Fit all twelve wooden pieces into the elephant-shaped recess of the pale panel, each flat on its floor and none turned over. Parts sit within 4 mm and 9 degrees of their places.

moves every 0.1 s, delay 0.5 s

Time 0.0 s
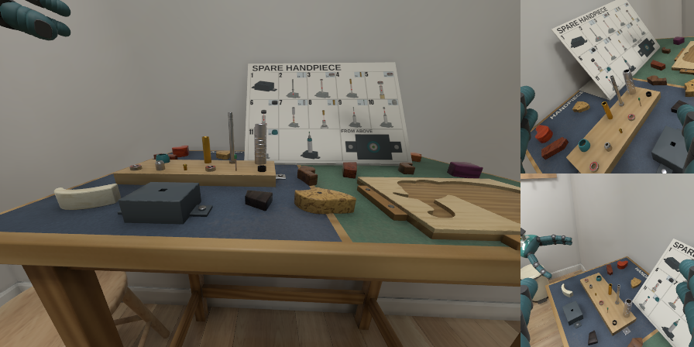C518 R535427297421529554555493583126t500425646i512574647m488574647e636460270 L448472305571524567557536426126t500575645i512426647m488426647e365453205 E488518

hold
R500497499 L500497500
R500490498e498492503 L500489499e499500500
R500481498501500500500e498485504 L500481499501500500500e498498499
R500475499e498479502 L500474499e498495500
R501473499e499476500 L499473499e499492500
R501476498501500500500e499478499 L500475500501500500500e500488501
R500480499e500481498 L500479500e500489501
R500481500e500481498 L500480500e500490501
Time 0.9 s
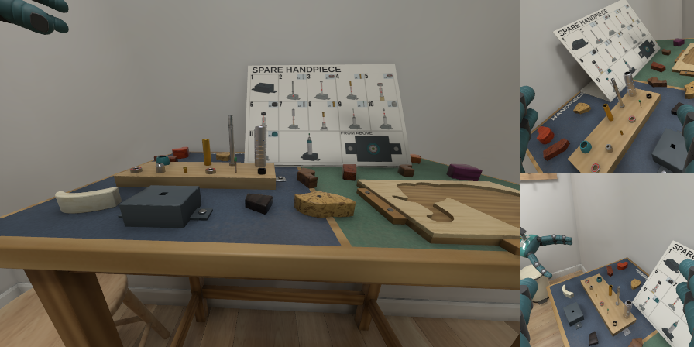C518 R535426296421529554555493583126t500425646i512574647m488574647e635461271 L448471305571524567557536426126t500575645i512426647m488426647e365456204 E488518

R500482500e500482498 L499483500e500492501
R500487500e500488498 L499488500e501497500
R499490502499500500500e499490498 L500490500499499500500e501503502
R499494504499500500500e499493499 L500494501499500500500e503510503
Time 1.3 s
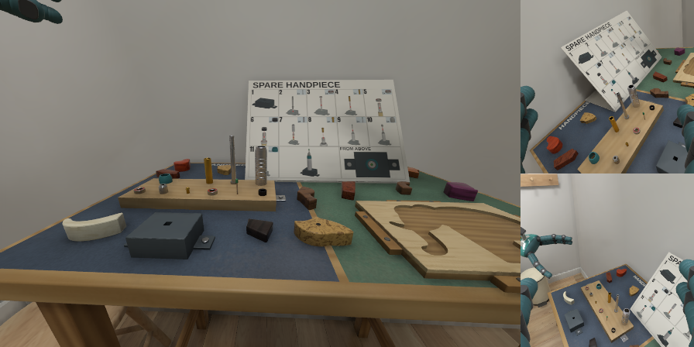C518 R535425294421528555554491583126t500425646i512574647m488574647e635461269 L448470303571523567557537427126t500575645i512426647m488426647e365463203 E488518

R499502504498500500500e499500501 L499503502498500500500e503515504
L500504501e502510504
L500501500e500502501
hold
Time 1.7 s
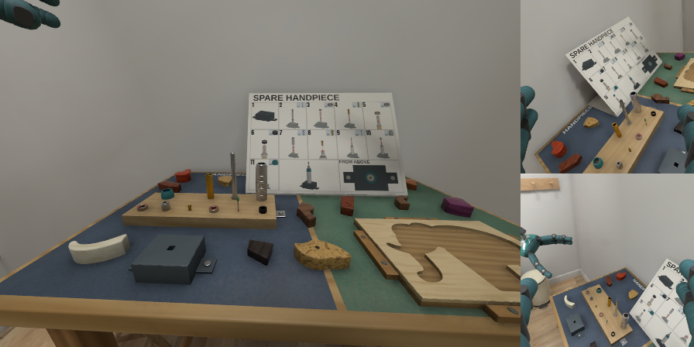C518 R535427293421528554554491583126t500425646i512574647m488574647e635463267 L449472302571522567557537427126t500575645i512426647m488426647e365469202 E488518

hold
R500499500 E493502
E470510
L500499500 E439520
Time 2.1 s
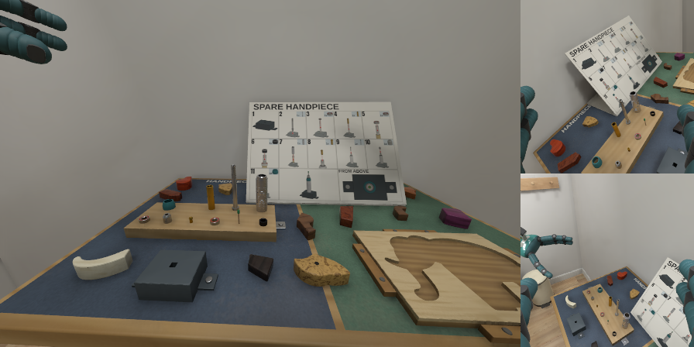C518 R535432294421529554554493584126t500425646i512574647m488574647e635467267 L449477302571524566557535426126t500575645i512426647m488426647e366478203 E488518

E410530
E398534
E406531
E434522
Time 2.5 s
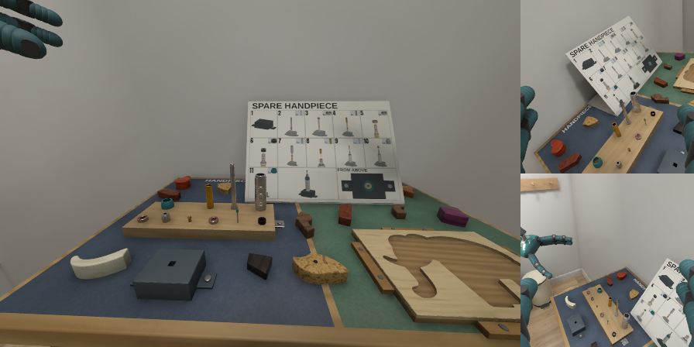C518 R534431294420529553553493584126t500425646i512574647m488574647e634466269 L448476301570524568559536427126t500575645i512426647m488426647e366478200 E487518

hold
hold
hold
hold
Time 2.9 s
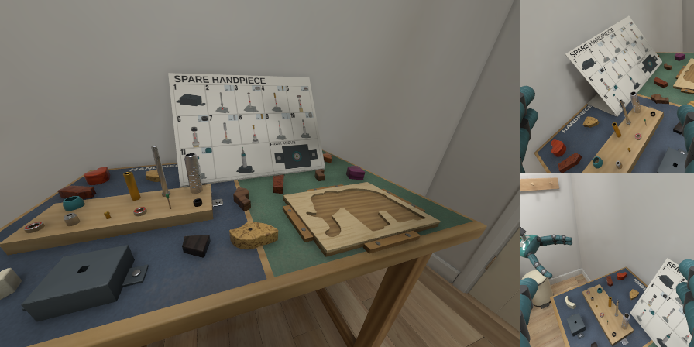C525 R508428302407529521520493598126t500425646i512574647m488574647e611463314 L425474277541524588581536453126t500575645i512426647m488426647e385475154 E467525

hold
hold
R503510511497501500500
R506521524493503499500
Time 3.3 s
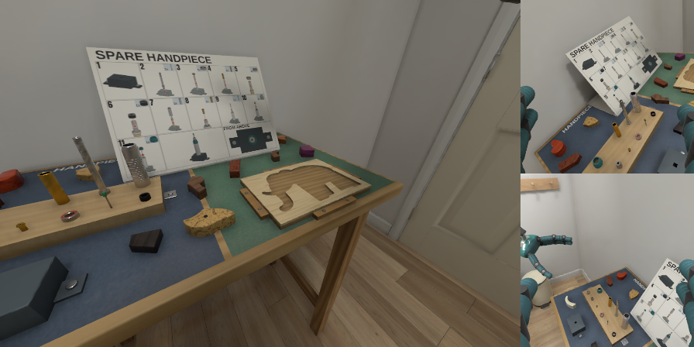C528 R495427302404529504503493600126t500425646i512574647m488574647e595462331 L418472264525524594588536467126t500575645i512426647m488426647e399474135 E457529

R507532536490504497500
R507538542488506494500
R507542544487508491500
R507542543488510488500
R506543543489512485500
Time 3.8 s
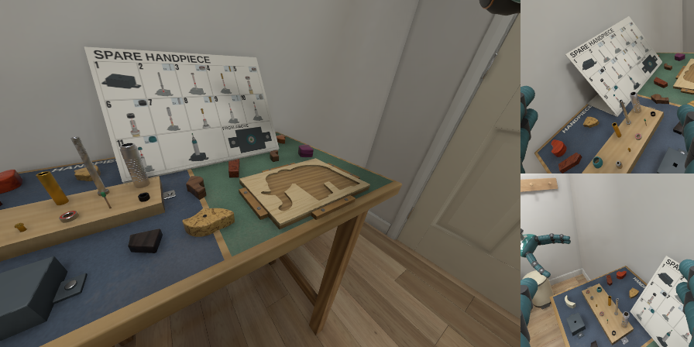C528 R496430305404529504503496600126t500425646i512574647m488574647e594465332 L417472263525524594588536468126t500575645i512426647m488426647e400474135 E457529

R506542544489513483500
R508539545490516480500
R510535547491520477500
R512526546493522477500
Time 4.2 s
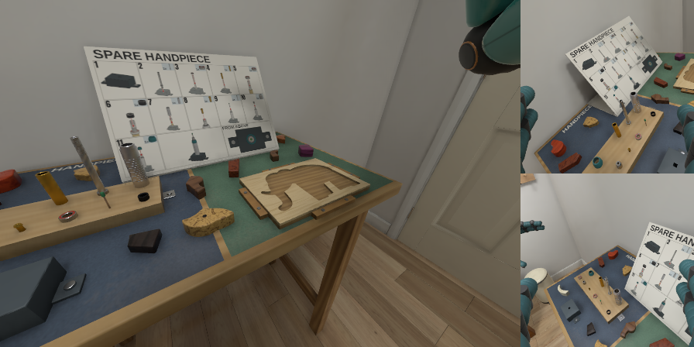C528 R499447323408540507514514598126t500425646i512574647m488574647e594484329 L417472263525524594588536468126t500575645i512426647m488426647e400474135 E457529

R513517544495524477500
R512509540496523480500
R509500533498520486500
R507495528500518490500e483474507
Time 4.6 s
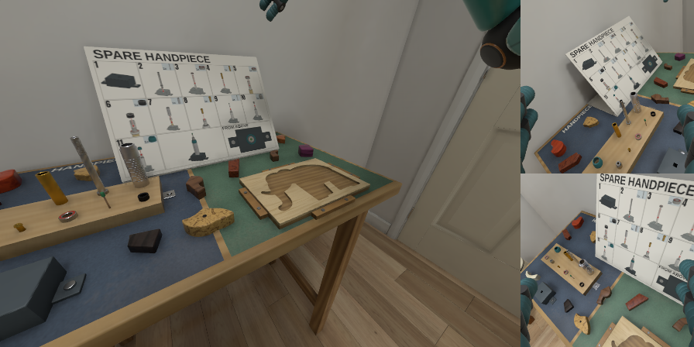C528 R503465343425564517539522589126t500425646i512574647m488574647e599482327 L417472263525524594588536468126t500575645i512426647m488426647e400473135 E457529

R506494526500517491500e476496515
R503498527499517491500
R497506531499520494500
R492513533499521498500
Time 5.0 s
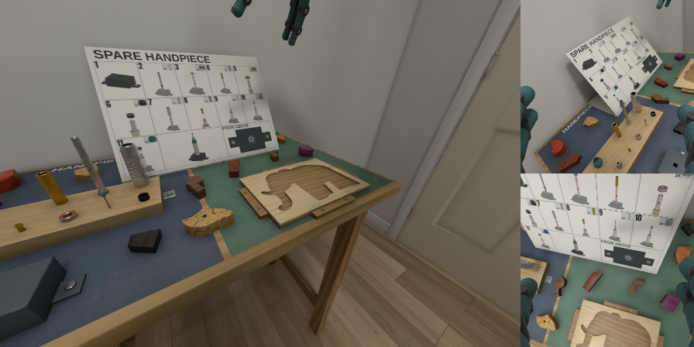C528 R509472362457585530572512569126t500425646i512574647m488574647e600458328 L417472263525524594588536468126t500575645i512426647m488426647e400473135 E457529

R493514523500514500500
R496510511501507501500
R499505503
hold
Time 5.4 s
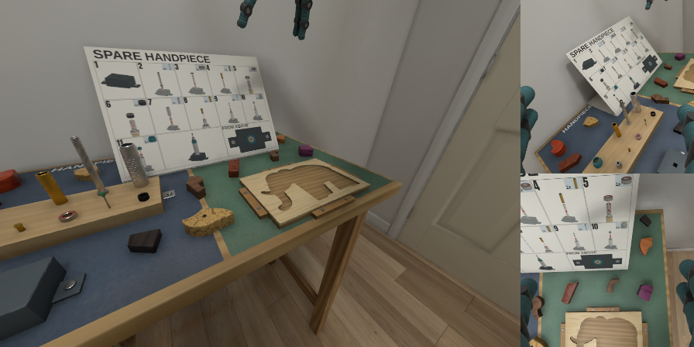C528 R511471374478590537588502547126t500425646i512574647m488574647e590453333 L417472263525524594588536468126t500575645i512426647m488426647e400473135 E457529

hold
hold
hold
B502496495
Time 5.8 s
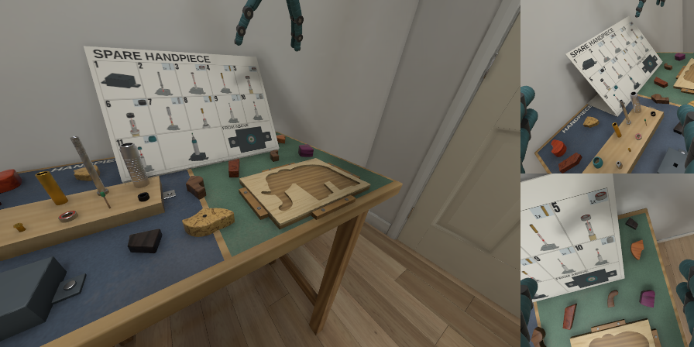C528 R509476383485590540595503530126t500425646i512574647m488574647e581457337 L417472263525524594588536468126t500575645i512426647m488426647e400473135 E457529

B505489486
B508482477
R501502504499500500500 B511475469
B513470464
B514468460
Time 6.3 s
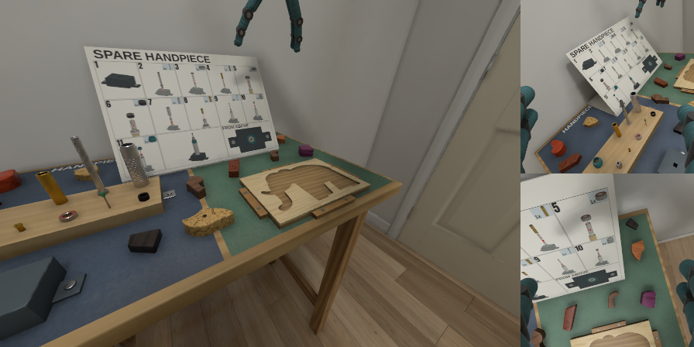C528 R509476383485590540595503530126t500425646i512574647m488574647e581457337 L417472263525524594588536468126t500575645i512426647m488426647e400473135 E457529

R501500500 B514467460
B513469461
B511472465
B510477471
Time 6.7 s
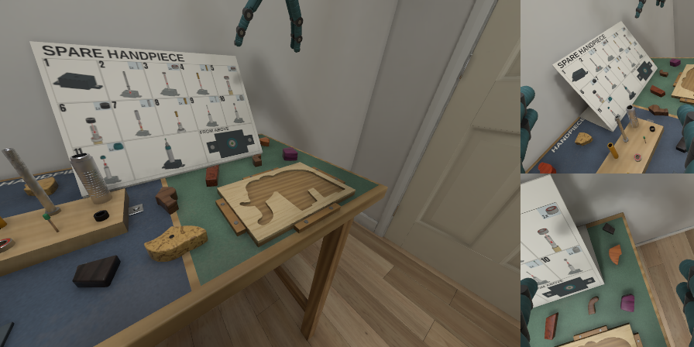C528 R509476383485590540595502530126t500425646i512574647m488574647e578457337 L417472263525524594588536468126t500575645i512426647m488426647e400473132 E457529

B507484480
B504492489
hold
hold
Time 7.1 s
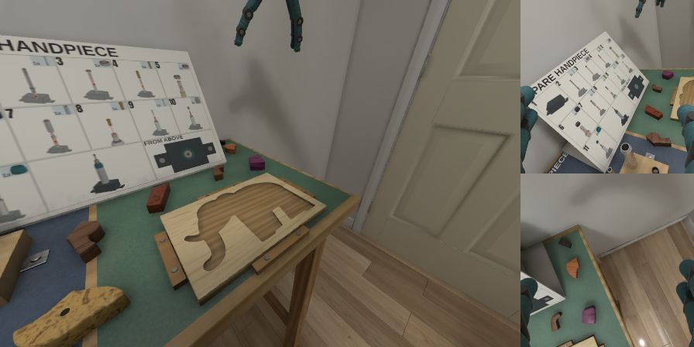C528 R509476383485591540595503530126t500425646i512574647m488574647e578457336 L417472263525524594588536468126t500575645i512426647m488426647e400473132 E457529

hold
hold
hold
hold
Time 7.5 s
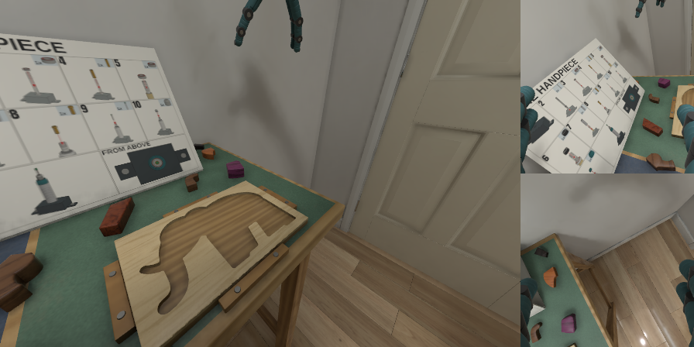C529 R509476383485591539595503530126t500425646i512574647m488574647e581457337 L417472263525524594588536468126t500575645i512426647m488426647e399473135 E456529

hold
E502500
E518500
E547500
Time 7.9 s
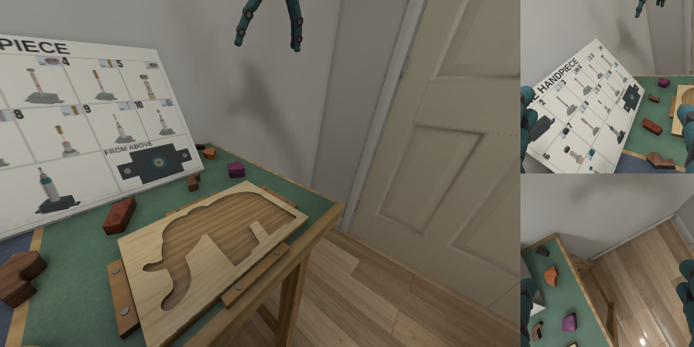C528 R509476383485591540595503530126t500425646i512574647m488574647e581457337 L417472263525524594588536468126t500575645i512426647m488426647e400473135 E457529

E580500
E608500
E621500
E618500
E597500
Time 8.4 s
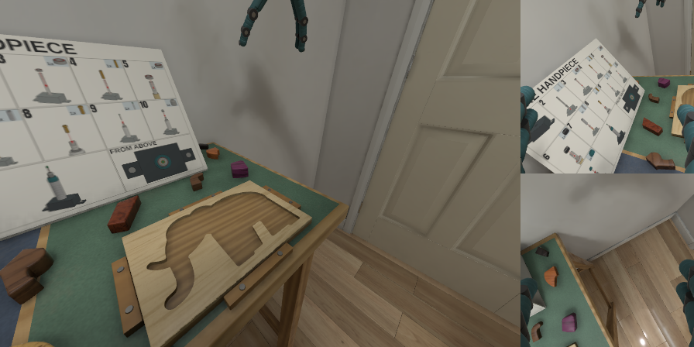C528 R515476382487591540596503526126t500425646i512574647m488574647e585457334 L419472267529524593586536464126t500575645i512426647m488426647e396473139 E459529

E564500
hold
hold
hold
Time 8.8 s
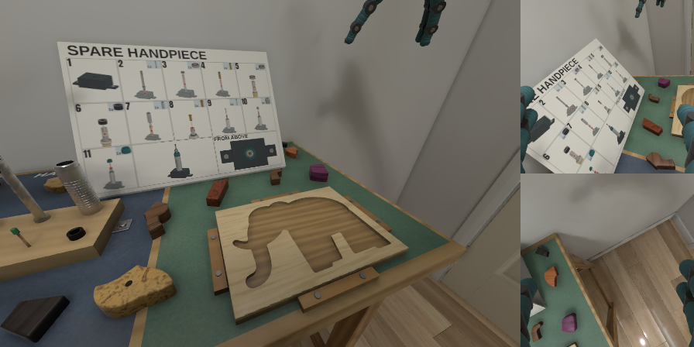C528 R581476362505591542598503482126t500425646i512574647m488574647e623457288 L444472299566524571562536430126t500575645i512426647m488426647e368473194 E484529

hold
hold
hold
E499500
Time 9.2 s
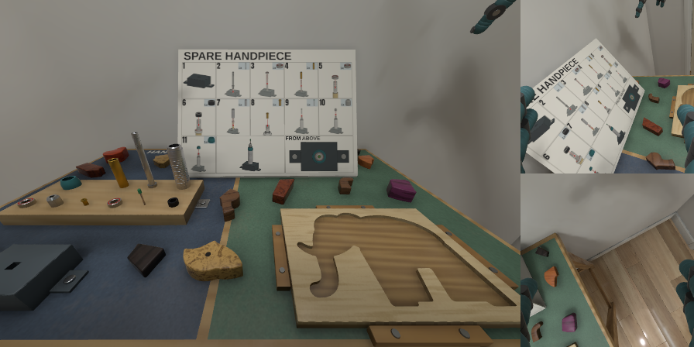C528 R614476335517591539590503456126t500425646i512574647m488574647e635457253 L466472313583524550541536416126t500575645i512426647m488426647e364473233 E500529

E486500
E459500
E431500
E415500
E421500
E447500
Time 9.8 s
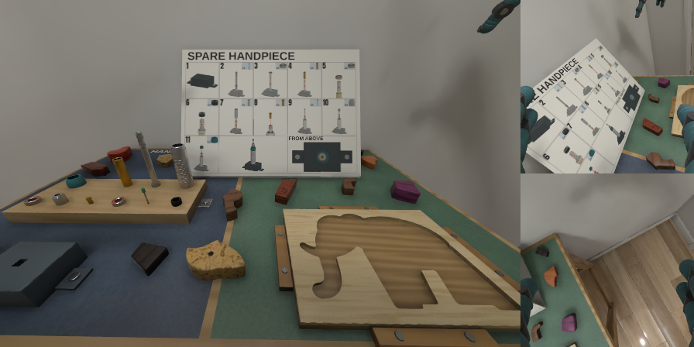C528 R615476335517591539589503455126t500425646i512574647m488574647e635457252 L466472313583524550540536416126t500575645i512426647m488426647e364473234 E501529

hold
hold
hold
hold
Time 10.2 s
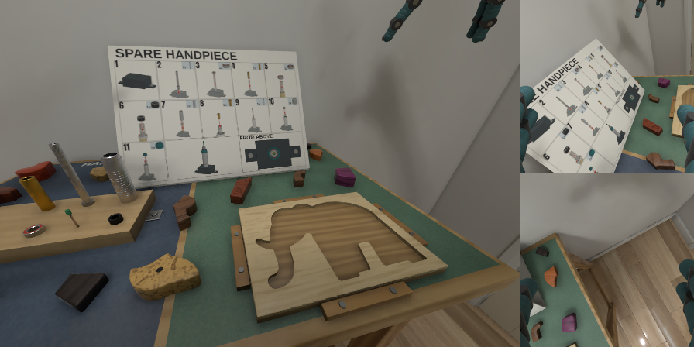C528 R581476361506591542598503481126t500425646i512574647m488574647e623457288 L444472300566524571562536430126t500575645i512426647m488426647e368473195 E485529

hold
hold
L502508499492499496500t500496500i500504500m500504500
L504516498484497491500t500488500i500512500m500512500
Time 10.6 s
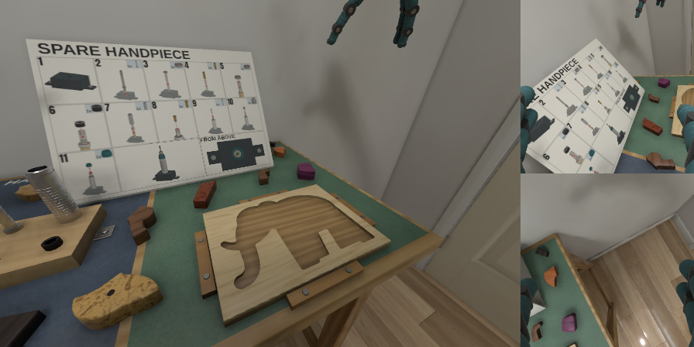C528 R563476371500591542600503495126t500425646i512574647m488574647e614457303 L435472291556524579571536439126t500575645i512426647m488426647e374473177 E477529

L505523497477495487500t500488500i500512500m500512500
L504528496472493485500t500490500i500511500m500511500
L501530494470490485500t500493500i500511500m500511500
L499529492470488486500t500494500i500511500m500511500
L497528491471486487500t500494500i500511500m500511500
L495527490471484488500t500494500i500511500m500511500
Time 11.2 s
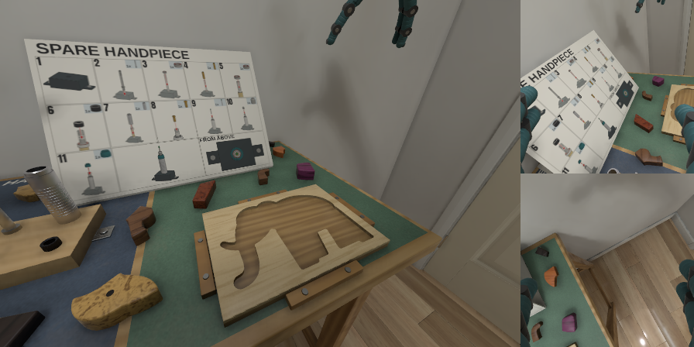C528 R563476371500591542600503495126t500425646i512574647m488574647e614457304 L436476290556529577574524437123t500571646i512431647m488431647e373470177 E477529

L492526488471482489500t500493500i500511500m500511500
L490525488472480490500t500492500i500511500m500511500
L488523487473479491500t500492500i500511500m500511500
L487522485474477492500t500491500i500512500m500512500
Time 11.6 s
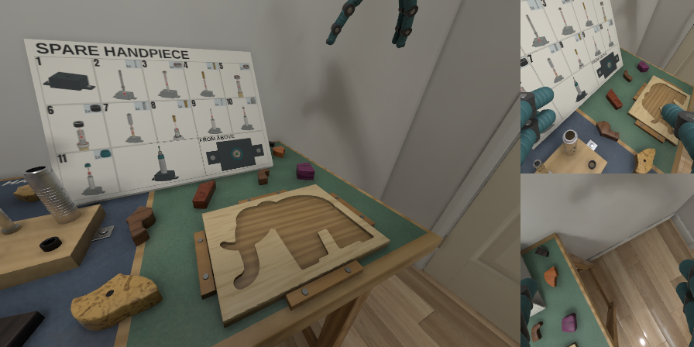C528 R563476371500591542600503495126t500425646i512574647m488574647e614457304 L437489288555549568583480447097t500559646i512445647m488445647e373460180 E477529

L485520484475475493500t500491500i500512500m500512500
L484519484477474494500t500491500i500505500m500505500
L482518483478473494500t500490500i500506500m500506500
L481516482478473495500t500489500
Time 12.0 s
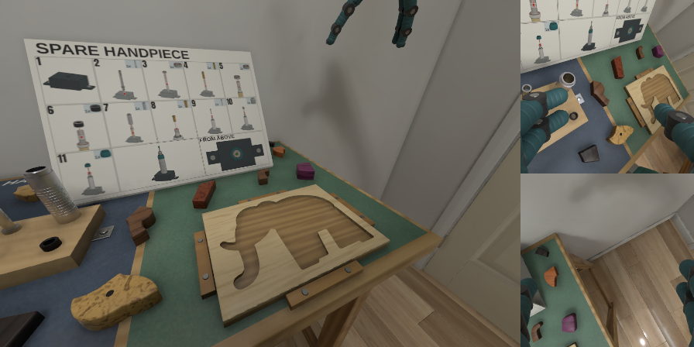C528 R563476371500591542600503495126t500425646i512574647m488574647e614457304 L434501283548567556586451485077t500552646i512457647m488457647e373457182 E477529

L481515481479471496500t500499499i500502499m500502499
L481513481481470498500t500492498i500508498m500508498
L480512479482470499500t500496500i500501500m500501500
L479512479482469499500t500492499i500505499m500505499
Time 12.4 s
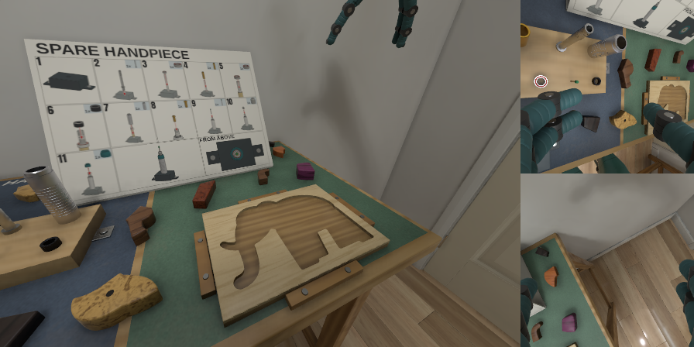C528 R563476371500591542600503495126t500425646i512574647m488574647e614457304 L427510276538581544576445535055t500541646i512470647m488470647e373454183 E477529

L479512478483469499500t500483495i500511497m500511497
L479511478485468500500t500498500i500501500m500501500
L480511477486467502500t500502501i500495501m500495501
L480512476486467502500i500492502m500492502
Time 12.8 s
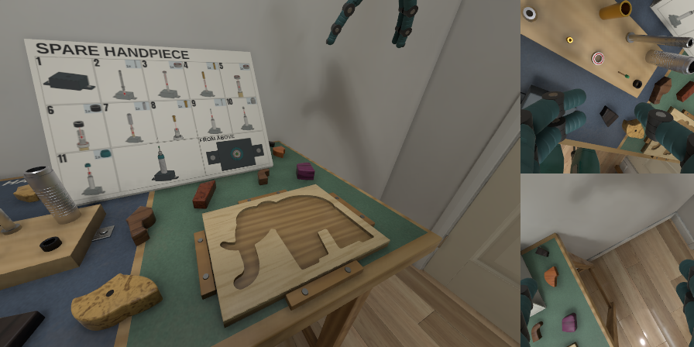C528 R563476371500591542600503495126t500425646i512574647m488574647e614457304 L418517268527591531548459578044t500534645i512473646m488473646e374451181 E477529

L480514476487467503500
L481514476488468504500
L484515478490470504500
L487515481492474503500
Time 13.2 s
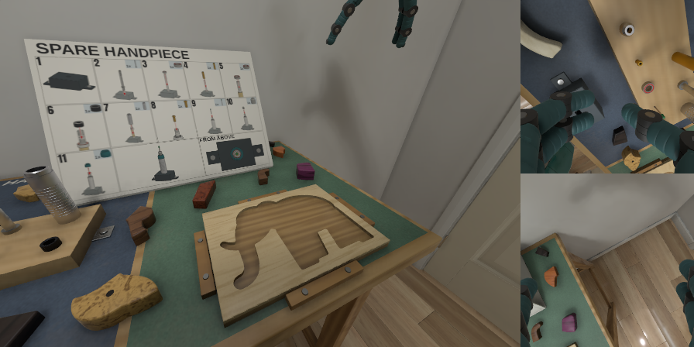C528 R563476371500591542600503495126t500425646i512574647m488574647e614457304 L409522258517597518505481598022t500520643i512482644m488482644e375447179 E477529

L491511487495483502500
L495506493497491502500
hold
hold
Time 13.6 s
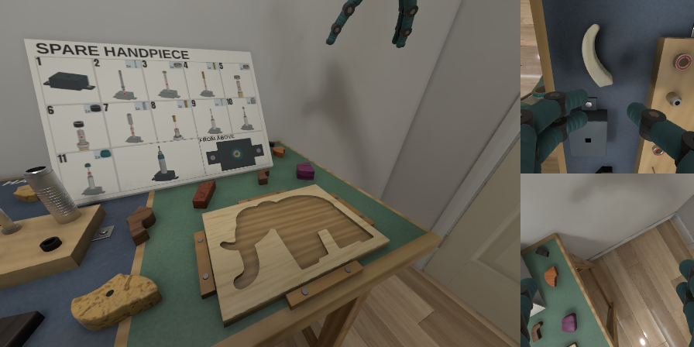C528 R563476371500591542600503495126t500425646i512574647m488574647e614457304 L400528247507600504458499591036t500527645i512474646m488474646e376445177 E477529

hold
L501507501t500496500i500504500m500504500
L501515501
L501517501t500496500i500505500m500505500
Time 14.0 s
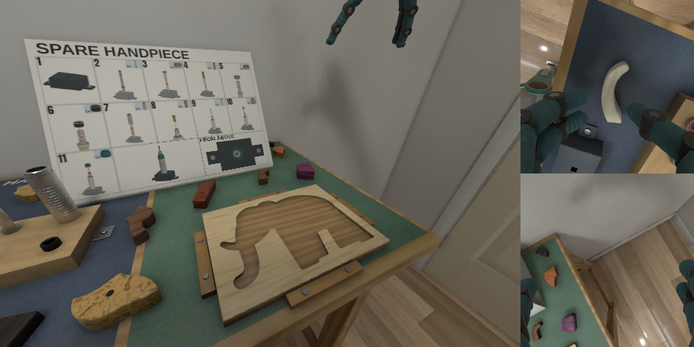C528 R563476371500591542600503495126t500425646i512574647m488574647e614457304 L396533241503600498435504576036t500527645i512474646m488474646e376445176 E477529

L500514501t500496500i500504500m500504500
L500510500t500496500i500504500m500504500
L500506500t500496500i500504500m500504500
Lt500496500i500504500m500504500
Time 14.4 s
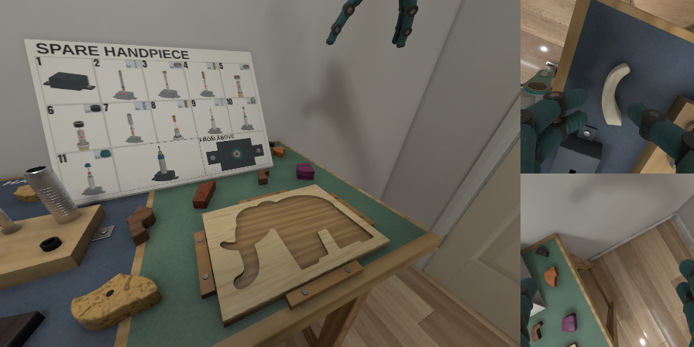C528 R563476371500591542600503495126t500425646i512574647m488574647e614457304 L396534241503600497434504575036t500527645i512474646m488474646e376446177 E477529

Lt500496500i500504500m500504500
Lt500496500i500504500m500504500
Lt500496500i500504500m500504500
Lt500496500i500504500m500504500
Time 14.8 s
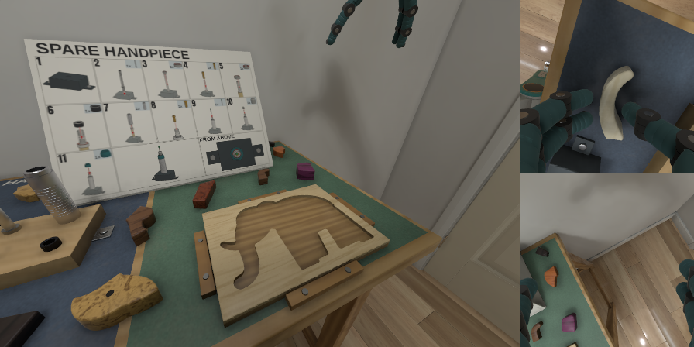C528 R563476371500591542600503495126t500425646i512574647m488574647e614457304 L396541241503600497434504575025t500522645i512480646m488480646e374451178 E477529

Lt500496500i500504500m500504500
Lt500501500i500505500m500505500
Lt500498499i500501499m500501499
Lt500495498i500503499m500503499
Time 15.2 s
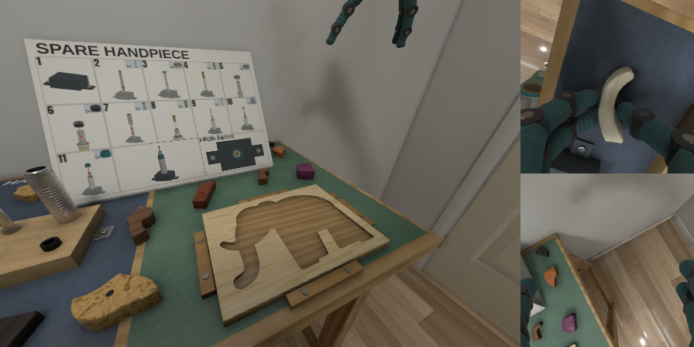C528 R563476371500591542600503495126t500425646i512574647m488574647e614457304 L396541241503600497434504575016t500517645i512484646m488484646e374452178 E477529

Li500501499m500501499
Lt500494498i500503499m500503499
hold
hold
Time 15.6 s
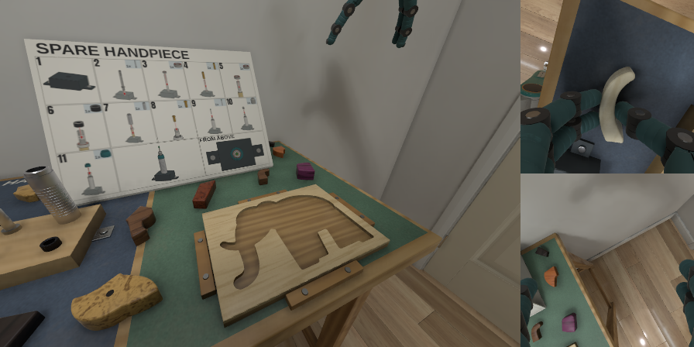C528 R563476371500591542600503495126t500425646i512574647m488574647e614457304 L396541241503600497434504575011t500516646i512488647m488487647e374452178 E477529

L504486501
L510472505501500500500
L525469513
L541474520501500500500e492522522
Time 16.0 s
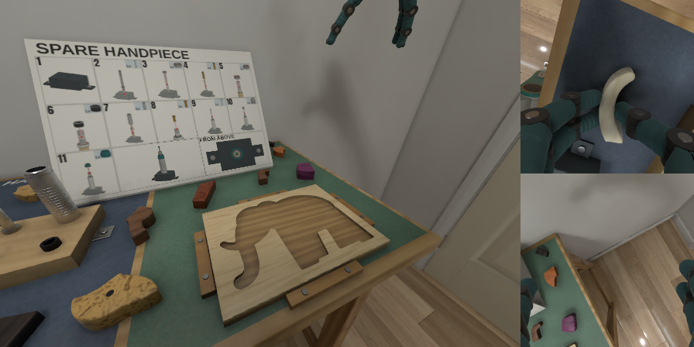C528 R563476371500591542600503495126t500425646i512574647m488574647e614457304 L396541241503600497434504575010t500514645i512487647m488487647e374452178 E477529

L550483525502501500500e490539537
L553492527502501501500e493551553
L555499527501501501500e500554566
L555499527501501501500e509547571
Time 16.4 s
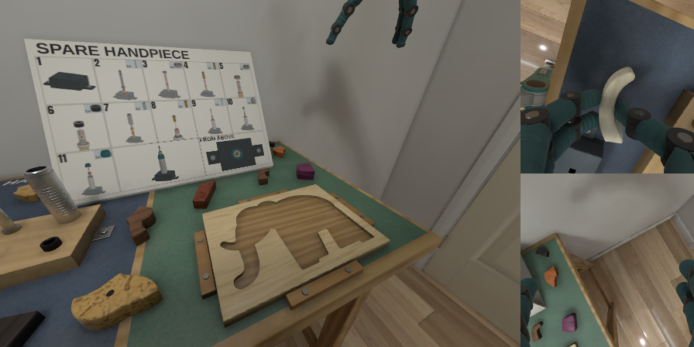C528 R563476371500591543600503495126t500425646i512574647m488574647e614457304 L399533243502600498434503575010t500514645i512487647m488487647e375449178 E477529

L556501527e519539574
L556502527501501500500
L555502527504501500500e529515566
L555502527507501499500e532506559
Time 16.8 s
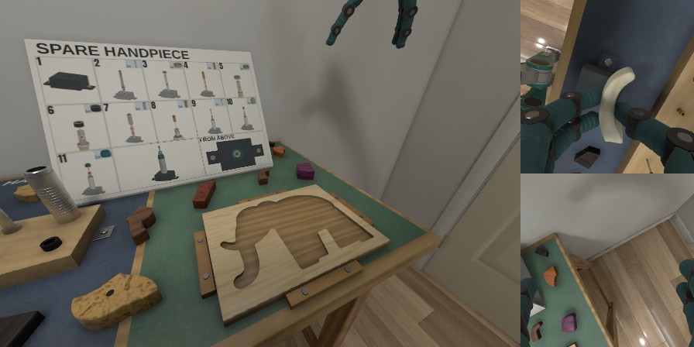C528 R562476371500591542600502495126t500425646i512574647m488574647e614457304 L421527253502600500435501576010t500514645i512487647m488487647e371464193 E477529

L555502527505501498500e536502555
L555502526501502498500e540496552
L555502527497502498500e546497549
L555502528495501498500e550501543
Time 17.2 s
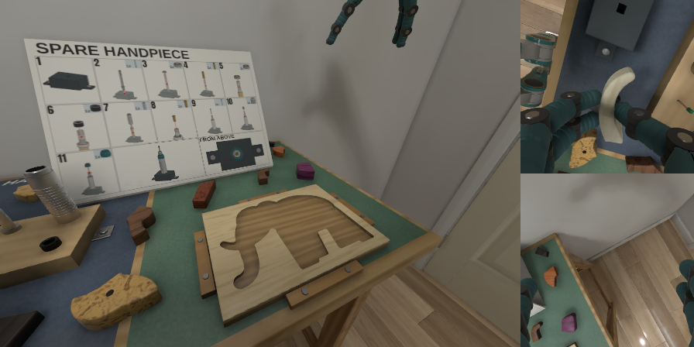C528 R563476371500591542600502495126t500425646i512574647m488574647e614457304 L445527265500600501436499577010t500514645i512487647m488487647e379481224 E477529

L555503528495501499500
L553504527496501499500
L547509523497501499500
L539513519
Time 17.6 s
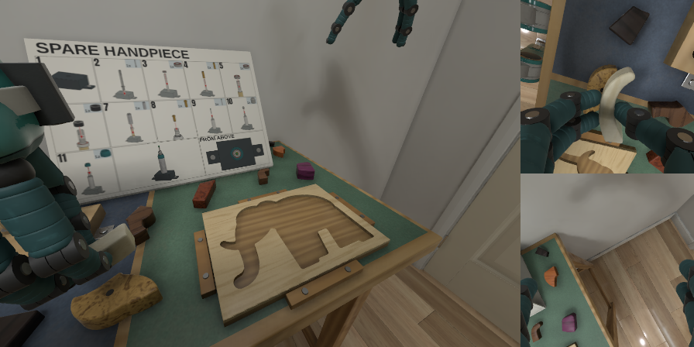C528 R563476371500590543600503495126t500425646i512574647m488574647e614457304 L469528277501600506438496578010t500514645i512487647m488487647e395482249 E477529

L523513512
L509510505
L501506501
L500502500
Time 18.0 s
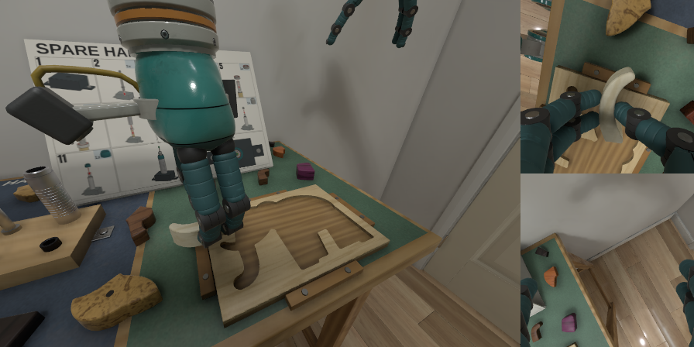C528 R563476371500591542600502495126t500425646i512574647m488574647e614457304 L490530287502600498439503579010t500514645i512487647m488487647e418483266 E477529

hold
hold
L500501500
L500502500499498500500
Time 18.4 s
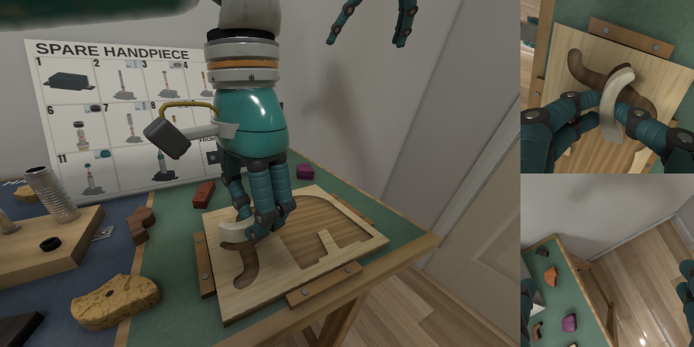C528 R563476371500591542600503495126t500425646i512574647m488574647e614457304 L502535292503600497439504579010t500514645i512487647m488487647e429485270 E477529

L500504500499497500500
L500505499
L499505499
L499504500
L500503500500501500500
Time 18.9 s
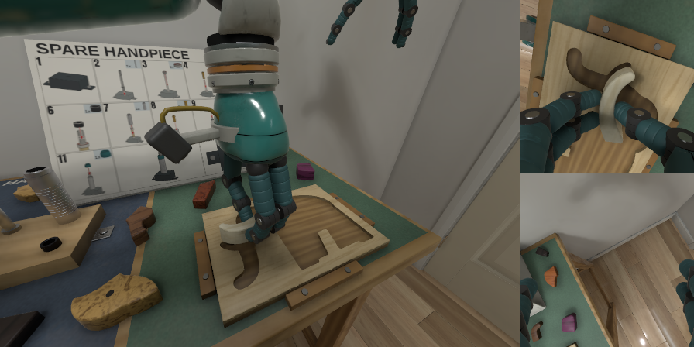C528 R563476371500591542600503495126t500425646i512574647m488574647e614457304 L502536292503600497439504579010t500514645i512487647m488487647e429485270 E477529

L500503499500503500500
L500503499500504500500
L499503500
L500503500
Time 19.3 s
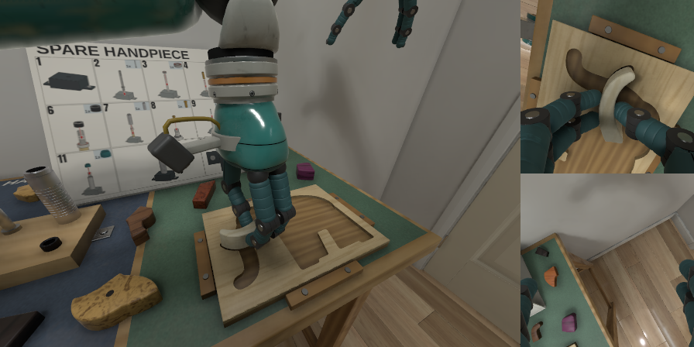C528 R563476371500591542600503495126t500425646i512574647m488574647e614457304 L501538292503600497437505577010t500514645i512487647m488487647e429486270 E477529

L500500500
hold
hold
Lt500496499m500505498
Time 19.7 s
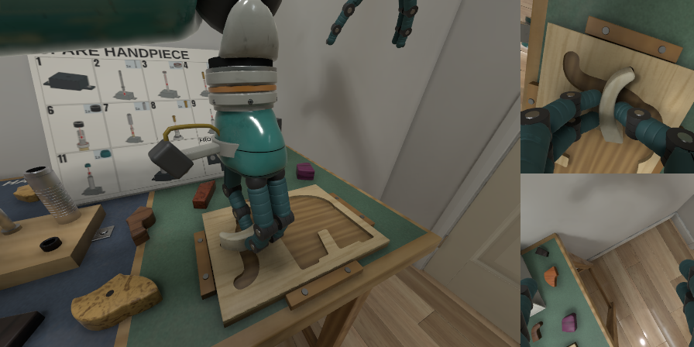C528 R563476371500591542600503495126t500425646i512574647m488574647e614457304 L501539292503600497440505580010t500514645i512487647m488487647e429487269 E477529

hold
hold
Lm500504499
Lt500498499i500502499m500502499
Lt500501500i500499500m500499500
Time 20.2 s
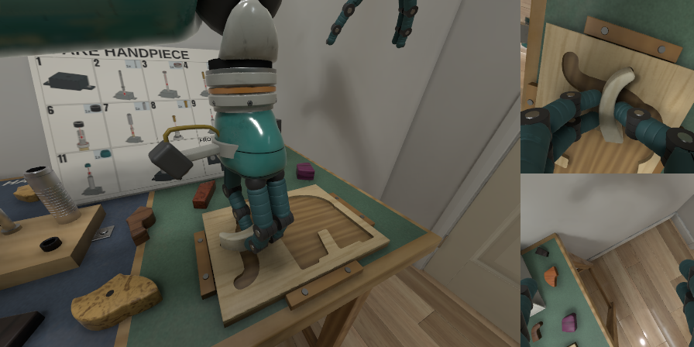C528 R563476371500591542600503495126t500425646i512574647m488574647e614457303 L501539292503600497440505580010t500514645i512487647m488487647e429487269 E477529

Lt500502500i500498500m500498500
Lt500503500i500497500m500497500
Lt500503500i500497500m500497500
Li500497500
Lm500498500
L500499500t500501500
L500496500
L500491500
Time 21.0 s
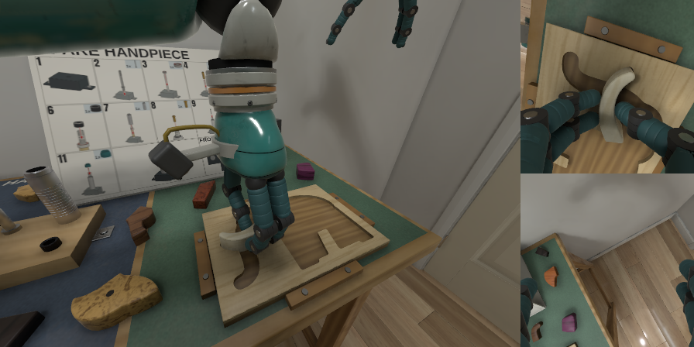C528 R563476371500591542600503495126t500425646i512574647m488574647e614457304 L501539292503600497440505580015t500516645i512485647m488485647e429487269 E477529

L500487500
L500485500
L500488500
hold
hold
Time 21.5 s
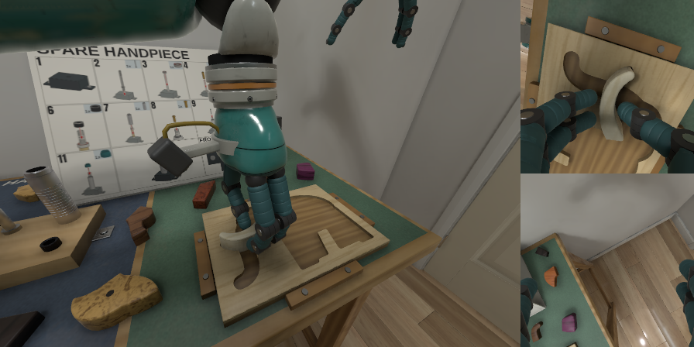C528 R563476371500591542600503495126t500425646i512574647m488574647e614457304 L501538292503600497440505580019t500519646i512483647m488482647e429486269 E477529

R499501500t500501500i500499500m500499500 L498499500t500501500i500499500m500499500
R496507497t500509500i500491500m500491500 L488490499501500500500t500509500i500491500m500491500
R492514495t500512500i500488500m500488500 L476479499504500500500t500517500i500482500m500483500
R487520492500501501500t500511500i500489500m500489500 L463471498509499499500t500521500i500479500m500479500
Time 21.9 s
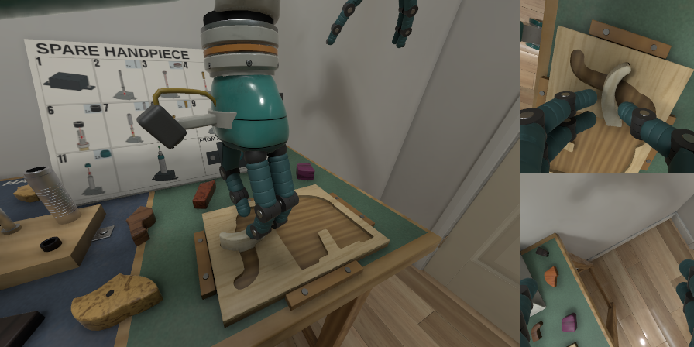C528 R563476371500591542600503495126t500425646i512574647m488574647e614457304 L501532292503600497440504580019t500519646i512483647m488482647e429483270 E477529

R483525490500502502500t500508499i500490499m500490499 L454467498513499498500
R482526489500502502500t500507500i500489500m500489500 L447468497517499499500
R481525489500501502500t500506500i500489500m500489500 L445472496519499500500
R480524488500501503500t500506500i500488500m500488500 L443477496518499502500
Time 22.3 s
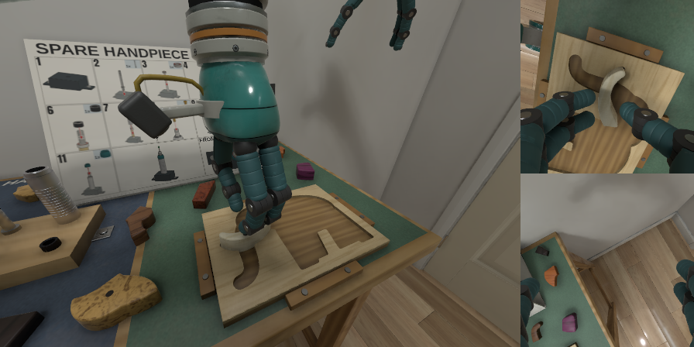C528 R561478370500591543600503495122t500430646i512569647m488569647e614458303 L498529292503600498440503580027t500523646i512479647m488479647e427482270 E477529

R480523487500502504500t500507500i500489500m500489500 L442481497515499504500
R479521487500502505500t500507500i500489500m500489500 L441483498511498506500
R477520486499501505500t500508500i500488500m500488500 L441483498506497508500
R476518486499501505500t500509500i500488500m500488500 L443480498502497509500
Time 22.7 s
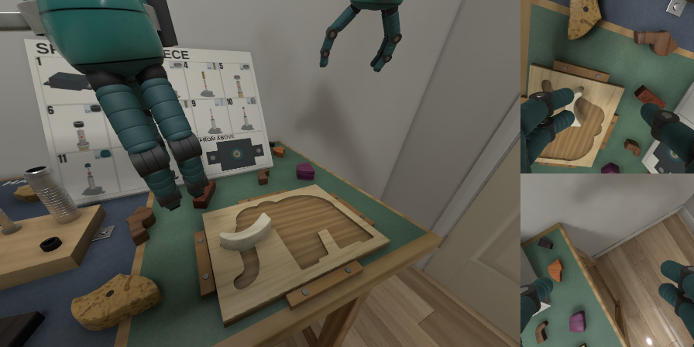C528 R555487367499590543600505493100t500440646i512557647m488557647e614462304 L480517291505599516439490579062t500540646i512462647m488461647e407475261 E477529

R475516486499501504500t500509500i500495500m500495500 L445477499500498509500
R475515485499502504500t500509500i500495500m500495500 L451476500500498506500
R474514484499502504500t500509500 L459478499500499503500
R474513484498502504500t500502499 L472485499
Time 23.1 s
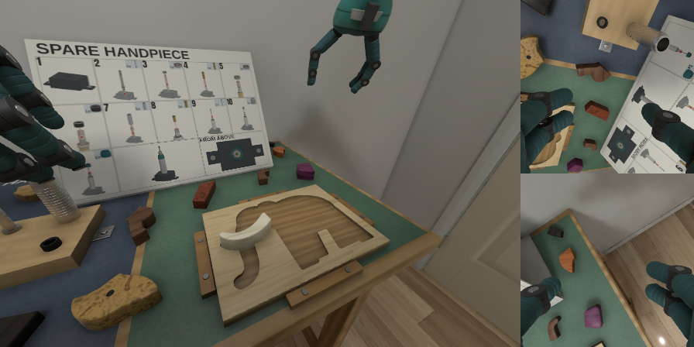C528 R545498361494590543599511490077t500449646i512542647m488542647e613468305 L451507291498592540439467572064t500541646i512461647m488460647e386470242 E477529

R474513485497502504500t500512498i500489498m500489498 L485493500
R475515486494502502500t500505500i500499500m500499500 L494499501
R476517487491501500500
R477519488488502498500
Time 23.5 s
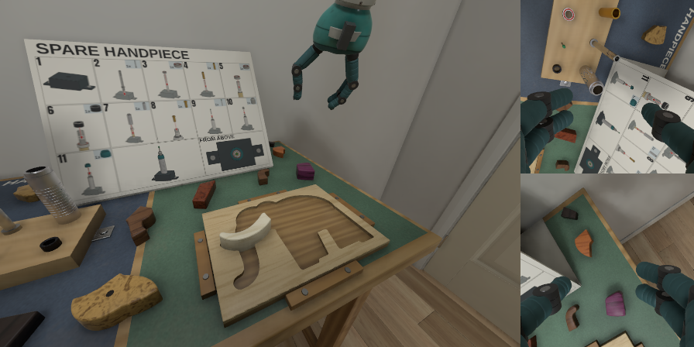C528 R534506354489590542598517488058t500459646i512534647m488534647e609474307 L429497290488590541440461570064t500541646i512461647m488460647e377461225 E477529

R478521488485502496500e469507512
R479523490485502494500e469501512 Le500496499
R480524491485502493500e471497511
R483525491487502493500e473497508
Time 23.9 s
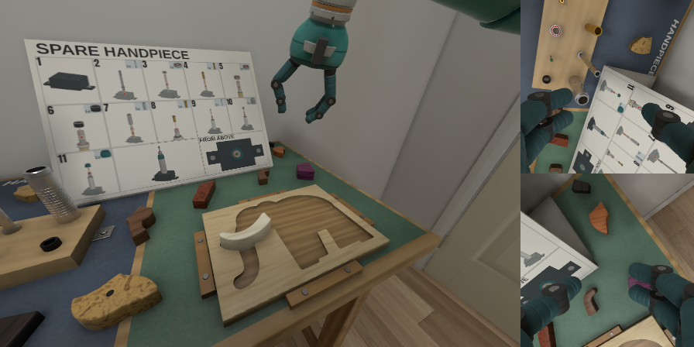C528 R523512348487592536597520483044t500468645i512528646m488528646e601480311 L423494290488590541440460570064t500541646i512461647m488460647e375458218 E477529

R485527492489502494500e475504505
R488526494492502496500
R492524496495501498500
R496516498
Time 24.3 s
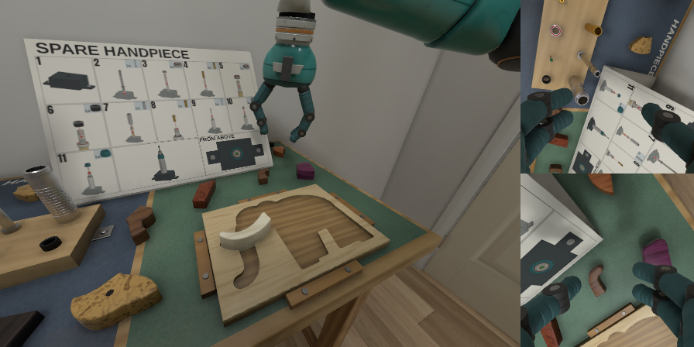C528 R513522342494599515597509477047t500467646i512531647m488531647e588483316 L423494290487590541440460570064t500541646i512461647m488460647e375457218 E477529

R499509499
hold
hold
hold
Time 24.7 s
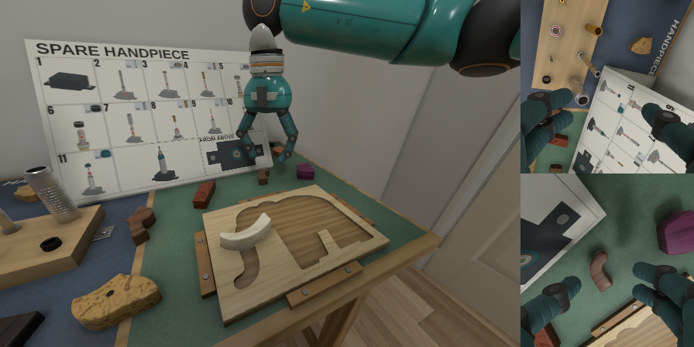C528 R507533339502600500597498474047t500467646i512531647m488531647e577484318 L423495290487591541440460570064t500541646i512461647m488460647e375457218 E477529

R497505501500499500500t500505500i500495500m500495500
R495511501500497500500
R496512500t500505500i500495500m500495500
R499510500t500505500i500494500m500494500
R500508500t500505500i500495500m500495500
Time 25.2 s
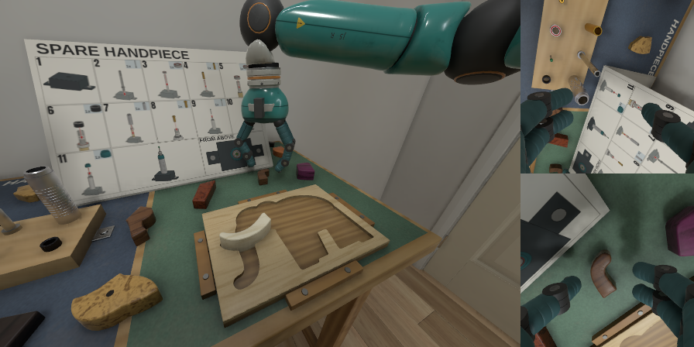C528 R506537338502600499597498474047t500467646i512531647m488531647e576487318 L423494290487590541440460570064t500541646i512461647m488460647e375457218 E477529

R500505500t500505500i500495500m500495500
R500502500t500505500i500494500m500494500
Rt500505500i500495500m500495500
Rt500505500i500495500m500495500
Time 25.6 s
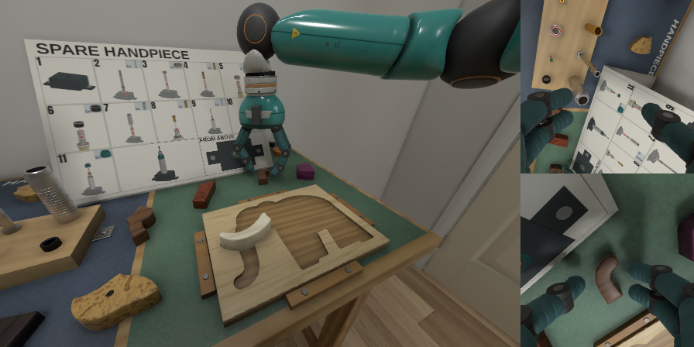C528 R505540339502600499597498477039t500471646i512527647m488527647e575488317 L423494290487590541440460570064t500541646i512461647m488460647e375457218 E477529

Rt500505500i500494500m500494500
Rt500501500i500494500m500494500
Rt500503499i500498499m500498499
Rt500506497i500497498m500497498
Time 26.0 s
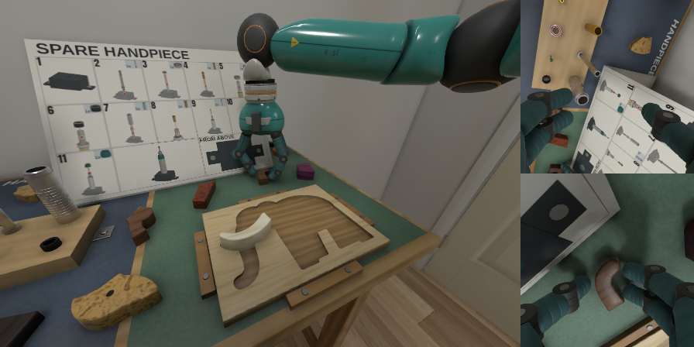C528 R505542339502600499597498476028t500477646i512521647m488521647e575489317 L423494290487590541440460570064t500541646i512461647m488460647e375457218 E477529

Rt500507497
Rt500508498i500495499m500496499
Ri500494499m500495499
hold
hold
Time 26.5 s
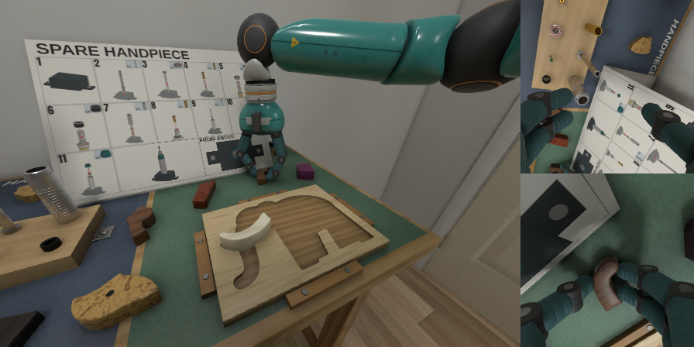C528 R505542339502600499597498476020t500479646i512517648m488516647e575489317 L423494290487590541440460570064t500541646i512461647m488460647e375457218 E477529

hold
R500487499501493500500
R500474496503484501500
R500469488509472504500
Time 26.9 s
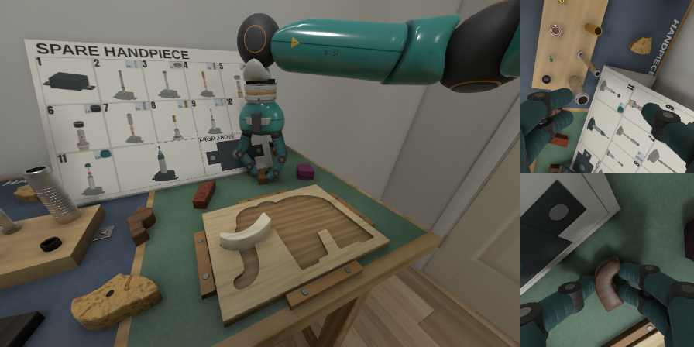C528 R505542339502600499597498476019t500481646i512518647m488517647e575489317 L423494290487590541440460570064t500541646i512461647m488460647e375457218 E477529

R500474478515461506500
R499481473518457506500
R499489470519457504500
R499494469518456501500
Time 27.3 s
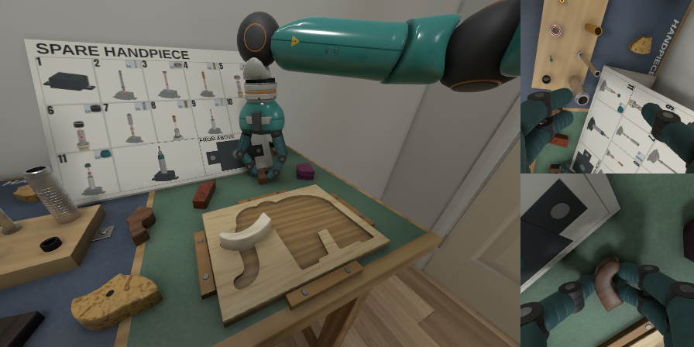C528 R505540338502600500598498480019t500481646i512518647m488517647e575488317 L423494290487590541440460570064t500541646i512461647m488460647e375457218 E477529

R499496470517456497500
R498497471512456492500
R498498472508455487500
R498498473504455484500
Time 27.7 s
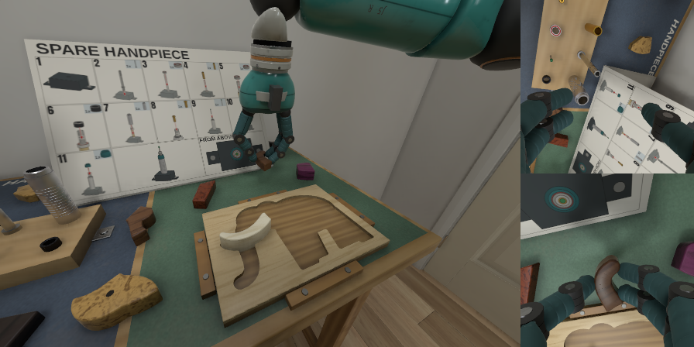C528 R504529331490598519595503532019t500481646i512517647m488517647e584482317 L423494290487590541440460570064t500541646i512461647m488460647e375457218 E477529

R497499473502455483500
R497499473500455483500
R497500473498455484500
R497500473496455485500
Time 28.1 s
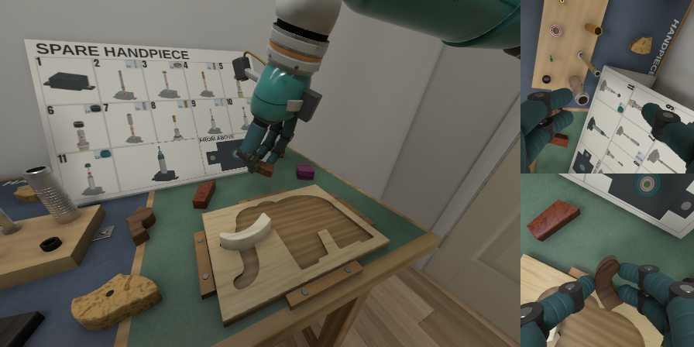C528 R503527318477592532554485583019t500481646i512517647m488517647e590479316 L423494290487590541440460570064t500541646i512461647m488460647e375457218 E477529

R497500472495454485500
R497500470495453487500
R497503468495454490500
R497508470497458494500
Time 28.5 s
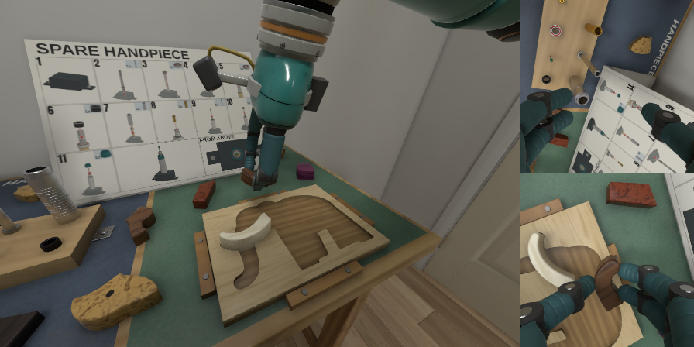C528 R502526306481596521486476596019t500481646i512517647m488517647e583474319 L423494290487590541440460570064t500541646i512461647m488460647e375457218 E477529

R498513473498464497500
R499513483499477499500
R500510494500489500500
R500506499
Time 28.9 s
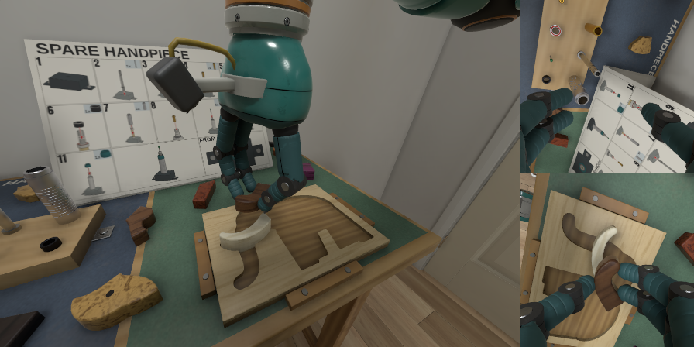C528 R501526293493600506424491564019t500481646i512517647m488517647e572471322 L423494290487590541440460570064t500541646i512461647m488460647e375457218 E477529

hold
hold
hold
R499501500
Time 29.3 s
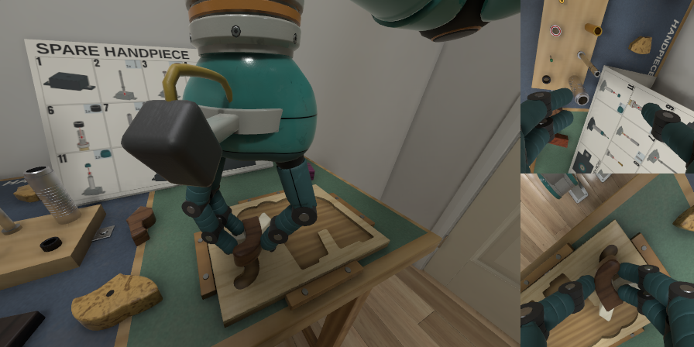C528 R500531282498600501402498518019t500481646i512517647m488517647e564475322 L423494290487590541440460570064t500541646i512461647m488460647e375457218 E477529

R498502501500501500500
R498503501
R499502500500501500500
R500502500
R500503500
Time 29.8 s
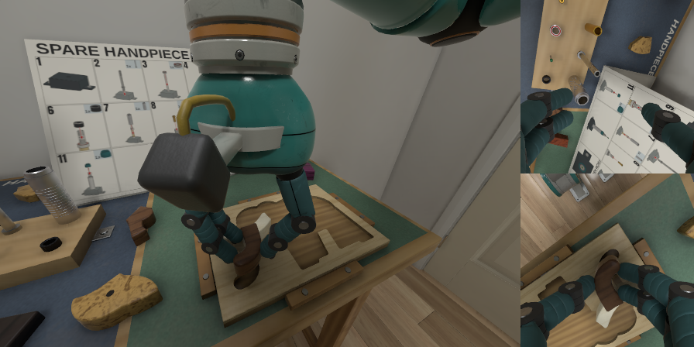C528 R500532282498600501401498515019t500481646i512517647m488517647e564476322 L423494290487590541440460570064t500541646i512461647m488460647e375457218 E477529

R500505500
R500505500
R500505501500499500500
R500506501
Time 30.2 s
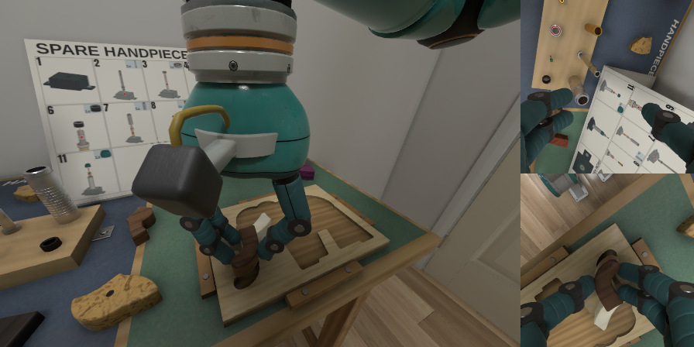C528 R499533282498600501401498516019t500481646i512517647m488517647e564476322 L423494290487590541440460570064t500541646i512461647m488460647e375457218 E477529

R500506500500499500500
R499506500500499500500
R499505500500499500500
R500505500
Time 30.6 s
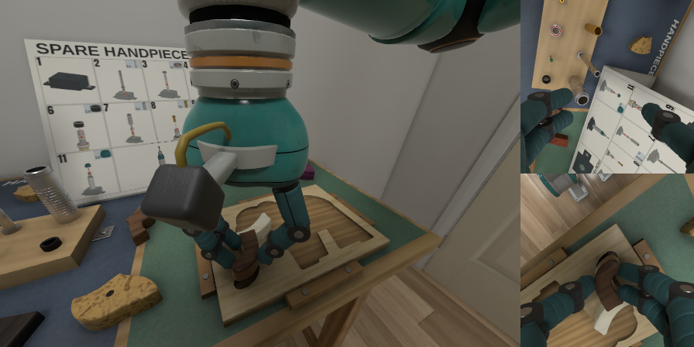C528 R499535282498600501401498516019t500481646i512517647m488517647e564477321 L423494290487590541440460570064t500541646i512461647m488460647e375457218 E477529

R500504500
R500503500
R500503500
R500503500
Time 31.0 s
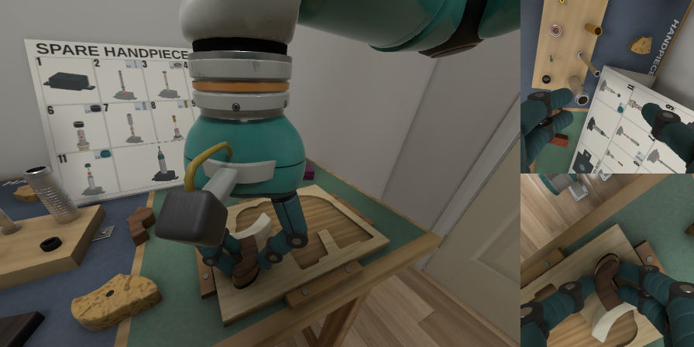C528 R499538282498600501401498515019t500481646i512517647m488517647e564479321 L423494290487590541440460570064t500541646i512461647m488460647e375457218 E477529

R500503500
R500500500
hold
Rt500506498i500493497
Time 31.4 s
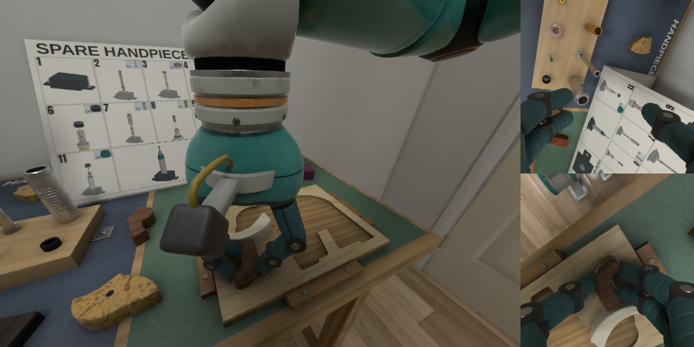C528 R499540282498600501401498514019t500481646i512517647m488517647e564480321 L423494290487590541440460570064t500541646i512461647m488460647e375457218 E477529

hold
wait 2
Rt500504499i500497499m500497499
Rt500501500i500499500m500499500
Rt500499500i500501500m500501500
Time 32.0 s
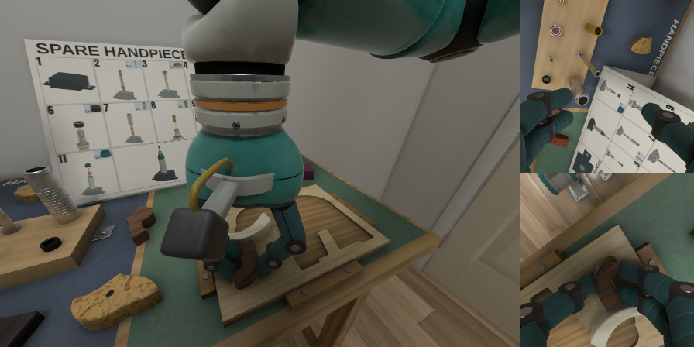C528 R499540282498600501401498514019t500481646i512517647m488517647e564480321 L423495290487590541440460570064t500541646i512461647m488460647e375457218 E477529

Rt500497500i500502500m500503500
R500500500t500496500i500504500m500504500
Rt500496500i500504500m500504500
hold
Rt500498500
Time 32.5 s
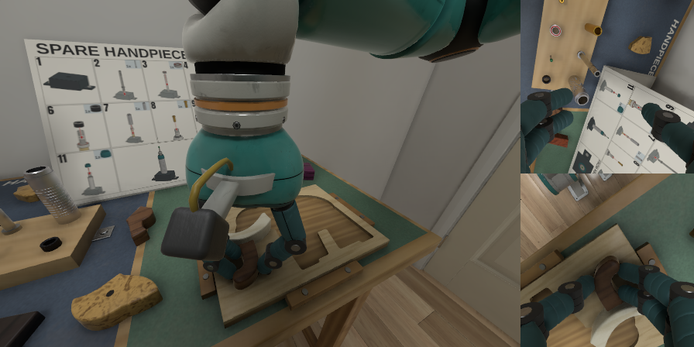C528 R499540282498600501401498514020t500481646i512517647m488517647e564480321 L423494290487590541440460570064t500541646i512461647m488460647e375457218 E477529

R500498500
R500493500
R500487500t500501500
R500484500
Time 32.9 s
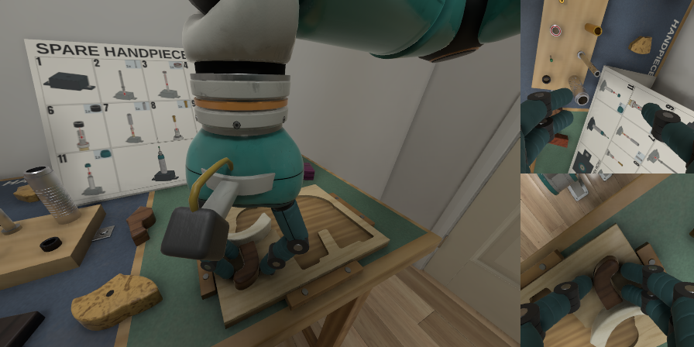C528 R499540282498600501401498514029t500476646i512522647m488522647e564480321 L423494290487590541440460570064t500541646i512461647m488460647e375457218 E477529

R500486500t500501499m500500499
R500492500
hold
hold
hold
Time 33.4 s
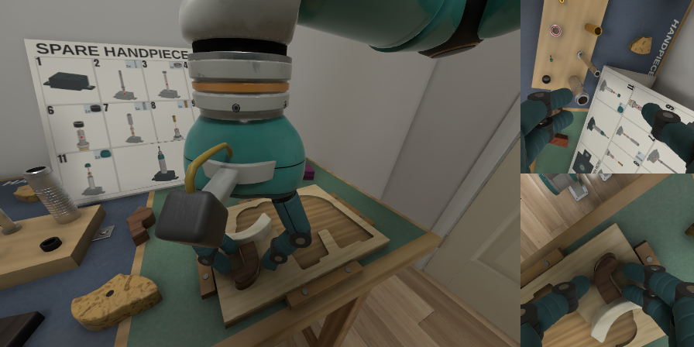C528 R499537282498600501401498514030t500475646i512522647m488522647e564478321 L423494290487590541440460570064t500541646i512461647m488460647e375457218 E477529

R489494498500505499500t500493500i500507499m500507500 L488509495500497500500
R476488494500511499500t500485500i500515499m500515500 L476519489500494501500
R462486490500518499500t500485500i500515499m500515500 L467526486499493501500
R454489488499524499500i500511500m500511500 L466526485499493501500
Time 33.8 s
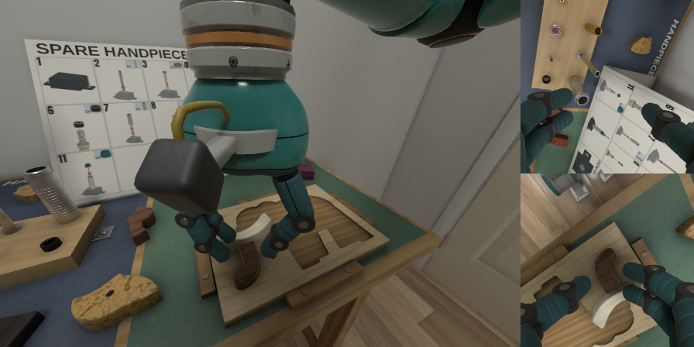C528 R499533282498600501401498514029t500476645i512522647m488522646e564476322 L423494290487590541440460570064t500541646i512461647m488460647e375457218 E477529

R450496487500527501500 L475519489500494500500
R451504488501528502500 L487510494500497500500
R460514490501524501500 L496504498
R471521493500517500500 L499501500
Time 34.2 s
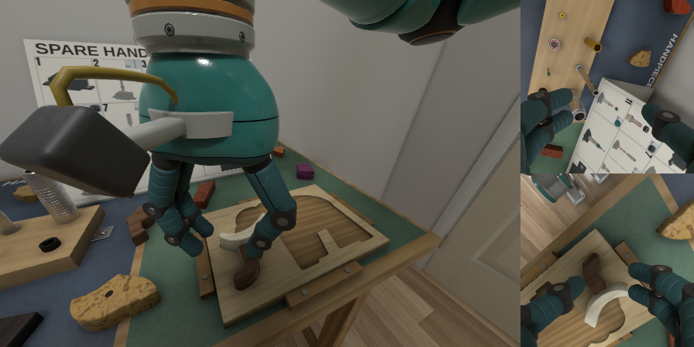C528 R492530280499600501403499525046t500468645i512530646m488530647e557475322 L416500287484590540437460566064t500541646i512461647m488460647e373457213 E477529

R485519496500510500500
R495512499500504500500
hold
hold
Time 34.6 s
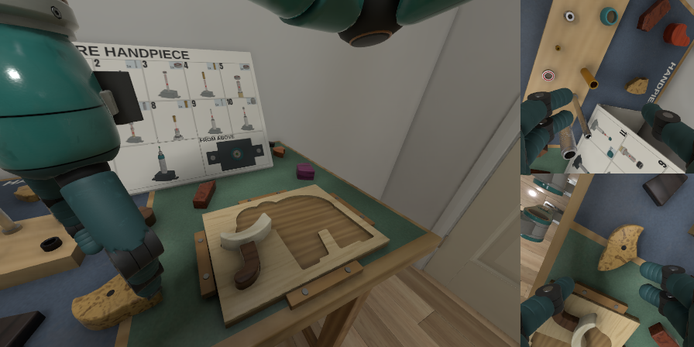C528 R472529275499600501421499561060t500461645i512538646m488538646e536476317 L407507284481591538433460562064t500541646i512461647m488460647e372457202 E477529

hold
R499504499500500501500t500505500i500495500m500495500
R499507498
R499510499i500495500m500495500
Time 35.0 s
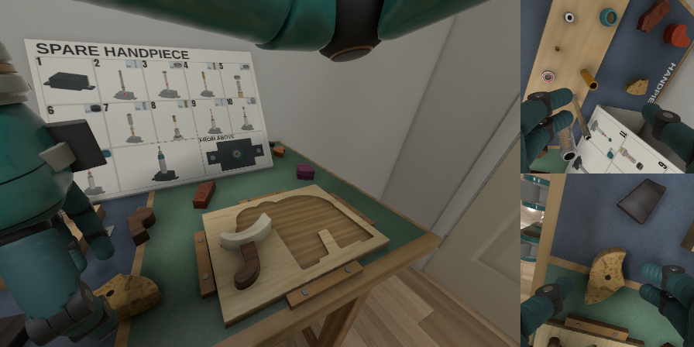C528 R466536274501600501430500571060t500461645i512538646m488538646e528480313 L406507284481591538433460562064t500541646i512461647m488460647e372457202 E477529

R500512500t500505500i500495500m500495500
R500510500t500505500i500495500m500495500
R500506500i500495500m500495500
Rt500505500i500495500m500495500
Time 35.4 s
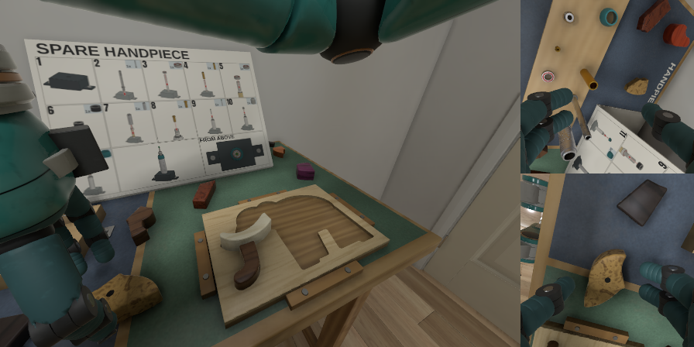C528 R465537273500600500429499571057t500462645i512536647m488536647e529481313 L406507284481591538433460562064t500541646i512461647m488460647e372457202 E477529

Rt500505500i500495500m500495500
Rt500505500i500495500m500495500
Rt500505500i500495500m500495500
Rt500505500i500495500m500495500
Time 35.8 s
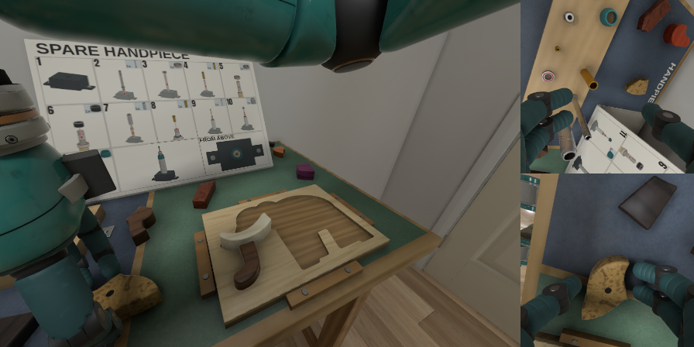C528 R465541273500600501429499571047t500467645i512531647m488531647e529483313 L407507284481591538433460562064t500541646i512461647m488460647e372457202 E477529

Rt500501500i500499500m500499500
Rt500504499i500498499m500497499
Rt500505499i500497499m500496499
Rt500506499i500495499m500495499
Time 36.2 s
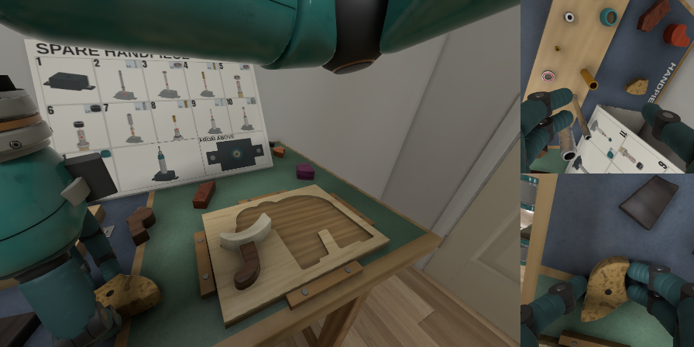C528 R465542273499600501429499571035t500473645i512525647m488525647e529484313 L407507284481591538433460562064t500541646i512461647m488460647e372457202 E477529

Rt500506498
hold
Ri500496499
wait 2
R501484501500507501500
R504469504500518502500
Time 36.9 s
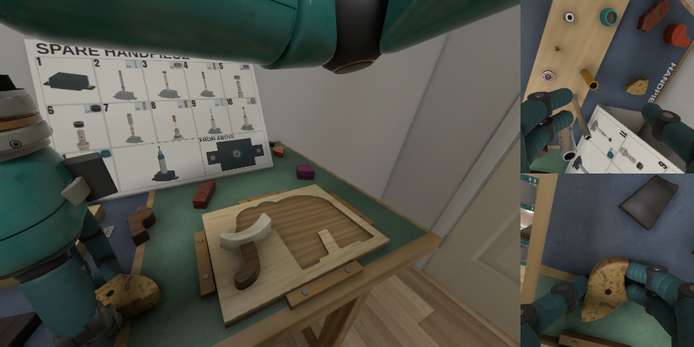C528 R465542273500600501429499571033t500474646i512524647m488525647e529484313 L407507284481591538433460562064t500541646i512461647m488460647e372457202 E477529

R513465512500533505500
R523470520500545508500
R529481525500550509500
R531491527499551509500
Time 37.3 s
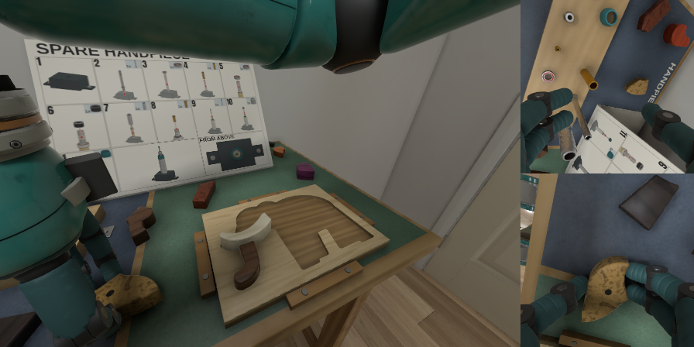C528 R466541273500600500430499572033t500474645i512524647m488525647e529484313 L407507284481591538433460562064t500541646i512461647m488460647e372457202 E477529

R530496527498552508500
R530498527497552507500
R531500528496551502500
R531502529493550497500e532493502
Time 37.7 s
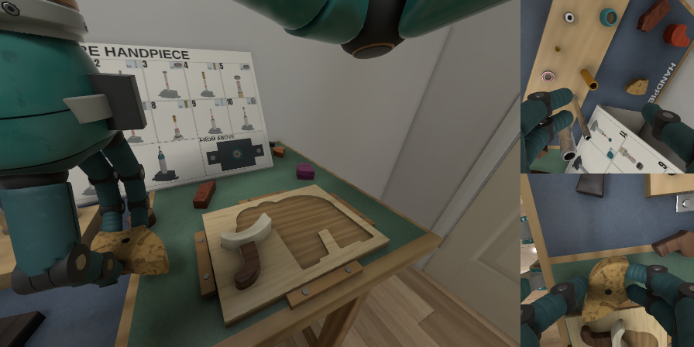C528 R472527280491600503477495597033t500474645i512524647m488525647e537479317 L407507284482591538433460562064t500541646i512461647m488460647e372457202 E477529

R527508528490545493500e525492501
R523513524490537491500
R515515514494523493500
R505511506498510497500
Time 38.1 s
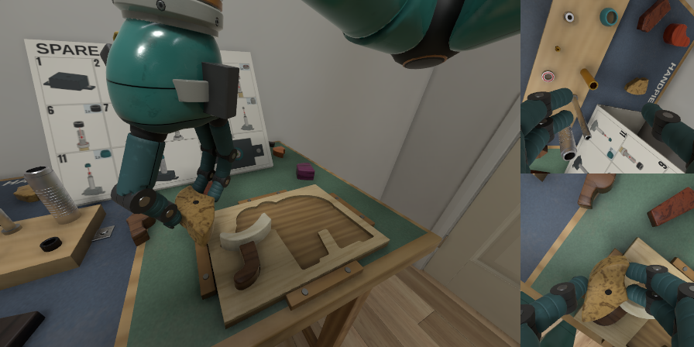C528 R486526292485598509552500585033t500474645i512524647m488525647e557482320 L406507284482591538433460562064t500541646i512461647m488460647e372457202 E477529

R501506501500503499500
R500502500
hold
hold
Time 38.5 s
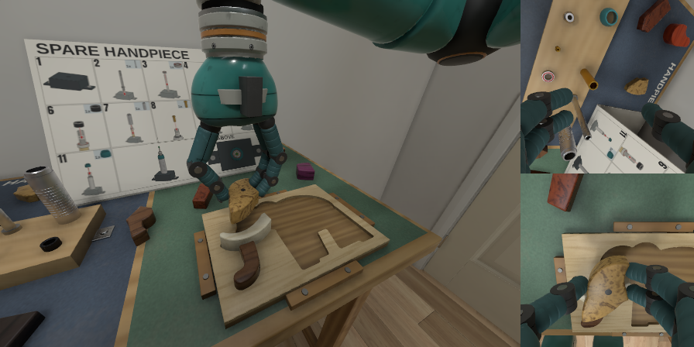C528 R497530303499600501592501539033t500474645i512524647m488525647e569481320 L406507284481591538433460562064t500541646i512461647m488460647e372457202 E477529

hold
R500501500
R500502500
R500503500
R500503500
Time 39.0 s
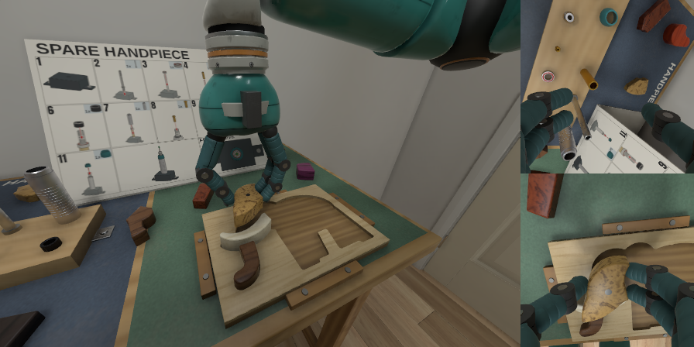C528 R498532303501600500594499535033t500474645i512524647m488525647e570483320 L407507284481591538433460562064t500541646i512461647m488460647e372457202 E477529

R500503500
R500504500
R500505500
R501505500
R501505499
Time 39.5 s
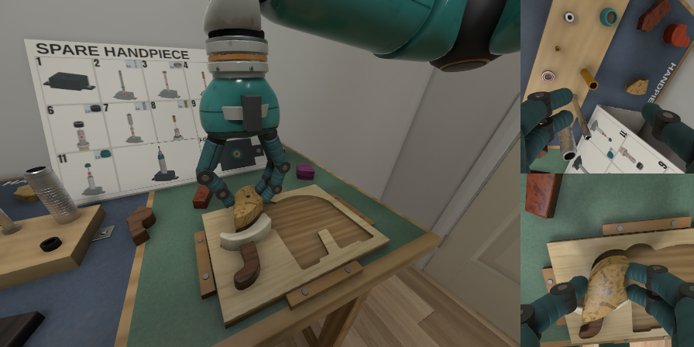C528 R498533303501600501594499535033t500474645i512524647m488525647e570483320 L407507284481591538433460562064t500541646i512461647m488460647e372457202 E477529

R501505499
R500506499
R500506499
R500505500
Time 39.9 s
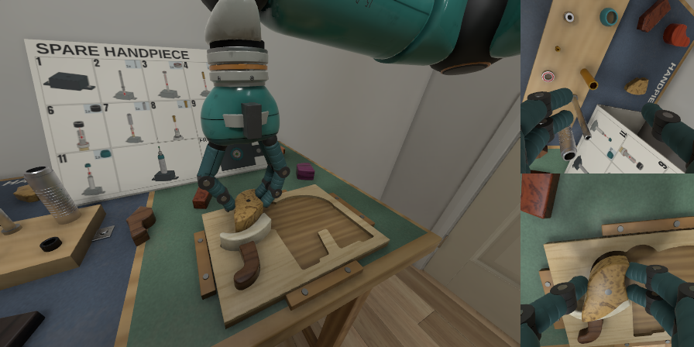C528 R498535303501600500594499535033t500474645i512524647m488525647e570484319 L407507284481591538433460562064t500541646i512461647m488460647e372457202 E477529

R500504500
R499504500
R499503500
R499503500
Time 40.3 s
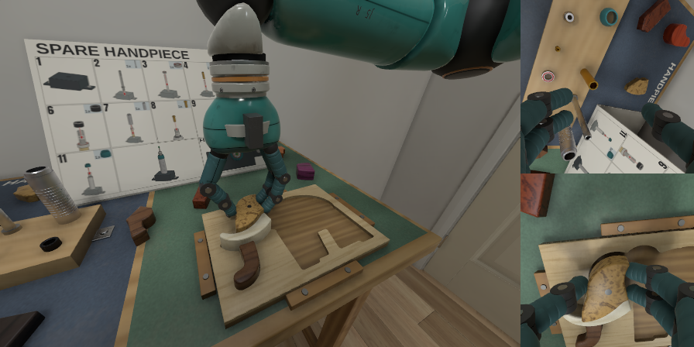C528 R498537303501600500594499535033t500474645i512524647m488525647e571485319 L407507284481591538433460562064t500541646i512461647m488460647e372457202 E477529

R499503500
R500503500
R500500500
Rt500504499m500494498
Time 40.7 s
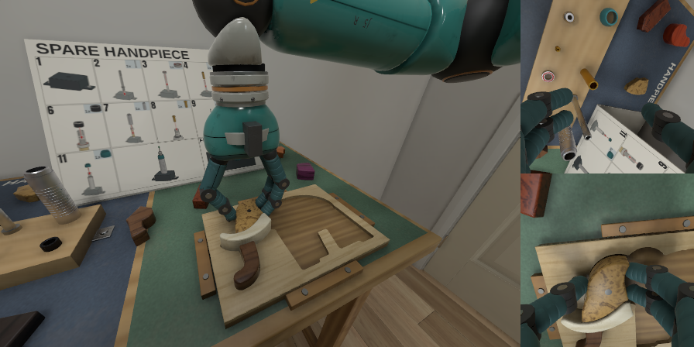C528 R498539303501600501594499535033t500474645i512524647m488525647e571486319 L406507284481591538433460562064t500541646i512461647m488460647e372457202 E477529

hold
hold
hold
hold
Rt500504499i500497499m500496499
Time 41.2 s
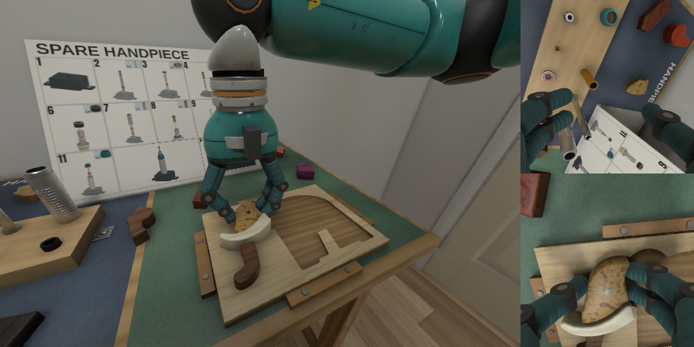C528 R498540303501600500594499535033t500475645i512524647m488525647e570487319 L406507284481591538433460562064t500541646i512461647m488460647e372457202 E477529

Rt500501500i500499500m500499500
R500499500t500499500i500501500m500501500
Rt500498500i500502500m500502500
Rt500497500i500504500m500503500
Rt500497500m500503500
Rt500498500i500504500
Ri500502500
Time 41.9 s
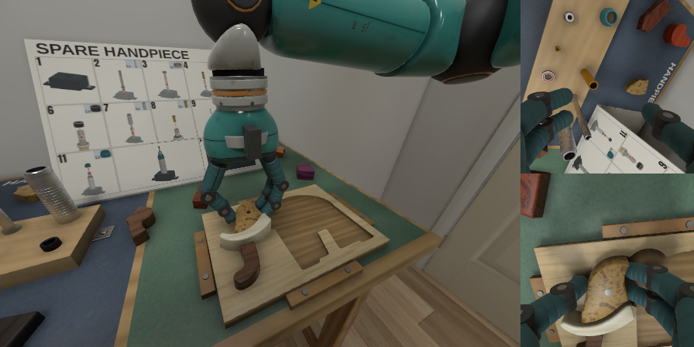C528 R498540303501600501594499535033t500474645i512524647m488525647e571487319 L407507284481591538433460562064t500541646i512461647m488460647e372457202 E477529

R500499500
R500495500
R500489500
R500485500
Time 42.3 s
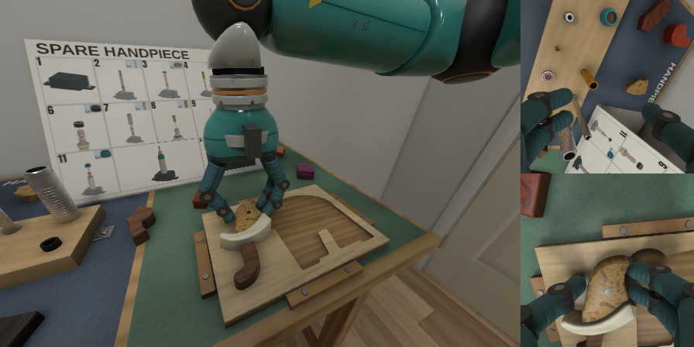C528 R498540303501600500594499535039t500471645i512527647m488528647e571487319 L407507284481591538433460562064t500541646i512461647m488460647e372457202 E477529

R500484500
R500490500
hold
R500500500
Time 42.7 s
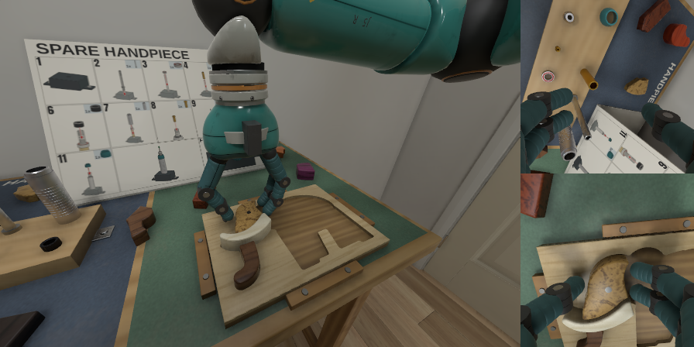C528 R498538303500600500594499535042t500470645i512529647m488529647e571486319 L407507284481591538433460562064t500541646i512461647m488460647e372457202 E477529

hold
R498499499t500496500i500504500m500504500 L497500501500499500500
R489495492501501502500t500491500i500508500m500509500 L484500503501494499500
R479490484503502505500i500508500 L469500507501488498500
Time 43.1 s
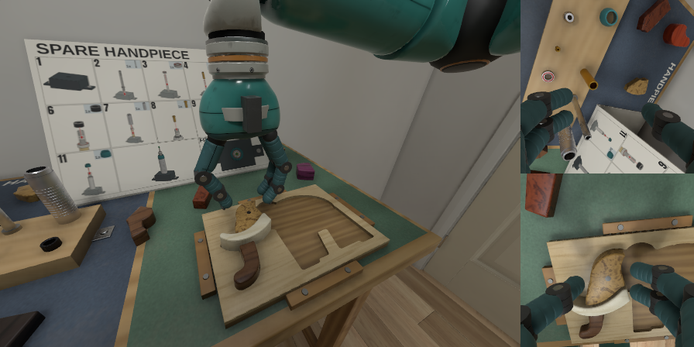C528 R498533303500600500594499535042t500470645i512529647m488529647e570483320 L406507284481591538433460562064t500541646i512461647m488460647e372457202 E477529

R468488476506504509500 L459500509502484497500
R460490470507505513500 L457500510502483497500
R457492468503506510500 L468500507502488498500
R456495468499507505500 L483499504501494499500
R454498469497507501500e446496490 L493499501
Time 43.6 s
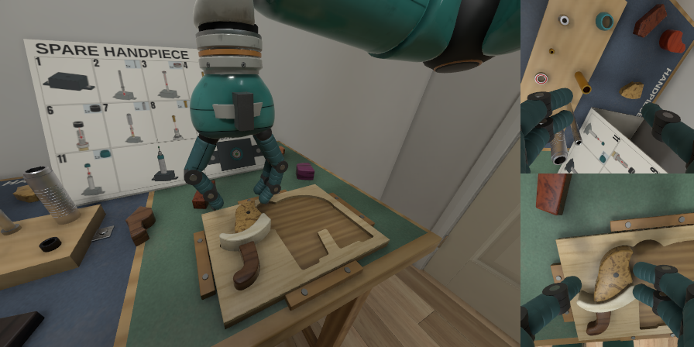C528 R495531301498600502594501534051t500465645i512533647m488534647e568483320 L402507285480591537429460558064t500541646i512461647m488460647e372457201 E477529

R454501469496507498500e445488487 L498500500500499500500
R455504469495507493500e441490479
R455508470495507489500
R461514474496506489500
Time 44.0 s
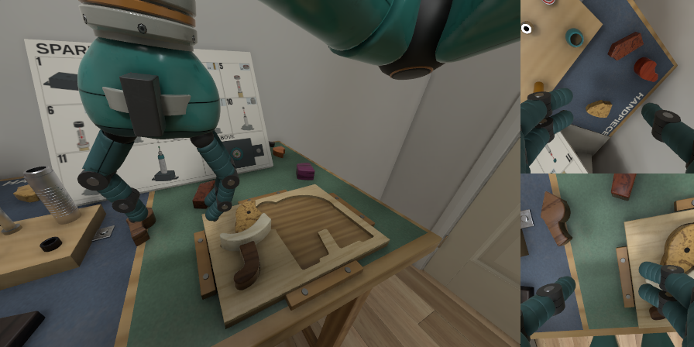C528 R477527288485599509596512527059t500462645i512537647m488537647e553485319 L387507288476591535417463541064t500541646i512461647m488460647e372457199 E477529

R471519480498504491500
R484517489499502495500
R494511496
hold
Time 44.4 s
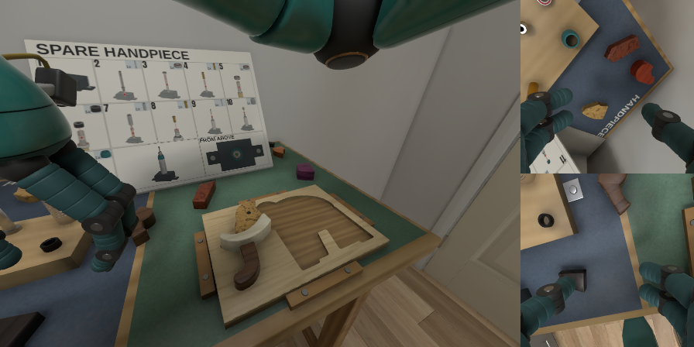C528 R457529274493600503599506516059t500462645i512537647m488537647e528483312 L385507288476591534416463540064t500541646i512461647m488460647e372457199 E477529

hold
R500500501
hold
R500501500t500504500i500496500m500496500
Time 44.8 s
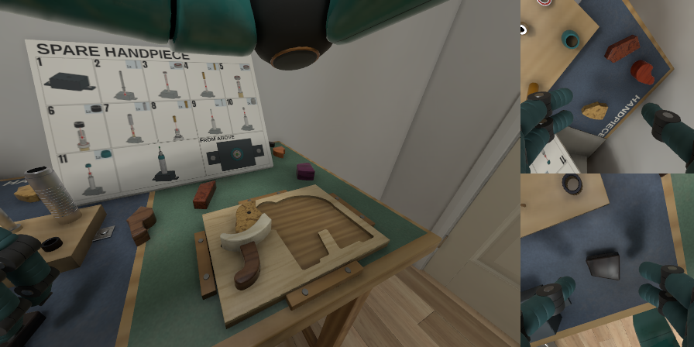C528 R447535267505600500599495510059t500461645i512537647m488537647e511483301 L386507288476591535416463540064t500541646i512460647m488460647e372457199 E477529

R500507500t500505500i500495500m500495500
R500514500t500505500i500495500m500495500
R500515500t500505500i500495500m500495500
R500511500501501501500t500505500i500495500m500495500
R500507500t500505500i500495500m500495500
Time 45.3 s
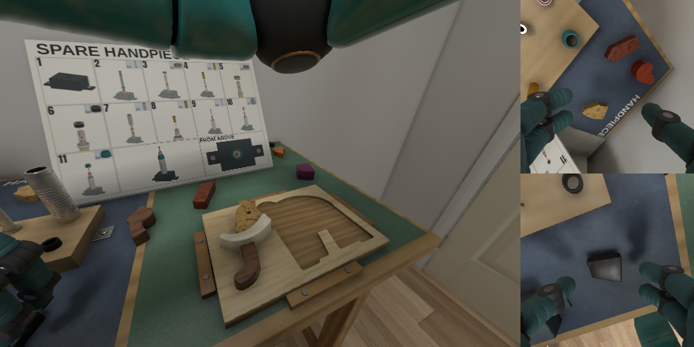C528 R447536267504600500599496510059t500462645i512537647m488537647e511484301 L386507288476591535416463540064t500541646i512461647m488460647e372457199 E477529

R501505500500500500500t500505500i500495500m500494500
Rt500505500i500494500m500494500
R500501500t500505500i500494500m500494500
Rt500505500i500494500m500494500
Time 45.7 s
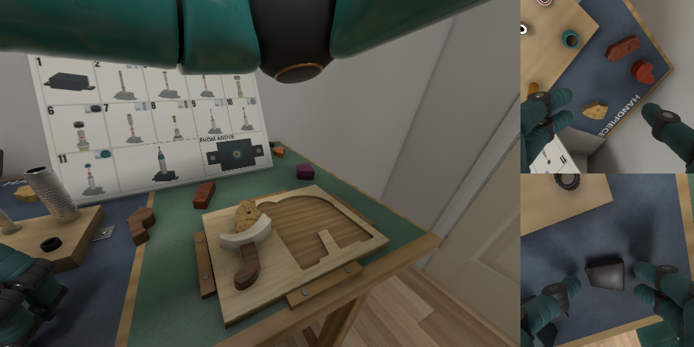C528 R447541267504600500599496510048t500467645i512532647m488532647e511486300 L386507288476591535416463540064t500541646i512461647m488460647e372457198 E477529

Rt500501500i500494500m500494500
Rt500502499i500498499m500498499
Rt500506498i500496498m500496498
Rm500498498
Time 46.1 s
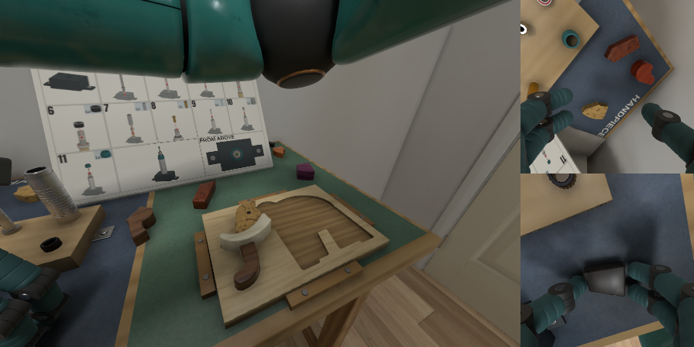C528 R447543267504600501599496510036t500473645i512526647m488526647e511487300 L386507288476591535416463540064t500541646i512460647m488460647e372457198 E477529

Rt500507498i500496499m500496499
hold
hold
hold
R503486501500502501500
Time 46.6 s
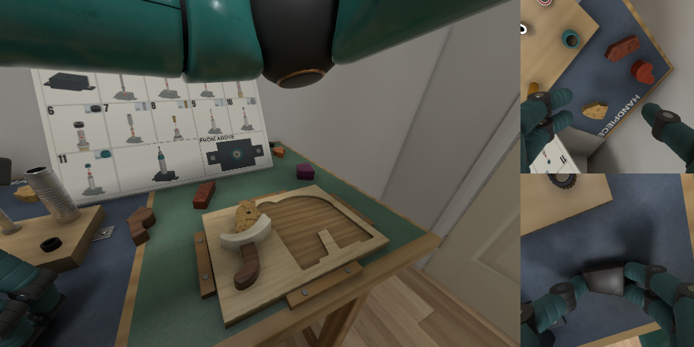C528 R447543267504600501599496510032t500474646i512523647m488523647e511487300 L386507288476591535416463540064t500541646i512460647m488460647e372457198 E477529

R509472503500505501500
R527471509501511503500e522484523
R544479514501517505500e540487532
R554487517500521504500
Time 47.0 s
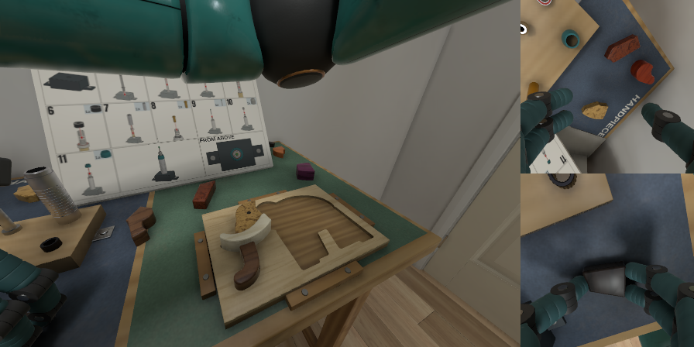C528 R447543267504600501599496510032t500475645i512524647m488523647e511487300 L386507288476591535416463540064t500541646i512460647m488460647e372457198 E477529

R558493518500524502500
R558497518499525500500e554491524
R558498518499526499500e556487520
R558497519499528499500
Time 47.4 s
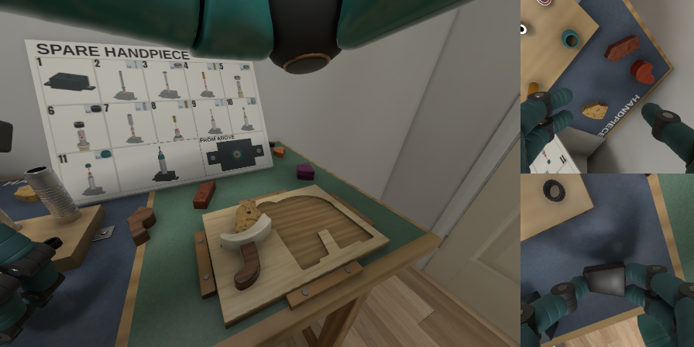C528 R452534269501600501600499501032t500475645i512524647m488523647e516483305 L386507288476591535416463540064t500541646i512461647m488460647e372457199 E477529

R558498518499528499500
R557500518498527499500
R556501519498525498500
R556504519497523497500
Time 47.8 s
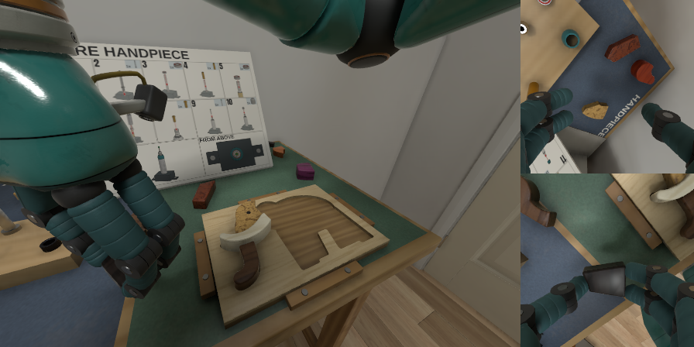C528 R476530276497600502595503468032t500475645i512524647m488523647e539480317 L386507288476591535416463540064t500541646i512460647m488460647e372457198 E477529

R555508518497522497500
R548513516498518498500
R538517513498513499500
R522515508499507499500
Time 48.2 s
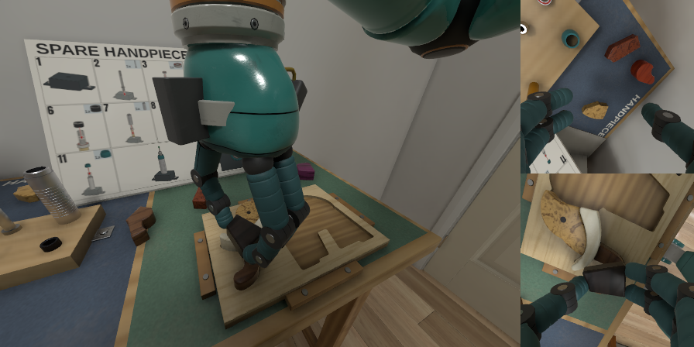C528 R501529284498600501574502432032t500475645i512524647m488523647e566479321 L386507288476591535416463540064t500541646i512461647m488460647e372457198 E477529

R508511503500503499500
hold
R500502500
hold
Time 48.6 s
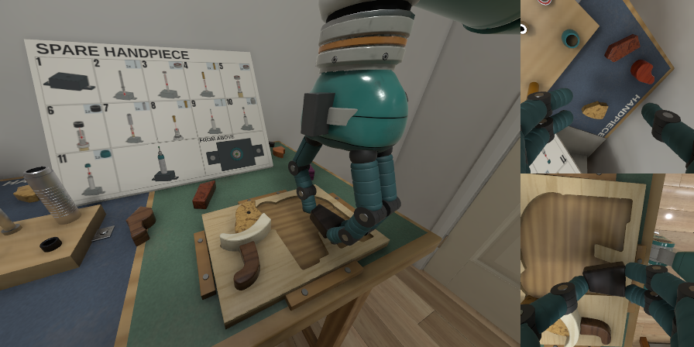C528 R525533292501600498548497413032t500475645i512524647m488523647e596475314 L386507288476591535416463540064t500541646i512461647m488460647e372457198 E477529

R500500500
hold
R500501502
R500502504
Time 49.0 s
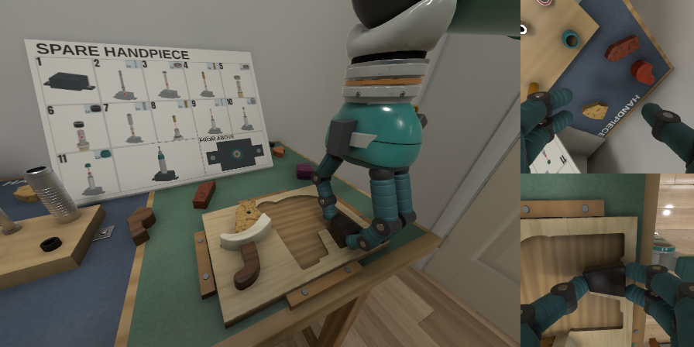C528 R531538294502600496542496409032t500475645i512524647m488523647e603475310 L386507288476591535416463540064t500541646i512460647m488460647e372457198 E477529

R501503504
R501504502
R500504500
R499504499
R499503498500501500500
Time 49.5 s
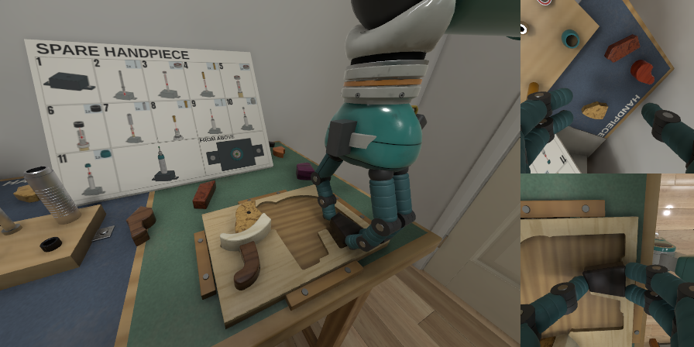C528 R531538294502600497542496409032t500475645i512524647m488523647e603475310 L386507288476591535416463540064t500541646i512460647m488460647e372457198 E477529

R499502498
R499502498500501500500
R500503499
R500500500500500500500
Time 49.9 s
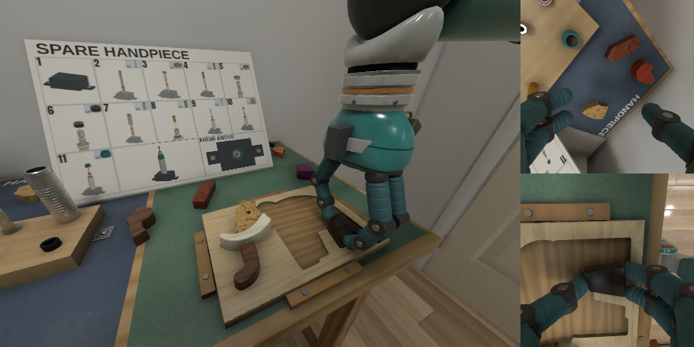C528 R531539295502600497542496409032t500475645i512524647m488523647e603476310 L386507288476591535416463540064t500541646i512461647m488460647e372457198 E477529

hold
hold
hold
hold
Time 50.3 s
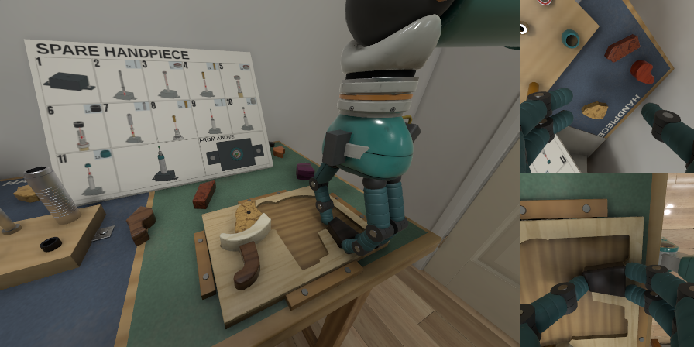C528 R531541295502600496541496409032t500475645i512524647m488523647e603477310 L386507288476591535416463540064t500541646i512461647m488460647e372457199 E477529

hold
hold
R501500499
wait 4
Rt500503500i500497500m500498500
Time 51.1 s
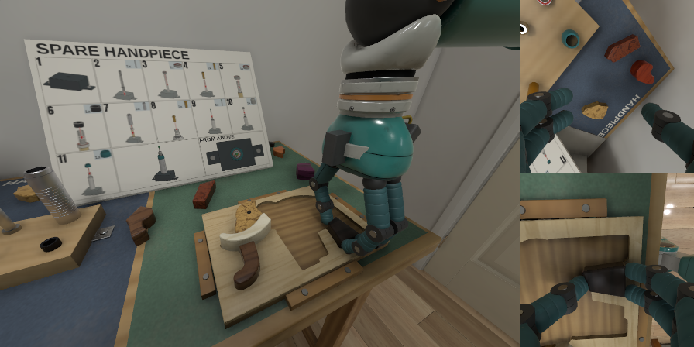C528 R531541295502600496541496409032t500475645i512524647m488523647e603477310 L386507288476591535416463540064t500541646i512460647m488460647e372457199 E477529

R500499500t500499500i500499500m500499500
Rt500498500i500502500m500502500
Rt500497500i500503500m500503500
Rt500497500i500504500m500504500
Rt500498500i500504500m500504500
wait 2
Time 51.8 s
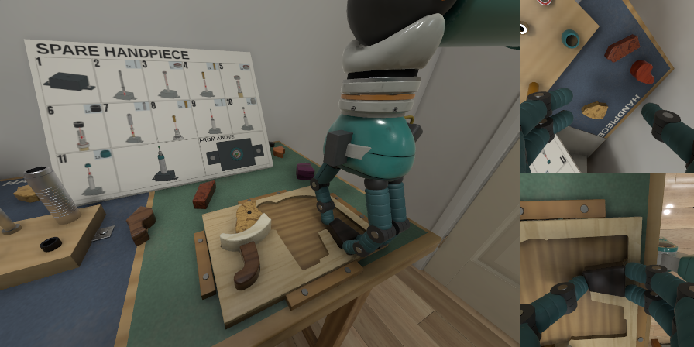C528 R531540294502600496541496409033t500474646i512524647m488524647e603477310 L386507288476591535416463540064t500541646i512461647m488460647e372457198 E477529

R500497500
R500492500
R500486500
R500483500
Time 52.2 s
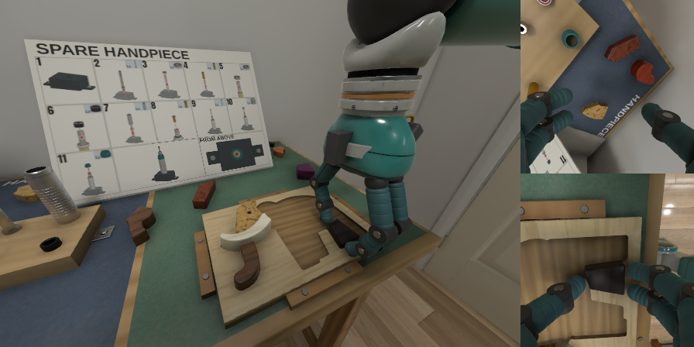C528 R531540294502600496541496409039t500471645i512527647m488527647e603477310 L386507288476591535416463540064t500541646i512460647m488460647e372457198 E477529

R500486500
R500493500
R501498500
hold
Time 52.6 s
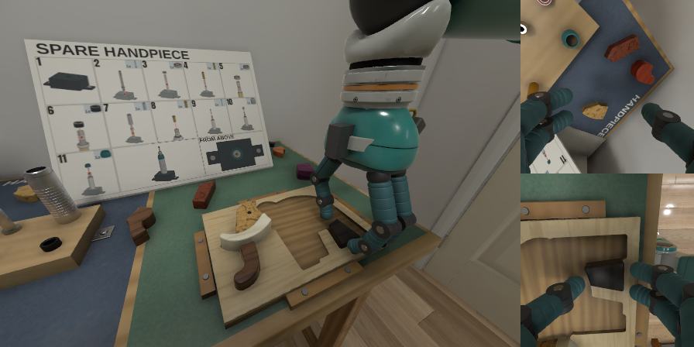C528 R531538294502600497541496409041t500470645i512529647m488528647e603476310 L386507288476591535416463540064t500541646i512460647m488460647e372457198 E477529

R500500500
R493498503500498500500t500495500i500505500m500505500
R483494510500493501500
R471491517504486503500t500495500
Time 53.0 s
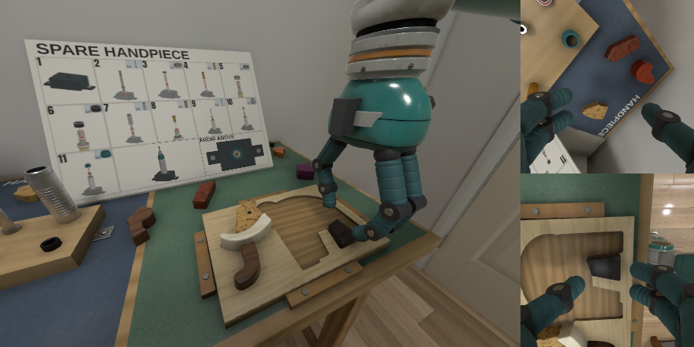C528 R531533294502600496541496409041t500470645i512529647m488528647e603473311 L386507288476591535416463540064t500541646i512461647m488460647e372457199 E477529

R460489521509479505500
R455490524515474509500
R454493524521471512500
R454497524519469510500e478501507
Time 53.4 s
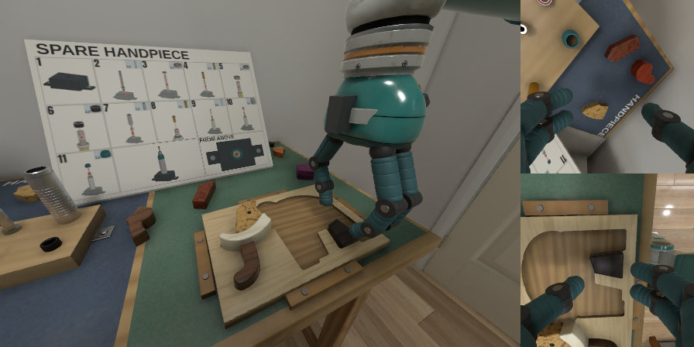C528 R529532295502600497543496410045t500469645i512531647m488530647e602473311 L386507288476591535416463540064t500541646i512460647m488460647e372457199 E477529

R452499526512469503500
R453502528503471494500
R456504526494474487500
R459507524490477484500
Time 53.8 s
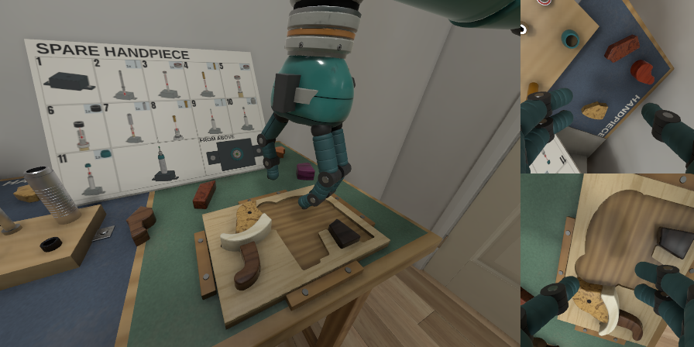C528 R512528305491599512570515430051t500465645i512533647m488533647e590474317 L386507288476591535416463540064t500541646i512461647m488460647e372457198 E477529

R464512521490480486500
R471518517491484489500
R484516511495491494500
R494510505499496499500
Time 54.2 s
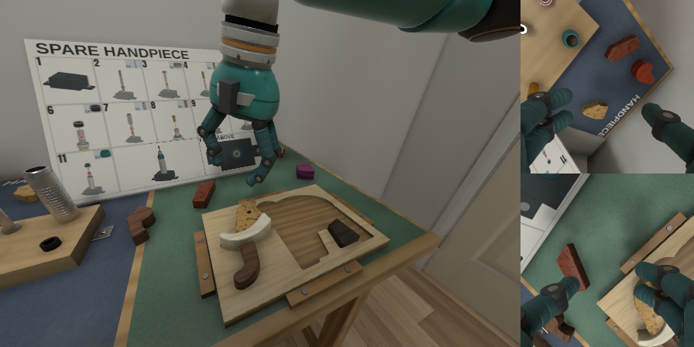C528 R491528317484597517593521469051t500465645i512534647m488533647e577474321 L386507288476591535416463540064t500541646i512460647m488460647e372457199 E477529

R500505501
hold
hold
R500501500t500501500i500499500m500499500
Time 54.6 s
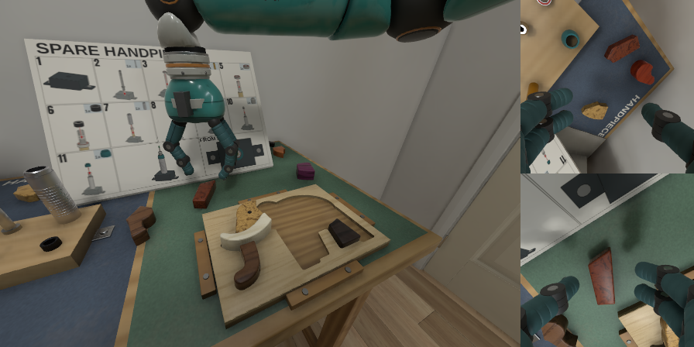C528 R477534324501600500600499494051t500465645i512534647m488533647e553474321 L386507288476591534416463540064t500541646i512460647m488460647e372457199 E477529

R499505500t500505500i500494500m500495500
R499510499
R499512499t500505500i500494500m500495500
R499511500t500505500i500494500m500494500
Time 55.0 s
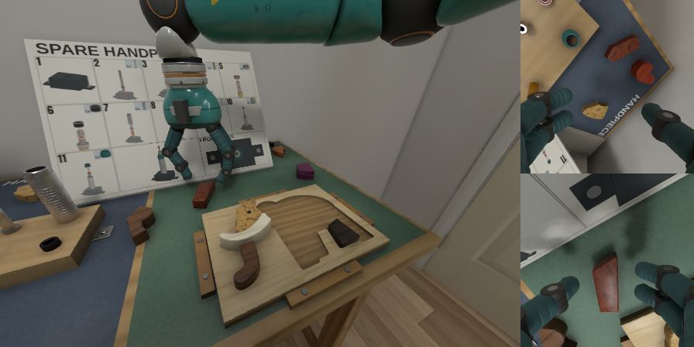C528 R477536325501600500600499496051t500465645i512534647m488533647e551476321 L386507288476591535416463540064t500541646i512461647m488460647e372457199 E477529

R500508500t500505500i500494500m500494500
R500505500t500505500i500494500m500494500
R500503500t500505500i500494500m500494500
Rt500505500i500494500m500494500
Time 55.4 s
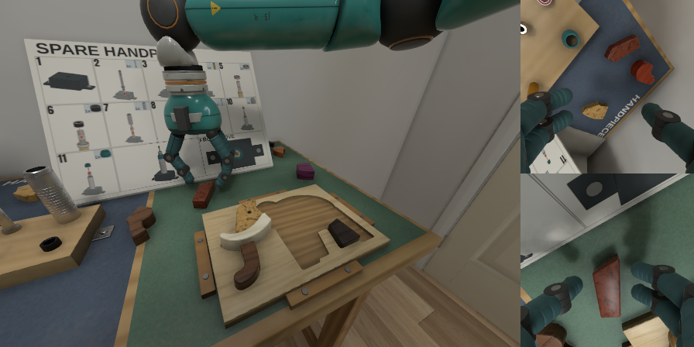C528 R476539325501600500600499496043t500469646i512529647m488529647e551477321 L386507288476591535416463540064t500541646i512460647m488460647e372457199 E477529

Rt500505500i500494500m500494500
Rt500502500i500494500m500494500
Rt500502499i500497499m500498499
Rt500506498i500496498m500496498
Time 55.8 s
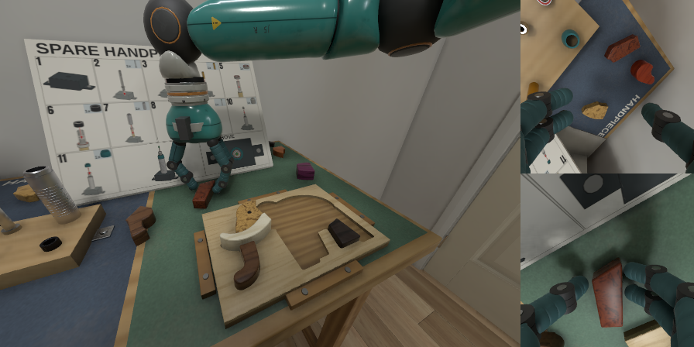C528 R476542325500600500600500496031t500474645i512523647m488523647e550479320 L386507288476591535416463540064t500541646i512460647m488460647e372457199 E477529

Rm500497498
Rt500508498i500496498m500496499
Rt500507498i500495499
hold
hold
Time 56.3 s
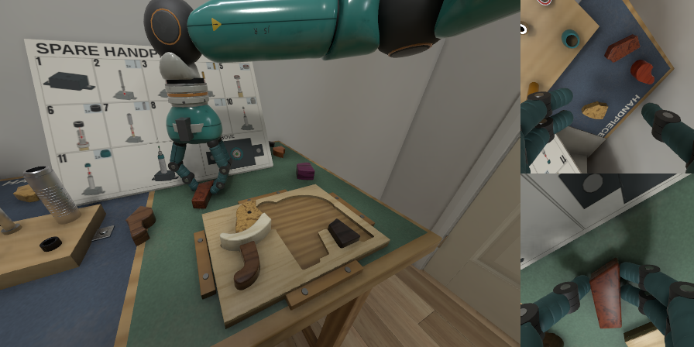C528 R476542325501600500600499496025t500476646i512518647m488519647e550479320 L386507288476591535416463540064t500541646i512460647m488460647e372457199 E477529

R502484499501499500500
R506470498503498502500
R518467494508495508500
R531472488512493513500
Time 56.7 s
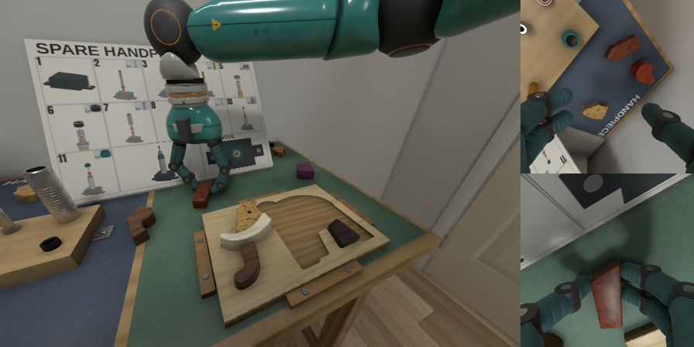C528 R476542325500600500600500496024t500478646i512519647m488519647e550479320 L386507288476591535416463540064t500541646i512461647m488460647e372457199 E477529

R541477484514491513500
R551486480515489510500
R556494478510488503500
R558500479500487493500
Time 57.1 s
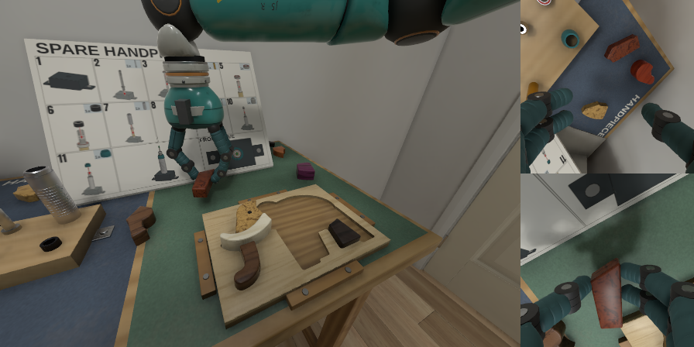C528 R478534324498600504600502498024t500478645i512519647m488519647e553475321 L386507289476591535416463540064t500541646i512461647m488460647e372457198 E477529

R557503480490487485500
R557506481483488482500
R553509482483489484500
R546515484489491490500
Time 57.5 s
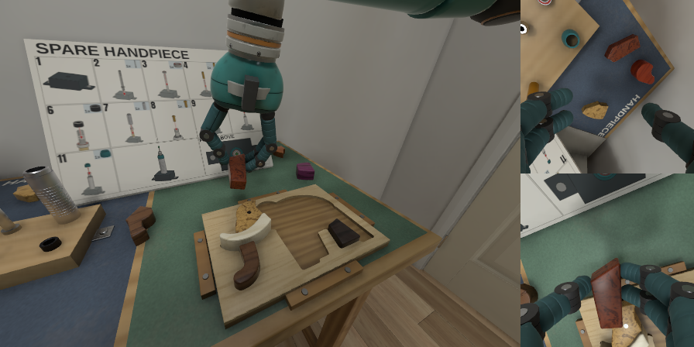C528 R497525317479595524597517515024t500478645i512519647m488519647e579470321 L386507288476591535416463540064t500541646i512461647m488460647e372457198 E477529

R533517488495494496500
R517514494499497499500
R505509498
hold
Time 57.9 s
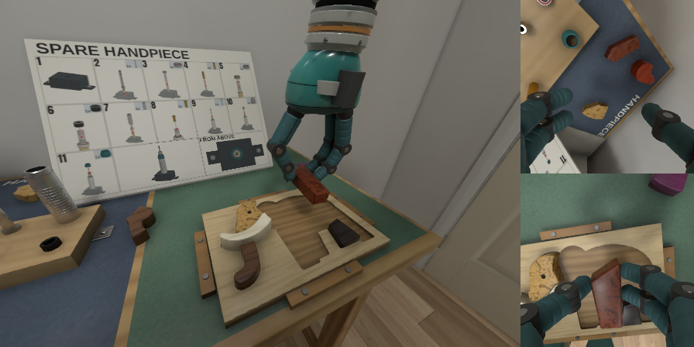C528 R519527310493599511595504530024t500478645i512519647m488519647e597464315 L386507288476591535416463540064t500541646i512460647m488460647e372457198 E477529

R499501500
hold
hold
R500500500499499500500
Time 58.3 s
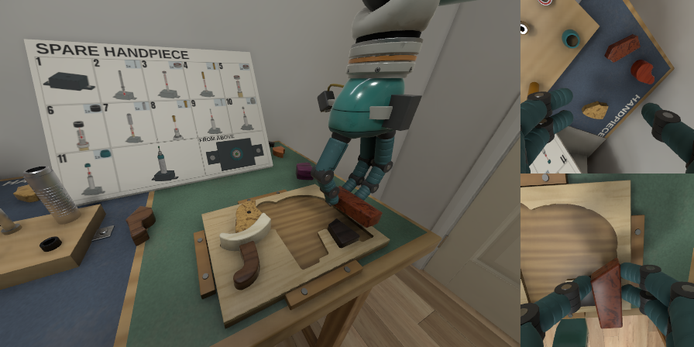C528 R534533304501600501592499539024t500478645i512519647m488519647e607463309 L386507288476591535416463540064t500541646i512460647m488460647e372457199 E477529

R500502501499498500500
R501504502500498500500
R501505501e499499500
R500505500
R500504501
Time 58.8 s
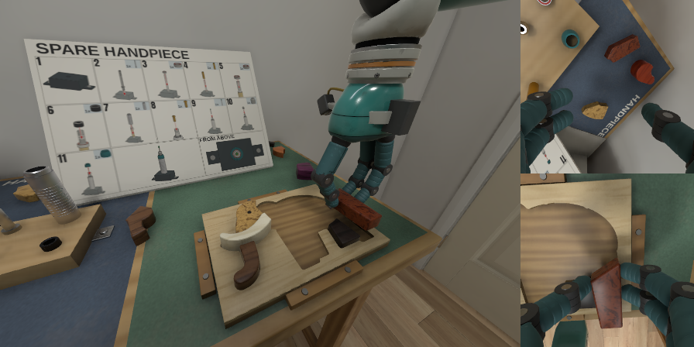C528 R534534304501600501592499539024t500478645i512519647m488519647e607463309 L386507288476591535416463540064t500541646i512460647m488460647e372457199 E477529

R500505500
R498505499
R497505498500501500500
R499504499
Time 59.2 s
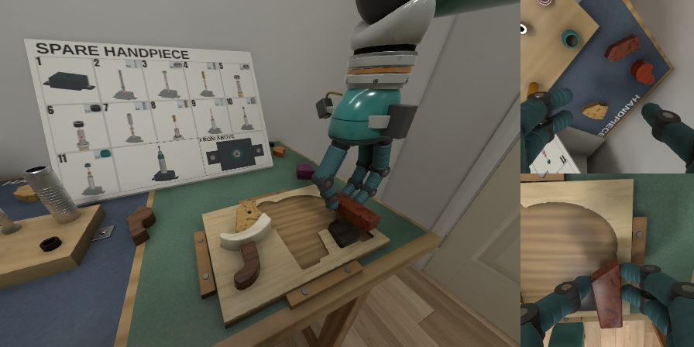C528 R535536304501600500591499541024t500478645i512519647m488519647e607463309 L386507288476591535416463540064t500541646i512460647m488460647e372457199 E477529

R500504500
R502503499
R502503499500501500500
R501503499
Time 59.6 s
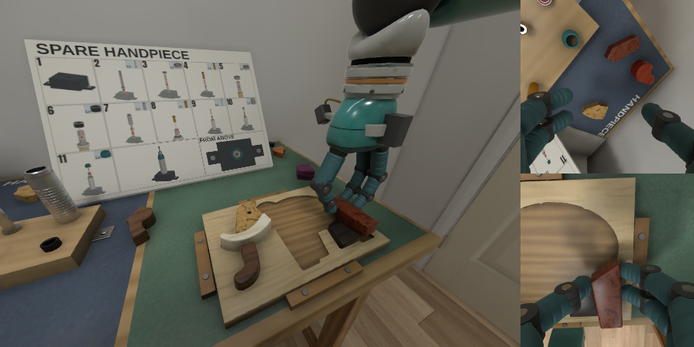C528 R534538305501600500591499541024t500478645i512519647m488519647e607465309 L386507288476591535416463540064t500541646i512460647m488460647e372457198 E477529

R500503500
R500502500
R500500500
hold
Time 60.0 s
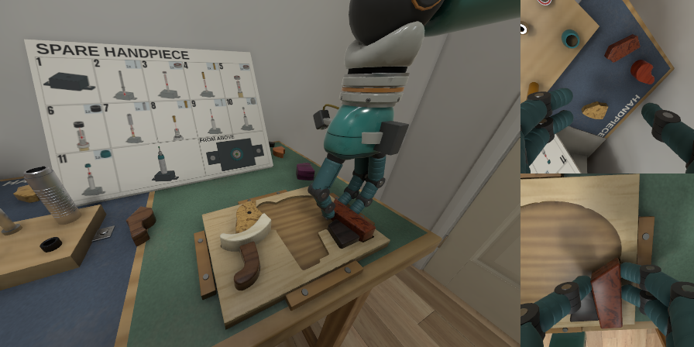C528 R534539304501600500592499540024t500478645i512519647m488519647e606466309 L386507288476591535416463540064t500541646i512460647m488460647e372457198 E477529

hold
hold
hold
hold
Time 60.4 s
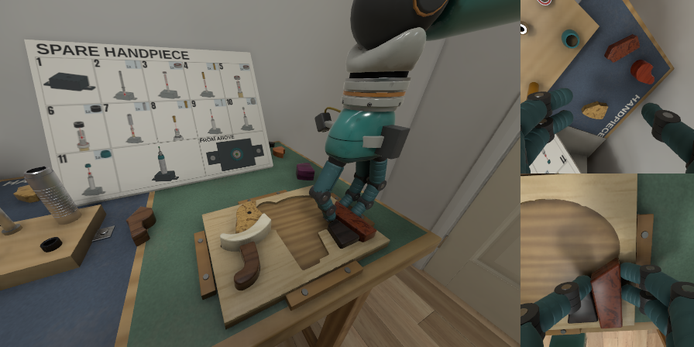C528 R534540304501600500592499539024t500478645i512519647m488519647e607466309 L386507288476591535416463540064t500541646i512460647m488460647e372457199 E477529

Rt500503499i500497499m500497499
Rt500501500i500499500m500499500
R500499500t500499500i500501500m500501500
Rt500497500i500503500m500503500
Ri500504500m500504500
Ri500503500
Rt500501500i500503500
Rt500501500
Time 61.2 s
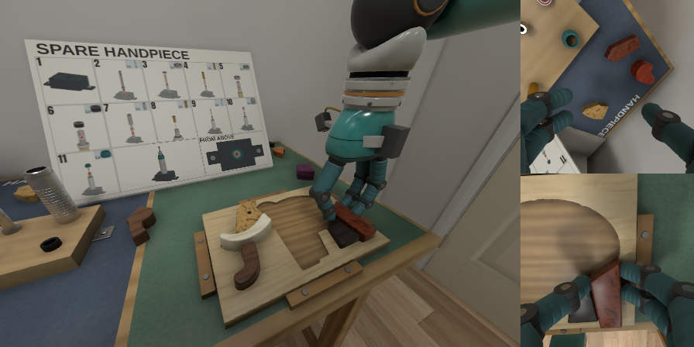C528 R534540304501600500592499539025t500477646i512519647m488519647e607466309 L386507288476591535416463540064t500541646i512460647m488460647e372457199 E477529

R500498500
R500493500i500500499m500500499
R500487500
R500484500
R500486500
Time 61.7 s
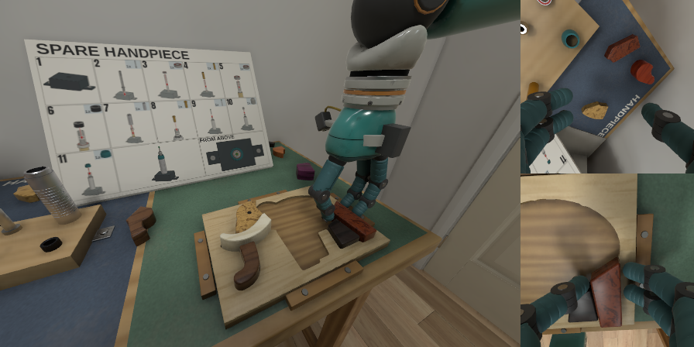C528 R534540304501600500592499539031t500475646i512523647m488523647e607466309 L386507288476591535416463540064t500541646i512460647m488460647e372457198 E477529

hold
R500498500
hold
hold
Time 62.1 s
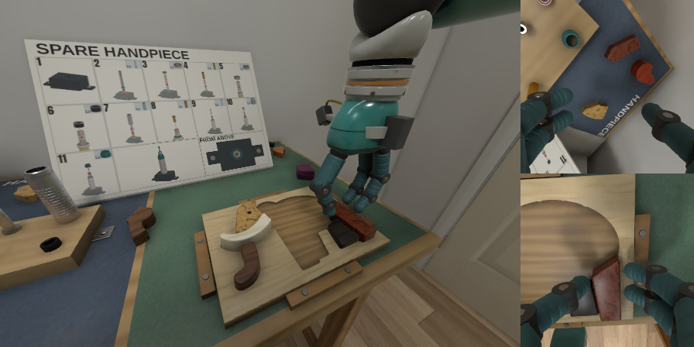C528 R534537304501600500592499539031t500475646i512523647m488523647e607464309 L386507288476591535416463540064t500541646i512460647m488460647e372457198 E477529

R498497514501500501500t500492500i500508500m500508500
R495493529502501502500t500485500i500515500m500515500
R493490542509502505500
R492490550517502509500
R493492553524503512500
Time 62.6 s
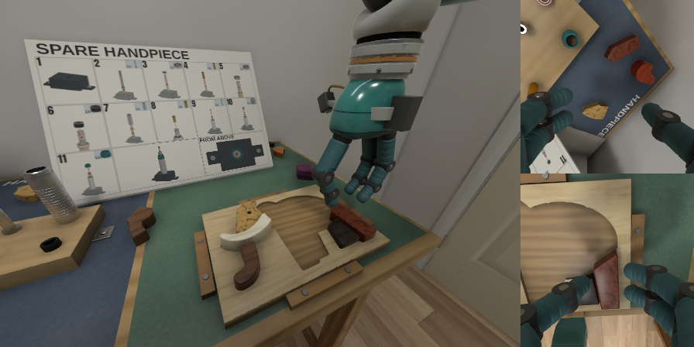C528 R534533304501600500592499539031t500475646i512523646m488523646e607462309 L386507288476591535416463540064t500541646i512460647m488460647e372457198 E477529

R493494554526504513500
R492496555517503510500e504500497
R492498557506503505500e492502506
R493500559495502502500
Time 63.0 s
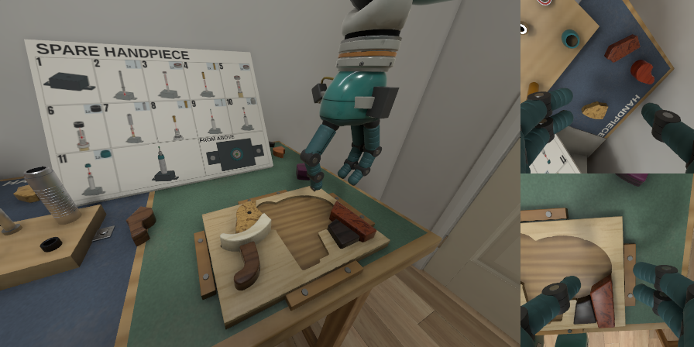C528 R533531312499600503592500538048t500466646i512532647m488532647e608461308 L386507288476591535416463540064t500541646i512460647m488460647e372457199 E477529

R495503558487502499500
R495502549484502498500
R496504539484502497500
R497505535484502496500
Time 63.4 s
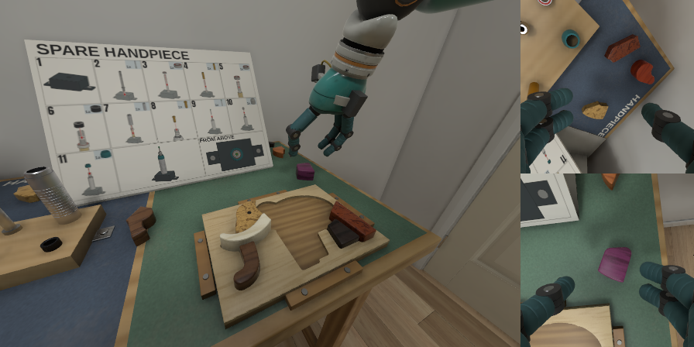C528 R529528340483591537594504534060t500461646i512538646m488538646e611461306 L386507288476591535416463540064t500541646i512460647m488460647e372457199 E477529

R492508532486502495500
R483514528489501492500
R480516520494501491500
R485512509499500493500
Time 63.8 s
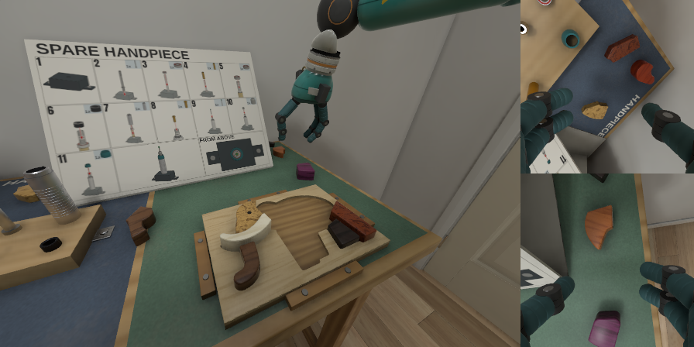C528 R527528363484596522595509530060t500461646i512538646m488538646e601464313 L386507288476591535416463540064t500541646i512460647m488460647e372457198 E477529

R493507502502499496500
hold
hold
hold
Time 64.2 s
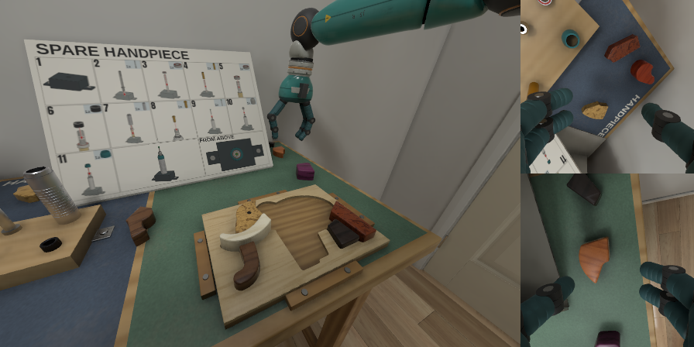C528 R523532376491600500596509526060t500461646i512538646m488538646e578469321 L386507288476591534416463540064t500541646i512460647m488460647e372457199 E477529

hold
R499507500t500505500i500495500m500495500
R498513500499500500500
R498515500t500505500
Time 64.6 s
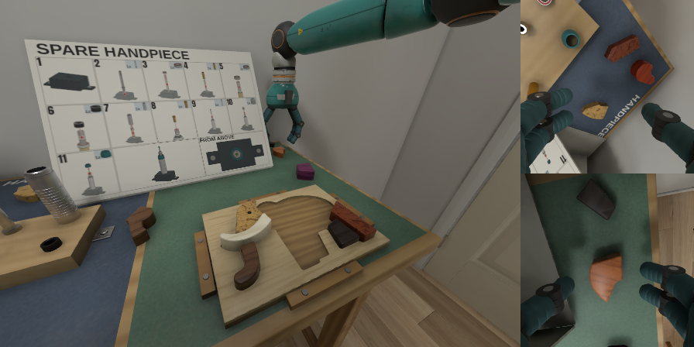C528 R518536378497600500596503527060t500461646i512538646m488538646e569470322 L386507288476591535416463540064t500541646i512460647m488460647e372457199 E477529

R499512500t500505500i500495500m500495500
R500509500t500505500i500495500m500495500
R500506500t500505500i500495500
R500503500t500505500i500495500m500495500
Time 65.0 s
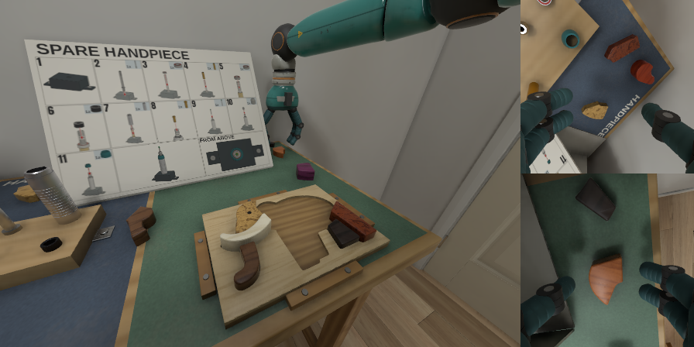C528 R518538378498600500596502527057t500462646i512536646m488536646e569471322 L386507288476591535416463540064t500541646i512460647m488460647e372457199 E477529

Rt500506500i500495500m500495500
Rt500506500i500495500m500495500
Rt500506500i500495500m500495500
Rt500501500i500495500m500495500
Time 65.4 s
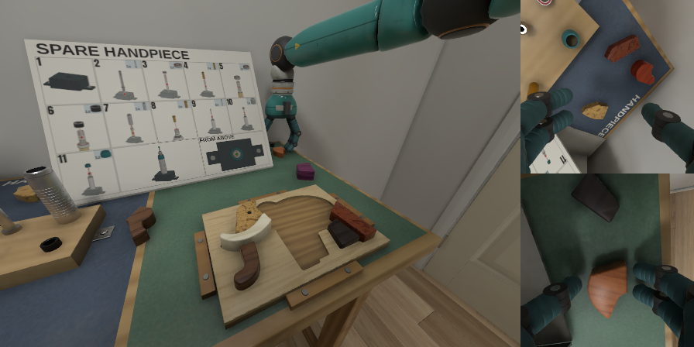C528 R518543378498600499596503527045t500468646i512531646m488531646e567474322 L386507288476591535416463540064t500541646i512461647m488460647e372457199 E477529

Rt500503499i500498500m500498500
Rt500506498i500497499m500497499
Ri500498499m500498499
Rt500508498i500496499m500496499
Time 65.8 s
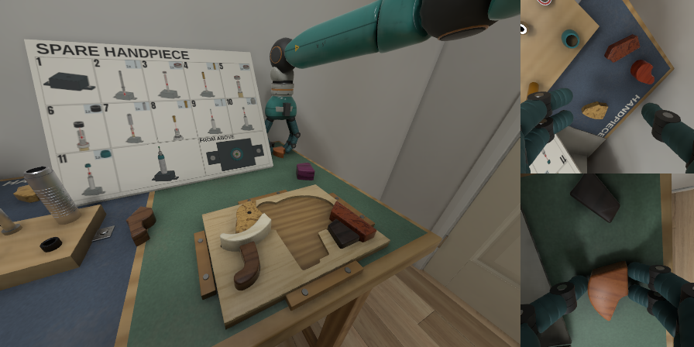C528 R518543378498600499596503527035t500474646i512526647m488526646e567474322 L386507288476591535416463540064t500541646i512460647m488460647e372457198 E477529

Rt500507498
Rt500506499
hold
hold
R503487500500507501500
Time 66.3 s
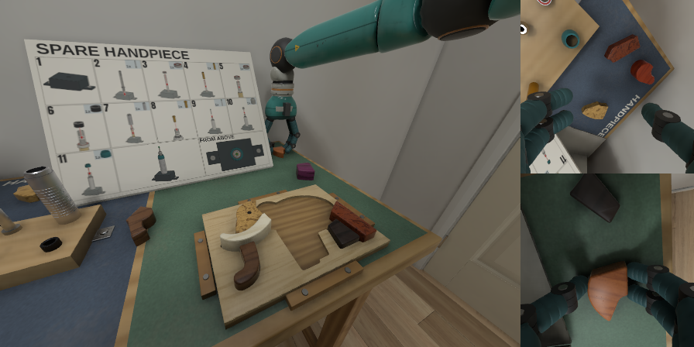C528 R518543378498600499596503527033t500475646i512525647m488525647e567474322 L386507288476591535416463540064t500541646i512461647m488460647e372457198 E477529

R507475499501515503500
R512473492505524507500
R515478484508531509500
R514482478510534511500
R509488471512534512500
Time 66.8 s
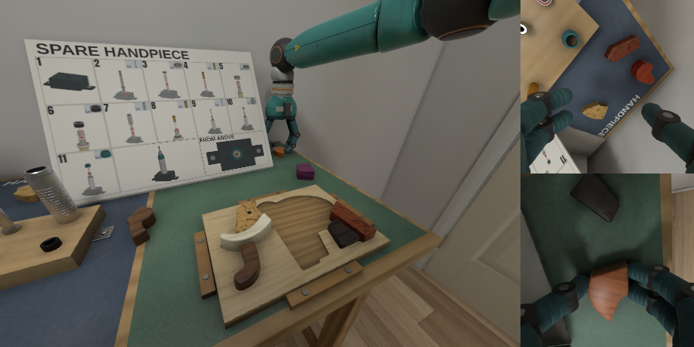C528 R518543378498600499596503527033t500476646i512525647m488526647e567474322 L386507288476591535416463540064t500541646i512460647m488460647e372457198 E477529

R506493465512534512500
R504496462509535513500e536506481
R502498461506537515500e528511484
R502499459501540516500
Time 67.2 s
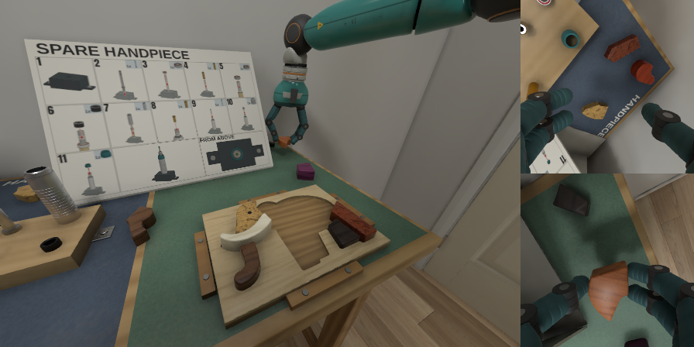C528 R522533375490599508599510494033t500476646i512525647m488526647e583469320 L386507288476591535416463540064t500541646i512461647m488460647e372457198 E477529

R502499457495542517500
R503498458491543517500
R504501458489543517500
R505501460485543513500
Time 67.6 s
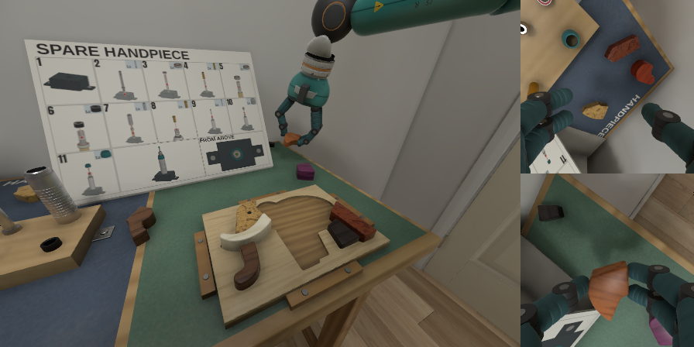C528 R525528362483593532581532450033t500476646i512525647m488526647e603467312 L386507288476591535416463540064t500541646i512460647m488460647e372457198 E477529

R505500463479542507500e495503503
R504500463476541502500e488504508
R504501462476540497500e484507510
R505508461481538496500e487511507
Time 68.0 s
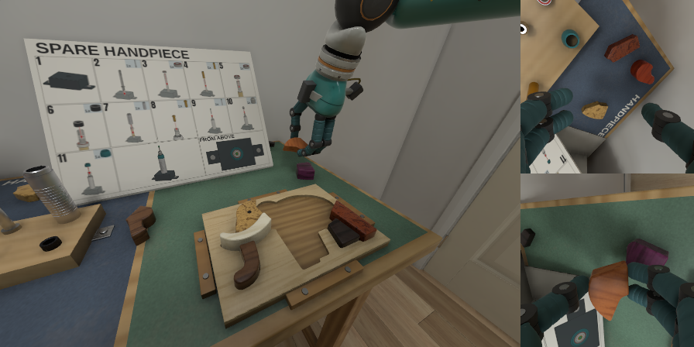C528 R527527344484591539528542414033t500476646i512525647m488526647e609469307 L386507289476591535416463540064t500541646i512461647m488460647e372456199 E477529

R505511464489535496500
R504515473494524497500
R501512487498512499500
R500507497
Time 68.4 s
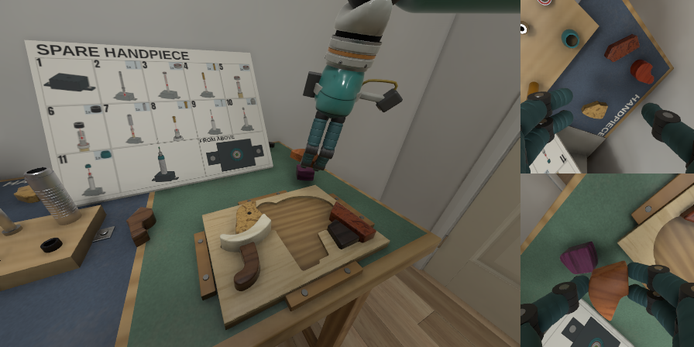C528 R529528327492597521465517408033t500476646i512525647m488526647e608472308 L386507288476591535416463540064t500541646i512461647m488460647e372457198 E477529

R500503500499501500500
hold
R499500500500500500500
hold
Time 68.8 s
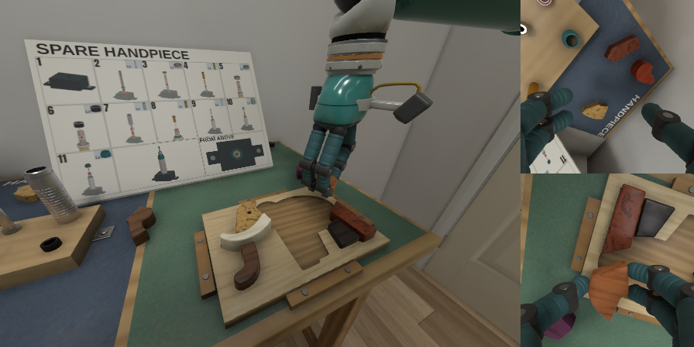C528 R531533311502600503426504433033t500476646i512525647m488526647e604476309 L386507288476591535416463540064t500541646i512460647m488460647e372457199 E477529

hold
R499501500
R498502499
R498503499
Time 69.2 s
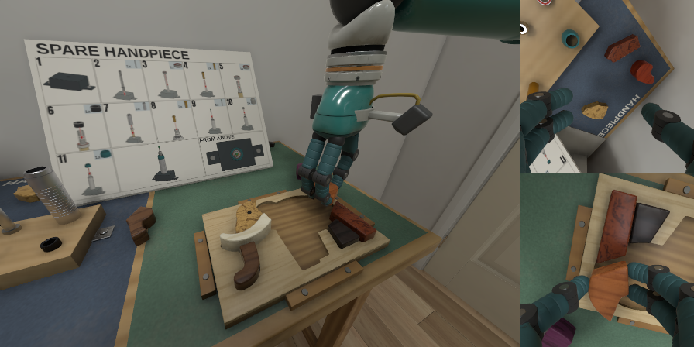C528 R531534310502600502424503436033t500476646i512525647m488526647e604478309 L386507288476591535416463540064t500541646i512461647m488460647e372457198 E477529

hold
R500503500
R501504500
R501505500
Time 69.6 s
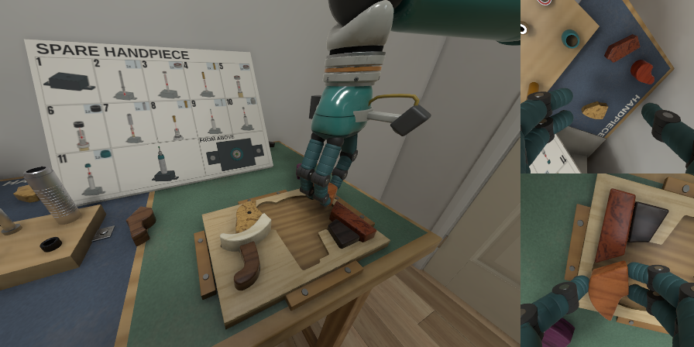C528 R530535310502600502424503436033t500476646i512525647m488526647e604478309 L386507288476591535416463540064t500541646i512460647m488460647e372457199 E477529

R500505500
R500506499500499500500
R501506499500498500500
R501505500
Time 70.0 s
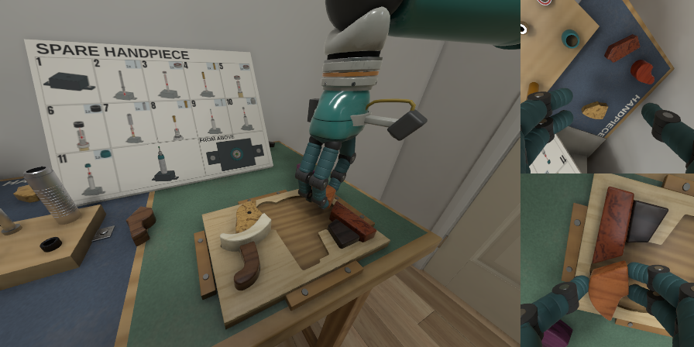C528 R530536310502600502424503436033t500476646i512525647m488526647e603479309 L386507288476591535416463540064t500541646i512461647m488460647e372457199 E477529

R500504500
R500503501500501500500
R501502502500502500500
R501503501
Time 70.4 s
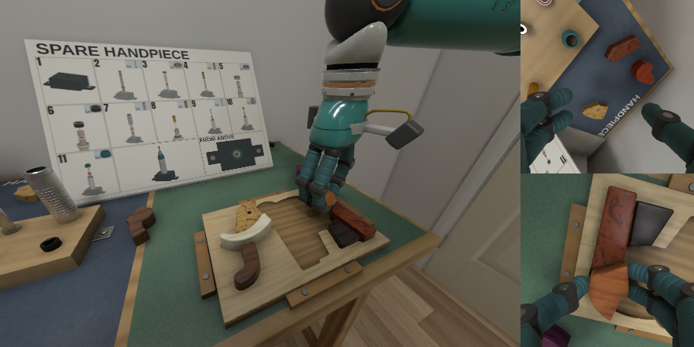C528 R530538310503600502424503435033t500476646i512525647m488526647e604480309 L386507288476591535416463540064t500541646i512460647m488460647e372457198 E477529

R500504500
R500500500
hold
hold
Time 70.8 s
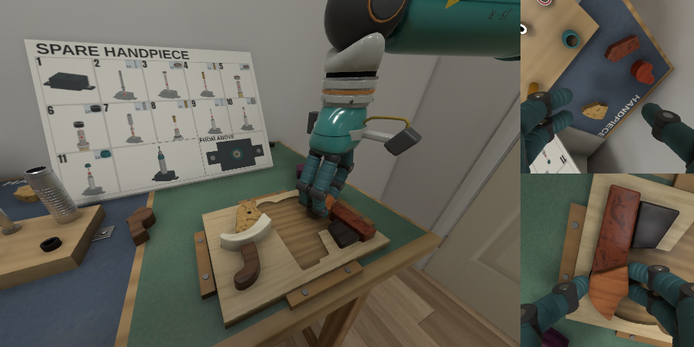C528 R531540310503600502424503435033t500476646i512525647m488526647e604481309 L386507288476591535416463540064t500541646i512460647m488460647e372457198 E477529

hold
hold
hold
Rt500505499
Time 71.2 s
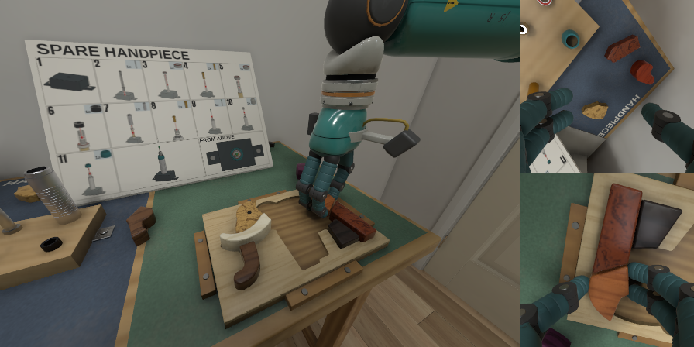C528 R531541310503600502424504436033t500476646i512525647m488526647e604481309 L386507288476591535416463540064t500541646i512460647m488460647e372457199 E477529

Rt500502499i500498499m500498499
Rt500499500i500501500m500501500
Rt500498500i500502500m500502500
Rt500497500i500503500m500503500
Rt500496500i500504500m500504500
Rt500496500
R500499500i500502500m500501500
Rt500498500
R500496500
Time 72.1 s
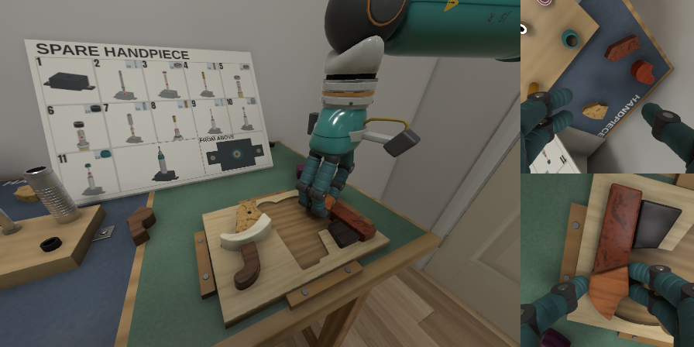C528 R531541310503600502424503436036t500474646i512527647m488527647e604481309 L386507288476591535416463540064t500541646i512460647m488460647e372457199 E477529

R500491500i500499500
R500485500
R500483500
R500487500
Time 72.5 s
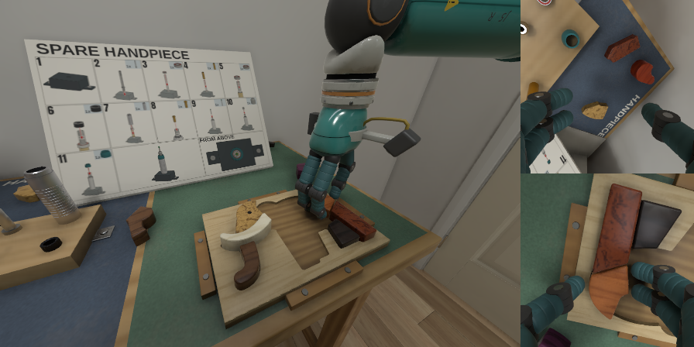C528 R531540310503600502424503436043t500470646i512530647m488530647e604481309 L386507288476591535416463540064t500541646i512460647m488460647e372457198 E477529

hold
hold
hold
R506493512502496501500i500501500 L501511511497495495500
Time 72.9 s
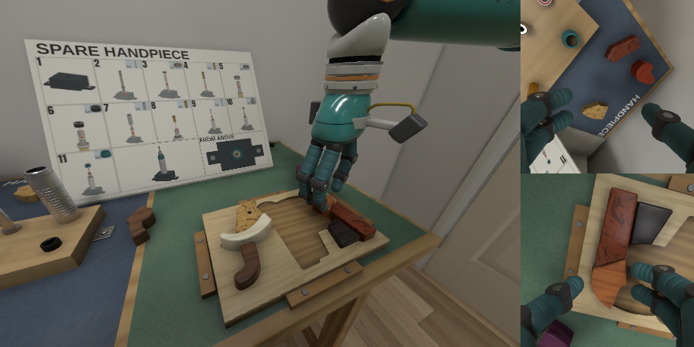C528 R531536310502600502424503436043t500469646i512529647m488530647e604479309 L386507288476591535416463540064t500541646i512460647m488460647e372457198 E477529

R514485525505492502500 L502522523493488489500
R520482536512486504500 L504528537490479484500
R525482543519481505500 L505529547490473482500
R527484548517478501500 L507529552492469483500
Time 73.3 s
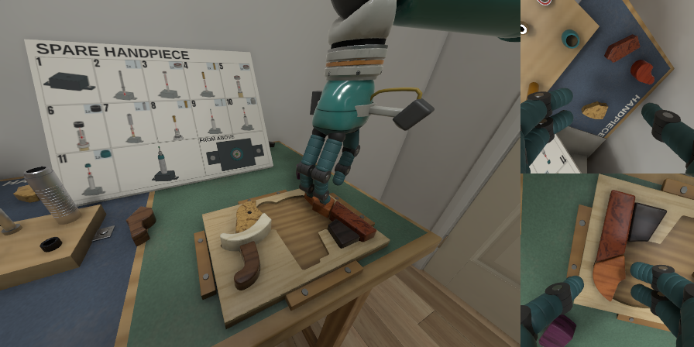C528 R531533310502600502424503436043t500469646i512529647m488530647e604477309 L386507288476591535416463540064t500541646i512461647m488460647e372457198 E477529

R528486551510476495500 L507529552494467487500
R528489554509476491500 L505533543493471490500
R528490553512478490500 L504536531492478492500
R526490547512482491500 L503528517494486495500
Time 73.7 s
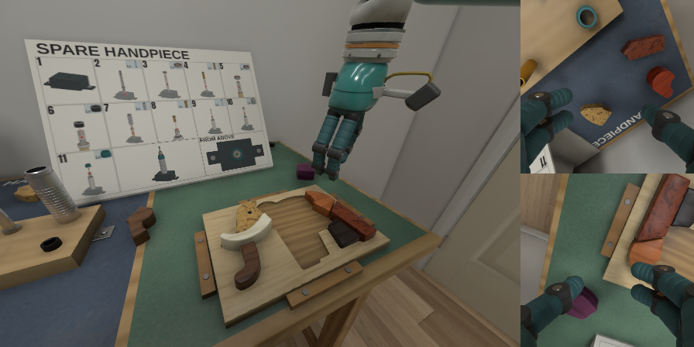C528 R537527322497599515434510425044t500469646i512530647m488530647e611471306 L387516300488597520404483522064t500541646i512460647m488460647e373465213 E477529

R522490539510486493500 L502515506498494499500
R515494526506491496500 L499506501
R508499514 L499503500500500501500
R503501506501499500500
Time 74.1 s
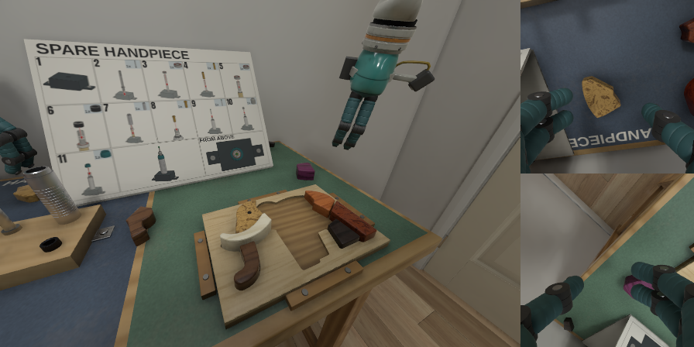C528 R550521345496595531465528411044t500469646i512530647m488530647e620461298 L391530319502600505402503480064t500541646i512460647m488460647e385475239 E477529

R500501502501500500500 L500500500
hold
hold
L503503498
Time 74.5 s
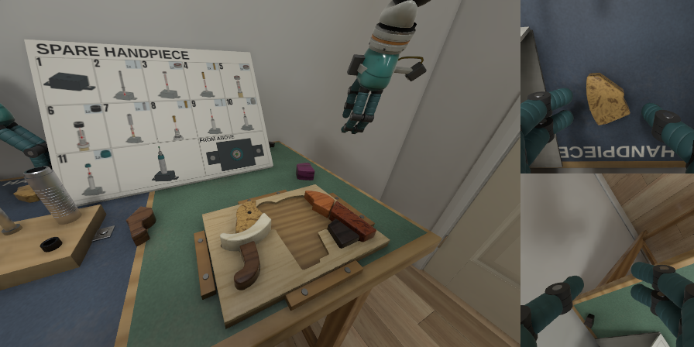C528 R558518360498591542484541410044t500469646i512530647m488530647e622458296 L392536322504600501404504471064t500541646i512460647m488460647e392478247 E477529

L505506496501499500500
L503507496
L501506499
hold
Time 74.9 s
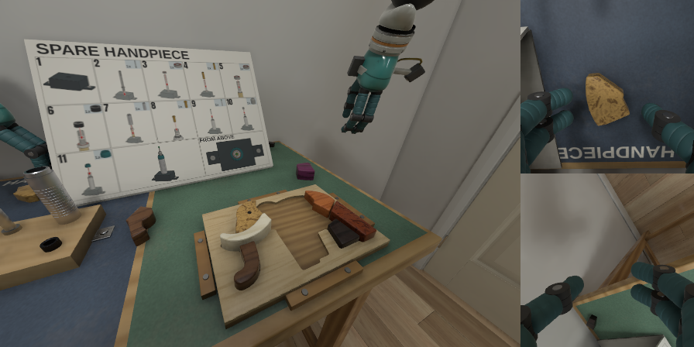C528 R559518361498590543484542411044t500469646i512530647m488530647e622458296 L392537322504600501404504471064t500541646i512460647m488460647e392478247 E477529

L500502500
hold
hold
L501504500t500496500i500504500m500504500
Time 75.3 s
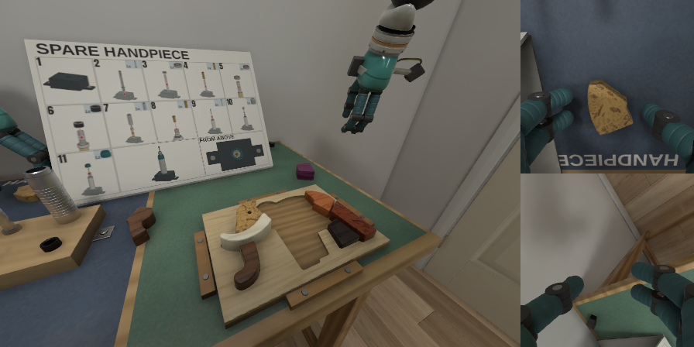C528 R558518361498590543484542411044t500469646i512530647m488530647e622458296 L393539321504600502405504470064t500541646i512460647m488460647e391480245 E477529

L501508500t500495500i500505500m500505500
L501509500499500500500t500495500
L501506500t500495500i500505500m500505500
Lt500495500i500505500m500505500
Lt500495500i500505500m500505500
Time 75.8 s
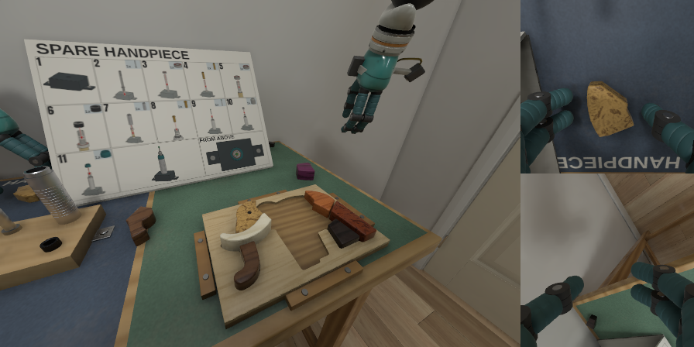C528 R558518361498590543484542411044t500469646i512530647m488530647e622458296 L393540321504600502405504470064t500541646i512460647m488460647e391480245 E477529

Lt500495500i500505500m500505500
Lt500495500i500505500m500505500
Lt500495500i500505500m500505500
Lt500495500i500505500m500505500
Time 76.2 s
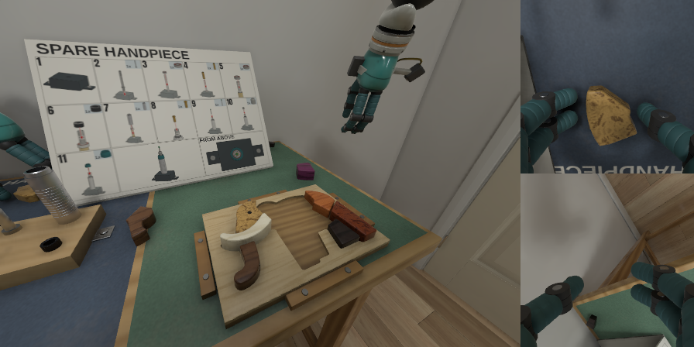C528 R558518361498590543484542411044t500469646i512530647m488530647e622458296 L393543321504600501405504470055t500537646i512465647m488464647e392482246 E477529

Lt500499500i500502500m500505500
Li500500499m500505500
Lt500496499i500503499m500502499
Lt500493498i500504499m500502499
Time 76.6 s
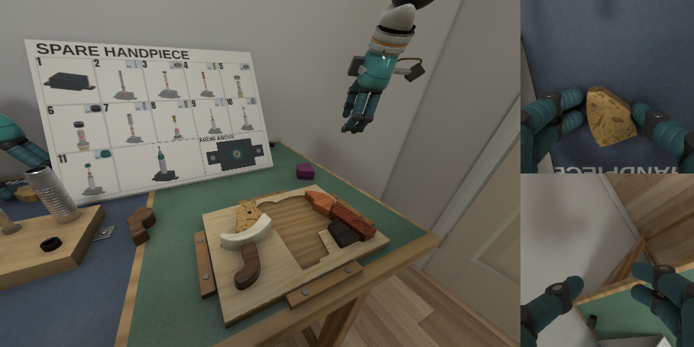C528 R558518361498590543484542411044t500469646i512530647m488530647e622458296 L393543321504600501405504470043t500530646i512471647m488470647e392482246 E477529

hold
Lm500503499
Li500505499m500504499
hold
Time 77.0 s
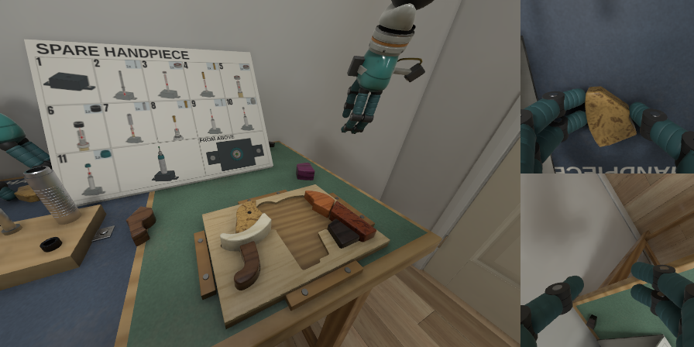C528 R558518361498590543484542411044t500469646i512530647m488530647e622458296 L393543321504600501405504470039t500529646i512473647m488475647e392482245 E477529

hold
L500484497502501499500
L503468493504502499500
L513458486507502501500
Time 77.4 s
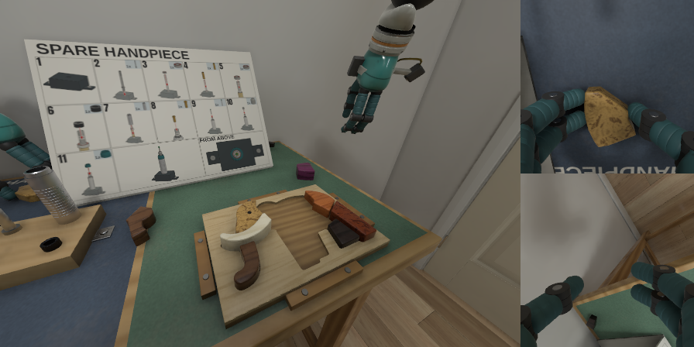C528 R558518361498590543484542411044t500469646i512530647m488530647e622458296 L393543321504600501405504470037t500527645i512473647m488474647e392482245 E477529

L524457479510503502500
L538461481514504505500
L552471487517506509500
L563483493517509511500
L566493498516513512500
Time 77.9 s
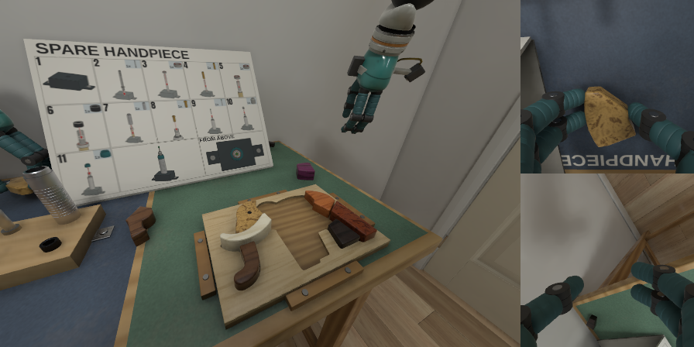C528 R558518361498590543484542411044t500469646i512530647m488530647e622458296 L394536320505600504404506472037t500527645i512473646m488474647e388479242 E477529

L566501499513519512500
L566506497509525511500e515508524
L565509495504529509500e518506526
L563511493500532507500e520506526
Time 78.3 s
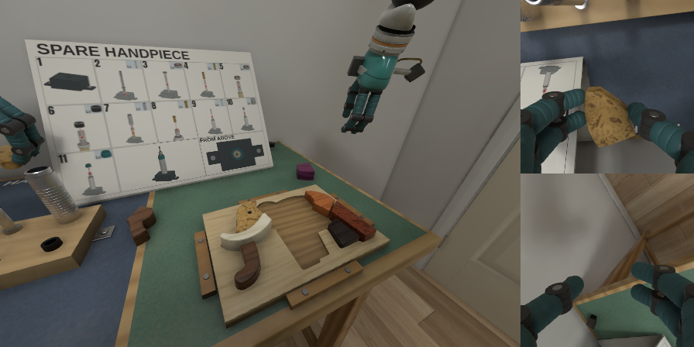C528 R558518361498590543484542411044t500469646i512530647m488530647e622458296 L409520313497597524402502478037t500527645i512473646m488474647e381475231 E477529

L562510492498532506500e523505527
L563509491497531506500e527503530
L563506492494530506500
L563505492489529506500
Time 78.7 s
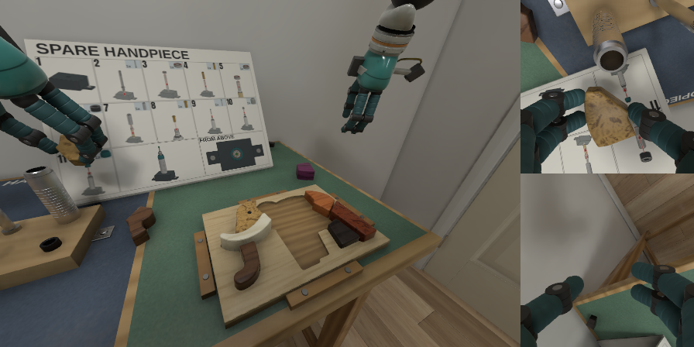C528 R558518361498590543484542411044t500469646i512530647m488530647e622458296 L437519312490589545401486504037t500527645i512473646m488474647e386478239 E477529

L564504493482528507500
L564505493477527508500
L564506493477525507500
L563508493481524506500
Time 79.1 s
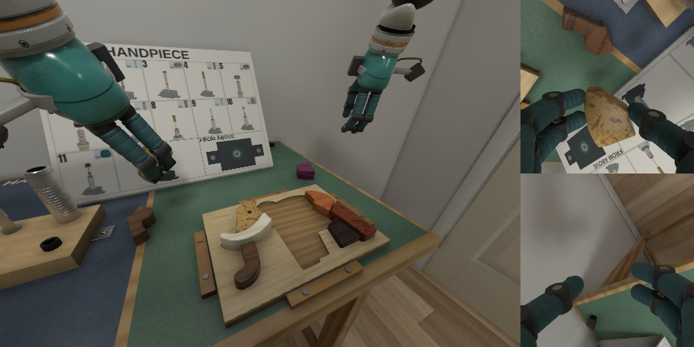C528 R558518361498590543484542411044t500469646i512530647m488530647e622458296 L465523308502589546416477549037t500527645i512473646m488474647e396480251 E477529

L557512493487521505500
L549516494492516503500
L531515496497510501500
L513511499
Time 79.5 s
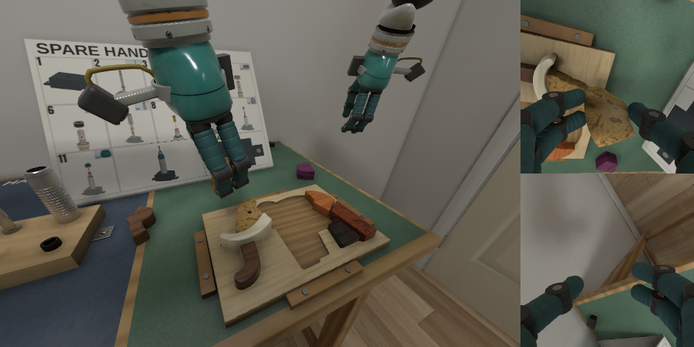C528 R558518361498590543484542411044t500469646i512530647m488530647e622458296 L493526304507598520447486584037t500527645i512473646m488474647e419477268 E477529

L503506500500501500500
hold
hold
hold
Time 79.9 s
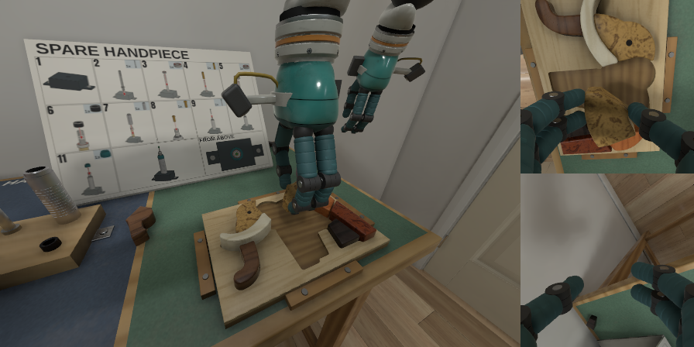C528 R558518361498590543484542411044t500469646i512530647m488530647e622458296 L518531300501600497476503597037t500527645i512473646m488474647e447476276 E477529

L499501501
L499503501501499500500
L499504501
L500504500
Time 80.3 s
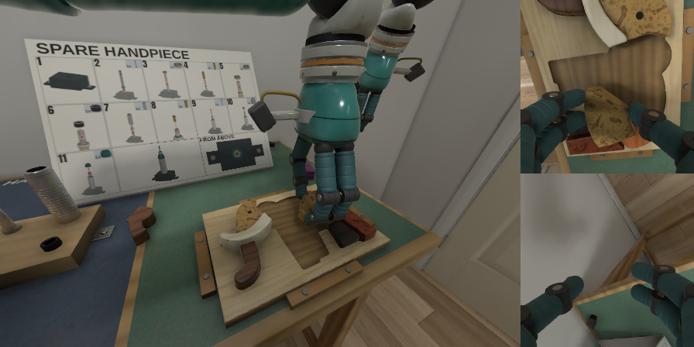C528 R558518361498590543484542411044t500469646i512530647m488530647e622458296 L521534300500600496480504598037t500527645i512473646m488474647e451477276 E477529

L500504500
L500505500
L500505500
L500505500
L501505500
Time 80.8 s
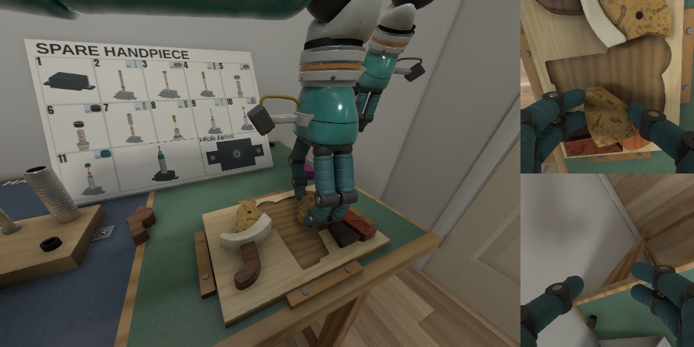C528 R558518361498590543484542411044t500469646i512530647m488530647e622458296 L521535300500600497479503598037t500527645i512473646m488474647e451478275 E477529

L502505501
L502505501500501500500
L501504501
L500503500
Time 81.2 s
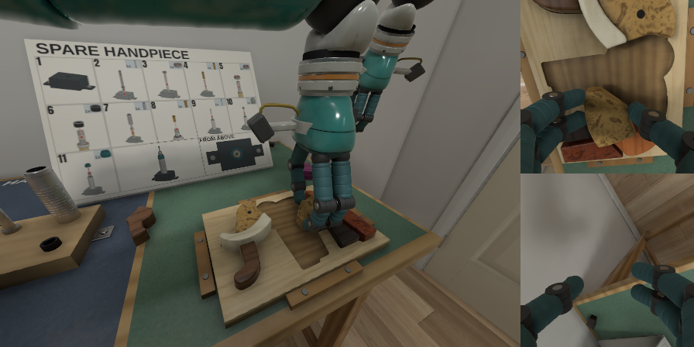C528 R558518361498590543484542411044t500469646i512530647m488530647e622458296 L521537300500600497479503598037t500527645i512473646m488474647e451479275 E477529

L500500500
hold
L500499500
hold
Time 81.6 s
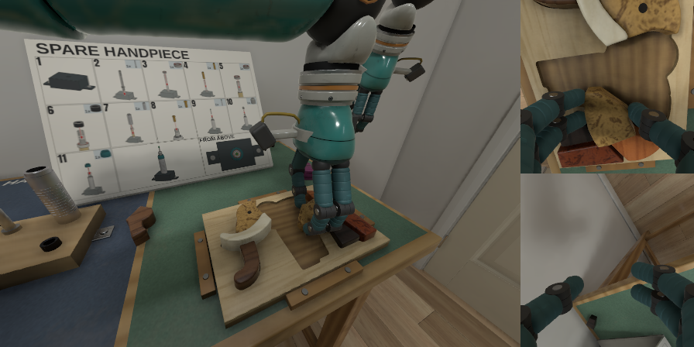C528 R558518361498590543484542411044t500469646i512530647m488530647e622458296 L522539300500600497479503598037t500527645i512473646m488474647e451480275 E477529

hold
hold
hold
L500499499
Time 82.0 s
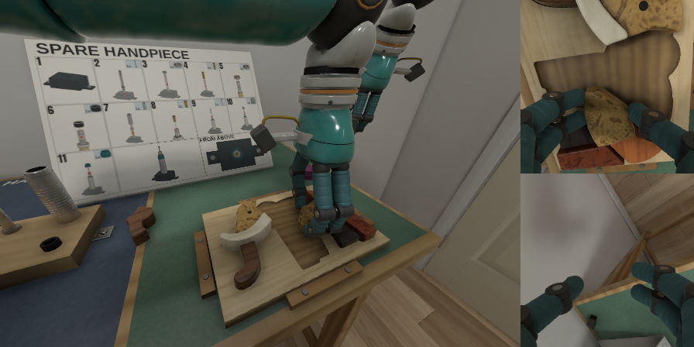C528 R558518361498590543484542411044t500469646i512530647m488530647e622458296 L522540300500600497480503598037t500527645i512473646m488474647e452480275 E477529

L500497499500499500500
L500498499
L500502500
L501504500
L501503499
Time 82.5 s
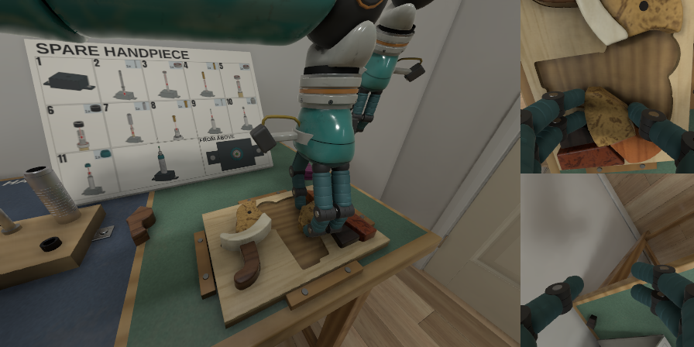C528 R558518361498590543484542411044t500469646i512530647m488530647e622458296 L522540300500600497480503598037t500527645i512473646m488474647e452480275 E477529

L500503498
L500503499
L500500500
hold
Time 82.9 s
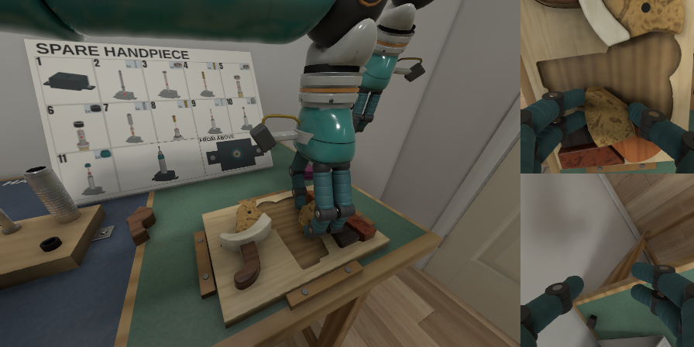C528 R558518361498590543484542411044t500469646i512530647m488530647e622458296 L522540300500600497479503598037t500527645i512473646m488474647e451480275 E477529

hold
hold
hold
hold
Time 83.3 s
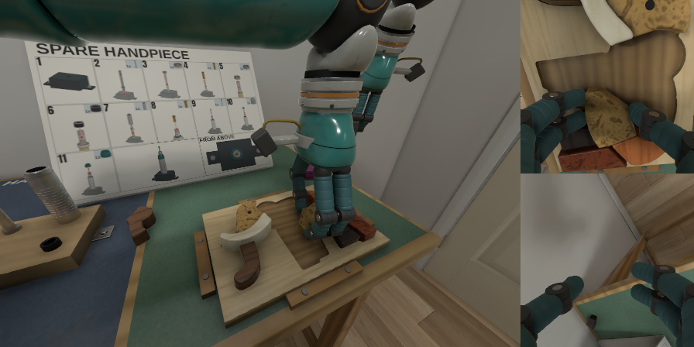C528 R558518361498590543484542411044t500469646i512530647m488530647e622458296 L522540300500600497479503598037t500528645i512473646m488474646e451481275 E477529

Lt500496499i500504499
Lt500498500i500502500m500502500
Lt500501500i500499500m500499500
Lt500502500i500498500m500498500
Lt500503500i500497500m500496500
Lt500503500i500496500m500496500
Li500498500
L500499500
hold
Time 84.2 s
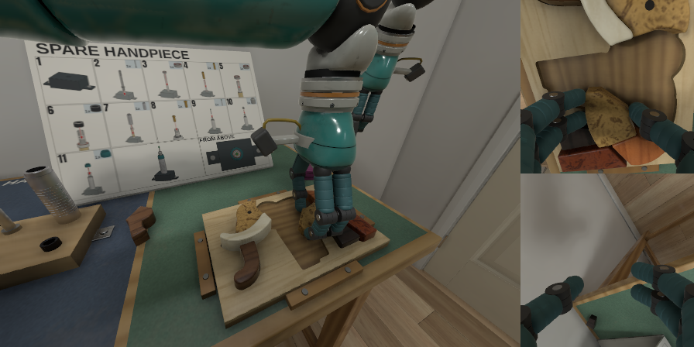C528 R558518361498590543484542411044t500469646i512530647m488530647e622458296 L522540300500600497479503598038t500528646i512473647m488474646e451481275 E477529

L500496500m500499500
L500491500i500499500
L500486500
L500483500
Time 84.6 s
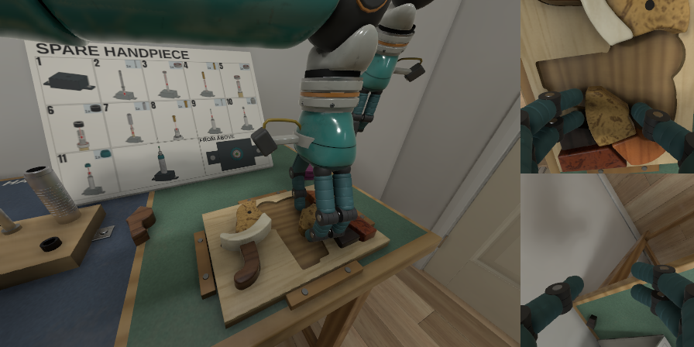C528 R558518361498590543484542411044t500469646i512530647m488530647e622458296 L522540300500600497479503598045t500532646i512469647m488470646e451481275 E477529

L500487500
L500494500
hold
hold
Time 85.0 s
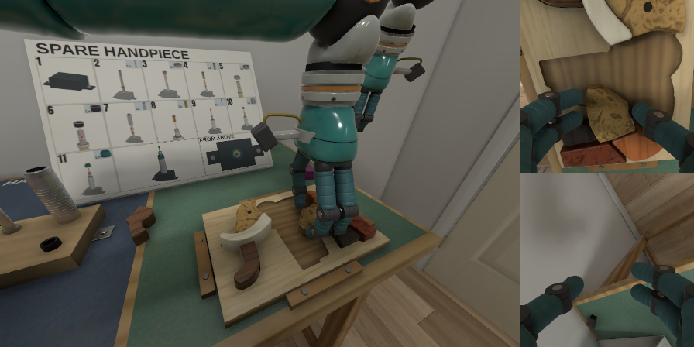C528 R558518361498590543484542411044t500469646i512530647m488530647e622458296 L522538300500600497479503598046t500532646i512469647m488469646e451479275 E477529

L486493499501500499500t500502500i500499500m500498500
L470486497503499498500t500510500i500490500m500490500
L455480495507498497500t500518500i500482500m500482500
L446478493511497496500t500519500i500481500m500481500
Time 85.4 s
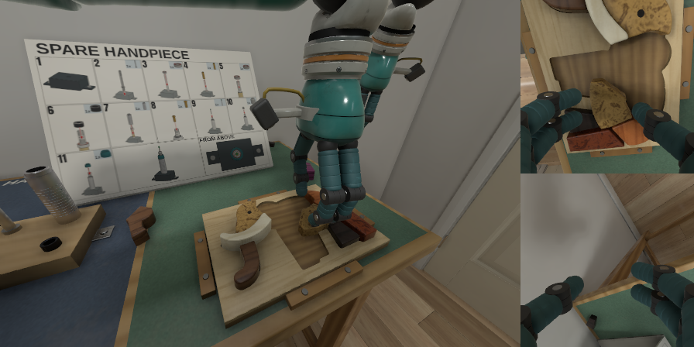C528 R558518361498590543484542411044t500469646i512530647m488530647e622458296 L522533300500600497479503598046t500532646i512469647m488469646e451477276 E477529

L441479492514497495500t500513500i500487500m500487500
L440482492516497496500
L439485492514496498500
L439487492511496500500
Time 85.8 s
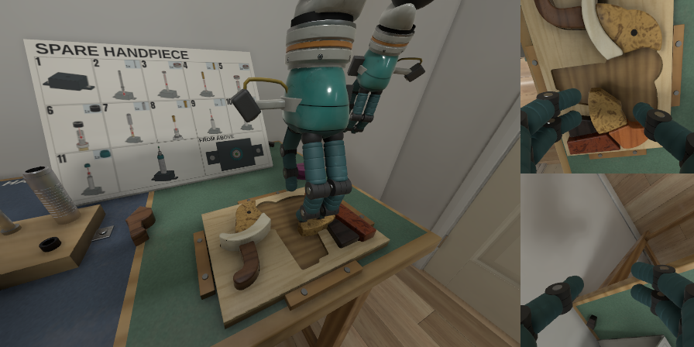C528 R558518361498590543484542411044t500469646i512530647m488530647e622458296 L516530299502600499478501598050t500534646i512467647m488467646e443476275 E477529

L438490493510496502500
L438492493510495504500
L439491493508495507500
L439490494504495509500
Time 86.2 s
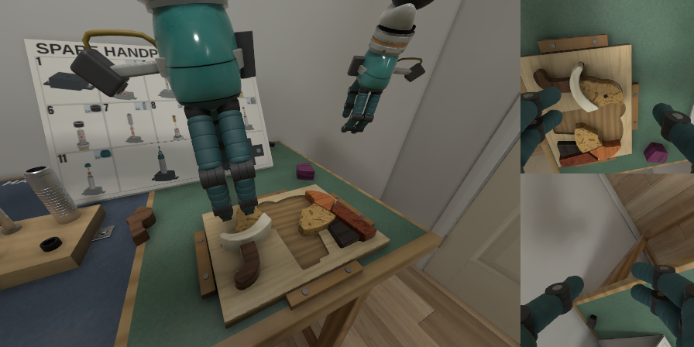C528 R558518361498590543484542411044t500469646i512530647m488530647e622458296 L491521297508598520473483595086t500552646i512449647m488449647e414473266 E477529

L440487495501495509500
L441486495500495508500e477477458
L446486495500496505500
L454487495
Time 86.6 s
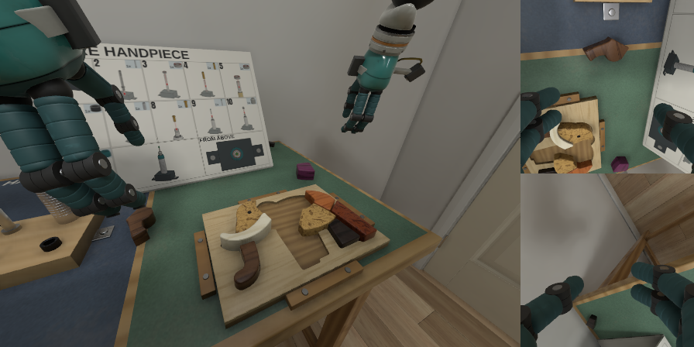C528 R558518361498590543484542411044t500469646i512530647m488530647e622458296 L464516295505593537467466588087t500553646i512449647m488449647e391470248 E477529

L469493497
L484498499500499500500
L494501500
hold
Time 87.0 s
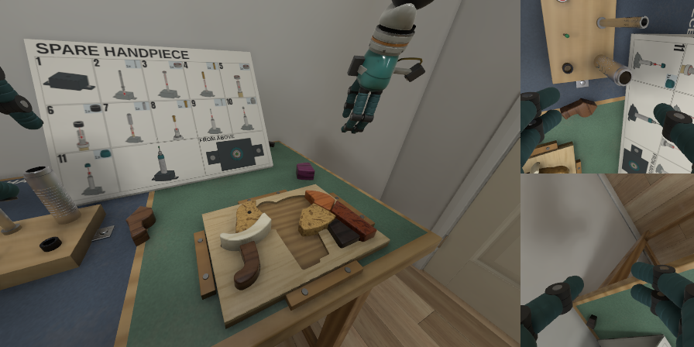C528 R558518361498590543484542411044t500469646i512530647m488530647e622458296 L437511292491591541466459584087t500553646i512449647m488449647e379462229 E477529

hold
hold
B500499502
B498495507
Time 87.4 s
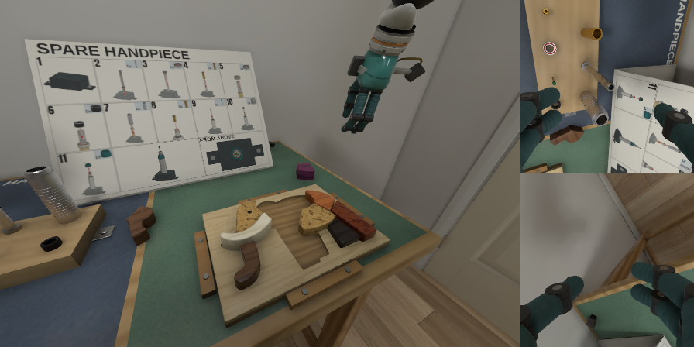C528 R558518361498590543484542411044t500469646i512530647m488530647e622458296 L423507291489591540465458584087t500553646i512449647m488449647e374457217 E477529

B496489515
B495483523
B494478530
B492473535
B491470540
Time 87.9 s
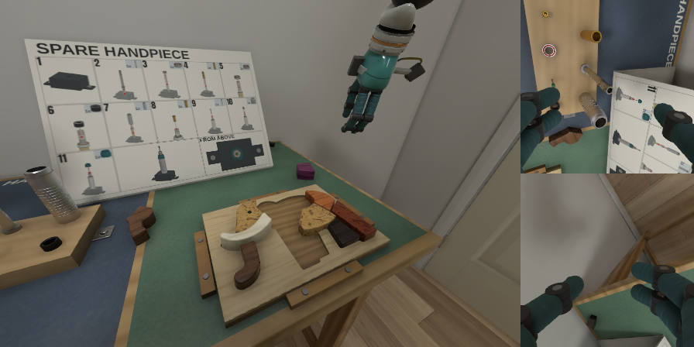C528 R558518361498590543484542411044t500469646i512530647m488530647e622458296 L422508291488591540464458583087t500553646i512449647m488449647e374457216 E477529

B491467545
B490465548
B490464549
B490464548
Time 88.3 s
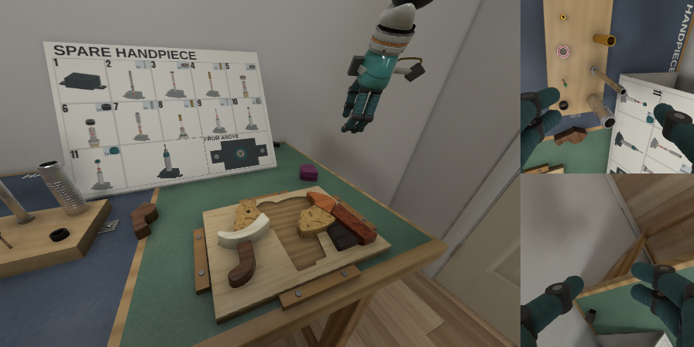C528 R558518361498590543484542411044t500469646i512530647m488530647e622458296 L422508291488591541464458583087t500553646i512449647m488449647e374457216 E477529

B490465547
B491467545
B492470541
B493473536
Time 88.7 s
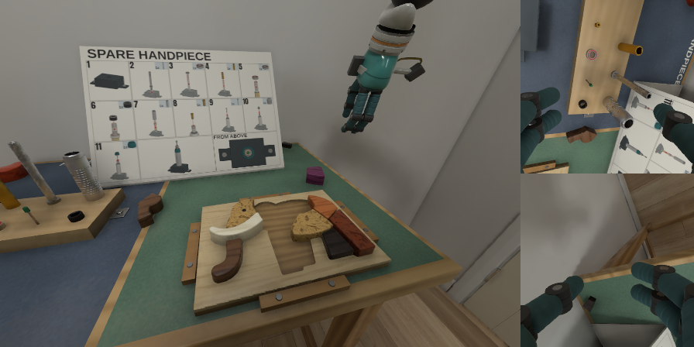C528 R558518361498590543484542411044t500469646i512530647m488530647e622458296 L422508291488591541464458583087t500553646i512449647m488449647e374457216 E477529

B493478530
B495483524
B496488516
B498494508
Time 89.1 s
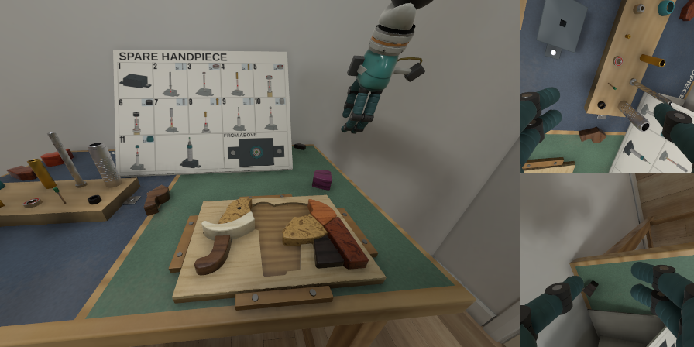C528 R558518361498590543484542411044t500469646i512530647m488530647e622458296 L422507291488591541464458583087t500553646i512449647m488449647e374457216 E477529

hold
hold
hold
hold
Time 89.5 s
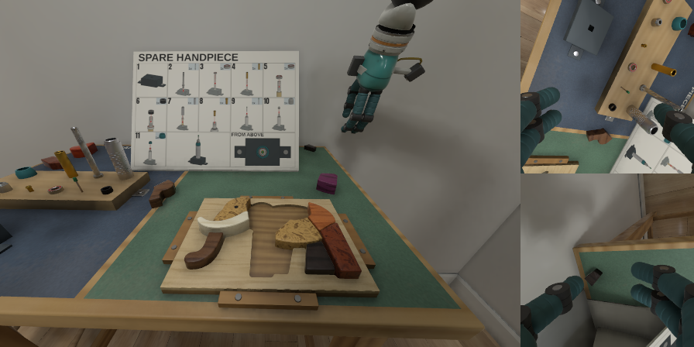C528 R558518361498590543484542411044t500469646i512530647m488530647e622458296 L422507291488591541464458583087t500553646i512449647m488449647e374457216 E477529

R500501502499501500500
R496506508492507502500t500498500i500502500m500502500
R491512516484514504500
R488514521479519504500
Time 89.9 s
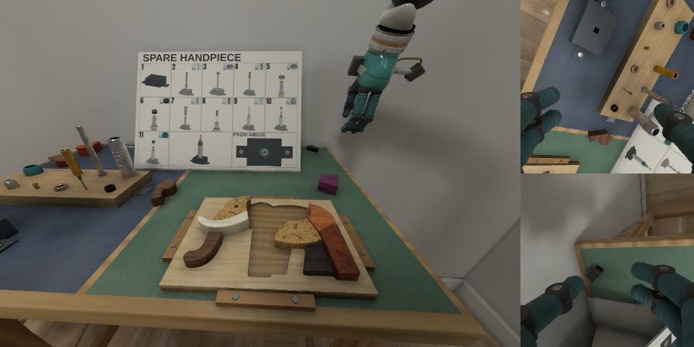C528 R558518361498590543484542411044t500469646i512530647m488530647e622458296 L422508291488591540464458583087t500553646i512449647m488449647e374457216 E477529

R487512523476522503500
R484510524480528503500
R480510528491537504500
R480516530500540504500
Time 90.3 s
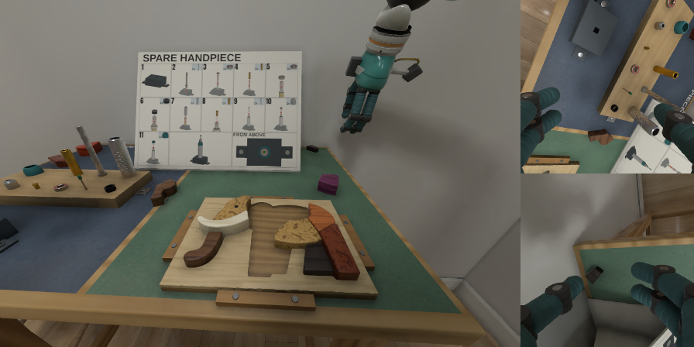C528 R558519362498592538480537409044t500469646i512530647m488530647e620460298 L422507291488591540464458583087t500553646i512449647m488449647e374457216 E477529

R483524528503534504500
R489525521503524504500
R495518511502511502500
R499510504
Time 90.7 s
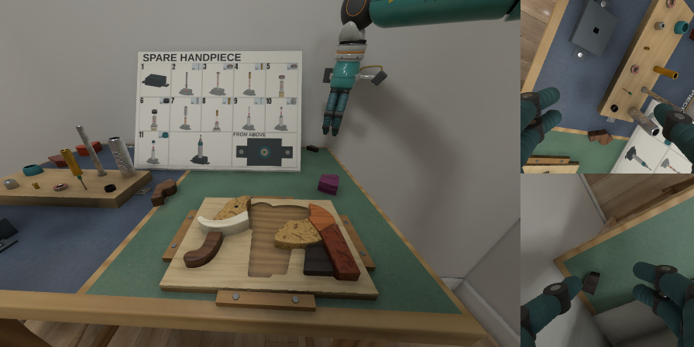C528 R553524370499600509453508412047t500468646i512532647m488531647e602471312 L423507291488591540464458584087t500553646i512449647m488449647e374457216 E477529

R500504501501500500500
hold
hold
R504504501500502500500
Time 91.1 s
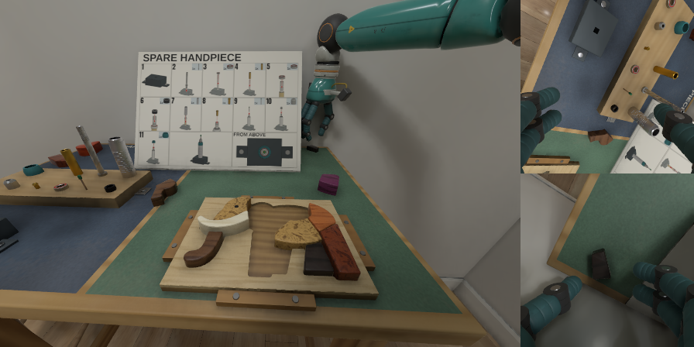C528 R545534382496600507413500450047t500468646i512532647m488532647e589477317 L423508291488591540464458584087t500553646i512449647m488449647e374457216 E477529

R507508501500504500500
R505509501500504500500
R502507501
R500505500
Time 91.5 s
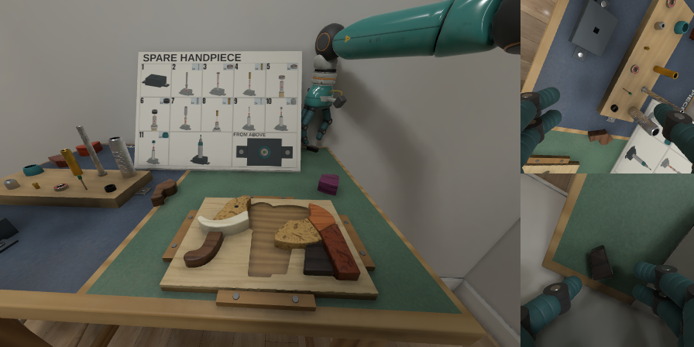C528 R544536384496600508412500453047t500468646i512532647m488532647e588478317 L423507291488591540464458583087t500553646i512449647m488449647e374457216 E477529

hold
hold
hold
R500503500t500506500i500495500m500495500
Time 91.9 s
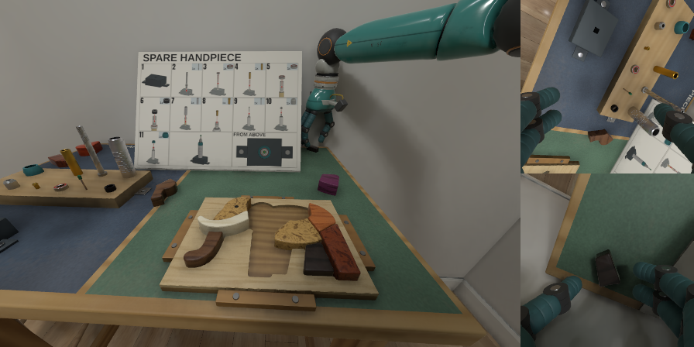C528 R546539384496600508410500457047t500468646i512532647m488532647e589479316 L422508291488591540464458584087t500553646i512449647m488449647e374457216 E477529

R500507500
R500508500t500506500i500495500m500495500
R500505500t500506500i500495500m500495500
Rt500506500i500495500m500495500
R500501500t500506500i500495500m500495500
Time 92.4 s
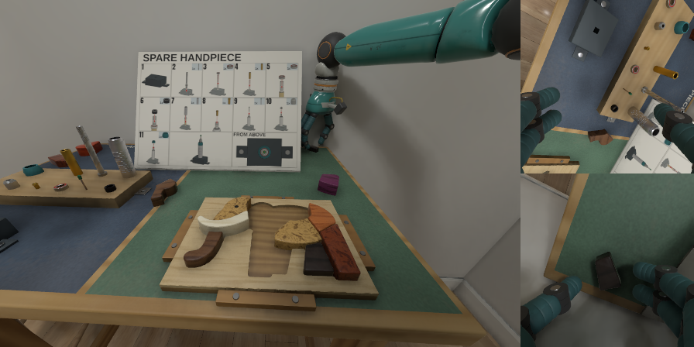C528 R546540384496600508410500457047t500468646i512532647m488532647e589480316 L422508291488591540464458583087t500553646i512449647m488449647e374457216 E477529

Rt500506500i500495500m500495500
Rt500506500i500495500m500495500
Rt500506500i500495500m500495500
Rt500506500i500495500m500495500
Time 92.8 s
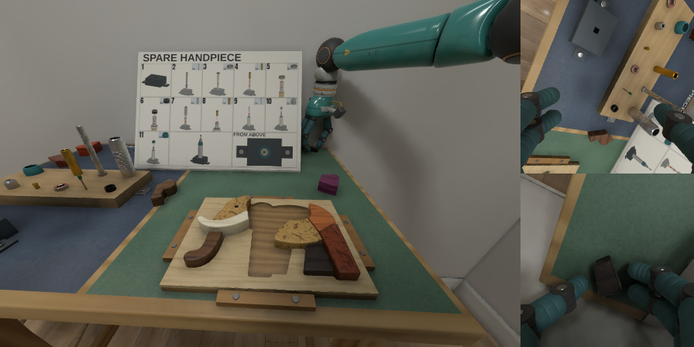C528 R546543384497600508410500457037t500473646i512527647m488527647e588481316 L422508291488591540464458584087t500553646i512449647m488449647e374457216 E477529

Rt500500499i500495500m500499500
Ri500495500m500500499
Rt500505498i500498499m500496499
Rt500509498i500498499m500494499
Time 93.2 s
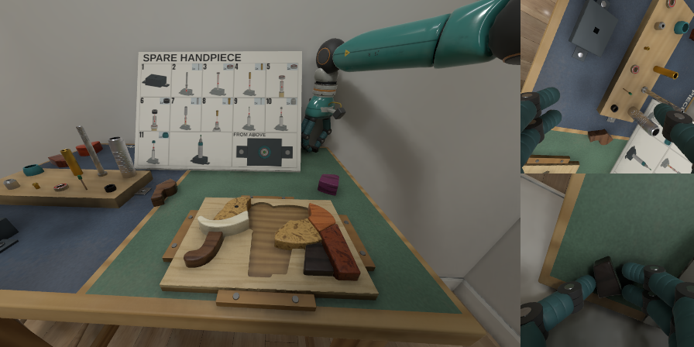C528 R546543384496600508410500457023t500481646i512521647m488521647e588481316 L422508291488591540464458583087t500553646i512449647m488449647e374457216 E477529

Rm500495499
Rt500507498i500497499m500495498
Rm500494498
hold
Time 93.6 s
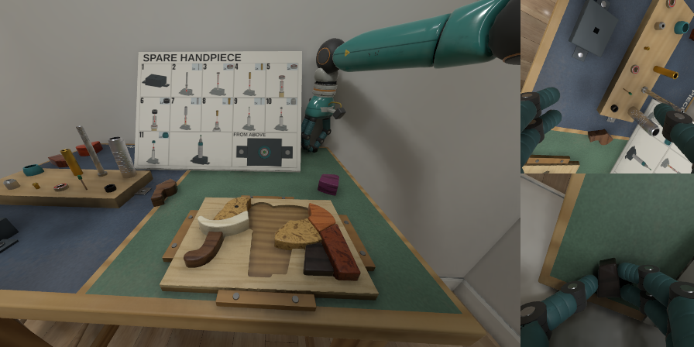C528 R546543384496600508410500457019t500482646i512517647m488520647e588481316 L422508291488591540464458583087t500553646i512449647m488449647e374457216 E477529

hold
R500498500
R500496498
R502496490
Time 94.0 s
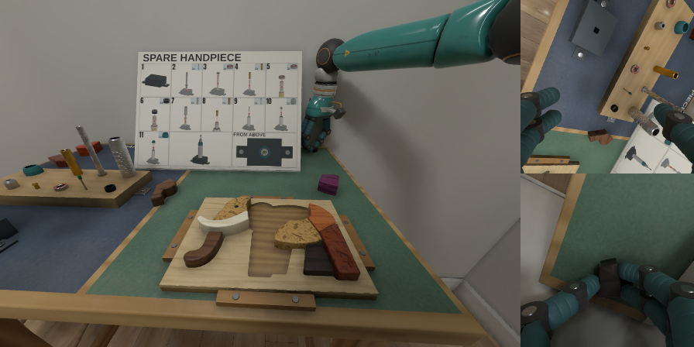C528 R546543384497600508410500457016t500485646i512517647m488519647e588481316 L423508291488591540464458584087t500553646i512449647m488449647e374457216 E477529

R504498483500500501500
R503501487
R501502496
hold
hold
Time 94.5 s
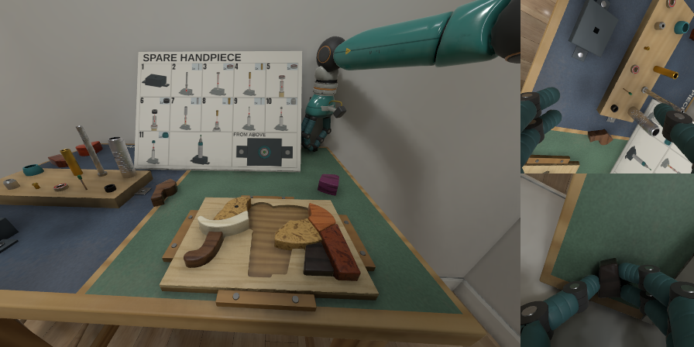C528 R546542383496600508410500457016t500485646i512517647m488519647e589481316 L423508291488591540464458584087t500553646i512449647m488449647e374457216 E477529

R500500500
hold
hold
R500501500500500499500
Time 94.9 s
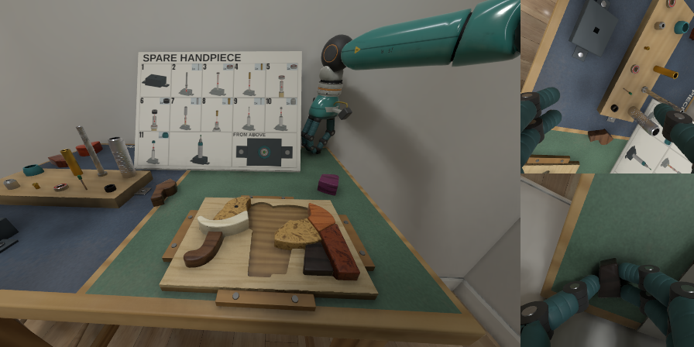C528 R547542379496600509410500457016t500485646i512517647m488519647e594481314 L422507291488591540464458583087t500553646i512449647m488449647e374457216 E477529

R501502500
R501504500
R500504500
R500500500
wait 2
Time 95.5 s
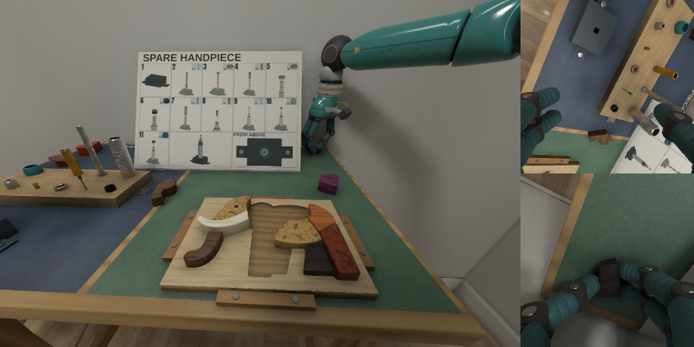C528 R547542379496600508410500457016t500485646i512517647m488519647e594481314 L422508291488591540464458583087t500553646i512449647m488449647e374457216 E477529

hold
hold
hold
Rt500505498
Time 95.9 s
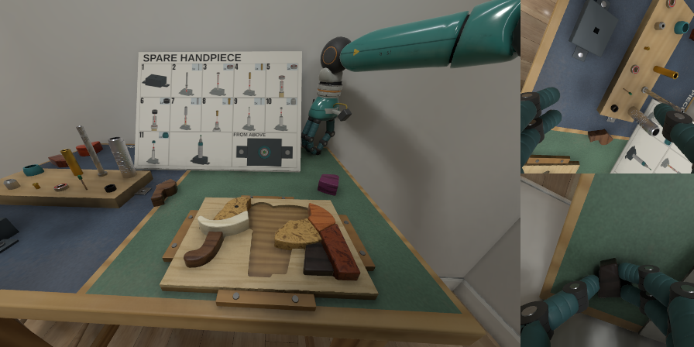C528 R547543379496600508410500457016t500485646i512517647m488519647e594481314 L422508291488591540464458584087t500553646i512449647m488449647e374457216 E477529

Rt500502499i500498499m500497499
Rt500499500i500501500m500501500
Rt500498500i500502500m500502500
Rt500497500i500504500m500503500
Rt500496500i500505500m500504500
Rt500491500i500509500m500507500
R499499500i500507500m500504500
Ri500506500
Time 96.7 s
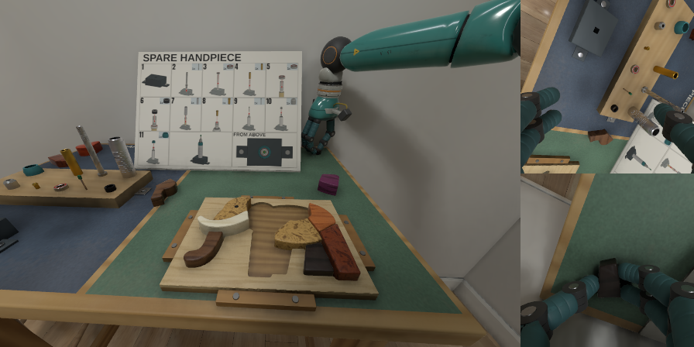C528 R547543379497600508410501457018t500484646i512517647m488519647e594481314 L423508291488591540464458584087t500553646i512449647m488449647e374457216 E477529

R500500500i500501500
Ri500499500
R500496500
R500490500
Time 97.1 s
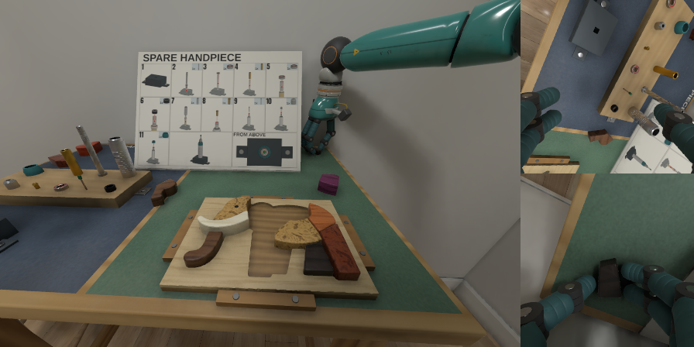C528 R547543379497600508410501457027t500479646i512522646m488524647e594481314 L422507291488591540464458583087t500553646i512449647m488449647e374457216 E477529

R500484500m500499499
R500481500
R500485500
R500493500
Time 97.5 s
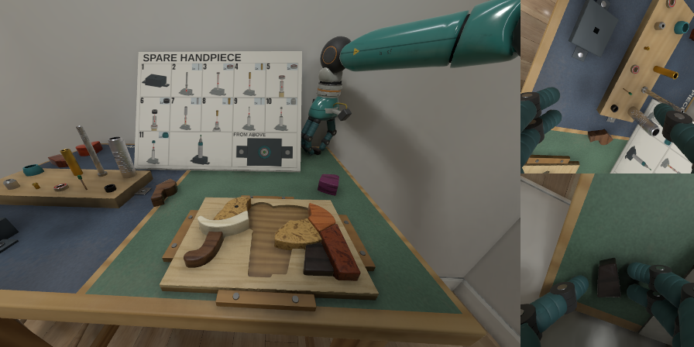C528 R547543379497600508410501457035t500474646i512526647m488526647e594481314 L422508291488591540464458584087t500553646i512449647m488449647e374457216 E477529

hold
hold
R497502500496495498500t500499499i500501500m500502500
R495504499493491497500t500495499i500504500m500505500
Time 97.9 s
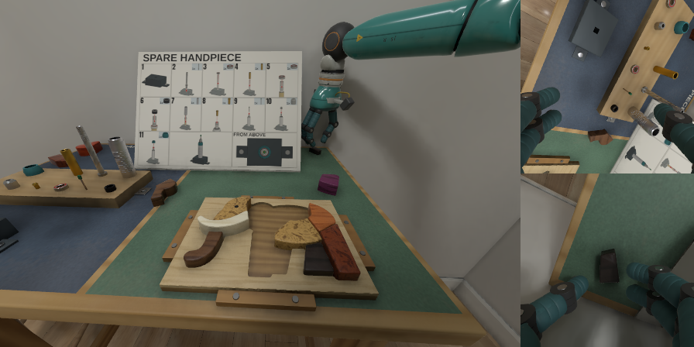C528 R547536379496600509410501457035t500474646i512526646m488525646e594478314 L422507291488591540464458583087t500553646i512449647m488449647e374457216 E477529

R495504499493492498500
R497502500496496499500
Ri500502500
R500500500500499500500
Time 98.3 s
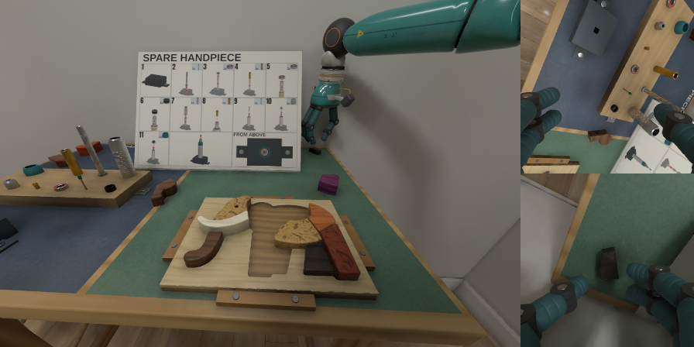C528 R547535379497600508410501456035t500474646i512526646m488525646e594477314 L422508291488591540464458584087t500553646i512449647m488449647e374457216 E477529

hold
hold
R502507500500502500500t500503500i500496500m500496500
R505514500500504499500t500504500i500495500
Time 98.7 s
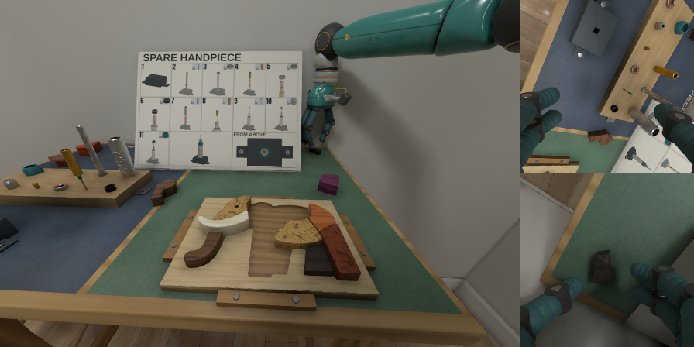C528 R546536379499600499415499448043t500469645i512529647m488529646e588478317 L423508291488591540464458584087t500553646i512449647m488449647e374457216 E477529

R504515500t500504500m500496500
R501511500500501500500t500504500i500495500m500496500
R500508500t500504500i500495500m500496500
R500506500t500504500i500495500m500496500
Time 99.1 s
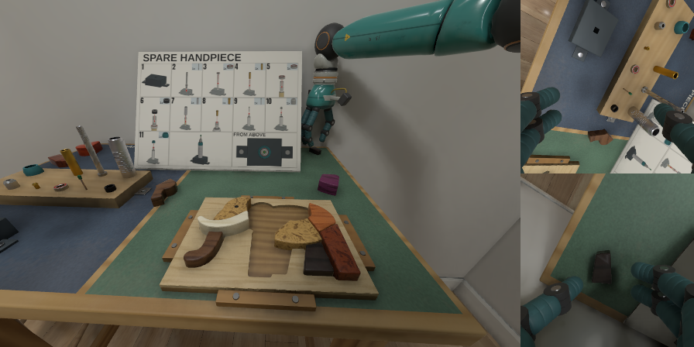C528 R546537379499600499415499447044t500469645i512530647m488530646e588478317 L423508291488591540464458584087t500553646i512449647m488449647e374457216 E477529

Rt500504500i500495500m500496500
Rt500504500i500495500m500496500
Rt500504500i500495500m500496500
Rt500504500i500495500m500496500
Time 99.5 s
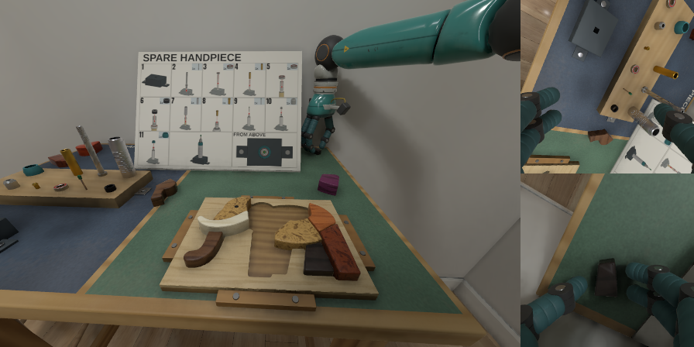C528 R547542378499600499413499450034t500473645i512524647m488525646e588480316 L423508291488591540464458584087t500553646i512449647m488449647e374457216 E477529

Rt500504500i500495500m500496500
Rt500504500i500495500m500496500
Rt500501500i500495500m500496500
Ri500499500m500499500
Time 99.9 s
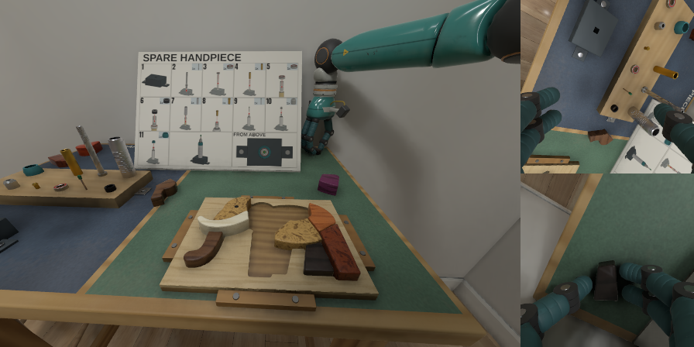C528 R547543378499600499413499450025t500478645i512519647m488521646e588481316 L422507291488591540464458583087t500553646i512449647m488449647e374457216 E477529

Rt500504498i500497498m500498499
Rt500506498
Ri500496498m500497499
hold
hold
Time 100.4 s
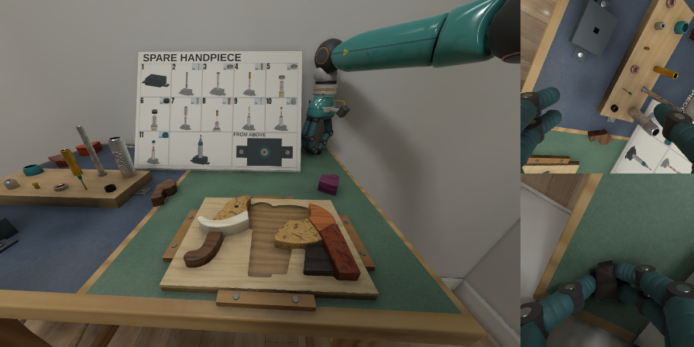C528 R547543378499600499413499450017t500481646i512514647m488517647e588481316 L422508291488591540464458583087t500553646i512449647m488449647e374457216 E477529

R501487497501493501500m500496499
R501474493502483502500
R499471483506470502500
R496476472510459502500
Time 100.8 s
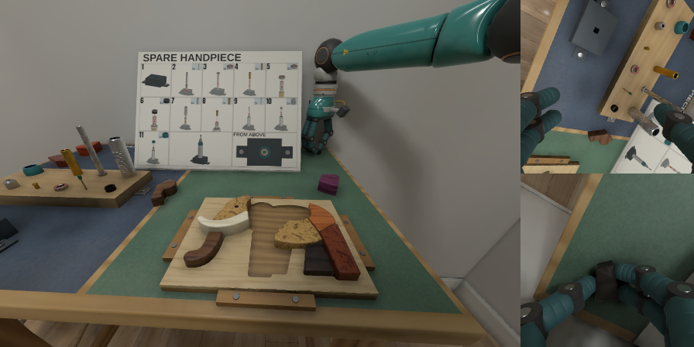C528 R547543379499600499413499450017t500482645i512514646m488517646e588481316 L422508291488591540464458584087t500553646i512449647m488449647e374457216 E477529

R495483465513454500500
R493489464515453497500
R491493465516454494500
R489495466516455493500
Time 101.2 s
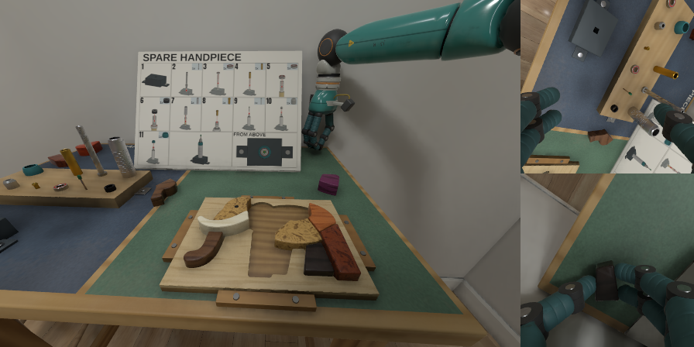C528 R547538377498600501420499440016t500482645i512514646m488517646e591478316 L423507291488591540464458584087t500553646i512449647m488449647e374457216 E477529

R489497468515455491500
R489499469514455488500
R488499471513455486500
R488500473511455485500
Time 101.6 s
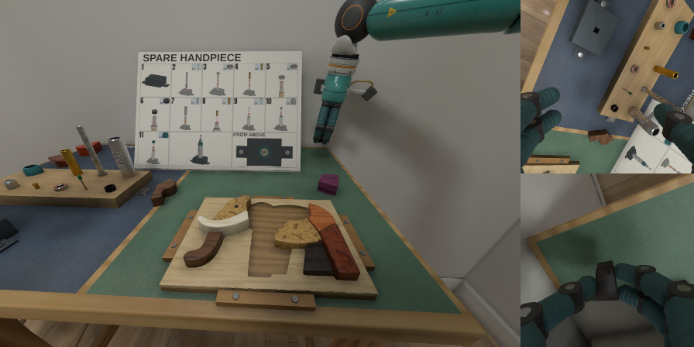C528 R545529364494598518473516405016t500482645i512514646m488516646e608472308 L422508291488591540464458584087t500553646i512449647m488449647e374457216 E477529

R488500474509455484500
R487500475508455483500
R488500476507455482500e496495504
R487500476506455482500e493495506
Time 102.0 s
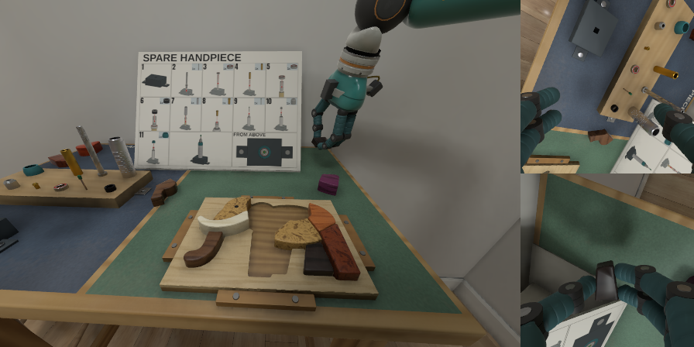C528 R540528351489593536541537417016t500482645i512514646m488516646e616467302 L422508291488591540464458583087t500553646i512449647m488449647e374457216 E477529

R487500476505455482500
R488501476504454482500
R488501477502454482500
R488500477499454482500
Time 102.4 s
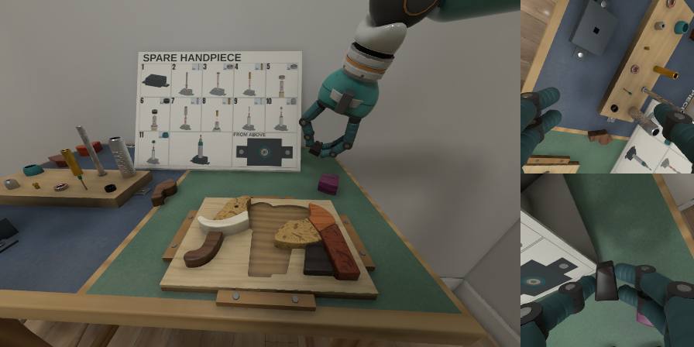C528 R534528339485590541590529469016t500482645i512514646m488516646e616466302 L422508291488591540464458584087t500553646i512449647m488449647e374457216 E477529

R487500477497454483500
R487500477496454483500
R487501476495453485500e477498514
R487500476495453487500
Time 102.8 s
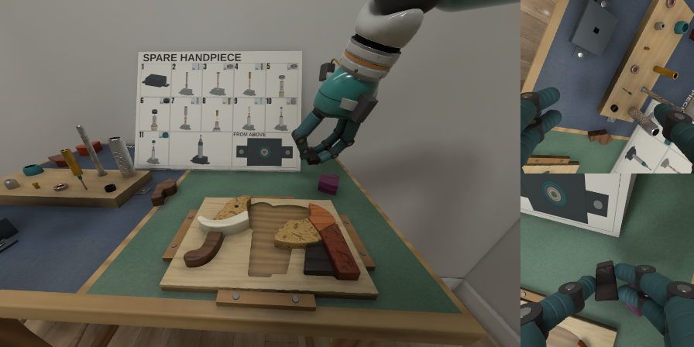C528 R529528329483591537593503536016t500482645i512514646m488516646e613465305 L423507291488591540464458584087t500553646i512449647m488449647e374457216 E477529

R487500475495453488500
R487501474494452489500
R486501473495451491500
R485501471496451494500
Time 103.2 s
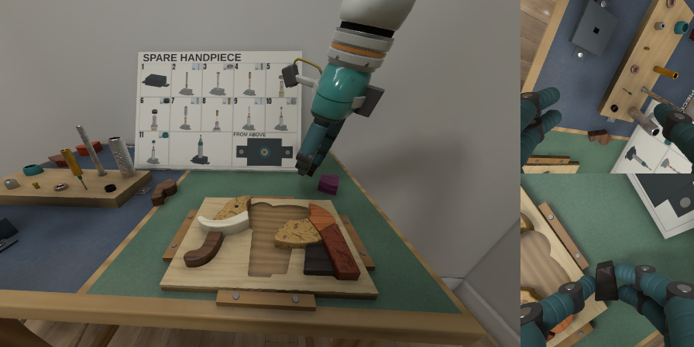C528 R523528318486596523547486587016t500482645i512514646m488516646e606465310 L422507291488591540464458583087t500553646i512449647m488449647e374457216 E477529

R485502469497451496500e469504509
R485505467498452497500e467505509
R485509469499456498500e467509507
R487513473499463499500
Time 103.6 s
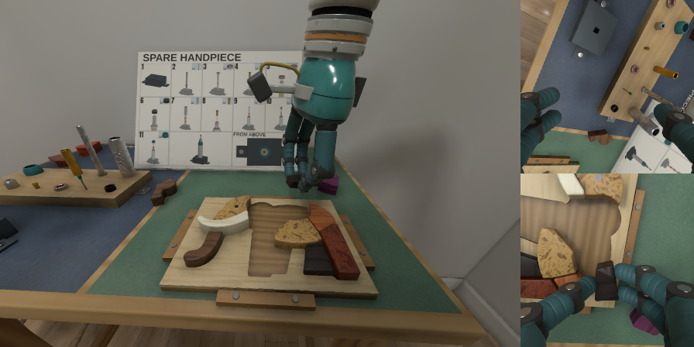C528 R518528307493599508476491597016t500482645i512514646m488516646e595466316 L422507291488591540464458584087t500553646i512449647m488449647e374457216 E477529

R491511483500476500500
R497510492500489500500
R499506498
R500502500
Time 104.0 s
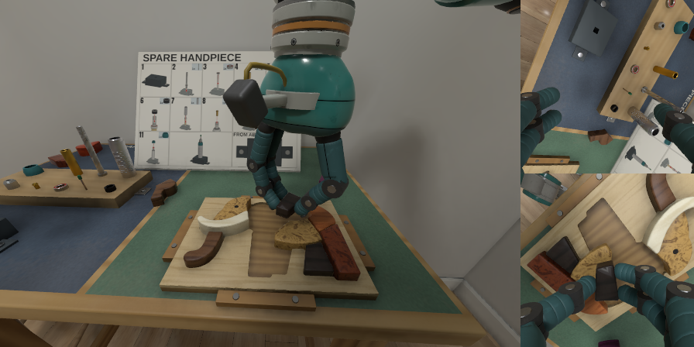C528 R511530293498600501417498556016t500482645i512514646m488516646e582468320 L422507291488591540464458583087t500553646i512449647m488449647e374457216 E477529

hold
hold
hold
R502501499500502500500
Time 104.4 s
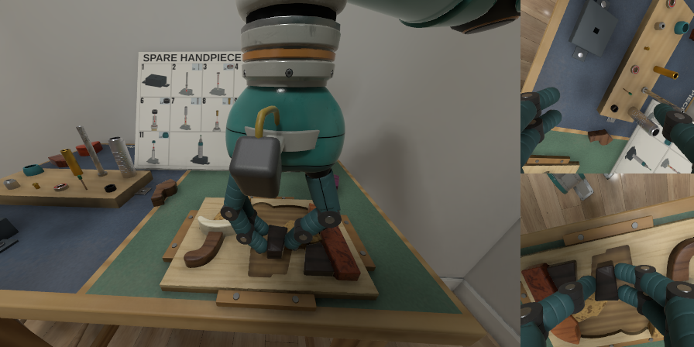C528 R507535285499600500402499521016t500482645i512514646m488516646e573472321 L422508291488591540464458584087t500553646i512449647m488449647e374457216 E477529

R503503499500505500500
R503504499500504500500
R501503500
R500503500
R500504500
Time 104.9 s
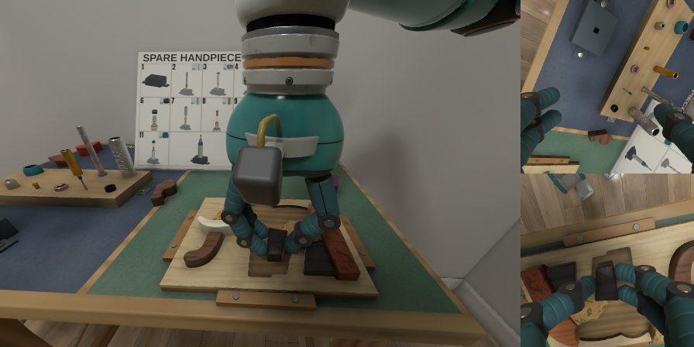C528 R507535285499600500402499520016t500482645i512514646m488516646e573473321 L423508291488591540464458584087t500553646i512449647m488449647e374457216 E477529

R500505501
R500505502500499500500
R500505501
R500505501
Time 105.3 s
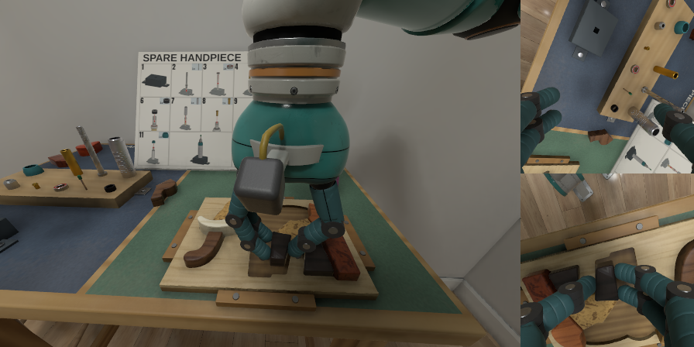C528 R508536285499600500403499525016t500482645i512514646m488516646e574474321 L422508291488591540464458584087t500553646i512449647m488449647e374457216 E477529

R500504500
R501502499500499500500
R501502498500498500500
R501503499
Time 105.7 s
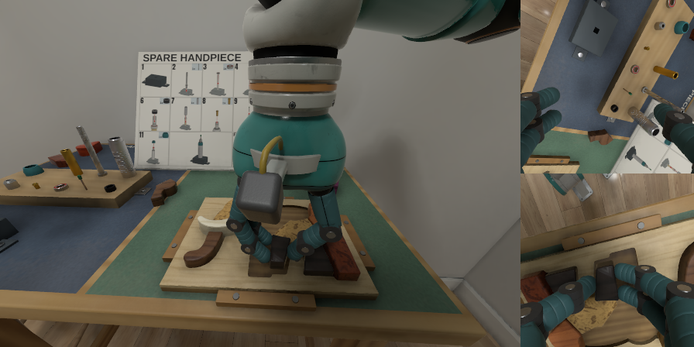C528 R508538285499600500403499524016t500482645i512514646m488516646e574475321 L422508291488591540464458584087t500553646i512449647m488449647e374457216 E477529

R501504499
R500500500
Ri500496499m500495498
hold
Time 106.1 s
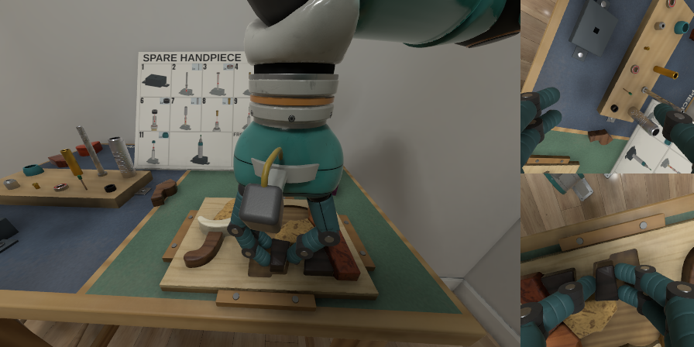C528 R508540285499600500403499524016t500482645i512514646m488516646e574476321 L422508291488591540464458584087t500553646i512449647m488449647e374457216 E477529

hold
hold
hold
R501500500
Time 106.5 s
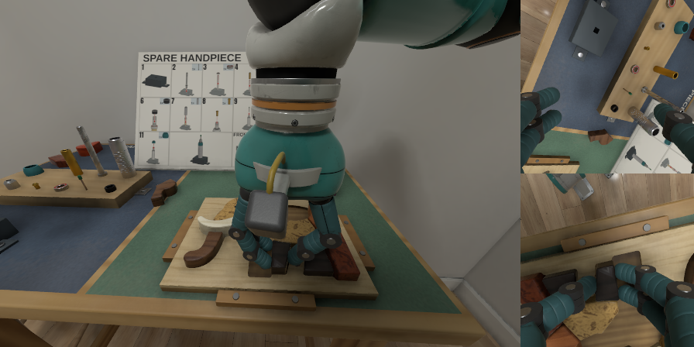C528 R508540285499600500403499522016t500482645i512514646m488517646e574476321 L422508291488591540464458583087t500553646i512449647m488449647e374457216 E477529

R501500499
R501500499
R501500499500501500500
hold
hold
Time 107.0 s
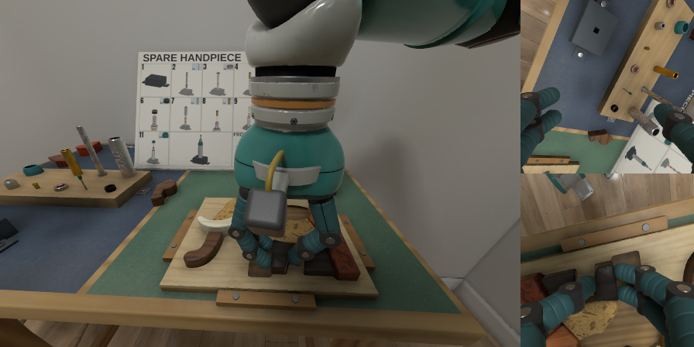C528 R508540285499600500403499522016t500482645i512514647m488516646e574476321 L423508291488591540464458584087t500553646i512449647m488449647e374457216 E477529

Rt500503499i500498499m500497499
R500500500t500501500i500499500m500499500
Rt500499500i500501500m500501500
Rt500497500i500502500m500502500
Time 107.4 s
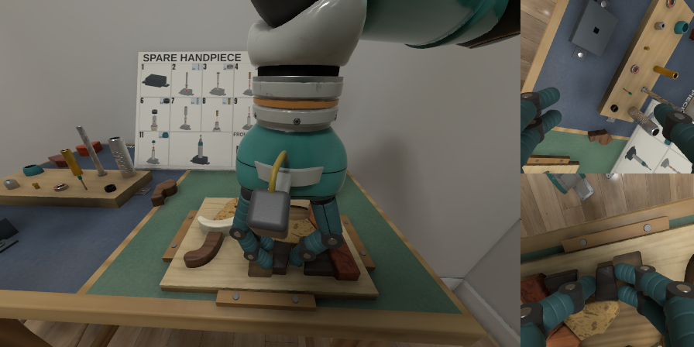C528 R509540285499600500403499523016t500482645i512514647m488516646e575476321 L423508291488591540464458584087t500553646i512449647m488449647e374457216 E477529

Ri500503500m500503500
hold
Rt500499500m500501500
hold
R500498500
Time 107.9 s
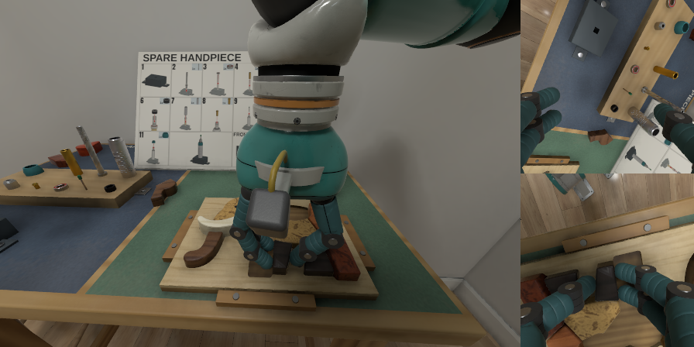C528 R509540285499600500403499523018t500481645i512515647m488517646e575476321 L422508291488591540464458584087t500553646i512449647m488449647e374457216 E477529

R500493500
R500488500i500503500
R500483500m500501500
R500483501
R500490501
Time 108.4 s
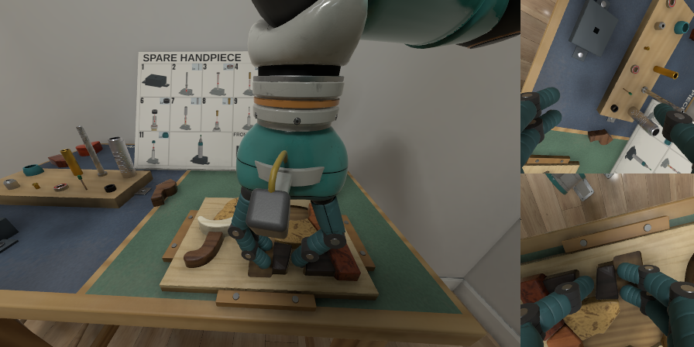C528 R509540285499600500403499523022t500479645i512517647m488519646e575476321 L422508291488591540464458583087t500553646i512449647m488449647e374457216 E477529

R500497500
hold
hold
R500494504500512500500t500494500i500506499m500506500 L499499500490500497500
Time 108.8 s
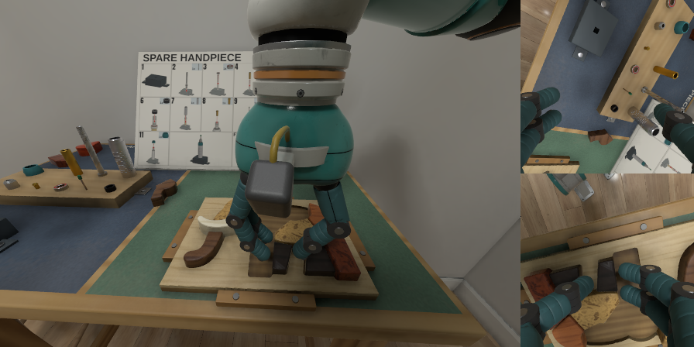C528 R509535285499600500403499523024t500479645i512519647m488519646e575473321 L422508291488591540464458583087t500553646i512449647m488449647e374457216 E477529

R501487508500526500500t500493500i500507499m500507500 L499498500482500495500
R501483512500538500500i500507500 L501497501484500495500
R502482514500546500500 L501499500490500497500
R502482514500549501500e508487498
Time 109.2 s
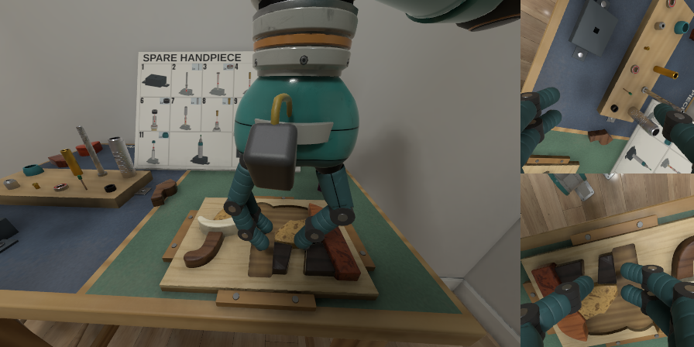C528 R509533285499600500403499523025t500479645i512520647m488520646e575471321 L422508291488591540464458584087t500553646i512449647m488449647e374457216 E477529

R501483513501550502500m500501500e509487499 L500500500499500500500
R501485513501550503500e509489498
R502487513501550503500
R502488513502550504500
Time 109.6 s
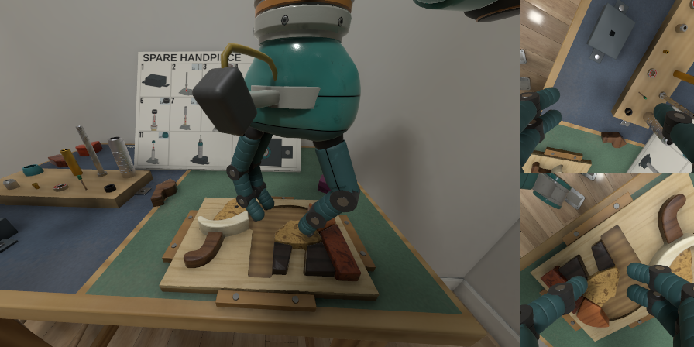C528 R509528288499600500416499555036t500473645i512526646m488526646e576469321 L423507291494597523462476590087t500553646i512449647m488449647e376457222 E477529

R502489513502550506500
R502490514502550507500
R502491514501550507500
R502493515500549508500e511494496
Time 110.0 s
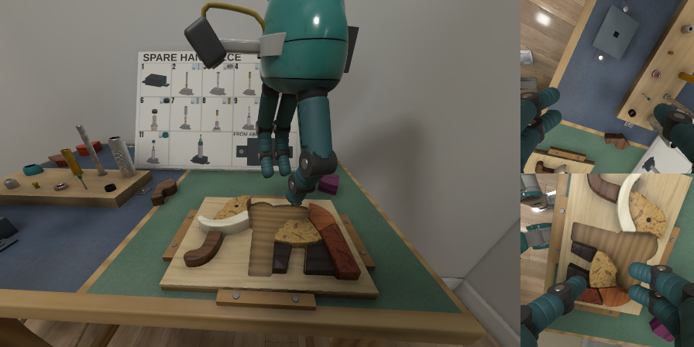C528 R510520294497600502485497599039t500472645i512528647m488527646e581464321 L423507290494598519462480591087t500553646i512449647m488449647e376457223 E477529

R502494515500549509500e510494495
R502495515500549510500e511497496
R502497516500549511500e511499496
R503499516499549512500
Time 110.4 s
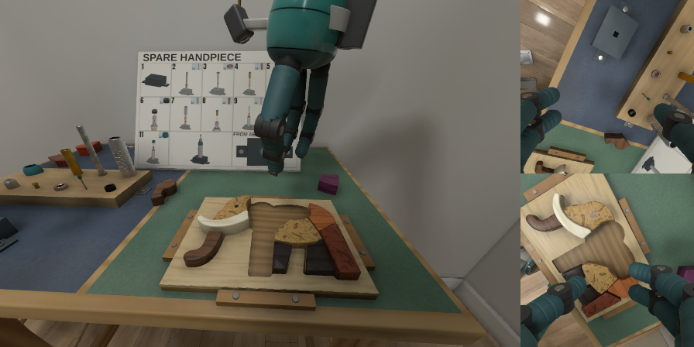C528 R511515301492599509556497582039t500472645i512528647m488527646e586461319 L423507291494598519462480591087t500553646i512449647m488449647e376457223 E477529

R502497517500548513500
R502500517500548515500
R502500517500547516500
R503501518499547517500
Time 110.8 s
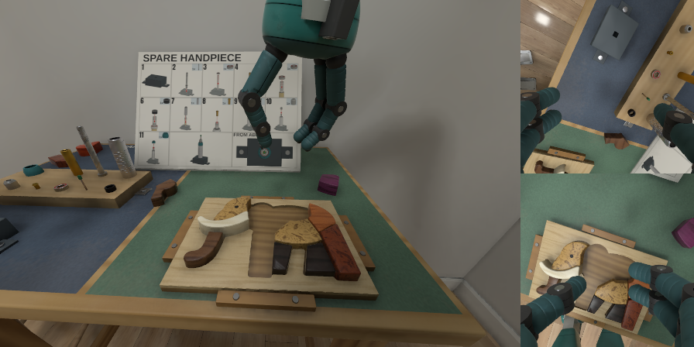C528 R512513307487598516597509523039t500472645i512528647m488527646e591459317 L423507291494598519462480591087t500553646i512449647m488449647e376457223 E477529

R503501519498547518500e509505495
R502502520496546518500e508506496
R502505521494546518500e506508497
R502511518493541516500
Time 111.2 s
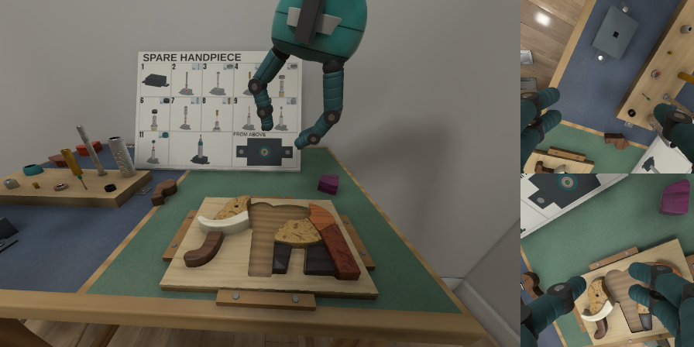C528 R513512315482595526584529454039t500472645i512528647m488527646e595461316 L423507290494598519462480591087t500553646i512449647m488449647e376457223 E477529

R502512514493535514500
R501511508495522509500
R500509503498510504500
hold
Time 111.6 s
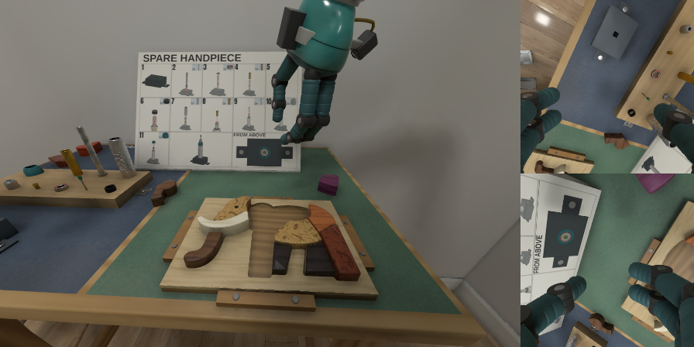C528 R514513324480591536526540412039t500472645i512528647m488527646e599464314 L423507290494598519462480590087t500553646i512449647m488449647e376457223 E477529

R500501500
R500500500500500500500
hold
hold
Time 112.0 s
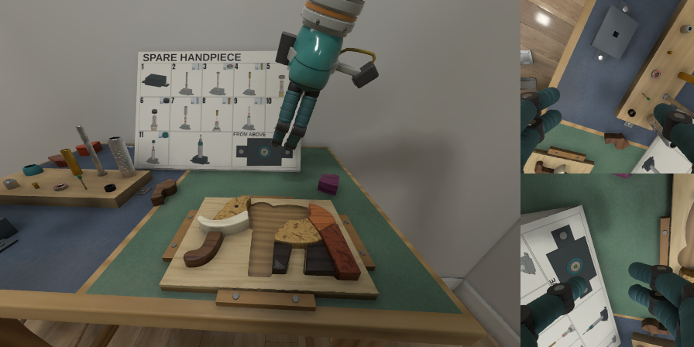C528 R515517329480591537479533408039t500472645i512528647m488527646e601468313 L423507290494598519462480591087t500553646i512449647m488449647e376457223 E477529

B500502496
B501507489
B501512480
B502516473
B502520466
B503524459
B503528453
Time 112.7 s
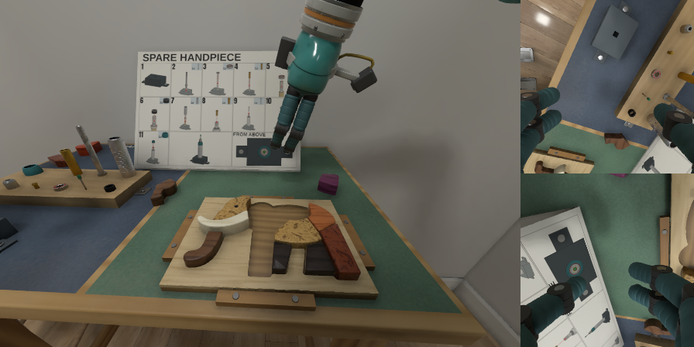C528 R515518329480591537478532408039t500472645i512528647m488527646e601469312 L423507290494598519462480591087t500553646i512449647m488449647e376457223 E477529

B504530448
B504533444
B505535441
B505536438
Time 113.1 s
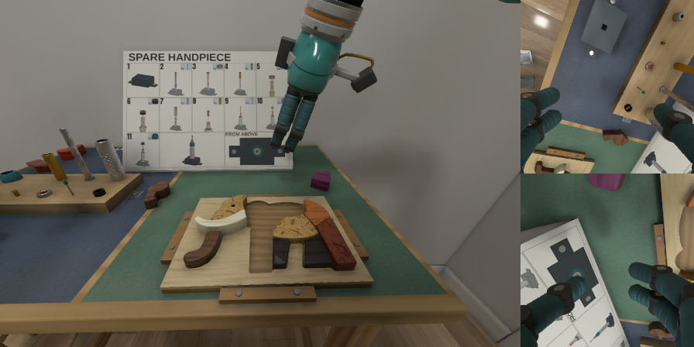C528 R514518329480591537478532408039t500472645i512528647m488527646e601469312 L423507290494598519462480591087t500553646i512449647m488449647e376457223 E477529

B505537436
B505537436
B505536438
B505535440
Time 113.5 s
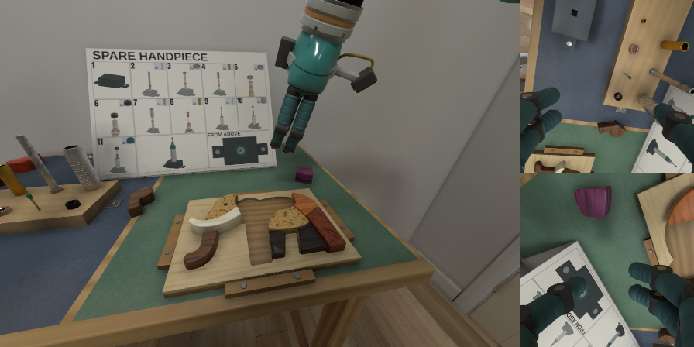C528 R515518329480591537478532408039t500472645i512528647m488527646e601469313 L423507290494598519462480591087t500553646i512449647m488449647e376457223 E477529

B505534442
B504532446
B503529451
B503525457
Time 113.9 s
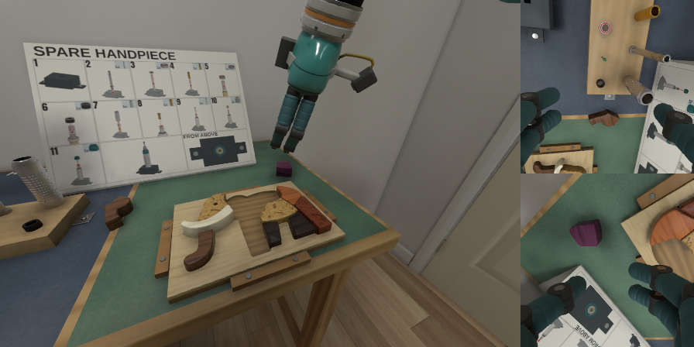C528 R515518329480591537478532408039t500472645i512528647m488527646e601469313 L423507291494598519462480591087t500553646i512449647m488449647e376457223 E477529

B503521462
B502518469
B501514477
B501509485
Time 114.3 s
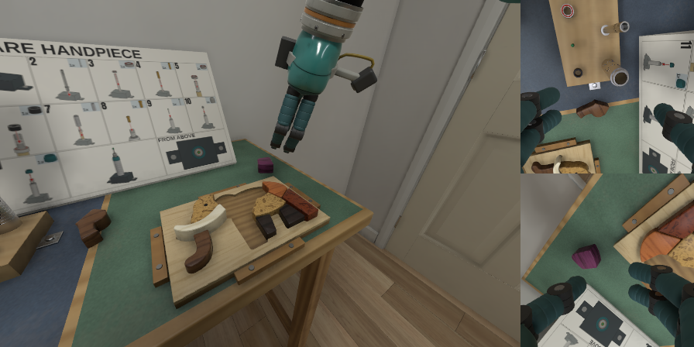C528 R515518329480591537478532408039t500472645i512528647m488527646e601469312 L423507291494598519462480591087t500553646i512449647m488449647e377457223 E477529

B501504493
hold
hold
hold
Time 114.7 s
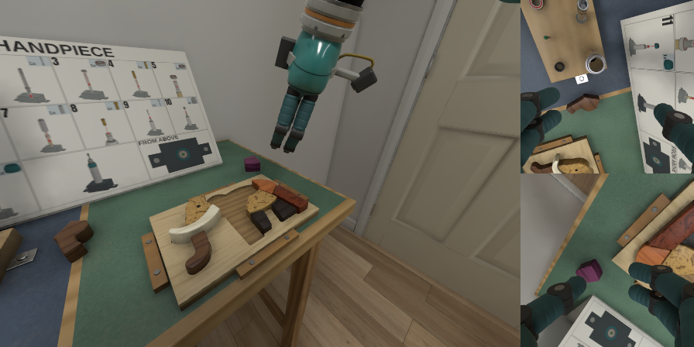C528 R515518329480591537478532408039t500472645i512528647m488527646e601469312 L423507290494598519462480591087t500553646i512449647m488449647e377457223 E477529

hold
hold
hold
hold
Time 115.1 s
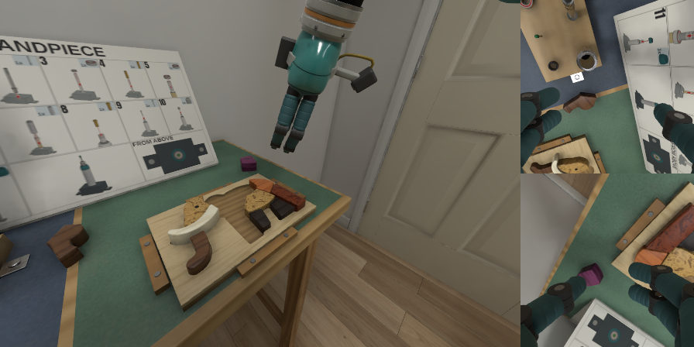C528 R515518329480591537478532408039t500472645i512528647m488527646e601469312 L423507291494598519462480591087t500553646i512449647m488449647e376457223 E477529

E512500
E538500
E571500
E598500
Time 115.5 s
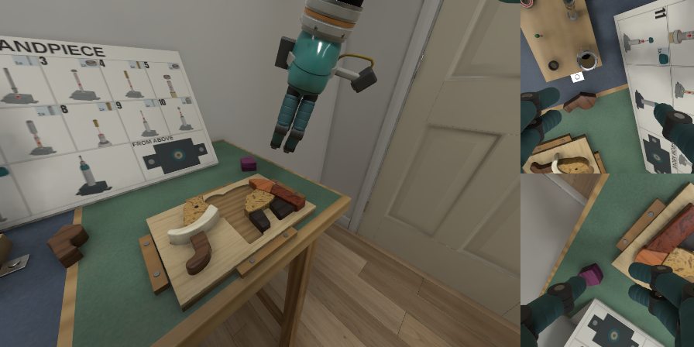C528 R515518329480591537478532408039t500472645i512528647m488527646e601469313 L423507290494598519462480591087t500553646i512449647m488449647e376457223 E477529

E608500
E599500
E570500
hold
hold
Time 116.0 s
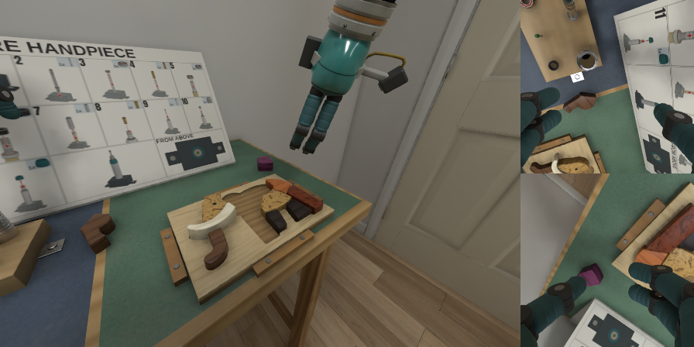C528 R528518327485591539466532412039t500472645i512528647m488527646e611469299 L431507300497598520474480595087t500553646i512449647m488449647e377457240 E484529

hold
hold
hold
hold
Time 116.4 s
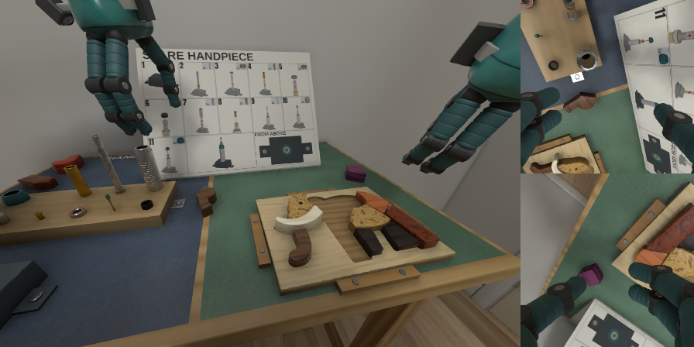C528 R566518308502591542433532433039t500472645i512528647m488527646e630469248 L467507324505598519516480597087t500553646i512449647m488449647e393457291 E509529

R502499500499501500500 L497499500500499500500
R513494502493503502500 L485496503501495499500
R526488505487507503500 L469492506503490497500
R540485508481513504500 L453489509507483496500
R549487509479518504500 L442489511511476495500
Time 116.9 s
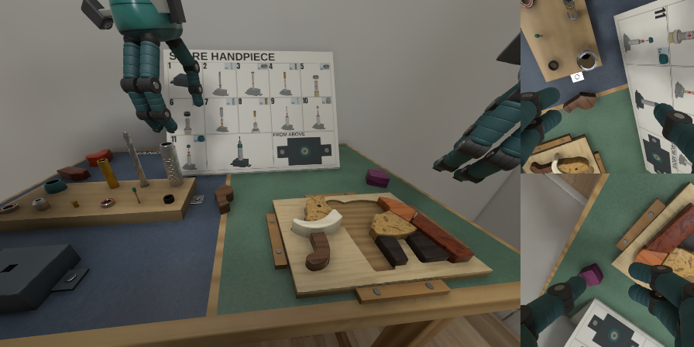C528 R570518304504591542429532437039t500472645i512528647m488527646e631469241 L473507325506598519521480596087t500553646i512449647m488449647e396457297 E512529

R553491508492520502500 L437493512513472496500
R553499505508520497500 L437499512511470497500
R547509502519517494500 L439508511507468495500
R535515502522512493500 L440516512503467494500
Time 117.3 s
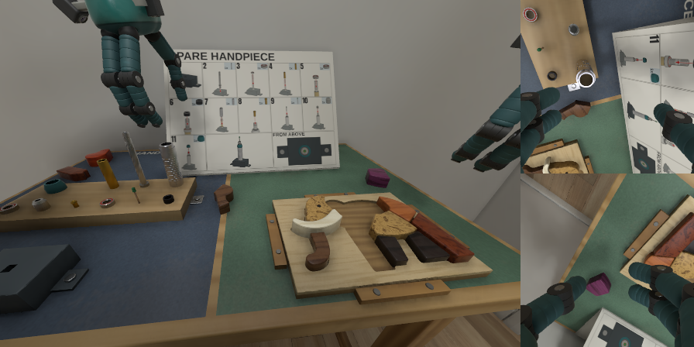C528 R578515305504596529424521439039t500472645i512528647m488528646e632466240 L463504327507597523510477597087t500553646i512449647m488449647e390455292 E512529

R518514501515507496500 L442525513497468493500
R506511501 L445533513490468492500
L449540513482469491500
L455545513478472490500e506523523
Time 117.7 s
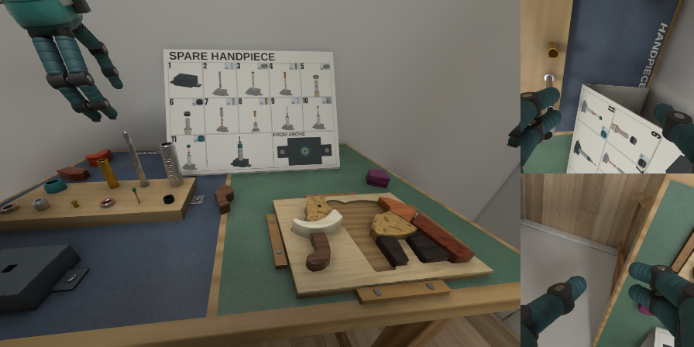C528 R601513308510597523409518463039t500472645i512528647m488528646e635462234 L436503333499592540467462586087t500553646i512449647m488449647e375446271 E512529

R499500500 L464546510480477492500e508524525
L474541507486483495500e508525521
L486528503493490498500e505518513
L494516501498496500500
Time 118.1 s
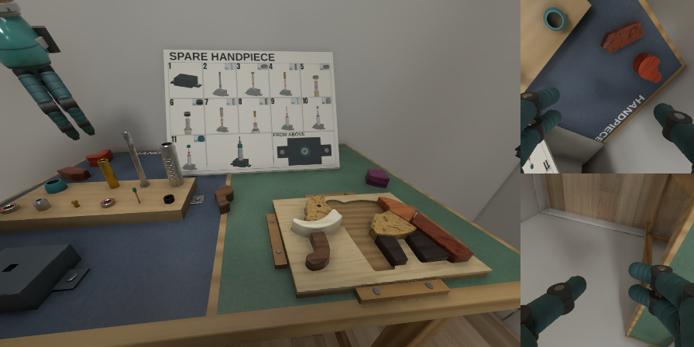C528 R608517309517591539407528476039t500472645i512528647m488528646e638461223 L414512338492594533431471566087t500553646i512449647m488449647e371444263 E512529

L498506500
L500502500
hold
hold
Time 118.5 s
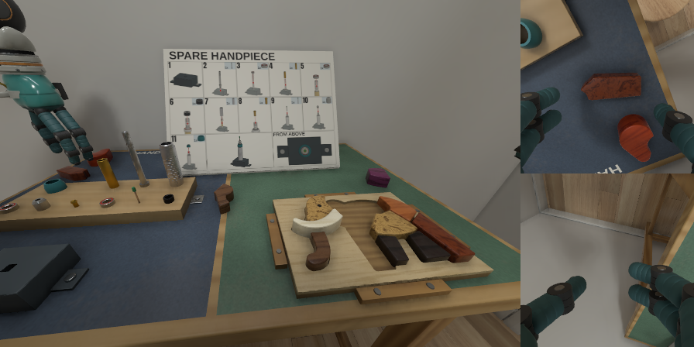C528 R608518309517591538407528475039t500472645i512528647m488528646e638461223 L398533342499600501408498540087t500553646i512449647m488449647e374454272 E512529

L498504499501499500500t500494500i500503500m500504500
L496509498501498500500i500504500m500505500
L496512498i500504500
L499512500i500504500m500505500
L500509500i500505500m500505500
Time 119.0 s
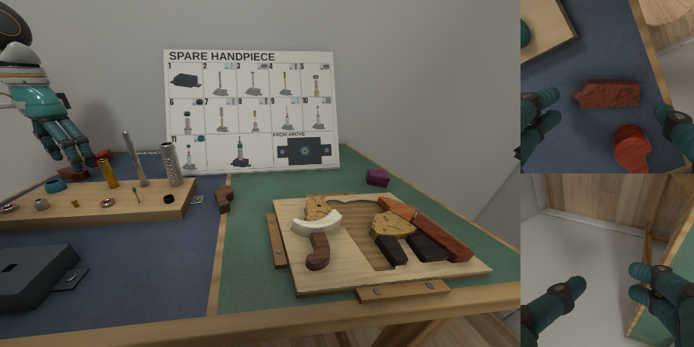C528 R608518309517591538407528475039t500472645i512528647m488528646e638461223 L397536342498600500408498539087t500553646i512449647m488449647e374456274 E512529

L500506500m500505500
Lt500498500i500505500m500505500
L500501500t500497500i500505500m500505500
Lt500497500i500505500m500505500
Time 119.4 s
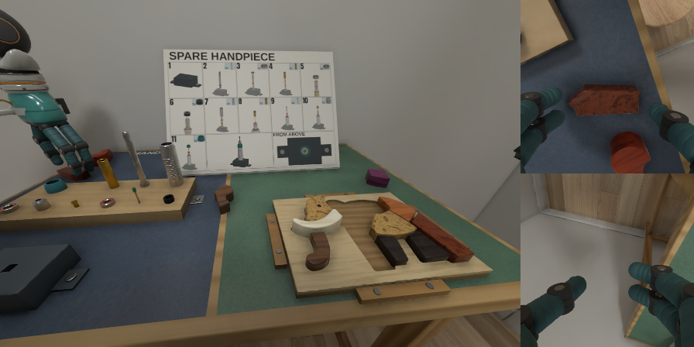C528 R608518309517591538407528475039t500472645i512528647m488528646e638461223 L396539342498600501407498537078t500548646i512452647m488453647e374457273 E512529

Lt500497500i500505500m500505500
Lt500496500i500505500m500505500
Lt500495500i500505500m500505500
Lt500500499i500505500m500501500
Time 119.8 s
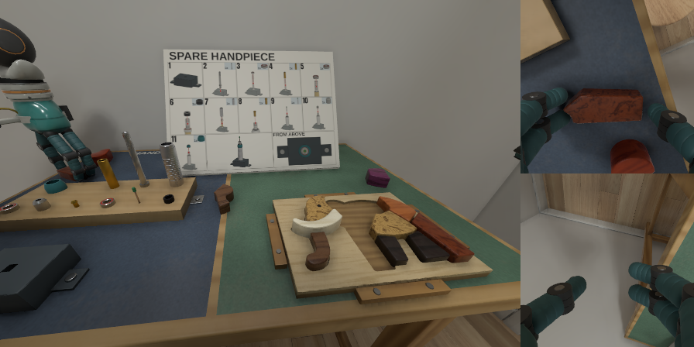C528 R608518309517591538407528475039t500472645i512528647m488528646e638461223 L396542342498600501407498537073t500547646i512456647m488458647e374458274 E512529

Lt500501500i500505500
Lt500497500i500501500m500502500
Lt500493499i500502499m500504499
Lt500492499
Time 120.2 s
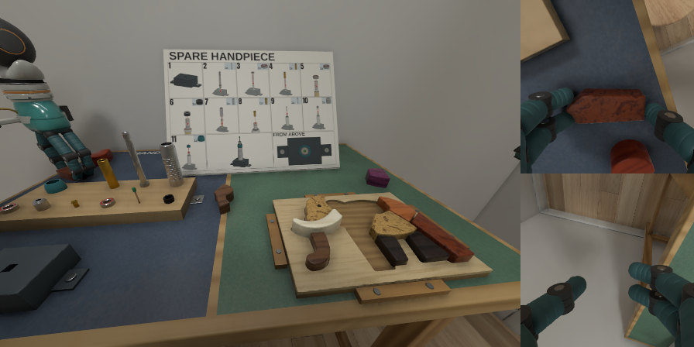C528 R608518309517591538407528475039t500472645i512528647m488528646e638461223 L396542342498600501407498537064t500543646i512462647m488463647e374458274 E512529

Li500503499m500505499
hold
Lt500495500i500504500
L501497500
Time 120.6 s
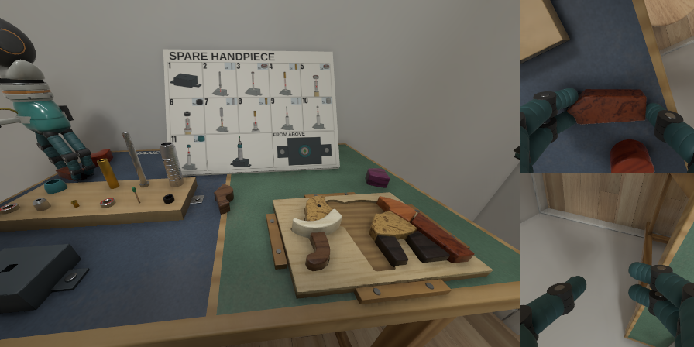C528 R608518309517591538407528475039t500472645i512528647m488528646e638461223 L396542342498600501407498537062t500543646i512465647m488464647e374458274 E512529

L503485499500504500500
L508471497501510501500
L520460492503520502500
L533455487505529503500
L541457483508536505500
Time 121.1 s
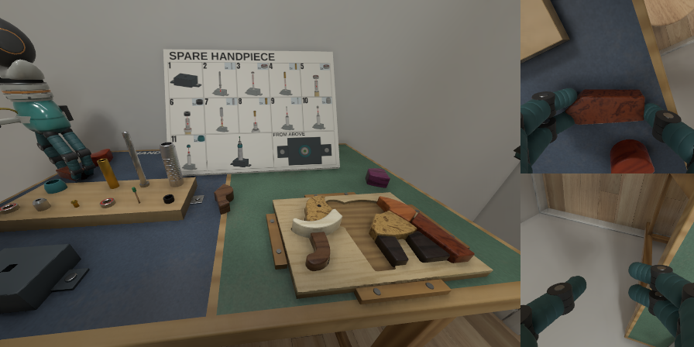C528 R608518309517591538407528475039t500472645i512528647m488528646e638461223 L396542342498600501407498537060t500541645i512464646m488463646e374458274 E512529

L546462481510540506500
L549467481511542507500
L551471480511544509500
L552476479510545510500
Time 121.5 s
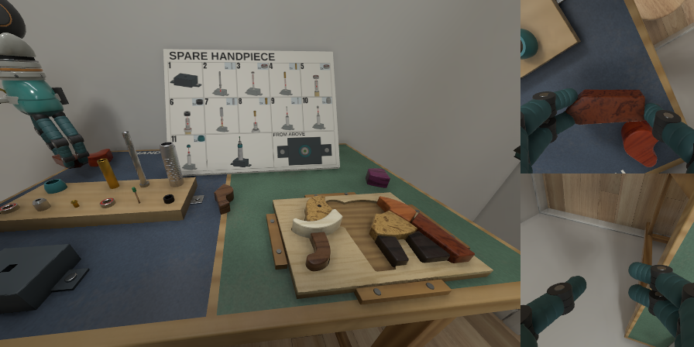C528 R608518309517591538407528475039t500472645i512528647m488528646e638461223 L400531340497600504414496551060t500541645i512465647m488464646e373453271 E512529

L553480480508546510500
L553484481504547510500e510506521
L553488481500546510500e515508529
L553492482498547510500e521513536
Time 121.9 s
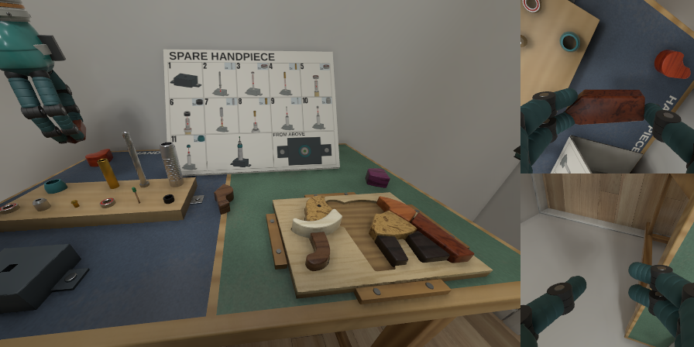C528 R608518309517591538407528475039t500472645i512528647m488528646e638461224 L419514333495598522457478588060t500541645i512465647m488464646e372445265 E512529

L553496482497547511500e527515541
L553499481498547511500e533514542
L553501481500548510500e537512539
L553504481502548509500e540512536
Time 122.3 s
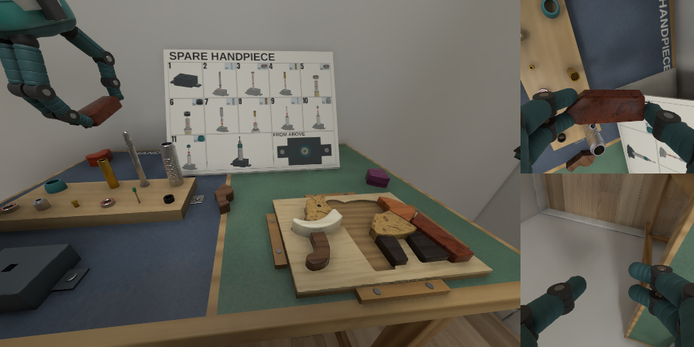C528 R608518309517591538407528475039t500472645i512528647m488528646e638461224 L442504324500593536527466590060t500541645i512465647m488464646e374446270 E512529

L553507481503547508500
L554510482502547508500
L554512482501547509500
L554515482497547511500
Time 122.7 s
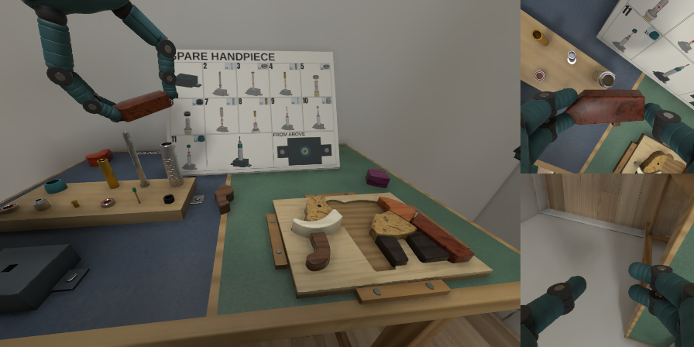C528 R608518309517591538407528475039t500472645i512528647m488528646e638461223 L465502315508595530584477549060t500541645i512465647m488464646e386451288 E512529

L555518482493546513500
L555521482492545512500
L554523482493543510500
L553526482495541508500
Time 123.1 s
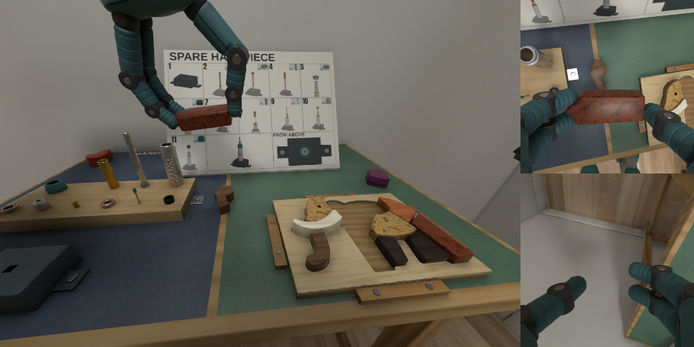C528 R608518309517591538407528475039t500472645i512528647m488528646e638461223 L489505307515596525597490480060t500541645i512465647m488464646e406457303 E512529

L551529482496538505500
L544531485498531503500
L533530489499524501500
R500500500 L519522493499515500500
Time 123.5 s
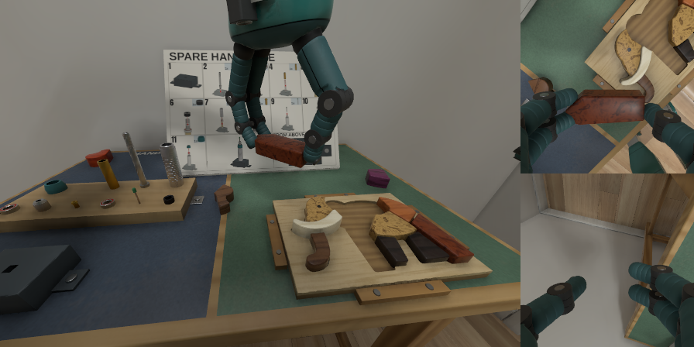C528 R608518309517591538407528475039t500472645i512528647m488528646e638461223 L512513298509599508563500422060t500541645i512465647m488464646e434463311 E512529

L508513497500507499500
L502505500
hold
L500500500
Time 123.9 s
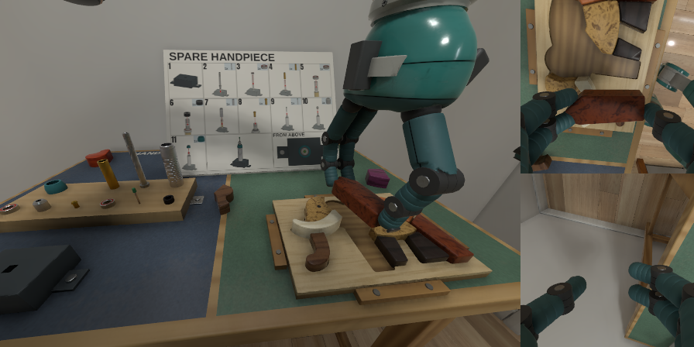C528 R608518309517591538407528475039t500472645i512528647m488528646e638461224 L532524291501600499518498402060t500541645i512465647m488464646e461469309 E512529

hold
hold
L499501502500501500500
L498502503
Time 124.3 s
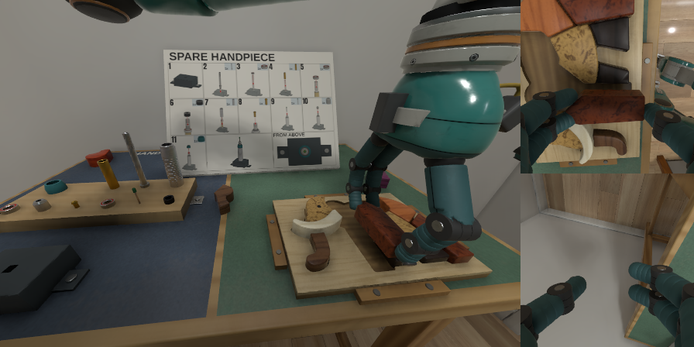C528 R608518309517591538407528475039t500472645i512528647m488528646e638461223 L539532288500600498498498400060t500541645i512465647m488464646e466473308 E512529

L497503504500501500500
L498504502500501500500
L499505501
L500505500
L500505500
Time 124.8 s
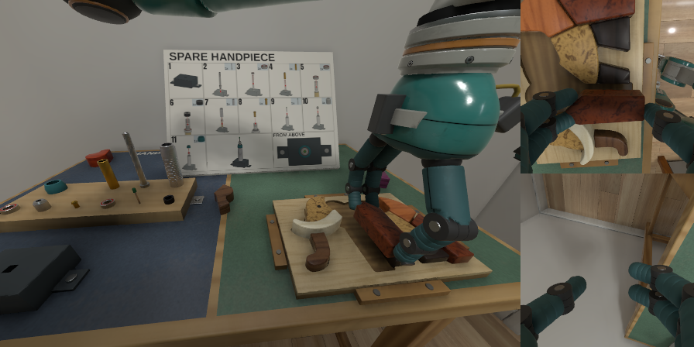C528 R608518309517591538407528475039t500472645i512528647m488528646e638461223 L539532289500600498498498400060t500541645i512465647m488464646e466473308 E512529

L500505500
L500505500
L500504500
L500503500
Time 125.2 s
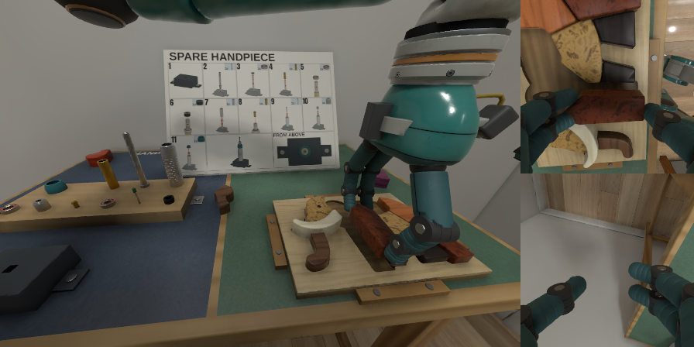C528 R608518309517591538407528475039t500472645i512528647m488528646e638461223 L538534290500600498497498400060t500541645i512465647m488464646e465473308 E512529

L501503499
L502504499500499500500
L502505500
L501505501500499500500
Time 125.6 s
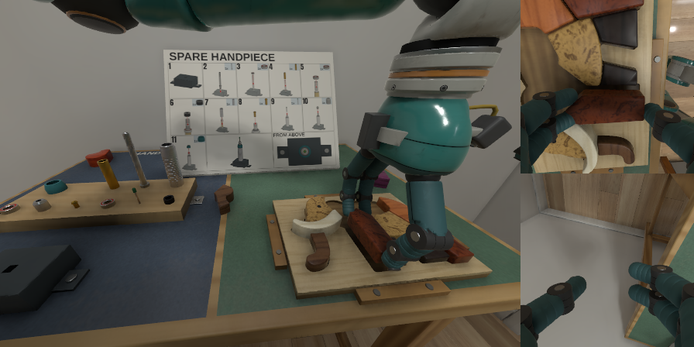C528 R608518309517591538407528475039t500472645i512528647m488528646e638461223 L538536290500600498497498400060t500541645i512465647m488464646e465475308 E512529

L500504500
L499503498500499500500
L499502498
L499503499
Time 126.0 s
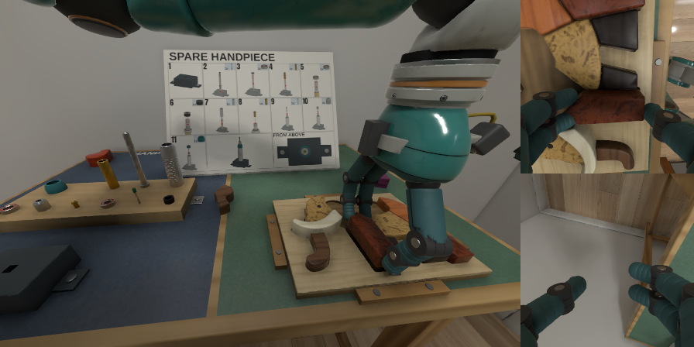C528 R608518309517591538407528475039t500472645i512528647m488528646e638461223 L539538289500600498498498400060t500541645i512465647m488464646e465476307 E512529

L500503500
L500503500
L500500500
hold
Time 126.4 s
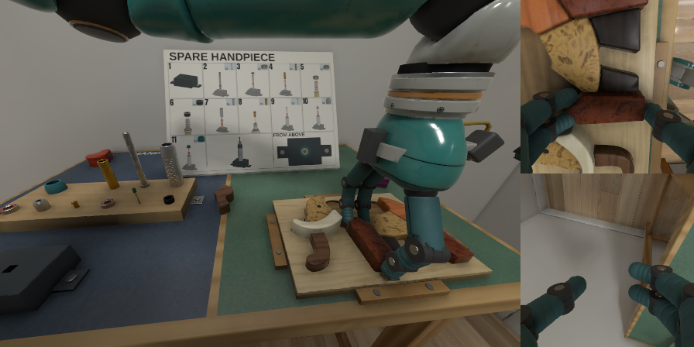C528 R608518309517591538407528475039t500472645i512528647m488528646e638461223 L539540289500600498499498400060t500541645i512465647m488464646e466477307 E512529

hold
hold
hold
hold
Lt500497500i500502500m500503500
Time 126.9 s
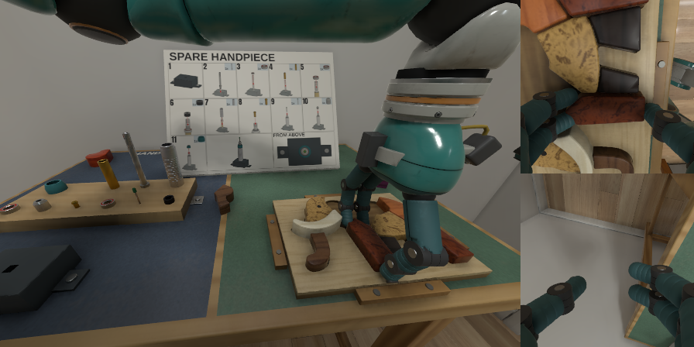C528 R608518309517591538407528475039t500472645i512528647m488528646e638461223 L539540289500600498499498400060t500541645i512465647m488464646e465477307 E512529

Lt500499500i500501500m500501500
L500499500t500501500i500499500m500499500
Lt500503500i500497500m500497500
Lt500504500i500496500m500496500
Lt500504500i500496500m500496500
Lt500501500i500494500m500496500
Lm500497500
L500498500
L500493500t500499500
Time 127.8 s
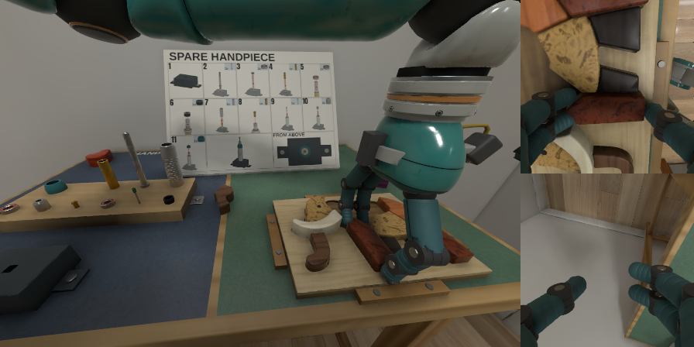C528 R608518309517591538407528475039t500472645i512528647m488528646e638461223 L539540289500600498499498400064t500543646i512463647m488462646e465477307 E512529

L500488500m500499500
L500484500
L500485500
L500492500
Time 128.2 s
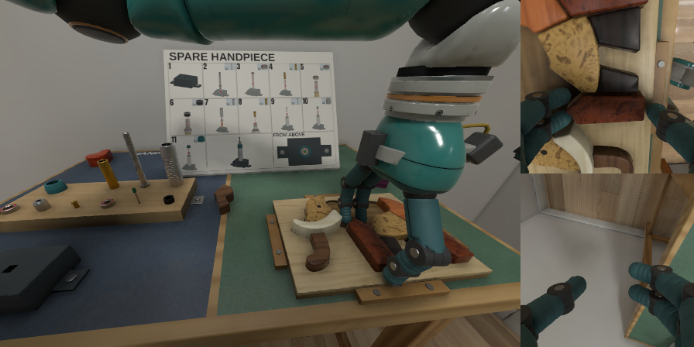C528 R608518309517591538407528475039t500472645i512528647m488528646e638461223 L539540289500600498499498400071t500545646i512458647m488458647e465477307 E512529

hold
hold
L487494507500495500500t500506500i500493500m500493500
R497500500 L473487515502489500500t500508500i500491500m500491500
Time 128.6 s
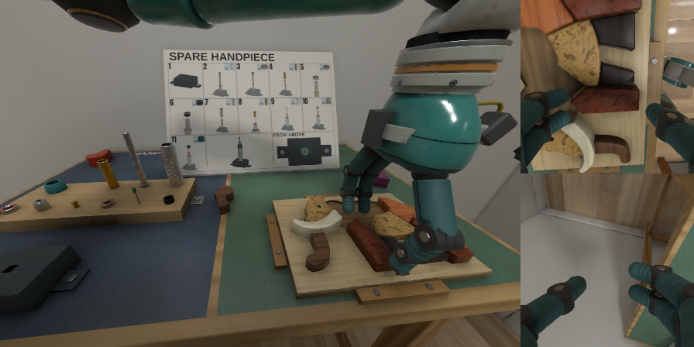C528 R608518309517591538407528475039t500472645i512528647m488528646e638461223 L539535289500600498499498400071t500545646i512457647m488457646e465474308 E512529

R483502500 L459482523504483497500
R467506501 L450481527507477493500m500496500
R450509501501499501500 L445481529510473489500
R439509501501498503500 L445481528512471486500
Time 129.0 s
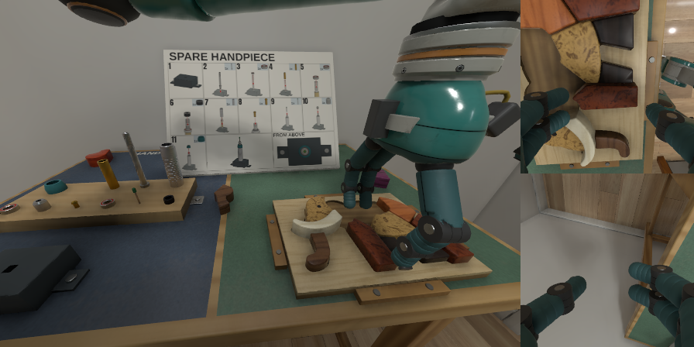C528 R608518309517591538407528475039t500472645i512528647m488528646e638461223 L538533289500600498499498400071t500545646i512457647m488457646e465473308 E512529

R435508501501498506500e483523537 L446480528513470485500
R435507501502498508500 L447480529511469486500
R435506501502497510500 L447481531506468490500
R435506501501496510500 L447483532501467493500
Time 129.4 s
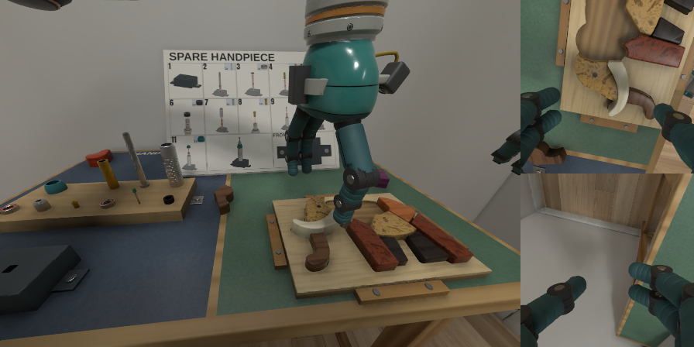C528 R598520309517591538407528475039t500472645i512528647m488528646e637464228 L520525300507599507529505404087t500552646i512449647m488449647e446469311 E512529

R435505501500497509500e469520535 L447487532499467494500
R435504501499497508500e464517537 L446491532498466493500
R435503502497497506500e458516537 L445496532499464492500
R435503502494498505500e451513537 L444501530500462491500
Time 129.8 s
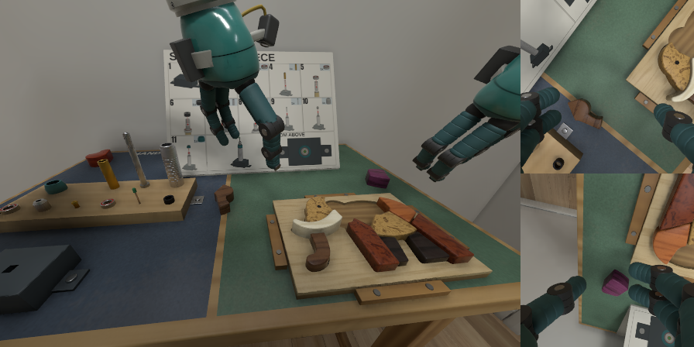C528 R570524310507591541406519473039t500472645i512528647m488528646e630475243 L496517313519593530569509429087t500553646i512448647m488449647e414465306 E512529

R434502503488498503500e443506538 L444504527501458490500
R434506503482498500500e434501538 L443508523501455489500
R434507504479499497500 L443509521502453488500
R436510504479499495500 L444510519502453486500
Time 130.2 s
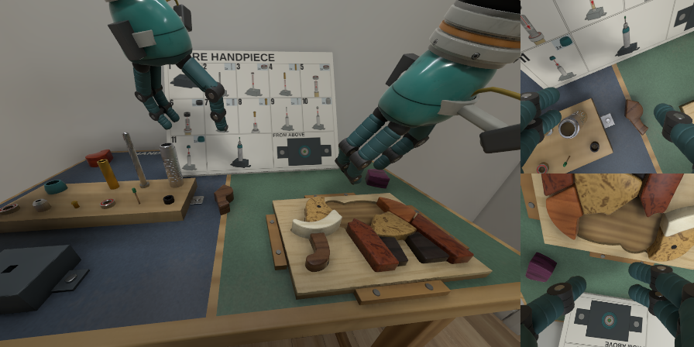C528 R541526310493591540405507468039t500472645i512528647m488528646e616484259 L473511328512592537596499472087t500553646i512448647m488449647e394459295 E512529

R443514503484499495500 L448509518501460487500
R454518501491499496500 L455507516501470489500
R474516501496500498500 L471506511501482493500
R490512501499500500500 L486505506501491497500
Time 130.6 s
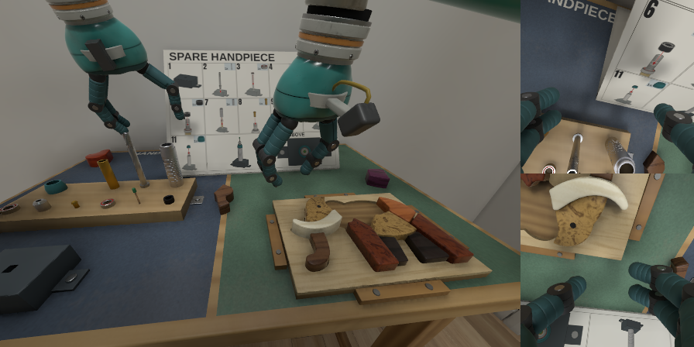C528 R512528311490597520406498466039t500472645i512528647m488528646e591488276 L448514340501591542592483535087t500553646i512448647m488449647e381456283 E512529

R498506501 L496503502
hold
R500500500 L500500500
hold
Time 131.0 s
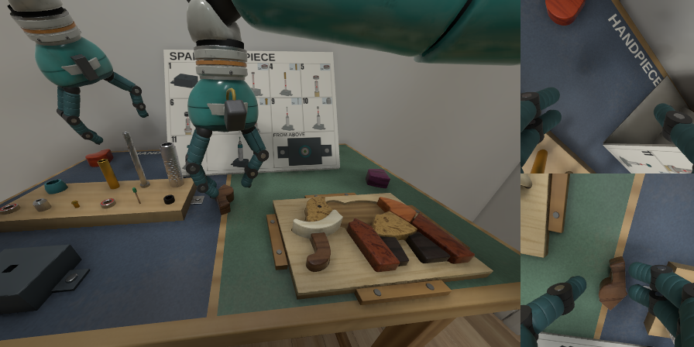C528 R489534312497600499406497465039t500472645i512528647m488528646e561486283 L427517347495591542556468576087t500553646i512448647m488449647e375453274 E512529

R500501500t500503500i500496500m500496500
R498504501501499500500t500504500i500495500m500495500
R495508502501498500500i500495500
R496511501500498500500t500504500i500495500m500495500
R499512500t500504500i500495500m500495500
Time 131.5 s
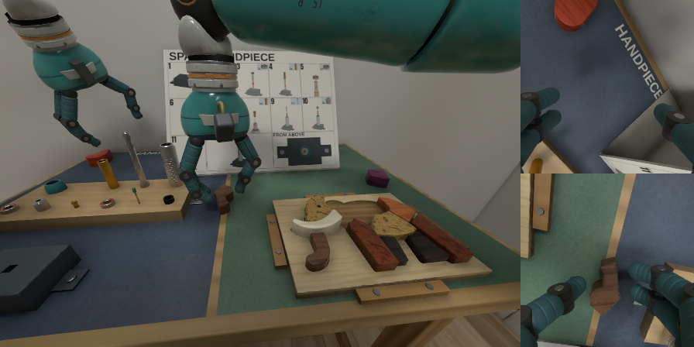C528 R488536312496600498406496465039t500472645i512528647m488528646e558487283 L425519348494591542552467579087t500553646i512448647m488449647e374453273 E512529

R500510500t500504500i500495500
R500506500t500504500i500495500m500495500
R500503500t500504500i500495500m500495500
Rt500504500i500495500
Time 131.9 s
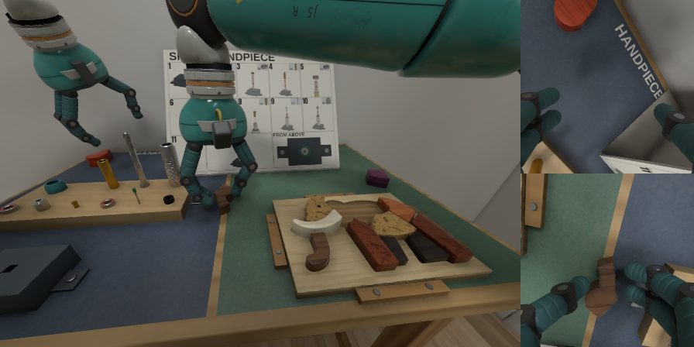C528 R487539312496600499407496463031t500475645i512523647m488523646e557487283 L425518348494591542552467579087t500553646i512448647m488449647e374453273 E512529

Rt500504500i500495500m500495500
Rt500504500i500495500m500495500
Rt500504500i500495500m500495500
Rt500501500i500499500m500499500
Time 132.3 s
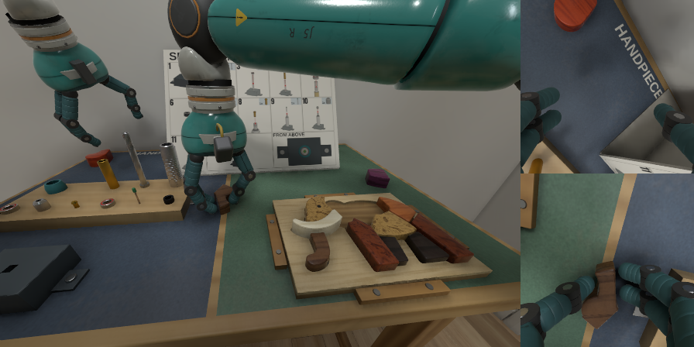C528 R487542312496600499407496463021t500480645i512518647m488518646e557489282 L425518348494591542553467578087t500553646i512448647m488449647e374453273 E512529

Rt500503498i500497498m500498498
Rt500504498i500496498m500497498
Rt500506498i500495498m500496498
Rm500496499
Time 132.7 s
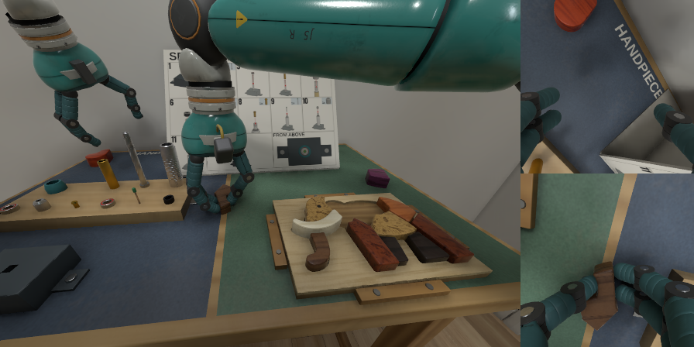C528 R487543312496600499407496463012t500484646i512513647m488513647e557489282 L425518348494591542553467578087t500553646i512448647m488449647e374453273 E512529

hold
hold
R502485500502493501500
R506471499505484502500
R516468498512473503500
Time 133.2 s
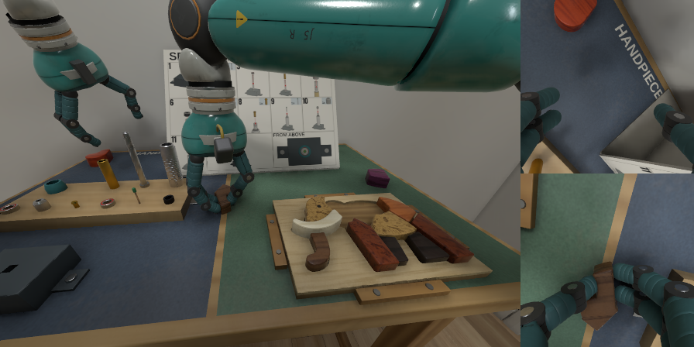C528 R487543312496600499407496463012t500484645i512512647m488513646e557489282 L425518348494591542553467578087t500553646i512448647m488449647e374453273 E512529

R526475496520463504500
R532483495524459502500
R534491494524458497500
R534496495521458492500
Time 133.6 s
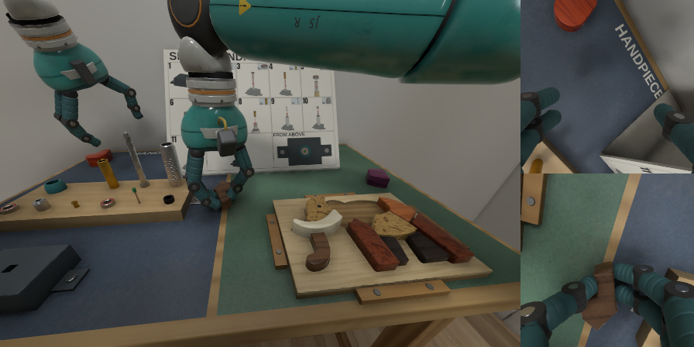C528 R487540312496600500409496459012t500484645i512512647m488513646e558488283 L425519348494591542552467578087t500553646i512448647m488449647e374453273 E512529

R534498496518458487500
R533499497513457482500
R533499497509457479500
R533499498507457478500
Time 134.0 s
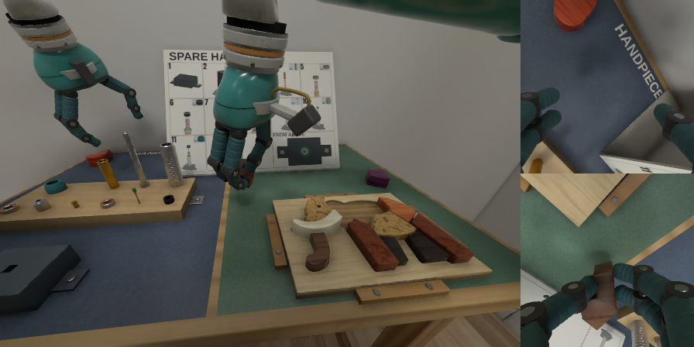C528 R499528312485595527446515417012t500484645i512512647m488513646e577483282 L425518348494591542553467578087t500553646i512448647m488449647e374453273 E512529

R534499498504457477500e522470490
R534499499497457477500
R533499500490458477500
R533501500485459480500
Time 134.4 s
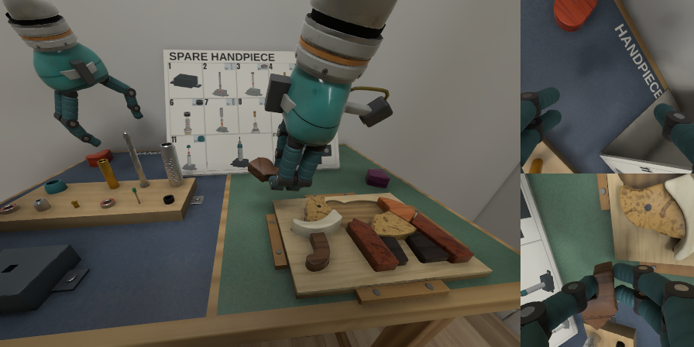C528 R513527310483590539511541410011t500484645i512512647m488513646e595477277 L425518348494591542553467578087t500553646i512448647m488449647e374453273 E512529

R534502500482460483500
R532507500482463487500
R530513499485466492500
R520514499490477496500
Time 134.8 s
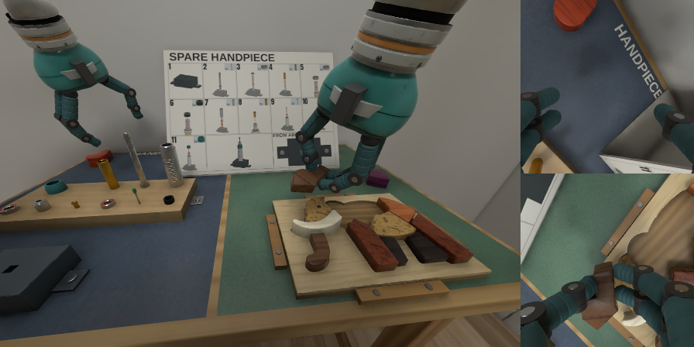C528 R528527309491594532574528439011t500484645i512512647m488513646e605464272 L425519348494591542553467578087t500553646i512448647m488449647e374453273 E512529

R508512500496489498500
R501507500500496499500
hold
hold
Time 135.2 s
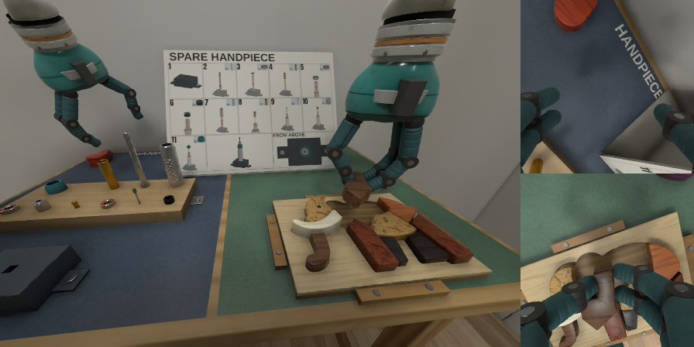C528 R542530308502600505599499487011t500484645i512512647m488513646e606458271 L425519348494591542552467578087t500553646i512448647m488449647e374453273 E512529

R500500500500500500500
R498500501500499500500
R496501502
R495501503500499500500
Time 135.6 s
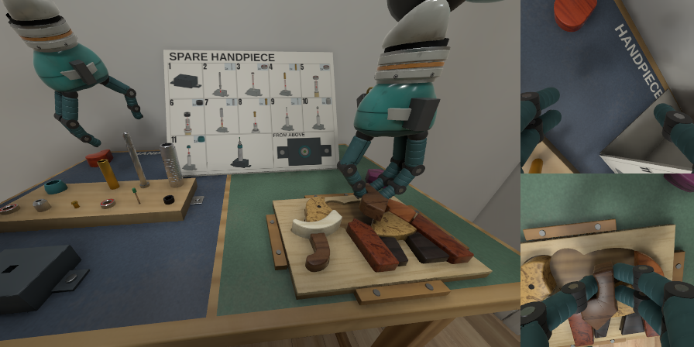C528 R546534308504600500600496503011t500484645i512512647m488513646e607460271 L425519348494591542553467578087t500553646i512448647m488449647e374453273 E512529

R495501503
R496501502500499500500
R498502501
R499503501
R500504500
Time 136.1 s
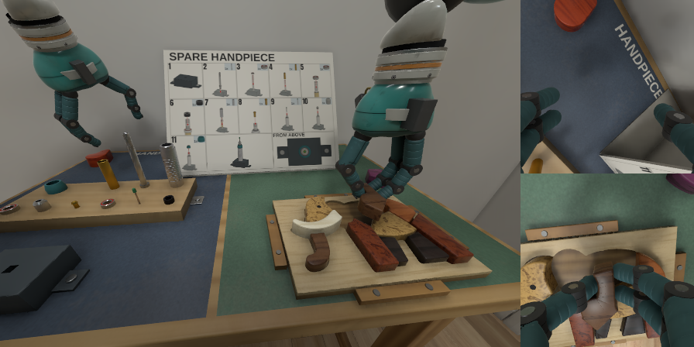C528 R546534308504600500600496504011t500484645i512512647m488513646e606460271 L425519348494591542553467578087t500553646i512448647m488449647e374453273 E512529

R500504500
R500504500
R500504500
R500505499
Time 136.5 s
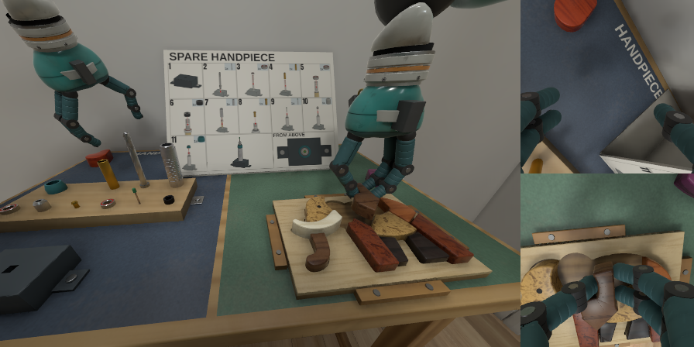C528 R544535309504600500600496506011t500484645i512512647m488513646e605461273 L425519348494591542552467578087t500553646i512448647m488449647e374453273 E512529

R500505498
R500505498500501500500
R500505499
R499504500500499500500
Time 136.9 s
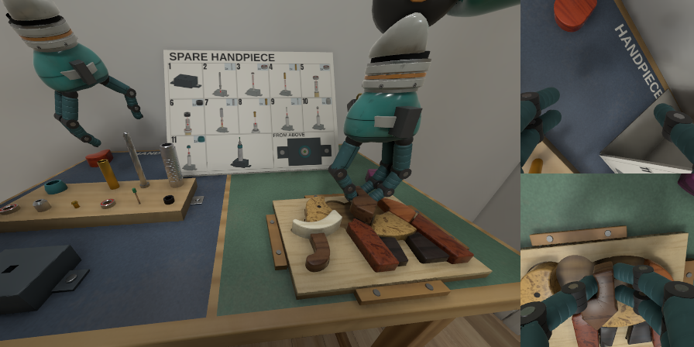C528 R544536309504600500600496505011t500484645i512512647m488513646e605462273 L425519348494591542553467578087t500553646i512448647m488449647e374453273 E512529

R499502501
R500502501500499500500
R500503501
R500503500
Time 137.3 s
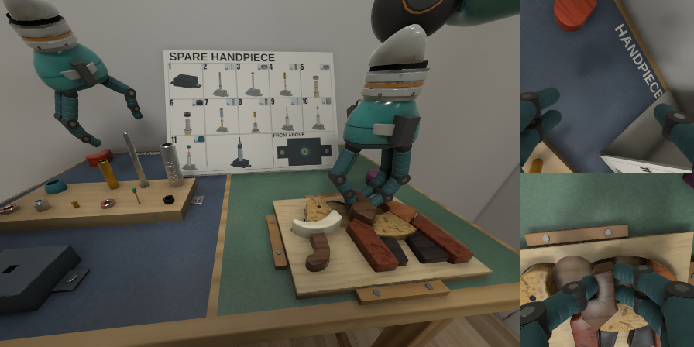C528 R544538309504600500600496505011t500484645i512512647m488513646e605463273 L425519348494591542553467578087t500553646i512448647m488449647e374453273 E512529

R500503500
hold
R500500500
hold
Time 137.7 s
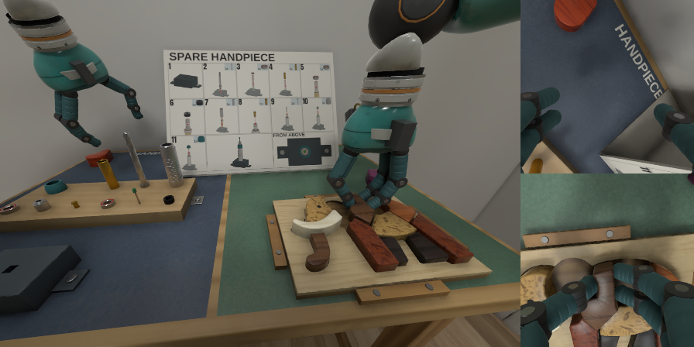C528 R544540309504600500600496506011t500484645i512512647m488513646e604464273 L425519348494591542553467578087t500553646i512448647m488449647e374453273 E512529

hold
hold
hold
hold
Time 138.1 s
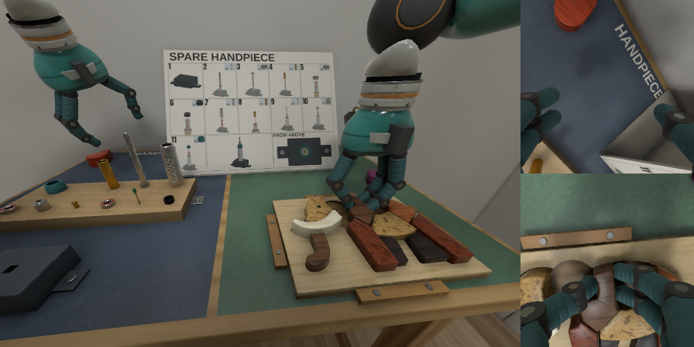C528 R544541309504600500600496506011t500484645i512513647m488513646e604465273 L425519348494591542553467578087t500553646i512448647m488449647e374453273 E512529

Ri500496499
Rt500502499i500498499m500498499
Rt500499500i500501500m500501500
R500500500t500498500i500502500m500502500
Rt500497500i500503500m500503500
Rt500497500i500503500m500504500
Ri500504500
Rt500499500
hold
R500496500m500501500
R500491500
R500486500
R500483500
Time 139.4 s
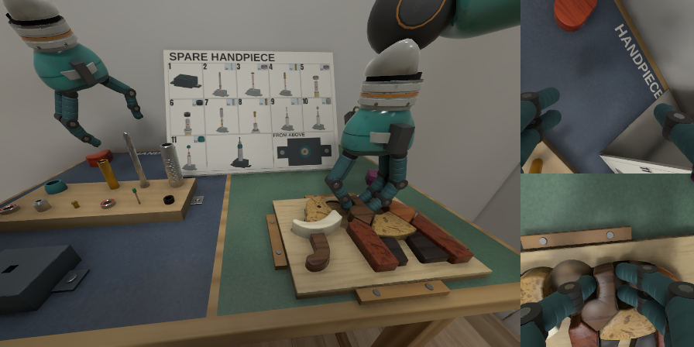C528 R544541309504600500600496506019t500481645i512516647m488517647e604465273 L425519348494591542553467578087t500553646i512448647m488449647e374453273 E512529

R500487500
R500494500
hold
hold
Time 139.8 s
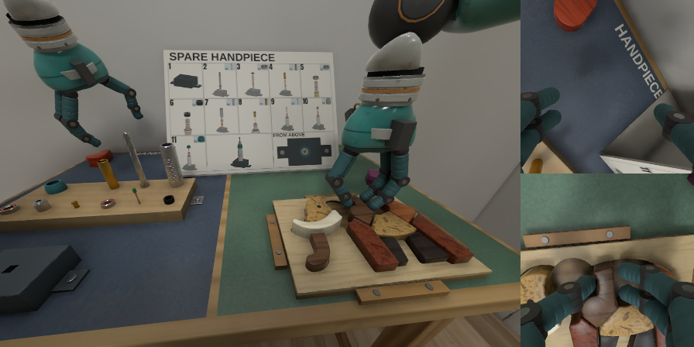C528 R544539309504600500600496506021t500480645i512518647m488518647e604464273 L425519348494591542553467578087t500553646i512448647m488449647e374453273 E512529

R501500501500498500500t500499500i500501500
R507495506503491501500t500491500i500509500m500509500
R514490512506483502500t500482500i500518500m500517500
R519489515510474501500t500478500i500523500m500523500
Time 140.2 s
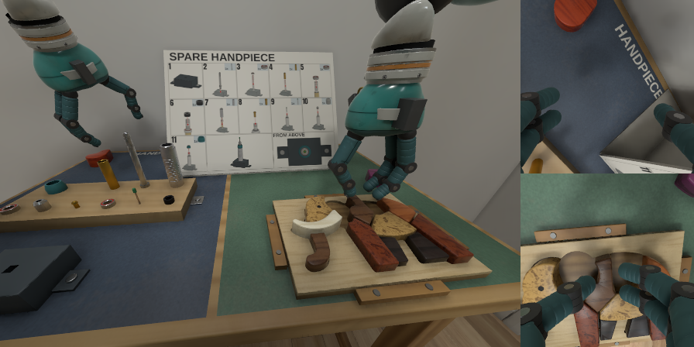C528 R544534309504600500600496506021t500480645i512518647m488519647e605461273 L425519348494591542552467578087t500553646i512448647m488449647e374453273 E512529

R521490517513468500500
R522492518511465497500
R522495519507464494500
R522498519503463492500
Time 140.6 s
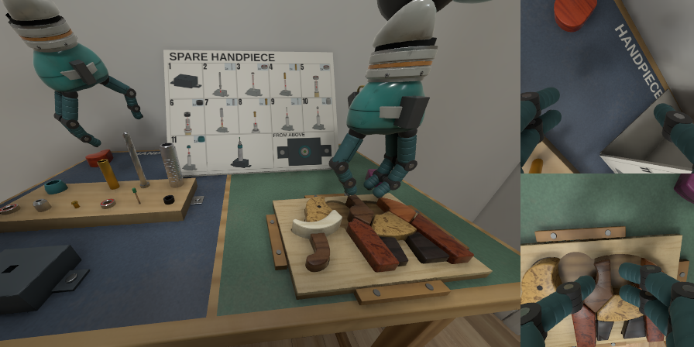C528 R544533309504600501600496509022t500480645i512519647m488519647e606460272 L425519348494591542552467578087t500553646i512448647m488449647e374453273 E512529

R522500520500463492500t500499500
R523502521495463492500
R523504521491464493500
R520510519490467495500
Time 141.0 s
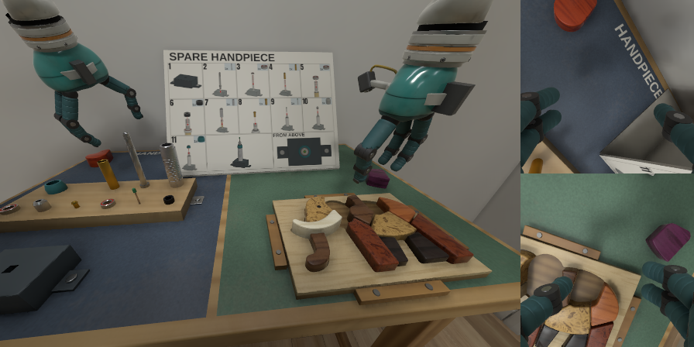C528 R552529317500598518588492547064t500459645i512540647m488540647e614457265 L425519348494591542553467578087t500553646i512448647m488449647e374453273 E512529

R515516515492472497500
R509516508495483498500e492506507
R504510503498493499500
R500504501
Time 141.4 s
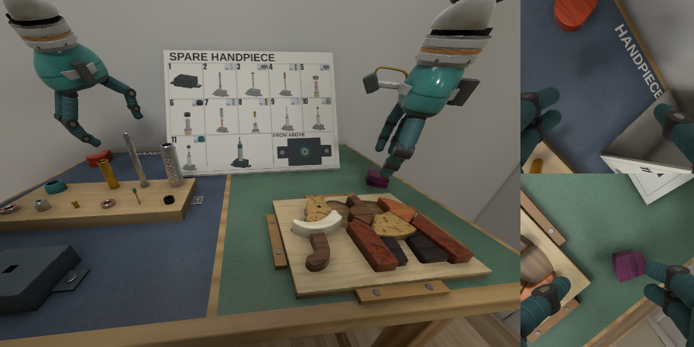C528 R564528326500598519543483589069t500457645i512542647m488542647e615457264 L425519348494591542552467578087t500553646i512448647m488449647e374453273 E512529

hold
hold
hold
R497500502501499500500
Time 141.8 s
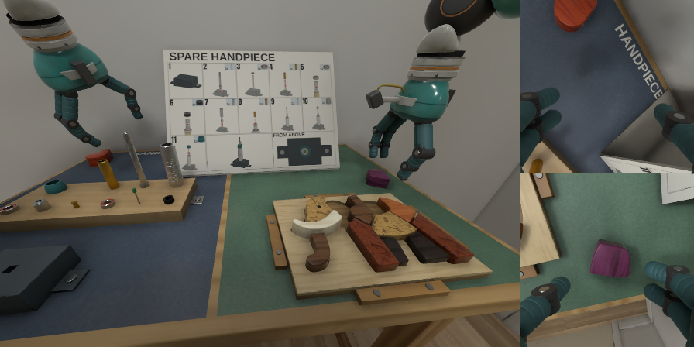C528 R570534332500600507505493600069t500457645i512542647m488542647e611460267 L425519348494591542553467579087t500553646i512448647m488449647e374453273 E512529

R495502504
R496504503500499499500
R499506501
R500504500500500500500
hold
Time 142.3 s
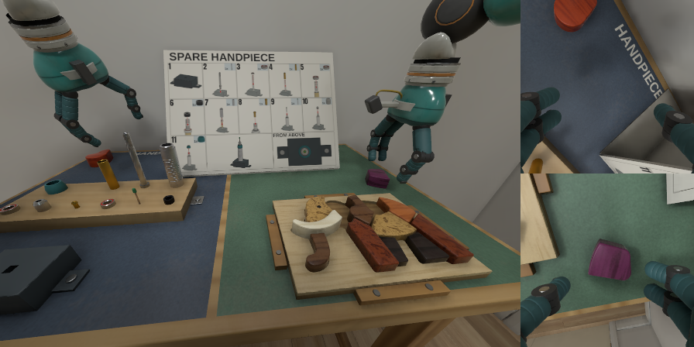C528 R570535333500600507503493600069t500457645i512542647m488542647e611460268 L425519348494591542553467578087t500553646i512448647m488449647e374453273 E512529

hold
hold
R500505500t500504500i500496500m500496500
R500510500t500505500i500495500m500495500
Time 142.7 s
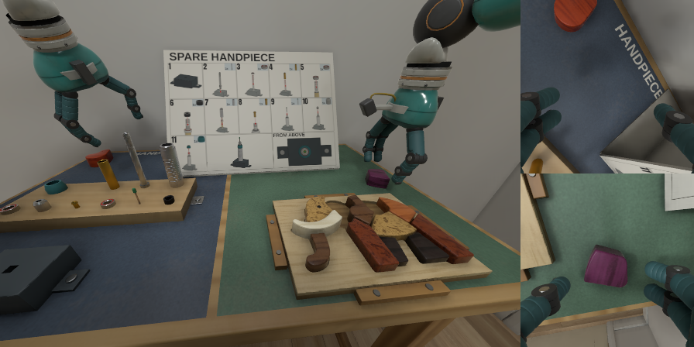C528 R569537334501600507502493600069t500457645i512542647m488542647e609461269 L425519348494591542552467578087t500553646i512448647m488449647e374453273 E512529

R500510500t500505500
R500506501t500505500i500495500m500495500
Rt500505500i500495500m500495500
R500501500t500505500i500495500m500495500
Rt500505500i500495500m500495500
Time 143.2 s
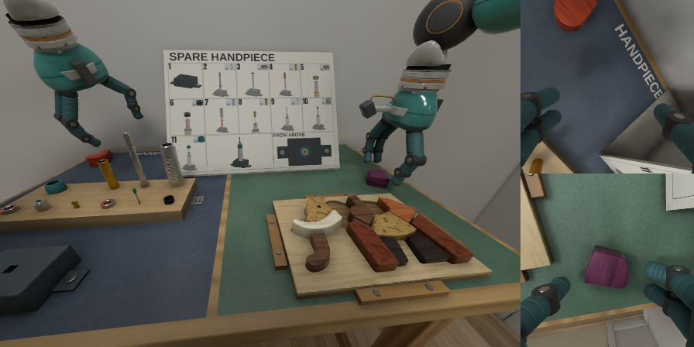C528 R569538334500600507502493600068t500457645i512542647m488542647e609462269 L425519348494591542553467578087t500553646i512448647m488449647e374453273 E512529

Rt500505500i500495500m500495500
Rt500505500i500494500m500495500
Rt500505500i500494500m500495500
Rt500505500i500494500m500495500
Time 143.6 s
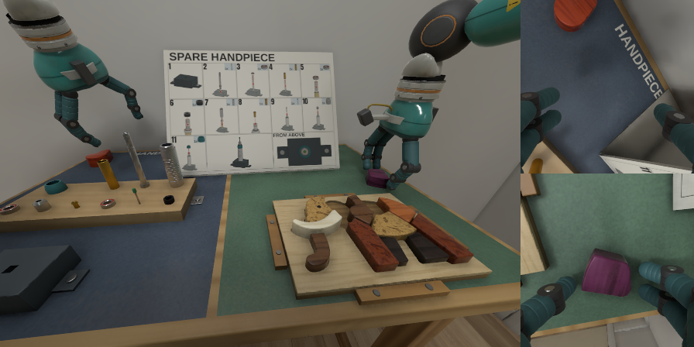C528 R569541334500600507502493600056t500463645i512536647m488536647e609463269 L425519348494591542553467578087t500553646i512448647m488449647e374453273 E512529

Rt500499500i500499500m500498500
Rt500503499i500497499m500498499
Rt500506499i500496499m500497499
hold
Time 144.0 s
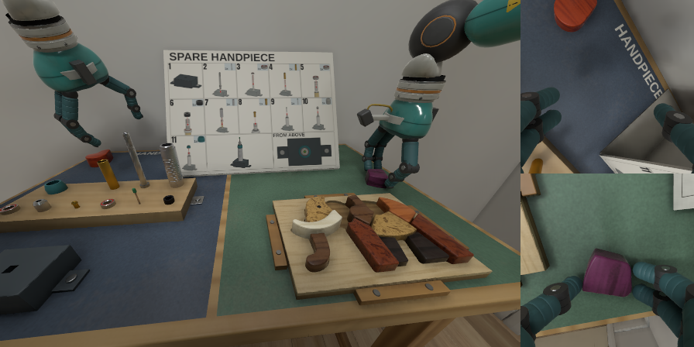C528 R569541334500600507502493600045t500469645i512531647m488531647e609463269 L425519348494591542553467578087t500553646i512448647m488449647e374453273 E512529

Rt500506499i500496499
Rm500496500
hold
hold
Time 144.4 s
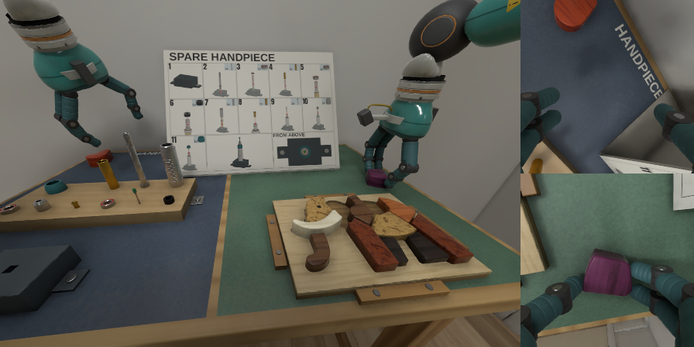C528 R569541334500600507502493600042t500469646i512528647m488529647e609463269 L425519348494591542552467578087t500553646i512448647m488449647e374453273 E512529

R500489499501507501500
R499477498504516502500
R498473496511528503500
R495477493516536505500
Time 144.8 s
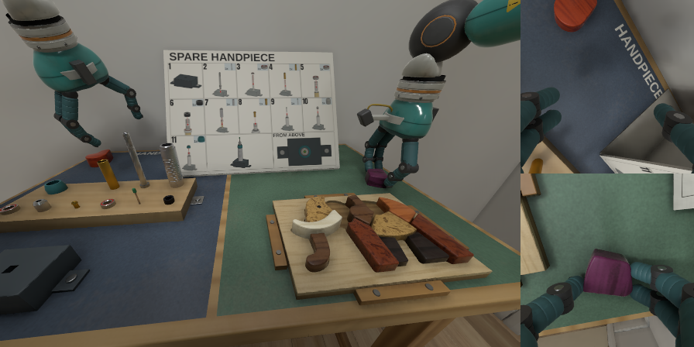C528 R569541334500600507502493600041t500471646i512528647m488529647e609463269 L425519348494591542553467578087t500553646i512448647m488449647e374453273 E512529

R492481489518540509500
R489486486518541512500
R488492484515542516500
R487495483510543519500
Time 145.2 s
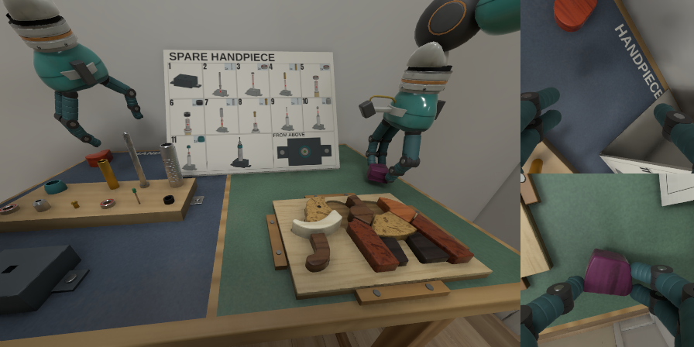C528 R569536334500600510513490599041t500471646i512528647m488528647e611461268 L425519348494591542553467578087t500553646i512448647m488449647e374453273 E512529

R487497483505544521500
R486498483501544521500
R486499484498543521500
R486499484496543521500
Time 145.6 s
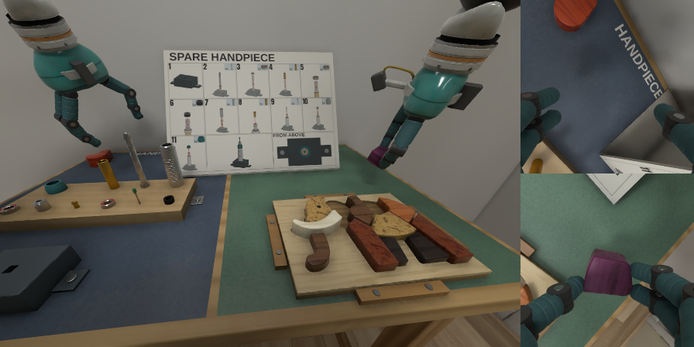C528 R566527330502594534566473571041t500471646i512528647m488528647e619457260 L425519348494591542553467578087t500553646i512448647m488449647e374453273 E512529

R487499484490544518500
R487499486483543514500
R486501487479542510500
R486502487476541506500
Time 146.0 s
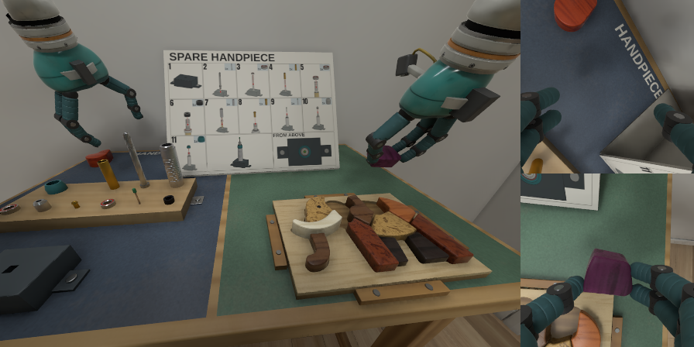C528 R560525323500590543599494513041t500471646i512528647m488528647e622461257 L425519348494591542553467578087t500553646i512448647m488449647e374453273 E512529

R488507487478538502500e477504521
R490512490483534499500
R494514494490523498500
R497511497496512499500
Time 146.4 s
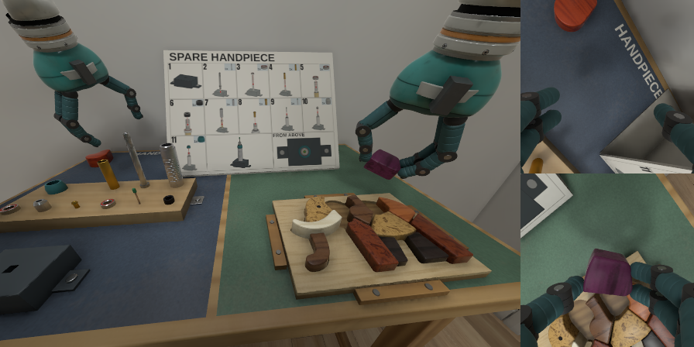C528 R554525316500596529585516450041t500471646i512528647m488528647e618466260 L425519348494591542553467578087t500553646i512448647m488449647e374453273 E512529

R500506499
R500502500500501500500
hold
R500500500
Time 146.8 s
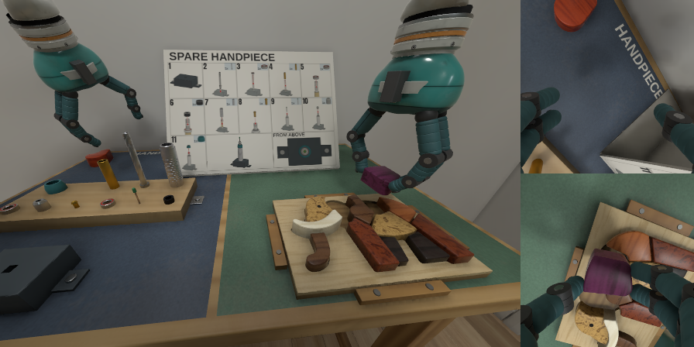C528 R549528309502600497543496410041t500471646i512528647m488528647e609468269 L425519348494591542552467579087t500553646i512448647m488449647e374453273 E512529

hold
R500501500
R500503500500499500500
R500504500
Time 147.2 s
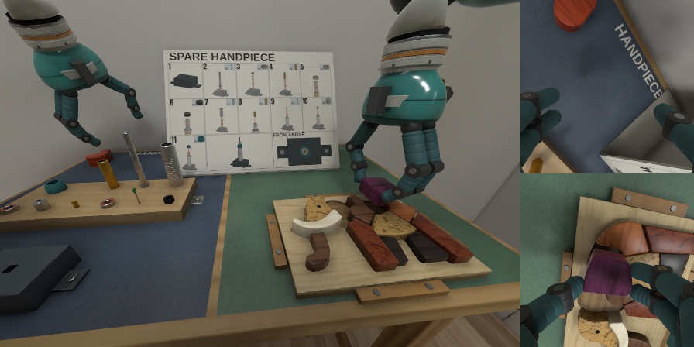C528 R548531309502600493532492406041t500471646i512528647m488528647e608470270 L425518348494591542553467578087t500553646i512448647m488449647e374453273 E512529

R500504500
R500505500
R500505500
R500504500
R499504500
R499505500
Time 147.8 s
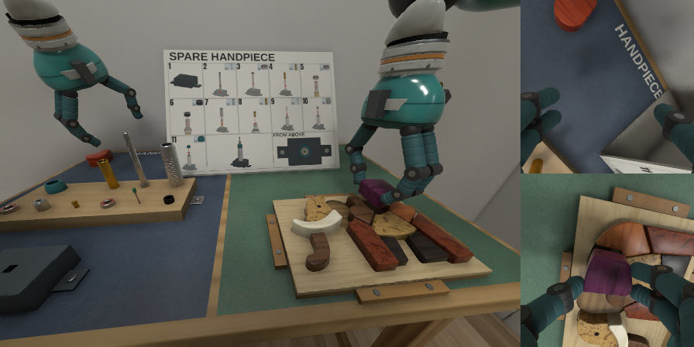C528 R548532309502600493533492406041t500471646i512528647m488528647e608471270 L425519348494591542552467578087t500553646i512448647m488449647e374453273 E512529

R500505499500501500500
R500505498
R500505499
R500504500
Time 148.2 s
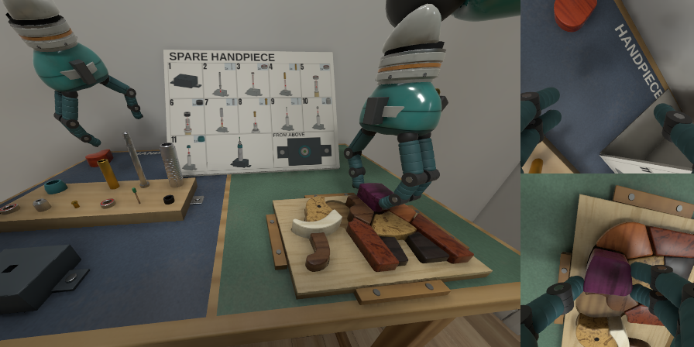C528 R548534309502600493533492406041t500471646i512528647m488528647e608472270 L425519348494591542553467578087t500553646i512448647m488449647e374453273 E512529

R499503501500501500500
hold
R500502501
R500500500
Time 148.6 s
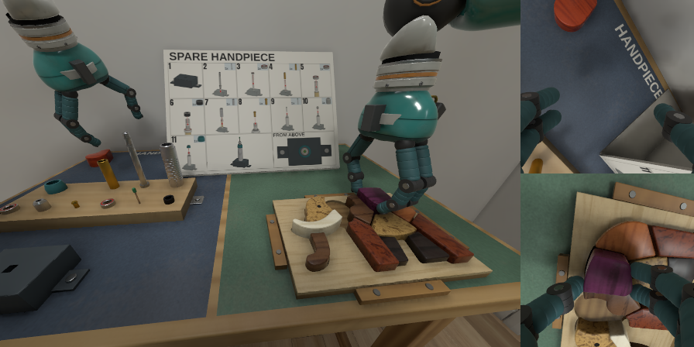C528 R548537308502600493533492406041t500471646i512528647m488528647e608473270 L425519348494591542553467578087t500553646i512448647m488449647e374453273 E512529

hold
hold
hold
hold
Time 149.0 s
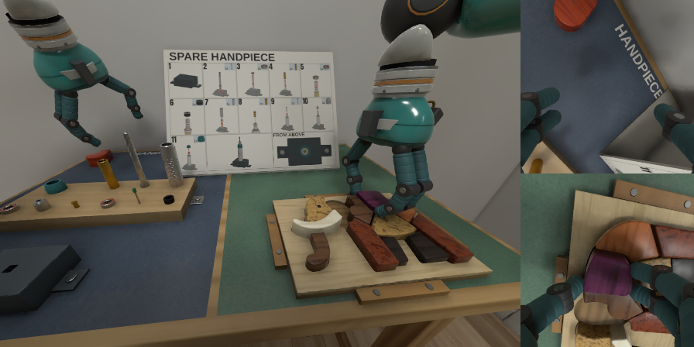C528 R548538308502600493532492405041t500471646i512528647m488528647e607474270 L425518348494591542553467578087t500553646i512448647m488449647e374453273 E512529

hold
R500500501t500503499i500498499m500498499
Rt500501500i500499500m500499500
Rt500499500i500501500m500501500
Rt500497500i500503500m500503500
Rt500496500i500504500m500504500
Ri500504500m500504500
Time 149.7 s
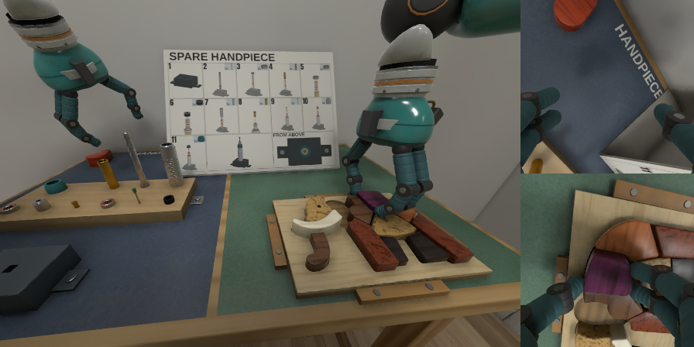C528 R548538308502600493532492405041t500471646i512528647m488528647e607474270 L425519348494591542553467578087t500553646i512448647m488449647e374453273 E512529

hold
hold
R500497500
R500492500
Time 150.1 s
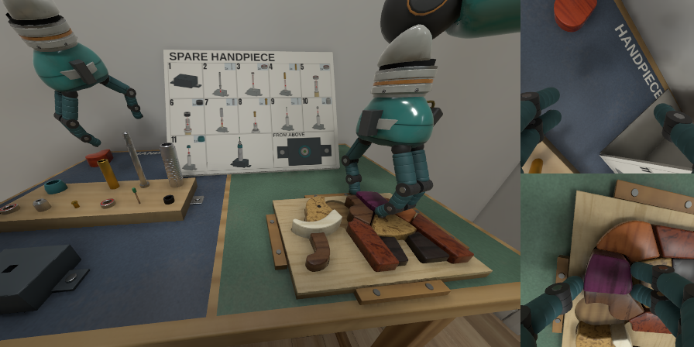C528 R548538309502600493532492405044t500469646i512530647m488530647e607474270 L425518348494591542553467578087t500553646i512448647m488449647e374453273 E512529

R500487500
R500484500
R500486500
R500492500
hold
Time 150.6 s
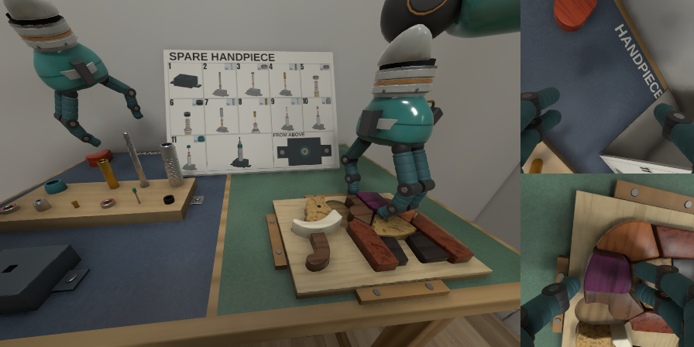C528 R548537309502600493532492405050t500466646i512533647m488533647e607473270 L425519348494591542553467578087t500553646i512448647m488449647e374453273 E512529

hold
hold
R510490500504503501500i500499500m500499500 L489505506493496498500
R521480499509506501500 L478510513486491495500
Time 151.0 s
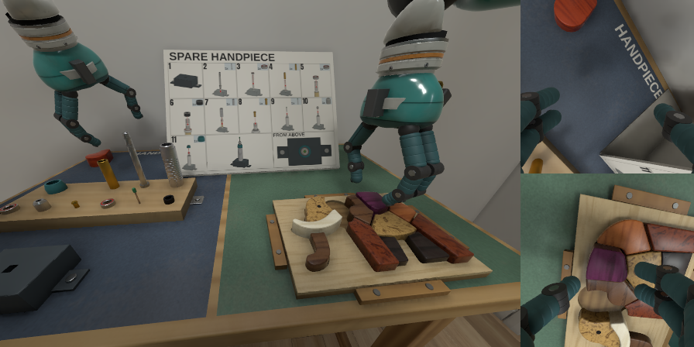C528 R548531309502600493532493405050t500466646i512533647m488533647e608470270 L425518348494591542552467578087t500553646i512448647m488449647e374453273 E512529

R530475498517508501500 L471511518482486494500
R534474497524510502500 L468510520479483494500
R539474497524512501500 L464509521482480494500
R546477498518515501500 L457509523491476496500
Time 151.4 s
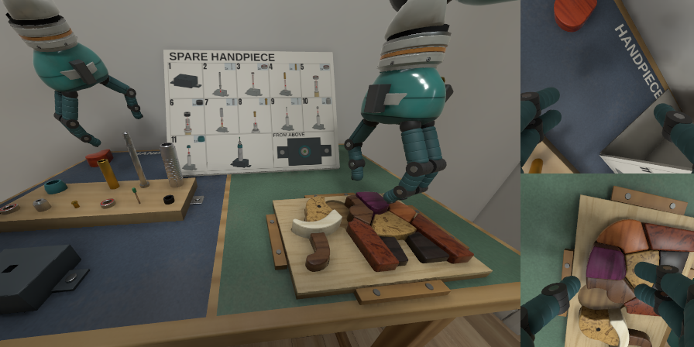C528 R548530309502600493531493405050t500466646i512533647m488533647e608470270 L424519348494591541552468579087t500553646i512448647m488449647e374453273 E512529

R551482500511516500500 L457514522496476498500
R554489501505517500500 L465522517497480498500
R556495501503517499500 L478523512497486499500
R557499501504516498500e511488468 L490516506499493500500
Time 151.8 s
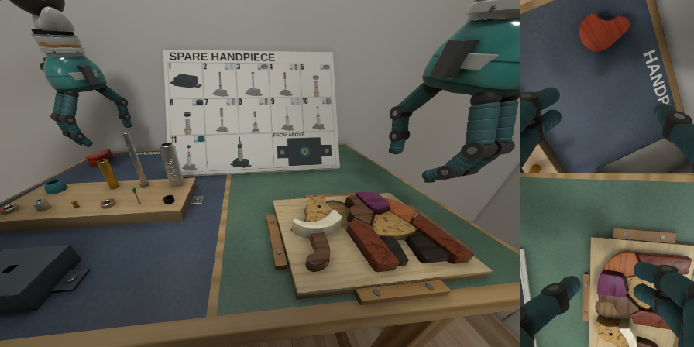C528 R560521308501599517520516403049t500466646i512532647m488533647e621464257 L413523355497599516534486593087t500553646i512448647m488449647e379459280 E512529

R552505500505514498500e509489470 L497508502
R544513499504511499500
R530515500503507500500
R514513500 L500501500500499500500
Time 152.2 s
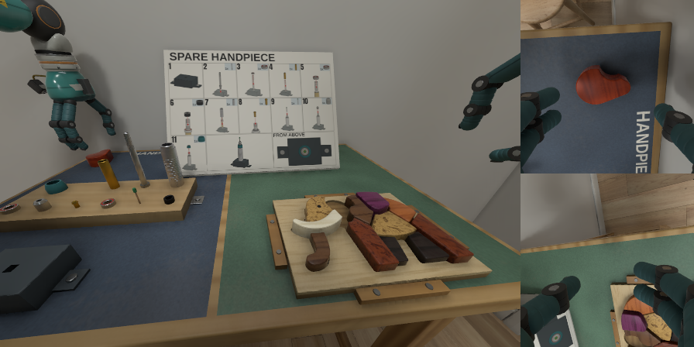C528 R585512309509593535494535407049t500466646i512532647m488532647e633457238 L396531364500600503499497600087t500553646i512448647m488449647e385465287 E512529

R504508500
R500504500500500500500
hold
hold
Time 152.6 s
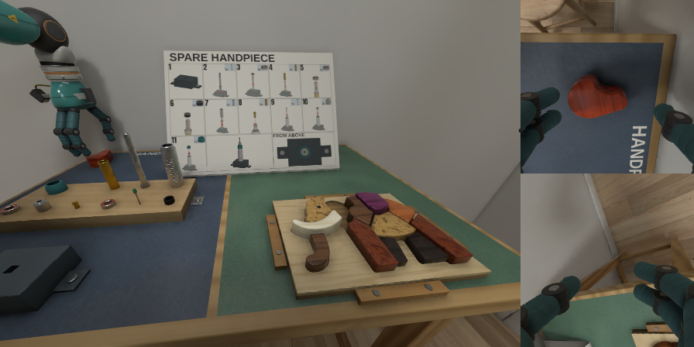C528 R606516309517591538478541412049t500466646i512532647m488532647e637454226 L394534365500600503496497600087t500553646i512448647m488449647e387468289 E512529

hold
L501502496500501501500
R500499500 L503504492
L502505494
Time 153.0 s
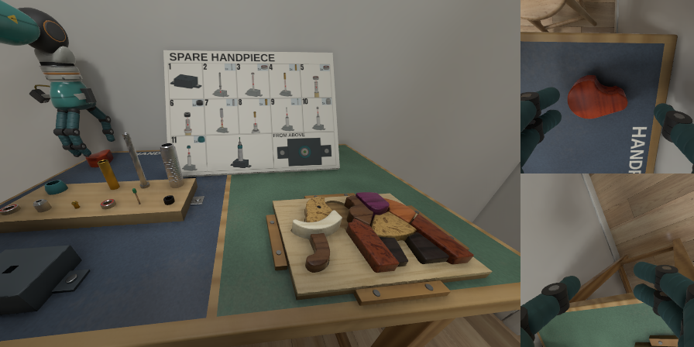C528 R608519308518591538476542412049t500466646i512532647m488532647e637454224 L395535365500600503495497600087t500553646i512448647m488449647e387468289 E512529

L501505498
L500504500
hold
hold
hold
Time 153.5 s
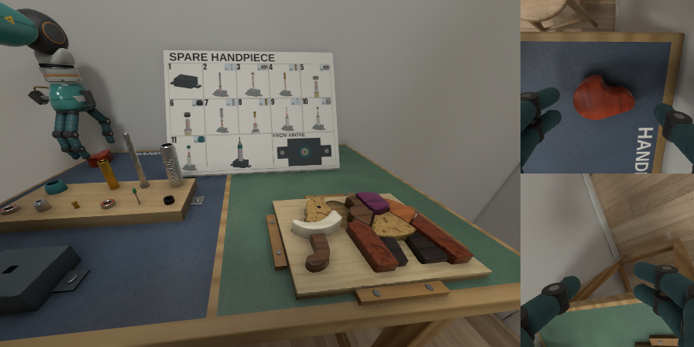C528 R608519308518591538477542412049t500466646i512532647m488532647e637454224 L395536363499600503496497600087t500553646i512448647m488449647e386468287 E512529

L500506500t500492500i500504500m500505500
L501511500500500499500
L501510500i500505500m500505500
L500506500t500499500i500505500m500505500
Li500505500m500505500
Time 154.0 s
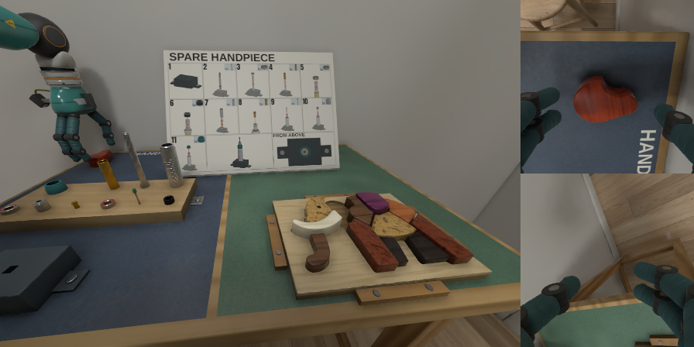C528 R608519308518591538477542412049t500466646i512532647m488532647e637454224 L395537363499600503496497600087t500553646i512448647m488449647e385468287 E512529

Li500505500m500505500
Lt500499500i500505500m500505500
Lt500497500i500505500m500505500
Lt500496500i500505500m500505500
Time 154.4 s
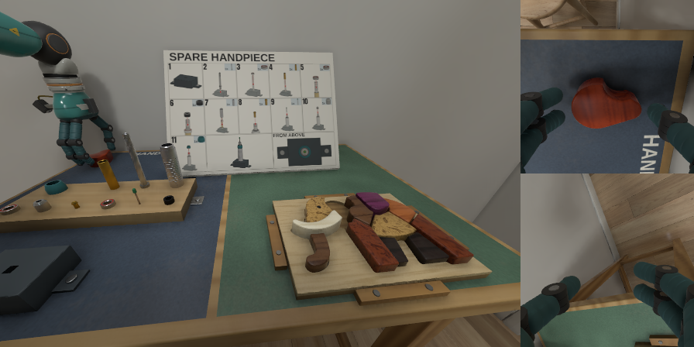C528 R608519308518591538477542412049t500466646i512532647m488532647e637454224 L395540362500600503496497600078t500546646i512451647m488452647e386470287 E512529

Lt500496500i500505500m500505500
Lt500495500i500505500m500505500
Lt500495500i500505500m500505500
Lt500500499i500505500m500505500
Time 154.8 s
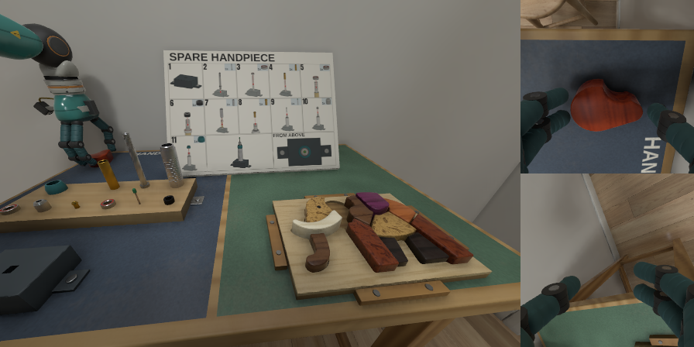C528 R608519308518591538477542412049t500466646i512532647m488532647e637454224 L395541362500600503496497600072t500546646i512457647m488458647e386470287 E512529

Lt500498500i500502500m500502500
Lt500494499i500503499m500503499
hold
Lt500493499i500503499
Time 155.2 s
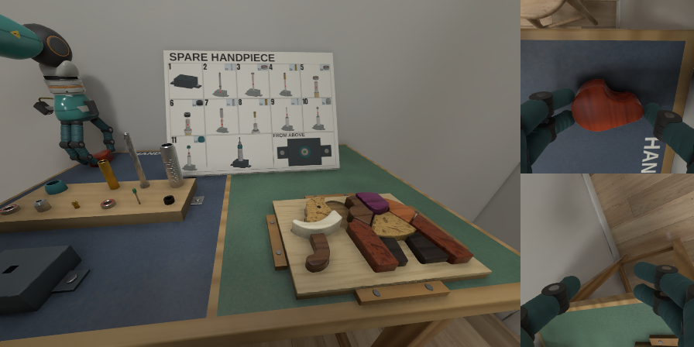C528 R608519308518591538477542412049t500466646i512532647m488532647e637454224 L395541362500600503496497600062t500542646i512463647m488463647e386470287 E512529

Lt500494500i500504500m500504500
L501498500
L504485498500504500500
L511471495501510501500
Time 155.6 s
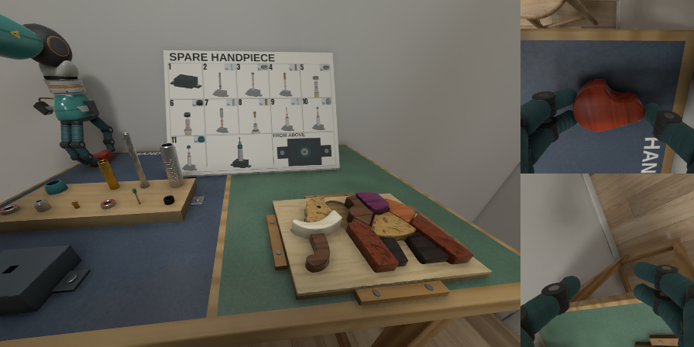C528 R608519308518591538477542412049t500466646i512532647m488532647e637454224 L395541362500600503496497600060t500542645i512464647m488465647e386470287 E512529

L527466489504520502500
L542469482508528503500
L552476475512535505500
L556482472514539506500
L559487472515543507500
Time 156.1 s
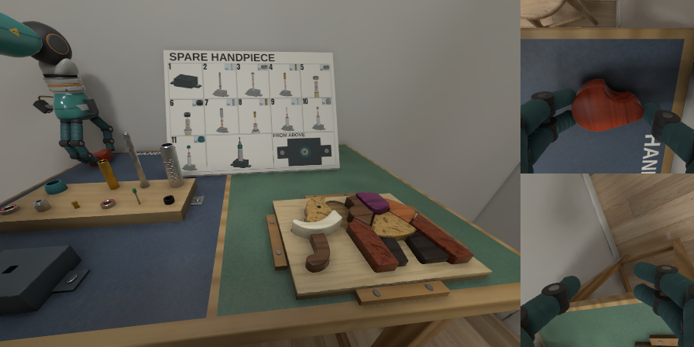C528 R608519308518591538477542412049t500466646i512532647m488532647e637454224 L396538362500600503498497600060t500541646i512463647m488464647e385469287 E512529

L560490473515545508500
L561493476514547508500e500497500
L562495479511548509500e507502510
L562497481508548511500
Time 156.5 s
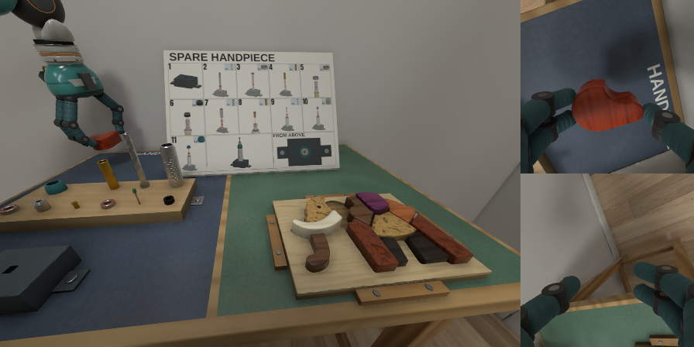C528 R608519308518591538477542412049t500466646i512532647m488532647e637454224 L409526357498599512529489595060t500541646i512464647m488464647e379460280 E512529

L562498483506547512500
L562503481504546512500
L561502481504544512500
L560503479502542512500
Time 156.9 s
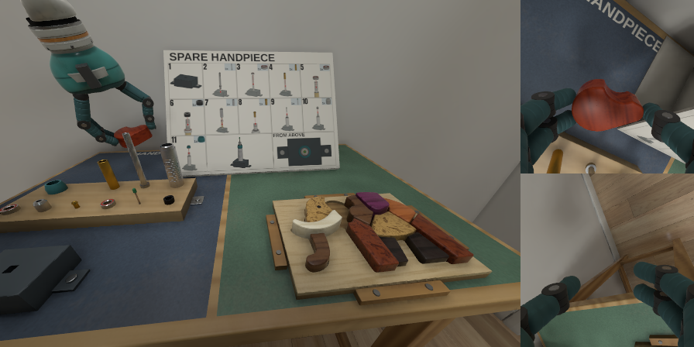C528 R608518309518591538477542412049t500466646i512532647m488532647e637454224 L437520344504593538587478545060t500541646i512464647m488464647e376456276 E512529

L560504478500539512500e545509535
L561504478497537513500e555504536
L560504478494536514500
L560503477491535514500
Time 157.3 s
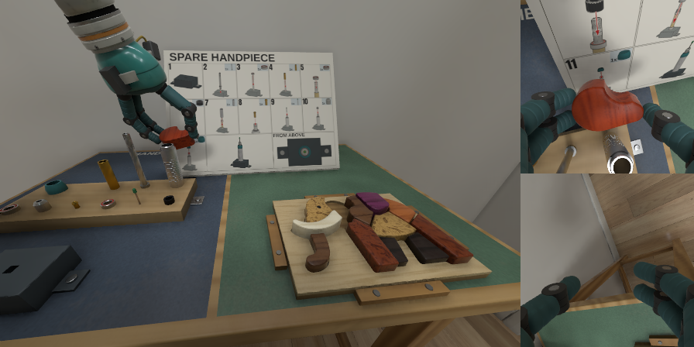C528 R608519308518591538477542412049t500466646i512532647m488532647e637454224 L465520336516590540597494475060t500541646i512464647m488464647e385463287 E512529

L560504476489533515500
L560505476489530513500
L560507476489528511500
L553511478492524508500
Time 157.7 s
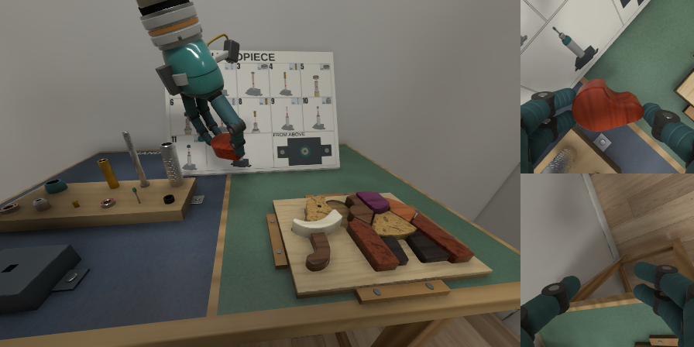C528 R608518308518591538477542412049t500466646i512532647m488532647e637454224 L491521326520594529565510424060t500541646i512464647m488464647e405467302 E512529

L545514481495519504500
L528514488498511501500
L512510495500505500500
L503506499
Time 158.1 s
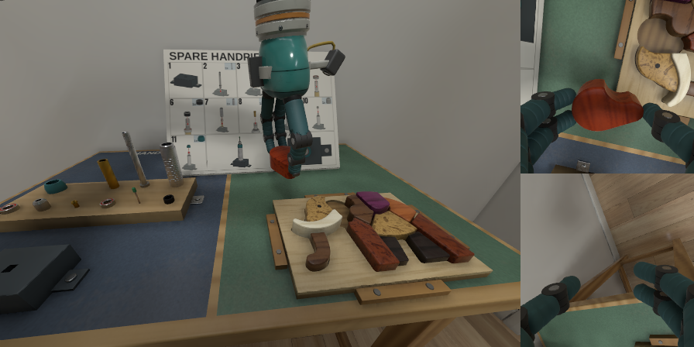C528 R608518309518591538477542412049t500466646i512532647m488532647e637454224 L517523315508599507518505402060t500541646i512464647m488464647e437467311 E512529

hold
hold
hold
L499500500500499500500
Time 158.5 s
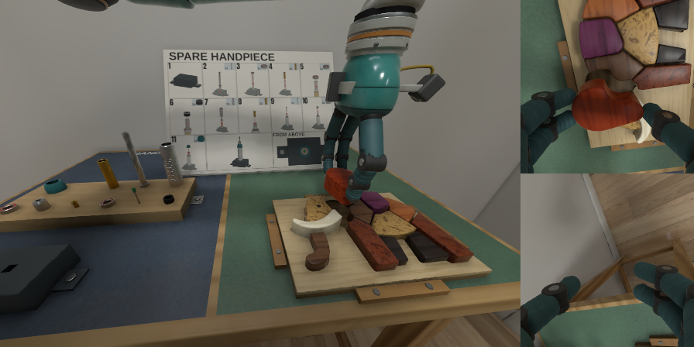C528 R608518309518591538477542412049t500466646i512532647m488532647e637454224 L536528306500600497490497401060t500541646i512464647m488464647e460470310 E512529

L498502498500498500500
L498503497500498500500
L499503498
L500503500
L500503500
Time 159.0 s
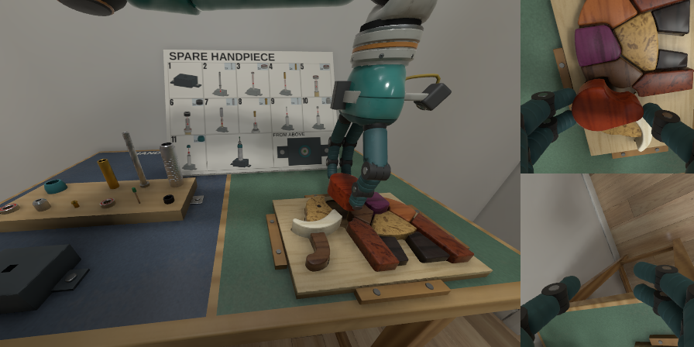C528 R608518309518591538477542412049t500466646i512532647m488532647e637454224 L536530306500600497489497401060t500541646i512464647m488464647e461471309 E512529

L500503500
L500504500
L501504500
L500504500
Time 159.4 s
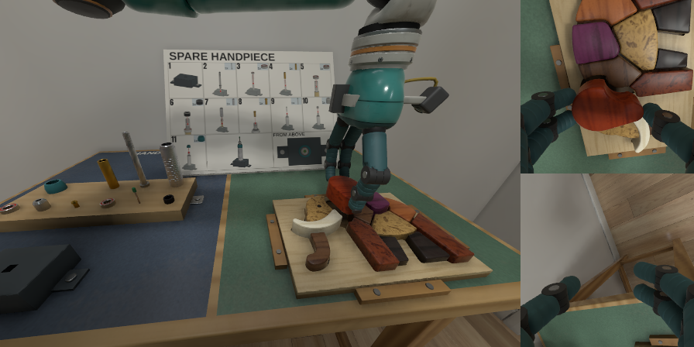C528 R608518309518591538477542412049t500466646i512532647m488532647e637454224 L536531305500600497491497400060t500541646i512464647m488464647e461471309 E512529

L500504500
L500505500
L501505500
L501505500500501500500
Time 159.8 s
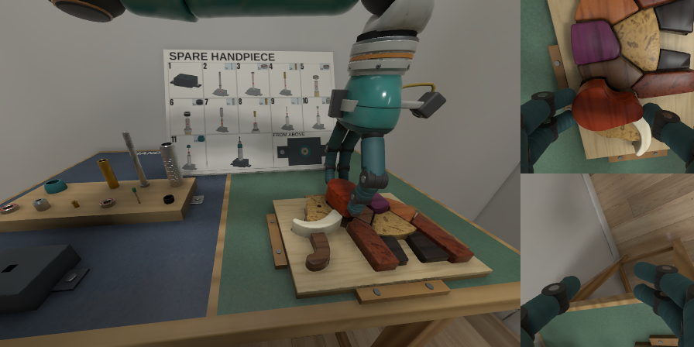C528 R608518309518591538477542412049t500466646i512532647m488532647e637454224 L536533305500600497491497400060t500541646i512464647m488464647e461472309 E512529

L501505500
L500505500
L500503500
L499502500500501500500
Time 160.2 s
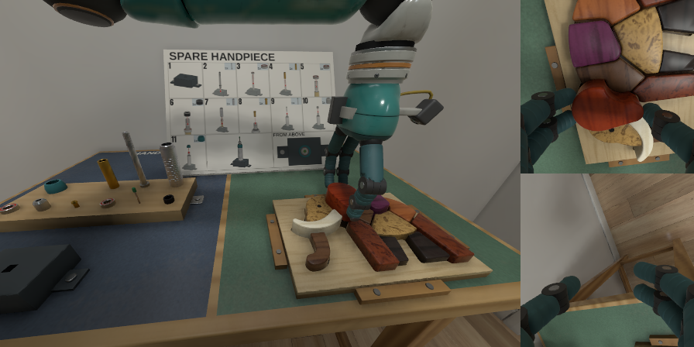C528 R608518309518591538477542412049t500466646i512532647m488532647e637454224 L536534305500600497491497400060t500541646i512464647m488464647e461473309 E512529

L499502500
L500500500500500500500
hold
hold
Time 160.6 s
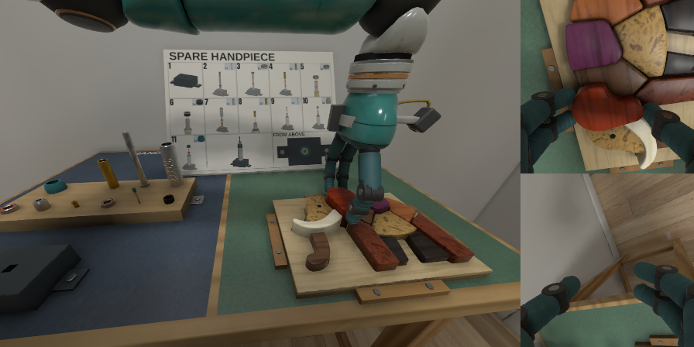C528 R608518309518591538477542412049t500466646i512532647m488532647e637454224 L536537305500600497490497401060t500541646i512464647m488464647e461474309 E512529

hold
hold
hold
Lt500495499i500504499
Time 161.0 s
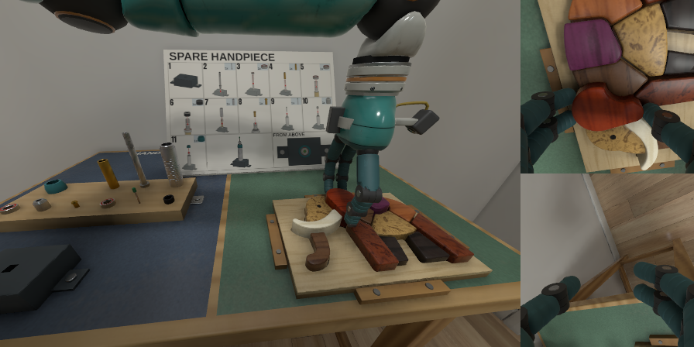C528 R608518309518591538477542412049t500466646i512532647m488532647e637454224 L536537305500600497489497401060t500541646i512464647m488464647e461474309 E512529

Lt500498500i500502500m500502500
Lt500501500i500499500m500499500
L499499501t500502500i500498500m500498500
Lt500503500i500497500m500497500
L500500500t500504500i500496500m500496500
Lt500503500i500495500m500494500
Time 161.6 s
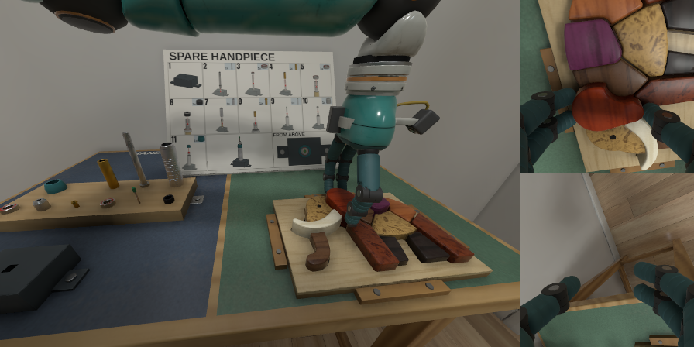C528 R608518309518591538477542412049t500466646i512532647m488532647e637454224 L536537305500600497489497401060t500541645i512464647m488464647e461474309 E512529

Lt500501500
L500500500
L500496500
L500490500
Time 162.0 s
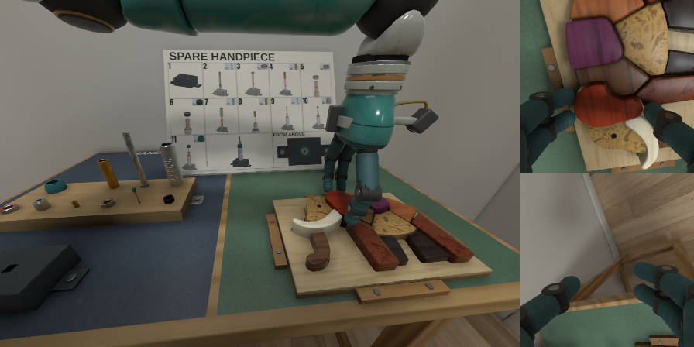C528 R608518309518591538477542412049t500466646i512532647m488532647e637454224 L536537306500600497489497401065t500543646i512461647m488462647e461474309 E512529

L500485500
L500483500
L500488501
L500495500
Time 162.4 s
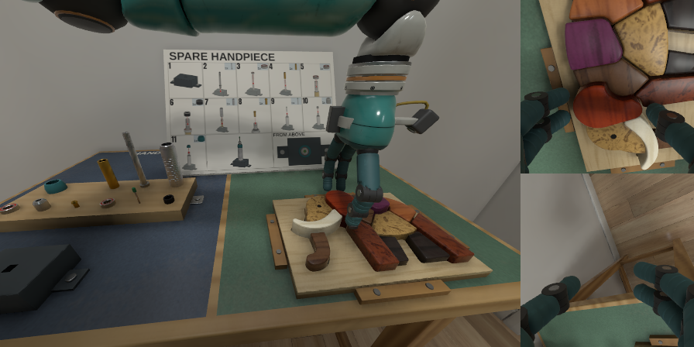C528 R608518309518591538477542412049t500466646i512532647m488532647e637454224 L536537305500600497489497401071t500545646i512457647m488457647e461474309 E512529

hold
L500500500
hold
L492494502502499498500
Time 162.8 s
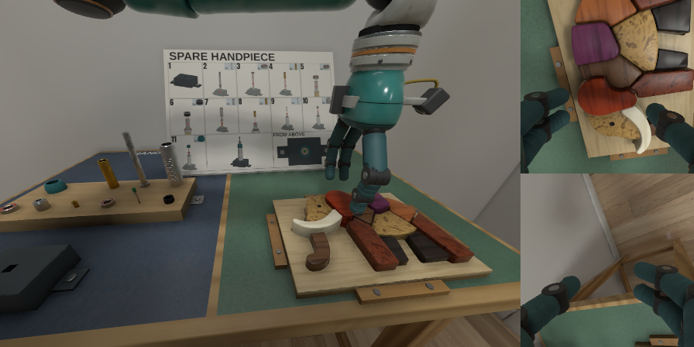C528 R608518309518591538477542412049t500466646i512532647m488532647e637454224 L536530305500600497489497401071t500545646i512457647m488457647e461471309 E512529

L480485505505497495500
L467478509511495490500
L458476511517493484500
L452476512518492484500
L449478513514491489500
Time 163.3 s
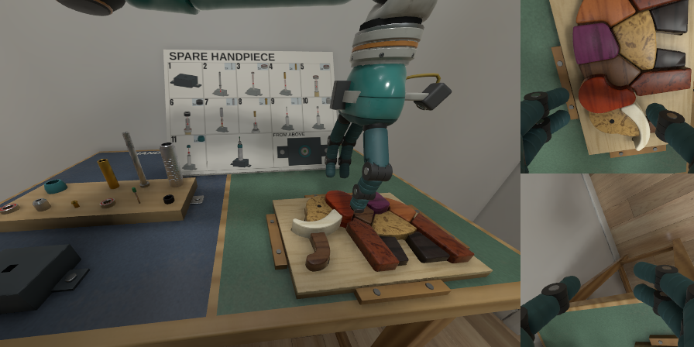C528 R608518309518591538477542412049t500466646i512532647m488532647e637454224 L536530305500600497489497401071t500545646i512457647m488457647e461471309 E512529

L447482514509490495500
L446486516504489500500
L446487516503489502500
L446485516504489503500
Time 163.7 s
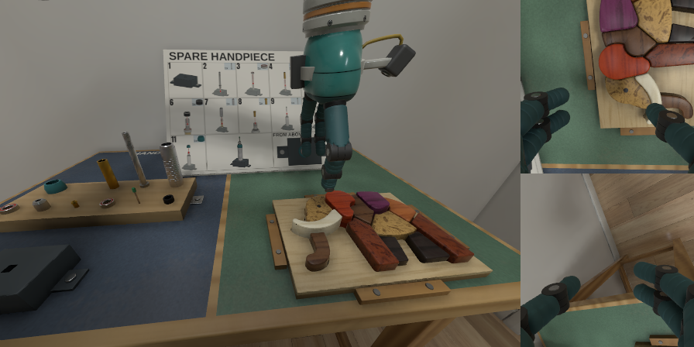C528 R608518309518591538477542412049t500466646i512532647m488532647e637454224 L524522310515598514498515401071t500545646i512457647m488457647e440466312 E512529

L450483515504490502500
L456482513503493501500
L467486510502495500500
L480494507
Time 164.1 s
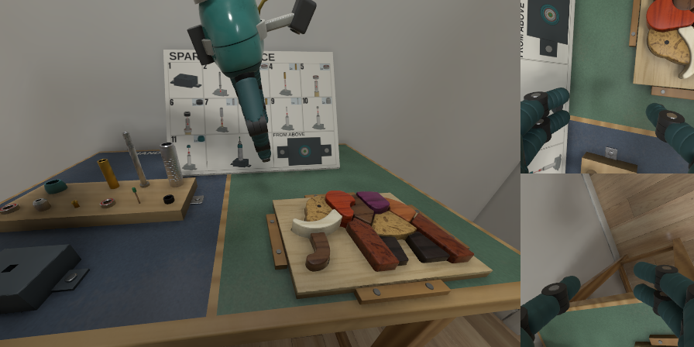C528 R608518309518591538477542412049t500466646i512532647m488532647e637454224 L501513317521592532514529405071t500545646i512457647m488457647e414461306 E512529

L491499503
hold
L500500500
hold
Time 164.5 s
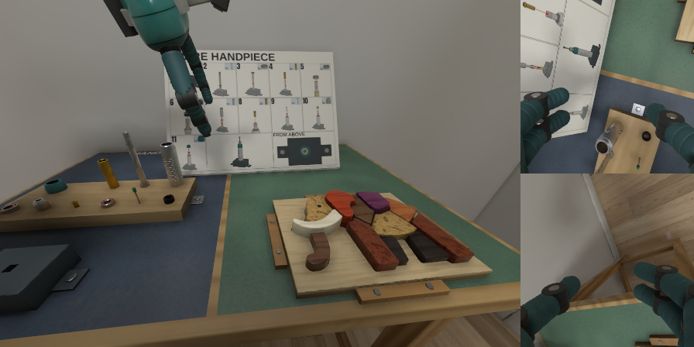C528 R608518309518591538477542412049t500466646i512532647m488532647e637454224 L479506323514591539527535410071t500545646i512457647m488457647e396454296 E512529

hold
hold
hold
hold
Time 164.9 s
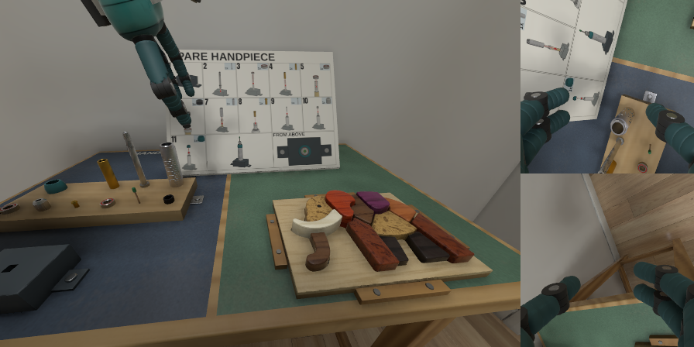C528 R608518308518591538477542412049t500466646i512532647m488532647e637454224 L473504325513591540529535411071t500545646i512457647m488457647e391453292 E512529

hold
hold
hold
hold
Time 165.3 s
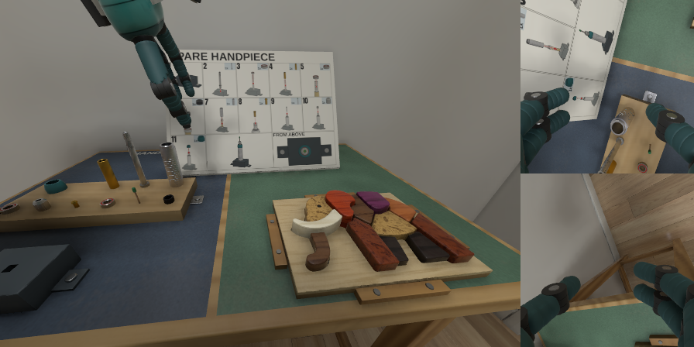C528 R608518309518591538477542412049t500466646i512532647m488532647e637454224 L473504325513591540529535411071t500545646i512457647m488457647e391453292 E512529

hold
hold
hold
hold
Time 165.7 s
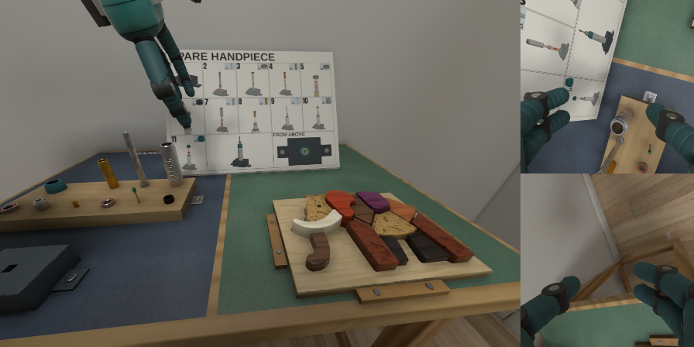C528 R608518309518591538477542412049t500466646i512532647m488532647e637454224 L473504325513591540529535411071t500545646i512457647m488457647e391453292 E512529

done
